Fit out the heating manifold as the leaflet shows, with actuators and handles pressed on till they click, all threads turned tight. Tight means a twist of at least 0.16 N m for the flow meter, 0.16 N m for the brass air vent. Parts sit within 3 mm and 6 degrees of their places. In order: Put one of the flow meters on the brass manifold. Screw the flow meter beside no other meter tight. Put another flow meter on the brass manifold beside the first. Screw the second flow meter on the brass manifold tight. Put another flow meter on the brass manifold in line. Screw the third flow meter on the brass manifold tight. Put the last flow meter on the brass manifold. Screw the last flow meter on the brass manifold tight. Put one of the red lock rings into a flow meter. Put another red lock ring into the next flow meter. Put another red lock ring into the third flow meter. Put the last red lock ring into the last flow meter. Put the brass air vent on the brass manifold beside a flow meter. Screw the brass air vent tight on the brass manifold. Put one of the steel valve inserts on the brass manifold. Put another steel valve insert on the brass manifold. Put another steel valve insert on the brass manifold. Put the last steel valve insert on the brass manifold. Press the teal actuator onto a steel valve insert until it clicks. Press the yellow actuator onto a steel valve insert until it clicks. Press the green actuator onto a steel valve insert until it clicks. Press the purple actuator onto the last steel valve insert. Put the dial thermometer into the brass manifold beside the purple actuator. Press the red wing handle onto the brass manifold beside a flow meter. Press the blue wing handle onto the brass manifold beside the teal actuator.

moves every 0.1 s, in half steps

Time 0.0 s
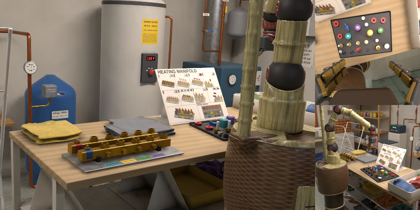C511 R626548699500600500593500538132e615428607

R500498498500500500460
R494500496500490500460
R486506494500472500460
R472514492500452500500
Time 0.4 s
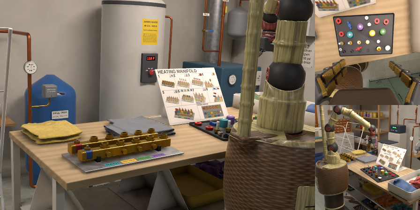C511 R624549698500600500587500549131e614429608

R460524491500438500500
R448532489500430500460
R436540487500426502460
R428544485500426502460
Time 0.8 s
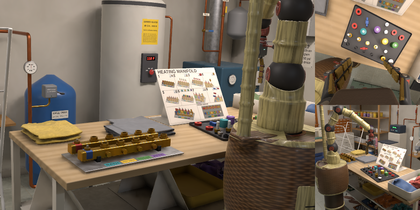C511 R613557696500600499553500585100e612429609

R426546483500426502460
R426546483502426502460
R426546483502426502460
R426546485500428502467
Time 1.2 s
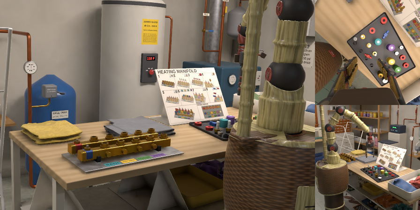C511 R598567694501600500503500600063e608431612

R426546485500428502500
R428546485500426502500
R428546485500426502500
R432546485500426502500
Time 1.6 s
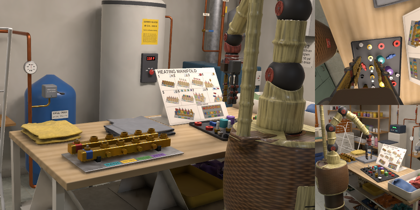C511 R582577691501600500453501588044e603434618

R436544487500426502500
R452542491500426502500
R470538494500428502500
R486532496500438502500
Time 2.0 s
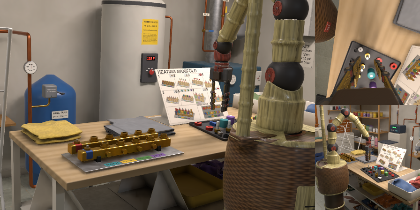C511 R573586690501600499416501554044e597438624

R496520498500454504500
R502510498500474502500
hold
R502498498502498500500
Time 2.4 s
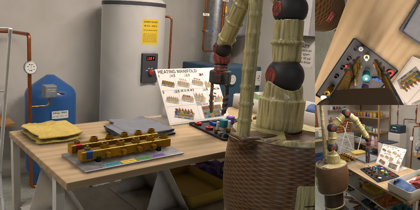C511 R573588689500600500408501539044e596439626

hold
hold
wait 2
R504494500
hold
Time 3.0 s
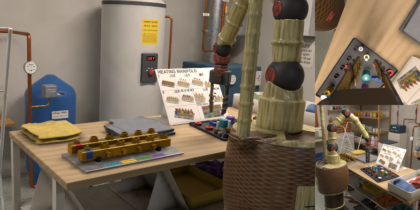C511 R573588690500600500408500539044e596439626

R504494498
hold
hold
R504500500
R506510502
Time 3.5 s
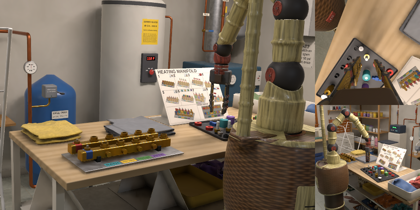C511 R573588689500600500408500539044e596439625

R510522504
R510538502
R510550502
R506560500
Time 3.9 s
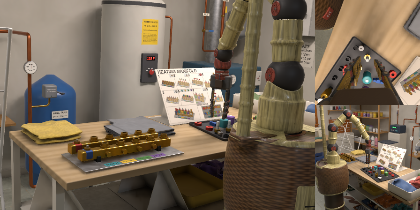C511 R575595690500600500408500539044e595443631

R504564500
R502556498
R502544498500500502488
R502528498
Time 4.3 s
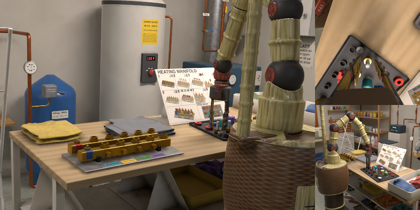C511 R575607690500600499408500539044e593449639

R502516498
hold
R502500498
hold
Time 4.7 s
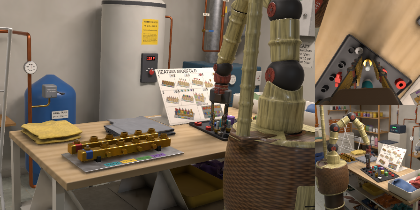C511 R575610690500600500408500539032e592450640

R502498500500500500486
R502496500
hold
hold
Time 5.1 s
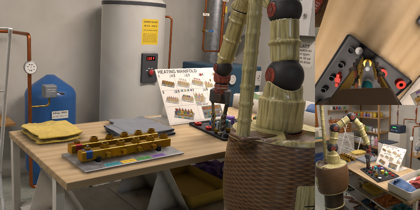C511 R575610690500600500408500539026e592450640

hold
hold
hold
hold
R502482498
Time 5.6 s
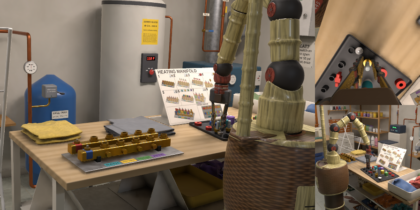C511 R575610690500600500408500539026e592450640

R502466498500500500490
R494446492
R480436482500498500500
R451436465500494500500
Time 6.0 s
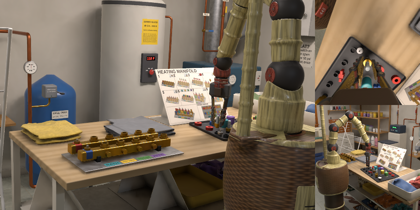C511 R573601689500600500408500539026e593445634

R427448445500488500500
R411460431498480500500
R407468429498476500500
R407474429498474502500
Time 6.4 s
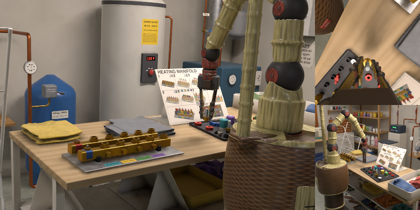C511 R556592677501600501404501527025e589440622

R407480429498472502500
R407482427498472502500
R405484425498474502500
R405484425498474502500
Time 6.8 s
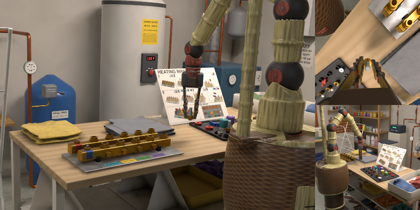C511 R537589663501600501400501509025e582439615

R405484427498472502500
R405482427498472502500
R405482427498474504500
R405482427498474502500
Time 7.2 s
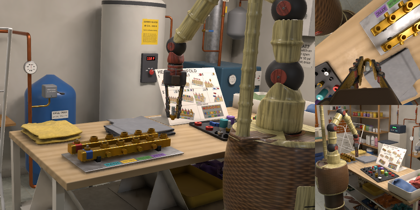C511 R517586648501600501400501490025e575439609

R405484427498474502500
R403484427498472502500
R405484427498472502500
R405482427498472502500
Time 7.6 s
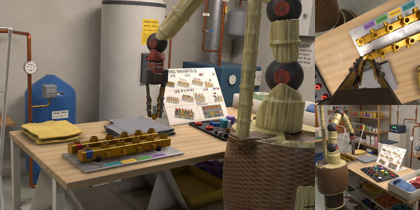C511 R498583634501600501404501472025e566441604

R405484427498474502500
R405482427498474502500
R405484427498474502500
R405482427498472502500
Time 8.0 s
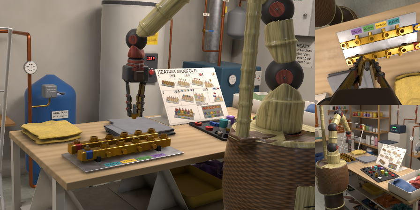C511 R478580620501600501411501455025e556444599

R405484427498472502500
R407482427498474502500
R407486429500474502500
R415500435500474502500
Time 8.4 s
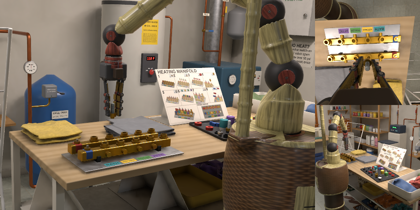C511 R459577606501600500421501439025e545450593

R427520443498474502500
R451538461498474502500
R474544478498474502500
R492538492500480502500
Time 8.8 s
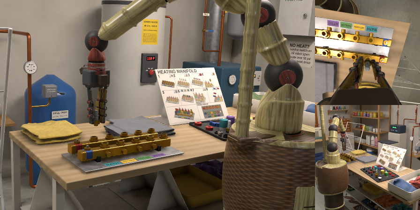C511 R447584597501600500434501425025e535458590

R500524498500486502500
hold
R504500498
hold
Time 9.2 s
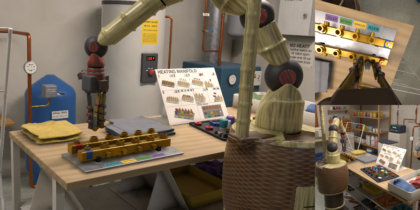C511 R446588597500600500438500421025e534460590

hold
hold
R500508506
R498518510
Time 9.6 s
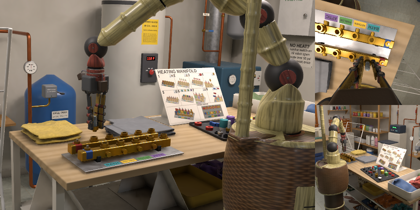C511 R446589597500600500438500421025e533460590

R498522510
R498514506
hold
R504498500
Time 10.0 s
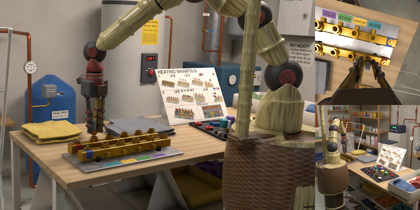C511 R445592599501600500438500421025e531463591

R504496500
hold
hold
hold
R502500498
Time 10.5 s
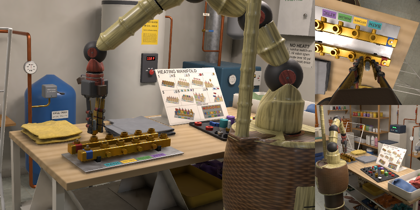C511 R445593599500600500438500421025e531463591

R502502498
R504506498
R504506500
R504506500
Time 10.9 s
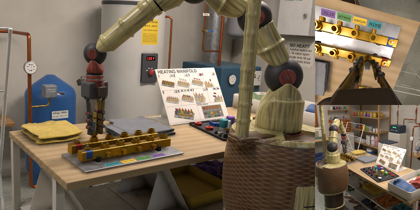C511 R445594599500600500438500421025e531464591

R502504500
hold
hold
R502496500
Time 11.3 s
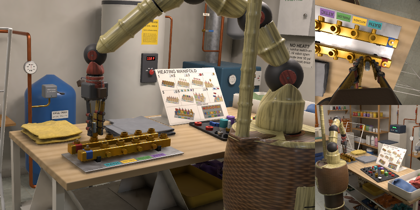C511 R445595598500600500438500421025e530464591

hold
hold
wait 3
R502496502500502500500
R502496502500516500500
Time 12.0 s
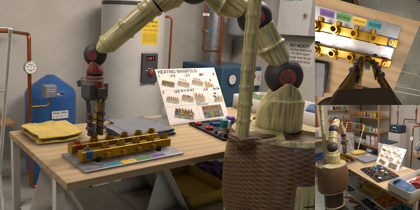C511 R445595598501600500437500422025e531464591

R502496502500536500500
R502496502502570502500
R502496502502600500500
R502496502500616500500
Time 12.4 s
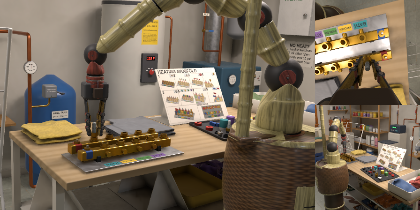C511 R445595598500600500406500465025e531464591

R502496502500618500500
R502496502502618500500
R502496502502618500500
R502496502500620500500
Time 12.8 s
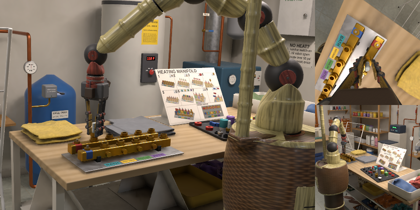C511 R445595599500600500410500544025e531464591

R502496502500620500500
R502496502500618500500
R502496502500618500500
R502496502500620498500
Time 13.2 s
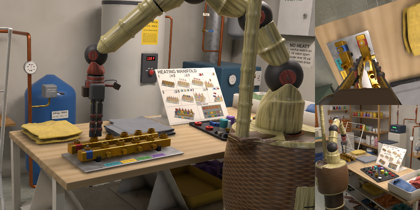C511 R446595599500600500471500596025e531464591

R502496502500620498500
R502496502500618500500
R502496502500618500500
R502496502500620500500
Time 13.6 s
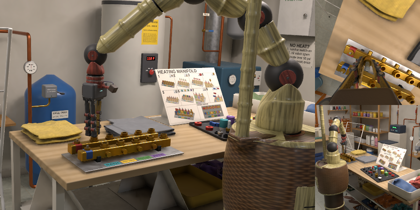C511 R446595599500600500551500586025e531464591

R502496502502620500500
R502496502502620500500
R502496502502618500500
R502496502502618500500
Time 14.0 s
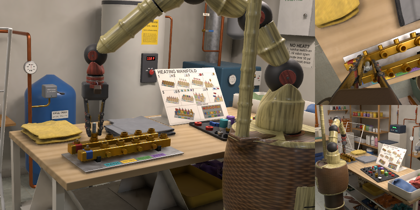C511 R446595599500600500598500521025e531464591

R502496502502618500500
R502496502502620500500
R502496502502620500500
R502496502502620500500
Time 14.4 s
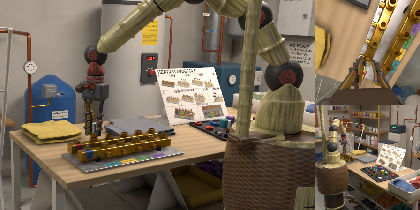C511 R446595598500600500582500443025e531464591

R502496502500616500500
R502496502500600500500
R502496502500582500510
R502496502500558498500
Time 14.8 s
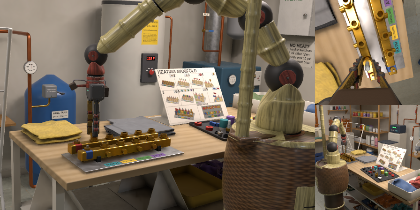C511 R446595598500600500530500405025e531464591

R502496502500538498500
R502496502500508500500
R502496500500482500500
R504496498500452500500
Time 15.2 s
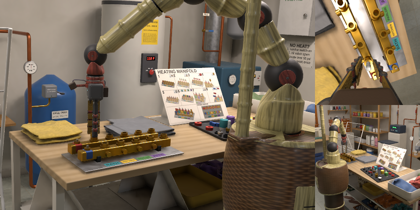C511 R445595599500600500530499404036e531464591

R502496496500428500500
R502496498500404502500
R502496498500392502500
R504496500500386500500
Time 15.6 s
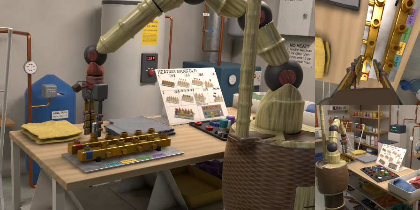C511 R445595599500600500583500444036e531464591

R504496500500384500500
R502496500500382500500
R502496500500382500500
R504496498500384500500
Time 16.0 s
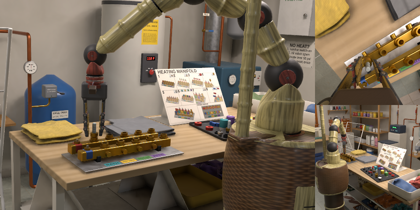C511 R445595599500600500597500522036e531464591

R504496498500384500500
R504496498500384502500
R502496500500384502500
R502496500500384500500
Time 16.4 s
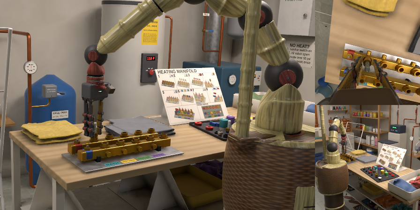C511 R445595599500600500551500586036e531464591

R502496500500382500500
R502496498500382500500
R504496498500384500500
R504496498500384500500
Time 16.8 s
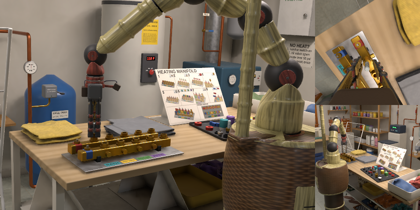C511 R445595599500600500472500596036e531464591

R502496500500384500500
R502496500500384500500
R502496500500384500500
R504496498500382500500
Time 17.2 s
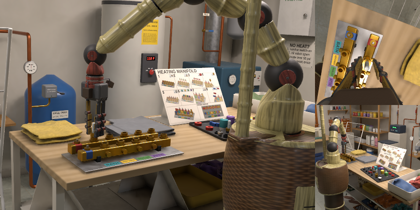C511 R445595599500600500411500545036e531464591

R504496498500382502500
R504496498500384502500
R504496500500384500500
R502496500500384500500
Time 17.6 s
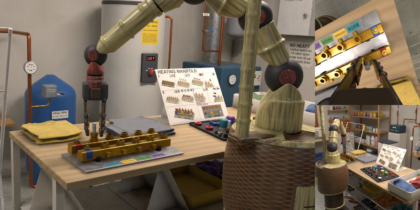C511 R446595599500600500406500466036e531464591

R502496500500386500483
R502496498500406500500
R502496498500432500500
R502496498500462500500
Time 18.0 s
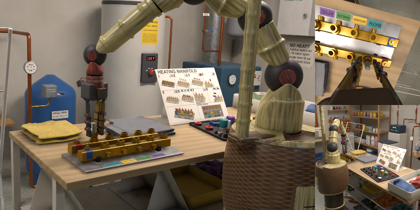C511 R445595599500600500441500419035e531465591

hold
R504496500
hold
hold
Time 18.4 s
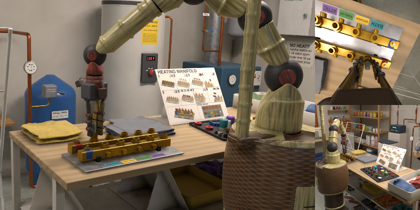C511 R445595599500600500444500417026e531465591

hold
hold
R504496500500518500490
R504496500500538500500
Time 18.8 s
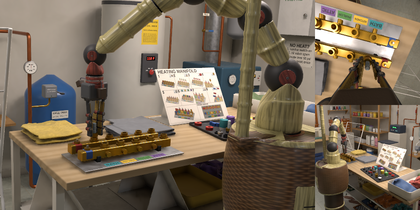C511 R445595599501600500438500422026e531464591

R504496500500572500500
R504496500500600500500
R504496500500616500500
R504496498500618500500
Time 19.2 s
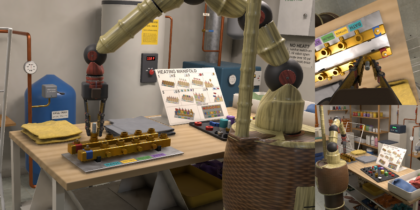C511 R445595599500600500402500479026e531464591

R502496498500620500500
R502496498500620500500
R502496498502620500500
R500496498502618500500
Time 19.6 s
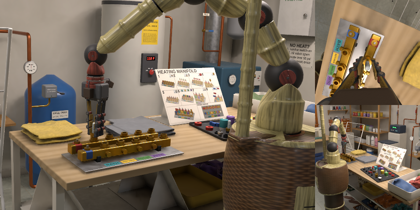C511 R446595599500600500419500559026e531464591

R500496500500618500500
R500498500500620502500
R500498500500620502500
R500498500500620502500
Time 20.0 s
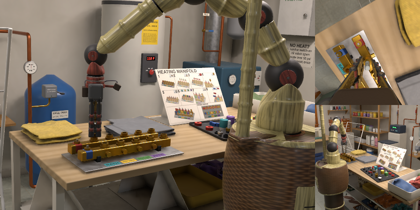C511 R446595599500600500489500599026e531465591

R498498500502620500500
R498498502502620500500
R498498502502618502500
R500498502502618502500
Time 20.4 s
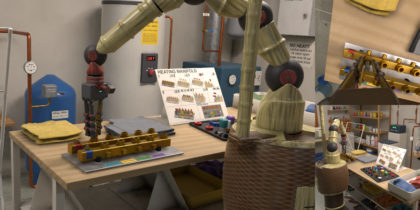C511 R446595598501600499566500575026e531465591

R500498502502620502500
R500498504502620500500
R500498504502618500500
R500498504502618500500
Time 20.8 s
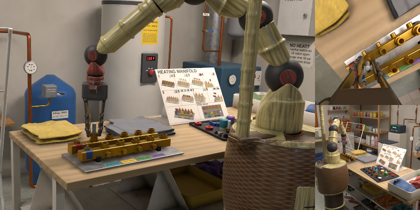C511 R446596598500600499600500502026e531465591

R502498504502620500500
R502498504502620498500
R502498504502620498500
R502498504502616498500
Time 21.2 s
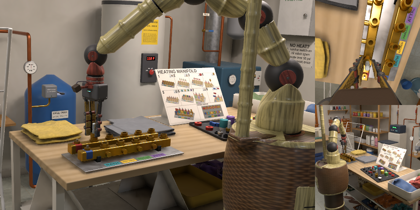C511 R445596598500600500568500427026e531465591

R504498504502600498500
R504498504502580498510
R504498504500558500500
R504498502500536500500
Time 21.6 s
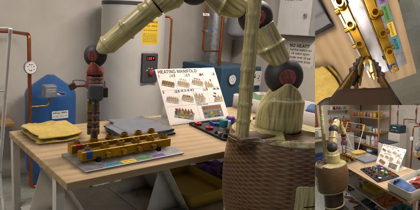C511 R445596598500600499523500403026e531465591

R504498502502508500500
R504498502502480498500
R504496500500450500500
R502496498500426500500
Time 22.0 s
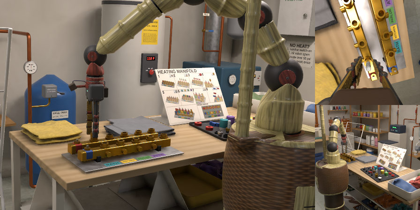C511 R445596599500600500541500409036e531465591

R504496498500406500500
R504496498500392500500
R504496500500384500500
R502496500500384500500
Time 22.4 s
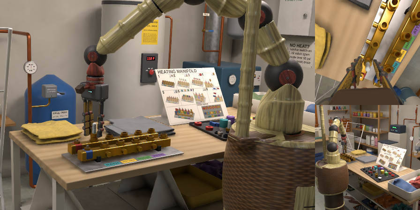C511 R446596599500600500593500462036e531465591

R502496500500384500500
R502496498500384500500
R504496498500382500500
R504496498500382500500
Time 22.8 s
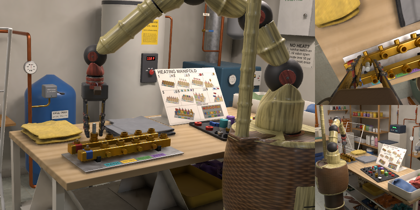C511 R445596599500600500591500542036e531465591

R502496500498384500500
R502496500498384500500
R502496500500384500500
R504496498500384500500
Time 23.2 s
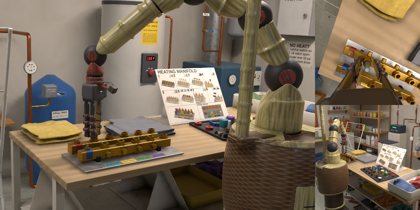C511 R445596599500600500532500595036e531465591

R504496498500384500500
R502496500500382502500
R502496500500382502500
R504496498500384500500
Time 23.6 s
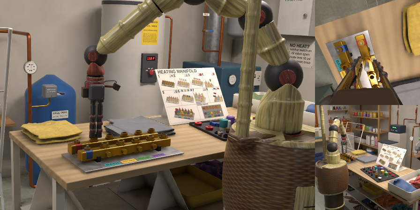C511 R445596599500600500453500588036e531465591

R504496498500384500500
R502496498500384500500
R502496500500384500500
R502496500500384500500
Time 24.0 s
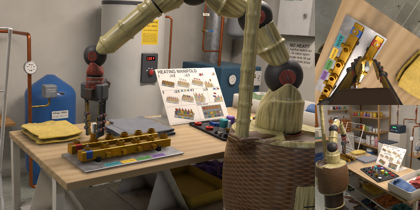C511 R445596599501600500404501526036e531465591

R504496500500382502500
R502496498500382502500
R504496498500384500500
R502496498500388500482
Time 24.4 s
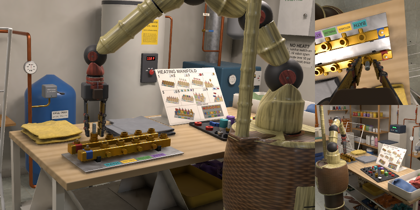C511 R445596599500600500415500448036e531465591

R502496500500406500500
R502496500500432500500
R504496500500462500500
R504496498
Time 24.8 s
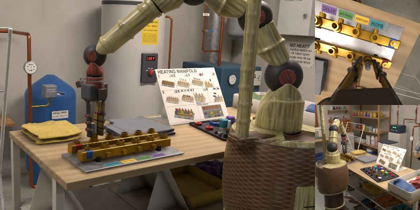C511 R445596599500600500444500417029e531465591

hold
hold
hold
hold
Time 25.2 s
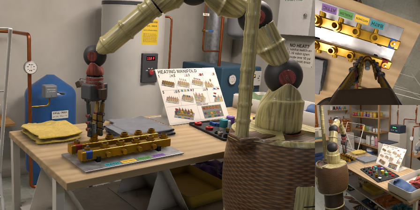C511 R445596599500600500444500417026e531465591

R504496500500518500500
R504496500500538500500
R504496500500572500500
R504496500500600500500
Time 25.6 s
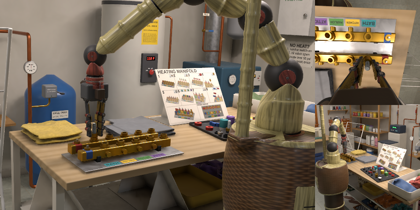C511 R445596599500600500419500442026e531465591

R504496500500616500500
R504496498500618500500
R502496498500620500500
R502496498500620500500
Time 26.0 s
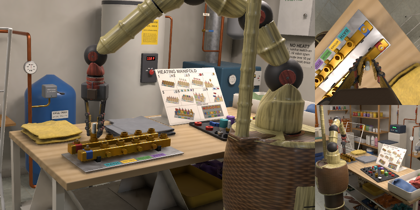C511 R446596599500600500402500521026e531465591

R502496498500620500500
R500496498500618500500
R500496500500618500500
R500496500500620500500
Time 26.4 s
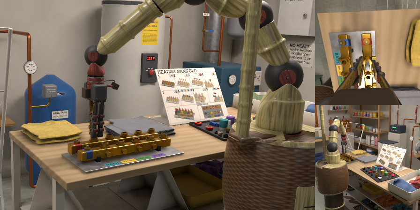C511 R446596599500600500449500586026e531465591

R500496500500620500500
R498496500500620500500
R498496500500618500500
R498496502502618500500
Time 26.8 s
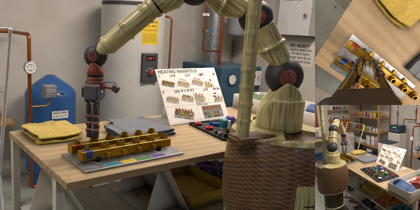C511 R446596598501600499530500595026e531465591

R498496502502620502500
R500496502502620502500
R500496502502620500500
R500496504502620500500
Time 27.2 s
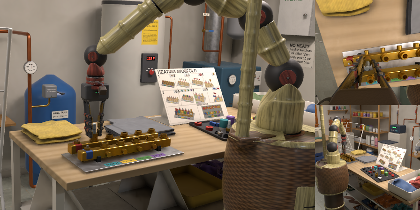C511 R446596598500600499591500542026e531465591

R500496504502620500500
R500496504502618500500
R502496504502618500500
R502496504502618498500
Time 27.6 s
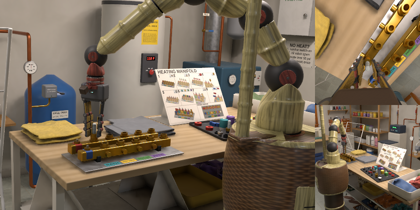C511 R445596598499600499592500461026e531465591

R502496504502620498500
R502496504502616498500
R504496504502600500500
R504496504502580500510
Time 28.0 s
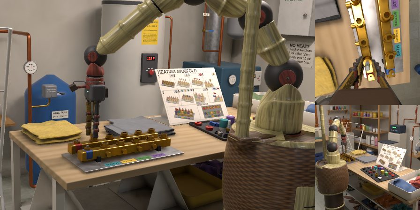C511 R445596598500600500541500409026e531465591

R504496502500558498500
R504496502500536498500
R504496502502508500500
R504496502502482500500
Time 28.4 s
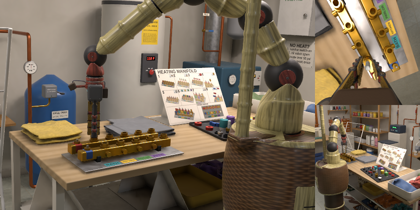C511 R445596599500600500523500403031e531465591

R504496500500452500500
R502498498500426500500
R502498498500406500500
R504496498500394500500
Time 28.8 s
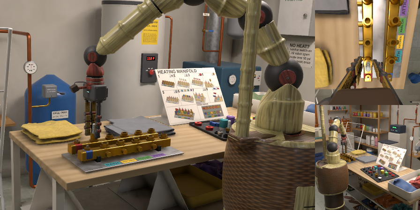C511 R445596599500600500569500428036e531465591

R504496500500390500500
R504496500500390500500
R502496500500390500500
R502496498500388500500
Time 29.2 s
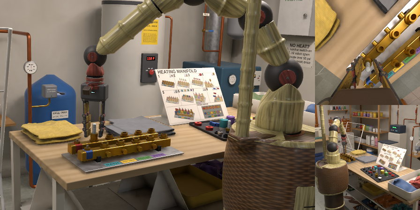C511 R445596599500600500600500497036e531465591

R502496498500388500500
R504496500500390500500
R504496500500390500500
R504496500498390500500
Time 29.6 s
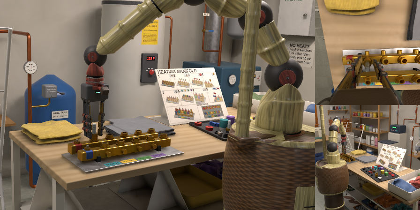C511 R445596599500600500573500568036e531465591

R502496498498388500500
R502496500500388500500
R502496498500388502500
R504496498500390502500
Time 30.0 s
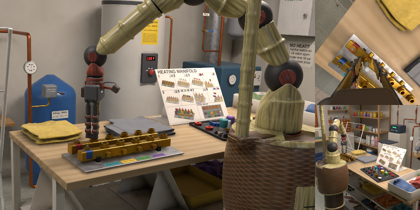C511 R445596599500600500504500600036e531465591

R504496500500390500500
R502496500500392500482
R502496500500410500500
R502496498500434500500
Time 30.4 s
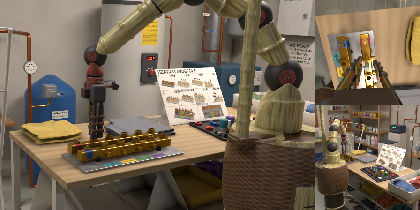C511 R445596599500600500440500580036e531465591

R504496498500462500500
hold
hold
hold
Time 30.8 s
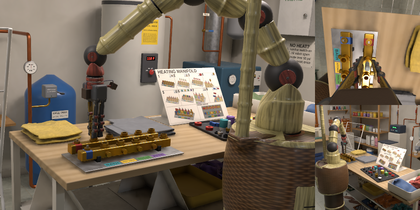C511 R445596599500600500432501573026e531465591

hold
hold
R502496500500518502490
R502496500500538502500
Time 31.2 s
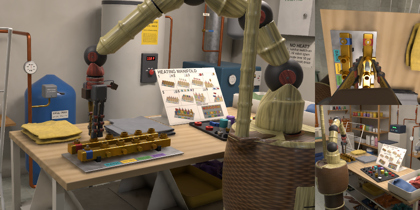C511 R446596599500600499437500578026e531465591

R502496500502566500500
R502496500502590500500
R502496500500602500500
R502496500500606500500
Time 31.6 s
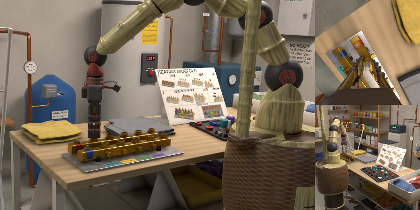C511 R446596599500600499494501600026e531465591

R502496500502606500500
R502496500502606500500
R502496500502606500500
R502496502502604500500
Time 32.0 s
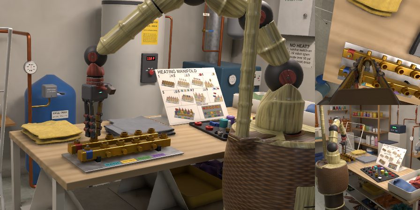C511 R446596599500600499563500578026e531465591

R502496502502598500500
R500496502502588500500
R500496502502576500500
R500496502502564500500
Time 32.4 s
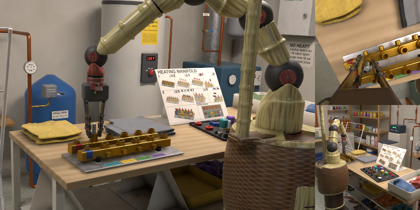C511 R446596598500600499595500530025e531465591

R500496502502558500500
R500496502502558500500
R500496502502558498500
R500496502502556498500
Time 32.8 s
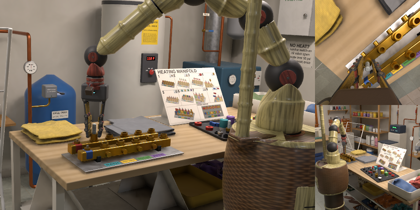C511 R446596598500600500600500491026e531465591

R502496502502544500500
R502496502502530502500
R504496500500492500500
hold
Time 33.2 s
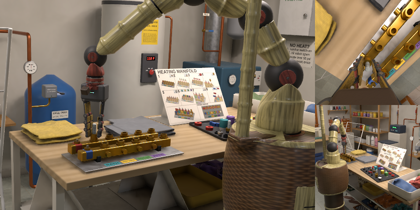C511 R446596599500600500598500481026e531465591

hold
hold
hold
R502496498500498500512
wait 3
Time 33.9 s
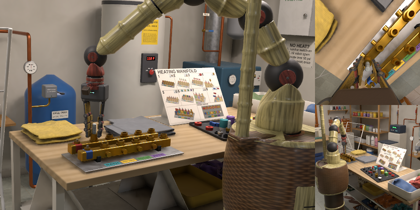C511 R446596599500600500598500482025e531465591

hold
R504496500
hold
hold
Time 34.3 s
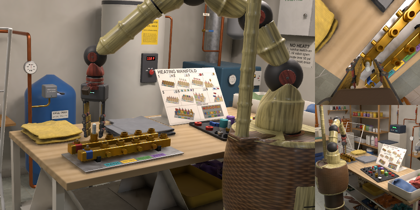C511 R446596599500600500599499483038e531465591

hold
hold
R502482498
R502466498
R504442500
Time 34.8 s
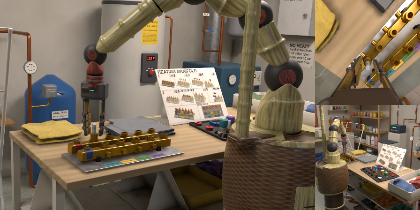C511 R445594599500600500599499483038e532464591

R510430506500498500500
R524424528500488500500
R545432551500476500506
R567458573500464500500
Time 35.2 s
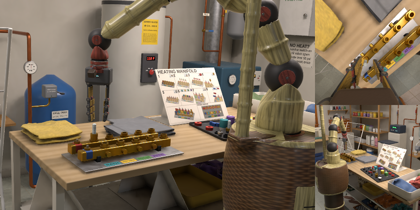C511 R450580604500600500600500491038e539456593

R579484581500456500500
R587500581502452498500
R587502579502452498500
R591502575502452498500
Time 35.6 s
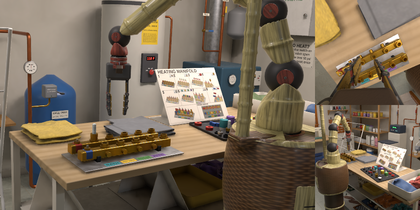C511 R466579620500600500597500523044e550449599

R591500575500452500500
R595500573500450500500
R595500571502450500500
R597502569502452498500
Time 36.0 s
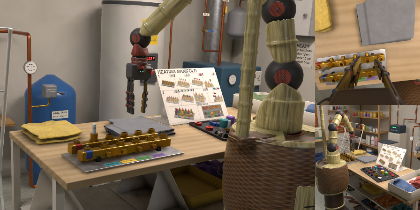C511 R485580635499600499584501555044e561444605

R597502567502452498500
R597502567502452498500
R599502565502450500500
R601502564502450500500
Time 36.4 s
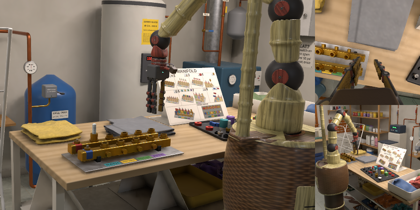C511 R505581648499600500561501579044e571441609

R601500564502452498500
R601500564502452498500
R601502562502450498500
R601502562502450498500
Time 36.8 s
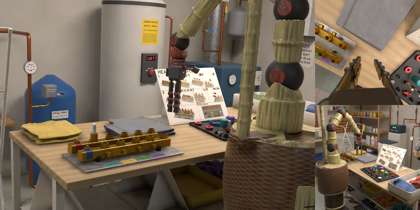C511 R525582661499600500530500595044e581439612

R603502560502452498500
R603500560502452500500
R603502560502452498500
R603502560502450498500
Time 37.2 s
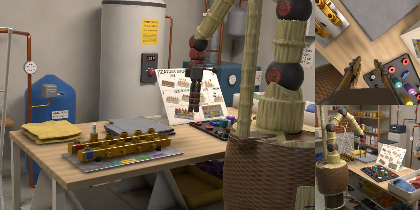C511 R545583673499600500497500600044e589438615

R603502560502450498500
R605502558502452498500
R605502558502452498500
R605502558502452498500
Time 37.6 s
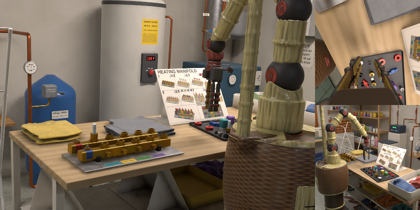C511 R566584685499600500463500593044e596438620

R603504556502452498500
R595512553502452498500
R585524547502450498500
R561538533502450498500
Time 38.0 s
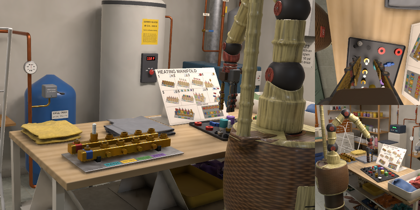C511 R585587696499600500434499575044e602440627

R534544517500452498500
R514536506500464498500
R504524502502476498500
R500510500502488500500
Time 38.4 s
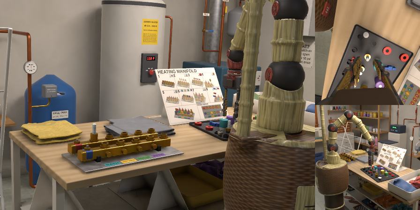C511 R590594698500600499417500555044e602444633

R500502498502494500500
hold
hold
hold
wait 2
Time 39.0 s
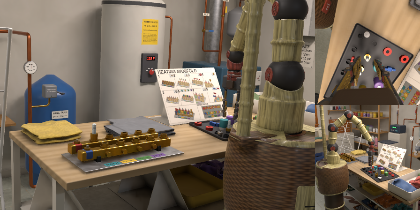C511 R590595698500600500415500553044e602444634

R500496496
hold
R500498498
hold
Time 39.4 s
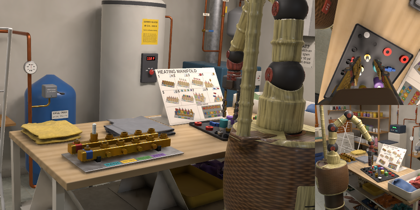C511 R589595698500600500415500553044e602444633

hold
R500508498
R500522496
R502540494
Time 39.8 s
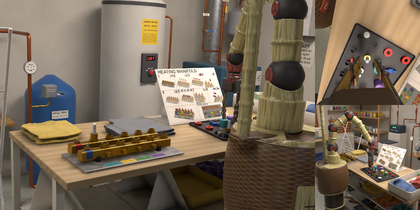C511 R589598698500600500415500553044e602446635

R502548496
R502548498
R500540498500500500488
R500528498
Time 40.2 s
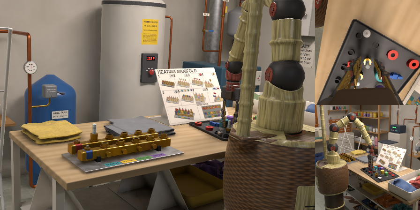C511 R589608698500600499415500553044e600451641

R502516498
hold
R502498498
hold
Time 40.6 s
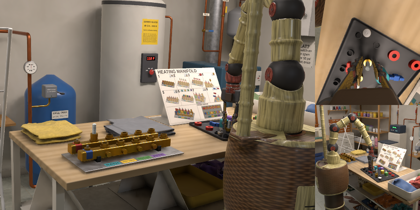C511 R589610698500600500415500553032e600452643

R500498498500500500486
hold
hold
hold
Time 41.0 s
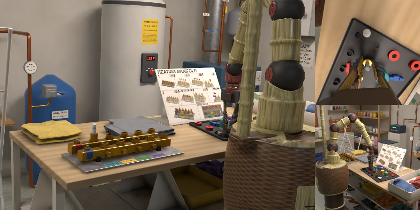C511 R589610698500600500415500553026e600452643

hold
hold
hold
hold
R502482498
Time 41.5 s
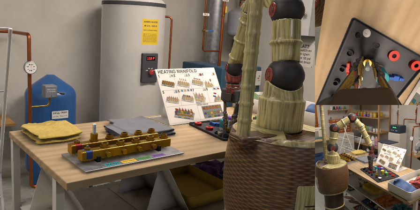C511 R589610698500600500415500553026e600452643

R500466498
R492446494
R478436482
R451440465500494500500
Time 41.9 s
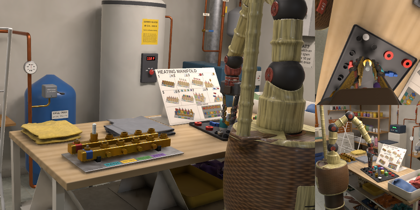C511 R586599696500600500415500553026e600447636

R425454447500486500500
R409468433498478500500
R403474431498472502500
R403480431498470502500
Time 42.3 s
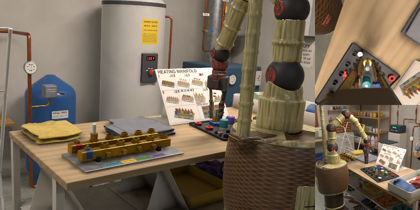C511 R568593683501600500408500539026e595442625

R403482431498470502500
R403482431498470502500
R403484431498468502500
R405486429498468502500
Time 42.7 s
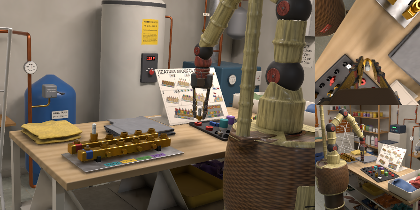C511 R548590670501600500402501518026e588440618

R403486431498470504500
R403486431498470504500
R403486431498470502500
R403486431498468502500
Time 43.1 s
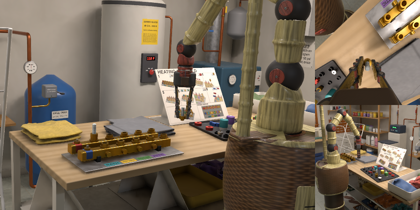C511 R528588656501600500400501498026e581440612

R403486431498468502500
R403486429498470502500
R403486429498470502500
R403486431498470502500
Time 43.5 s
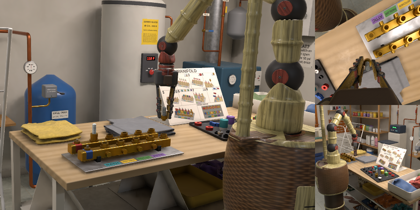C511 R508586642501600500403501476026e572441607

R403486431498470502500
R403486431498470502500
R403486429498468502500
R403484431498468502500
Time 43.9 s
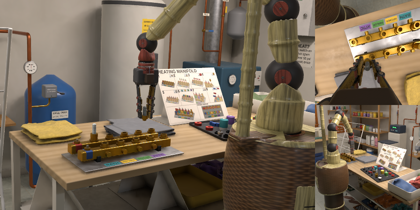C511 R488583629501600500410501456026e562444603

R403484431498470504500
R403486431498470502500
R405488431500470502500
R411504437500470502500
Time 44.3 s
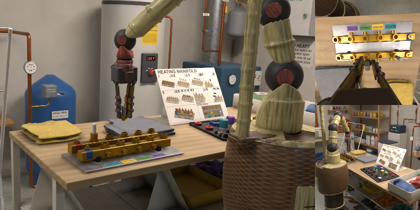C511 R468581615501600500421501438026e551448598

R425520445498470502500
R449538463498470502500
R472546478498470502500
R492538492500476504500
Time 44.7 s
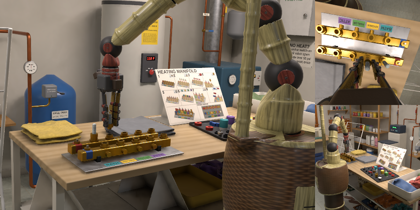C511 R458590608501600500436500423026e541456595

R500524498500484502500
R504508500
hold
hold
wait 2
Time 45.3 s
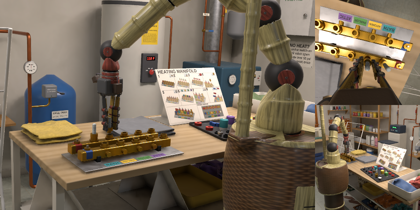C511 R458592609501600500439500421026e540457595

hold
R506494500
hold
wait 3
R502498498
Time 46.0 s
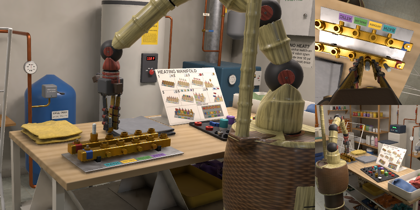C511 R459592609501600500439500421026e540457595

R502502496
R504506496
R504508496
R504508498
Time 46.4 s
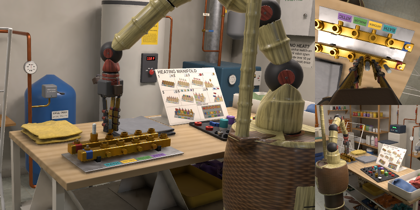C511 R459594608501600500439500421026e539458595

R502506500
R502504500
hold
R502496498
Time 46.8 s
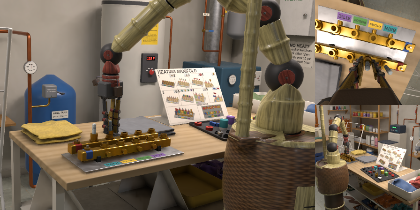C511 R459595608501600500439500421026e539459595

hold
hold
hold
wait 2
R502496500500516502500
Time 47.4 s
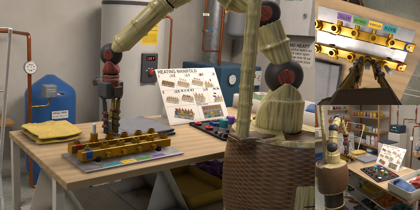C511 R459595608501600500439500421026e539459595

R502496500500538502500
R502496500500572502500
R502496500500600502500
R502496498500614502500
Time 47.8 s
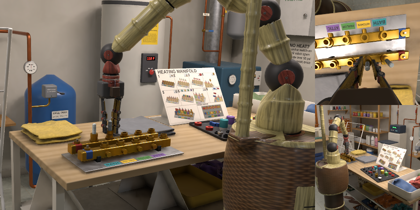C511 R459595608500600500411500455026e539458595

R502496498500618502500
R502496498500620502500
R502496498500620500500
R502496498500618500500
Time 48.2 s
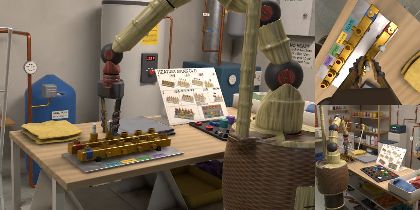C511 R459595608500600500407500536026e539458595

R502496498500618500500
R502496498500620500500
R502496498500620500500
R502496498500620500500
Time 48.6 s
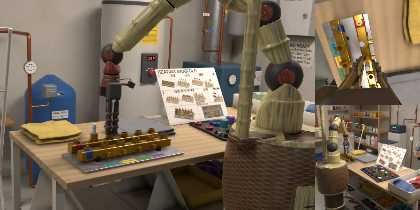C511 R459595608500600500463500593026e539458595

R502496498500618500500
R502496498500618500500
R502496498500620500500
R502496498500620500500
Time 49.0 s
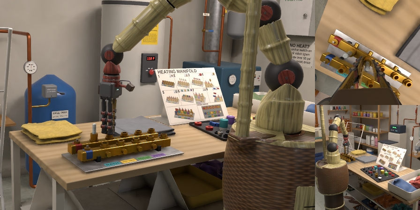C511 R459595608500600500544500590026e539458595

R502496498500620500500
R500496498500620500500
R500496498500620500500
R500496498500618500500
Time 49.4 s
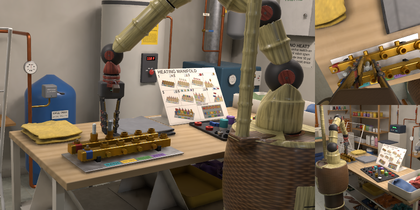C511 R459595608500600500596500527026e539458595

R500496498500618500500
R500496498500620500500
R500496498500620500500
R500496498500618500500
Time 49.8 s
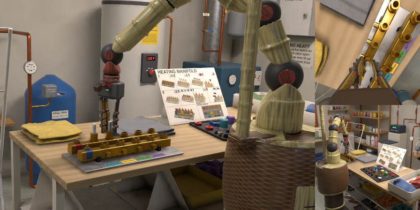C511 R459595608500600501585500447026e539459595

R500496498498616500500
R500496498498600500500
R500496498500582500510
R500496498500558500500
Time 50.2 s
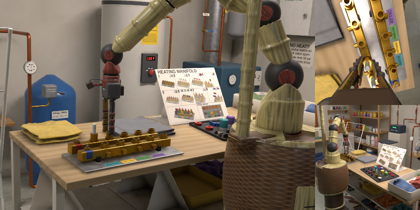C511 R459595608500600500531500405026e539459595

R500496498498536500500
R500496500498508500500
R500496500500482500500
R502496498500450500500
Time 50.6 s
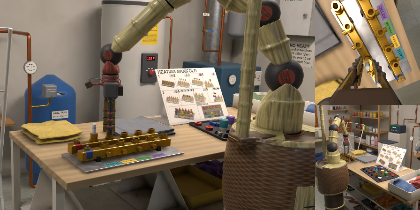C511 R458595608501600500521500402032e538459595

R506498498500426500500
R506496500498404500500
R504496500498392500500
R502496500500384502500
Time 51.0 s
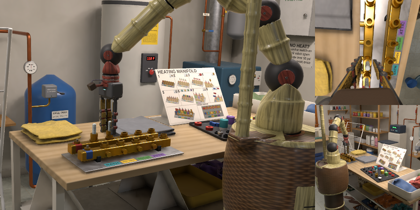C511 R459595608501600500574499432036e539459595

R502498498500382502500
R504496498500384500500
R502496498500384500500
R502496500500384500500
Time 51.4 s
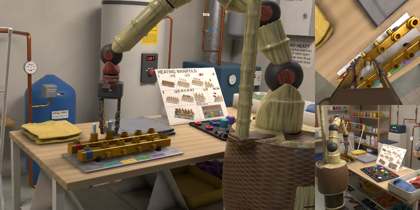C511 R459595608500600500600500507036e539459595

R504496500500384500500
R504496500500384500500
R502496498500382500500
R502496498500382500500
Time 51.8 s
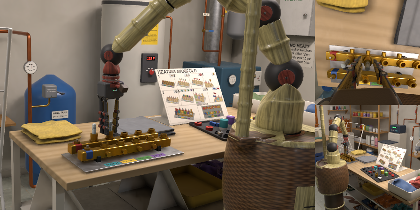C511 R459595608500600500563500578036e539459595

R502496498500384500500
R504496500500384500500
R504496500500384500500
R502496500500384500500
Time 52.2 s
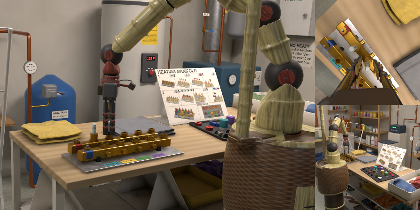C511 R459595608500600500487500599036e539459595

R502496498500384500500
R502496498500382500500
R504496498500382502500
R504496500498384502500
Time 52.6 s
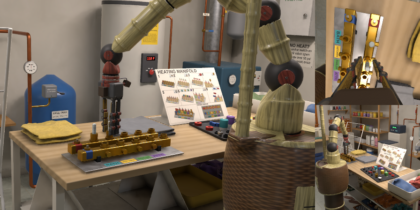C511 R459595608500600500418500558036e539458595

R502496500500384500500
R502496500500384500500
R502498498500382500500
R504498498500384500500
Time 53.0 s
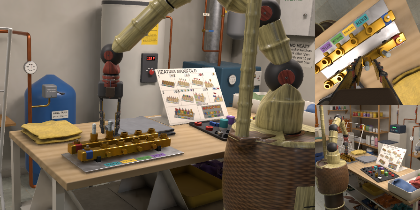C511 R459595608500600500402500480036e539459595

R502496498500388500482
R502496498500406500500
R502496500500430502500
R504496500500462502500
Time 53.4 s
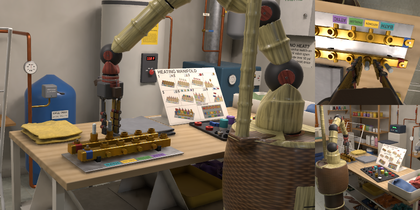C511 R458595608500600500435500424035e539459595

hold
hold
hold
hold
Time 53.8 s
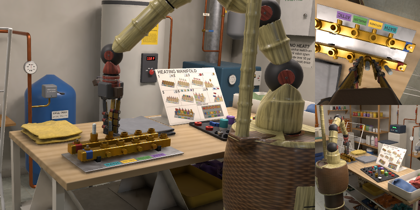C511 R459595608500600500440500420026e539459595

R502496498500500500500
hold
hold
R502496498500516500490
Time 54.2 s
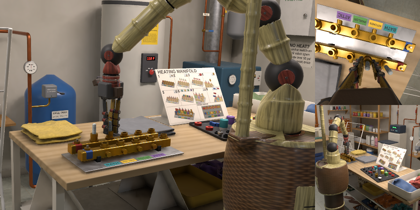C511 R459595608500600500439500421026e539459595

R502496498500538500500
R502496498500572500500
R502496498500600500500
R502496498500616500500
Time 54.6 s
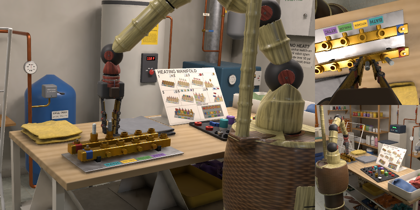C511 R459595608500600500407500463026e539459595

R502496498500620500500
R502496498500622500500
R502496498500622500500
R502496498500620500500
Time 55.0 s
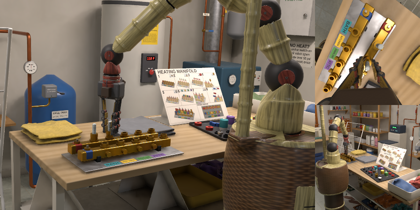C511 R459595608500600500410500545025e539459595

R500496498500620500500
R500496498500620500500
R500496498500620500500
R500496498500620500500
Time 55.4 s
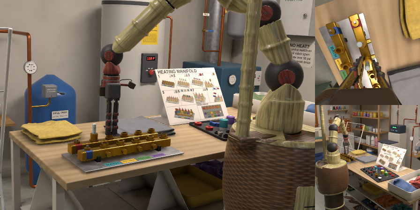C511 R459595608500600500472500596025e539459595

R500496498500622502500
R500496498500622502500
R500496498500620502500
R500496498500620502500
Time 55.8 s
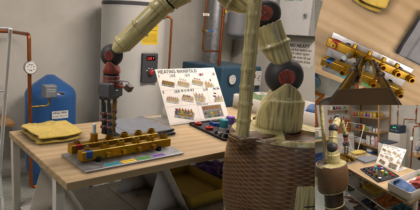C511 R459595608500600500552500585025e539459595

R500496498500620500500
R500496500500622500500
R500496500502622500500
R500496500502620500500
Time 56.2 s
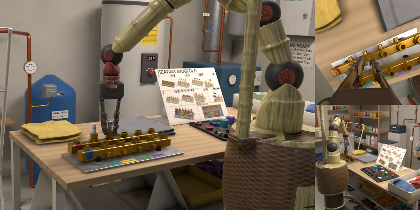C511 R459595608500600500598500518025e539459595

R500496500502620500500
R500496500500620500500
R500496500500620500500
R502496500502620500500
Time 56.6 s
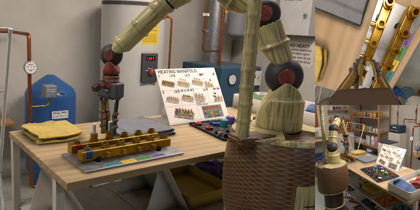C511 R459595608500600500580500440025e539459595

R502496500500618500500
R502496500500602500500
R502496500500582500510
R502496500500558500500
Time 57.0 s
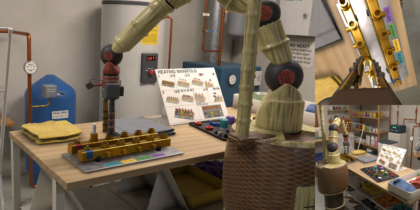C511 R459595608500600500525500403025e539459595

R502496500500536500500
R502496500500508500500
R502496500500482500500
R504498498500450500500
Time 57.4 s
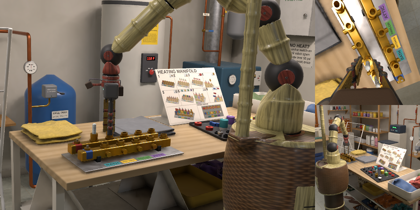C511 R458595608500600500525500403036e539459596

R504498498500426500500
R504496498500404500500
R502496498500392500500
R502496498500386500500
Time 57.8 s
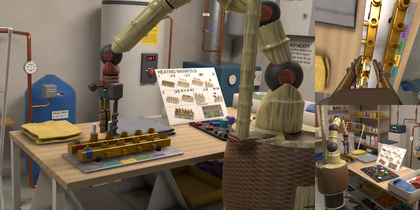C511 R458596608501600500580500440036e539459595

R504496500500384500500
R504496500500382500500
R504496500500382500500
R502496498500384500500
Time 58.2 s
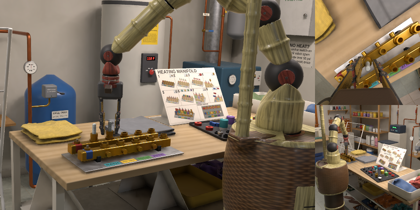C511 R459596608501600500598499518036e539459595

R502496498500384500500
R502496498500384500500
R504496500500384500500
R504496500498384500500
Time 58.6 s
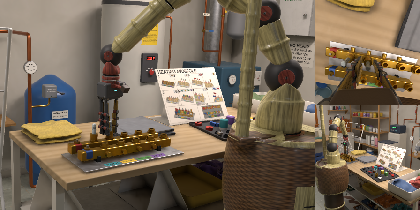C511 R459595608500600501555499584036e539459595

R504496500498382500500
R502496500500382502500
R502496498500384502500
R502496498500384500500
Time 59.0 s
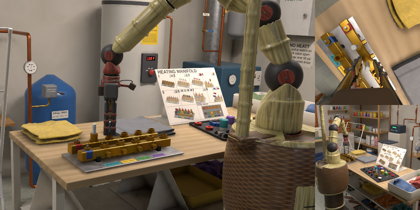C511 R459595608500600500477500597036e539459595

R502498498500384500500
R502498500500384500500
R504496500500384500500
R502494500500382502500
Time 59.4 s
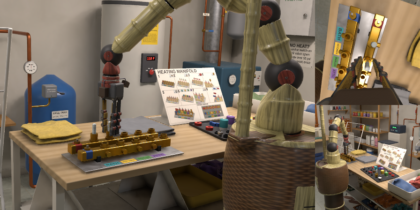C511 R459596608500600500413500550036e539459595

R502496498500382502500
R504496498500384500500
R504496498500384500500
R502496500500384500500
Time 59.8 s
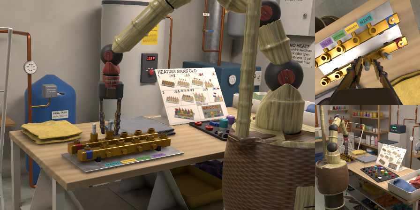C511 R459595608500600500404500470036e539459595

R502498500500386500483
R502496498500406500500
R504496498500432502500
R504496498500462502500
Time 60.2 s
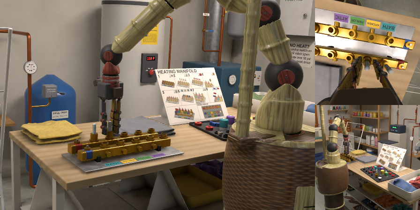C511 R459596608500600500438500422035e539459595

hold
hold
hold
hold
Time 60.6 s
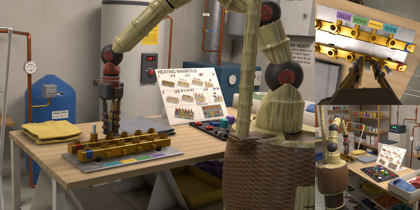C511 R459596608500600500440500420026e539459595

hold
hold
R502496500500518500490
R502496500500538500500
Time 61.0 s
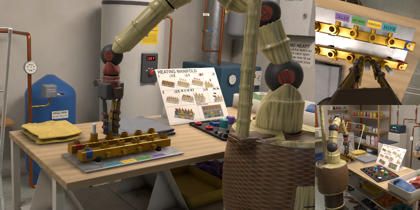C511 R459596608500600500434500425026e539459595

R502496498500572500500
R502496498500600500500
R502496498500616500500
R502496498500618500500
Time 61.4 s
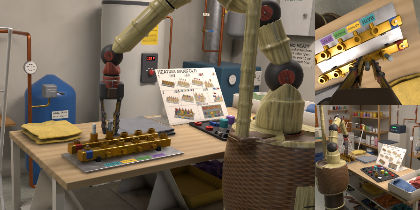C511 R459596608500600500401500484026e539459595

R502496498500618500500
R502496498500620500500
R502496498500620500500
R502496498500620500500
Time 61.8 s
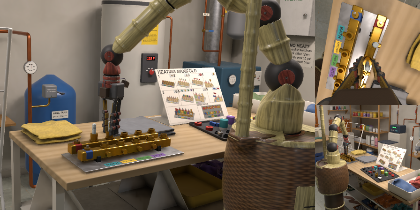C511 R459596608500600500422500562026e539459595

R502496498500618500500
R502496498500618500500
R502496498500620500500
R502496498500620500500
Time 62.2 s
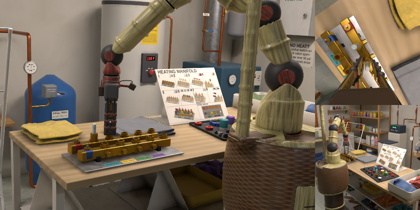C511 R459596608500600500494500600026e539459595

R502496498500620500500
R502496498500618500500
R500496498500618500500
R500496498500620500500
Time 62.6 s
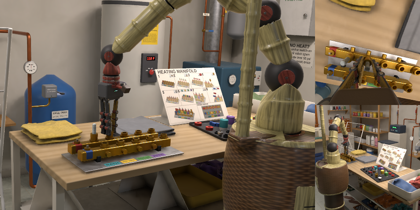C511 R459596608500600500569500572026e539459595

R500496498500620500500
R500496498500620500500
R500496498500620500500
R500496498500620500500
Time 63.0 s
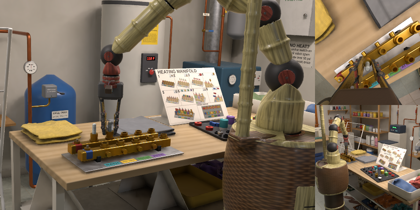C511 R459596608500600500600500497026e539459595

R500496498500618500500
R500496498500618500500
R500496498500620500500
R500496498500616500500
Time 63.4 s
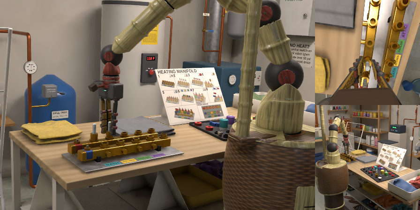C511 R459596608500600500565500424026e538459595

R500496498500600500500
R500496498500582500510
R500496498500558500500
R500496498500536500500
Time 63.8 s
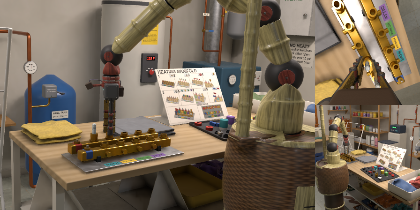C511 R459596608500600500519500402028e538459595

R502496500500508500500
R504498500500482500500
R504496500500450500500
R504496498500426500500
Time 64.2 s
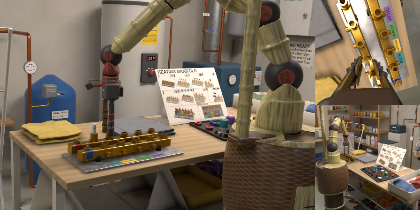C511 R458596608501600500537500407036e538459595

R504496498500408500500
R504496498500398500500
R502496500500394500500
R502496500500392500500
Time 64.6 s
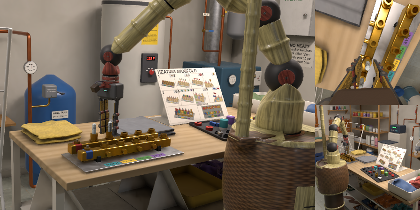C511 R459596608501600500589500454036e538459595

R502496500500392500500
R504496500500392500500
R504496498498392500500
R504496498498392500500
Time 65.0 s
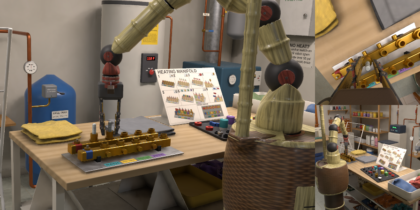C511 R459596608501600500596500527036e538459595

R502496500500392500500
R502496500500392502500
R502496498500392502500
R504496498500392500500
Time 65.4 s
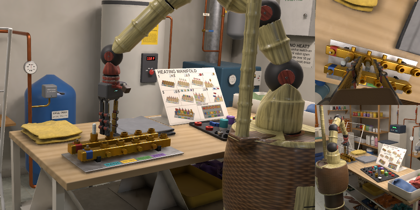C511 R459596608500600500551500586036e539459595

R504496500500392500500
R502498500500392500500
R502496500500392500500
R502496498500394500482
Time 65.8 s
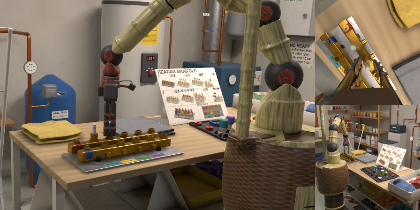C511 R459596608500600500478500598036e539459595

R502496498500412500500
R504496498500434500500
R502496500500464502500
R502496500500486502500
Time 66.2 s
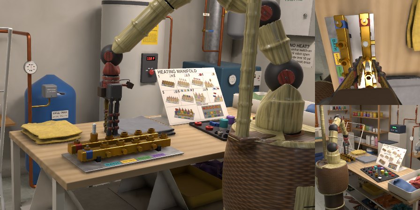C511 R459596608500600500442500581027e539459595

hold
hold
hold
hold
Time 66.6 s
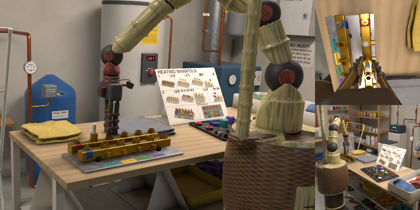C511 R459596608500600500442500581026e539459595

R502496500500516500500
R502496500500536500500
R502496500500564500500
R504496500500586500500
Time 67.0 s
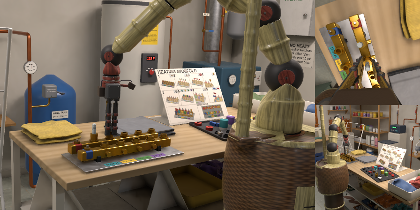C511 R459596608500600500470500595026e539459595

R504496500500598500500
R504496498500602500500
R504496498500602500500
R504496498500600500500
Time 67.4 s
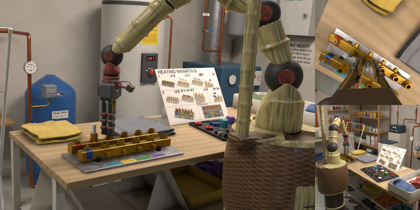C511 R459596608500600500539500592026e539459595

R502498498500600500500
R502498498500600500500
R502496498500596500500
R502496498500588500500
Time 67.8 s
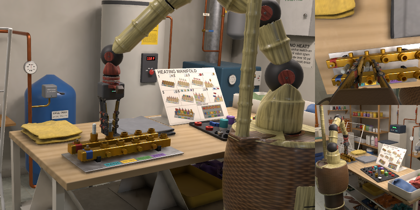C511 R459596609500600500588500547026e539459595

R502496498500574500500
R502496496500564500500
R502496496500558500500
R502496496500558500500
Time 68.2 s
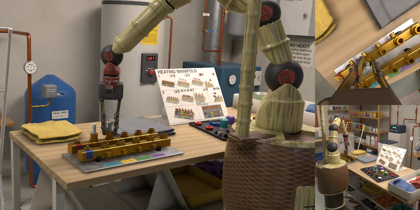C511 R459596609500600501600500504026e539459595

R502496496500558500500
R500496496500554500500
R500496496498542500500
R500496498498530500500
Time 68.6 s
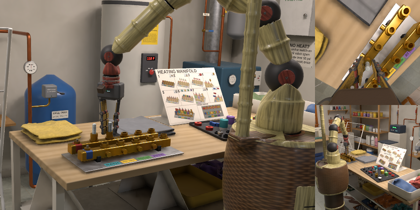C511 R459596608500600500596500472026e539459595

R502496500500488500500
hold
hold
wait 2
R502496498500496500512
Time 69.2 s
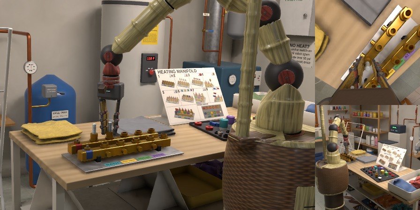C511 R459596608501600501598500478026e539459595

hold
hold
hold
hold
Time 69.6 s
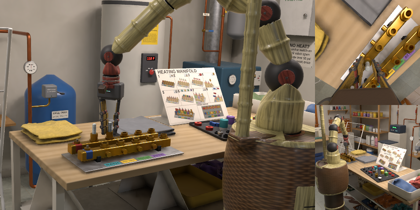C511 R459596608500600501598500479027e539459595

hold
hold
hold
R504496500
hold
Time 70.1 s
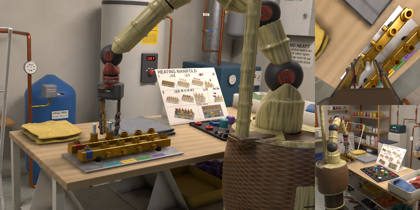C511 R459596608501600501598500480038e539459595

hold
hold
R504482498
R504466500
R504444500
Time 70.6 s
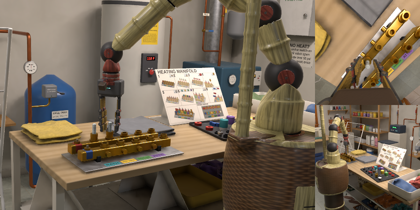C511 R459592608501600501598500480038e540458595

R510432506
R526426528500496500500
R547434553500492500506
R569460573500486500500
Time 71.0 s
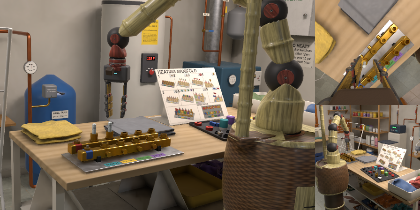C511 R465579616500600501599500483038e548450597

R581486581500484500500
R587502581500482500500
R587502577500482500500
R591502573502482498500
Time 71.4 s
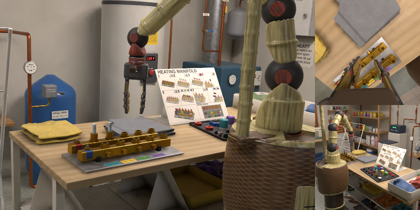C511 R483579632499600500600501496044e559445603

R593500571502482498500
R595500571502480498500
R597502569502480500500
R599502567502482500500
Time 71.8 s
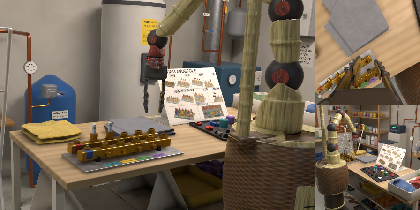C511 R502580646499600500600501509044e569441607

R599502567500482498500
R599502567500482498500
R599502565502482498500
R601502562502482498500
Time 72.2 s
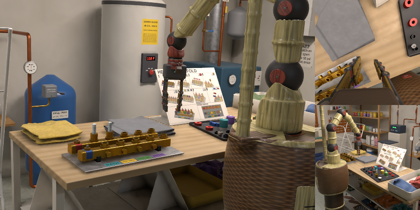C511 R521581659499600500598501522044e579439611

R601500562502482498500
R603502562502482498500
R601502562502480498500
R603502560502480498500
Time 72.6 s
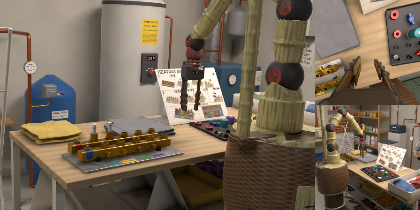C511 R542582671499600500594501535044e587438614

R603500560502482498500
R605502558502482498500
R605502558502482498500
R605502558502482498500
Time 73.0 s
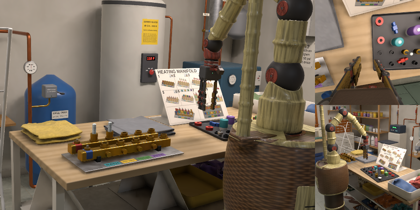C511 R562583683499600500589501546044e594438618

R605502558502482498500
R605502556500482498500
R605502556500482498500
R605502558502482498500
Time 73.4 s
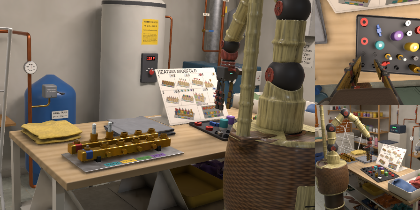C511 R583584695499600499582502557044e601439624

R603506556502480498500
R597512553502480498500
R585524543502482498500
R558538531502482498500
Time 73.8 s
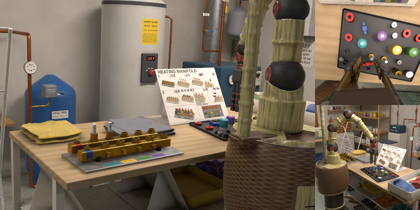C511 R601588704498600500574501568044e607442632

R534546517502482498500
R514538506502486498500
R504522502502490498500
R500508498
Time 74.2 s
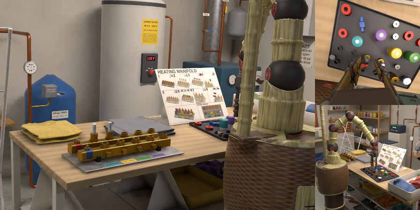C511 R604595706499600500567501574044e609446638

hold
hold
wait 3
R498498498
hold
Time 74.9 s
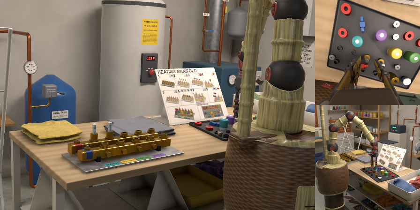C511 R604595706500600500567500574044e608446638

R498498498
hold
hold
R500508496
R500522496
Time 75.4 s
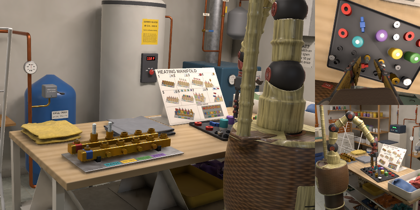C511 R604596706500600500567500574044e608447638

R500540494
R500548496
R500548496
R500540498500500500488
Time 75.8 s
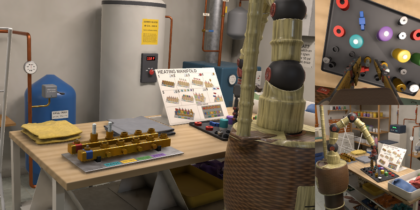C511 R604605706500600500567500574044e608451644

R500528496
R500516498
hold
hold
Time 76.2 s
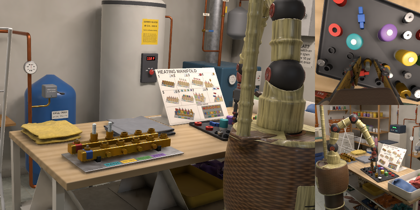C511 R604610706500600499567501574041e608454647

hold
R502496498500500500484
hold
R500498498
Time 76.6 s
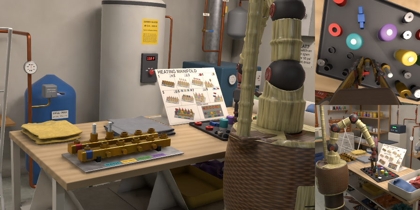C511 R604610705500600499567501574027e608454647

hold
hold
hold
hold
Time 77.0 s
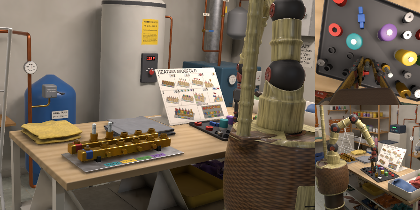C511 R604610705500600499567501574026e608454647

hold
R500484498
R498466498
R492444494
R480436482500498500500
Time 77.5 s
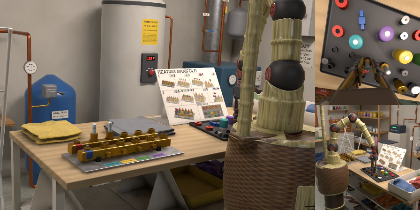C511 R603604705500600500567501574026e608451643

R449442463500484500500
R423456447500468500500
R405470435500452500500
R401480433500442500500
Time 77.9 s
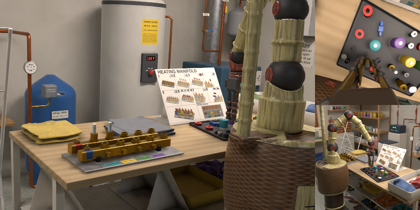C511 R590595696500600500551499586026e602444632

R401484431498436502500
R401486433498434502500
R401484433498434502500
R403484431498434502500
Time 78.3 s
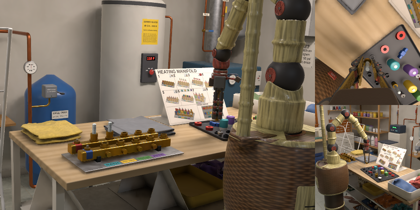C511 R569593683501600500509499600026e594441623

R403484431498432502500
R403484431498432502500
R401484433498434502500
R401484433498434504500
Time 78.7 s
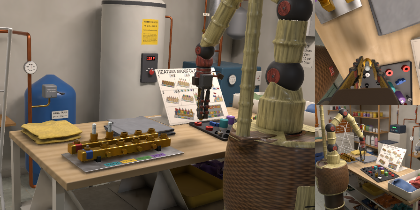C511 R549590670502600501463500593026e588440616

R403484433498434504500
R403484431498434502500
R403484433498434502500
R401486433498434502500
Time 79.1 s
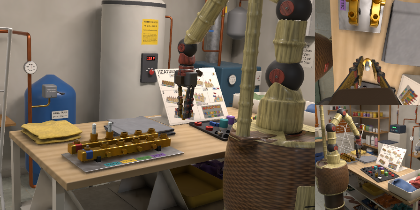C511 R529587656501600501426500567026e581439611

R401486433498434502500
R401484433498434502500
R403482431498434502500
R403484431498434502500
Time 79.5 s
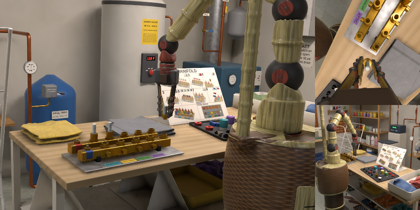C511 R509585643501600501404501527026e572441606

R401484433498432502500
R401484433498432502500
R401484433498434502500
R403488433498434502500
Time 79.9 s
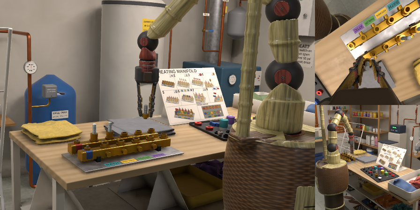C511 R489582630501600501402501481026e562444602

R411502439498434502500
R423520447498434502500
R447538465498434502500
R472546480498436502500
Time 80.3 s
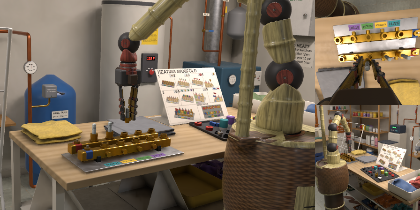C511 R473585619501600501420501439026e551449599

R492538492498450502500
R500524498500466502500
R502508500500482502500
R502502498
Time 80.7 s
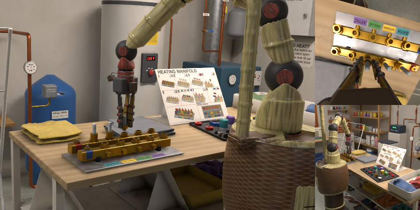C511 R472592619501600500439501420026e548453600

hold
hold
hold
hold
R504496500
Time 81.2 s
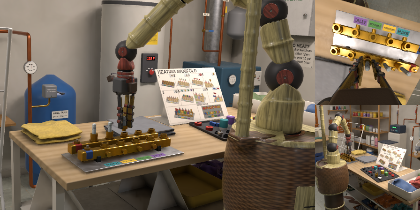C511 R471592618501600500440500420026e548453600

R506496500
hold
hold
hold
R504498498
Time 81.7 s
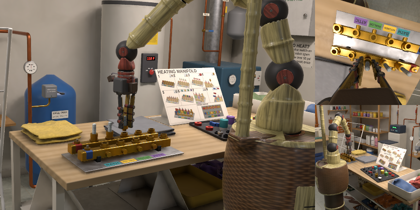C511 R472592619501600500440500420026e548453600

R504500496
R504504494
R504506496
R504506498
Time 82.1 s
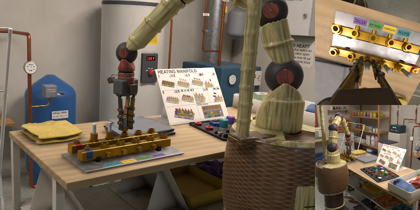C511 R472594618501600500440500420026e547453600

R502506500
R502504500
hold
hold
hold
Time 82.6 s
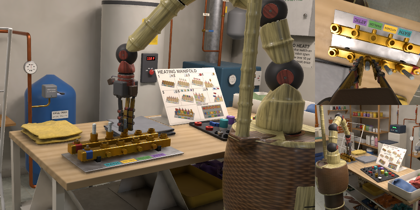C511 R472595618501600500440500420026e546454600

hold
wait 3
R502496500500516502500
R502496500500538502500
R502496500500572500500
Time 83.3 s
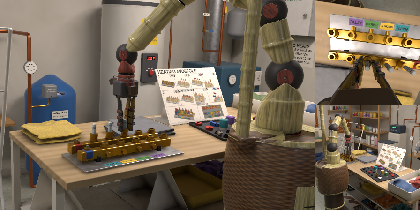C511 R472595618501600500427500432026e547454600

R502496500500600500500
R502496500500616500500
R502496500502620500500
R502496500502618500500
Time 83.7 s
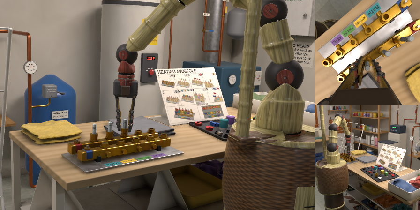C511 R472595618500600500400500505026e547454600

R502496500500618500500
R502496500500620500500
R502496500500620500500
R502496498500618500500
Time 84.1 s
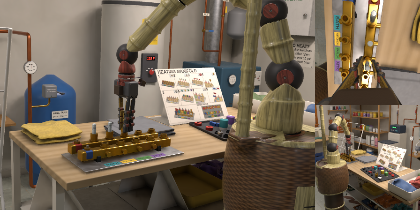C511 R472595618500600499436500577026e547454600

R502496498500618500500
R502496498500620500500
R502496498500620500500
R502496498500620500500
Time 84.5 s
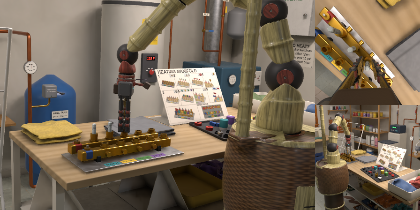C511 R472595618500600500514500599026e547454600

R502496498500618500500
R502496498500618500500
R502496498500620500500
R502496500500620500500
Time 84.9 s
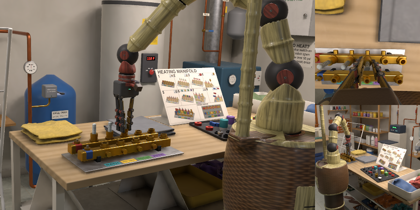C511 R472595618499600500583500556026e547454600

R502496500500620500500
R502496500500620500500
R502496500500620500500
R502496500500618500500
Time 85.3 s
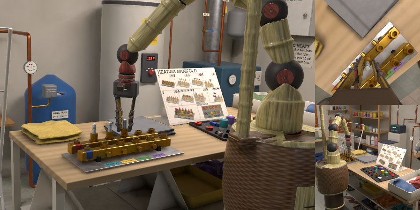C511 R472595618500600500597500476026e547454600

R502496500500618500500
R502496500500620500500
R502496500500616500500
R502496500500600500500
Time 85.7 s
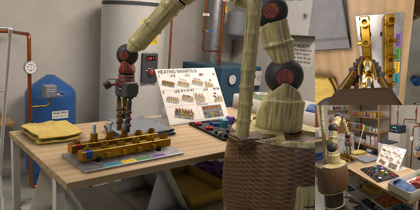C511 R472595618500600501550500413026e547454600

R502496500500580500510
R502496500500558500500
R502496500500536500500
R502496500500508500500
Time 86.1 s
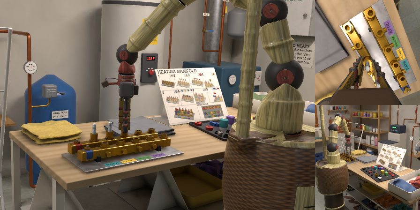C511 R472595618500600501516500401027e547454600

R502496500500482500500
R504496500500452500500
R504496498500426500500
R504496498500404500500
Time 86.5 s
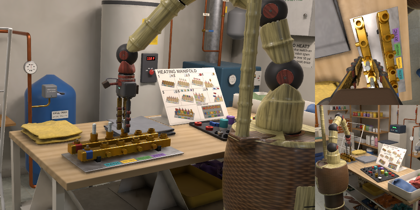C511 R472595618500600501551500414036e547454600

R502498498500392500500
R502498500500384500500
R502496500500384500500
R504496500500384500500
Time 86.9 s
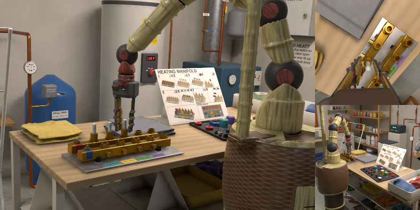C511 R472595618500600501597500477036e547454600

R504496498500384500500
R504496498500382500500
R502496498500382500500
R502496500500384500500
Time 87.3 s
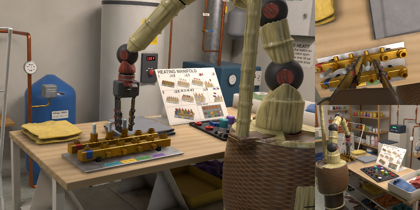C511 R472595618500600500583500556036e547454600

R502496500500384500500
R502496500500384500500
R502496498500384500500
R504498498500384500500
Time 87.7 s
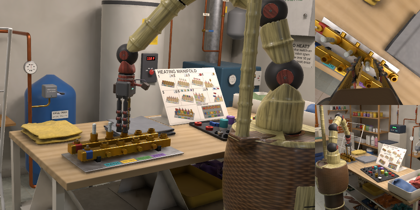C511 R472595618500600500517500599036e547454600

R504496498500382500500
R504496500500382500500
R502496500500384500500
R502498500500384500500
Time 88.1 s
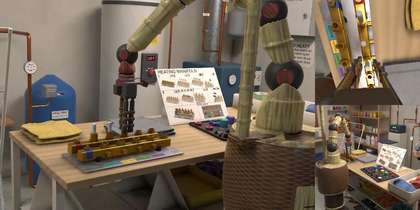C511 R472595618500600500440500580036e547454600

R502496498500384500500
R502496498500384500500
R502496498500384500500
R504496498500382500500
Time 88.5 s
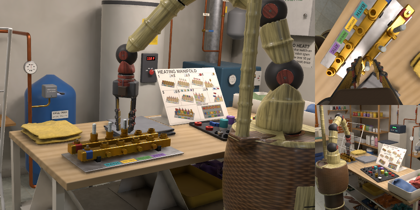C511 R472595618501600500401501511036e546454600

R502496500500382502500
R502496500500384502500
R504496500500388500482
R504496498500406500500
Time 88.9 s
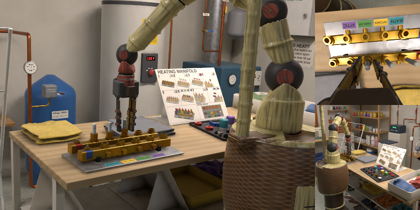C511 R472595618500600500423500436036e547454600

R502496498500432500500
R502496498500462500500
hold
hold
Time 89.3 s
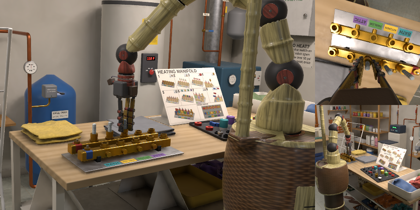C511 R472595618501600500440500420026e546454600

hold
hold
hold
R504496500500518500500
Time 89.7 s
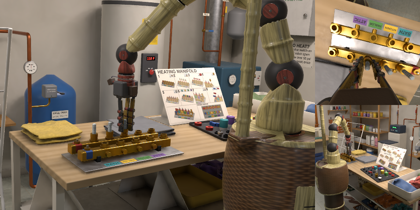C511 R472595618500600500439500421026e546454600

R504496500500538500500
R504496500500572500500
R504496500500600500500
R504496498500616500500
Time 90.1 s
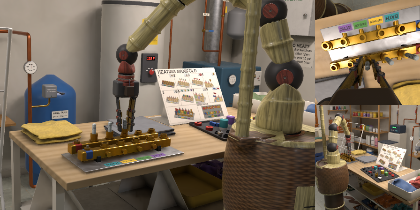C511 R472595618500600500407500464026e547454600

R502496498500618500500
R502496498500618500500
R502498498500620500500
R502498498500620500500
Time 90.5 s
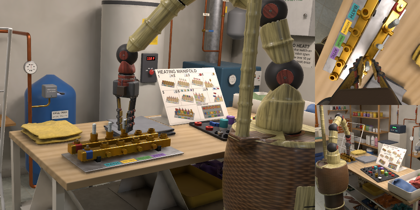C511 R472595618500600500411500545026e547454600

R502498498500620500500
R502498498500618500500
R502498498500618500500
R502498498500620500500
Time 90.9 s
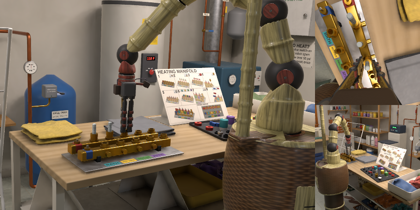C511 R472595618500600500473500596026e547454600

R502498498500620500500
R502498498500620500500
R500498498500618500500
R500498500500618500500
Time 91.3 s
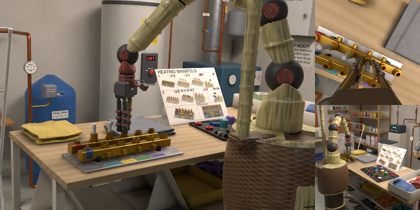C511 R472595618500600500553500585026e547454600

R500498500500620500500
R500498500500620500500
R500498500500620500500
R500498500500618500500
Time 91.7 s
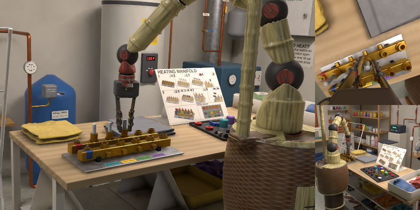C511 R472595618500600500598500517026e547454600

R502498500500618500500
R502498500500620500500
R502498500500620500500
R502498500500620500500
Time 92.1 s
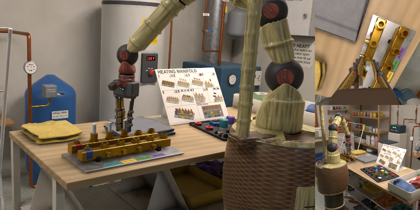C511 R472595618500600500579500439026e547454600

R502498500500616500500
R502498500500600498500
R502498500500580498510
R502498500500558500500
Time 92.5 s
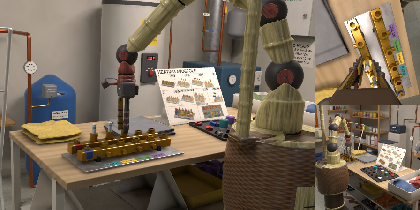C511 R472595618500600500526500403026e546454600

R502498500500536500500
R502498500500508500500
R502498500500482500500
R504496500500452500500
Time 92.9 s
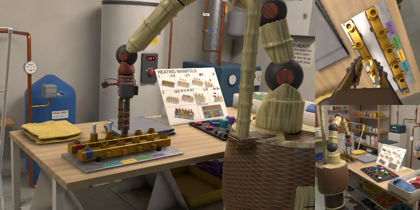C511 R472596618500600500525500403036e546454600

R504494498500426500500
R504494498500404500500
R502496498500390502500
R502498500500384500500
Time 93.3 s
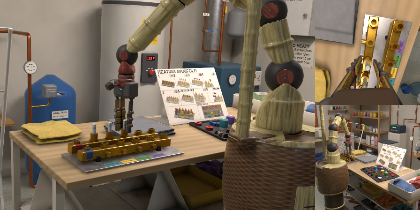C511 R472595618500600500580500441036e546454600

R504496500500384500500
R502496498500384500500
R502496498500384500500
R504498498500384500500
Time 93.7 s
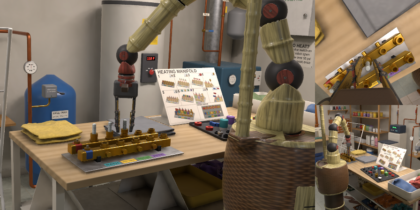C511 R472595618500600501598500518036e546454600

R504496500500384500500
R502496500498382500500
R502496500500382500500
R502498500500384500500
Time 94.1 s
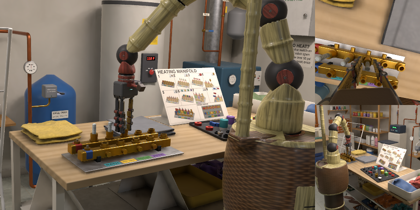C511 R472596618500600500554500584036e546454600

R504496498500384500500
R502496498500384500500
R502496498500384500500
R502496500500382500500
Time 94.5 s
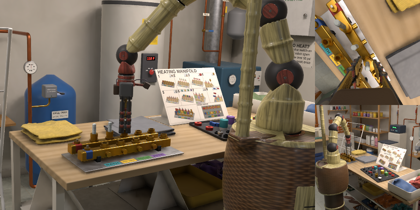C511 R472596618500600500476500597036e546454600

R502496500500382500500
R504496500500384500500
R504496498500384500500
R504496498498384500500
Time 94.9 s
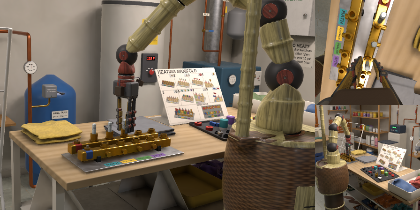C511 R472595618501600500413501549036e546454600

R502496498498384500500
R502496500500384502500
R502496500500382502500
R504496498500382500500
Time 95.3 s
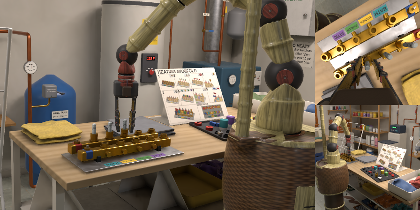C511 R472595618500600500405500470036e546454600

R502496498500388500482
R502498498500408500500
R502496500500432502500
R504496500500462500500
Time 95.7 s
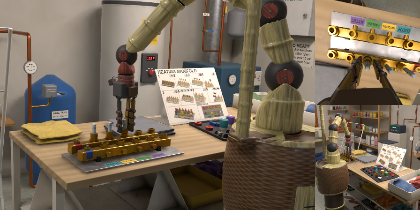C511 R472595618500600500438500422032e546454600

hold
R502498498500498500500
hold
hold
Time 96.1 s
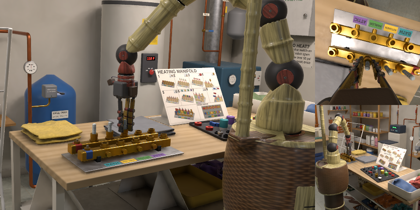C511 R472595618501600500440501420026e546454600

hold
hold
R504496500500516500490
R504496500500538500500
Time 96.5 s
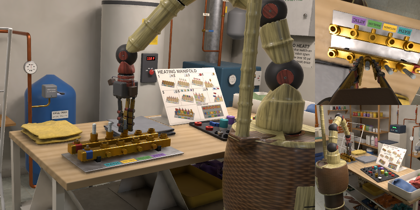C511 R472595618501600500434500425026e546454600

R504498500500572500500
R504498498500600500500
R504498498500616500500
R502498498500620500500
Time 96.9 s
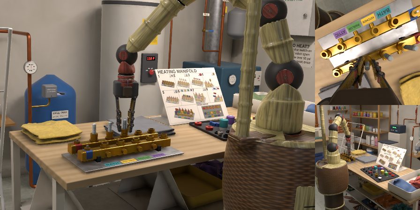C511 R472595618500600500401500484026e546454600

R502498498500620500500
R502498498500618500500
R502498498500618500500
R502498498500620500500
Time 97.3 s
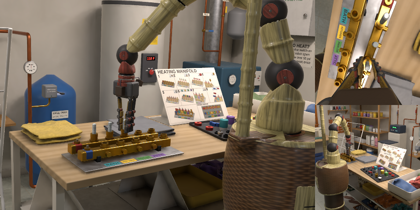C511 R472595618500600499422500562025e546454600

R502498498500620500500
R502496498500620500500
R502496498500618500500
R500496498500618500500
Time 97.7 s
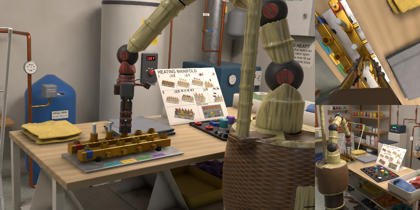C511 R472596618500600500493500600025e547454600

R500496498500620500500
R500496498500620500500
R500496500500620500500
R500496500500618500500
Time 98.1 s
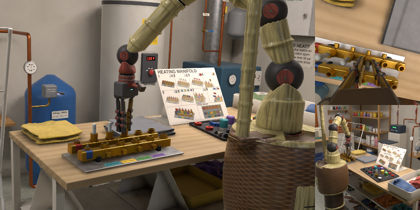C511 R472596618500600500570500572025e547454600

R500496500500618500500
R500496500500620500500
R500496500500620500500
R502496500502620500500
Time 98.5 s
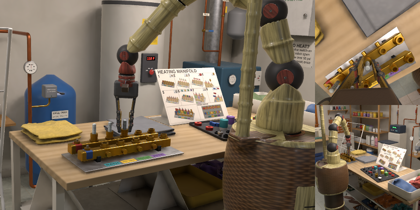C511 R472596618500600500600500497025e546454600

R502496500502618500500
R502496500500618500500
R502496500500620500500
R502496500500618500500
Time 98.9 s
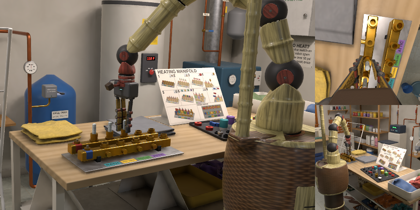C511 R472596618500600500565500424025e546454600

R502496500500600500500
R502496500500580500510
R502496500500556500500
R502496500500536500500
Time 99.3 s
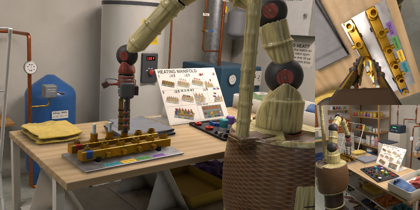C511 R472596618500600500519500402027e546454600

R502496500500508500500
R504496500500482500500
R504496498500452500500
R504496498500428500500
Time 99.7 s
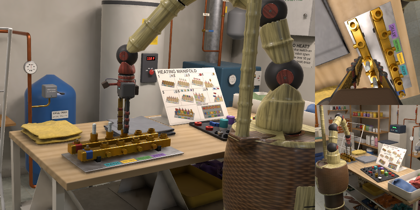C511 R472596618500600500537500407036e546454600

R502496498500408500500
R502496500500400500500
R502496500500396500500
R504498498500396500500
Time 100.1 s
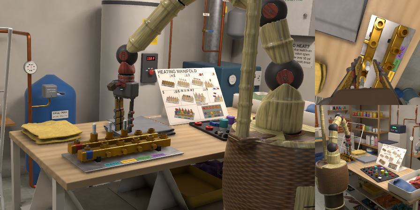C511 R472596618500600500588500453036e546454600

R504496498500394500500
R504496498500394500500
R502496500500394500500
R502498500500396500500
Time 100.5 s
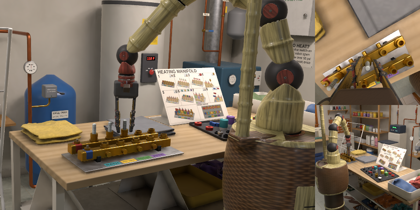C511 R472596618500600500597500524036e546454600

R502496500500396500500
R502496498498396500500
R502496498498394500500
R504496500500394500500
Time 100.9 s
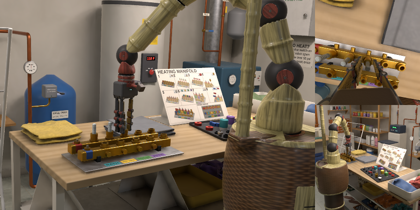C511 R472596618500600499556500583036e546454600

R504496500500396502500
R504496498500396502500
R502496498500396500500
R502496500500398500483
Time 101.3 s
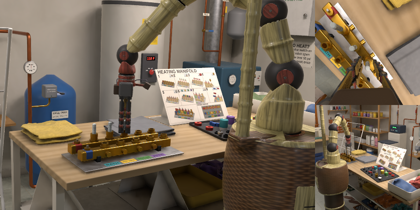C511 R472595618500600499486501599036e547454600

R502498500500412500500
R502498500500434500500
R502496498500464500500
R502494498500486500500
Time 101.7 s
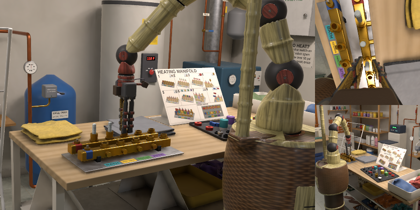C511 R472596618500600499449501586029e546454600

hold
hold
hold
hold
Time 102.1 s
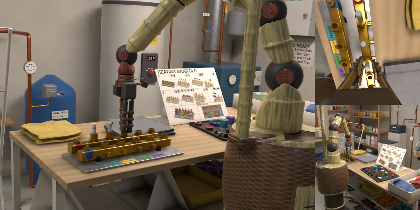C511 R472596618501600499449501586026e546454600

R504496500500516502490
R504496500500538502500
R504496500502566500500
R504496500502586500500
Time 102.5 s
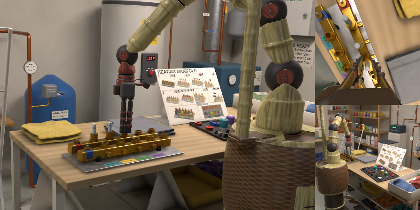C511 R472596618500600499478501598026e546454600

R504496498500598500500
R504496498500600500500
R502496498500600500500
R502496498500602500500
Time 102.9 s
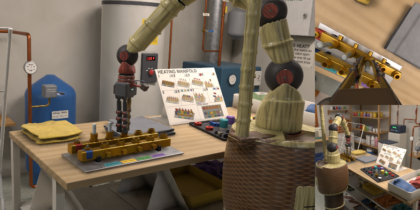C511 R472596618500600499546501589025e547454600

R502496498500602500500
R502496498500600500500
R502496498500594500500
R502496498500588500500
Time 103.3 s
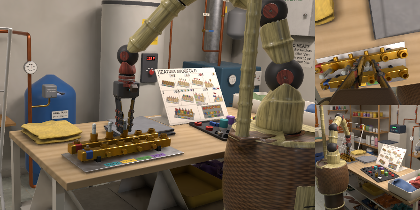C511 R472596618499600500592501540025e547454600

R502496498500576500500
R502496498500564498500
R502496498500558498500
R502496498500558500500
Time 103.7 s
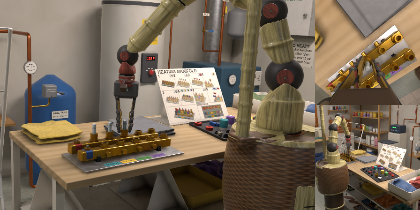C511 R472596618499600500600501495025e547454600

R502496498500558500500
R502496498500554500500
R502496498500542500500
R500496498500530498500
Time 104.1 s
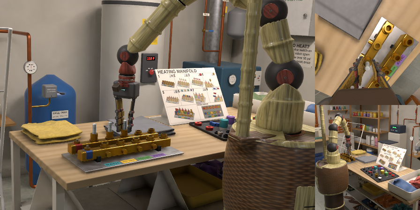C511 R472596618499600500593501463025e547454600

R502496498500490500500
hold
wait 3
R502496500500498502512
hold
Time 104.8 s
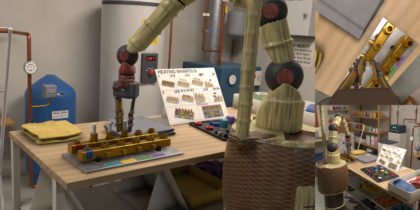C511 R472596618500600500595500469025e547454600

hold
hold
hold
R504498498500500500500
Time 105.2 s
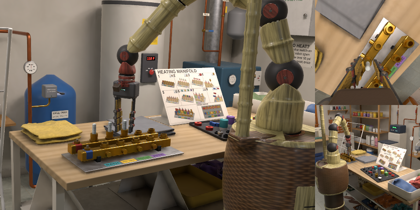C511 R472596618499600500595501469038e547454600

hold
R504496498
hold
hold
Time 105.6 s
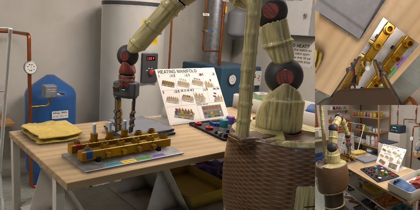C511 R472596618499600500595501469038e547454600

hold
R502484500
R502466500
R504444500
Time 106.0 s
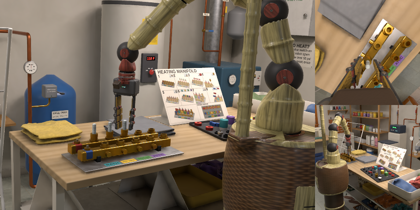C511 R472592618499600500595501469038e548452599

R512432504500498500500
R530426524500488500500
R555434545500476500506
R577460563500464500500
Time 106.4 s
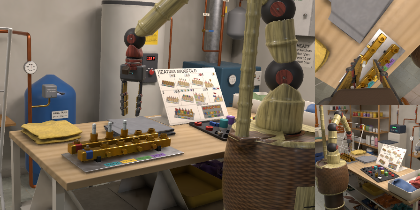C511 R479579624499600500598501480038e558445600

R589486571500458498500
R593502571500454498500
R593502569500452498500
R595502567502450500500
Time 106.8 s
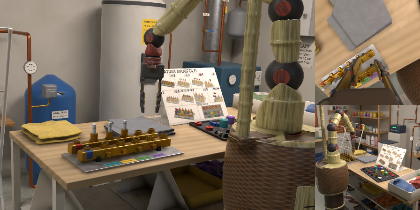C511 R498579639499600499599501512044e569441604

R597502567502452500500
R599502567502452498500
R599502567502452498500
R599502567502452498500
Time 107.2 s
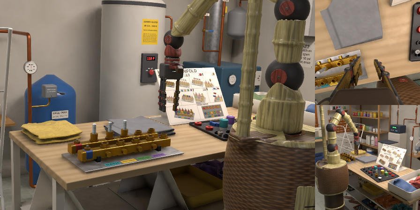C511 R518580652498600499589502545044e578438608

R599502565502452498500
R599502563502452498500
R601502562502452498500
R601502564502452498500
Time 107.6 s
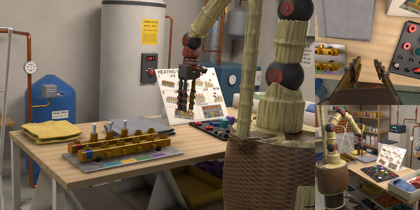C511 R537581665499600499570502572044e587437611

R601502562502452498500
R601502562502452498500
R601502562502452498500
R601504562502452498500
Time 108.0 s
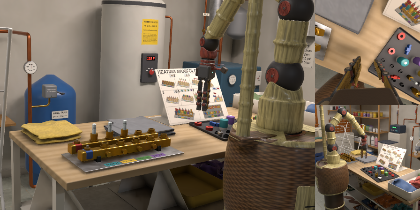C511 R558582677499600499542502591044e593437615

R601504562502452498500
R601502562502452498500
R603502562502452498500
R603502560502452498500
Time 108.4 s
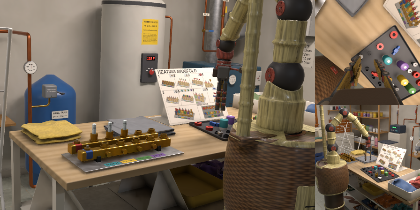C511 R578583690499600499509501600044e599438621

R603504560502452498500
R603502560502452498500
R603504560502452498500
R603502560502450498500
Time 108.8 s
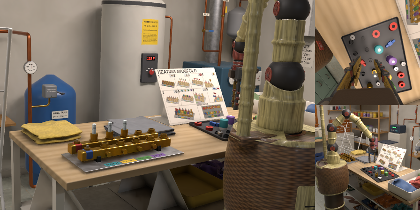C511 R598584701499600499476501597044e606440628

R601504558502450498500
R593512555502452498500
R581524549502452498500
R557540533502452498500
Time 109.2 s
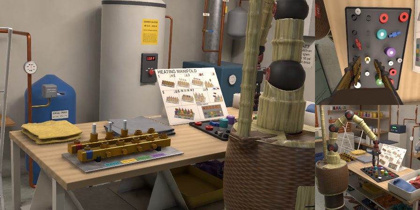C511 R616588712500600499444501583044e613444637

R532546520502454498500
R512538506502464498500
R504522502502474498500
R500508498
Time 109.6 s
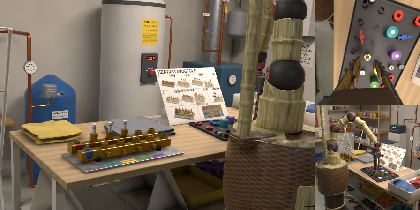C511 R619595714500600499427501568044e615448643

R498502498502496500500
R498498498
hold
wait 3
R496496496
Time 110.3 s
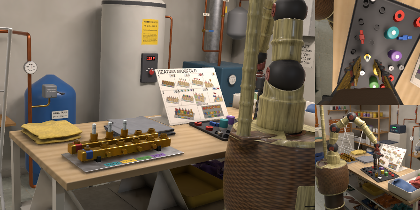C511 R619595714500600500426500568044e615449643

hold
hold
hold
R500510496
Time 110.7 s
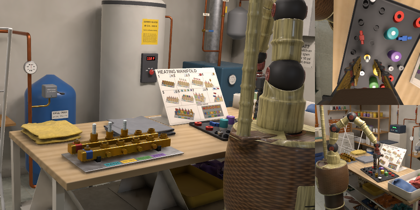C511 R618595713500600500426500568044e614449643

R500524496
R500540494
R500548496
R500548496
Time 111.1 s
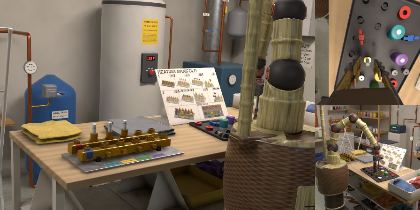C511 R618604713500600500426500568044e615452647

R500540498500500500488
R500526496
R500516496
hold
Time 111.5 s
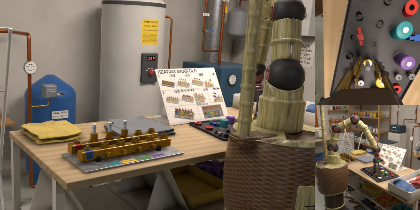C511 R619610713500600499426501568040e615456651

hold
hold
R500496498500500500487
hold
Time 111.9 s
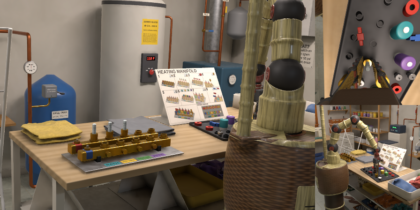C511 R619610713500600500426500568027e615456651

hold
hold
hold
hold
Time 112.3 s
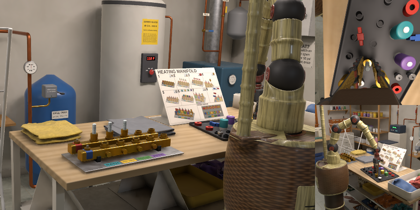C511 R619610713500600499426500568026e615456651

R498498498502500500490
hold
hold
hold
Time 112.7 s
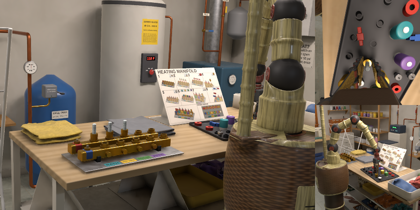C511 R619610713500600500426500568026e615456651

hold
hold
hold
R500484498
R498466496
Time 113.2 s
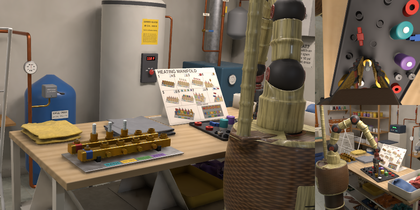C511 R619609713500600500426500568026e615456651

R490444492500500500500
R478434482
R449442465500494500500
R421456449500486500500
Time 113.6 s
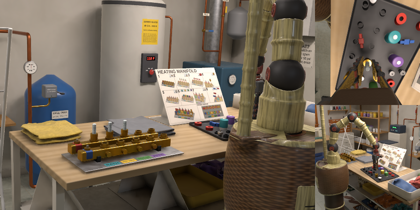C511 R614598710500600501425500567026e612449642

R403472437498478500500
R399478436498474500500
R399484434498472500500
R401484433500472502500
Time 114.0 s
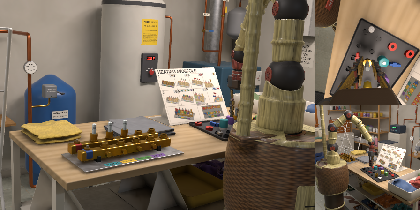C511 R594594698502600500415501553026e604443632

R401486433498472502500
R401486433498470502500
R399484434498470502500
R399484434498472504500
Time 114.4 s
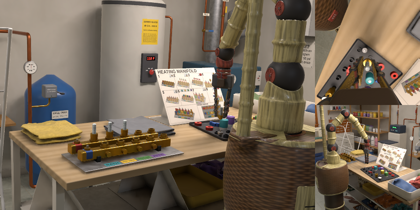C511 R574591684502600501406502535026e596440623

R399484434498472504500
R401486433498472502500
R401484435500470502500
R401484435498470502500
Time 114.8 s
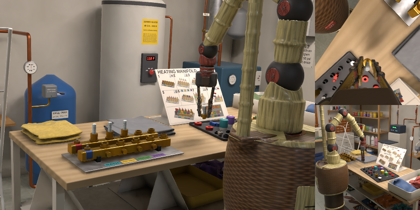C511 R553589672502600501401502516026e590439616

R401484433498472502500
R401484433498472502500
R401484435498472504500
R401484435498470504500
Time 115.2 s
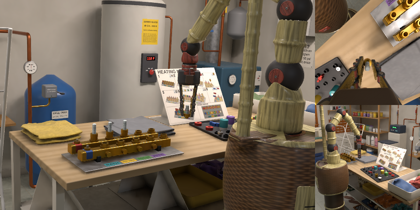C511 R533586659502600501400502497026e583439611

R401484435498470502500
R401484433498472502500
R399484434498472502500
R399484434498472502500
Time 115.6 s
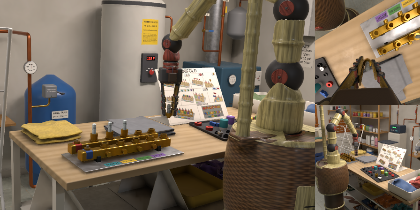C511 R513583646501600501403501477026e575440607

R401484435498470502500
R403488435498470502500
R409502441498472502500
R421520449498472502500
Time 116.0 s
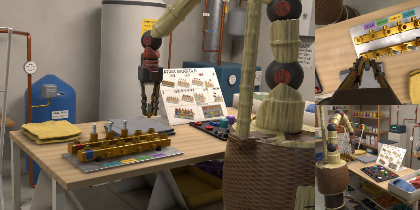C511 R493582633501600501409502458026e564443603

R447538465498472502500
R472546480500472502500
R490538492500478502500
R498524498500484502500
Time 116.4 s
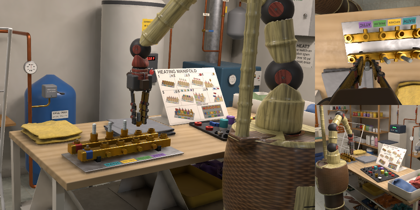C511 R485590628501600501419501442026e556448603

hold
hold
R502496498
hold
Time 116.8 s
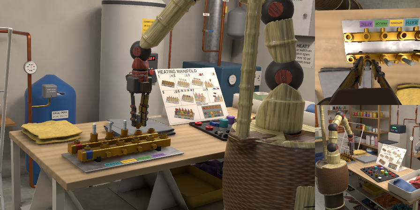C511 R485592628501600500421501439026e555449603

hold
hold
R504496500
R506496500
R506496500
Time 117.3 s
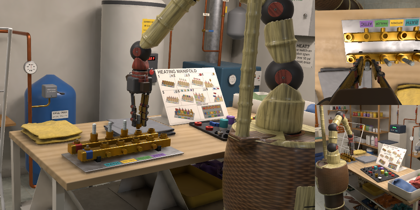C511 R485592628501600500421501439026e555449603

hold
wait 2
R504498498
R506502498
R506504496
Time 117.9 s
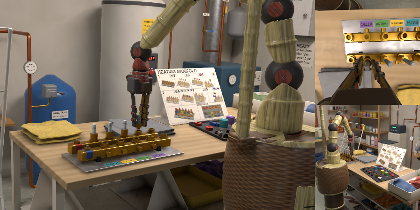C511 R485592628501600500421501439026e555449604

R504506498
R502506498
R502508500
R502504498
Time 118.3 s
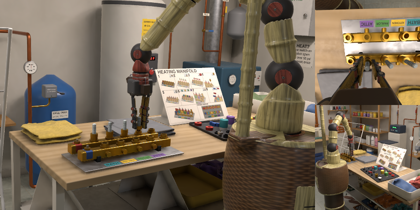C511 R485594628501600500421501439026e554450604

hold
R502502500
hold
hold
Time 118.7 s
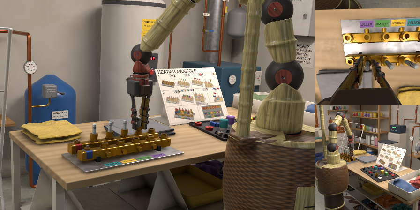C511 R485595628501600500421501439026e554450604

R502498500500516502500
R502498500500538502500
R502498500500572500500
R502498500500598500500
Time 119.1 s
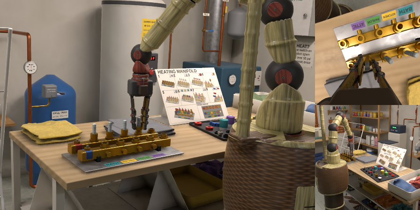C511 R485595628501600500405501469026e554450604

R502498500500614500500
R502498500500618500500
R502498500502620500500
R504498500502620500500
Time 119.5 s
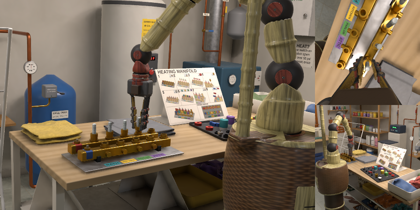C511 R485595628501600500413500549026e554450604

R504498500500618500500
R504498500500616500500
R504498500500616500500
R504498500500618500500
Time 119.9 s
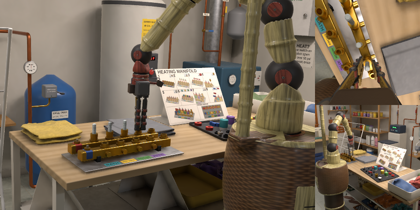C511 R485595628500600499476501597026e554450604

R502498500500618500500
R502498500500618500500
R502498500500618500500
R502498500500616500500
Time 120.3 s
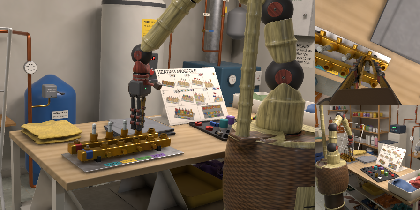C511 R485595628500600499555501583026e554450604

R502498498500616500500
R502498498500618500500
R502498498500618500500
R502498500500618500500
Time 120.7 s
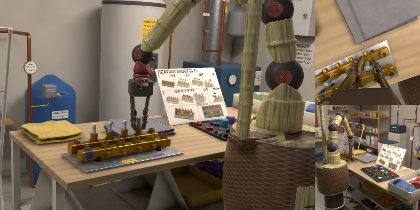C511 R485595628499600500599501517026e554450604

R502496500500616500500
R502496500500618500500
R502496500500618500500
R502496500500618500500
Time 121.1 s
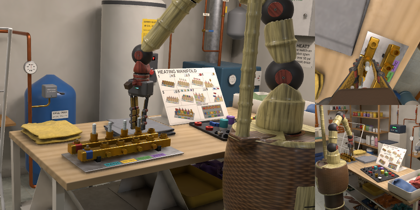C511 R486595628499600500579501439026e554450604

R500496500500616500500
R500496500500614500500
R500496500500600500500
R502496500500582500510
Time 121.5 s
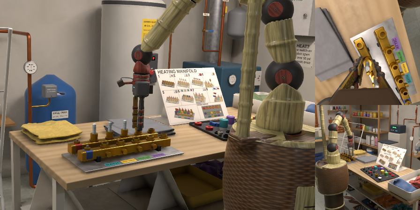C511 R486595628500600501518501402026e554450604

R502496500500558500500
R502496500500536500500
R502496500500508500500
R502496500500480500500
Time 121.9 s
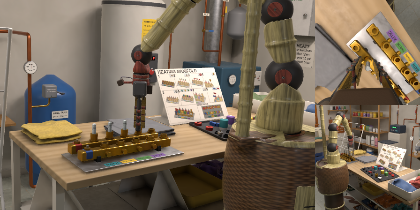C511 R485595628500600501499501400036e554450604

R502496498500450500500
R502496498500426500500
R502496498500406500500
R504496500500392500500
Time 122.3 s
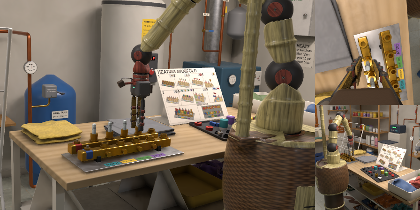C511 R485595628500600501551501414036e554450604

R504496500500384500500
R504496498498382500500
R502496498498384500500
R502498500500384500500
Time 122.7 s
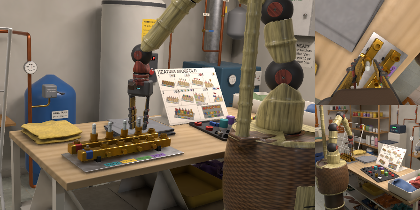C511 R485595628500600500598500478036e554450604

R502498500500384502500
R504496498500384500500
R504496498500384500500
R502496498500382500500
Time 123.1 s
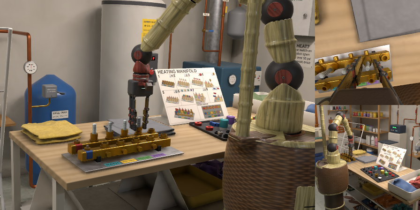C511 R485595628500600500583500556036e554450604

R502498500500382500500
R502496500500384500500
R504496500500384500500
R502496498500384500500
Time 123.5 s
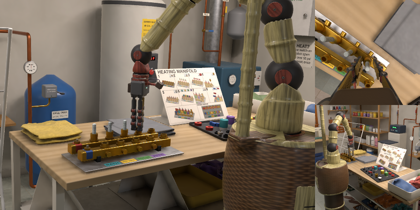C511 R485595628501600500516500599036e554450604

R502496498500382500500
R502496498500382500500
R502498500500384500500
R504498500498384500500
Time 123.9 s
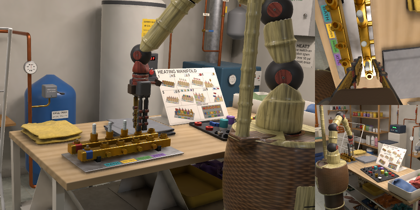C511 R485595628501600500439500579036e554450604

R504496500498384500500
R502496500500384502500
R502496498500384502500
R504496498500382500500
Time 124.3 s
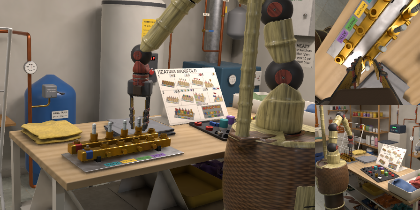C511 R485595628501600500400501510036e554450604

R502496498500382500500
R502498498500388500482
R502498498500408502500
R504496500500432502500
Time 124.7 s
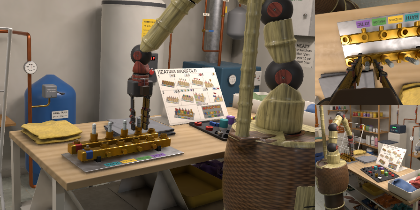C511 R485595628500600500419500442033e554450604

R504494500500462500500
hold
R504496500500498500500
hold
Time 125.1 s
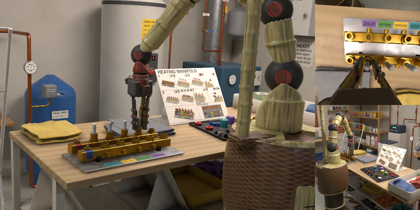C511 R485595628500600500426500433026e554450604

hold
hold
hold
R504496500500518500500
R504496500500540500500
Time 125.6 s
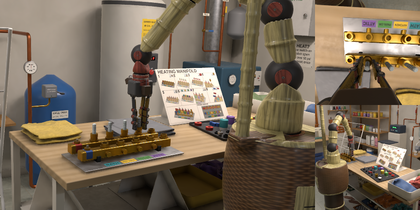C511 R485595628500600500423500436026e554450604

R504496500500572500500
R504496500500600500500
R504496500500616500500
R502496498500622500500
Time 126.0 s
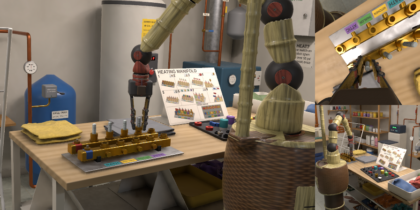C511 R485595628500600500400500492026e554450604

R502496498500622500500
R502496498500620500500
R502496498500618500500
R502496500500620500500
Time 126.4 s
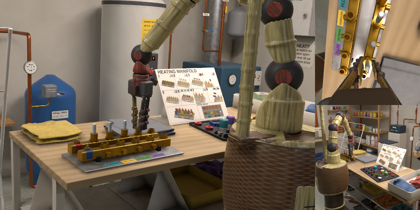C511 R485595628500600500427500569026e554450604

R502496500500620500500
R502496500500620500500
R502496500500618500500
R502496500500620500500
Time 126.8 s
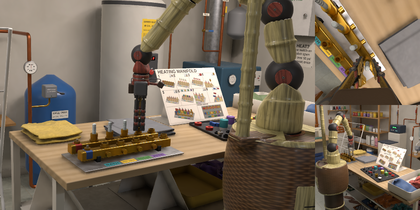C511 R486595628500600500502500600026e554450604

R502496500500620500500
R500496500500620500500
R500496500500618500500
R500496500500618500500
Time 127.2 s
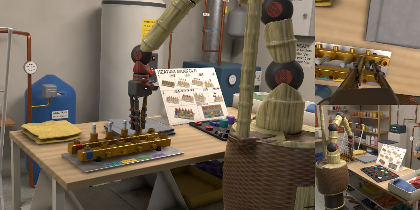C511 R486595628500600499576500565026e554450604

R502496500502618500500
R502496500502620500500
R502496500502620500500
R502496500500620500500
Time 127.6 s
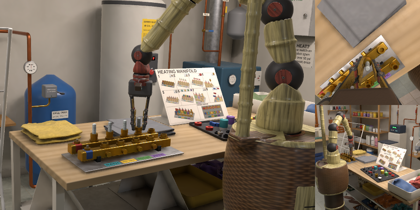C511 R485596628500600499599500488026e554450604

R502496500502618500500
R502496500502618500500
R502496500500620500500
R502496502500618500500
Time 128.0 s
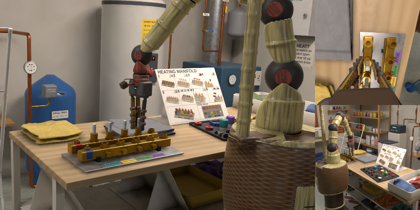C511 R485596628500600500558500418026e554450604

R502496500500600500500
R502496500500580500510
R502496500500556500500
R502496500500536500500
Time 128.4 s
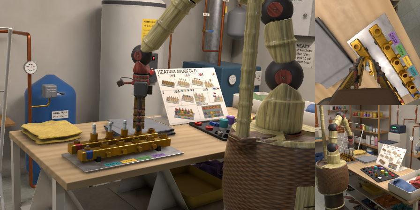C511 R485596628500600500503500400026e554450604

R502496500500508500500
R502496500500482500500
R504498498500452500500
R504496498500426500500
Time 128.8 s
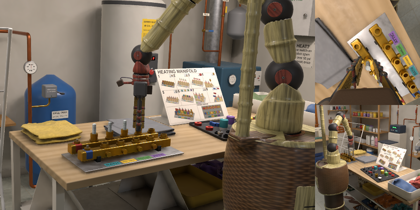C511 R485596628500600500512500401036e554450604

R504496498500404500500
R502496500500392500500
R504498500500386500500
R504496500500384500500
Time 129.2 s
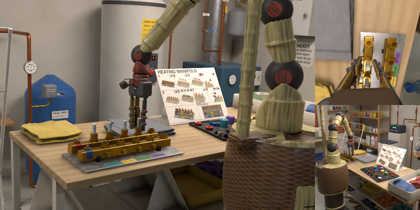C511 R485596628500600500574500433036e554450604

R504496498500382502500
R502496498500382502500
R502496498500384500500
R502496500500384500500
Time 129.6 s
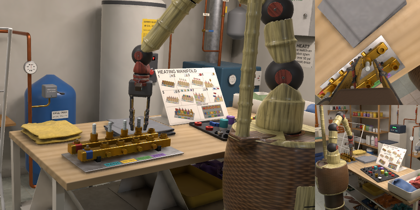C511 R485596628500600500600500508036e554450604

R502496500500382500500
R504498500500382500500
R502496498500384500500
R504496498500384500500
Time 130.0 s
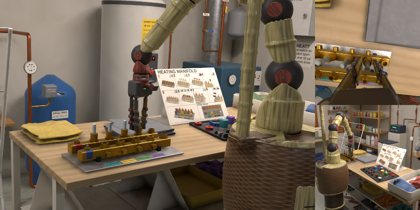C511 R485596628500600499562500579036e554450604

R502496498500384500500
R504498500500384500500
R502498500500384500500
R502496500500382500500
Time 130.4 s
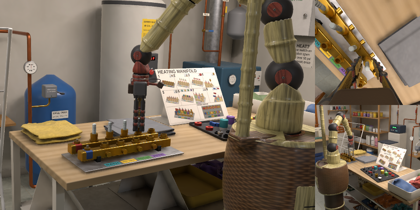C511 R485596628501600500485500599036e554450604

R502496498500382500500
R502496498500384502500
R504496498500384502500
R504496500500384500500
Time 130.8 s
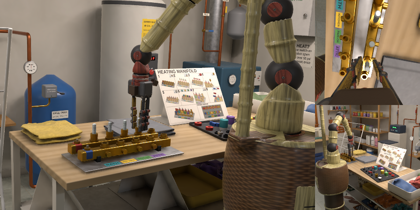C511 R485596628500600500418500557036e554450604

R504496500500384500500
R502496500500384500500
R502496498500384500500
R502496498500386500482
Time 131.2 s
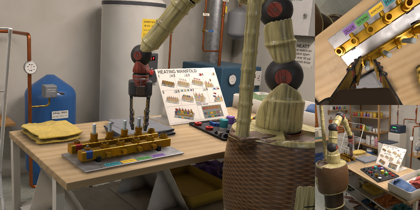C511 R485596628501600500402501479036e554450604

R502498498500406500500
R502498500500432500500
R504496500500462500500
hold
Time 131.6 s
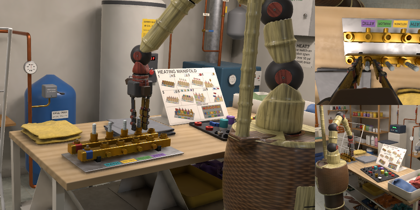C511 R485596628501600501425501434030e554450604

R504496498
hold
hold
hold
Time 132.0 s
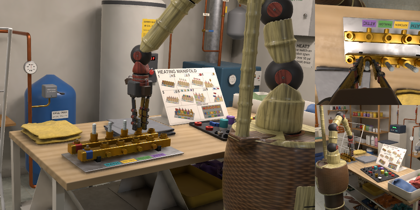C511 R485596628500600501426501433026e554450604

hold
R504496498500518500500
R504496498500538500500
R504496498500572500500
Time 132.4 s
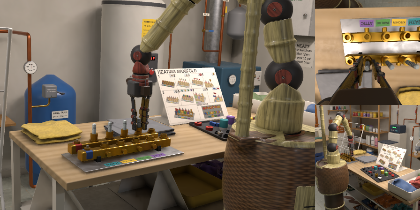C511 R485596628501600501418501442026e554450604

R504496498500600500500
R504496498500618500500
R504496498500620500500
R502496498500620500500
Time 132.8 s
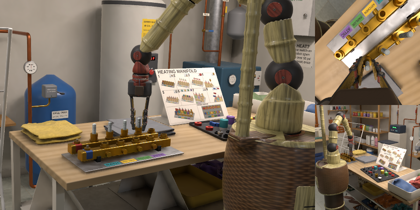C511 R485596628501600500401501513026e554450604

R502496498500620500500
R502496498500620500500
R502496498500620500500
R502496498500620500500
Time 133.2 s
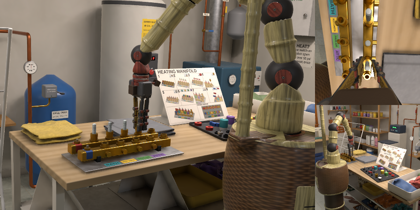C511 R486596628501600500443501582026e554450604

R500496498500620500500
R500496498500618500500
R500496500500618500500
R500496500500620500500
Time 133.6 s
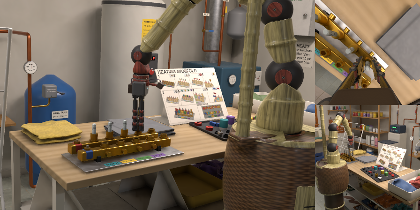C511 R486596628501600499523501597026e554450604

R500496500502620500500
R500496500502620500500
R500496500502618500500
R500496500502618502500
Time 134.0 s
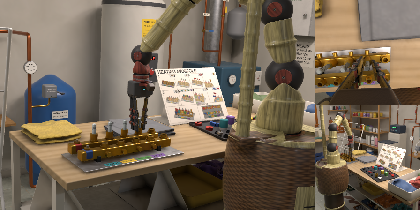C511 R486596628500600499588500548026e554450604

R500496500502618500500
R502496502502620500500
R502496502500620500500
R502496502500620500500
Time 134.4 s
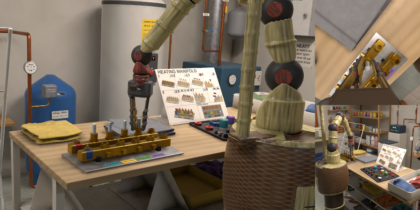C511 R485596628500600499595500468026e554450604

R502496502502618500500
R502496502502618500500
R502496502502616500500
R502496500502602500500
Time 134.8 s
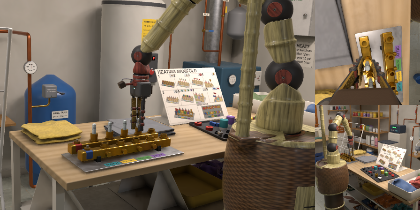C511 R485596628500600500541500409026e554450604

R504496500502582500510
R504496500500558500500
R504496500500536500500
R504496500502508500500
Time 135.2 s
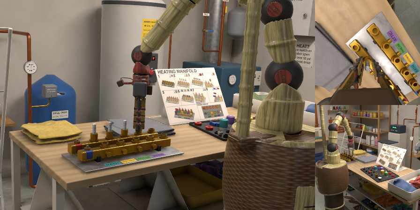C511 R485596628500600500497500400027e554450604

R504496500502480500500
R502496498500450500500
R502496498500426500500
R502496500500406500500
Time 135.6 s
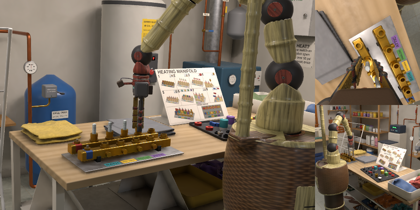C511 R485596628500600500526500403036e554450604

R502498500500396500500
R502498500500390500500
R502496498500388500500
R504496498500388500500
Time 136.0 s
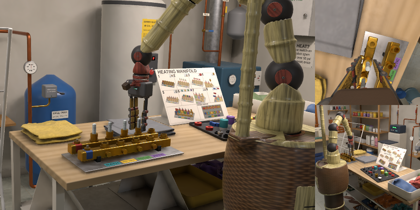C511 R485596628500600500585500447036e554450604

R504496498500390500500
R504496500500390500500
R502496500498388500500
R502496500498388500500
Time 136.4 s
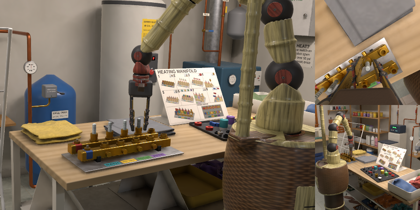C511 R485596628500600500598500522036e554450604

R502498500500388500500
R504498498500388502500
R504496498500388500500
R504496498500388500500
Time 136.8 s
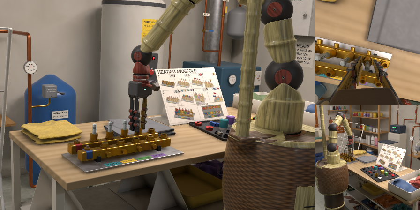C511 R486596628500600499553501585036e554450604

R502496500500388500500
R502498500500390500500
R502496500500392500482
R502496498500410502500
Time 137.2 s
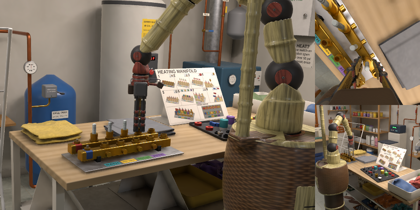C511 R485596628501600500479501598036e553451604

R502496498500432502500
R504496498500464500500
R504496500500486500500
R502496500
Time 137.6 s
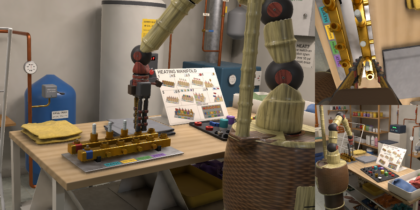C511 R485596628501600500450501586027e553451604

hold
hold
hold
hold
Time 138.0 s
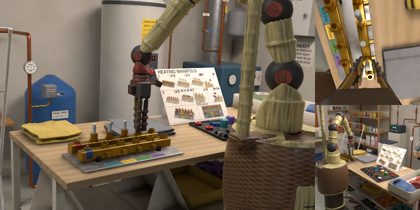C511 R485596628500600500450501586026e554451604

R502496498500518500500
R502496498500538500500
R502496498500566500500
R502498500500590500500
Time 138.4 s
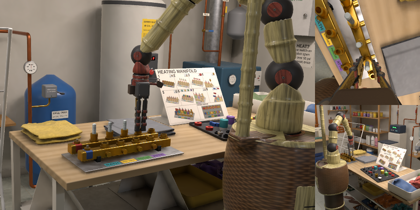C511 R485596628500600500472501596026e554451604

R502498500500604500500
R502498500500606500500
R502498500500606500500
R502498500500606500500
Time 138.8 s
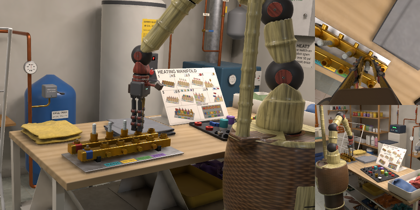C511 R486596628500600499544501590026e554450604

R502498500500606500500
R502498500500606500500
R502498500500600500500
R502498500500590500500
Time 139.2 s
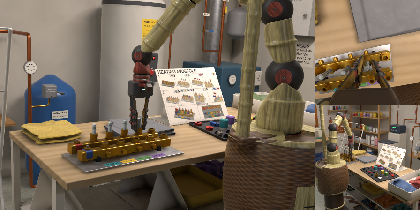C511 R486596628500600499593501538026e554450604

R502498500500574500500
R502498500500564500500
R502498500500558500500
R502498500500556500500
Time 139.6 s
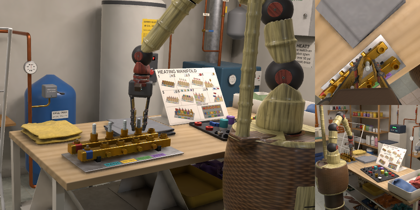C511 R485596628499600500600501491026e554450604

R502498500500556500500
R502498500500558500500
R502498500500558498500
R502498500500556498500
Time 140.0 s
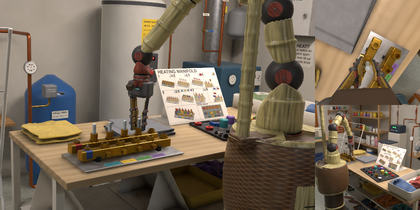C511 R485596628499600500588500453026e554450604

R502498500500544500500
R502496498500486500500
hold
hold
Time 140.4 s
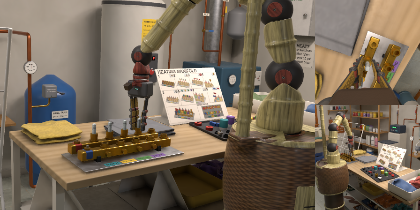C511 R485596628500600500586500449026e554450604

R502496498500496502490
hold
R502496500500498500512
hold
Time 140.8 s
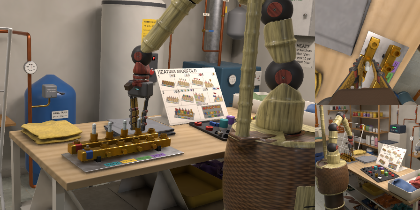C511 R485596628500600500587500450025e554450604

hold
hold
hold
hold
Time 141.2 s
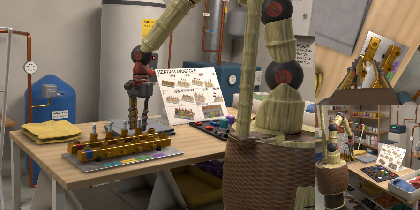C511 R485596628500600500587500451037e554450604

hold
hold
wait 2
R504482498
R504466500
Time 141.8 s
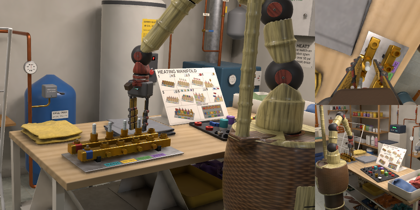C511 R485595628500600500587500451038e554450604

R508446514
R516442532500498500515
R533452562500484500500
R549470585500466500500
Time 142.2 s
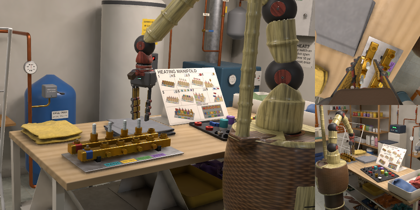C511 R488585634499600500589500454038e561445605

R565488597500450500500
R573496597500438500500
R579498591502432500500
R583498587502432500500
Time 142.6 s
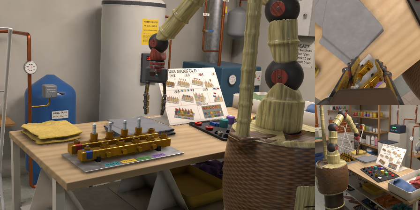C511 R502584654499600499600501492053e568444613

R587500585502432500500
R589500583502432500500
R591500581502432498500
R593500579502432498500
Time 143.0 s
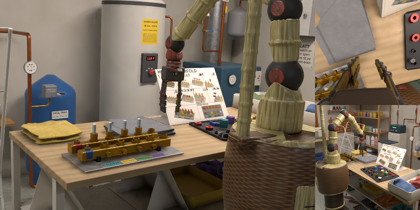C511 R520585671499600499592501539053e575443619

R595500577502430498500
R597500577502430500500
R599500575502432500500
R599500573502432500500
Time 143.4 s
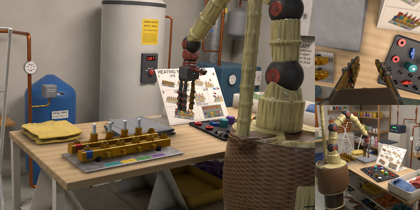C511 R539585686499600498564502577053e583443625

R599500571502432498500
R599502569502432498500
R593508565502432498500
R583518557502432498500
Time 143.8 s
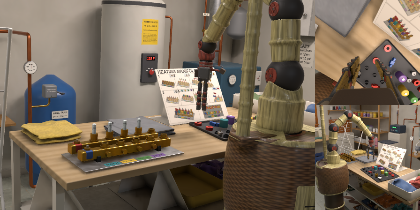C511 R558586700499600498521502598053e590444632

R561532539502432500500
R540542523502434500500
R520536510502446498500
R508524504502464498500
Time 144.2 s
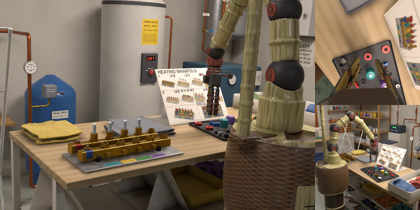C511 R568594706500600498477502597053e592448639

R500510500502482500500
hold
hold
R502496498
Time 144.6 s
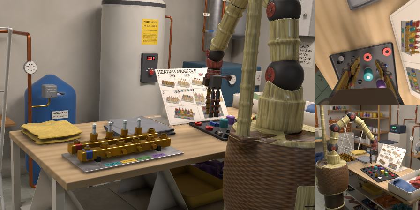C511 R567595706500600499469501595053e591449640

hold
hold
R502510498
R502528498
R504548498
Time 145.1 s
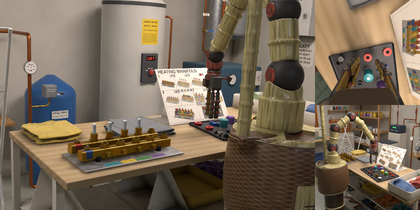C511 R567598706500600499470501595053e591450641

R504556500
R502556500
R502546498502500500488
R502530498
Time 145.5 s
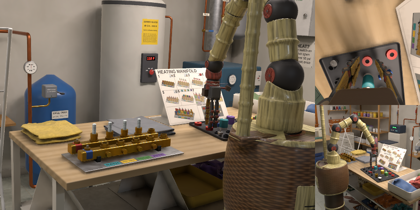C511 R567609706501600499470501595053e589456647

R502518496
hold
R502500498
hold
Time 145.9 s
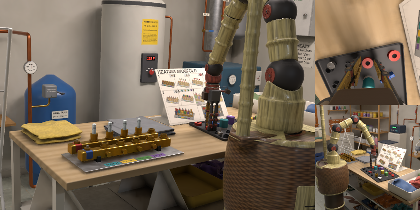C511 R567612706501600500470500595040e588458648

R502498500500500500490
hold
hold
R502496498
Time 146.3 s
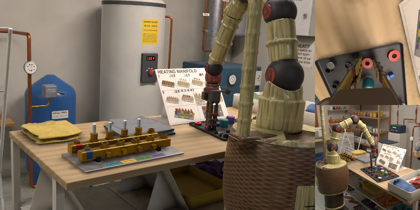C511 R567612706501600500470500595035e588458648

hold
R502496498500500500494
hold
hold
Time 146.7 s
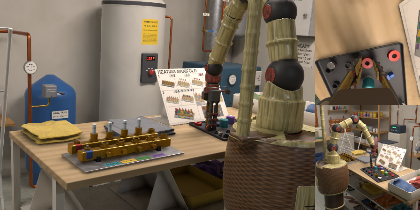C511 R567612706501600500470501595035e588458648

R502484498
R500468496
R490448488
R476440476
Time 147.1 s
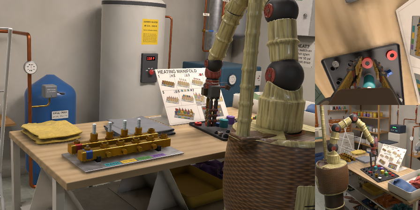C511 R566605705501600500470500595035e589454645

R453442455500498500500
R433450437498496500500
R421456429498494500500
R419460427498494502500
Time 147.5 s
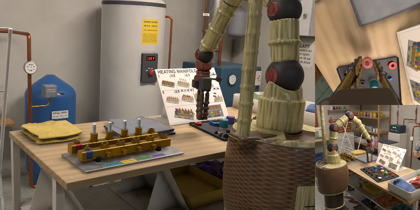C511 R552596693501600500467500594035e585448634

R419466423498494502500
R417472421498494502500
R415474421498492502500
R417476421498492502500
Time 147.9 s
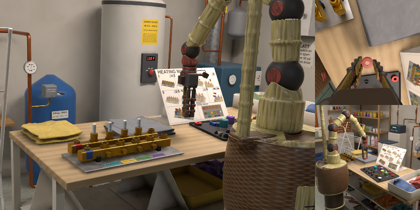C511 R535590677501600500462500593035e580444624

R417476423498494502500
R417476423498494502500
R415476423498494502500
R415476423498492502500
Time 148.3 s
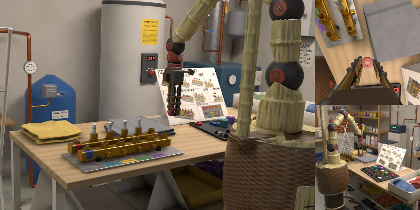C511 R517586662501600500459500591035e575442616

R415476421498492502500
R417476421498494500500
R415474421498494502500
R415474421498494502500
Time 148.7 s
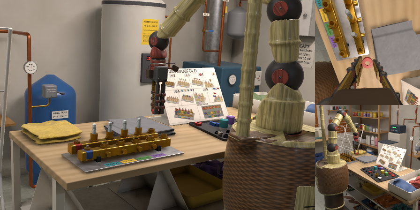C511 R500581646501600500454500589035e568442609

R415476423498492502500
R417476421
R415476423500494502500
R415476421500492502500
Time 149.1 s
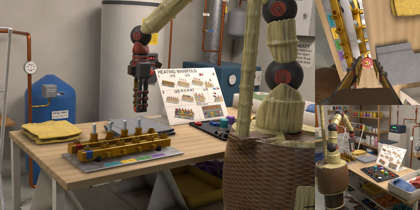C511 R482577631501600501450500587035e561444603

R415476421498492502500
R415474423498494502500
R417474423498494502500
R417476423498494502500
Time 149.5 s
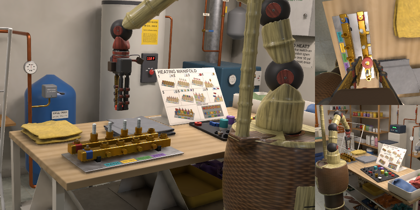C511 R464572616501600500446500584035e552447598

R417478421498492502500
R419486423500494500500
R431514435500494502500
R445542449500494502500
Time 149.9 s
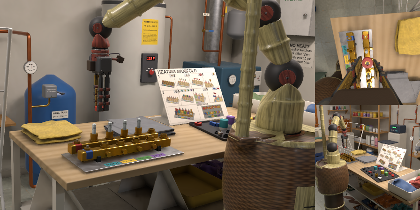C511 R448573601501600500442501582035e542453592

R472558470498492502500
R490554488498494502500
R502540498498494502500
R504522500
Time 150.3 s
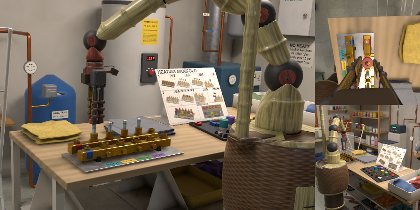C511 R445583599501600499439501579035e535459591

hold
R504502498
hold
hold
hold
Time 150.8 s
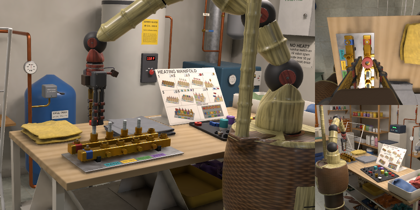C511 R445584599501600499439501579035e535460591

R504498500
R504500500
R504504500
R504506498
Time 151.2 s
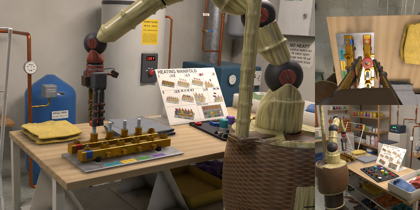C511 R446585599501600499439501579035e535460591

R504508498
R502508498
R502508500
R504508500
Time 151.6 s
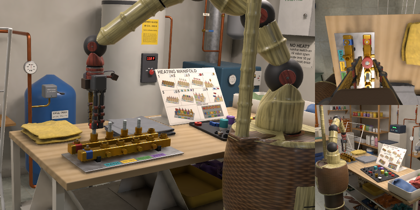C511 R445588599501600499439501579035e534461591

R504508500
R504508500
R502508500
R502508500
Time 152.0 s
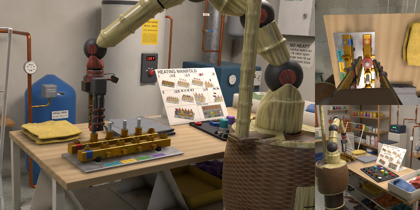C511 R446590599501600499439501579035e533462591

R502510500
R504510500
R504510500
R504508500
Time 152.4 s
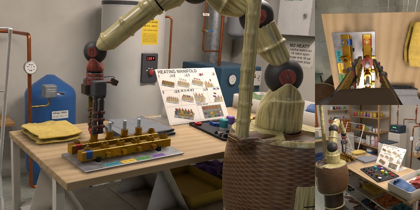C511 R446593599501600499439501579035e532464591

R504508500
R504508500
R504508500
hold
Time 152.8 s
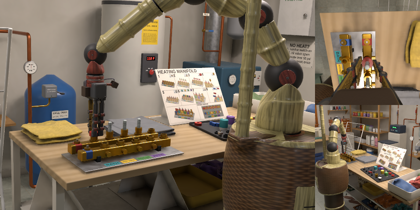C511 R446595599501600499439501579035e531465591

R504498500502500500500
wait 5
R504496500500500500512
hold
hold
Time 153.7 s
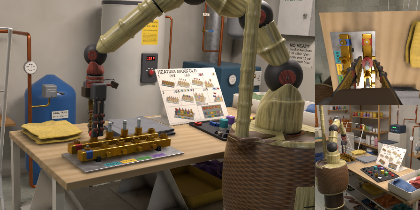C511 R446595599501600499439501579035e531465591

hold
hold
hold
hold
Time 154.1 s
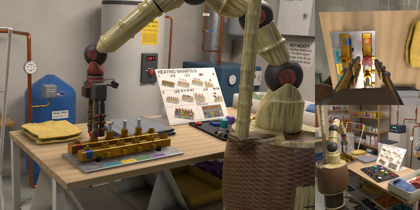C511 R446595599501600500439501579047e531465591

hold
hold
R502482500
R504466502
R514448508
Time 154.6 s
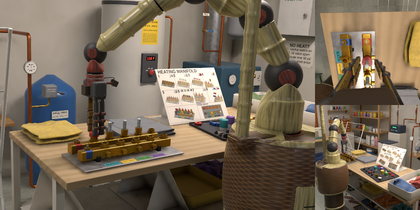C511 R446592599501600500439501579047e532463591

R532442516500500500497
R557448535500496500500
R579462555500490500500
R591476569500484500500
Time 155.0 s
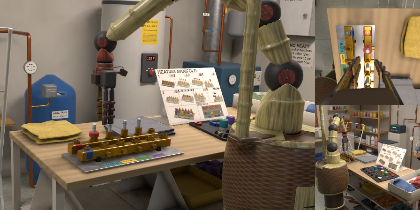C511 R456583606500600499436500577046e542454594

R591482575500482498500
R587486577502482498500
R585490579502480498500
R583492581502480498500
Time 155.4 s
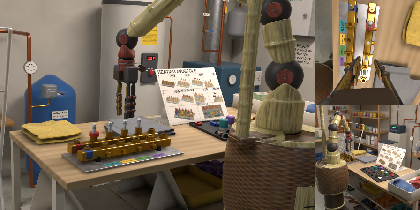C511 R473581621500600500427500568044e554447600

R583494585500480498500
R581498587500480498500
R579500589502480500500
R577502589502480500500
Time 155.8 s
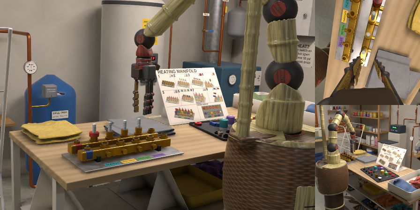C511 R489581639500600499418501557044e563444606

R577502589502480498500
R577504589502480498500
R575504591502480498500
R573504591502480500500
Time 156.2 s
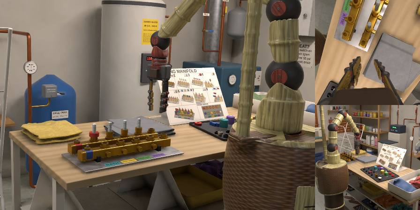C511 R505582656500600499411501545044e569443613

R573502593502480500500
R573502593502480500500
R573502595502480498500
R571504595502480498500
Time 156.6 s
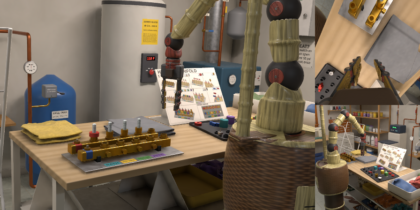C511 R519583675500600499405500532044e575443621

R569504595502480498500
R569502595502480500500
R569502595502480500500
R569502597502482500500
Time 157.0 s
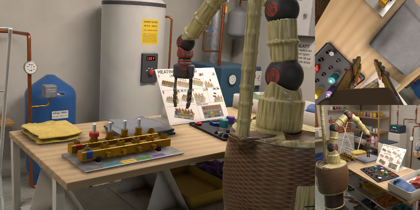C511 R533584694500600499402500518044e579446630

R569504597502480498500
R567504599502480498500
R567506597502480500500
R563512589502480500500
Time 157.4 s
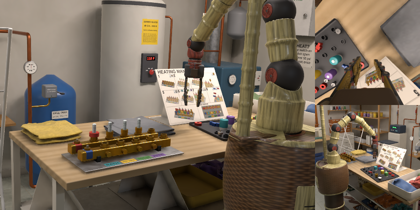C511 R546585714500600499400500505044e583450641

R555520577502480500500
R539532555502480498500
R525540536502482500500
R512536518502486500500
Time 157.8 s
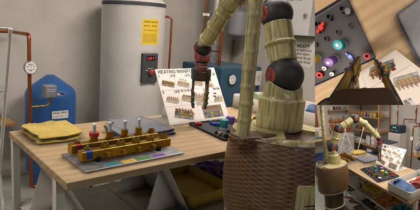C511 R555592726500600499400500491044e585456650

R506522506502490500500
R502508500
hold
hold
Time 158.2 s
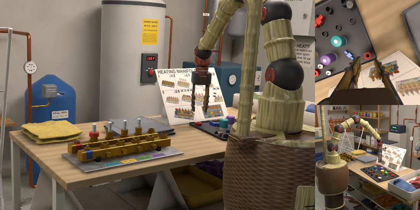C511 R556595727500600500401500486044e585458652

hold
hold
R502508492500510500500
R504524488500518500500
R504544488500524500500
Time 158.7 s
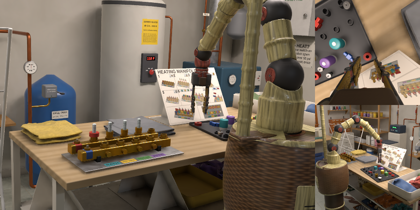C511 R556597726501600500400501493044e584459652

R504556494500524500500
R502558498
R502550500502506500497
R502532500
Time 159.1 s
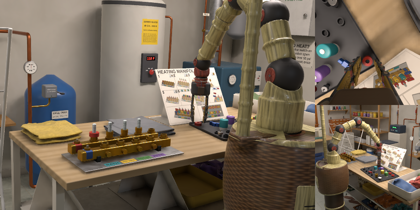C511 R556609725501600500400501504044e582465657

R504518498
hold
hold
hold
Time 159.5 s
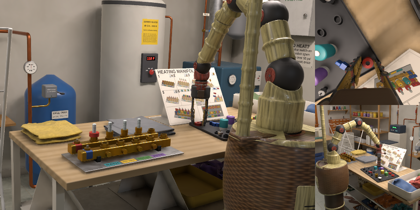C511 R556612725501600500400501504041e582466658

R502496498500500500490
hold
hold
R502498500
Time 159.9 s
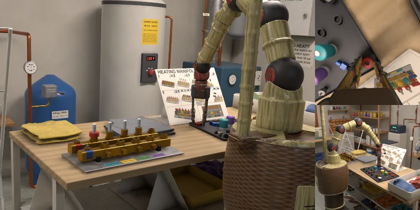C511 R556612725501600500400501504035e582466658

hold
R502498500500500500494
hold
hold
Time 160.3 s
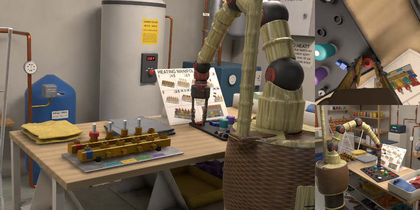C511 R556612725501600500400501504035e582466658

R502484498
R500468496
R490448486500500502500
R480440470
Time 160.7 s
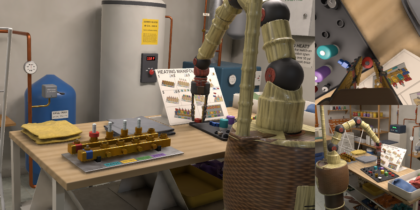C511 R554605724500600501400500504035e582463655

R459440447500504500500
R443448427498508500500
R433456415498512500500
R431460413498516500500
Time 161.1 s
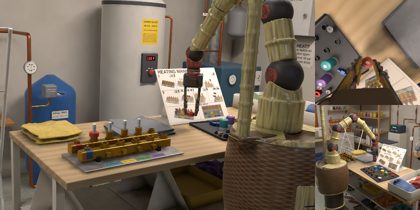C511 R542596709501600501401501510035e579454644

R431466411498518500500
R431470411498518502500
R429472411498518502500
R429472409498518502500
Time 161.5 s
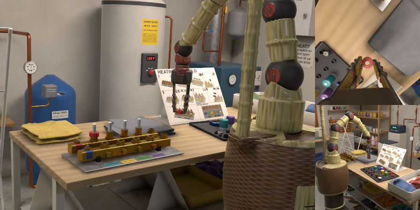C511 R528590692501600501403501523035e575449632

R429474409498518502500
R429474409498518502500
R429474409498518500500
R427472409498518500500
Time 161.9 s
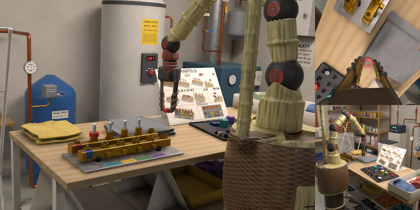C511 R513585673501600501406501535035e571446622

R427472411498518502500
R429474411498518502500
R429474409498520502500
R429474409500518502500
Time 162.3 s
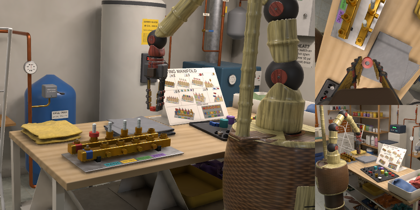C511 R498580655501600500412500547035e567444614

R427472409500518502500
R427472409498518502500
R427472409498518502500
R429474411498518502500
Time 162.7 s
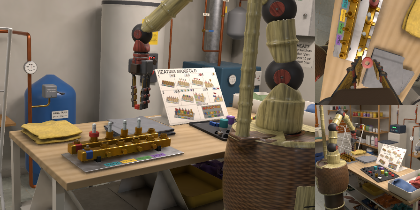C511 R483575637500600501418500557035e562444606

R429474409498518500500
R429472409498518502500
R429476409498518502500
R431484411498518502500
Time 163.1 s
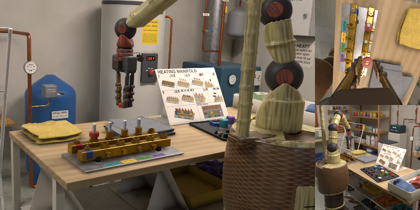C511 R468571619500600501426500567035e555445599

R439510423498518500500
R453542439500518500500
R473560464500518502500
R490556486500518504500
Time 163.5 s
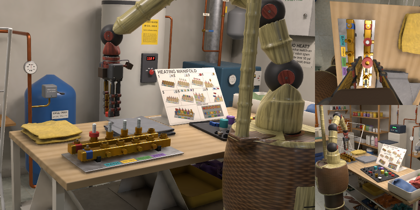C511 R458579609501600501435500576035e546451594

R502540498498514502500
R506522500498510502500
R502508500
hold
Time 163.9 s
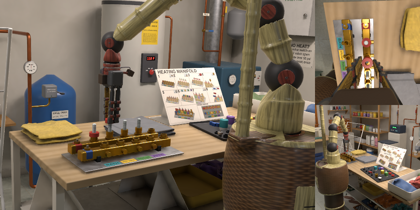C511 R459584609499600500440500580035e544453595

R502498498
hold
hold
R504498498
R506500498
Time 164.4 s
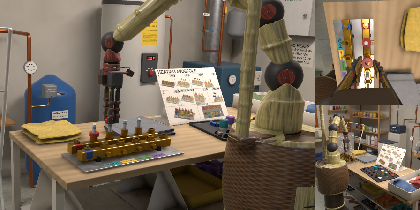C511 R459584609499600500440500580035e544454595

R506504498
R504506498
R504508498
R502508498
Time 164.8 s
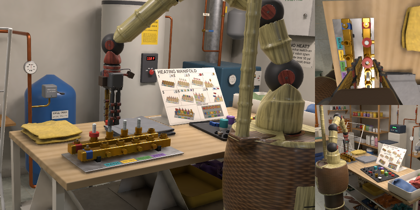C511 R459586608500600500440500580035e543454595

R504508498
R504508500
R504508500
R502508500
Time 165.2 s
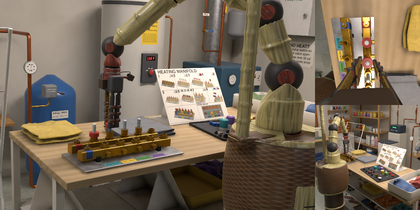C511 R459589608499600500440500580035e542455595

R502510500
R502508500
R504508498
R504508498
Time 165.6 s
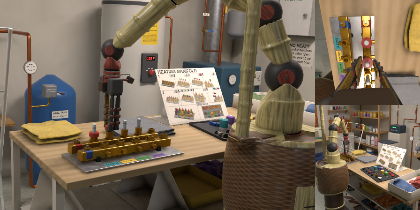C511 R459591608499600500440500580035e541456595

R504510498
R502508500
R502508500
R504508498
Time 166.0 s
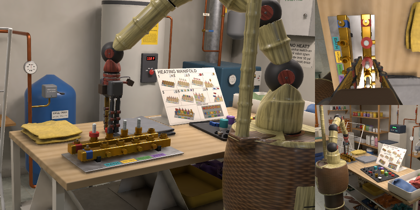C511 R459594609500600500440500580035e540458595

R504506498
hold
hold
hold
R504496500502500500512
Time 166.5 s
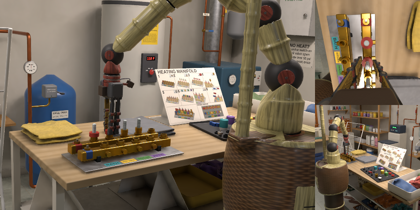C511 R459595608499600500440500580035e540458595

hold
R504498498500500500500
hold
R502496500
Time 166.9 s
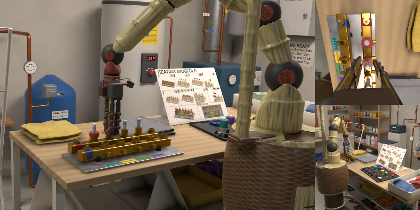C511 R459595608500600500440500580042e539458595

hold
hold
hold
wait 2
R504482498
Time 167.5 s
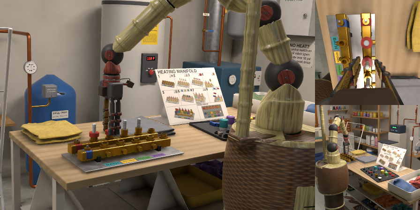C511 R459595608500600500440500580047e539458595

R506466500
R512448508
R526442522
R549448543500498500500
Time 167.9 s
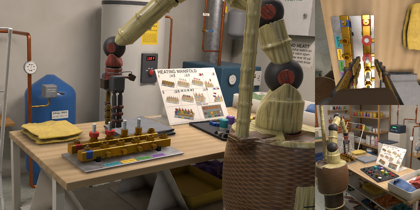C511 R461587610499600500440499580047e544453596

R571462565500496500506
R585476575500494500500
R587480579500494500500
R587488577502492498500
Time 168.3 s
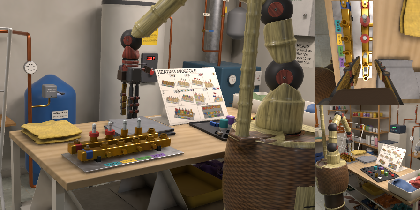C511 R476581624498600500437499578047e556446601

R587494577502492498500
R587498577502492498500
R587500579500492498500
R587500579500492498500
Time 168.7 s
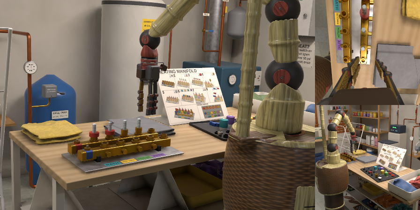C511 R494581640499600499432500574053e566443606

R587502579502492498500
R587500579502492498500
R587500579502492500500
R589500579502492500500
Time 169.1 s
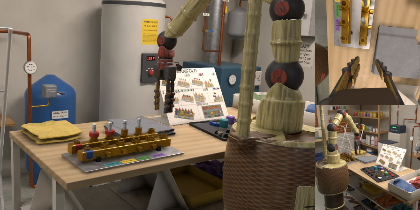C511 R511582656499600499428500570053e574441612

R589502579502492498500
R587500579502492498500
R587502579502492498500
R587500579502492498500
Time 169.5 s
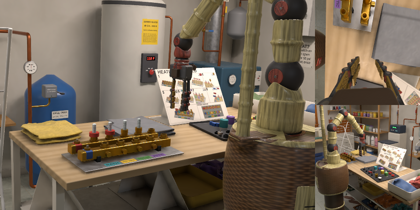C511 R528582672499600499425500566053e581440617

R587502579502494498500
R587500581502494500500
R587502581502492500500
R587500581502492498500
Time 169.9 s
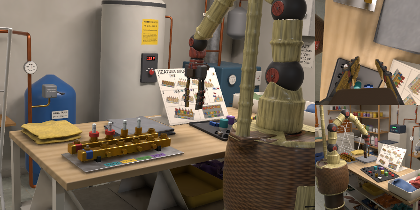C511 R546583688498600499421499562053e587441624

R587502579502492498500
R587502579502492498500
R587502579502492498500
R587500579502492498500
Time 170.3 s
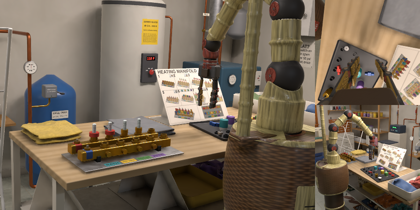C511 R563584704499600499418499557053e592443632

R589500581502492498500
R587500581502492500500
R587502581502492500500
R587502579502492498500
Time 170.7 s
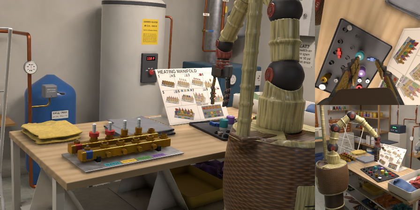C511 R580584720498600499415499552053e599447642

R587502579502492498500
R587500579502492498500
R587502579502492498500
R585502579502492498500
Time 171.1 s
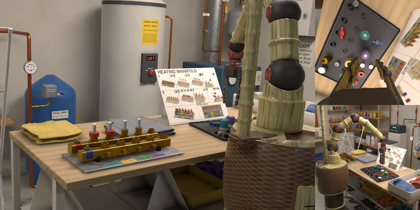C511 R598585736499600500412499548053e606453652

R583502579502492500500
R579510571500492500500
R569518563502494498500
R549532543502494498500
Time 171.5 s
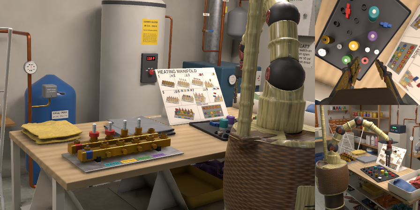C511 R614588750499600499410499543053e613461663

R528538526502492498500
R510534508
R502522502502496498500
R500508500
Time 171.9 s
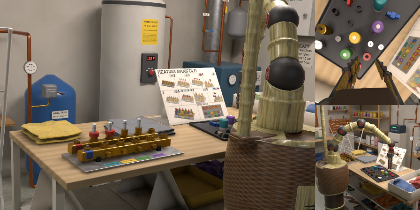C511 R618595754500600499408500539053e615466667

hold
hold
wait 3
R496496496
R494496494
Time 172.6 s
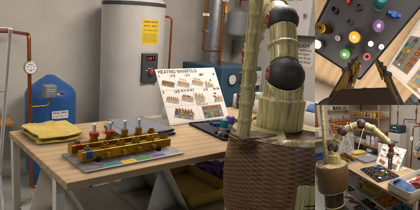C511 R618595754500600500408500539053e615467667

hold
hold
hold
R504510496
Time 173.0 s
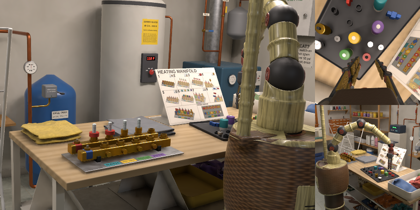C511 R618595754500600500408500539053e614467667

R506524494
R506544494
R502554496
R500556496
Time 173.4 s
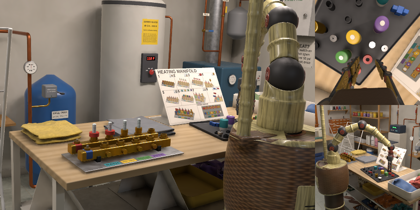C511 R619605754500600499408500539053e615471670

R500548496502500500488
R500530496
R500518494
hold
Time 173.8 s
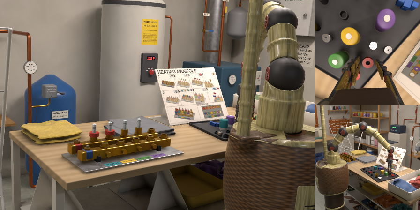C511 R619612753500600500408500539051e615475672

hold
hold
R498496498500500500490
hold
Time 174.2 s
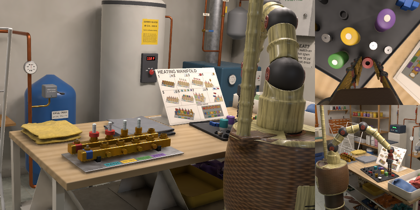C511 R619612753500600500408500539035e615475673

hold
R500496498
hold
R500496498500500500494
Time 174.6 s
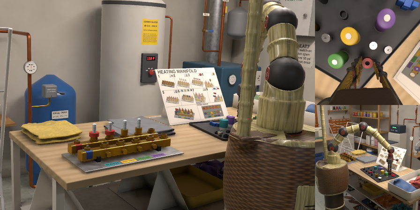C511 R619612753500600500408500539035e615475673

hold
hold
R498482496
R496466494
R488448486
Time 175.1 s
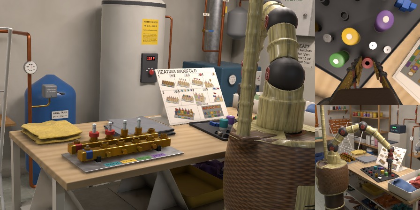C511 R619609753500600500408500539035e615473671

R476440472
R453438453500502500500
R435444433498504500500
R423456421498506500500
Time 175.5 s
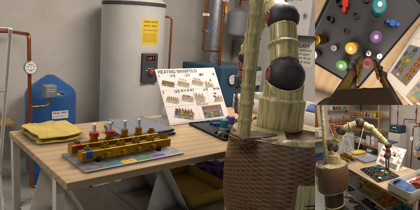C511 R611598745500600500408500540035e611463663

R421466417498506500500
R419476415498508502500
R417480415498508502500
R417478415498508502500
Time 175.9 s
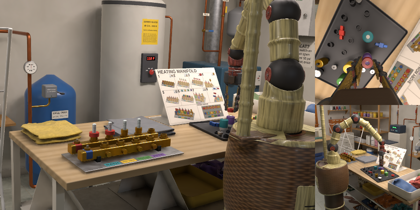C511 R594593729500600500411500545035e603453651

R417480415498508500500
R417480415498510500500
R417480415500508500500
R417480415500508502500
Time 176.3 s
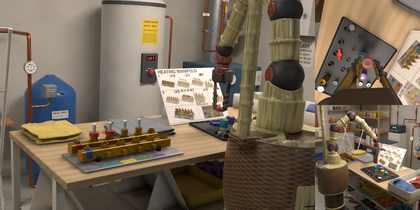C511 R577589712500600501413500550035e597447639

R417480415498508502500
R417480417498508502500
R417480419498508502500
R417480417498508502500
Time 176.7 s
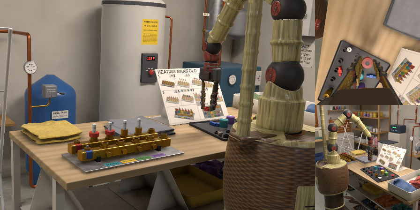C511 R560586695500600501416500555035e591442628

R417478417498508502500
R417478419498508502500
R417480419498510502500
R417480419498510502500
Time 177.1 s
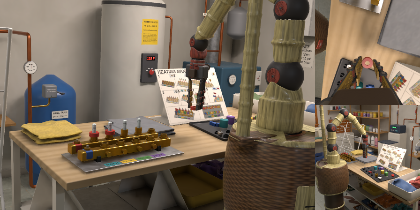C511 R543582679500600501420500560035e587439618

R417480419498508502500
R415480419498508502500
R415478419498508502500
R415478419498508502500
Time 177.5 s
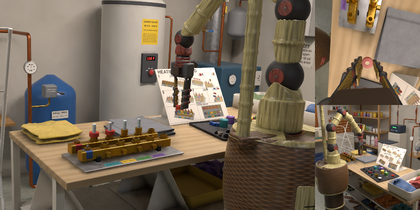C511 R526579663500600501424500564035e582438611

R415480419498508502500
R413480421498508502500
R413480421498508502500
R413478421498508502500
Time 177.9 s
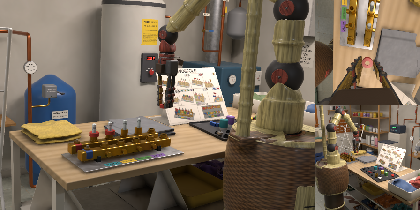C511 R508575647500600501427500569035e576438605

R413480421498508502500
R411480423498508502500
R409480425498508502500
R407480427500508502500
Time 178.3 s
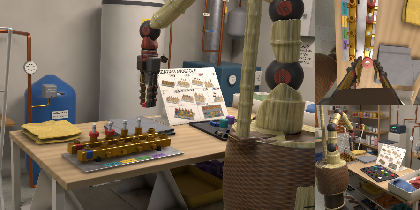C511 R490572632500600500431500573035e568440601

R409488427500508502500
R421514437498508502500
R437542453498510502500
R466558475498510502500
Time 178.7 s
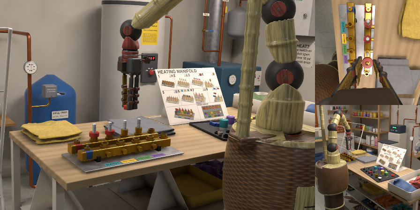C511 R474574620500600500436500577035e557445598

R486556488500508502500
R500542496500506502500
R502524498500504502500
R502508500
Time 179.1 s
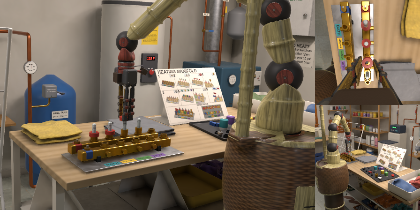C511 R471584618500600500439500579035e552449598

hold
hold
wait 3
R506498500
R508498500
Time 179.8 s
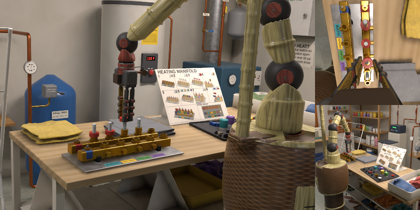C511 R471584618499600500439500580035e551449599

hold
hold
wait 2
R504498498
R504500498
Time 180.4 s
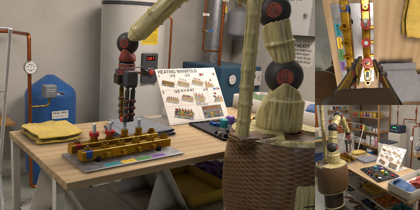C511 R472584618500600500439500580035e552449599

R504504498
R504508498
R504510498
R502510498
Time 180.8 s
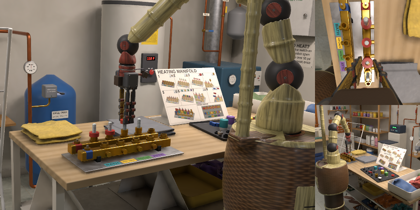C511 R472587618500600500439500580035e551450599

R502508500
R502508500
R504508500
R504508498
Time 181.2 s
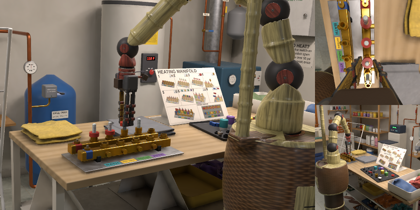C511 R472589618500600500439500580035e550451599

R502508498
R502508498
R502508500
R504508500
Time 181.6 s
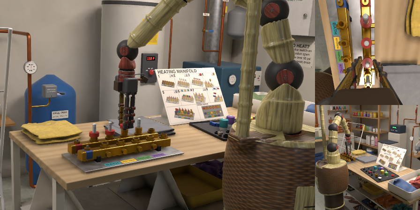C511 R472591618500600500439500580035e549452599

R504508500
R504510498
R502510498
R502494500
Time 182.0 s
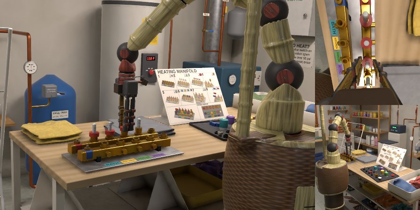C511 R472594618500600500439500580035e547453600

R502486500
hold
hold
hold
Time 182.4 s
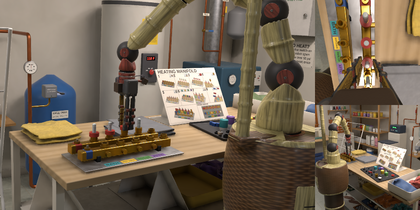C511 R472593618499600500439500580035e548452600

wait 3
R502498500
R502502500
R504504500
R504508500
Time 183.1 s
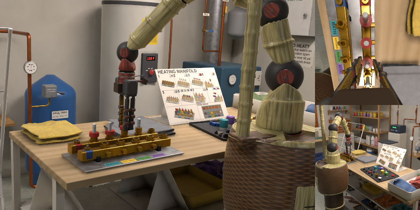C511 R472593618499600500439500580035e548453600

R504512500
R502496500
hold
R502486500
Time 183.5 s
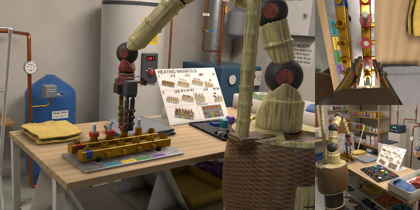C511 R472593618500600500439500580035e548453600

hold
hold
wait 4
R502500500
R502502500
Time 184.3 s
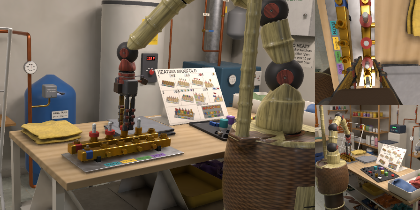C511 R472593618500600500439500580035e548453600

R504506500
R504506500
hold
hold
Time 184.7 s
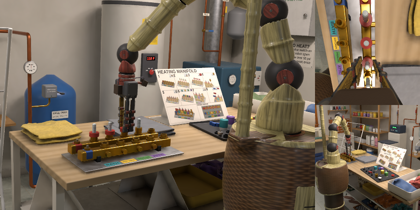C511 R472595618499600500439500580035e547453600

hold
R502496500
R502494500
hold
R502494500500500500512
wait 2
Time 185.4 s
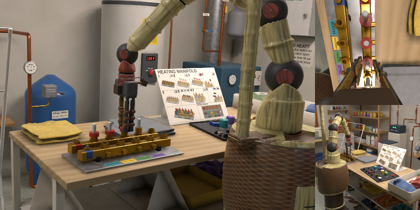C511 R472594618500600500439500580035e547453600

hold
hold
hold
hold
hold
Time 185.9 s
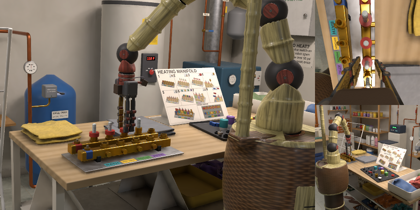C511 R472594618500600500439500580047e547453600

R504482500
R506466502
R514448510
R528442520
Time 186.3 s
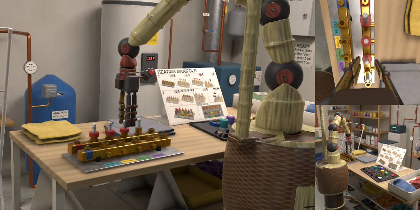C511 R474588620500600500439500580047e550451600

R549450541
R571468561500500500506
R585486573
R589494577
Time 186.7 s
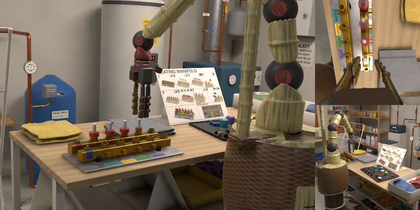C511 R488582632499600499440500580047e561444603

R589498575
R589500575
R589498575
R591500577
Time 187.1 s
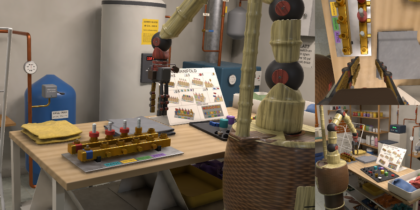C511 R505583647499600499440500580053e570441608

R589498577
R589500577
R589500577
R591500577
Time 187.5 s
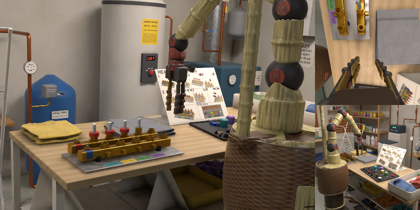C511 R523583663499600499439500580053e578440613

R589498577
R589498577
R589500577
R589500577
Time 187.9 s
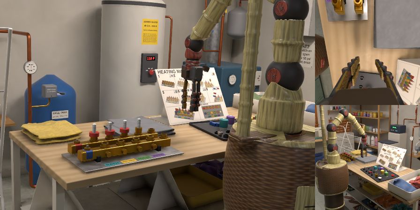C511 R541583678499600499439500580053e585440618

R589500577
R589498577
R589498579
R589500579
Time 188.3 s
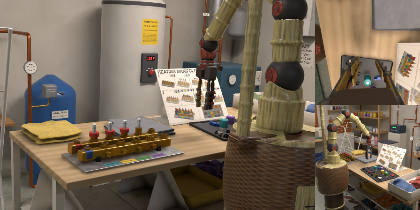C511 R559584694499600499439500580053e591441625

R589502577
R589500577
R589500577
R589498579
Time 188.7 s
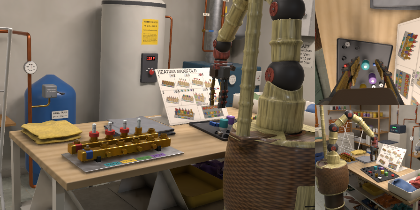C511 R576584709499600499439500580053e597443634

R591500577
R589500579
R589500577
R589500577
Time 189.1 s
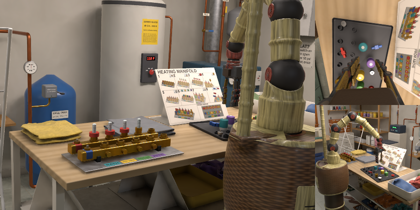C511 R594585724499600499440500580053e603448643

R589500577
R587500577
R587500577
R587500577
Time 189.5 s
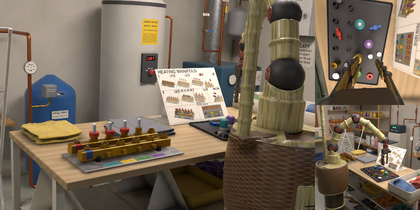C511 R612585740499600499439500580053e611454654

R587500575
R585500573
R579508567
R569518559
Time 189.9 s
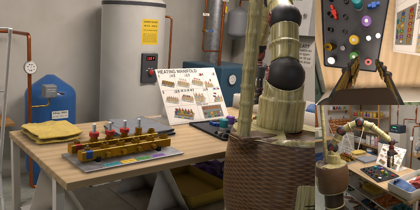C511 R629587755499600499439500580053e619462664

R549532541
R528538526
R510534510
R502522500
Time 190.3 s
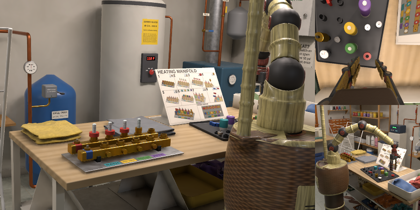C511 R635594760499600499439500580053e623470671

hold
R500498496
R500496498
hold
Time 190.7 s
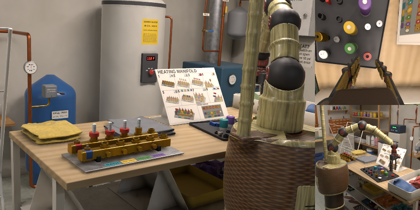C511 R635595760500600500440500580053e623471671

hold
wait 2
R496494496
hold
R496496496
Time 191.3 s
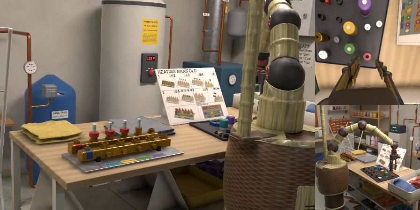C511 R635595760500600500440500580053e623471671

hold
hold
hold
R498508496
R498524494
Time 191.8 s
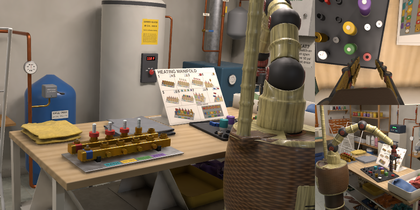C511 R634596760500600500440500580053e623471671

R498546494
R500556496
R500558496
R500546496502500498488
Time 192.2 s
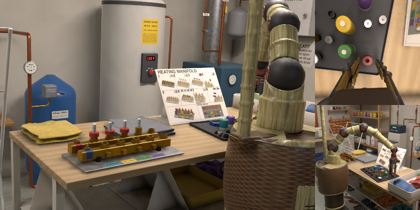C511 R634608759500600499439500580053e623477674

R498530496
R498516496
hold
hold
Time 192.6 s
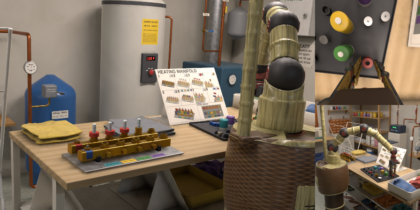C511 R634612759500600500439500580041e623479675

hold
R500496498500500500490
hold
hold
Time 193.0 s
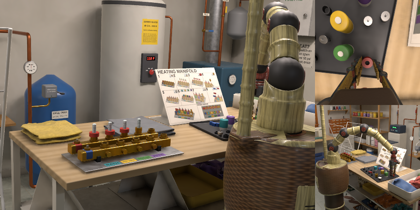C511 R635612759500600500439500580035e623479676

R498496496
hold
R498496496500500500494
hold
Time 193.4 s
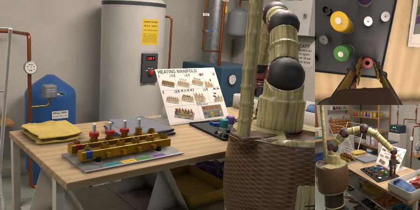C511 R634612759500600500439500580035e623479675

hold
R500482498
R500464498
R496440498
R488428492
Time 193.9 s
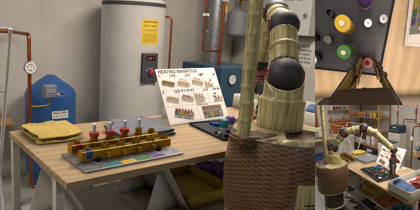C511 R634606759500600500439500580035e623476674

R460428477
R429438459
R407454445
R401468439
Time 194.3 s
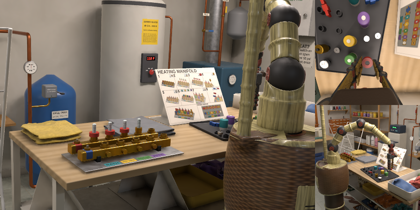C511 R622594753501600501439500580035e616465665

R401478431
R403482429
R403480427
R405480425
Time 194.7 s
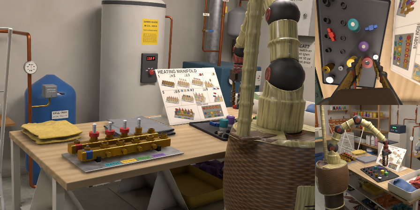C511 R602590739501600501439500580035e607456656

R405478423
R407478421
R409480421
R409478421
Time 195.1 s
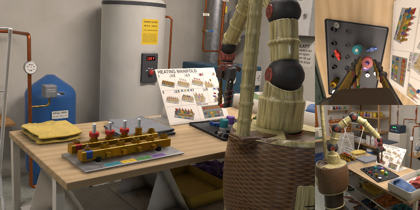C511 R583586724501600501440500580035e599449645

R411480419
R413480419
R413480417
R413480417
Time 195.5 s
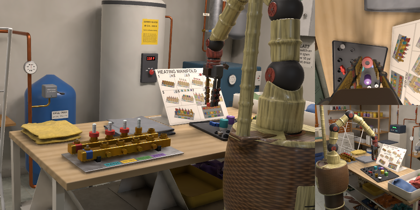C511 R565583708501600501440500580035e592444634

R413480417
R415480419
R415478417
R417478417
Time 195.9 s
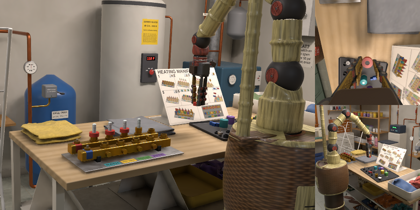C511 R547579692501600501440500580035e587441624

R417480415
R417478415
R417478415
R419478415
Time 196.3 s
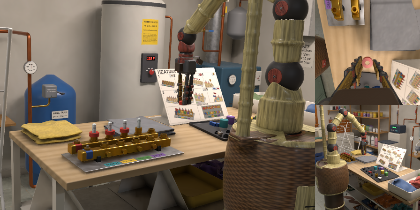C511 R530576675501600501440500580035e583438615

R419480415
R417480413
R417480413
R419480413
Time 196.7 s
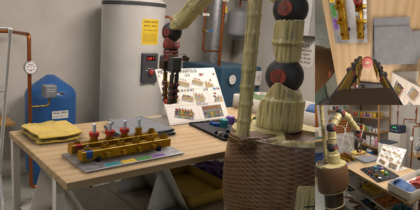C511 R513572657501600501439500580035e578438608

R419480413
R419478413
R419482411
R423492415
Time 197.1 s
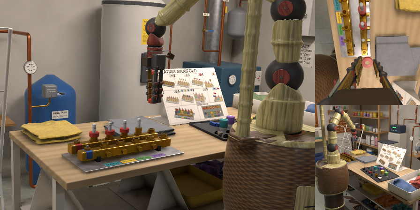C511 R496569640501600501439500580035e572438603

R435522427
R451550445
R474564470
R490558490
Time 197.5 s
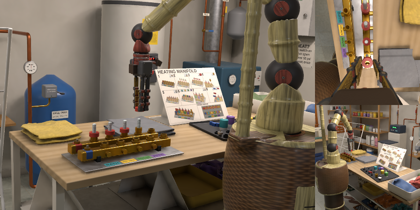C511 R485577628501600501439500580035e563443601

R502542500
R504526500
hold
R502502498
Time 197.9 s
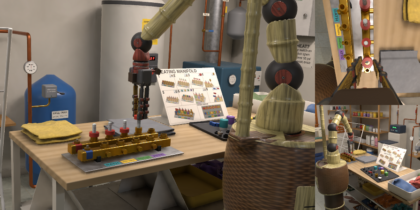C511 R485584628500600500439500580035e559445602

hold
hold
hold
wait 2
R506496500
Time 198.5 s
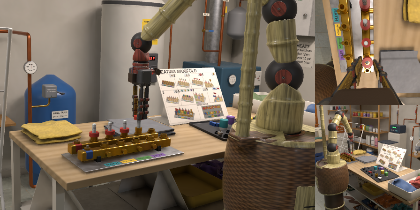C511 R485584628500600500439500580035e559445602

R508496500
hold
hold
hold
R502498500
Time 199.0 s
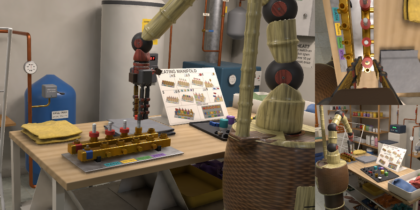C511 R485584628500600500439500580035e560445602

R502500498
R502504496
R502506496
R504508498
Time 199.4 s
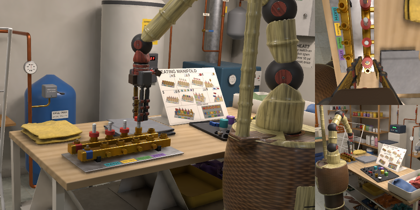C511 R485586628500600500439500580035e559446602

R504508500
R504510500
R502508498
R502508498
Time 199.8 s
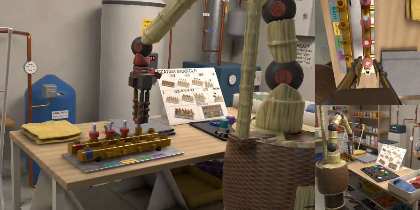C511 R485588628500600500439500580035e558447603

R502508498
R504510500
R502508500
R502508500
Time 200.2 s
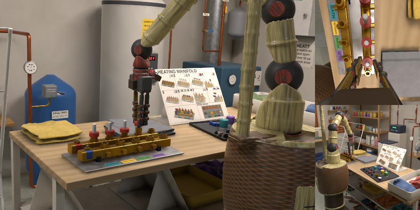C511 R485590628500600500439500580035e557448603

R502508498
R504510498
R504510498
R504510500
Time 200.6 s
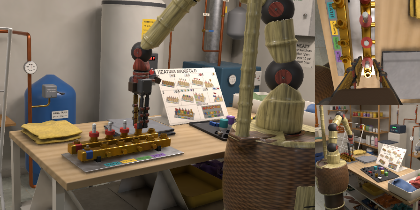C511 R485593628500600500439500580035e555449604

R502508500
R502506500
R502502498
hold
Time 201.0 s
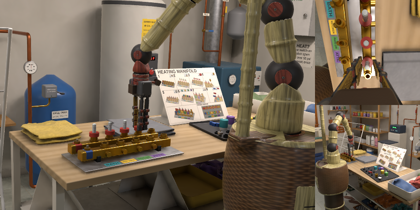C511 R485595628500600500439500580035e554450604

hold
R504496500500500500512
hold
R502496500
hold
R502496498
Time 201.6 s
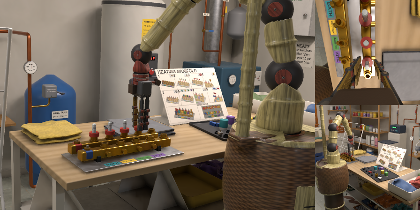C511 R485595628500600500439500580044e554450604

hold
hold
hold
R502482500
R506466502
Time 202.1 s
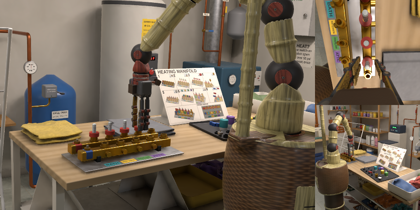C511 R485594628501600500439500580047e555450604

R516446508
R536442515500500500505
R564450531
R591470545500496500500
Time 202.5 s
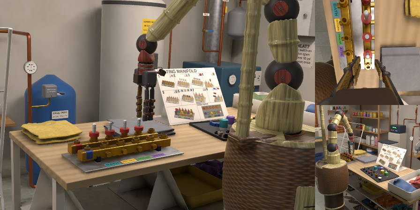C511 R492584631500600500439500580047e564443603

R607488554500492500500
R609496558500490500500
R609500558500490498500
R609500556502490498500
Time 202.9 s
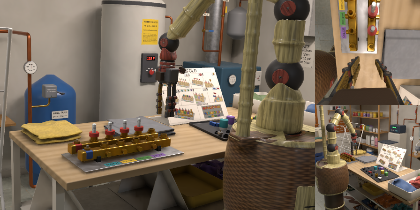C511 R513583643499600499435500576052e577439605

R611500556502490498500
R613500556502490498500
R611500558502490498500
R609500558502490498500
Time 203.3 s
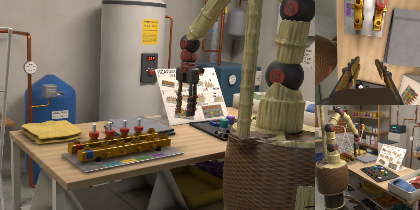C511 R535583654499600500430500571052e587437607

R609500558502490498500
R611500558502490498500
R611500558502490498500
R611498558502490498500
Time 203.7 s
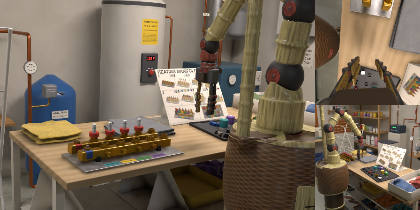C511 R557584666499600500425499566052e596436609

R611500558502490498500
R611500558502490496500
R611500558502490496500
R611500558502490498500
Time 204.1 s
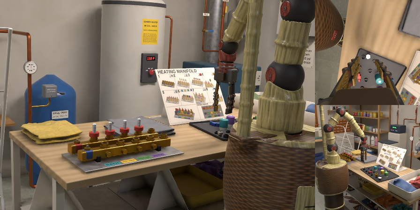C511 R579584677499600500421499561052e602436613

R611500558502490498500
R611500558502490498500
R611500558500490496500
R611500560500490496500
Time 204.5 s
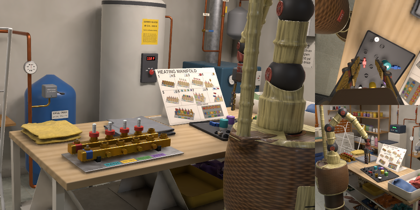C511 R600584689499600500416499555052e608437620

R611500558502490498500
R611500558502490498500
R611500556502490498500
R609502556502490498500
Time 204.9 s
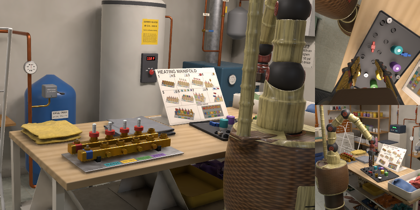C511 R622585700499600500413499549052e616440628

R601510554502490498500
R591518549502490496500
R565532533500490496500
R540540519500490498500
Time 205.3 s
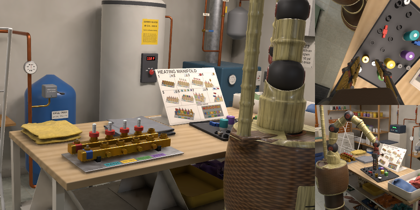C511 R641589710499600500410499543052e624446638

R518538508502492498500
R506524504502494498500
R500510500
hold
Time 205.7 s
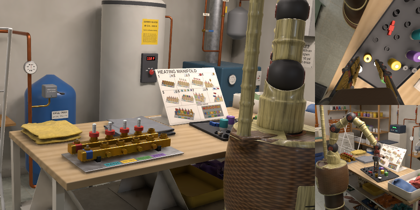C511 R643595711500600500408500539052e626449642

hold
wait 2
R498496496
R496496496
R494496496
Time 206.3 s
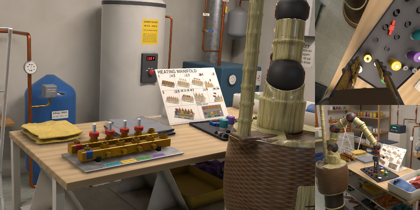C511 R643595711500600500408500539052e626449642

hold
hold
hold
R500512494500510500500
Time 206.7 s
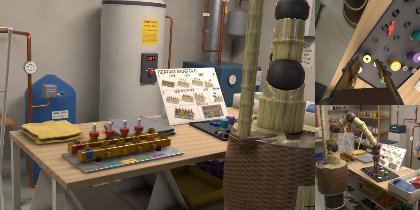C511 R642595711500600500408500539052e625449642

R500528492500520500500
R500542490500524500500
R500542494502524500488
R500532496
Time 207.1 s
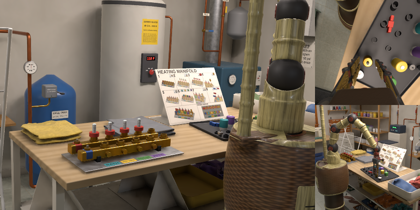C511 R643603710500600500415500552052e627453646

R500518498500506500500
R498506498
R498500496
hold
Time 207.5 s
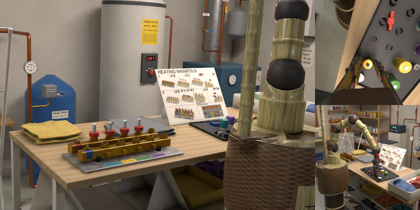C511 R643606710500600500416500554040e627454647

R500496498502500498488
hold
R498496498500500500500
hold
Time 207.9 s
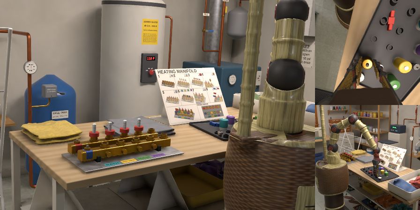C511 R643605710500600500416500554034e627454647

hold
hold
R500496496500500500490
hold
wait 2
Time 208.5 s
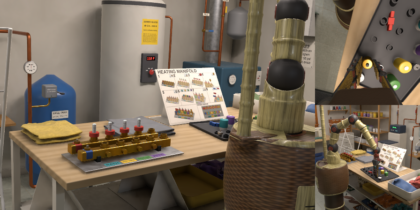C511 R643605710500600500416500554034e627454647

hold
hold
hold
R500482498
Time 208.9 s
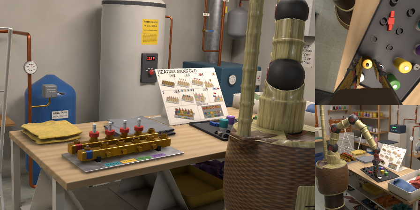C511 R643605710500600500416500554033e627454647

R498466496
R488444492
R474434484
R444438471500494500500
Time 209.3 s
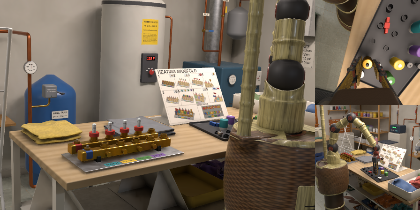C511 R640597709500600500416500554033e624449641

R415456457500488500500
R395474446500482500500
R391480444500478502500
R391484444498474502500
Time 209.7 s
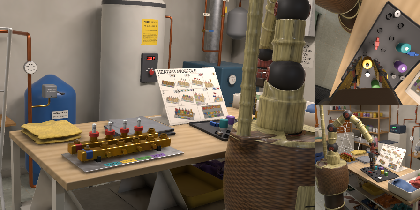C511 R621590700501600501411500545033e615442631

R391484444498474502500
R391484444500474502500
R391484442500476502500
R391484442498476502500
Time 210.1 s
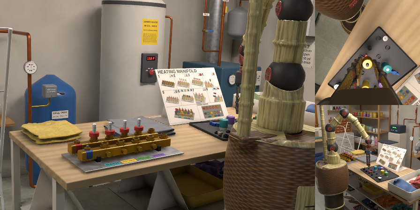C511 R599588689501600501404501528033e607438621

R391484442498474502500
R393484444498474504500
R393484444498474504500
R393484444498476504500
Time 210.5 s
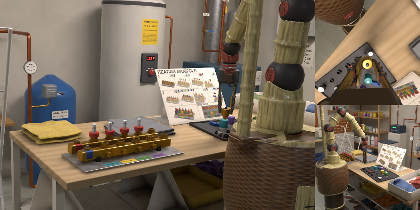C511 R577585678501600500401501511033e601436614

R391484444500476502500
R391484444500474502500
R391484444498474502500
R393484446498474504500
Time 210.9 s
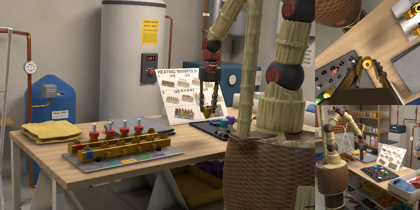C511 R555582666501600501400502494033e595435609

R393484446498476504500
R393484444498476504500
R391484444498474502500
R391484444498474502500
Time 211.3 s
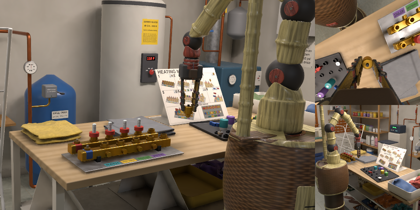C511 R534580655501600501403501476033e587436606

R391484446498476502500
R393484444498476502500
R395488446498474502500
R403502449498474504500
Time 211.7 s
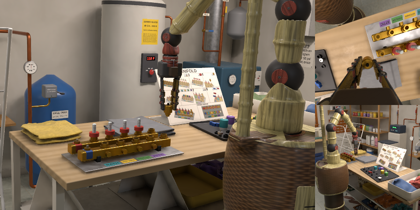C511 R512577644501600501408501460033e577438605

R413518457498474504500
R442536469500476502500
R466546483500476502500
R488540492500480502500
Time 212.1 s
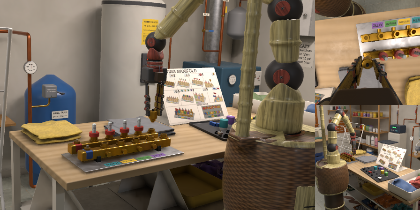C511 R498584638501600500417501445033e567442605

R498524498498486502500
R504508500500494502500
hold
R502496498
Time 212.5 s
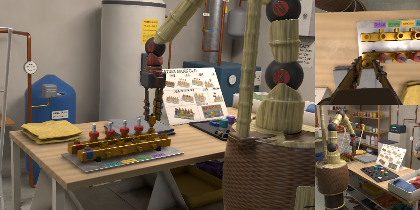C511 R498588638500600500420500440033e565444606

hold
hold
hold
hold
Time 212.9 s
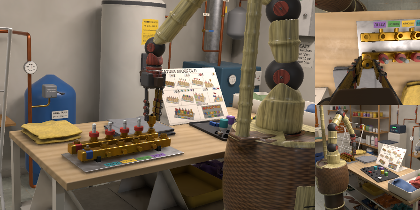C511 R498588638500600500420500440033e565444606

R506494502
hold
hold
hold
R502498498
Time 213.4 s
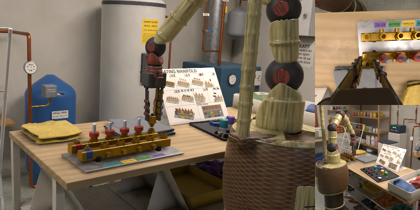C511 R498588638500600500420500440033e565444606

R502500496
R504504496
R504506496
R504508498
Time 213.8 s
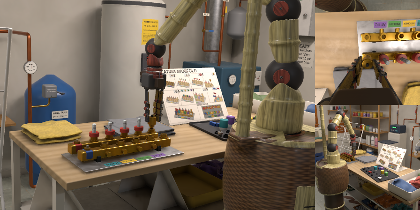C511 R498589637500600500420500440033e564444606

R502506498
R502506498
hold
hold
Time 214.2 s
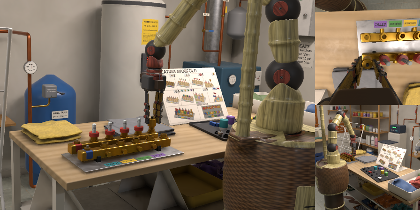C511 R498591637500600500420500440033e563445607

R502500500500516500500
R502500500500538500500
R502500500500572500500
R502500500500600500500
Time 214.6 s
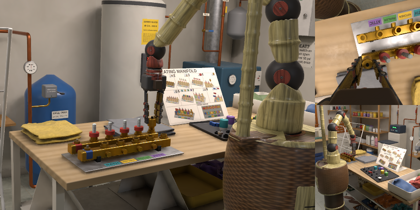C511 R498591637500600500408500462033e563445607

R502500500500616500500
R502500498500620500500
R502500498500620500500
R502500498500620500500
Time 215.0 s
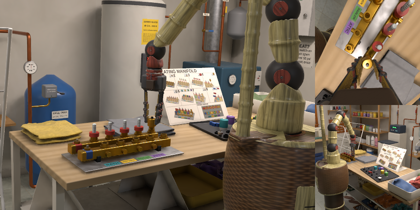C511 R498591637500600500409500541033e563445607

R502500498500622500500
R502500500500622500500
R502500500500620500500
R502500500500620500500
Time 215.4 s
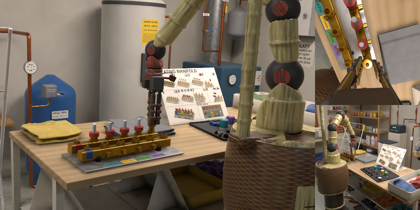C511 R498591637500600500469500595033e563445607

R500500500500620500500
R500500500500620500500
R500500500500620500500
R500500500500622500500
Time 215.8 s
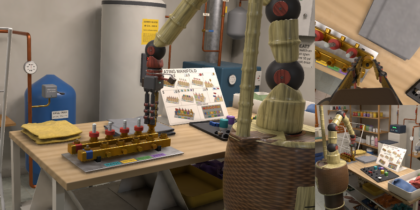C511 R498591637500600500549500587033e563445607

R500500500500622500500
R500500500500620500500
R502500500502620500500
R502500500502620500500
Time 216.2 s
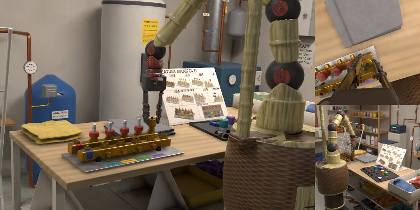C511 R498591637500600499598500522033e563445607

R502500500500620500500
R502500500500620500500
R502498500500620498500
R502498500500620498500
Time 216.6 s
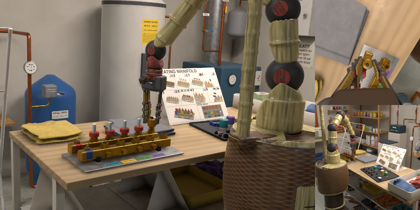C511 R498591637500600500582500443033e563445607

R502498500500622498500
R502498500500618500500
R502498500500602500500
R502498500500582500510
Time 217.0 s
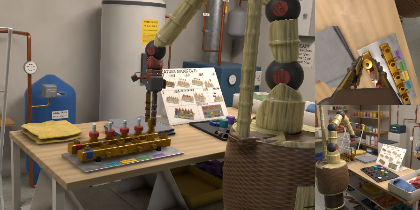C511 R498591637500600500517500401033e563445607

R502498500500558500500
R502498500500536500500
R502498500500508500500
R502498500500482500500
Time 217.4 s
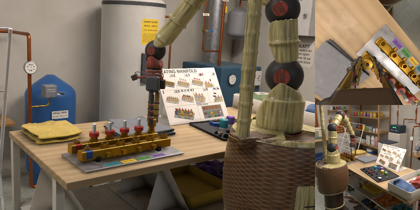C511 R498591637500600500489500401038e563445607

R504496498500452500500
R504496498500426500500
R504496498500404500500
R502496500500392500500
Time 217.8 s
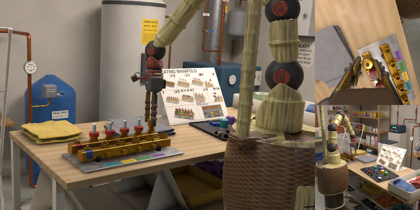C511 R498591637500600500535500406044e563445607

R502496500498386500500
R502498498498384500500
R504498498500382500500
R504496498500382500500
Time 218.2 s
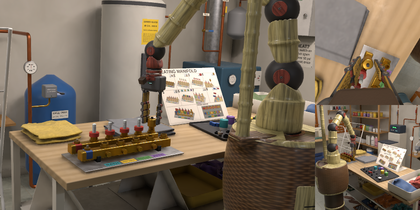C511 R498591637500600500592500460044e563445607

R504496500500384500500
R502496500500384500500
R502498500500384500500
R502496498500382500500
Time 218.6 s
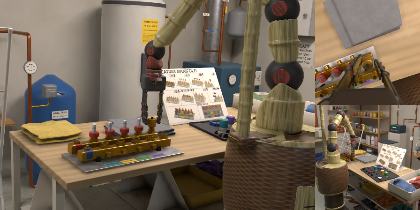C511 R498591637501600500592499540044e563445607

R504496498500384500500
R504496498500384500500
R502498500498384500500
R502498500498382500500
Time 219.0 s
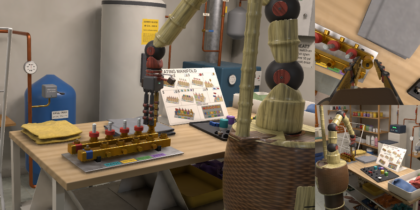C511 R498591637501600500534500594044e563445607

R502496500500384502500
R504496498500384502500
R504496498500384500500
R502496498500382500500
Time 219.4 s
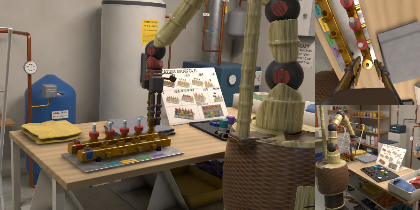C511 R498591637500600500455500589044e563445607

R500496500500382500500
R502496500500384502500
R504498500500384502500
R504496498500384500500
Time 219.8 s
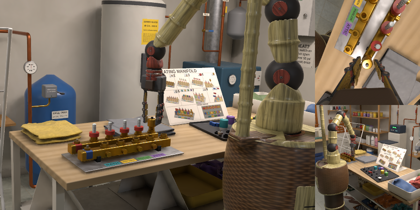C511 R498591638500600500404500528044e563445607

R502496498500384500500
R500496498500388500484
R502498500500406500500
R504496500500430502500
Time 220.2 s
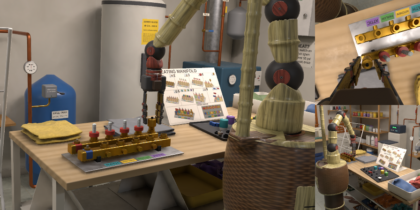C511 R498591637500600500411500454044e563445607

R504496498500462502500
R504496498
hold
hold
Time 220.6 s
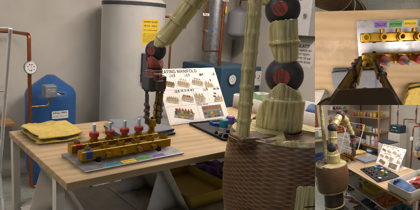C511 R498591637500600500420500440034e563445607

hold
hold
hold
R502496500500516500490
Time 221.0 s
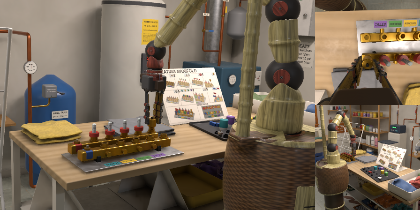C511 R498591637500600500420500440034e563445607

R502496500500538500500
R502496500500572500500
R502496500500600500500
R502496500500616500500
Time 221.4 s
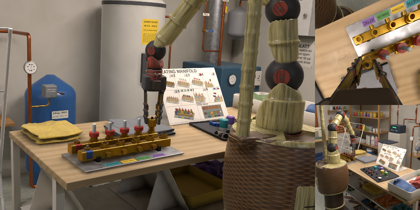C511 R498591637500600500402500481033e563445607

R502496500500618500500
R502496500500620500500
R502496500500620500500
R502496500500620500500
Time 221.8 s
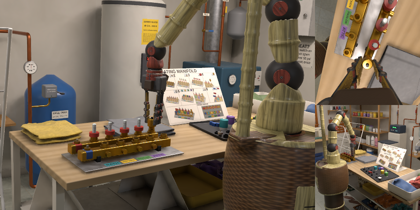C511 R498591637500600500420500560033e563445607

R502496500500618498500
R502496500500618498500
R502496500500620500500
R502498500500620500500
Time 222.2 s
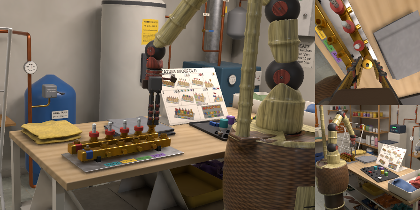C511 R498591637500600500490500599033e563445607

R502498500500620500500
R502498500500618500500
R502498500500618500500
R502498500500620500500
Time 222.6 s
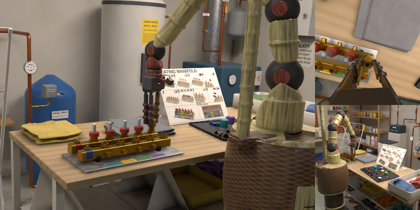C511 R498591637501600500567500575033e563445607

R502498500500620500500
R502498500500620500500
R502498500500618500500
R502498500500618500500
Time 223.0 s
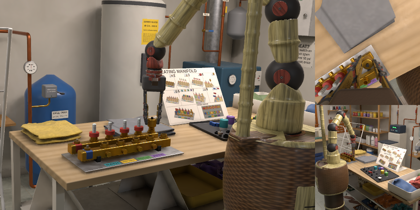C511 R498591637500600499600500501033e563445607

R502498500500620500500
R502498500500620500500
R502498500500620500500
R502498500500618500500
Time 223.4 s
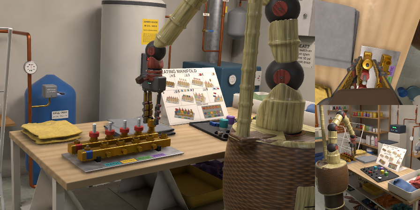C511 R498591637500600499568500426033e563445607

R502498500500616500500
R502498500500600500500
R502498500500582500510
R502498500500558500500
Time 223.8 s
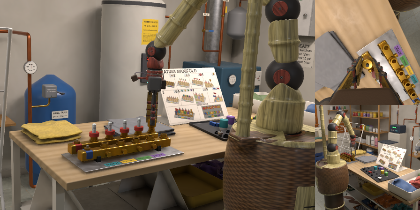C511 R498591637499600500503500400033e563445607

R502498500500536500500
R502498500500508500500
R502496500500480500500
R502496500500450500500
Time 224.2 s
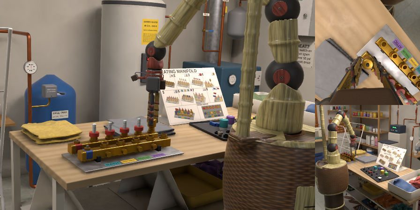C511 R498591638499600500494500400043e563445607

R504496498500426500500
R504498498500406500500
R504496498500392500500
R502496498500384500500
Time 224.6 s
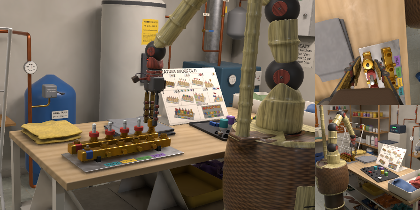C511 R498591637500600500552500415043e563445607

R502496498500382500500
R502498498500384500500
R504498500500384500500
R504496500500384500500
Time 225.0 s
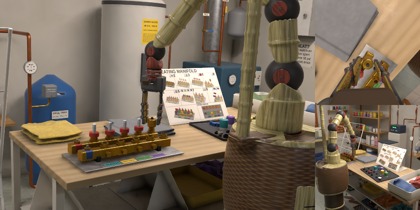C511 R498592637500600500598500480043e563446607

R504496500500384500500
R502496498500384500500
R502498498500382500500
R502496498500382500500
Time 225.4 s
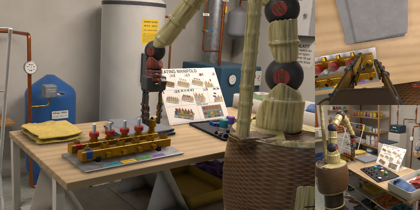C511 R498591637500600500582500558043e563446607

R504496500500384500500
R504496500500384500500
R502496500500384500500
R502496498500384500500
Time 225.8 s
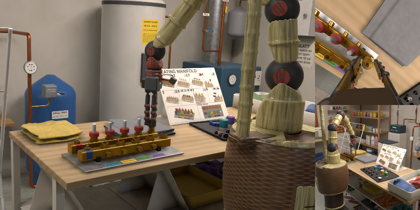C511 R498591637501600500514500599043e563445607

R502496498500384500500
R504498498500382500500
R502498500500382500500
R502496500500384500500
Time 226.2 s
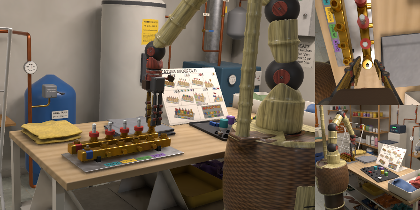C511 R498592637500600501437500578043e563445607

R502496500500384500500
R504496498500384500500
R504498498498384500500
R502496498498384500500
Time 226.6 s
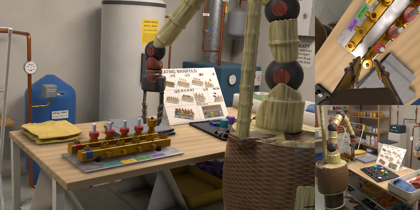C511 R498591637500600500400500508043e563445607

R502496500500388502484
R502496500500406502500
R504496498500430500500
R502496498500462500500
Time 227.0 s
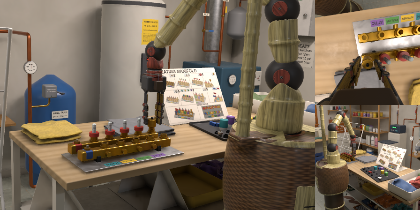C511 R498591637500600500417500445043e563445607

hold
hold
hold
hold
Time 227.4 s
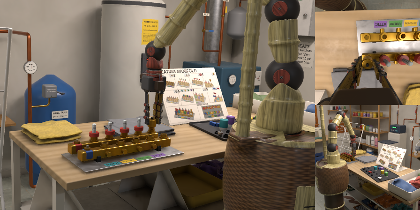C511 R498591637500600500420500440034e563445607

hold
R502498500500516500490
R502498500500538500500
R502498500500572500500
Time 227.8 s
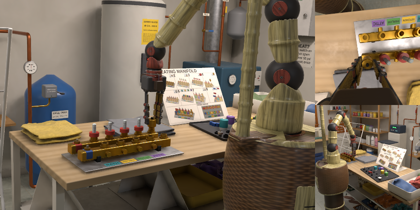C511 R498591637500600500414500449034e563445607

R502498500500600500500
R502498500500616500500
R502498498500618500500
R502498498500620500500
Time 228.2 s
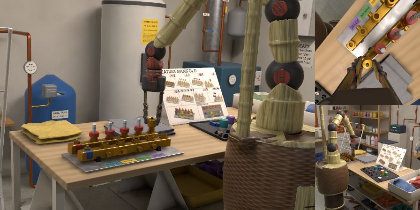C511 R498591637500600500402500522033e563445607

R502498498500620500500
R502498498500620500500
R502498500500618500500
R502498500500618500500
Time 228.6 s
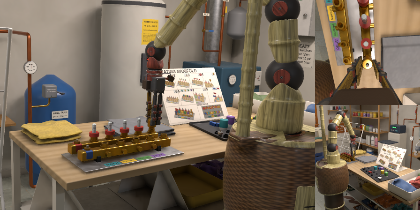C511 R498591637500600500451500587033e563445607

R502498500500620500500
R500498500500620500500
R500498500500620500500
R500498500500618500500
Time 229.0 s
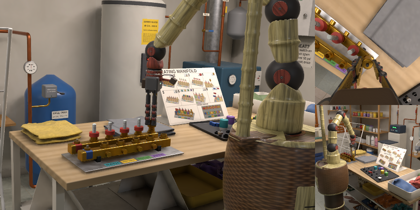C511 R498592637500600500531500595033e563445607

R500498500500618500500
R500498500500620500500
R500498500500620500500
R500498500500620500500
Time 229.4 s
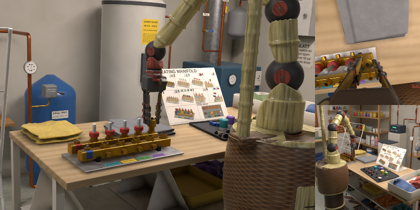C511 R498592637500600500591500541033e563446607

R502498500500618500500
R502498500500618500500
R502498500500620500500
R502498500500620500500
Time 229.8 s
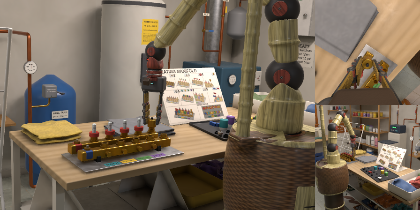C511 R498592637500600500592500460033e563445607

R502498500500620500500
R502498500500618500500
R502498500500616500500
R502498500500600500500
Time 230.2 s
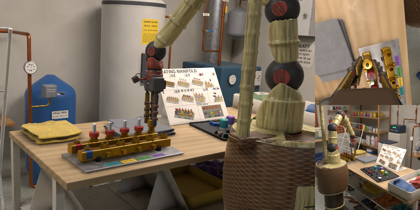C511 R498592637499600500533500406033e563445607

R502498500500582500510
R502498500500558500500
R502498500500536500500
R502498500500508500500
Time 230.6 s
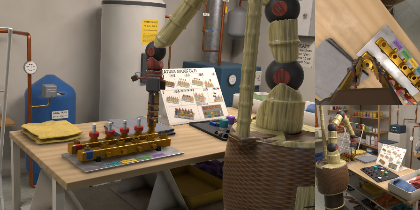C511 R498592637499600500489500401033e563445607

R502498500500482500500
R504496500500450500500
R504496498500426500500
R504496498500408500500
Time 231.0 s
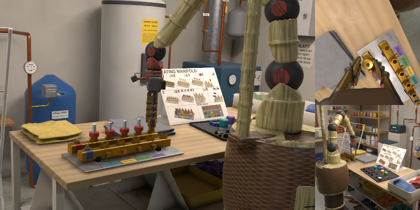C511 R498592638500600500518500402043e563445607

R502496498500398500500
R502496498500394500500
R502496498500392500500
R504496500500392500500
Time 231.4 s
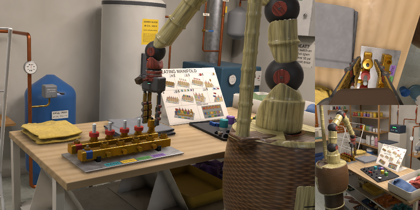C511 R498592637500600500579500438043e563445607

R504496500500392500500
R502496500500392500500
R502498498500392500500
R502498498500392500500
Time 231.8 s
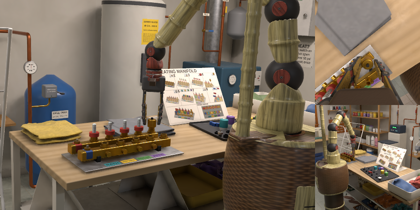C511 R498592637500600500600500509043e563446607

R504496498500392500500
R502496500500392500500
R502496500500392500500
R502498500500392500500
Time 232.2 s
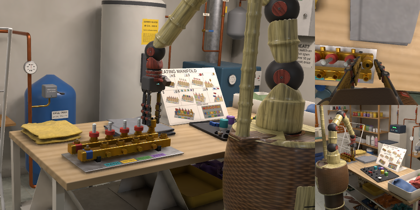C511 R498592637500600500566500575043e563446607

R504496498500392500500
R504496498500392500500
R502496498500396500484
R502496500500412500500
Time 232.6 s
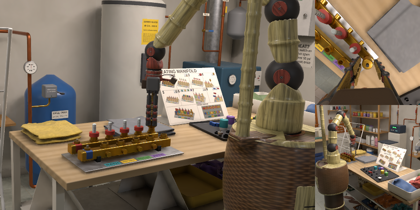C511 R498592637500600500497500600043e563445607

R502496500500434500500
R502496500500464500500
hold
R504498498500498500500
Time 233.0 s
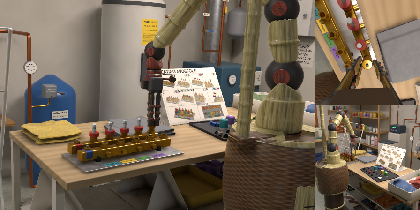C511 R498592637501600500467500594035e563446607

hold
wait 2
R502498500500500500490
hold
hold
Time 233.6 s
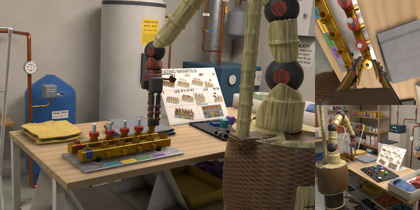C511 R498592637501600500466500594034e562446607

R504498500500516500500
R504498500500538500500
R504498500500566500500
R504498500500586500500
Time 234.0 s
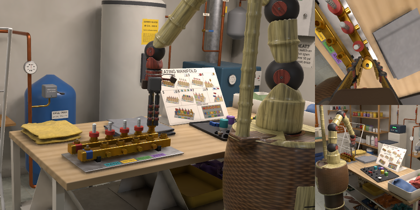C511 R498592637501600500490500599033e563446607

R502498500500598500500
R502498500500600500500
R502498500500600500500
R502498498500600500500
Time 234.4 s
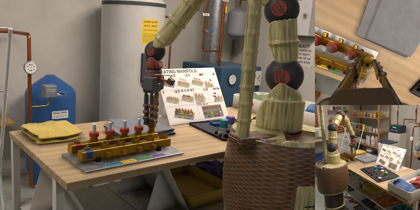C511 R498592637501600500555500583033e562446607

R502498498502600500500
R502498498502600500500
R502498498500596500500
R502498498500588500500
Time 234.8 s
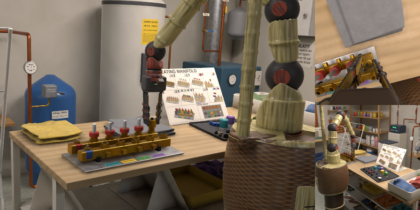C511 R498592637500600499596500529033e563446607

R502496498500574500500
R502496498500564500500
R502496498500558500500
R502496498500556500500
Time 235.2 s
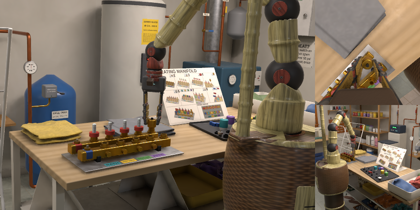C511 R498592637500600499598500482033e563445607

R502496498500556500500
R500496498500556498500
R500496498500544498500
R502496498500496500500
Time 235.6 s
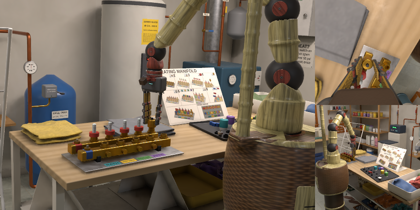C511 R498592637500600500586500449034e563445607

hold
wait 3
R502496500500498502512
hold
hold
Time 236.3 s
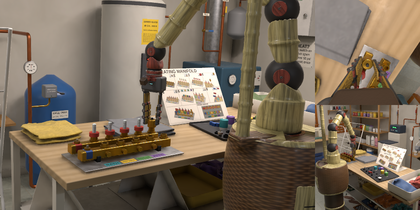C511 R498592637500600500589500455033e563445607

hold
hold
R504498498500498500500
hold
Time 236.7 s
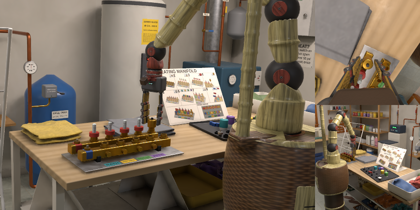C511 R498592637500600500590500456045e563445607

hold
hold
R504482500
R504468502
R508450510
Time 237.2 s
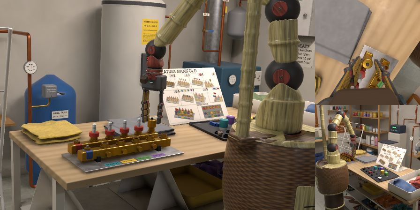C511 R498589638500600500590500456045e564444607

R516444520500498500500
R537448543500490500500
R557464563500478500495
R575484571500466500500
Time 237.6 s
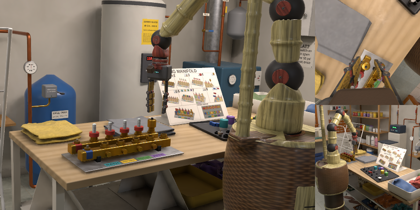C511 R505580645499600500593501463045e572440607

R585500567500458500500
R593506561500454500500
R595506555502454498500
R597504551502454498500
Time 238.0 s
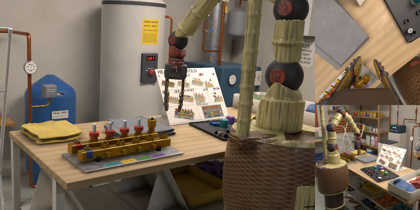C511 R522581658499600499600501493040e580438611

R601508546502454498500
R603508544502454500500
R605508540502454498500
R605506538502454498500
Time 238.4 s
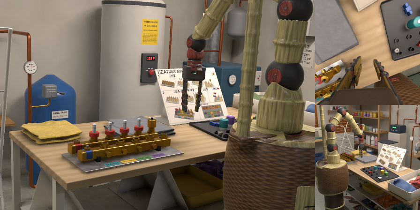C511 R542583667499600499597501525040e589437613

R605506536502454498500
R606506532502454498500
R604508530502454498500
R598516527502452498500
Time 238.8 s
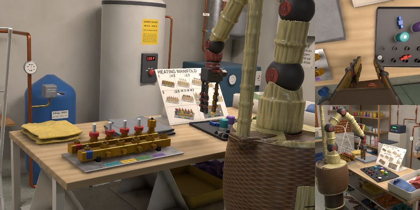C511 R563584674499600499584501554040e596436614

R586526525502452498500
R560538517500454498500
R536544507500456498500
R516536502502464498500
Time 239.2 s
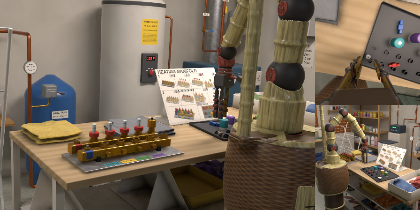C511 R576592678499600499563502578040e598439620

R508520500502476498500
R504508498502488500500
hold
R502498498
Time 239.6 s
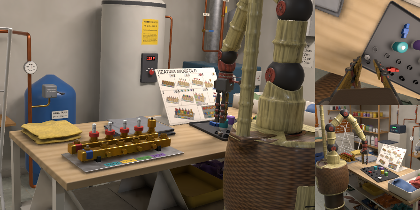C511 R577595678500600499553501585040e598440622

hold
hold
R500508500
R498522498
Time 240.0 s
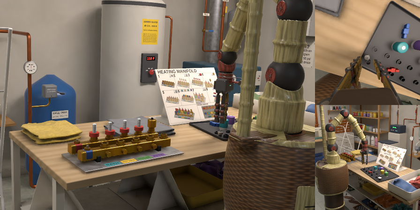C511 R577596678500600500553500585040e598441622

R498538498
R500544498
R502544498500500500500
R504538498500500500488
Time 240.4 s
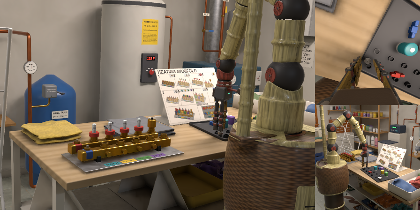C511 R576605678500600499553501585040e595445629

R502526498
R502514500
R502504498
hold
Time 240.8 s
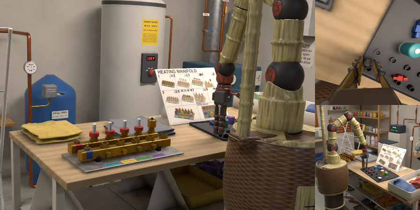C511 R576609678500600499553500585028e594448632

hold
R502498500500500500488
hold
hold
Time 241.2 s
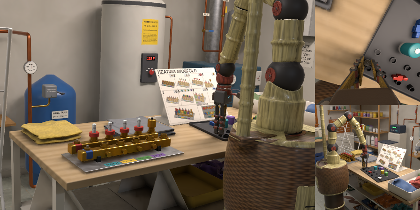C511 R576609678500600499553500585023e594448632

hold
hold
hold
R502496498500500500490
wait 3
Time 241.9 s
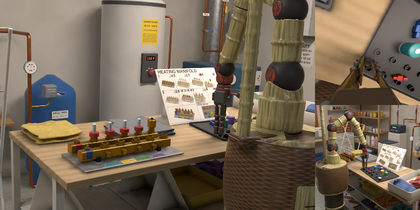C511 R576609678500600499553500585023e593448632

hold
hold
hold
R502484498
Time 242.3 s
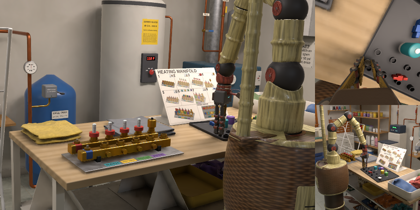C511 R576608678500600499553501585022e593448632

R500468498
R490450490
R476442478
R453442459500494500500
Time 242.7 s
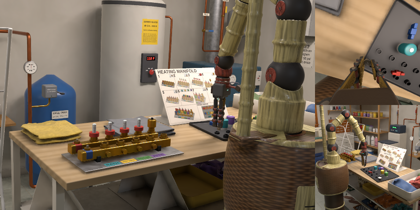C511 R573599675500600500553500585022e595443625

R433448441500488500500
R421456431500480502500
R417462429498476502500
R417472429496476502500
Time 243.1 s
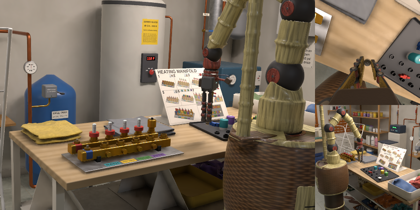C511 R556591662501600501541499591022e593438613

R415480429498476502500
R413486427498474502500
R413488425498474502500
R413488425498474502500
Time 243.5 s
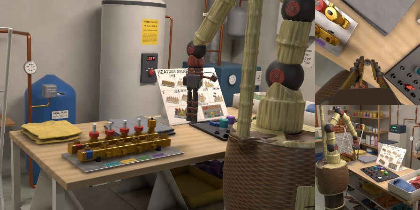C511 R539588648501600501525499597022e588437606

R415488425498474502500
R415486425498476502500
R413486425496476502500
R413486425496474502500
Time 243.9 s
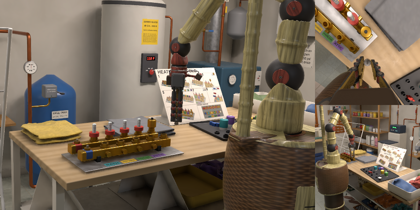C511 R521586633501600500508500600022e581437601

R413488425498474502500
R413488425498474502500
R413488425498476502500
R413486425498476502500
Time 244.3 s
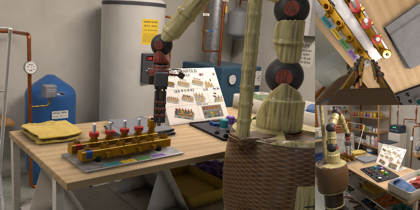C511 R503584618501600500490500600022e572439597

R413486425498474502500
R413486425498474502500
R413488425498474502500
R413486425498474502500
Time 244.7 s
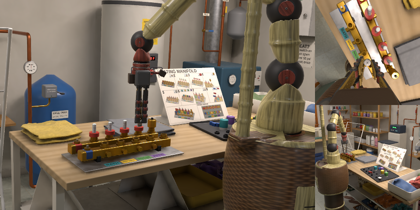C511 R485582604501600500473500596022e563442592

R413488425498474502500
R413486427498476502500
R415490427500476502500
R423504433500476502500
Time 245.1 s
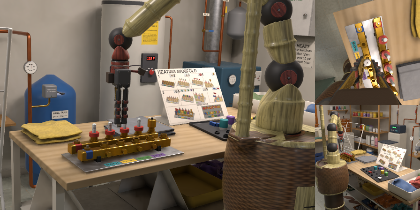C511 R467580589501600500457500590022e552447587

R435524443498474502500
R457540461498474502500
R478546478498476502500
R494536492500482502500
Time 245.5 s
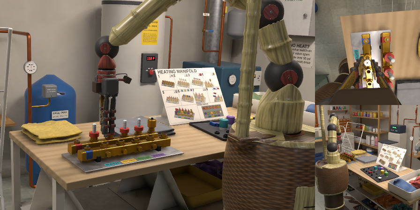C511 R458589582501600500442501581022e542454583

R502522498500488502500
R504506500500494502500
R504500500
hold
hold
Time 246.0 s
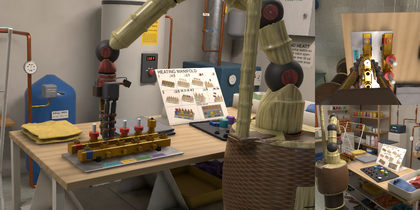C511 R458591582501600500439500579022e541456583

R500500498
R500502498
R498506496
R500508498
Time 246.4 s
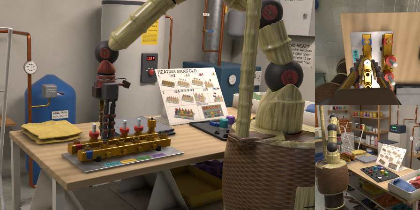C511 R458592582501600500439500579022e540457583

R502508498
R504508500
R502508500
R502508500
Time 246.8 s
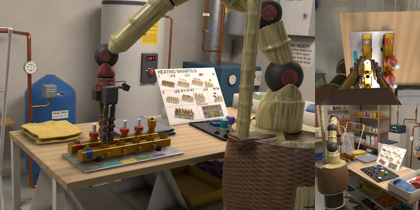C511 R458594582501600500439500579022e539458583

R502506498
R502504500
hold
R502498500
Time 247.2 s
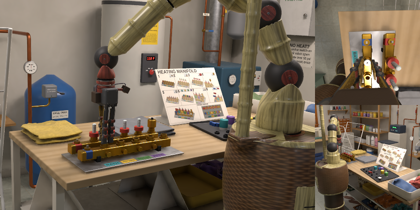C511 R458596582501600500439501579022e538459583

hold
hold
R502496498500500500512
hold
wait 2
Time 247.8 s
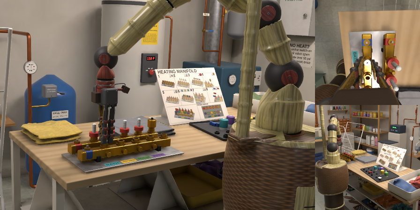C511 R458596582501600500439501579023e538459583

R504496500
hold
hold
hold
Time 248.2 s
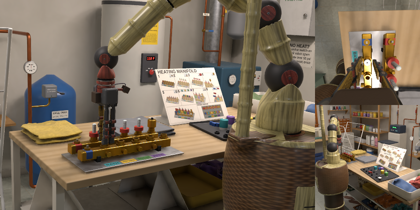C511 R458596582501600500439501579034e538459583

R502482500
R504466502
R512448510
R524440524500500500506
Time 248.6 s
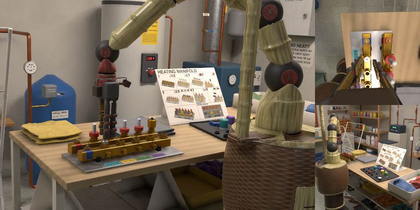C511 R459589583501600500439501579034e541456583

R545448549500504500500
R565462573500510500500
R577478587500516500500
R577480591500518500500
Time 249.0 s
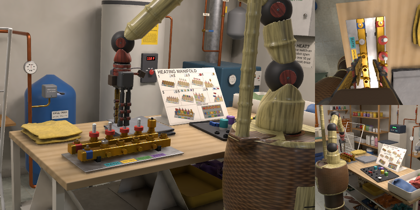C511 R471583598500600499445501584038e552448589

R577486589502520498500
R577488589502522498500
R577490589502522498500
R577490591502520500500
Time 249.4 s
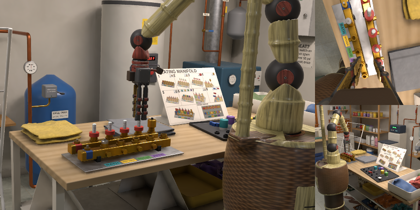C511 R487581616500600499458501591040e562443596

R579494591502520498500
R579498591502522498500
R577502591502522498500
R577502591502520500500
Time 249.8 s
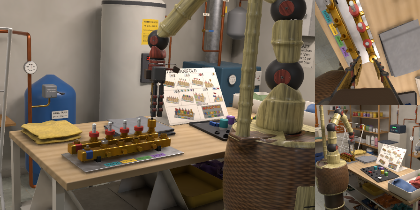C511 R502581634500600499472501596040e571440602

R577500591502520500500
R579500591502522498500
R579500591502522498500
R579502591502520498500
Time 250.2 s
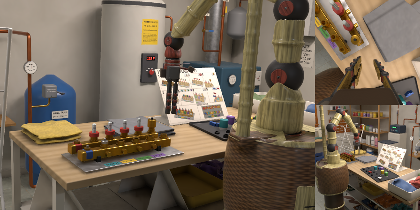C511 R518581653500600499486501599040e578439608

R579502591502520498500
R577502591502520498500
R577502591502522498500
R579502593502522498500
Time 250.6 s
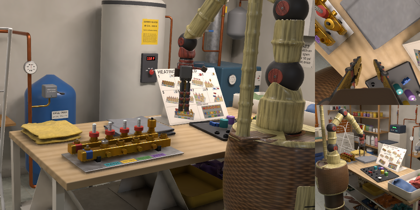C511 R533582671500600499501501600040e583439615

R579502593502520498500
R579502591502520500500
R577502591502522500500
R579502591502522498500
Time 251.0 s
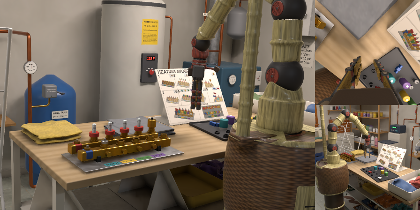C511 R549583689499600498516502599040e587441624

R577502593502520498500
R579502593502520498500
R579500593502520498500
R579500593502522498500
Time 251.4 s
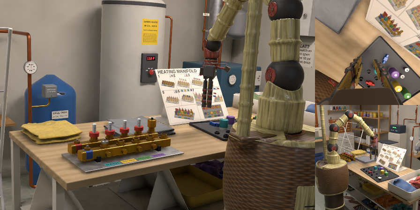C511 R565584708500600498529502596040e592444634

R577502591502522498500
R577504591502522498500
R577502593502520500500
R579502593502520500500
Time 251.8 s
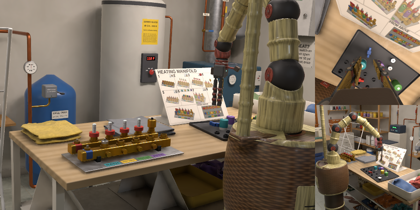C511 R580585726499600498543502590040e597449645

R579502593502520498500
R577502589502522498500
R571510583502522498500
R563520573504520498500
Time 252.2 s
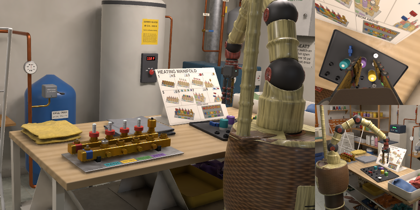C511 R596587744500600498556502583040e603456657

R545532551502520498500
R526540530502520500500
R510534512502516500500
R502522504502510498500
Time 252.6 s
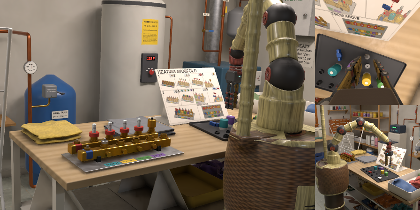C511 R601594750499600499566501575040e606464665

R498508498502506498500
hold
hold
hold
hold
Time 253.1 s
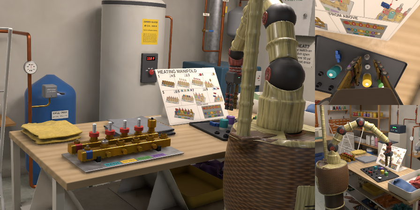C511 R601595750500600499567500574040e606464665

hold
hold
R496496496
hold
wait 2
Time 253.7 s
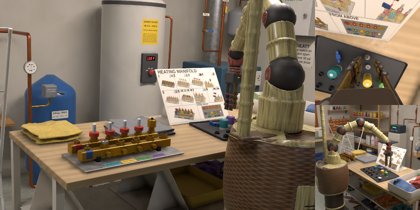C511 R600595750500600499567500574040e606464665

R500508496
R498522496
R498538496
R498544498
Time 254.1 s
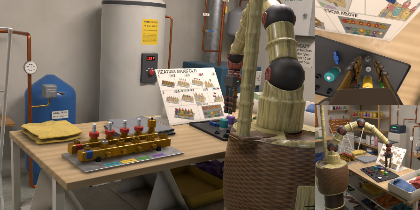C511 R600601750500600499567501574040e605467667

R500544498
R500536498502500500488
R500522498
R500512496
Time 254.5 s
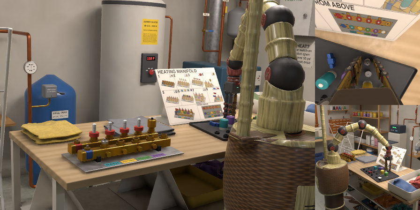C511 R600608750500600500567500574039e605471669

R500506496
R500500498
hold
R500496498500500500488
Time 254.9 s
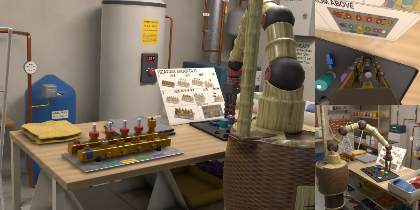C511 R600609750500600500567500574028e605471670

hold
hold
hold
hold
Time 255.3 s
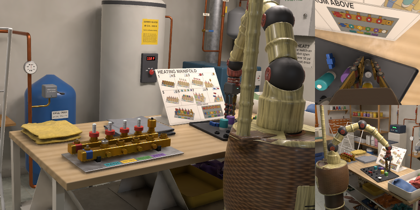C511 R600609750500600500567500574023e605471670

hold
R498496498500500500490
hold
hold
R500496498
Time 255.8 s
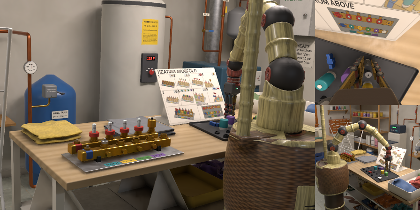C511 R600609750500600499567500574023e605471670

hold
hold
hold
hold
R500482498
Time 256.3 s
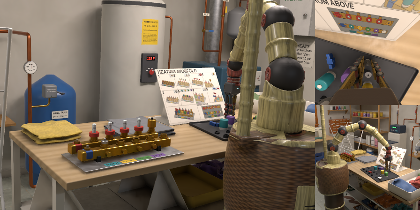C511 R600609750500600499567500574023e605471670

R500464496
R496442494
R490430484
R469428460500494500500
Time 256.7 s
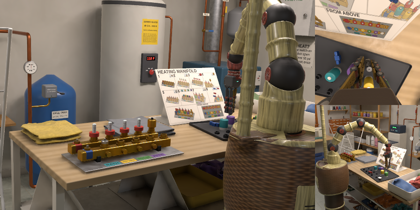C511 R599598748500600500567500574023e605466666

R449438435500488500500
R433458413498484500500
R425472407498480500500
R425484405498478500500
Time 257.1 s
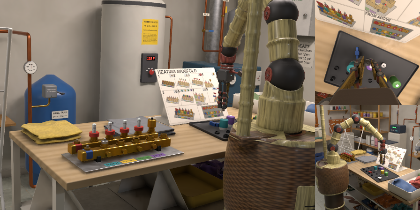C511 R585590731500600500557499582023e600455653

R425486405498478500500
R425486405498478502500
R425484405498478502500
R427484405498478502500
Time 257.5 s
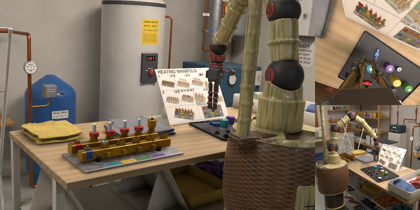C511 R570588713500600500545500590023e594448641

R427486403498478500500
R427486405498478500500
R427486405498476502500
R427486405498476502500
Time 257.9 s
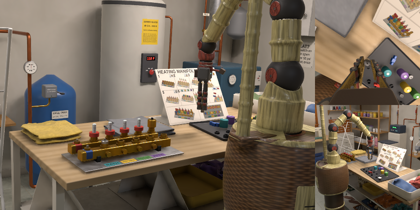C511 R554585694501600500530500595023e589443629

R427486405498478502500
R427486405498478502500
R427486405498478502500
R427486405498478500500
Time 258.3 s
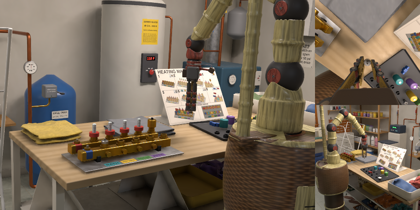C511 R539583675501600500515499599023e585440618

R427484407498478500500
R427484407498478502500
R427484405498478502500
R427484405498478502500
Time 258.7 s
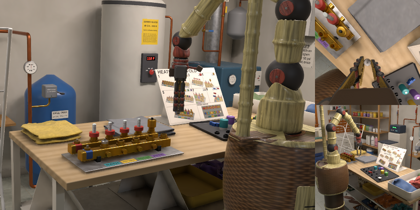C511 R524581656501600501500499600023e582438610

R427486405498478502500
R427486405498476502500
R427486405498476502500
R425488405498478502500
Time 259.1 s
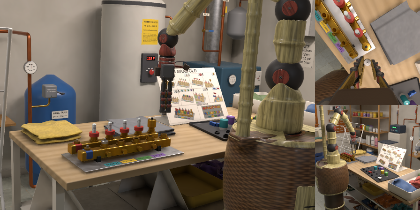C511 R509578637501600501484499599023e577437603

R425492405496478502500
R425496405496478500500
R425496405498478500500
R425498405498478502500
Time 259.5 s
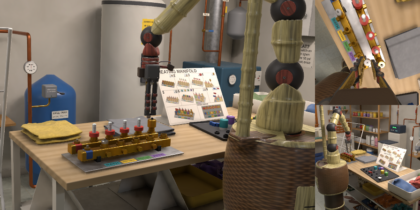C511 R493578618502600500469500595023e569439597

R427498403498478502500
R427498405498478502500
R427502407498478502500
R433518415498478502500
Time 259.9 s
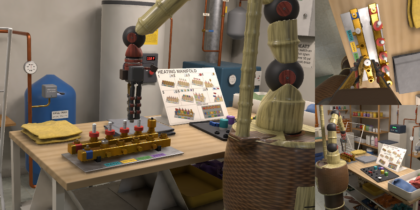C511 R478579600501600500455500589023e560443591

R445536429498478502500
R465550455498478502500
R484552478498478502500
R496540492500482502500
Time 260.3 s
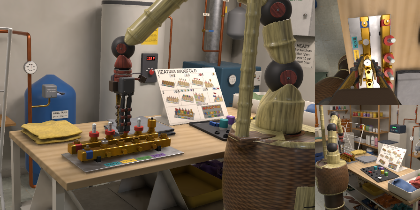C511 R471589592501600500442501581023e550449588

R502524498500488502500
R502508498
hold
hold
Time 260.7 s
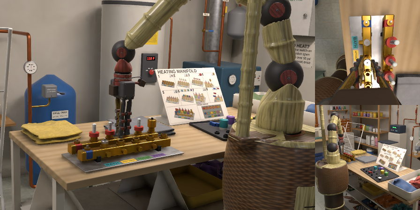C511 R471591592501600500439501579023e549451587

hold
hold
R504496500
R506496502
hold
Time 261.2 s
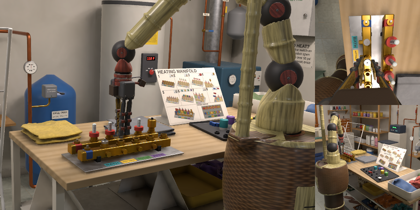C511 R471591592501600500439501579023e549451587

hold
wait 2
R502500498
R504504496
R504508496
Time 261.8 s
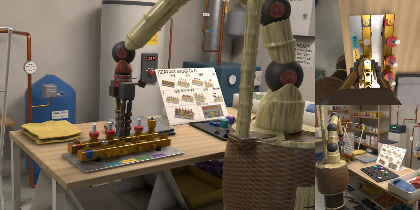C511 R472592592501600500439501579023e548451587

R504508498
R502508500
R502508500
R504508500
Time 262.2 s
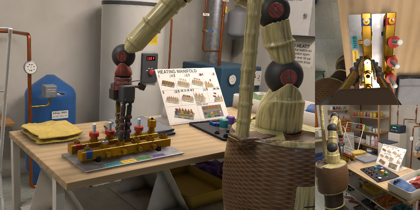C511 R472595592501600500439501579023e547452587

R504508498
R504506498
hold
R502498500
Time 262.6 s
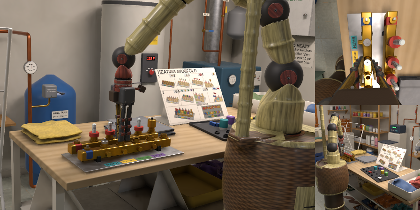C511 R472596591500600500439500579023e546453587

hold
hold
R504496498500500500512
hold
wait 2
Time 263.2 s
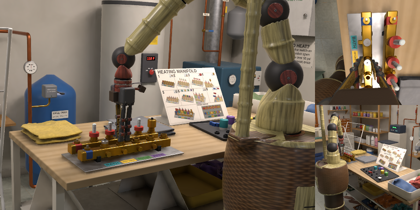C511 R472596591501600500439501579025e546453587

hold
R502496500
hold
hold
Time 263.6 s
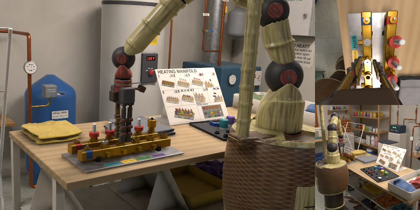C511 R472596592501600500439501579035e546453587

hold
R502482498
R504466500
R512448510
R526442524
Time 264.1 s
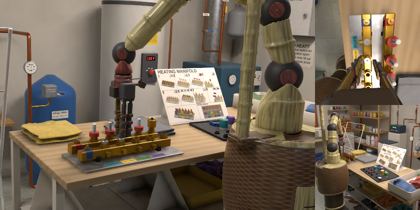C511 R472591592501600500439501579035e549450588

R547450547500498500500
R563464569500498500506
R577480583
R579486585500498500500
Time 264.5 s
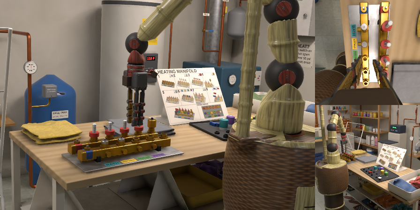C511 R484583605500600499438501579035e560443593

R579490585502496498500
R579490585502496498500
R579490587
R579490587502498500500
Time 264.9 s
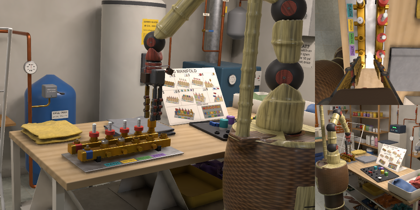C511 R499582622500600499437501577041e571440598

R581494587
R581498585502496498500
R581500585
R579500587502496498500
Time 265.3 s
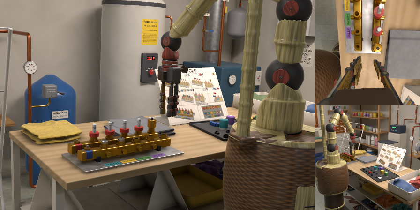C511 R515582639500600499435501576041e579438603

R579500589
R579502587
R581502587502498498500
R581502587502496498500
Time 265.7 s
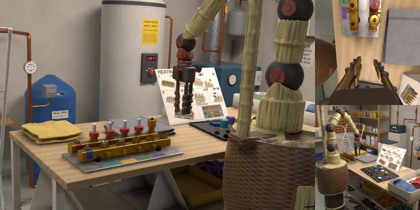C511 R531582657500600499434501575041e584437609

R581500587
R579500587502498500500
R579500587502498500500
R581502587504496498500
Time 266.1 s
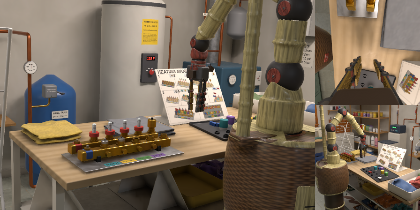C511 R547583674500600498432501574041e589438616

R581502587504496498500
R579502589
R579502589502498498500
R579500589502496498500
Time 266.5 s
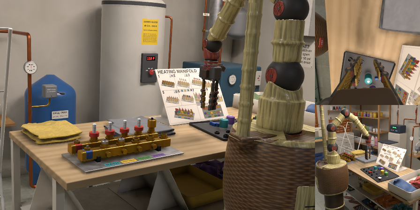C511 R563584691500600499431500572041e593440625

R581500587
R581502587
R581502587502498498500
R579502587502496498500
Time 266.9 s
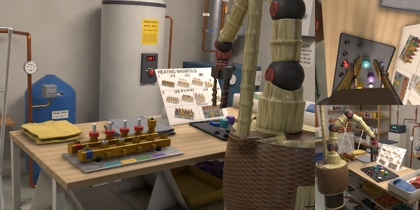C511 R579584709500600499430501571041e598444635

R579500587
R579502589502498500500
R581502587502498500500
R579504585502496500500
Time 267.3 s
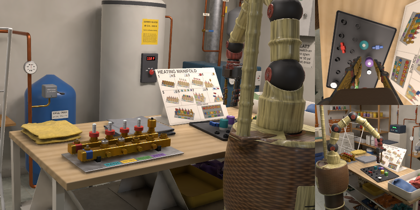C511 R595585726500600499428500570041e604449646

R573510579
R563520569502498498500
R545532549502498498500
R526540530502496498500
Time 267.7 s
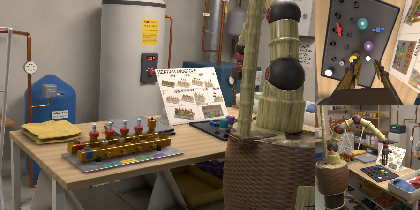C511 R608589740500600499427501568041e610456657

R512536512
R504522504
R500508498
R498500498
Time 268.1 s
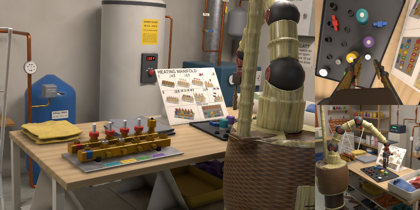C511 R609595742500600499426501567041e610460660

hold
hold
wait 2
R498496496
R496496496
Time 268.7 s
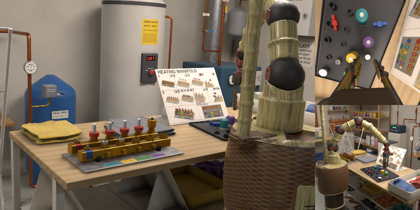C511 R609595742501600500426501567041e610460660

hold
hold
hold
R500508496
R500520496
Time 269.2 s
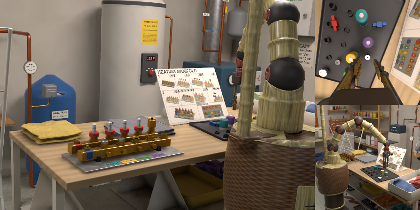C511 R609596742501600500426500567041e610460660

R500538494
R498544496
R498546496
R500536498502500500488
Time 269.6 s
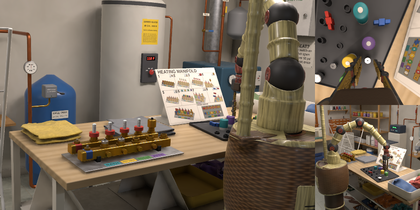C511 R609605742501600499426501567041e610465664

R500524496
R500512496
R498502498500500500500
hold
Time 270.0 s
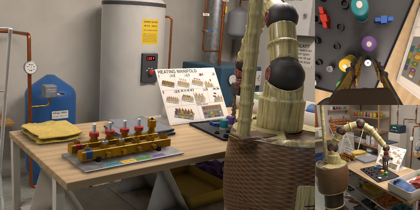C511 R609609742501600500426500567036e610467665

hold
R500496498500500500488
hold
hold
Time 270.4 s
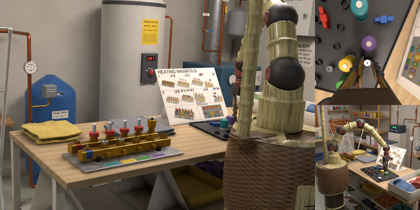C511 R609609742500600500426501567023e610467666

hold
hold
hold
R500496498500500500490
hold
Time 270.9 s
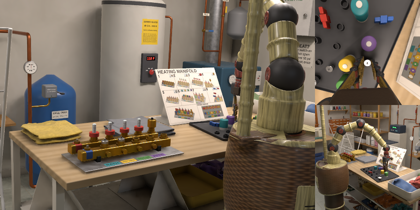C511 R609609742500600499426501567023e610467666

hold
hold
hold
hold
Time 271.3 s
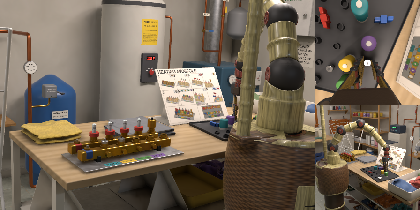C511 R609609742500600499426501567022e610467666

hold
R498482498
R498466496
R498442496
R496430488
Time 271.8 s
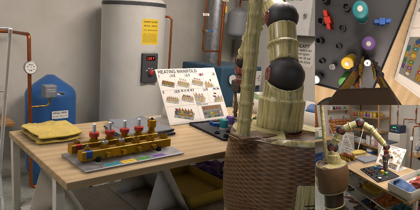C511 R609603742500600500426501567022e610464663

R481424462
R467432432
R451454411500502500500
R440476399
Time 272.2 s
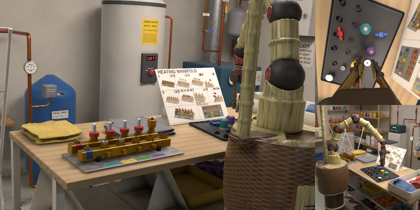C511 R603590731500600501426500568022e607453651

R436490397498504500500
R435488401
R431488403498504500500
R429488403
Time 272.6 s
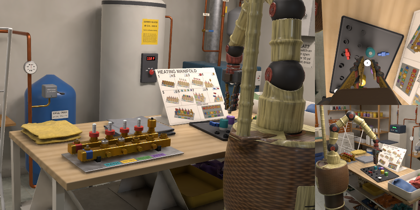C511 R590589711501600501428500569022e602445638

R427490403498502502500
R427490405498502502500
R427490407498504502500
R425490409
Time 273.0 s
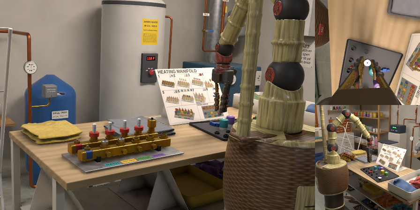C511 R574587692501600500429500571022e597440625

R423488409498502502500
R423488409498502502500
R423488411498504502500
R421490411
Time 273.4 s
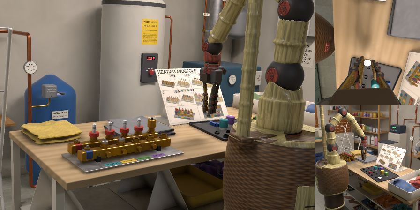C511 R559586674501600500431500572022e593437615

R419488413498502502500
R419490413498502502500
R419488415498504502500
R419488413
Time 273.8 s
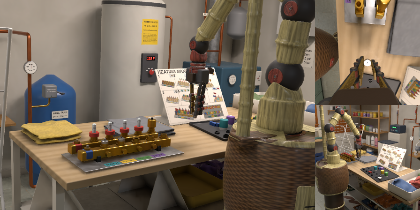C511 R542584657501600501432500574022e589436607

R419488413498502502500
R419488415498502502500
R417490415498504502500
R415490415
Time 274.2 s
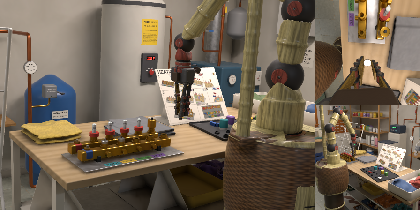C511 R525582640501600501434500575022e584436602

R415490415498502502500
R417488415498502502500
R415488417498504502500
R413488417
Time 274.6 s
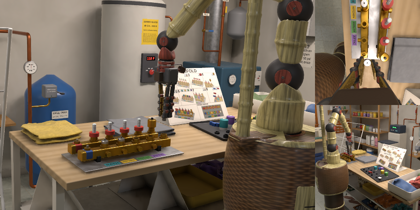C511 R508581623501600501435500576022e577437597

R415488417498502502500
R415492419498502502500
R423508425498504502500
R433526437
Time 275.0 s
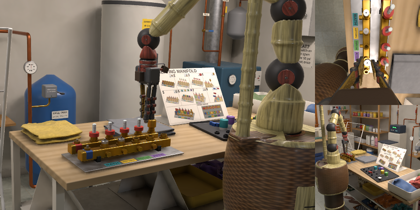C511 R491580607501600501437500578022e566440593

R455542457498502502500
R476548476498502502500
R494540492
R500524498500502502500
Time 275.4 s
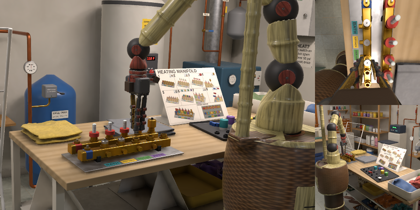C511 R484589601501600500438501578022e557446592

R502508500
hold
hold
hold
hold
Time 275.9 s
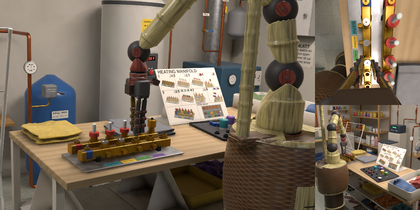C511 R484591602501600500438500579022e557446592

hold
R506496500
hold
hold
hold
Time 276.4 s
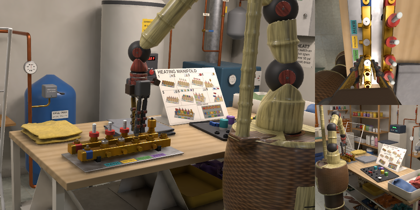C511 R485591602501600500438500579022e557446592

hold
R502500498
R502502496
R502506496
R502508498
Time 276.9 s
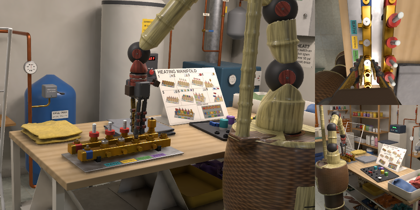C511 R484592601501600500438500579022e556447591

R504510498
R504508498
R504508498
R502508500
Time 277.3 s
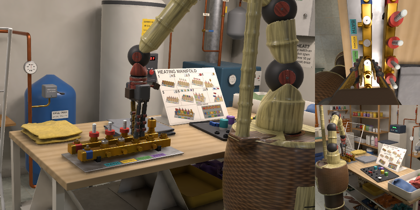C511 R485595601501600500438500579022e555448592

R502508500
hold
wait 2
R502496498500500500512
hold
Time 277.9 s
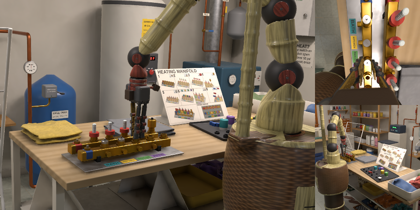C511 R485596601501600500438501579022e554449592

hold
hold
R504496500
hold
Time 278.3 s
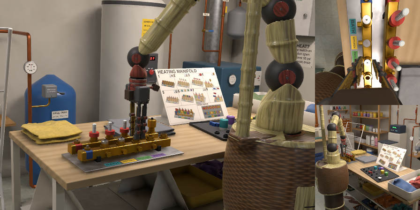C511 R484596601501600500438501579035e554449592

hold
hold
R502482498
R504466500
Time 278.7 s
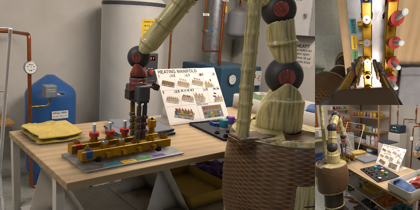C511 R484594601501600500438501579035e554448592

R514448508
R530442520500500500506
R555450541
R575468561
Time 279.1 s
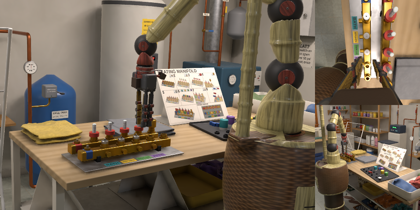C511 R492585607500600500438500579035e564442593

R591488571
R593496573
R593498573
R593498573
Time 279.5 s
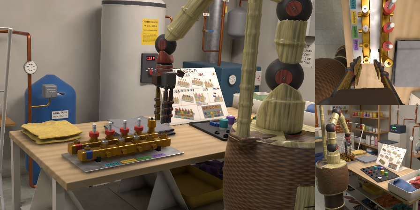C511 R510584622500600499438501579041e575438597

R595498575
R595500575
R595498575
R593500573
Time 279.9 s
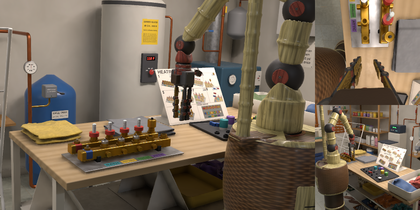C511 R529584636500600499438501579041e585436600

R593500575
R593498575
R595498575
R595498575
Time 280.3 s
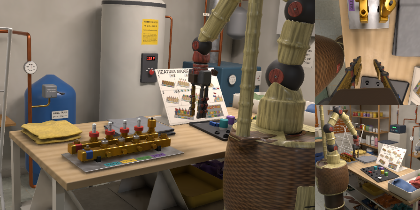C511 R547584651500600499438501579041e593435603

R595500575
R595500575
R595500575
R595498575
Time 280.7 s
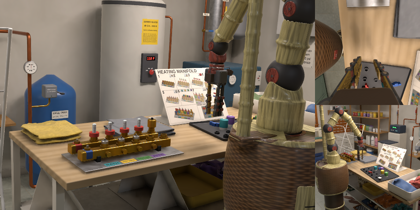C511 R566585666500600499438501579041e598435608

R595498575
R595498575
R595500575
R595500577
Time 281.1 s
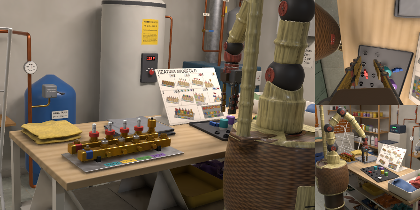C511 R585585681500600499438501579041e602436615

R595500577
R595498575
R595500573
R595500575
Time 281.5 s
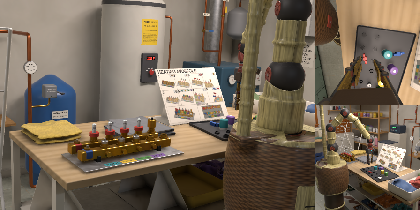C511 R603585696500600499438500579041e608439624

R593500577
R593498575
R593498575
R593500573
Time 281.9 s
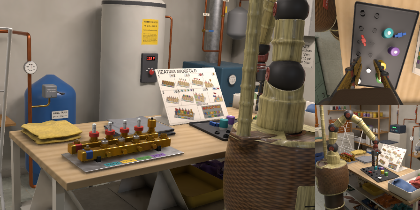C511 R622585711500600499438501579041e615443635

R585510569
R575520561
R555534543
R532540526
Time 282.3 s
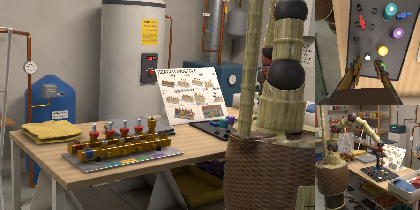C511 R636590722500600499438501579041e622449645

R514536510
R504522504
R500510498
hold
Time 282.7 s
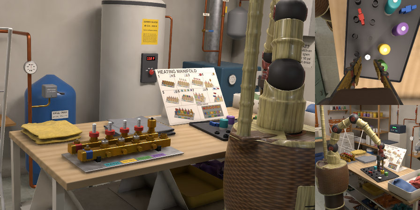C511 R637595723501600500438501579041e623453649

hold
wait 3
R496496498
hold
hold
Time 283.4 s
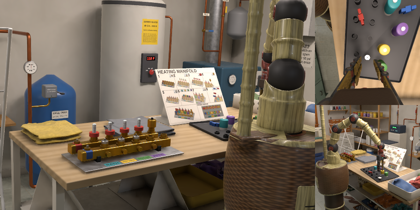C511 R637595723501600500438501579041e623453649

hold
R500508494
R500522494
R498538492
R498544496
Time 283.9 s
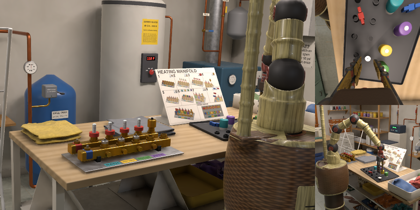C511 R637599722501600500438501579041e623455651

R498544496
R500536498500500500488
R500524498
R500512498
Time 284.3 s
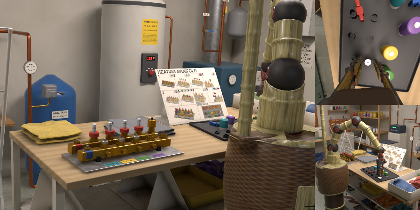C511 R637608722501600499438501579041e624459655

R498504498
hold
hold
R500496496502500500488
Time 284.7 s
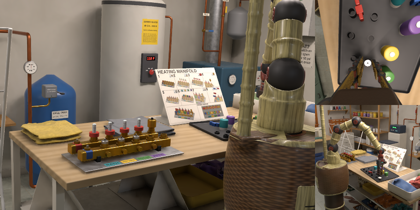C511 R637609722501600499438501579029e624460656

hold
hold
hold
hold
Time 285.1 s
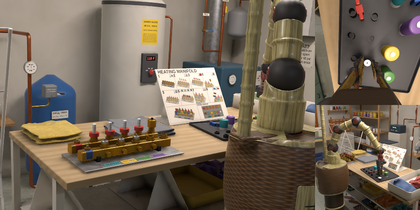C511 R637609722501600500438500579023e624459655

hold
R498496498500500500490
hold
hold
R500496498
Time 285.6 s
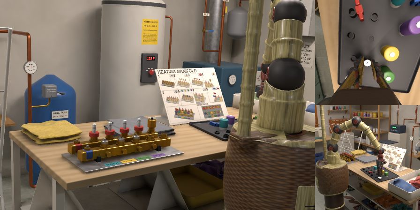C511 R637609722501600500438500579023e624460655

hold
hold
hold
R498482498
R496466496
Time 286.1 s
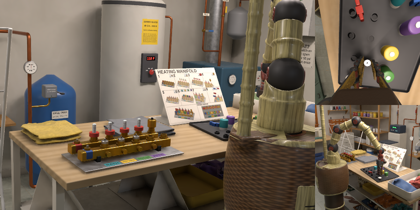C511 R637607722501600500438500579022e624459655

R486448488
R472442474
R447450455
R427464439
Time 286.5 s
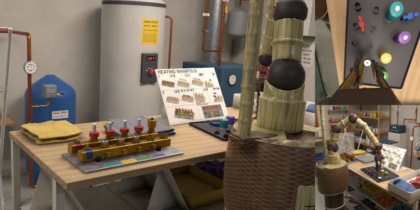C511 R629598716501600501438500579022e620452647

R413478427
R411482427
R411484425
R411484425
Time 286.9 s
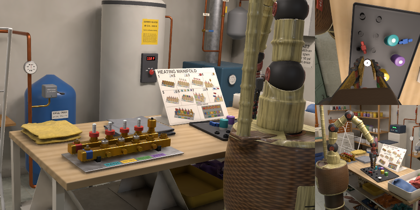C511 R611595702501600501438500579022e612445636

R409484425
R409486425
R411486425
R411486425
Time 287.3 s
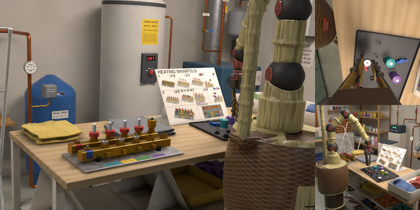C511 R593592687502600501438500579022e605440625

R411484427
R411484427
R411484427
R411486425
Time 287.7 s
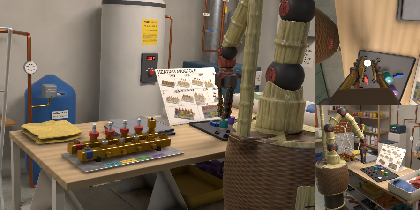C511 R575589673502600501438500579022e599437615

R411484427
R411484427
R411484427
R411486425
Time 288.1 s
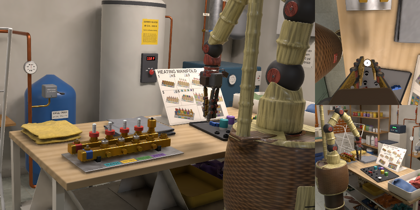C511 R557587658502600501438500579022e595435607

R411484427
R411484427
R411484427
R411486427
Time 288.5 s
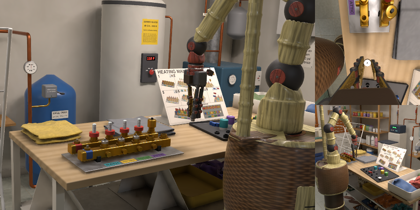C511 R538584644502600501438500579022e591435602

R411484427
R411484425
R411484425
R411486425
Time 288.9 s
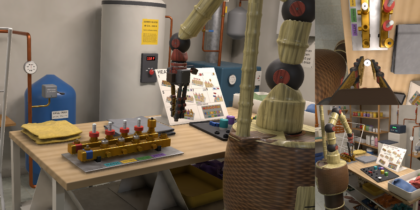C511 R520582629501600501438500579022e584435598

R411484427
R411486429
R419502433
R431522443
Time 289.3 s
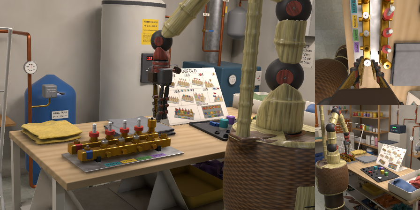C511 R503581615501600501438500579022e575437595

R453540461
R474546478
R492538490
R500524498
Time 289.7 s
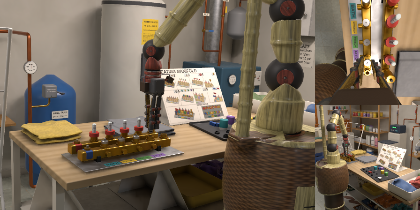C511 R498590611501600500438500579022e565442595

hold
hold
R502498498
hold
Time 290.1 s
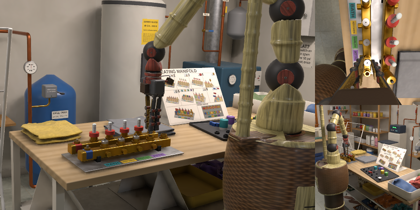C511 R498591611500600500438500579022e565443595

hold
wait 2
R506496500
hold
hold
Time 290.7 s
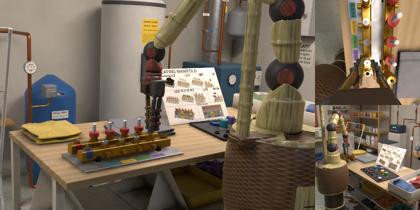C511 R498591611500600500438500579022e565443595

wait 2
R502500498
R502504496
R502506496
R502508498
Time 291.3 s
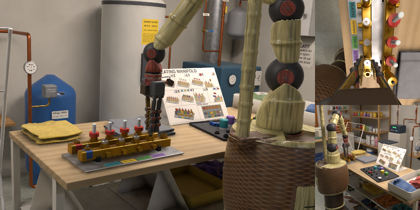C511 R498592611501600500438500579022e564443595

R502508500
R504508500
R504508500
R504508500
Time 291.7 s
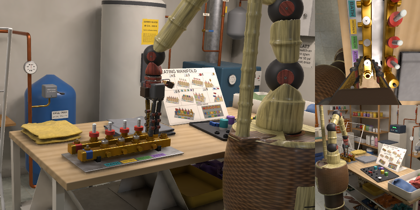C511 R498595611500600500438500579022e563444596

R502508500
hold
hold
hold
R504496500500500500512
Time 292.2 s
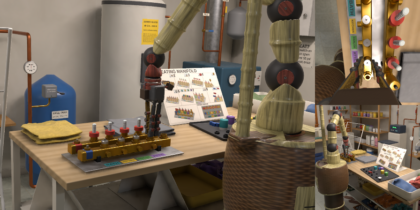C511 R498596611500600500438500579022e561445596

hold
hold
hold
hold
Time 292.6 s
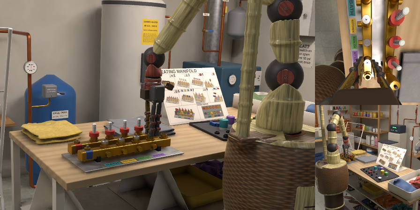C511 R498596611501600500438501579028e562445596

R502496498
hold
hold
hold
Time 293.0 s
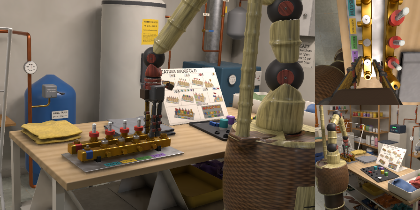C511 R498596611501600500438501579035e561445596

hold
R502482500
R504468502
R512448510
R526442524500500500523
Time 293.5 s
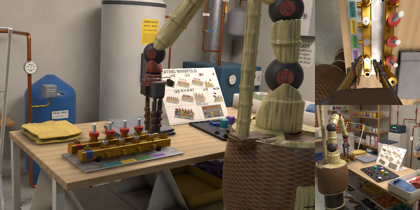C511 R499591612501600500438500579035e565442596

R545450549
R563468571
R573482583
R577492587
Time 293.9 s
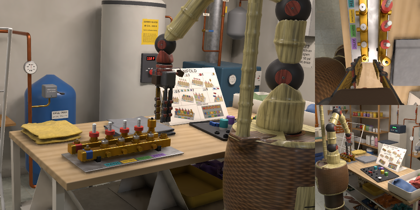C511 R509584625500600499438501579040e576438599

R579498587
R579500589
R579500589
R579500589
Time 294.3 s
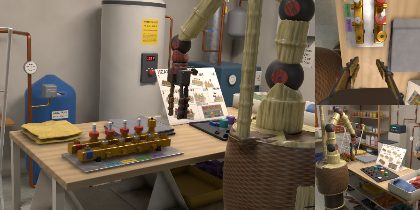C511 R525584642500600499438501579058e583437604

R579500587
R579502587
R579502589
R579502589
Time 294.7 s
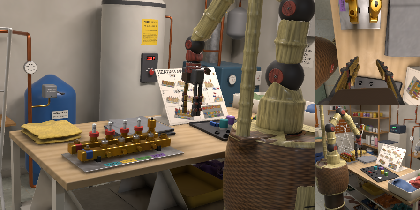C511 R540584660500600499438501579058e588437610

R579500589
R579500589
R579500589
R579502589
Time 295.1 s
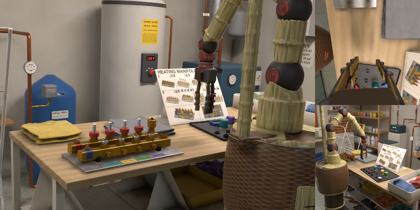C511 R556585678500600499438501579058e592438618

R577500589
R579500589
R579500589
R577502589
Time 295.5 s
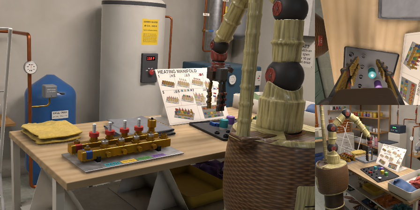C511 R572585696500600499438501579058e596441628

R571510581
R565520571
R547534551
R528542532
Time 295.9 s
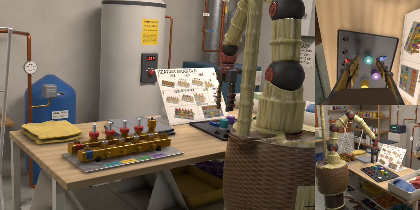C511 R584589710500600499438501579058e600446639

R512536514
R506524504
R502508500
hold
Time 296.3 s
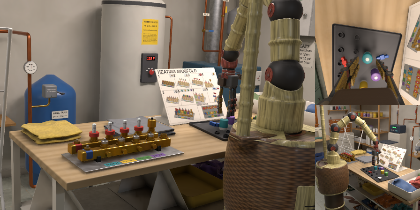C511 R586595712501600499438501579058e600449643

R500498498
hold
hold
hold
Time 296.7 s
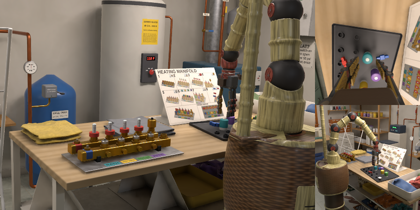C511 R586595712501600500438501579058e599449643

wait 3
R500506496
R498518496
R498532496
R500536498
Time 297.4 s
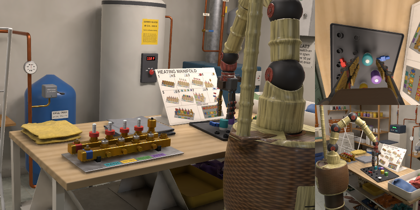C511 R585599712501600500438501579058e599451645

R502536496
R502532496500500500488
R502522496
R500510498
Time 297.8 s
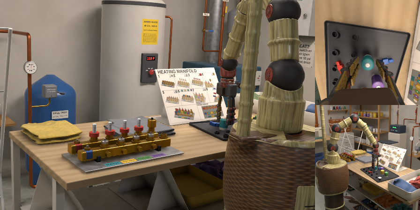C511 R585606712501600499438501579058e598454648

R500502498
hold
hold
R502496500500500500484
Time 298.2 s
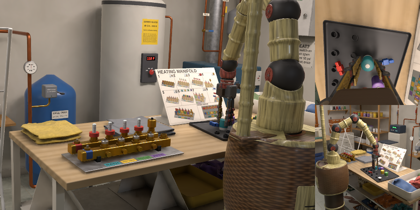C511 R585607712501600500438501579046e598455649

hold
hold
hold
hold
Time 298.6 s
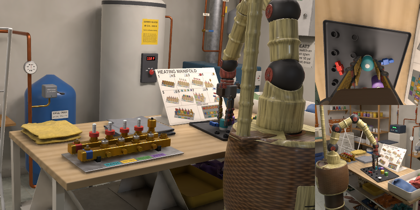C511 R585607712501600499438501579040e598455649

hold
hold
hold
R500484498
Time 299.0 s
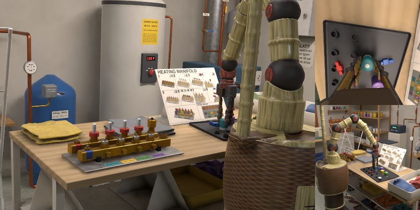C511 R585607712501600499438501579039e598455649

R498468494
R490448486
R476440472
R453446449
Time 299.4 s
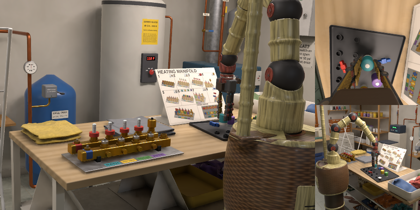C511 R583598709501600500438501579039e598449643

R433460429
R423470417500500502500
R419472415
R419474413
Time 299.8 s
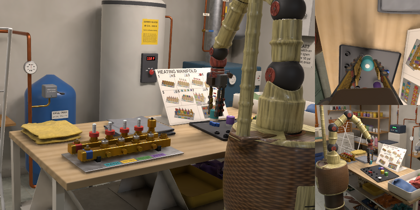C511 R568592694501600501439500579039e593443630

R421476415
R421476415
R421478415
R421478413498502502500
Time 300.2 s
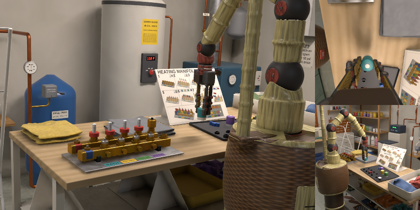C511 R552587677501600501439500579039e589439619

R421478413
R421478415
R419478415
R419478413
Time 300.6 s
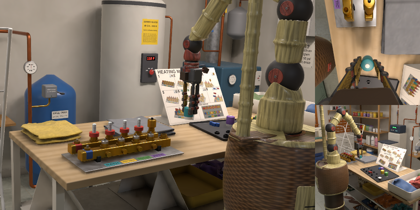C511 R535583660501600501439500579039e585437610

R419478413
R421478415
R421478415
R419478415
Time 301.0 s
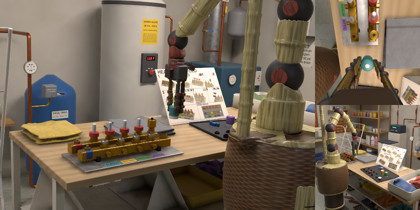C511 R519580644501600501439500579039e581436604

R419480413
R419484413
R419488413
R419494413
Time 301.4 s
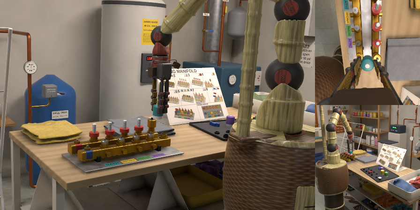C511 R502577626501600501439500579039e574437598

R419496413
R419496413
R419494413
R419494413
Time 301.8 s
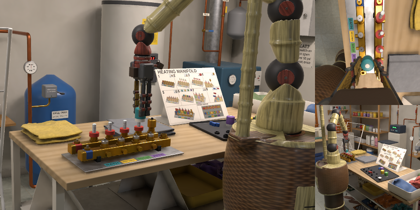C511 R485576609501600501439500579039e564440593

R419494411
R419494411500502502500
R419496413
R427510421
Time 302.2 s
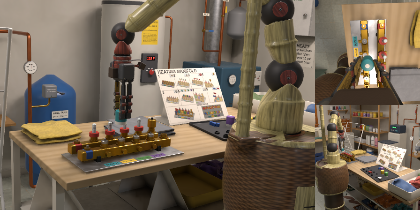C511 R468576592501600501440499580039e553445587

R437524433
R457538455
R476546474
R494538490
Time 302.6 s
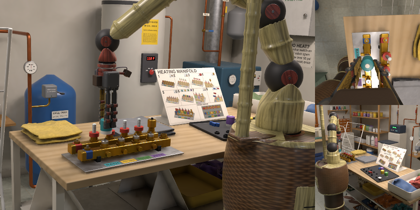C511 R458583582501600501440500580039e544452583

R500524496
hold
R502502498500500502500
hold
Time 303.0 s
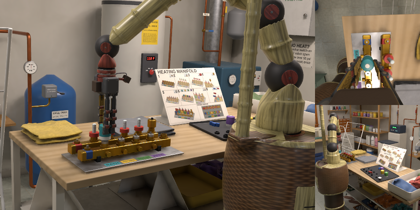C511 R458587581500600501440499580039e542454582

hold
R504496500
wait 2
R506496500
hold
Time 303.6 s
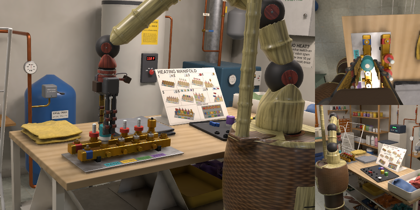C511 R458587582500600501440499580039e543454582

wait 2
R502496500
R502498500
R500500500
R500504498
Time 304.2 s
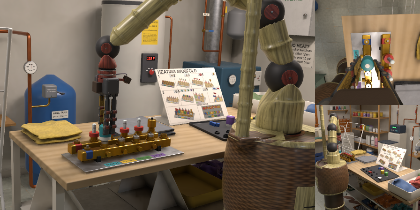C511 R458587582500600501440499580039e542454583

R502506498
R504508498
R504508500
R502508500
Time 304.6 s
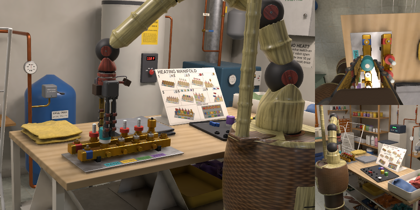C511 R458590582500600501440499580039e541455583

R502508500
R502508498
R504508498
R504510500
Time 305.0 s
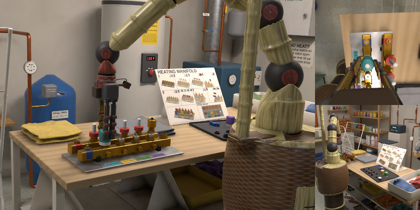C511 R458592582500600501440499580039e540456583

R504510500
R506508500
R506510500
R508516500
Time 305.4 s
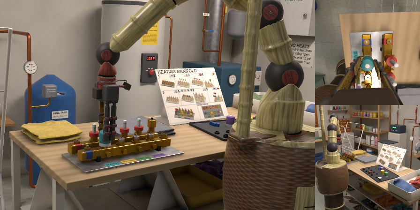C511 R458593582499600500440499580039e540457583

R510520500
R510524500
R512528500
hold
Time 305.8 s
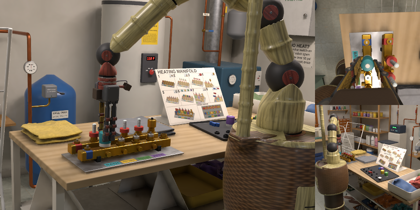C511 R458593581498600500440499580039e540457583

hold
R510516500
R506508500
R504502500
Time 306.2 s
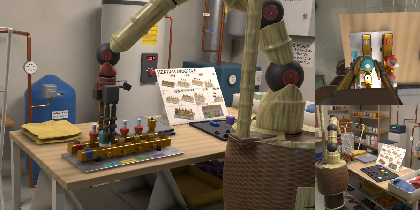C511 R458593581499600501440499580039e540457582

R504496500
hold
R504496500500500498512
hold
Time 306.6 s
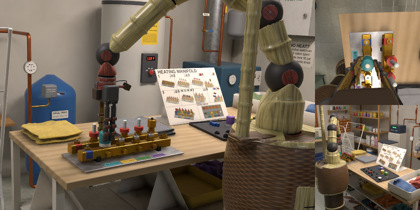C511 R458593581499600501440499580039e540457582

hold
hold
R502494500
hold
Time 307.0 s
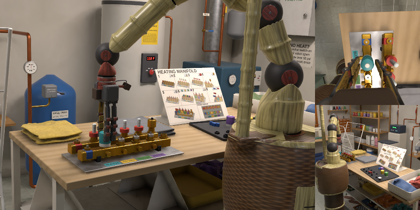C511 R458593582500600501440499580052e540457582

R502496498
hold
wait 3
R502482500
R504466500
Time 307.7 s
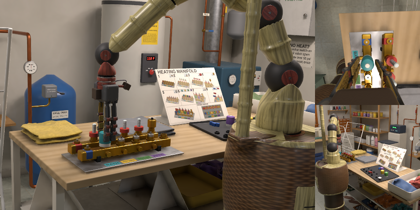C511 R458592582500600501440499580052e540457582

R512446506
R528440516
R553446537
R577462555500500500506
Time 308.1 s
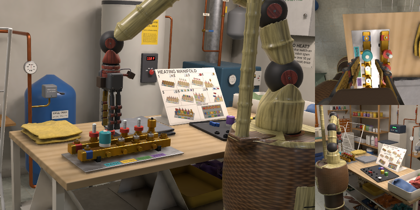C511 R463582585500600501440499580052e548450584

R593482569
R595494573
R593502575
R591502575
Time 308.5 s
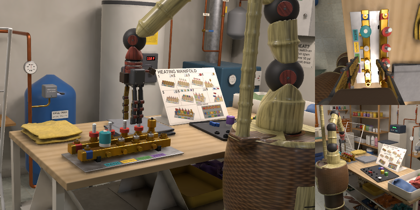C511 R481580600499600500440499580058e561442590

R591500575
R593500577
R593500577
R591500579
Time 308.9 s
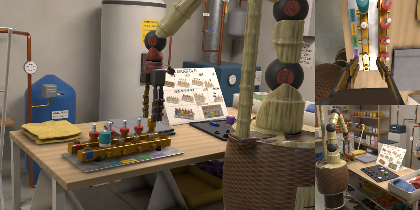C511 R500581615499600500440499580058e573438595

R591502579
R591502581
R589500581
R589500581
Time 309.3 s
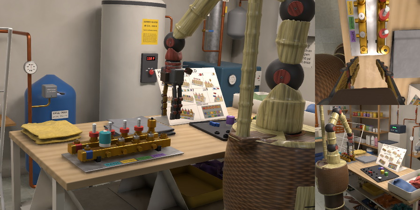C511 R518582631499600500440500580058e582436599

R589500581
R589500581
R589502581
R589502583
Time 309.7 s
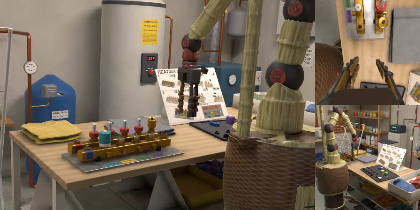C511 R535582647499600500440499580058e590435603

R589500583
R589500583
R587500583
R587502585502500498500
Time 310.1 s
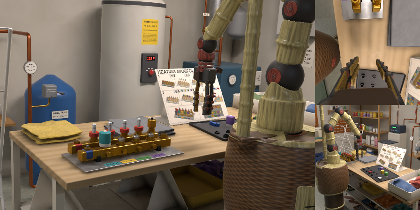C511 R553583664499600500440499580058e594435608

R587502585
R587502585
R587500585
R589500585
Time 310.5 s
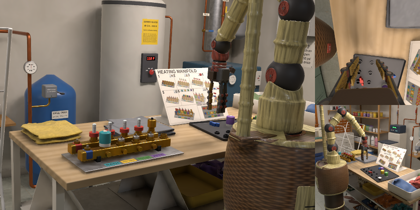C511 R570584680499600500440500580058e598437616

R589500585
R587502587
R587502587
R587502587
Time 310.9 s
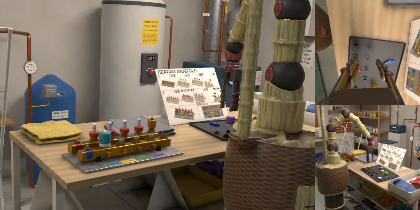C511 R588585697499600500440500580058e603440627

R587500585
R585500585
R585502585
R585502585
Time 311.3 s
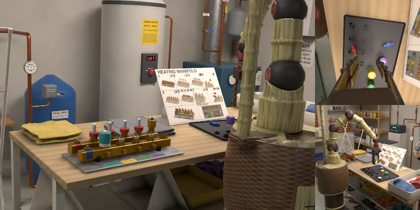C511 R605585714499600500440500580058e609444638

R579510581
R569520571
R551534549
R530540532
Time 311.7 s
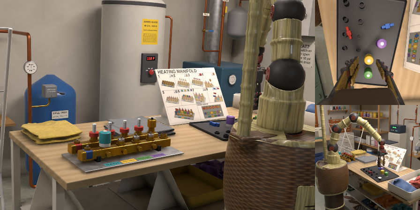C511 R619589728499600500440500580058e615451649

R512534514
R504522504
R500508500
hold
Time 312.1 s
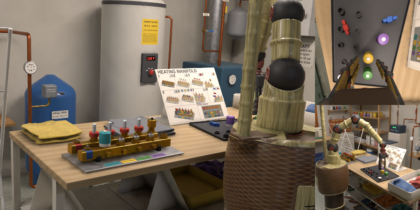C511 R621595730500600500440500580058e616454653

hold
hold
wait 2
R494496496
hold
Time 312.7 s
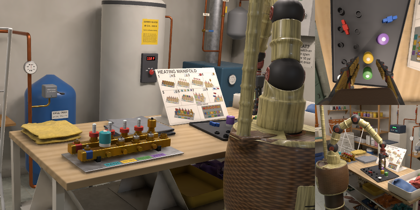C511 R621595730500600500440499580058e616454653

hold
hold
R498506498
R496518498
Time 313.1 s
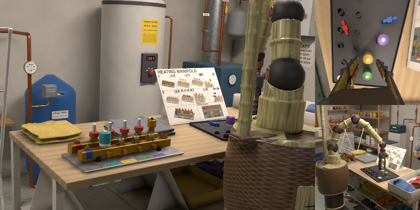C511 R620595730500600501440499580058e615455653

R496532496
R496536498
R498536496
R498530496500500500488
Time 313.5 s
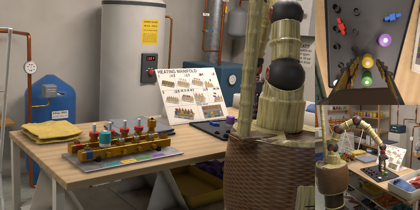C511 R620603730500600500440500580058e615459657

R500520496
R500510498
hold
hold
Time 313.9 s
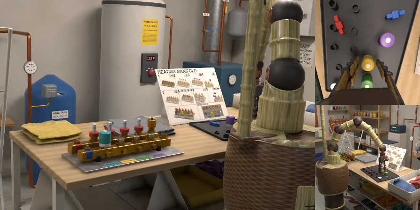C511 R620607730500600500440500580054e616460658

R498496498500500500475
hold
hold
hold
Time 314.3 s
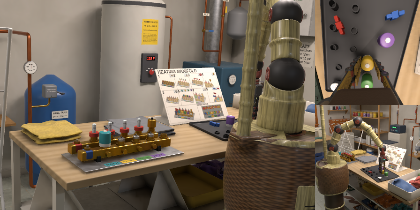C511 R620607730500600500440500580040e616461658

hold
hold
hold
hold
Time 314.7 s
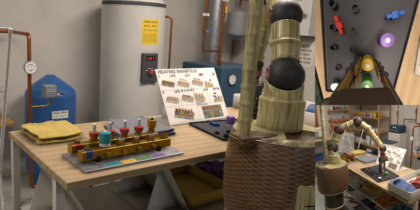C511 R620607730500600500440500580039e616461658

R498484496
R496468494
R488448486
R474440472
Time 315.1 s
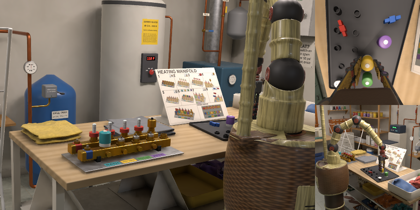C511 R618600728500600500440500580039e615457655

R451448453
R431464433
R417478421
R415482419
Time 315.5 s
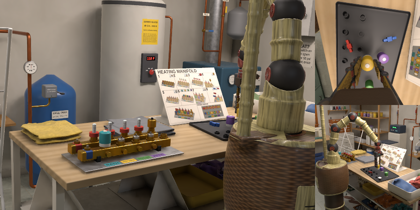C511 R604594716500600501440500580039e609449644

R415486417
R415486419
R415484419
R417484417
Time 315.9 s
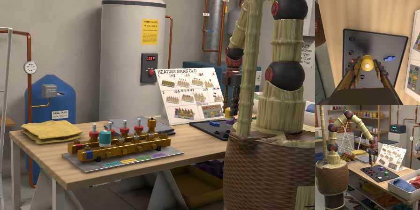C511 R587591700501600501440500580039e602443633

R417486417
R417486417
R417484419
R417484419
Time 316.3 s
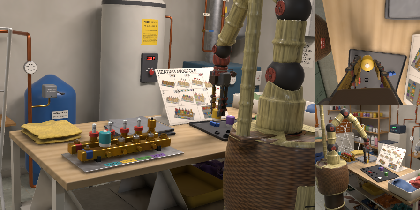C511 R570589683501600501440500580039e596440622

R417484421
R417486419
R417484419
R417484419
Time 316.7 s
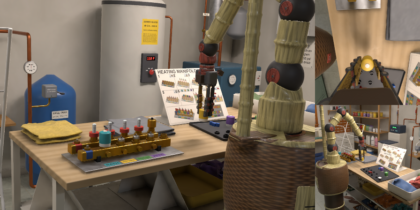C511 R552586667501600501440499580039e592437613

R417484421
R417486419
R417484419
R417484419
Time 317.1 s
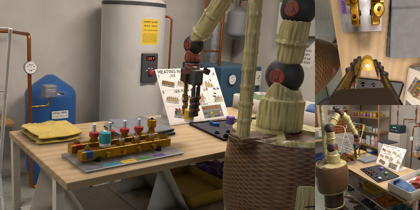C511 R535584651501600501440499580039e588436606

R417484419
R417486419
R417484419
R417484419
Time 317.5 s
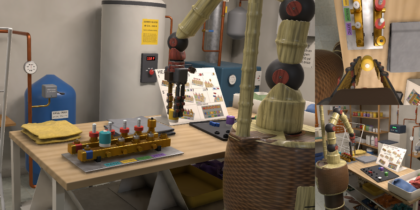C511 R518581635500600501440499580039e582436601

R417484419
R417484419
R415484419
R417484419
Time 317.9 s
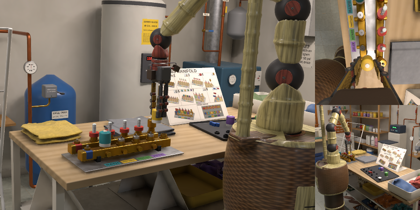C511 R501579619500600501440499580039e575437597

R415484419
R417486419
R417486419
R417488421
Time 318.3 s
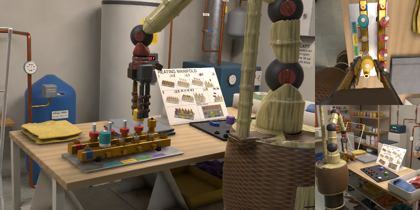C511 R484576603500600501440500580039e565440592

R423502427
R435522437
R457538457
R476544476
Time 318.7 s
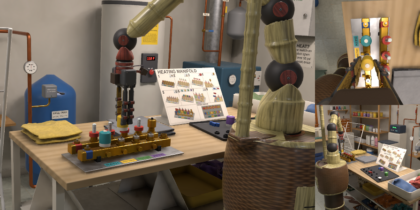C511 R472582592501600501440500580039e554446587

R492536490
R500522496500500502500
R502508500
hold
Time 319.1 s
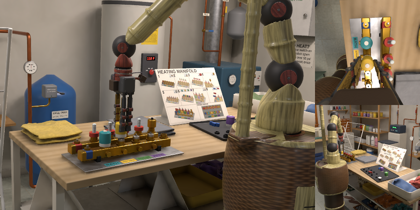C511 R471587592500600500440499580039e551448587

hold
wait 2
R504496498
R506496500
R506496500
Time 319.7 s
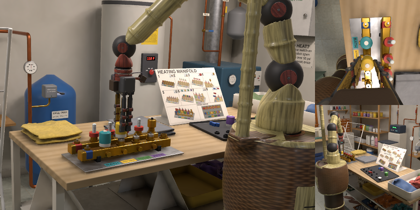C511 R471587592500600500440499580039e551448587

hold
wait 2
R504498498
R504502498
R504506498
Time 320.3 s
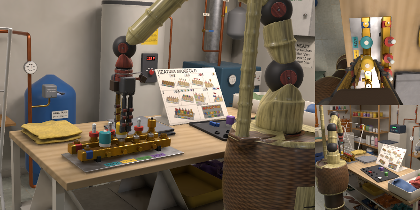C511 R471587592500600500440499580039e551448587

R502508498
R502508498
R502508498
R502508500
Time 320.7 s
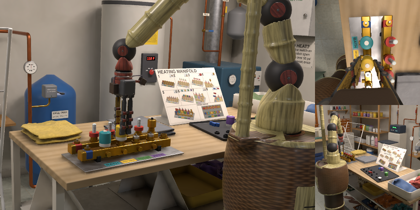C511 R471590591500600500440499580039e550450587

R502508500
R504508500
R504508498
R504508498
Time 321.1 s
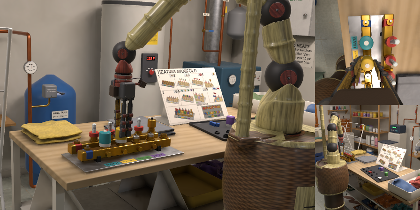C511 R471592591500600500440499580039e548451587

R504508498
R506508500
R508512500
R510516500
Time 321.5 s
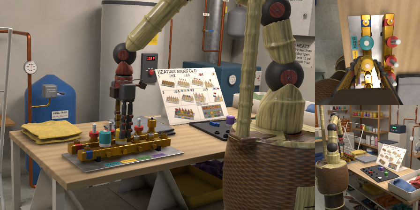C511 R471593591499600500440499580039e548451587

R510520498
R512526498
R514526498
hold
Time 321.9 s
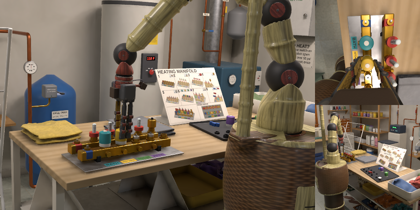C511 R471593591498600500440499580039e548451587

hold
R510516498
R508508498
R506502498
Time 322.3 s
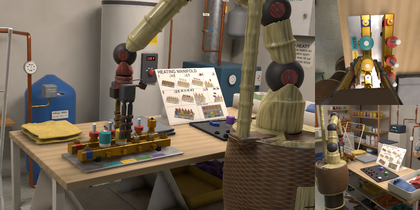C511 R471593591499600500440499580039e548451587

R504498498
R504496498
R504496498500500498512
hold
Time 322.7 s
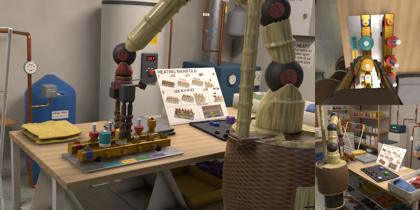C511 R471593591499600501440499580039e548451587

hold
hold
R502496500
hold
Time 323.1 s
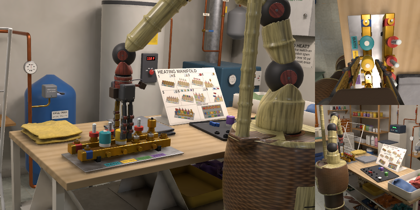C511 R471593591500600501440499580052e548451587

hold
hold
R502482498
R504466500
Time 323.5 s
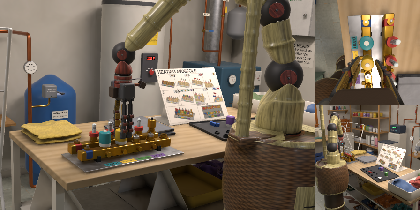C511 R471591591500600500440500580052e548451587

R512446508
R526440518
R549446539
R575464559500500500506
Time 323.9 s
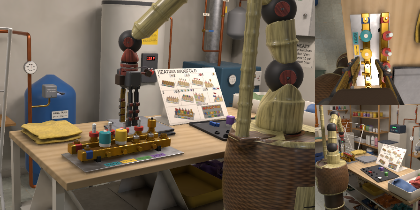C511 R478581597499600500440499580051e556445588

R591484573
R593494577
R593502577
R593502577
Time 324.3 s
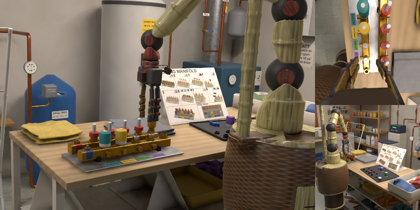C511 R496581612499600500440500580057e569439594

R593500577
R593500577
R593502577
R593502577
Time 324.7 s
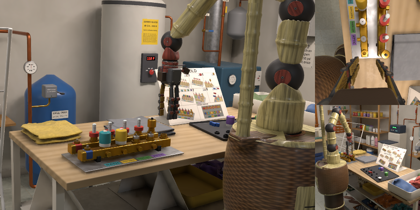C511 R515581628499600500440500580058e580436598

R593500579
R593500579
R593500579
R593502579
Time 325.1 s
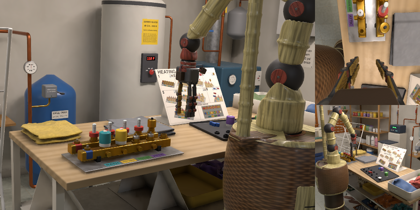C511 R533582643499600500440500580058e589435601

R593502581
R593502579
R591500581
R591500581
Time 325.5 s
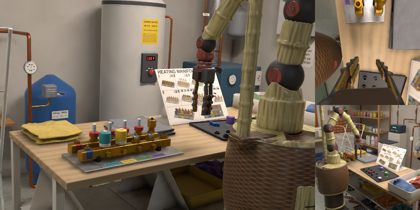C511 R552582659499600499440500580058e594434605

R591502581
R591502581
R591502581
R591502581
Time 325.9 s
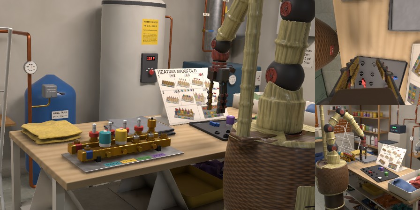C511 R570583675499600500440500580058e598435612

R591502583
R591500583
R591500583
R591502583
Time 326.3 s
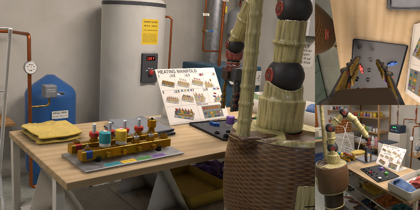C511 R588584692499600500440500580058e603437621

R589502583
R589502585
R589500585
R587502585
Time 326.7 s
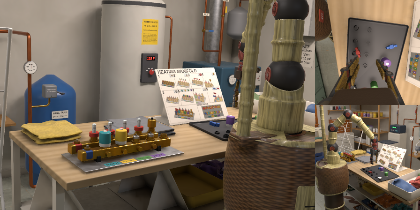C511 R605584708499600500440500580058e609441632

R587502585
R585502587
R583500587
R581502587
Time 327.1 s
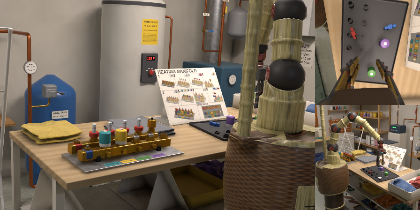C511 R622585726499600500440500580058e616448644

R575510581
R565520571
R547532551
R526540532
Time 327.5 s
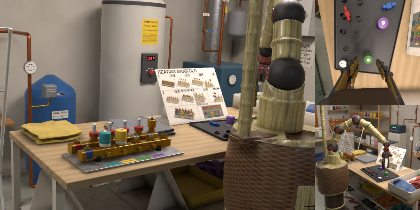C511 R635590739499600500440500580058e622456656

R510536514
R502522504
R500508500
hold
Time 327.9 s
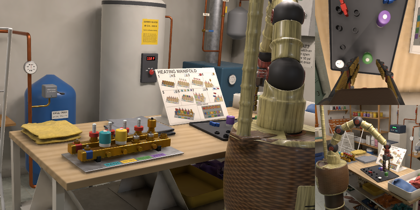C511 R636595740500600500440500580058e623460659

hold
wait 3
R496498496
hold
R496496496
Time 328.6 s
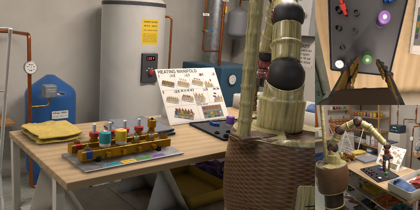C511 R635595740500600500440500580058e623460659

hold
hold
hold
R500506496
R500518496
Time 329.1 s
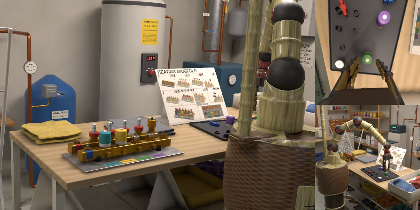C511 R635595740500600500440499580057e623460659

R500530494
R500536496
R498536496
R498532496500500500488
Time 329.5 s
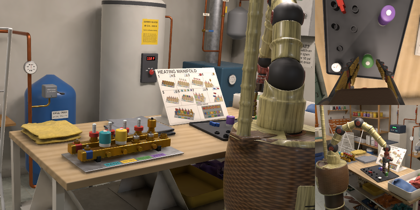C511 R635603740500600500440500580058e623464662

R498520498
R500512496
hold
hold
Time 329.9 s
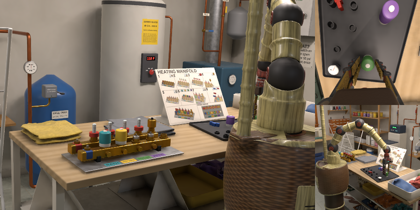C511 R635607740500600500440500580046e623466664

R498496498500500500484
hold
hold
hold
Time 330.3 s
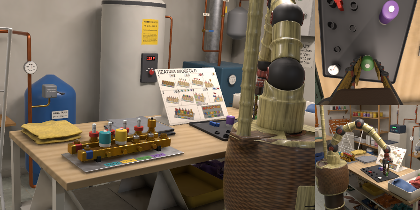C511 R635607740500600500440500580040e623466664

hold
hold
hold
hold
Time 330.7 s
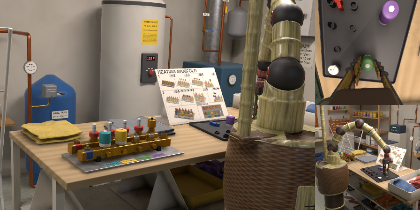C511 R635607740500600500440500580039e623466664

R498482496
R496468494
R488448486
R474442472
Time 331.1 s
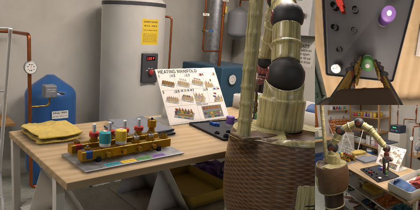C511 R634602739500600500440500580039e623462661

R449446453
R429464431
R417478421
R415482419
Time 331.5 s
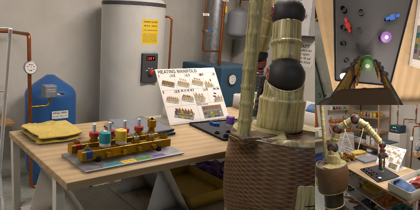C511 R622594727500600501440499580039e616453650

R415484419
R415484419
R413484419
R413484417
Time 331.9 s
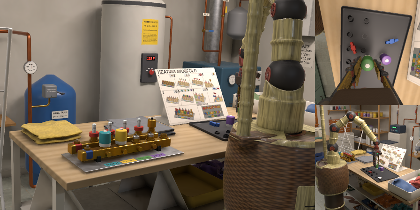C511 R604592711500600501440500580039e608446639

R413484419
R415484419
R415484419
R415484419
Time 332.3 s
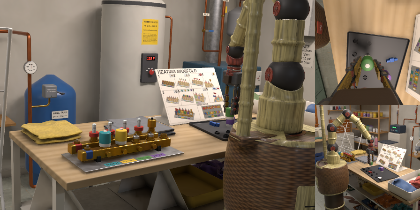C511 R587589695500600501440500580039e602441627

R415484419
R415486419
R415484419
R415484419
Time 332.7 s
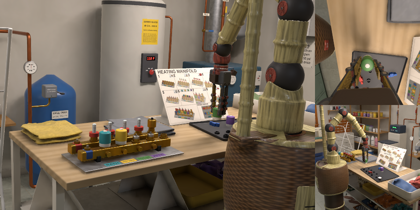C511 R569587679501600501440500580039e597437617

R415484419
R415484421
R417484421
R415484421
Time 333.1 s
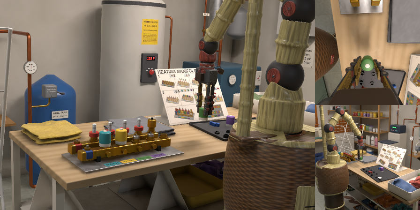C511 R552584663501600501440500580039e593436608

R415484419
R415484419
R415484419
R415484419
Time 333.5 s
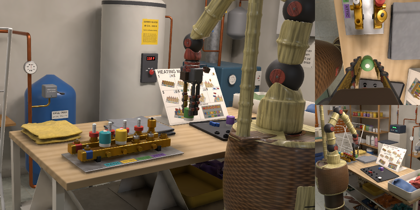C511 R534582647500600501440499580039e589435602

R415484419
R415484421
R415484421
R413484419
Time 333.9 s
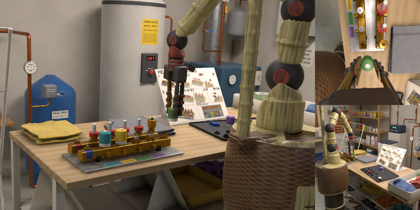C511 R517579631500600501440499580039e583435598

R413484419
R415484419
R415482419
R415486419
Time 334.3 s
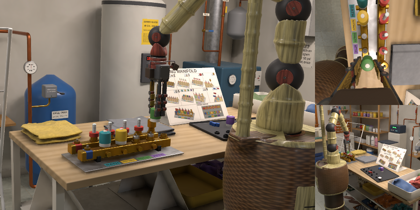C511 R499577615500600501440499580039e574437594

R423502427
R433522437
R453538457
R474544474
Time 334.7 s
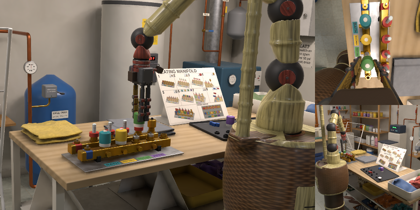C511 R486580602500600501440500580039e563441591

R492536490
R498522498500500502500
R500508500
hold
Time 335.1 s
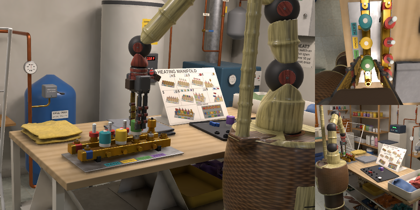C511 R484586601500600500440499580039e559444591

hold
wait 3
R504496500
R506496500
R506496500
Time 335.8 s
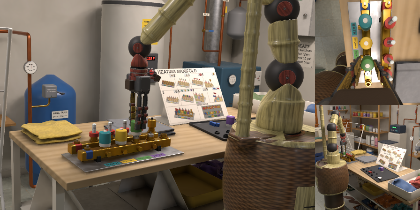C511 R484587601500600500440499580039e559444591

hold
R504496500
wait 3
R502500498
R502504498
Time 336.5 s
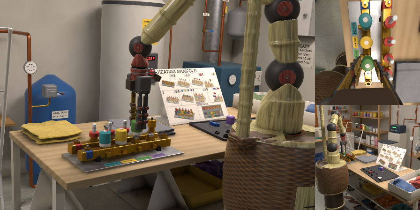C511 R485587601500600500440499580039e559444591

R504508498
R504508498
R504508498
R502508498
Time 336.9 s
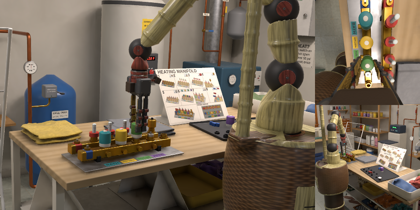C511 R485589601500600500440499580039e558445591

R502508500
R502508500
R504508500
R504510498
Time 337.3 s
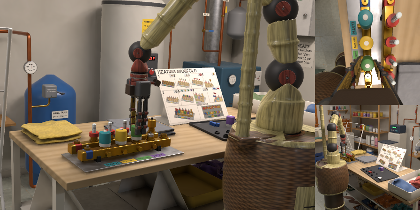C511 R485592601500600500440500580039e557446591

R504510498
R506508498
R508508498
R508514498
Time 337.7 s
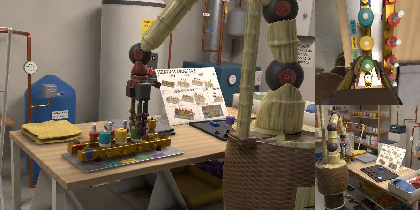C511 R485593601499600501440499580039e556447591

R510518498
R512522498
R512526498
hold
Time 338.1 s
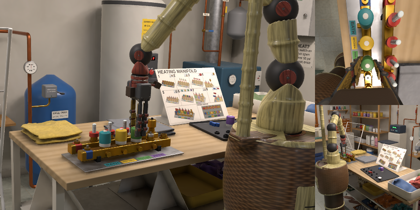C511 R485593601498600500440499580039e556447591

hold
R510516498
R508506498
R506502498
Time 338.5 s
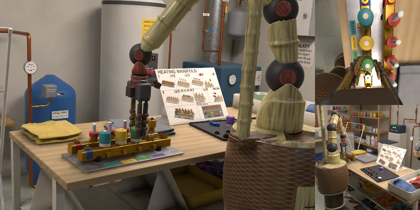C511 R485593601499600500440499580039e556447591

R504498498
R504496500
R504496500500500498513
hold
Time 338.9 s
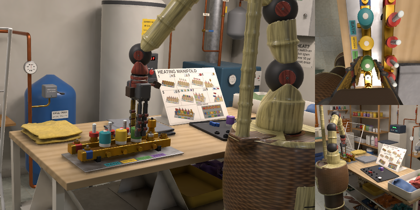C511 R485593601499600501440499580039e556447591

hold
hold
hold
R502496498
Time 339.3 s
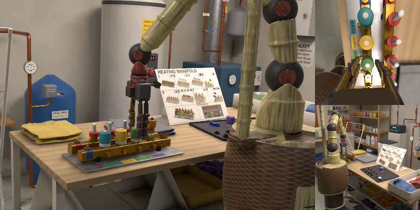C511 R485593601500600500440499580052e556447591

hold
hold
hold
R502482500
R504466500
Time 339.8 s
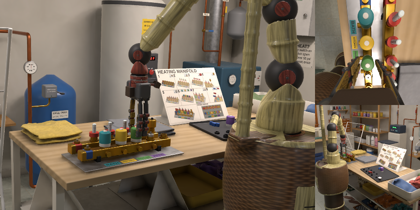C511 R485592601500600500440500580052e556447591

R512446506
R526440518
R549446541
R571464563500500500505
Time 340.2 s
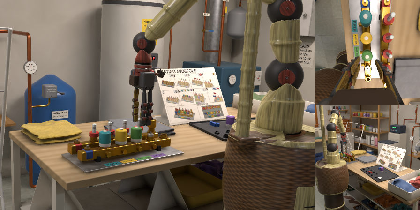C511 R489582605499600500440499580052e565441592

R583484577
R585496583
R583502585
R583502585
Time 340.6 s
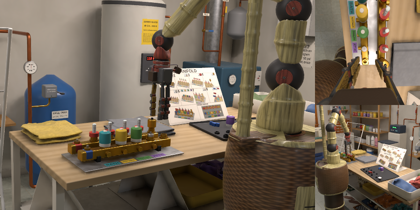C511 R506580621499600500440500580053e576437597

R583502587
R583502589
R581502589
R579502589
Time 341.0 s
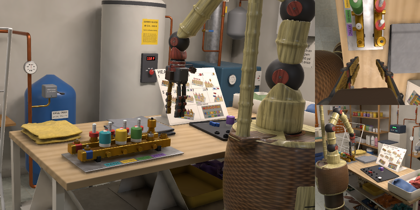C511 R522581639499600499440500580057e584436602

R579504591
R579504591
R579502593
R579502593
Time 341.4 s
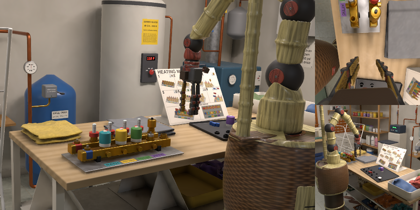C511 R538582657499600499440500580057e589436608

R577502593
R577502591
R577502593
R577502595
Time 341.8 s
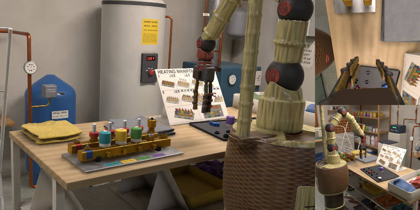C511 R553583676499600500440500580057e592437616

R577504595
R575502595
R575502593
R575502593
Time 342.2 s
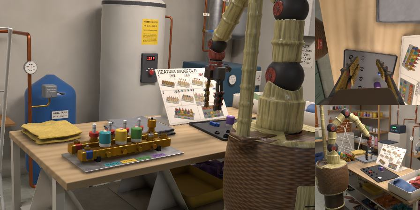C511 R568584694499600500440500580057e595440626

R575502595
R575502595
R575504595
R573504593
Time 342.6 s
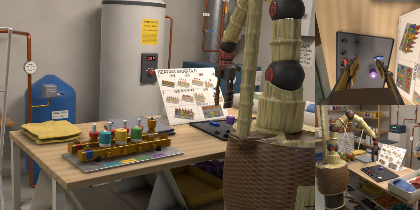C511 R583585713499600500440500580057e600445638

R569512587
R559520577
R543534555
R527542536
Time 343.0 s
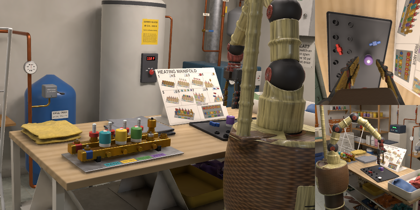C511 R595589729499600500440500580057e604451649

R512538516
R504524504
hold
R500500498
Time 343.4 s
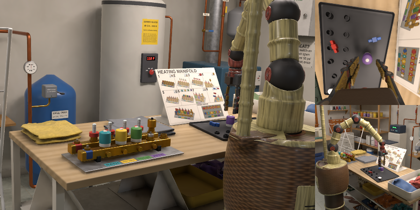C511 R597595731499600500440500580057e605455653

hold
hold
hold
hold
R498496496
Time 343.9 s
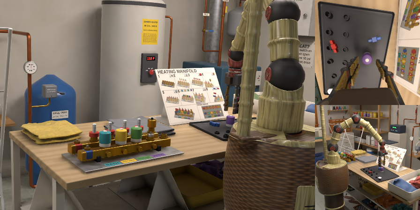C511 R597595731500600500440499580057e604455654

hold
hold
hold
R500508498
R502518498
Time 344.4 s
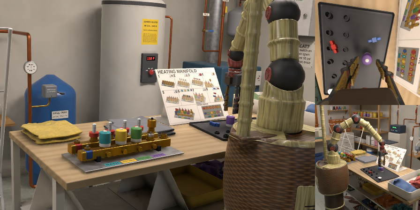C511 R596595731500600501440499580057e604455654

R502532496
R502536498
R502538496
R502530498500500500488
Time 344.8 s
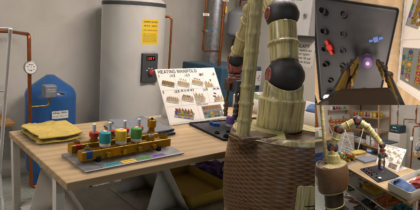C511 R597603731500600500440500580057e604459657

R500520498
R500512498
hold
hold
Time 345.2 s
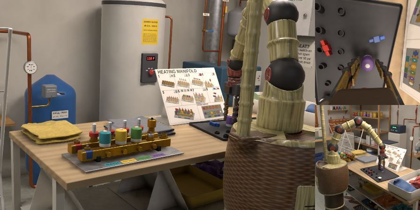C511 R597607731500600500440500580049e604461659

R500496498502500500480
hold
R500496498500500500500
hold
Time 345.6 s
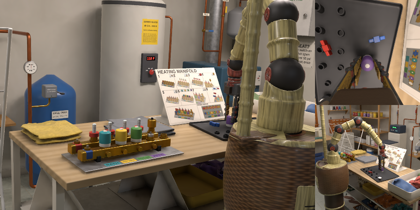C511 R597607731500600501440499580040e604461659

hold
hold
hold
hold
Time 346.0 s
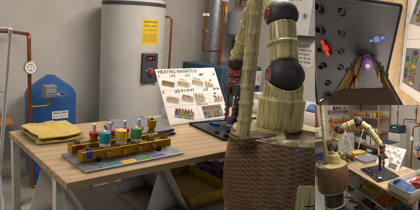C511 R597607731500600500440500580039e604461659

R500482496
R498468494
R490448486
R478442470
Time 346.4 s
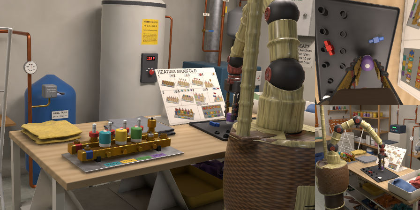C511 R596602730500600500440499580039e604458656

R457448447
R439464423
R429476411
R427478409
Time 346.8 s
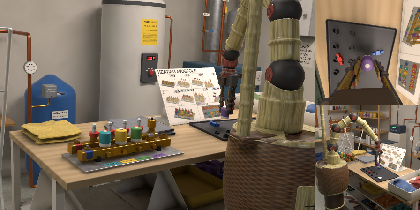C511 R585594717500600501440499580039e599449644

R427480409
R427482409
R429480409
R429480407
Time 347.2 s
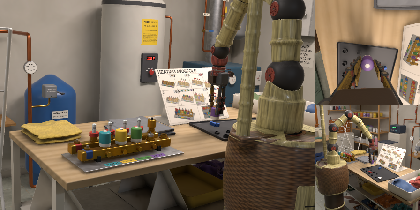C511 R570590699500600501440499580039e594444632

R429480409
R429482409
R429482409
R429482409
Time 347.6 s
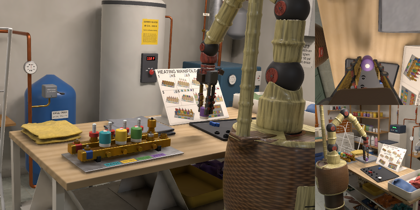C511 R555587681500600501440499580039e590439620

R429480409
R429482409
R429480409
R429482409
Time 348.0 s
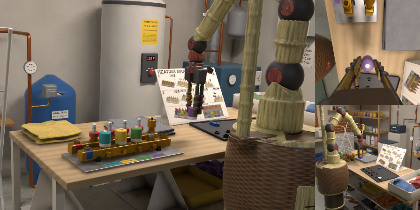C511 R540584662500600501440499580039e588437610

R429480409
R429482409
R429480409
R429480409
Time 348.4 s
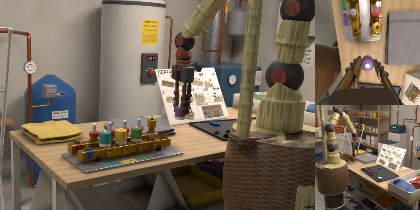C511 R525580644500600501440499580039e585436603

R429480409
R429480409
R427480409
R429484411
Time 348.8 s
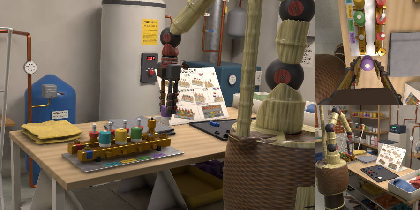C511 R511577626500600501440499580039e581435597

R435500417
R443520429
R461540451
R480546472
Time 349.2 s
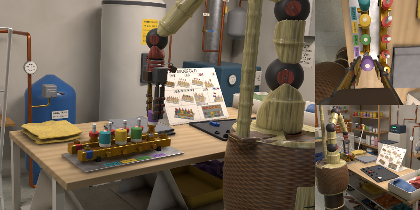C511 R499581612500600501440499580039e572438594

R494536490
R500522496
R502508498
hold
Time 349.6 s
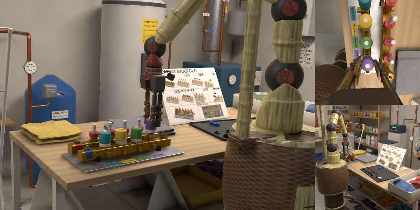C511 R498587611500600500440500580039e568441594

R502498500
hold
hold
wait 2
R504496500
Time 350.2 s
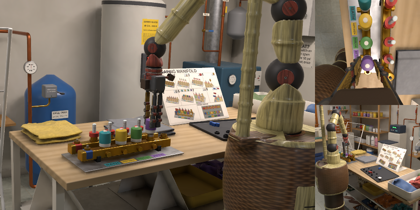C511 R498587611500600500440499580039e568441594

R506496500
hold
hold
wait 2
R500498498
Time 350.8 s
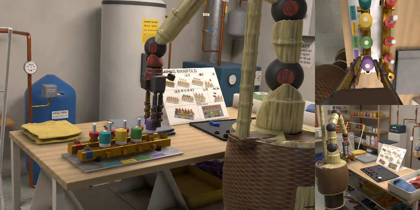C511 R498587611500600500440499580039e568441595

R500502496
R502506498
R504508498
R504508500
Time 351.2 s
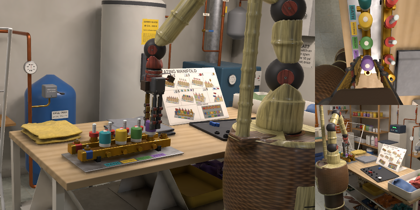C511 R498589611500600500440499580039e567441595

R504508498
R502508498
R502508498
R502508500
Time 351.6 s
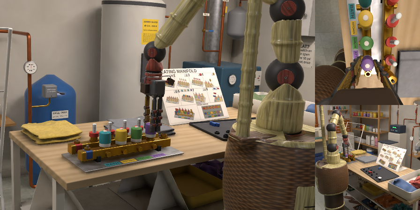C511 R498591611500600500440500580039e565443595

R504508500
R504508500
R506508498
R506508498
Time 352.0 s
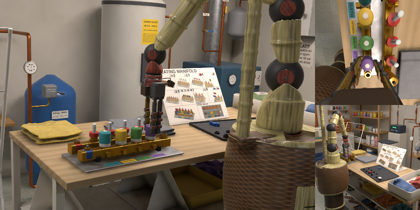C511 R498593611499600500440499580039e564443595

R506512498
R508516496
R510520496
R512524496
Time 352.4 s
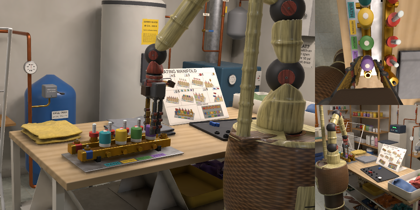C511 R498593611499600501440498580039e564443595

hold
hold
hold
R510514496
R506506498
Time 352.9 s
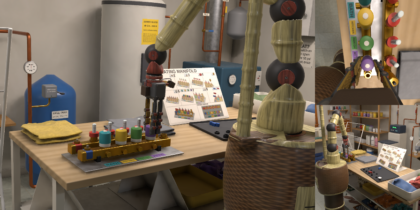C511 R498593611498600501440499580039e564444595

R504502498
R504498498
R502496498
R502496498500500498512
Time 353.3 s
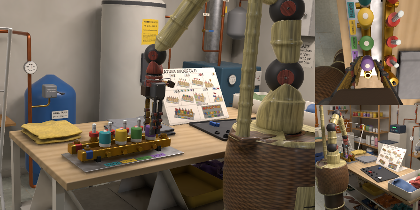C511 R498593611499600501440499580039e564443595

hold
hold
hold
hold
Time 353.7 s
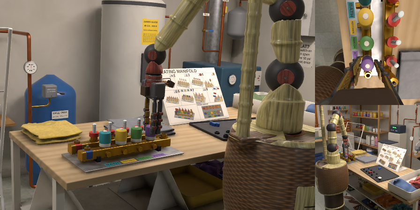C511 R498593611499600501440499580047e564443595

hold
hold
hold
R504482500
R504466500
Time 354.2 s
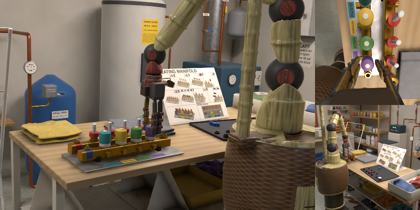C511 R498592611500600501440499580051e564443595

R512446506
R524440514
R551446535
R573462555500502500504
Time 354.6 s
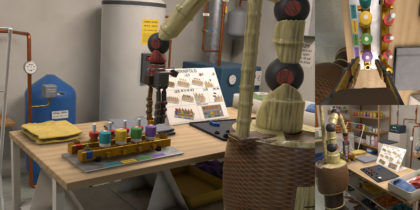C511 R502582614499600501440499580051e574438595

R591482567
R595494571500504500500
R597502569
R597502569502504498500
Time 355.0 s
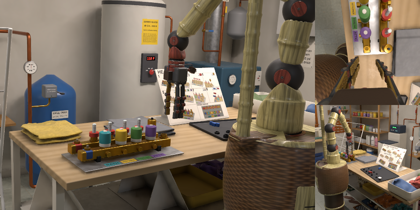C511 R521580628498600500441499581055e586434597

R597502571
R599502571502502498500
R599502571502504498500
R599502571
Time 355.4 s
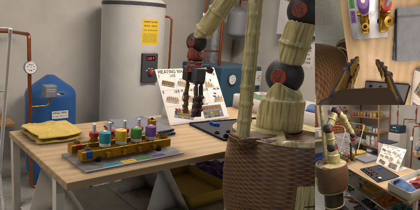C511 R540581642499600500443499582055e595433599

R599504571502504498500
R599504569
R599502569502502498500
R599502569502502498500
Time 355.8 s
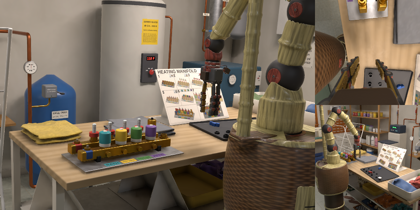C511 R559582656498600500445499583056e600433601

R599502569502504498500
R599502569
R601502568502504496500
R601502568
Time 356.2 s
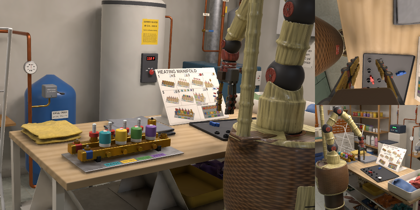C511 R579583670498600500446499584056e604434607

R601502568502504498500
R601502566
R601504566502504498500
R601504566
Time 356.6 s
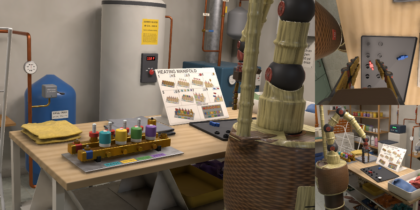C511 R599583683498600500448499586055e608435615

R601502566502504496500
R601502564
R601502564
R601504564502502498500
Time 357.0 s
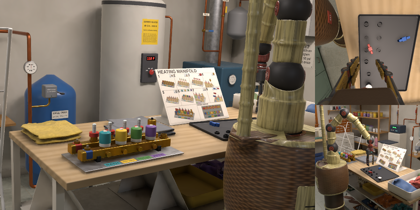C511 R619584696499600500450499586056e615439625

R603502562502504498500
R603502560
R603502560502504498500
R601504558
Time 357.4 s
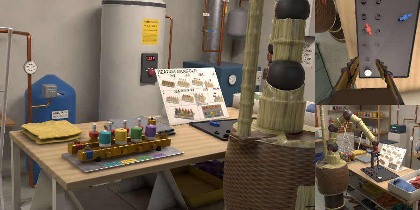C511 R640585709499600500452499588056e623443635

R595512553502504498500
R585520545
R560534531500504498500
R538540519
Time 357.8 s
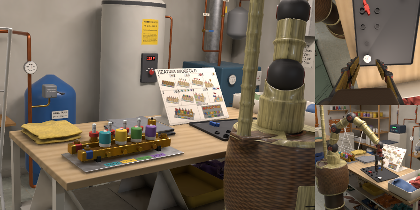C511 R657589718498600500454499589055e632450644

R516536506
R506522502
R500508498502502498500
hold
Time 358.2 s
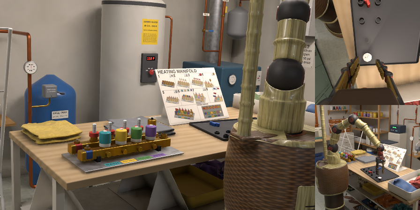C511 R659595719499600500455500589056e634453648

R498498498
hold
hold
hold
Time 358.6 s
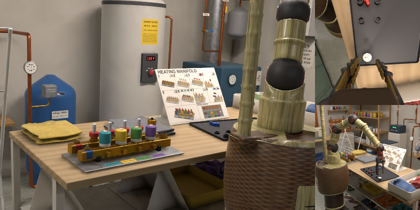C511 R659595719499600500455500589056e634453648

hold
R496496496
hold
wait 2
R498508496
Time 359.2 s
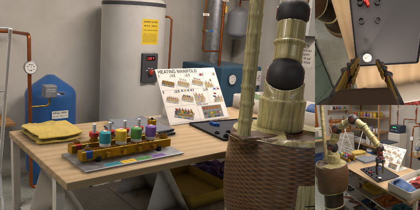C511 R659595719499600500455500589056e634453648

R498522494
R498540492
R498546496
R498546496
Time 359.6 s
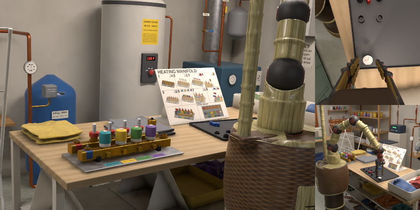C511 R658602718499600500455500589056e635457651

R498538496502500500488
R500526496
R500514496
R500504498
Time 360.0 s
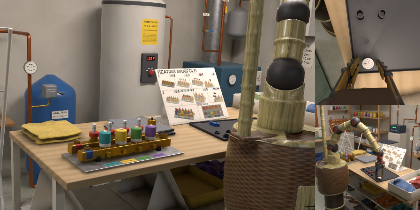C511 R658609718499600501455499589055e636460653

hold
R498496498
R498496498500500500489
hold
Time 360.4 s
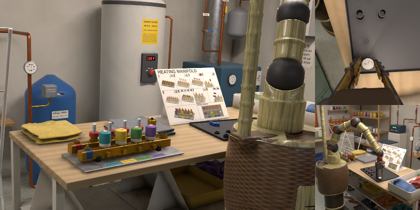C511 R658609718499600501455499589040e636460654

hold
hold
hold
R500496498500500500492
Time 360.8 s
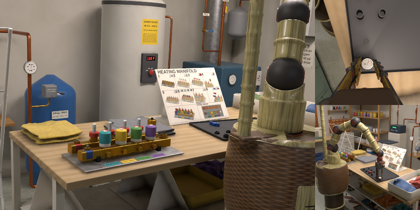C511 R658609718499600501455499589038e636460654

hold
hold
R500482498500500498504
R498466496
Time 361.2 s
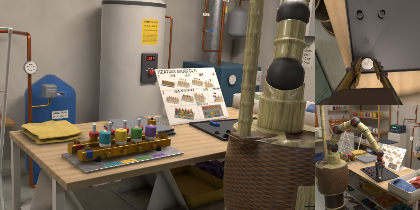C511 R658609718499600500455499589037e636460653

R490446492
R478438482
R451440467
R425454447498498500500
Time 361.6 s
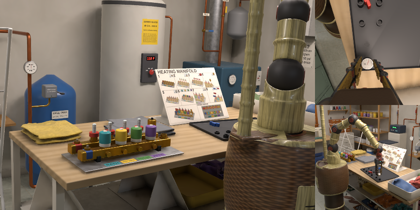C511 R654598716500600501455499589037e631452646

R407472437
R403482435500496502500
R405486433
R405486433498496502500
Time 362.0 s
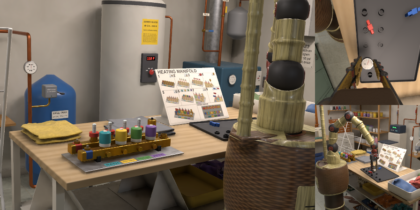C511 R635594703500600501453499588037e621445636

R403486433
R403486433
R403486433500498502500
R403486433500496502500
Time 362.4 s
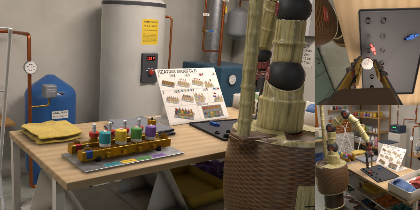C511 R615592690501600501452500588037e613440625

R403486433498496502500
R403486433498496502500
R403486433
R403488433498496502500
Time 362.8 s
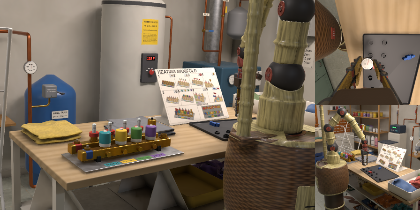C511 R596589677501600501450500586037e606436615

R403486433
R403486435
R405486435498498504500
R405488433498496504500
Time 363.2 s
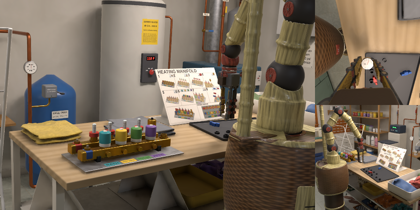C511 R576587664502600501448500585037e602434607

R405486433
R403486435498496502500
R403486435
R403486435498496502500
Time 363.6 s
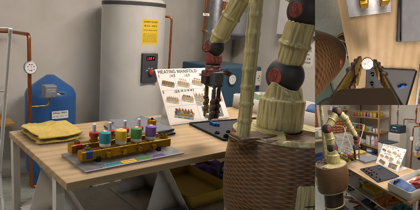C511 R557585651502600501446500584037e597434601

R405486435
R405486433498496504500
R405486433
R403486433
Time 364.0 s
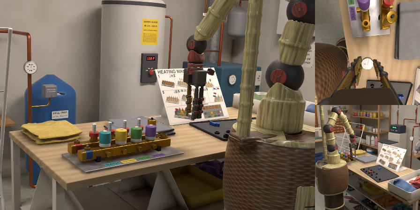C511 R537583638501600501444500583037e592434599

R403486435496498502500
R405490435498496502500
R413504441498496502500
R425522449498496502500
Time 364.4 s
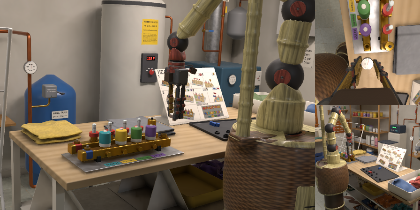C511 R518582626501600501442500582037e582435597

R449538465
R470544480498498502500
R490536492498498502500
R498524496
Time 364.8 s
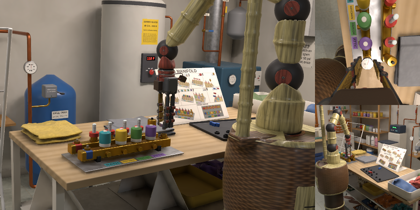C511 R510590621501600500441501581037e572440598

R502510498500498502500
hold
hold
hold
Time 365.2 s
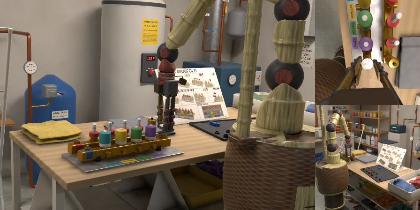C511 R510592621501600500440501580037e571441599

hold
R502496500
R504496502
hold
hold
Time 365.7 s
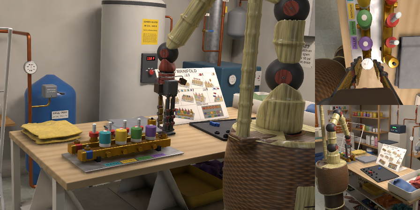C511 R511592621501600500440501580037e572441599

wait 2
R504500496
R504506496
R504508496
R504508498
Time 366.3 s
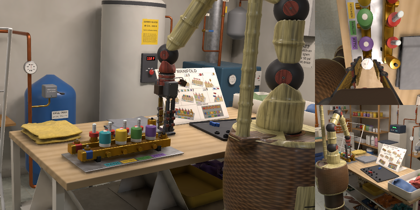C511 R511593621501600500440501580037e571441599

R504508498
R504510498
R504510498
R504512500
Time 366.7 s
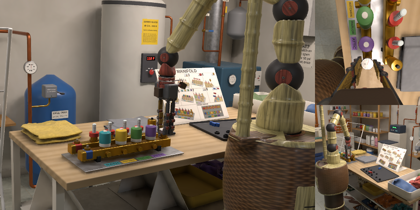C511 R511596620500600500440500580037e569442599

R504508500
hold
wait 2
R504496500500500500512
hold
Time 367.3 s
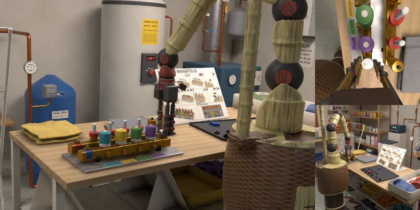C511 R511597620500600499440500580037e568443600

hold
hold
R502496498
hold
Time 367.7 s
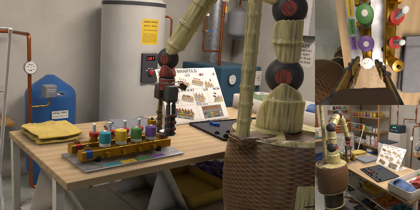C511 R511597621500600499440501580050e568443600

hold
hold
R502482500
R504466502
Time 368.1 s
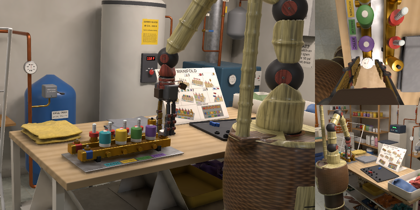C511 R511595621500600500440501580050e569443600

R514448508
R530444518500502500500
R555452539500508500500
R575468557500516500517
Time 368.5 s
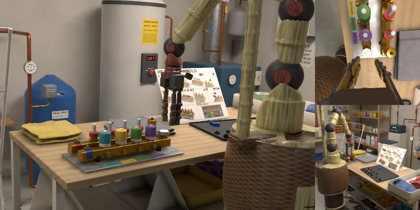C511 R518586626500600499443500582050e579437598

R591486567500526498500
R595494571502532498500
R595500571502534498500
R595500569502534498500
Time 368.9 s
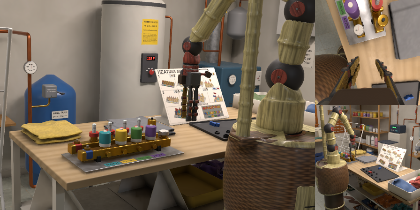C511 R537585640500600499462501592058e589435601

R595498569502534498500
R595498571502534498500
R597498571502534498500
R595500573502534498500
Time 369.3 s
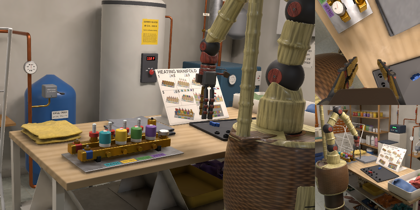C511 R556585654499600499485501599067e596434603

R595498573502534498500
R595498571502534498500
R595498571502534498500
R595500571502534496500
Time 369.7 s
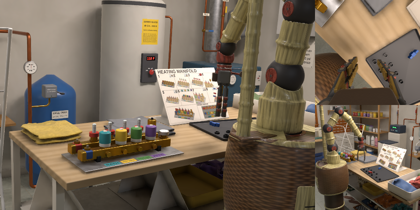C511 R574585668499600499508501600067e601434608

R595500573502534496500
R595500573502534498500
R597498571502534498500
R595500569502534498500
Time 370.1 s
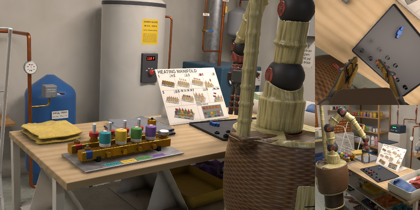C511 R593585682499600499531501595067e605436616

R589508565502536496500
R577520559502536496500
R557534541500534498500
R534542525500532498500
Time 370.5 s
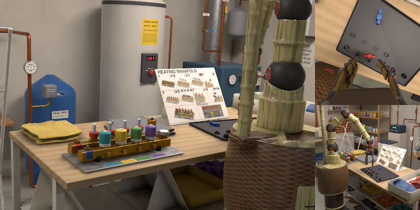C511 R607590693499600498553502585067e610440626

R516536510502526498500
R506524502502518498500
hold
R500502498
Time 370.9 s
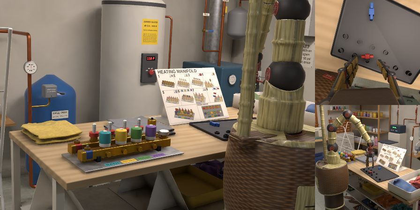C511 R608595694500600499562501579067e610442631

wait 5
R500498496
hold
hold
R500496498
hold
hold
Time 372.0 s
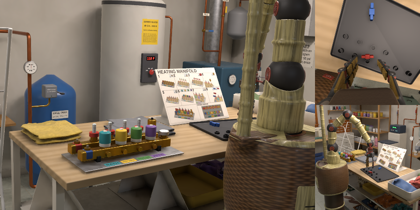C511 R608595694500600499562501579067e610443631

R500510498500502500500
R498524498
R498540498500502500500
R498548500502502500500
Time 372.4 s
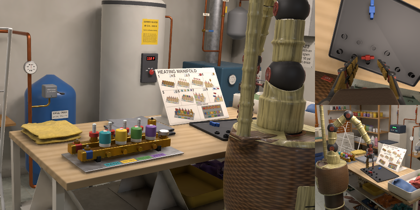C511 R608600694500600499563501578067e610445635

R500546500
R500540498500502500493
R500526498
R500516496
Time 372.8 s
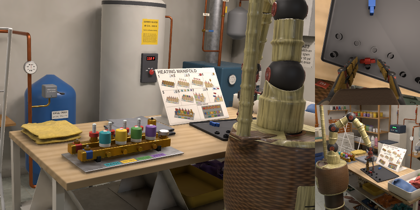C511 R607609694500600499564501577067e609450641

R500504498
hold
hold
R500498498500500500486
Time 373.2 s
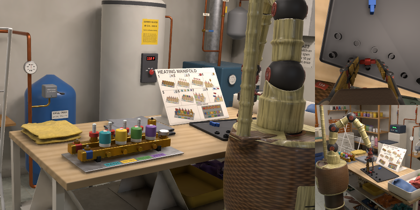C511 R607610694500600499564501577060e609450641

hold
hold
hold
hold
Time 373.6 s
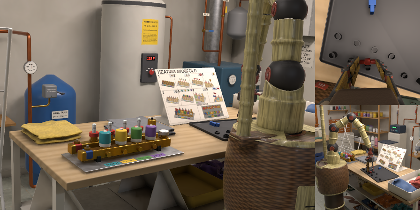C511 R607610694500600499564501577055e609450641

hold
hold
hold
R502484498
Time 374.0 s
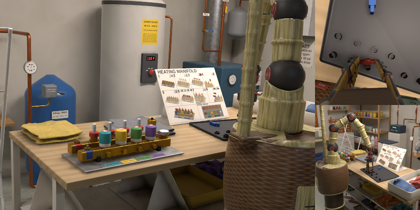C511 R607610694500600499564501577054e609450641

R500468498
R496444496
R486434490
R460434473
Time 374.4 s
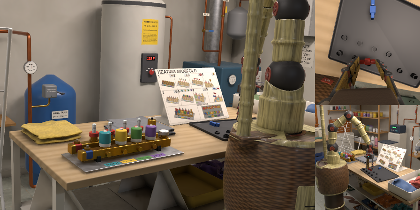C511 R606599693500600500564500577054e609445634

R431446455500502500500
R409462445
R403474439
R401480437498504502500
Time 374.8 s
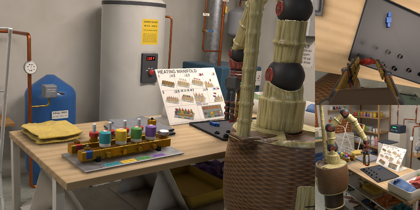C511 R588592682501600500564499577054e603439623

R403480439
R403482437498504502500
R403482437498504502500
R403482437
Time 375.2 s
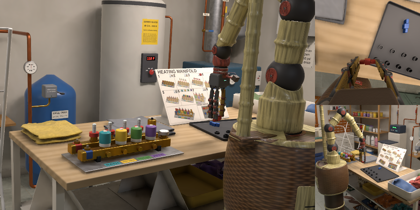C511 R568589670501600500567499574054e597437614

R403480439498504504500
R403480439
R403480439498504504500
R403480439
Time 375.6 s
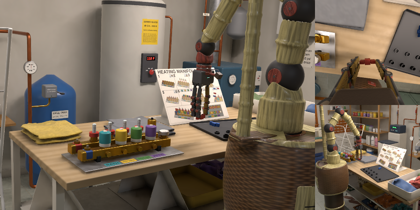C511 R548585658501600500569499573054e592436608

R403482439498504502500
R403482439
R403482439498504502500
R403480439
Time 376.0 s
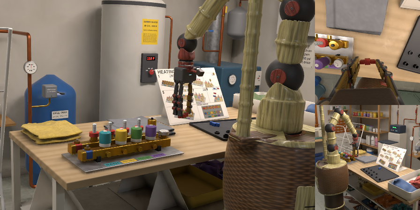C511 R528582646501600500570499571054e586436605

R403480437498504502500
R403480437498504502500
R403480439500504502500
R403482439498504502500
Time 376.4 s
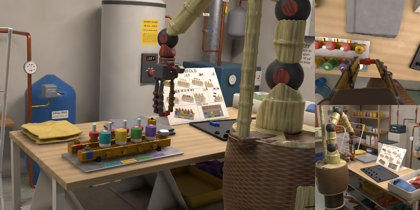C511 R508578634501600500572499569054e577437601

R403482439498504502500
R403484439498504502500
R401486439
R401490437498504502500
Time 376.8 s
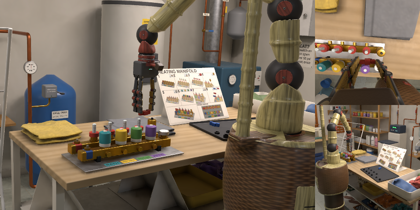C511 R488576622501600500574499568054e567440599

R403492437
R403494437500504504500
R403498437500504504500
R403498437500504502500
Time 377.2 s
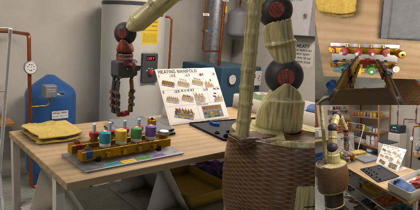C511 R468575610501600500576500566054e555445595

R401498439498504502500
R401498439
R403498439498504502500
R405502437500504502500
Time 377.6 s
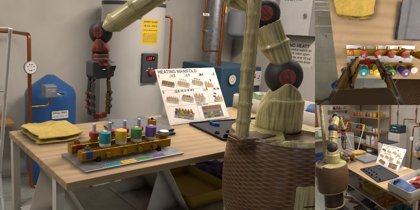C511 R448575598501600499577500563054e541453591

R409512441
R423534451500502502500
R443554463500504502500
R470562478
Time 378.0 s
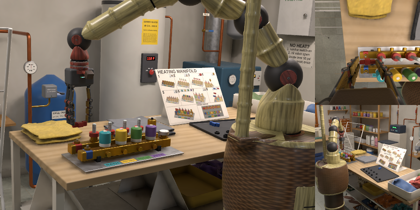C511 R433584589501600500579499562054e528465586

R490554490498504504500
R502538500
R504522502500502502500
R504510500
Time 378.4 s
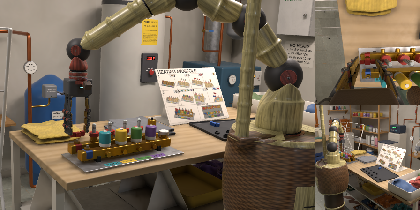C511 R432591588500600499580501560054e525470586

R502502498
hold
hold
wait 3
R506496500
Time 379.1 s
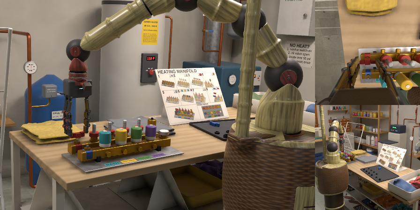C511 R432592588500600500580500560054e524470586

hold
R504494500
hold
hold
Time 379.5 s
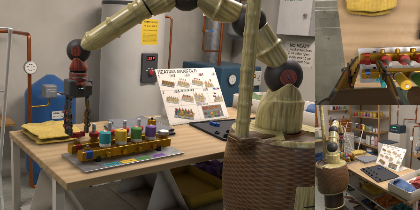C511 R432591588500600500580500560054e525470586

hold
R502498498504500500500
R502500494512502498500
R500502490520502498500
R500502490524502498500
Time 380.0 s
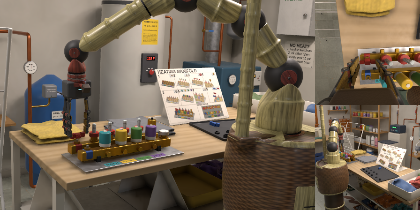C511 R432592588501600507580495559054e523471583

R502502490526500498500
R502502494520500498500
R502502496512500500500
R504500502
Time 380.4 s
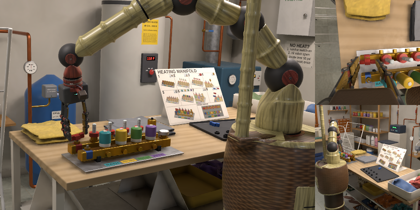C511 R431593586503598520580486558054e522474578

R506500506
R504500508
R502500508
hold
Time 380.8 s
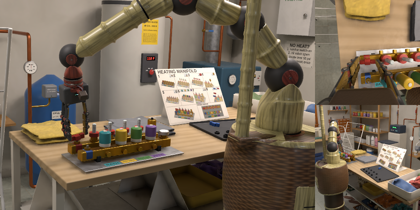C511 R432594587503598520580486558054e522474578

R506498506
R508500508496500500500
R506502510484500502500
R506502510476500502500
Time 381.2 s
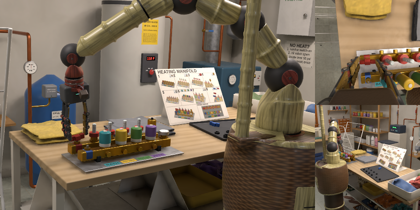C511 R432594587502599514580490559054e523473581

R506500508474500502500
R504500504480500502500
R504498502490500500500
hold
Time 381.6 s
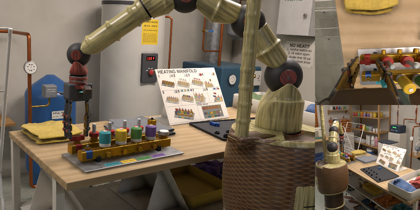C511 R432595589499600499580501560054e524472586

R504496498
hold
hold
hold
hold
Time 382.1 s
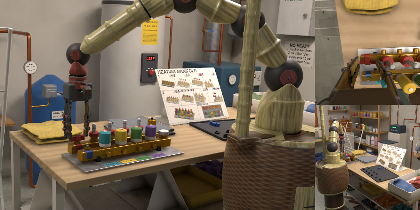C511 R432595588500600500580500560054e523472586

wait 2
R504500500
R504502500
R506506498
R506510498
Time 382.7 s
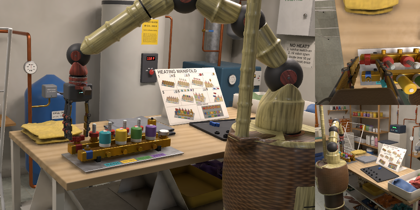C511 R432595588499600500580501560054e523472586

R508514498
R510518498
R510522498
R512526500
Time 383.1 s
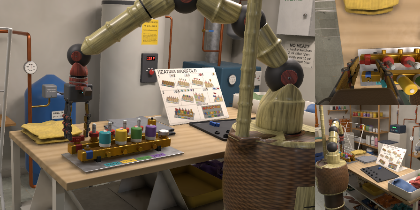C511 R432596588499600500580501560054e523472586

hold
hold
R510518500
R506508500
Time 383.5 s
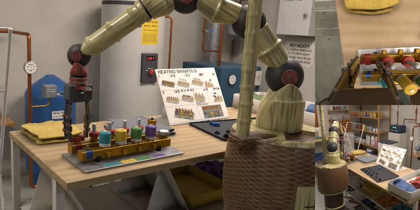C511 R432596588499600500580501560054e523473586

R506502498
R504498498
hold
R504498500500500498510
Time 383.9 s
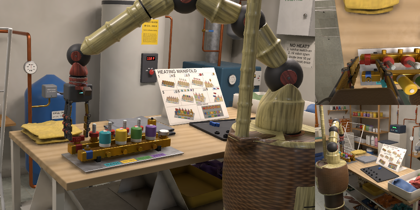C511 R432596588499600499580501560054e523472586

R504496500500500498508
hold
hold
hold
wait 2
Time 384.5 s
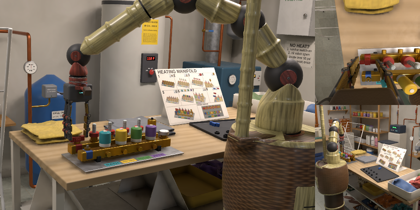C511 R432596588499600499580501560054e523472586

hold
hold
R502496498
hold
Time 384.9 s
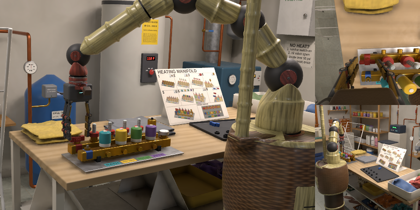C511 R432596589500600499580501560063e523472586

hold
hold
R504482500
R504466500
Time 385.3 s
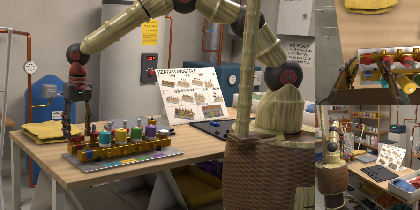C511 R432594589500600499580500560063e523472586

R504442500
R510430506
R530426528
R557436551500500500473
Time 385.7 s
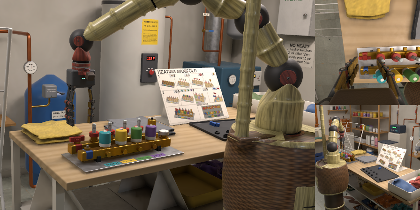C511 R436582592500600499580501560063e528465587

R575458569500498500500
R583480579
R587498581502496498500
R585498581502496498500
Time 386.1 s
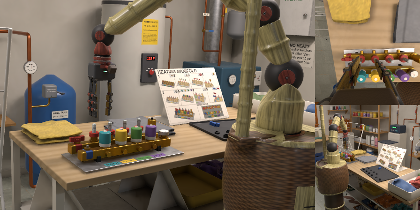C511 R452578608499600499579501561044e540455594

R585498579502496498500
R587496579500496500500
R587496581
R587496581502496498500
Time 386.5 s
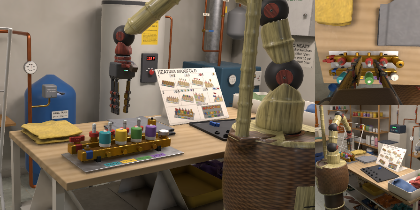C511 R469578624499600499578502563036e551448600

R587498581502496498500
R585498579
R587498581502498498500
R587500581502496498500
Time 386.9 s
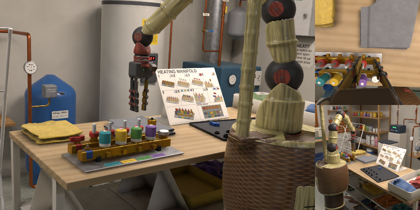C511 R487579640500600499576501565036e561444606

R587502581
R585502581500496500500
R585502581
R585502581502496498500
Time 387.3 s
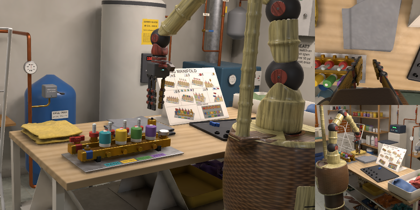C511 R504580657499600499574502567036e569442612

R587502579502496498500
R587502579
R587502581502496498500
R585504581
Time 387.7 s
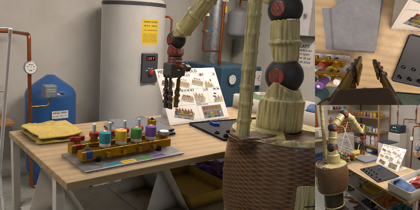C511 R521581673500600499572501569036e576441618

R585504581502496498500
R585504581
R587504583502496500500
R587504583
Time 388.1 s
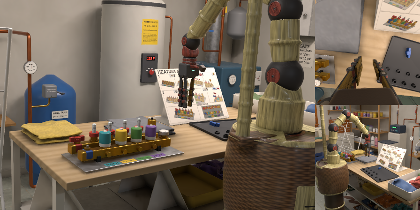C511 R539582690499600499571501571036e582442625

R587502583502496500500
R585502581
R585502581502496498500
R585504581
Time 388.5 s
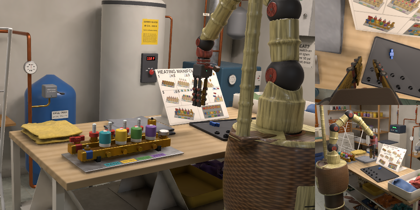C511 R556583706499600499569501572036e588444634

R585502583502496498500
R585504581
R579512575502496498500
R569526565
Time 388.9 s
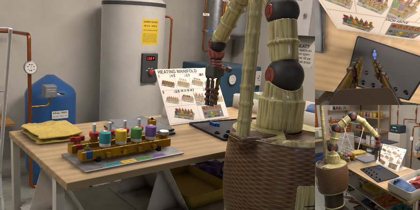C511 R572586721500600499567501574036e594448643

R549538545502496498500
R528544526
R510536508502498500500
R502522502502498500500
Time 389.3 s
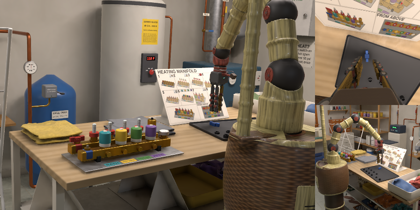C511 R577594727500600499566501575036e596454651

R500508498
R500502498
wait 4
R500498498
hold
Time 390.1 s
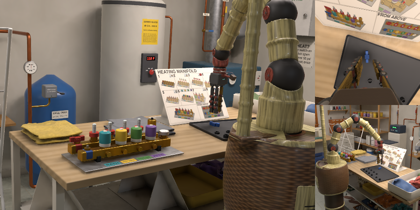C511 R577595727500600500566500576036e595455651

hold
R500496498
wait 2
R500510498
R498526498
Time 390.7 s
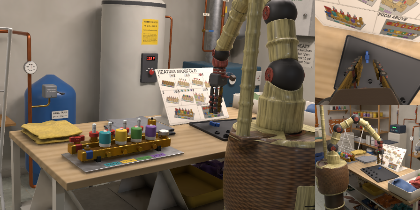C511 R577597726500600500566500576036e595455652

R498548496
R498556498500502500500
R500558496
R502546498502500500488
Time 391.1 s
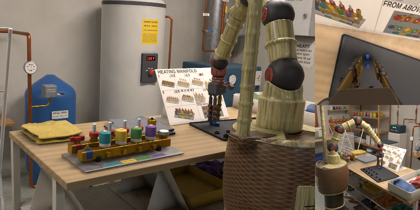C511 R576608726500600499566501575036e593461657

R502530498
R502516498
R500506498
hold
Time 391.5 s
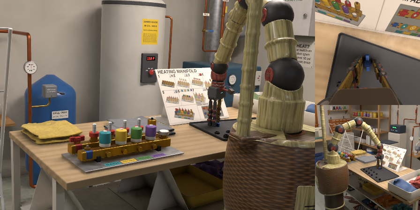C511 R576612726500600500566500575031e593464659

hold
R502498498500500500481
hold
hold
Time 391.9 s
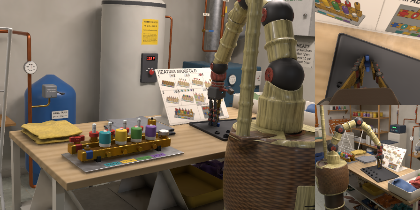C511 R576612726500600500566500575019e593464659

hold
hold
R502496498
hold
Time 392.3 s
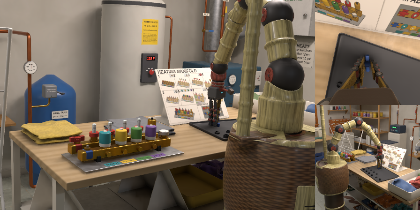C511 R576612726500600500566500575019e593464659

hold
R500482498
R500466498
R494444490
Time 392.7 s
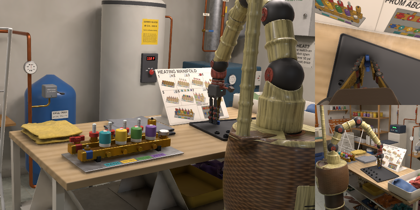C511 R576608726500600500566500575019e593462657

R484436476
R459436451498496500500
R439450425498490500500
R427460411498484500500
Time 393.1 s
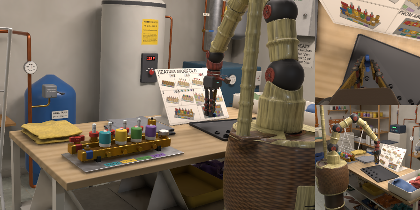C511 R567597715500600500563500578019e591453647

R425464409500480500500
R425466409498478502500
R427468409498478502500
R427470407498478502500
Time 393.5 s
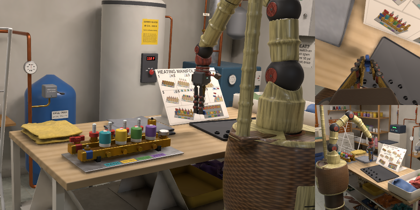C511 R551591697500600500550499586019e586446634

R425472407498478500500
R425476405498478500500
R425476407498478502500
R425476407498478502500
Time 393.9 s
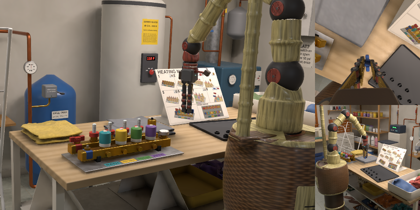C511 R536586679501600501537499593019e582442623

R425474407498478502500
R427476407498478502500
R425474407498478502500
R425474407496478500500
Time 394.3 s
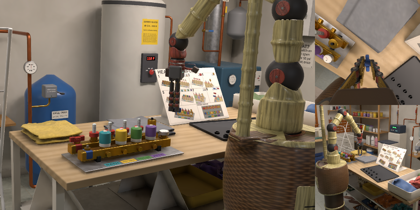C511 R520581660501600501522499598019e578439613

R425474407498478500500
R423476407498478502500
R425476405498478502500
R425482405498478502500
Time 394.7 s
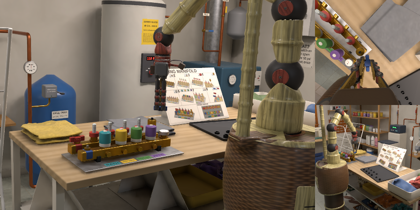C511 R504577641501600501507499600019e574439605

R425488405498478502500
R423492405498478502500
R421494407498478502500
R421496407498478502500
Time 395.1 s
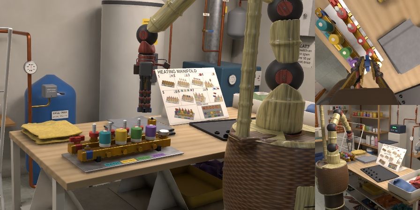C511 R488576623501600501492500600019e567440599

R423498405498478500500
R425498403498478500500
R423498403498478502500
R423498405498478502500
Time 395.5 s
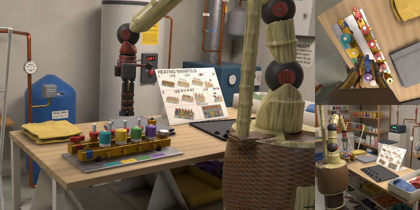C511 R472576604501600500477500597019e557444593

R423498405498478502500
R423498405498478502500
R423498405498478502500
R425500405498478502500
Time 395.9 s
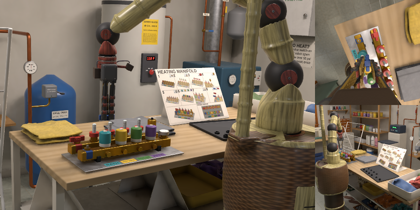C511 R456576585501600500462500593019e546450585

R427510409498478502500
R441536427498478502500
R461562449500478502500
R482570474500480502500
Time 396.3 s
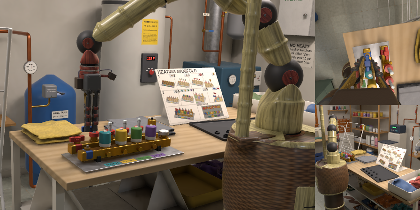C511 R445585571501600500449500586019e535459578

R496560492498480502500
R502542502498484502500
R504526502500488502500
R502510500
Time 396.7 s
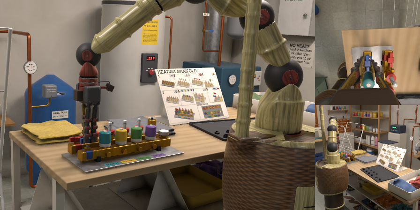C511 R445594571501600500440500580019e531464578

hold
hold
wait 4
R504496500
hold
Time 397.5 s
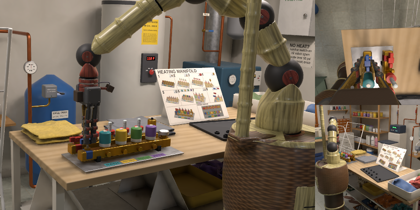C511 R445594572500600500440500580019e531464578

hold
hold
R502496500494500500500
R502498502482500502500
R502500506474500504500
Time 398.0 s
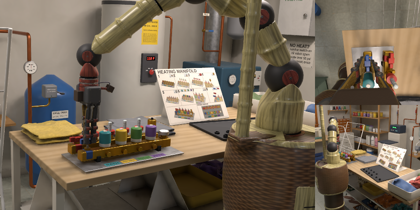C511 R444594572500600495440504580019e531464579

R504502508470500504500
R504502506476500502500
R504506502486500502500
R502504496
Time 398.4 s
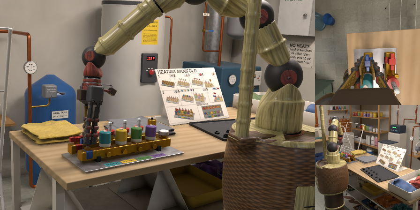C511 R444595573498598479440515578019e531465585

R502502492
R502498490
R506498492
R506498490
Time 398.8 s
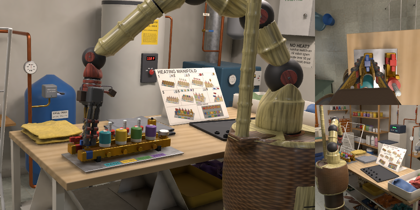C511 R444596572497598480440515578019e531465585

R502498492
R500498490504500498500
R502500490514500498500
R504502490524500498500
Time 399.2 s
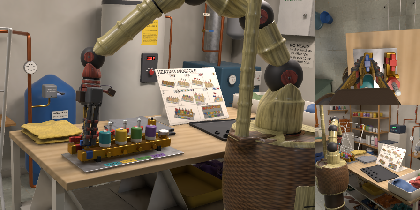C511 R444596572499599485440511579019e531465583

R504504492526500498500
R504502494520500498500
R504500496510500498500
hold
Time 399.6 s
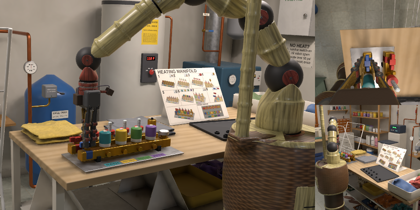C511 R444597571500600500440500580019e530466577

hold
R504496500
hold
R502496498
R502498498
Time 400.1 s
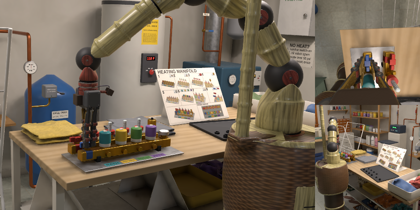C511 R444597571500600500440500580019e530466577

R502500498
R504504498
R506506498
R508508498
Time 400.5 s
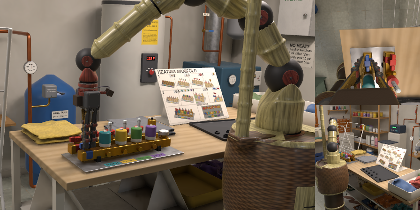C511 R444598571500600500440500580019e530466577

R508514498
R510518498
R512522498
R512522498
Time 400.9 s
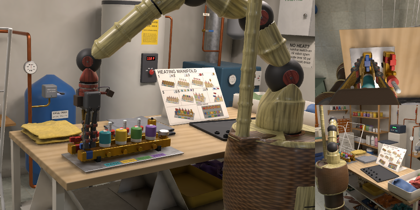C511 R444598571500600500440500580019e529467577

hold
hold
R510514498
R506506498
R506500498
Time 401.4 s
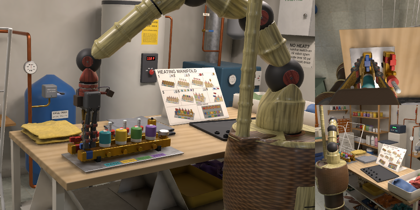C511 R444598571500600500440500580019e529467577

R504496498
hold
R504496498500500498511
hold
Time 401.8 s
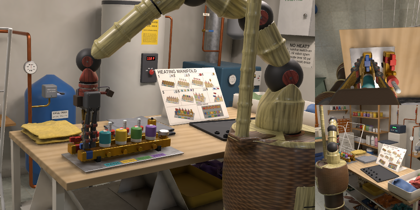C511 R444598571500600500440500580019e530466577

hold
hold
hold
hold
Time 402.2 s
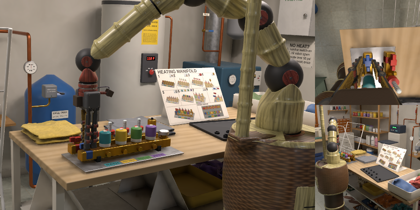C511 R444598571501600500440500580030e529467577

hold
hold
R502484500
R502470500
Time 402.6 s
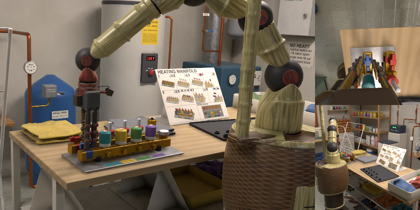C511 R444596571501600500440501580030e529466577

R502454500
R504442498500500500530
R504424498
R502412498
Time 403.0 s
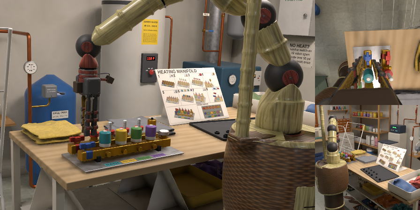C511 R444584571501600500440500580030e534461578

R502412500500500500500
R502416500
R502432500
R502444498
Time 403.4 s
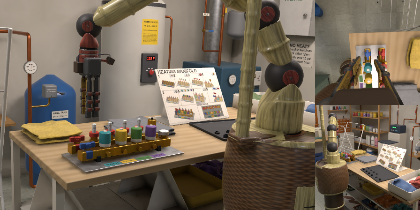C511 R444569571500600500440500580049e539455578

R502464498
R504476498
hold
hold
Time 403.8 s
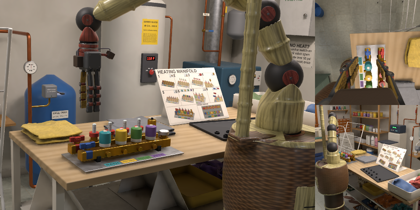C511 R444565571501600500440501580060e540453578

R502496500
hold
hold
R504496498
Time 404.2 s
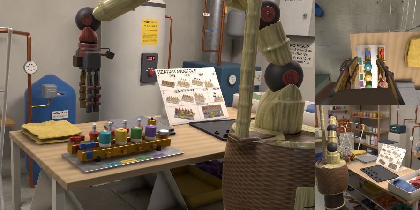C511 R444565571501600500440501580060e540453578

hold
hold
hold
hold
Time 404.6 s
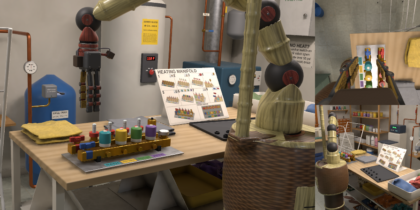C511 R444565571501600500440501580060e540453578

hold
hold
hold
hold
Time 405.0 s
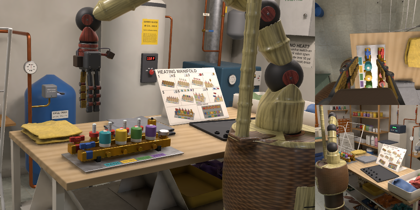C511 R444565571501600500440501580060e540453578

done
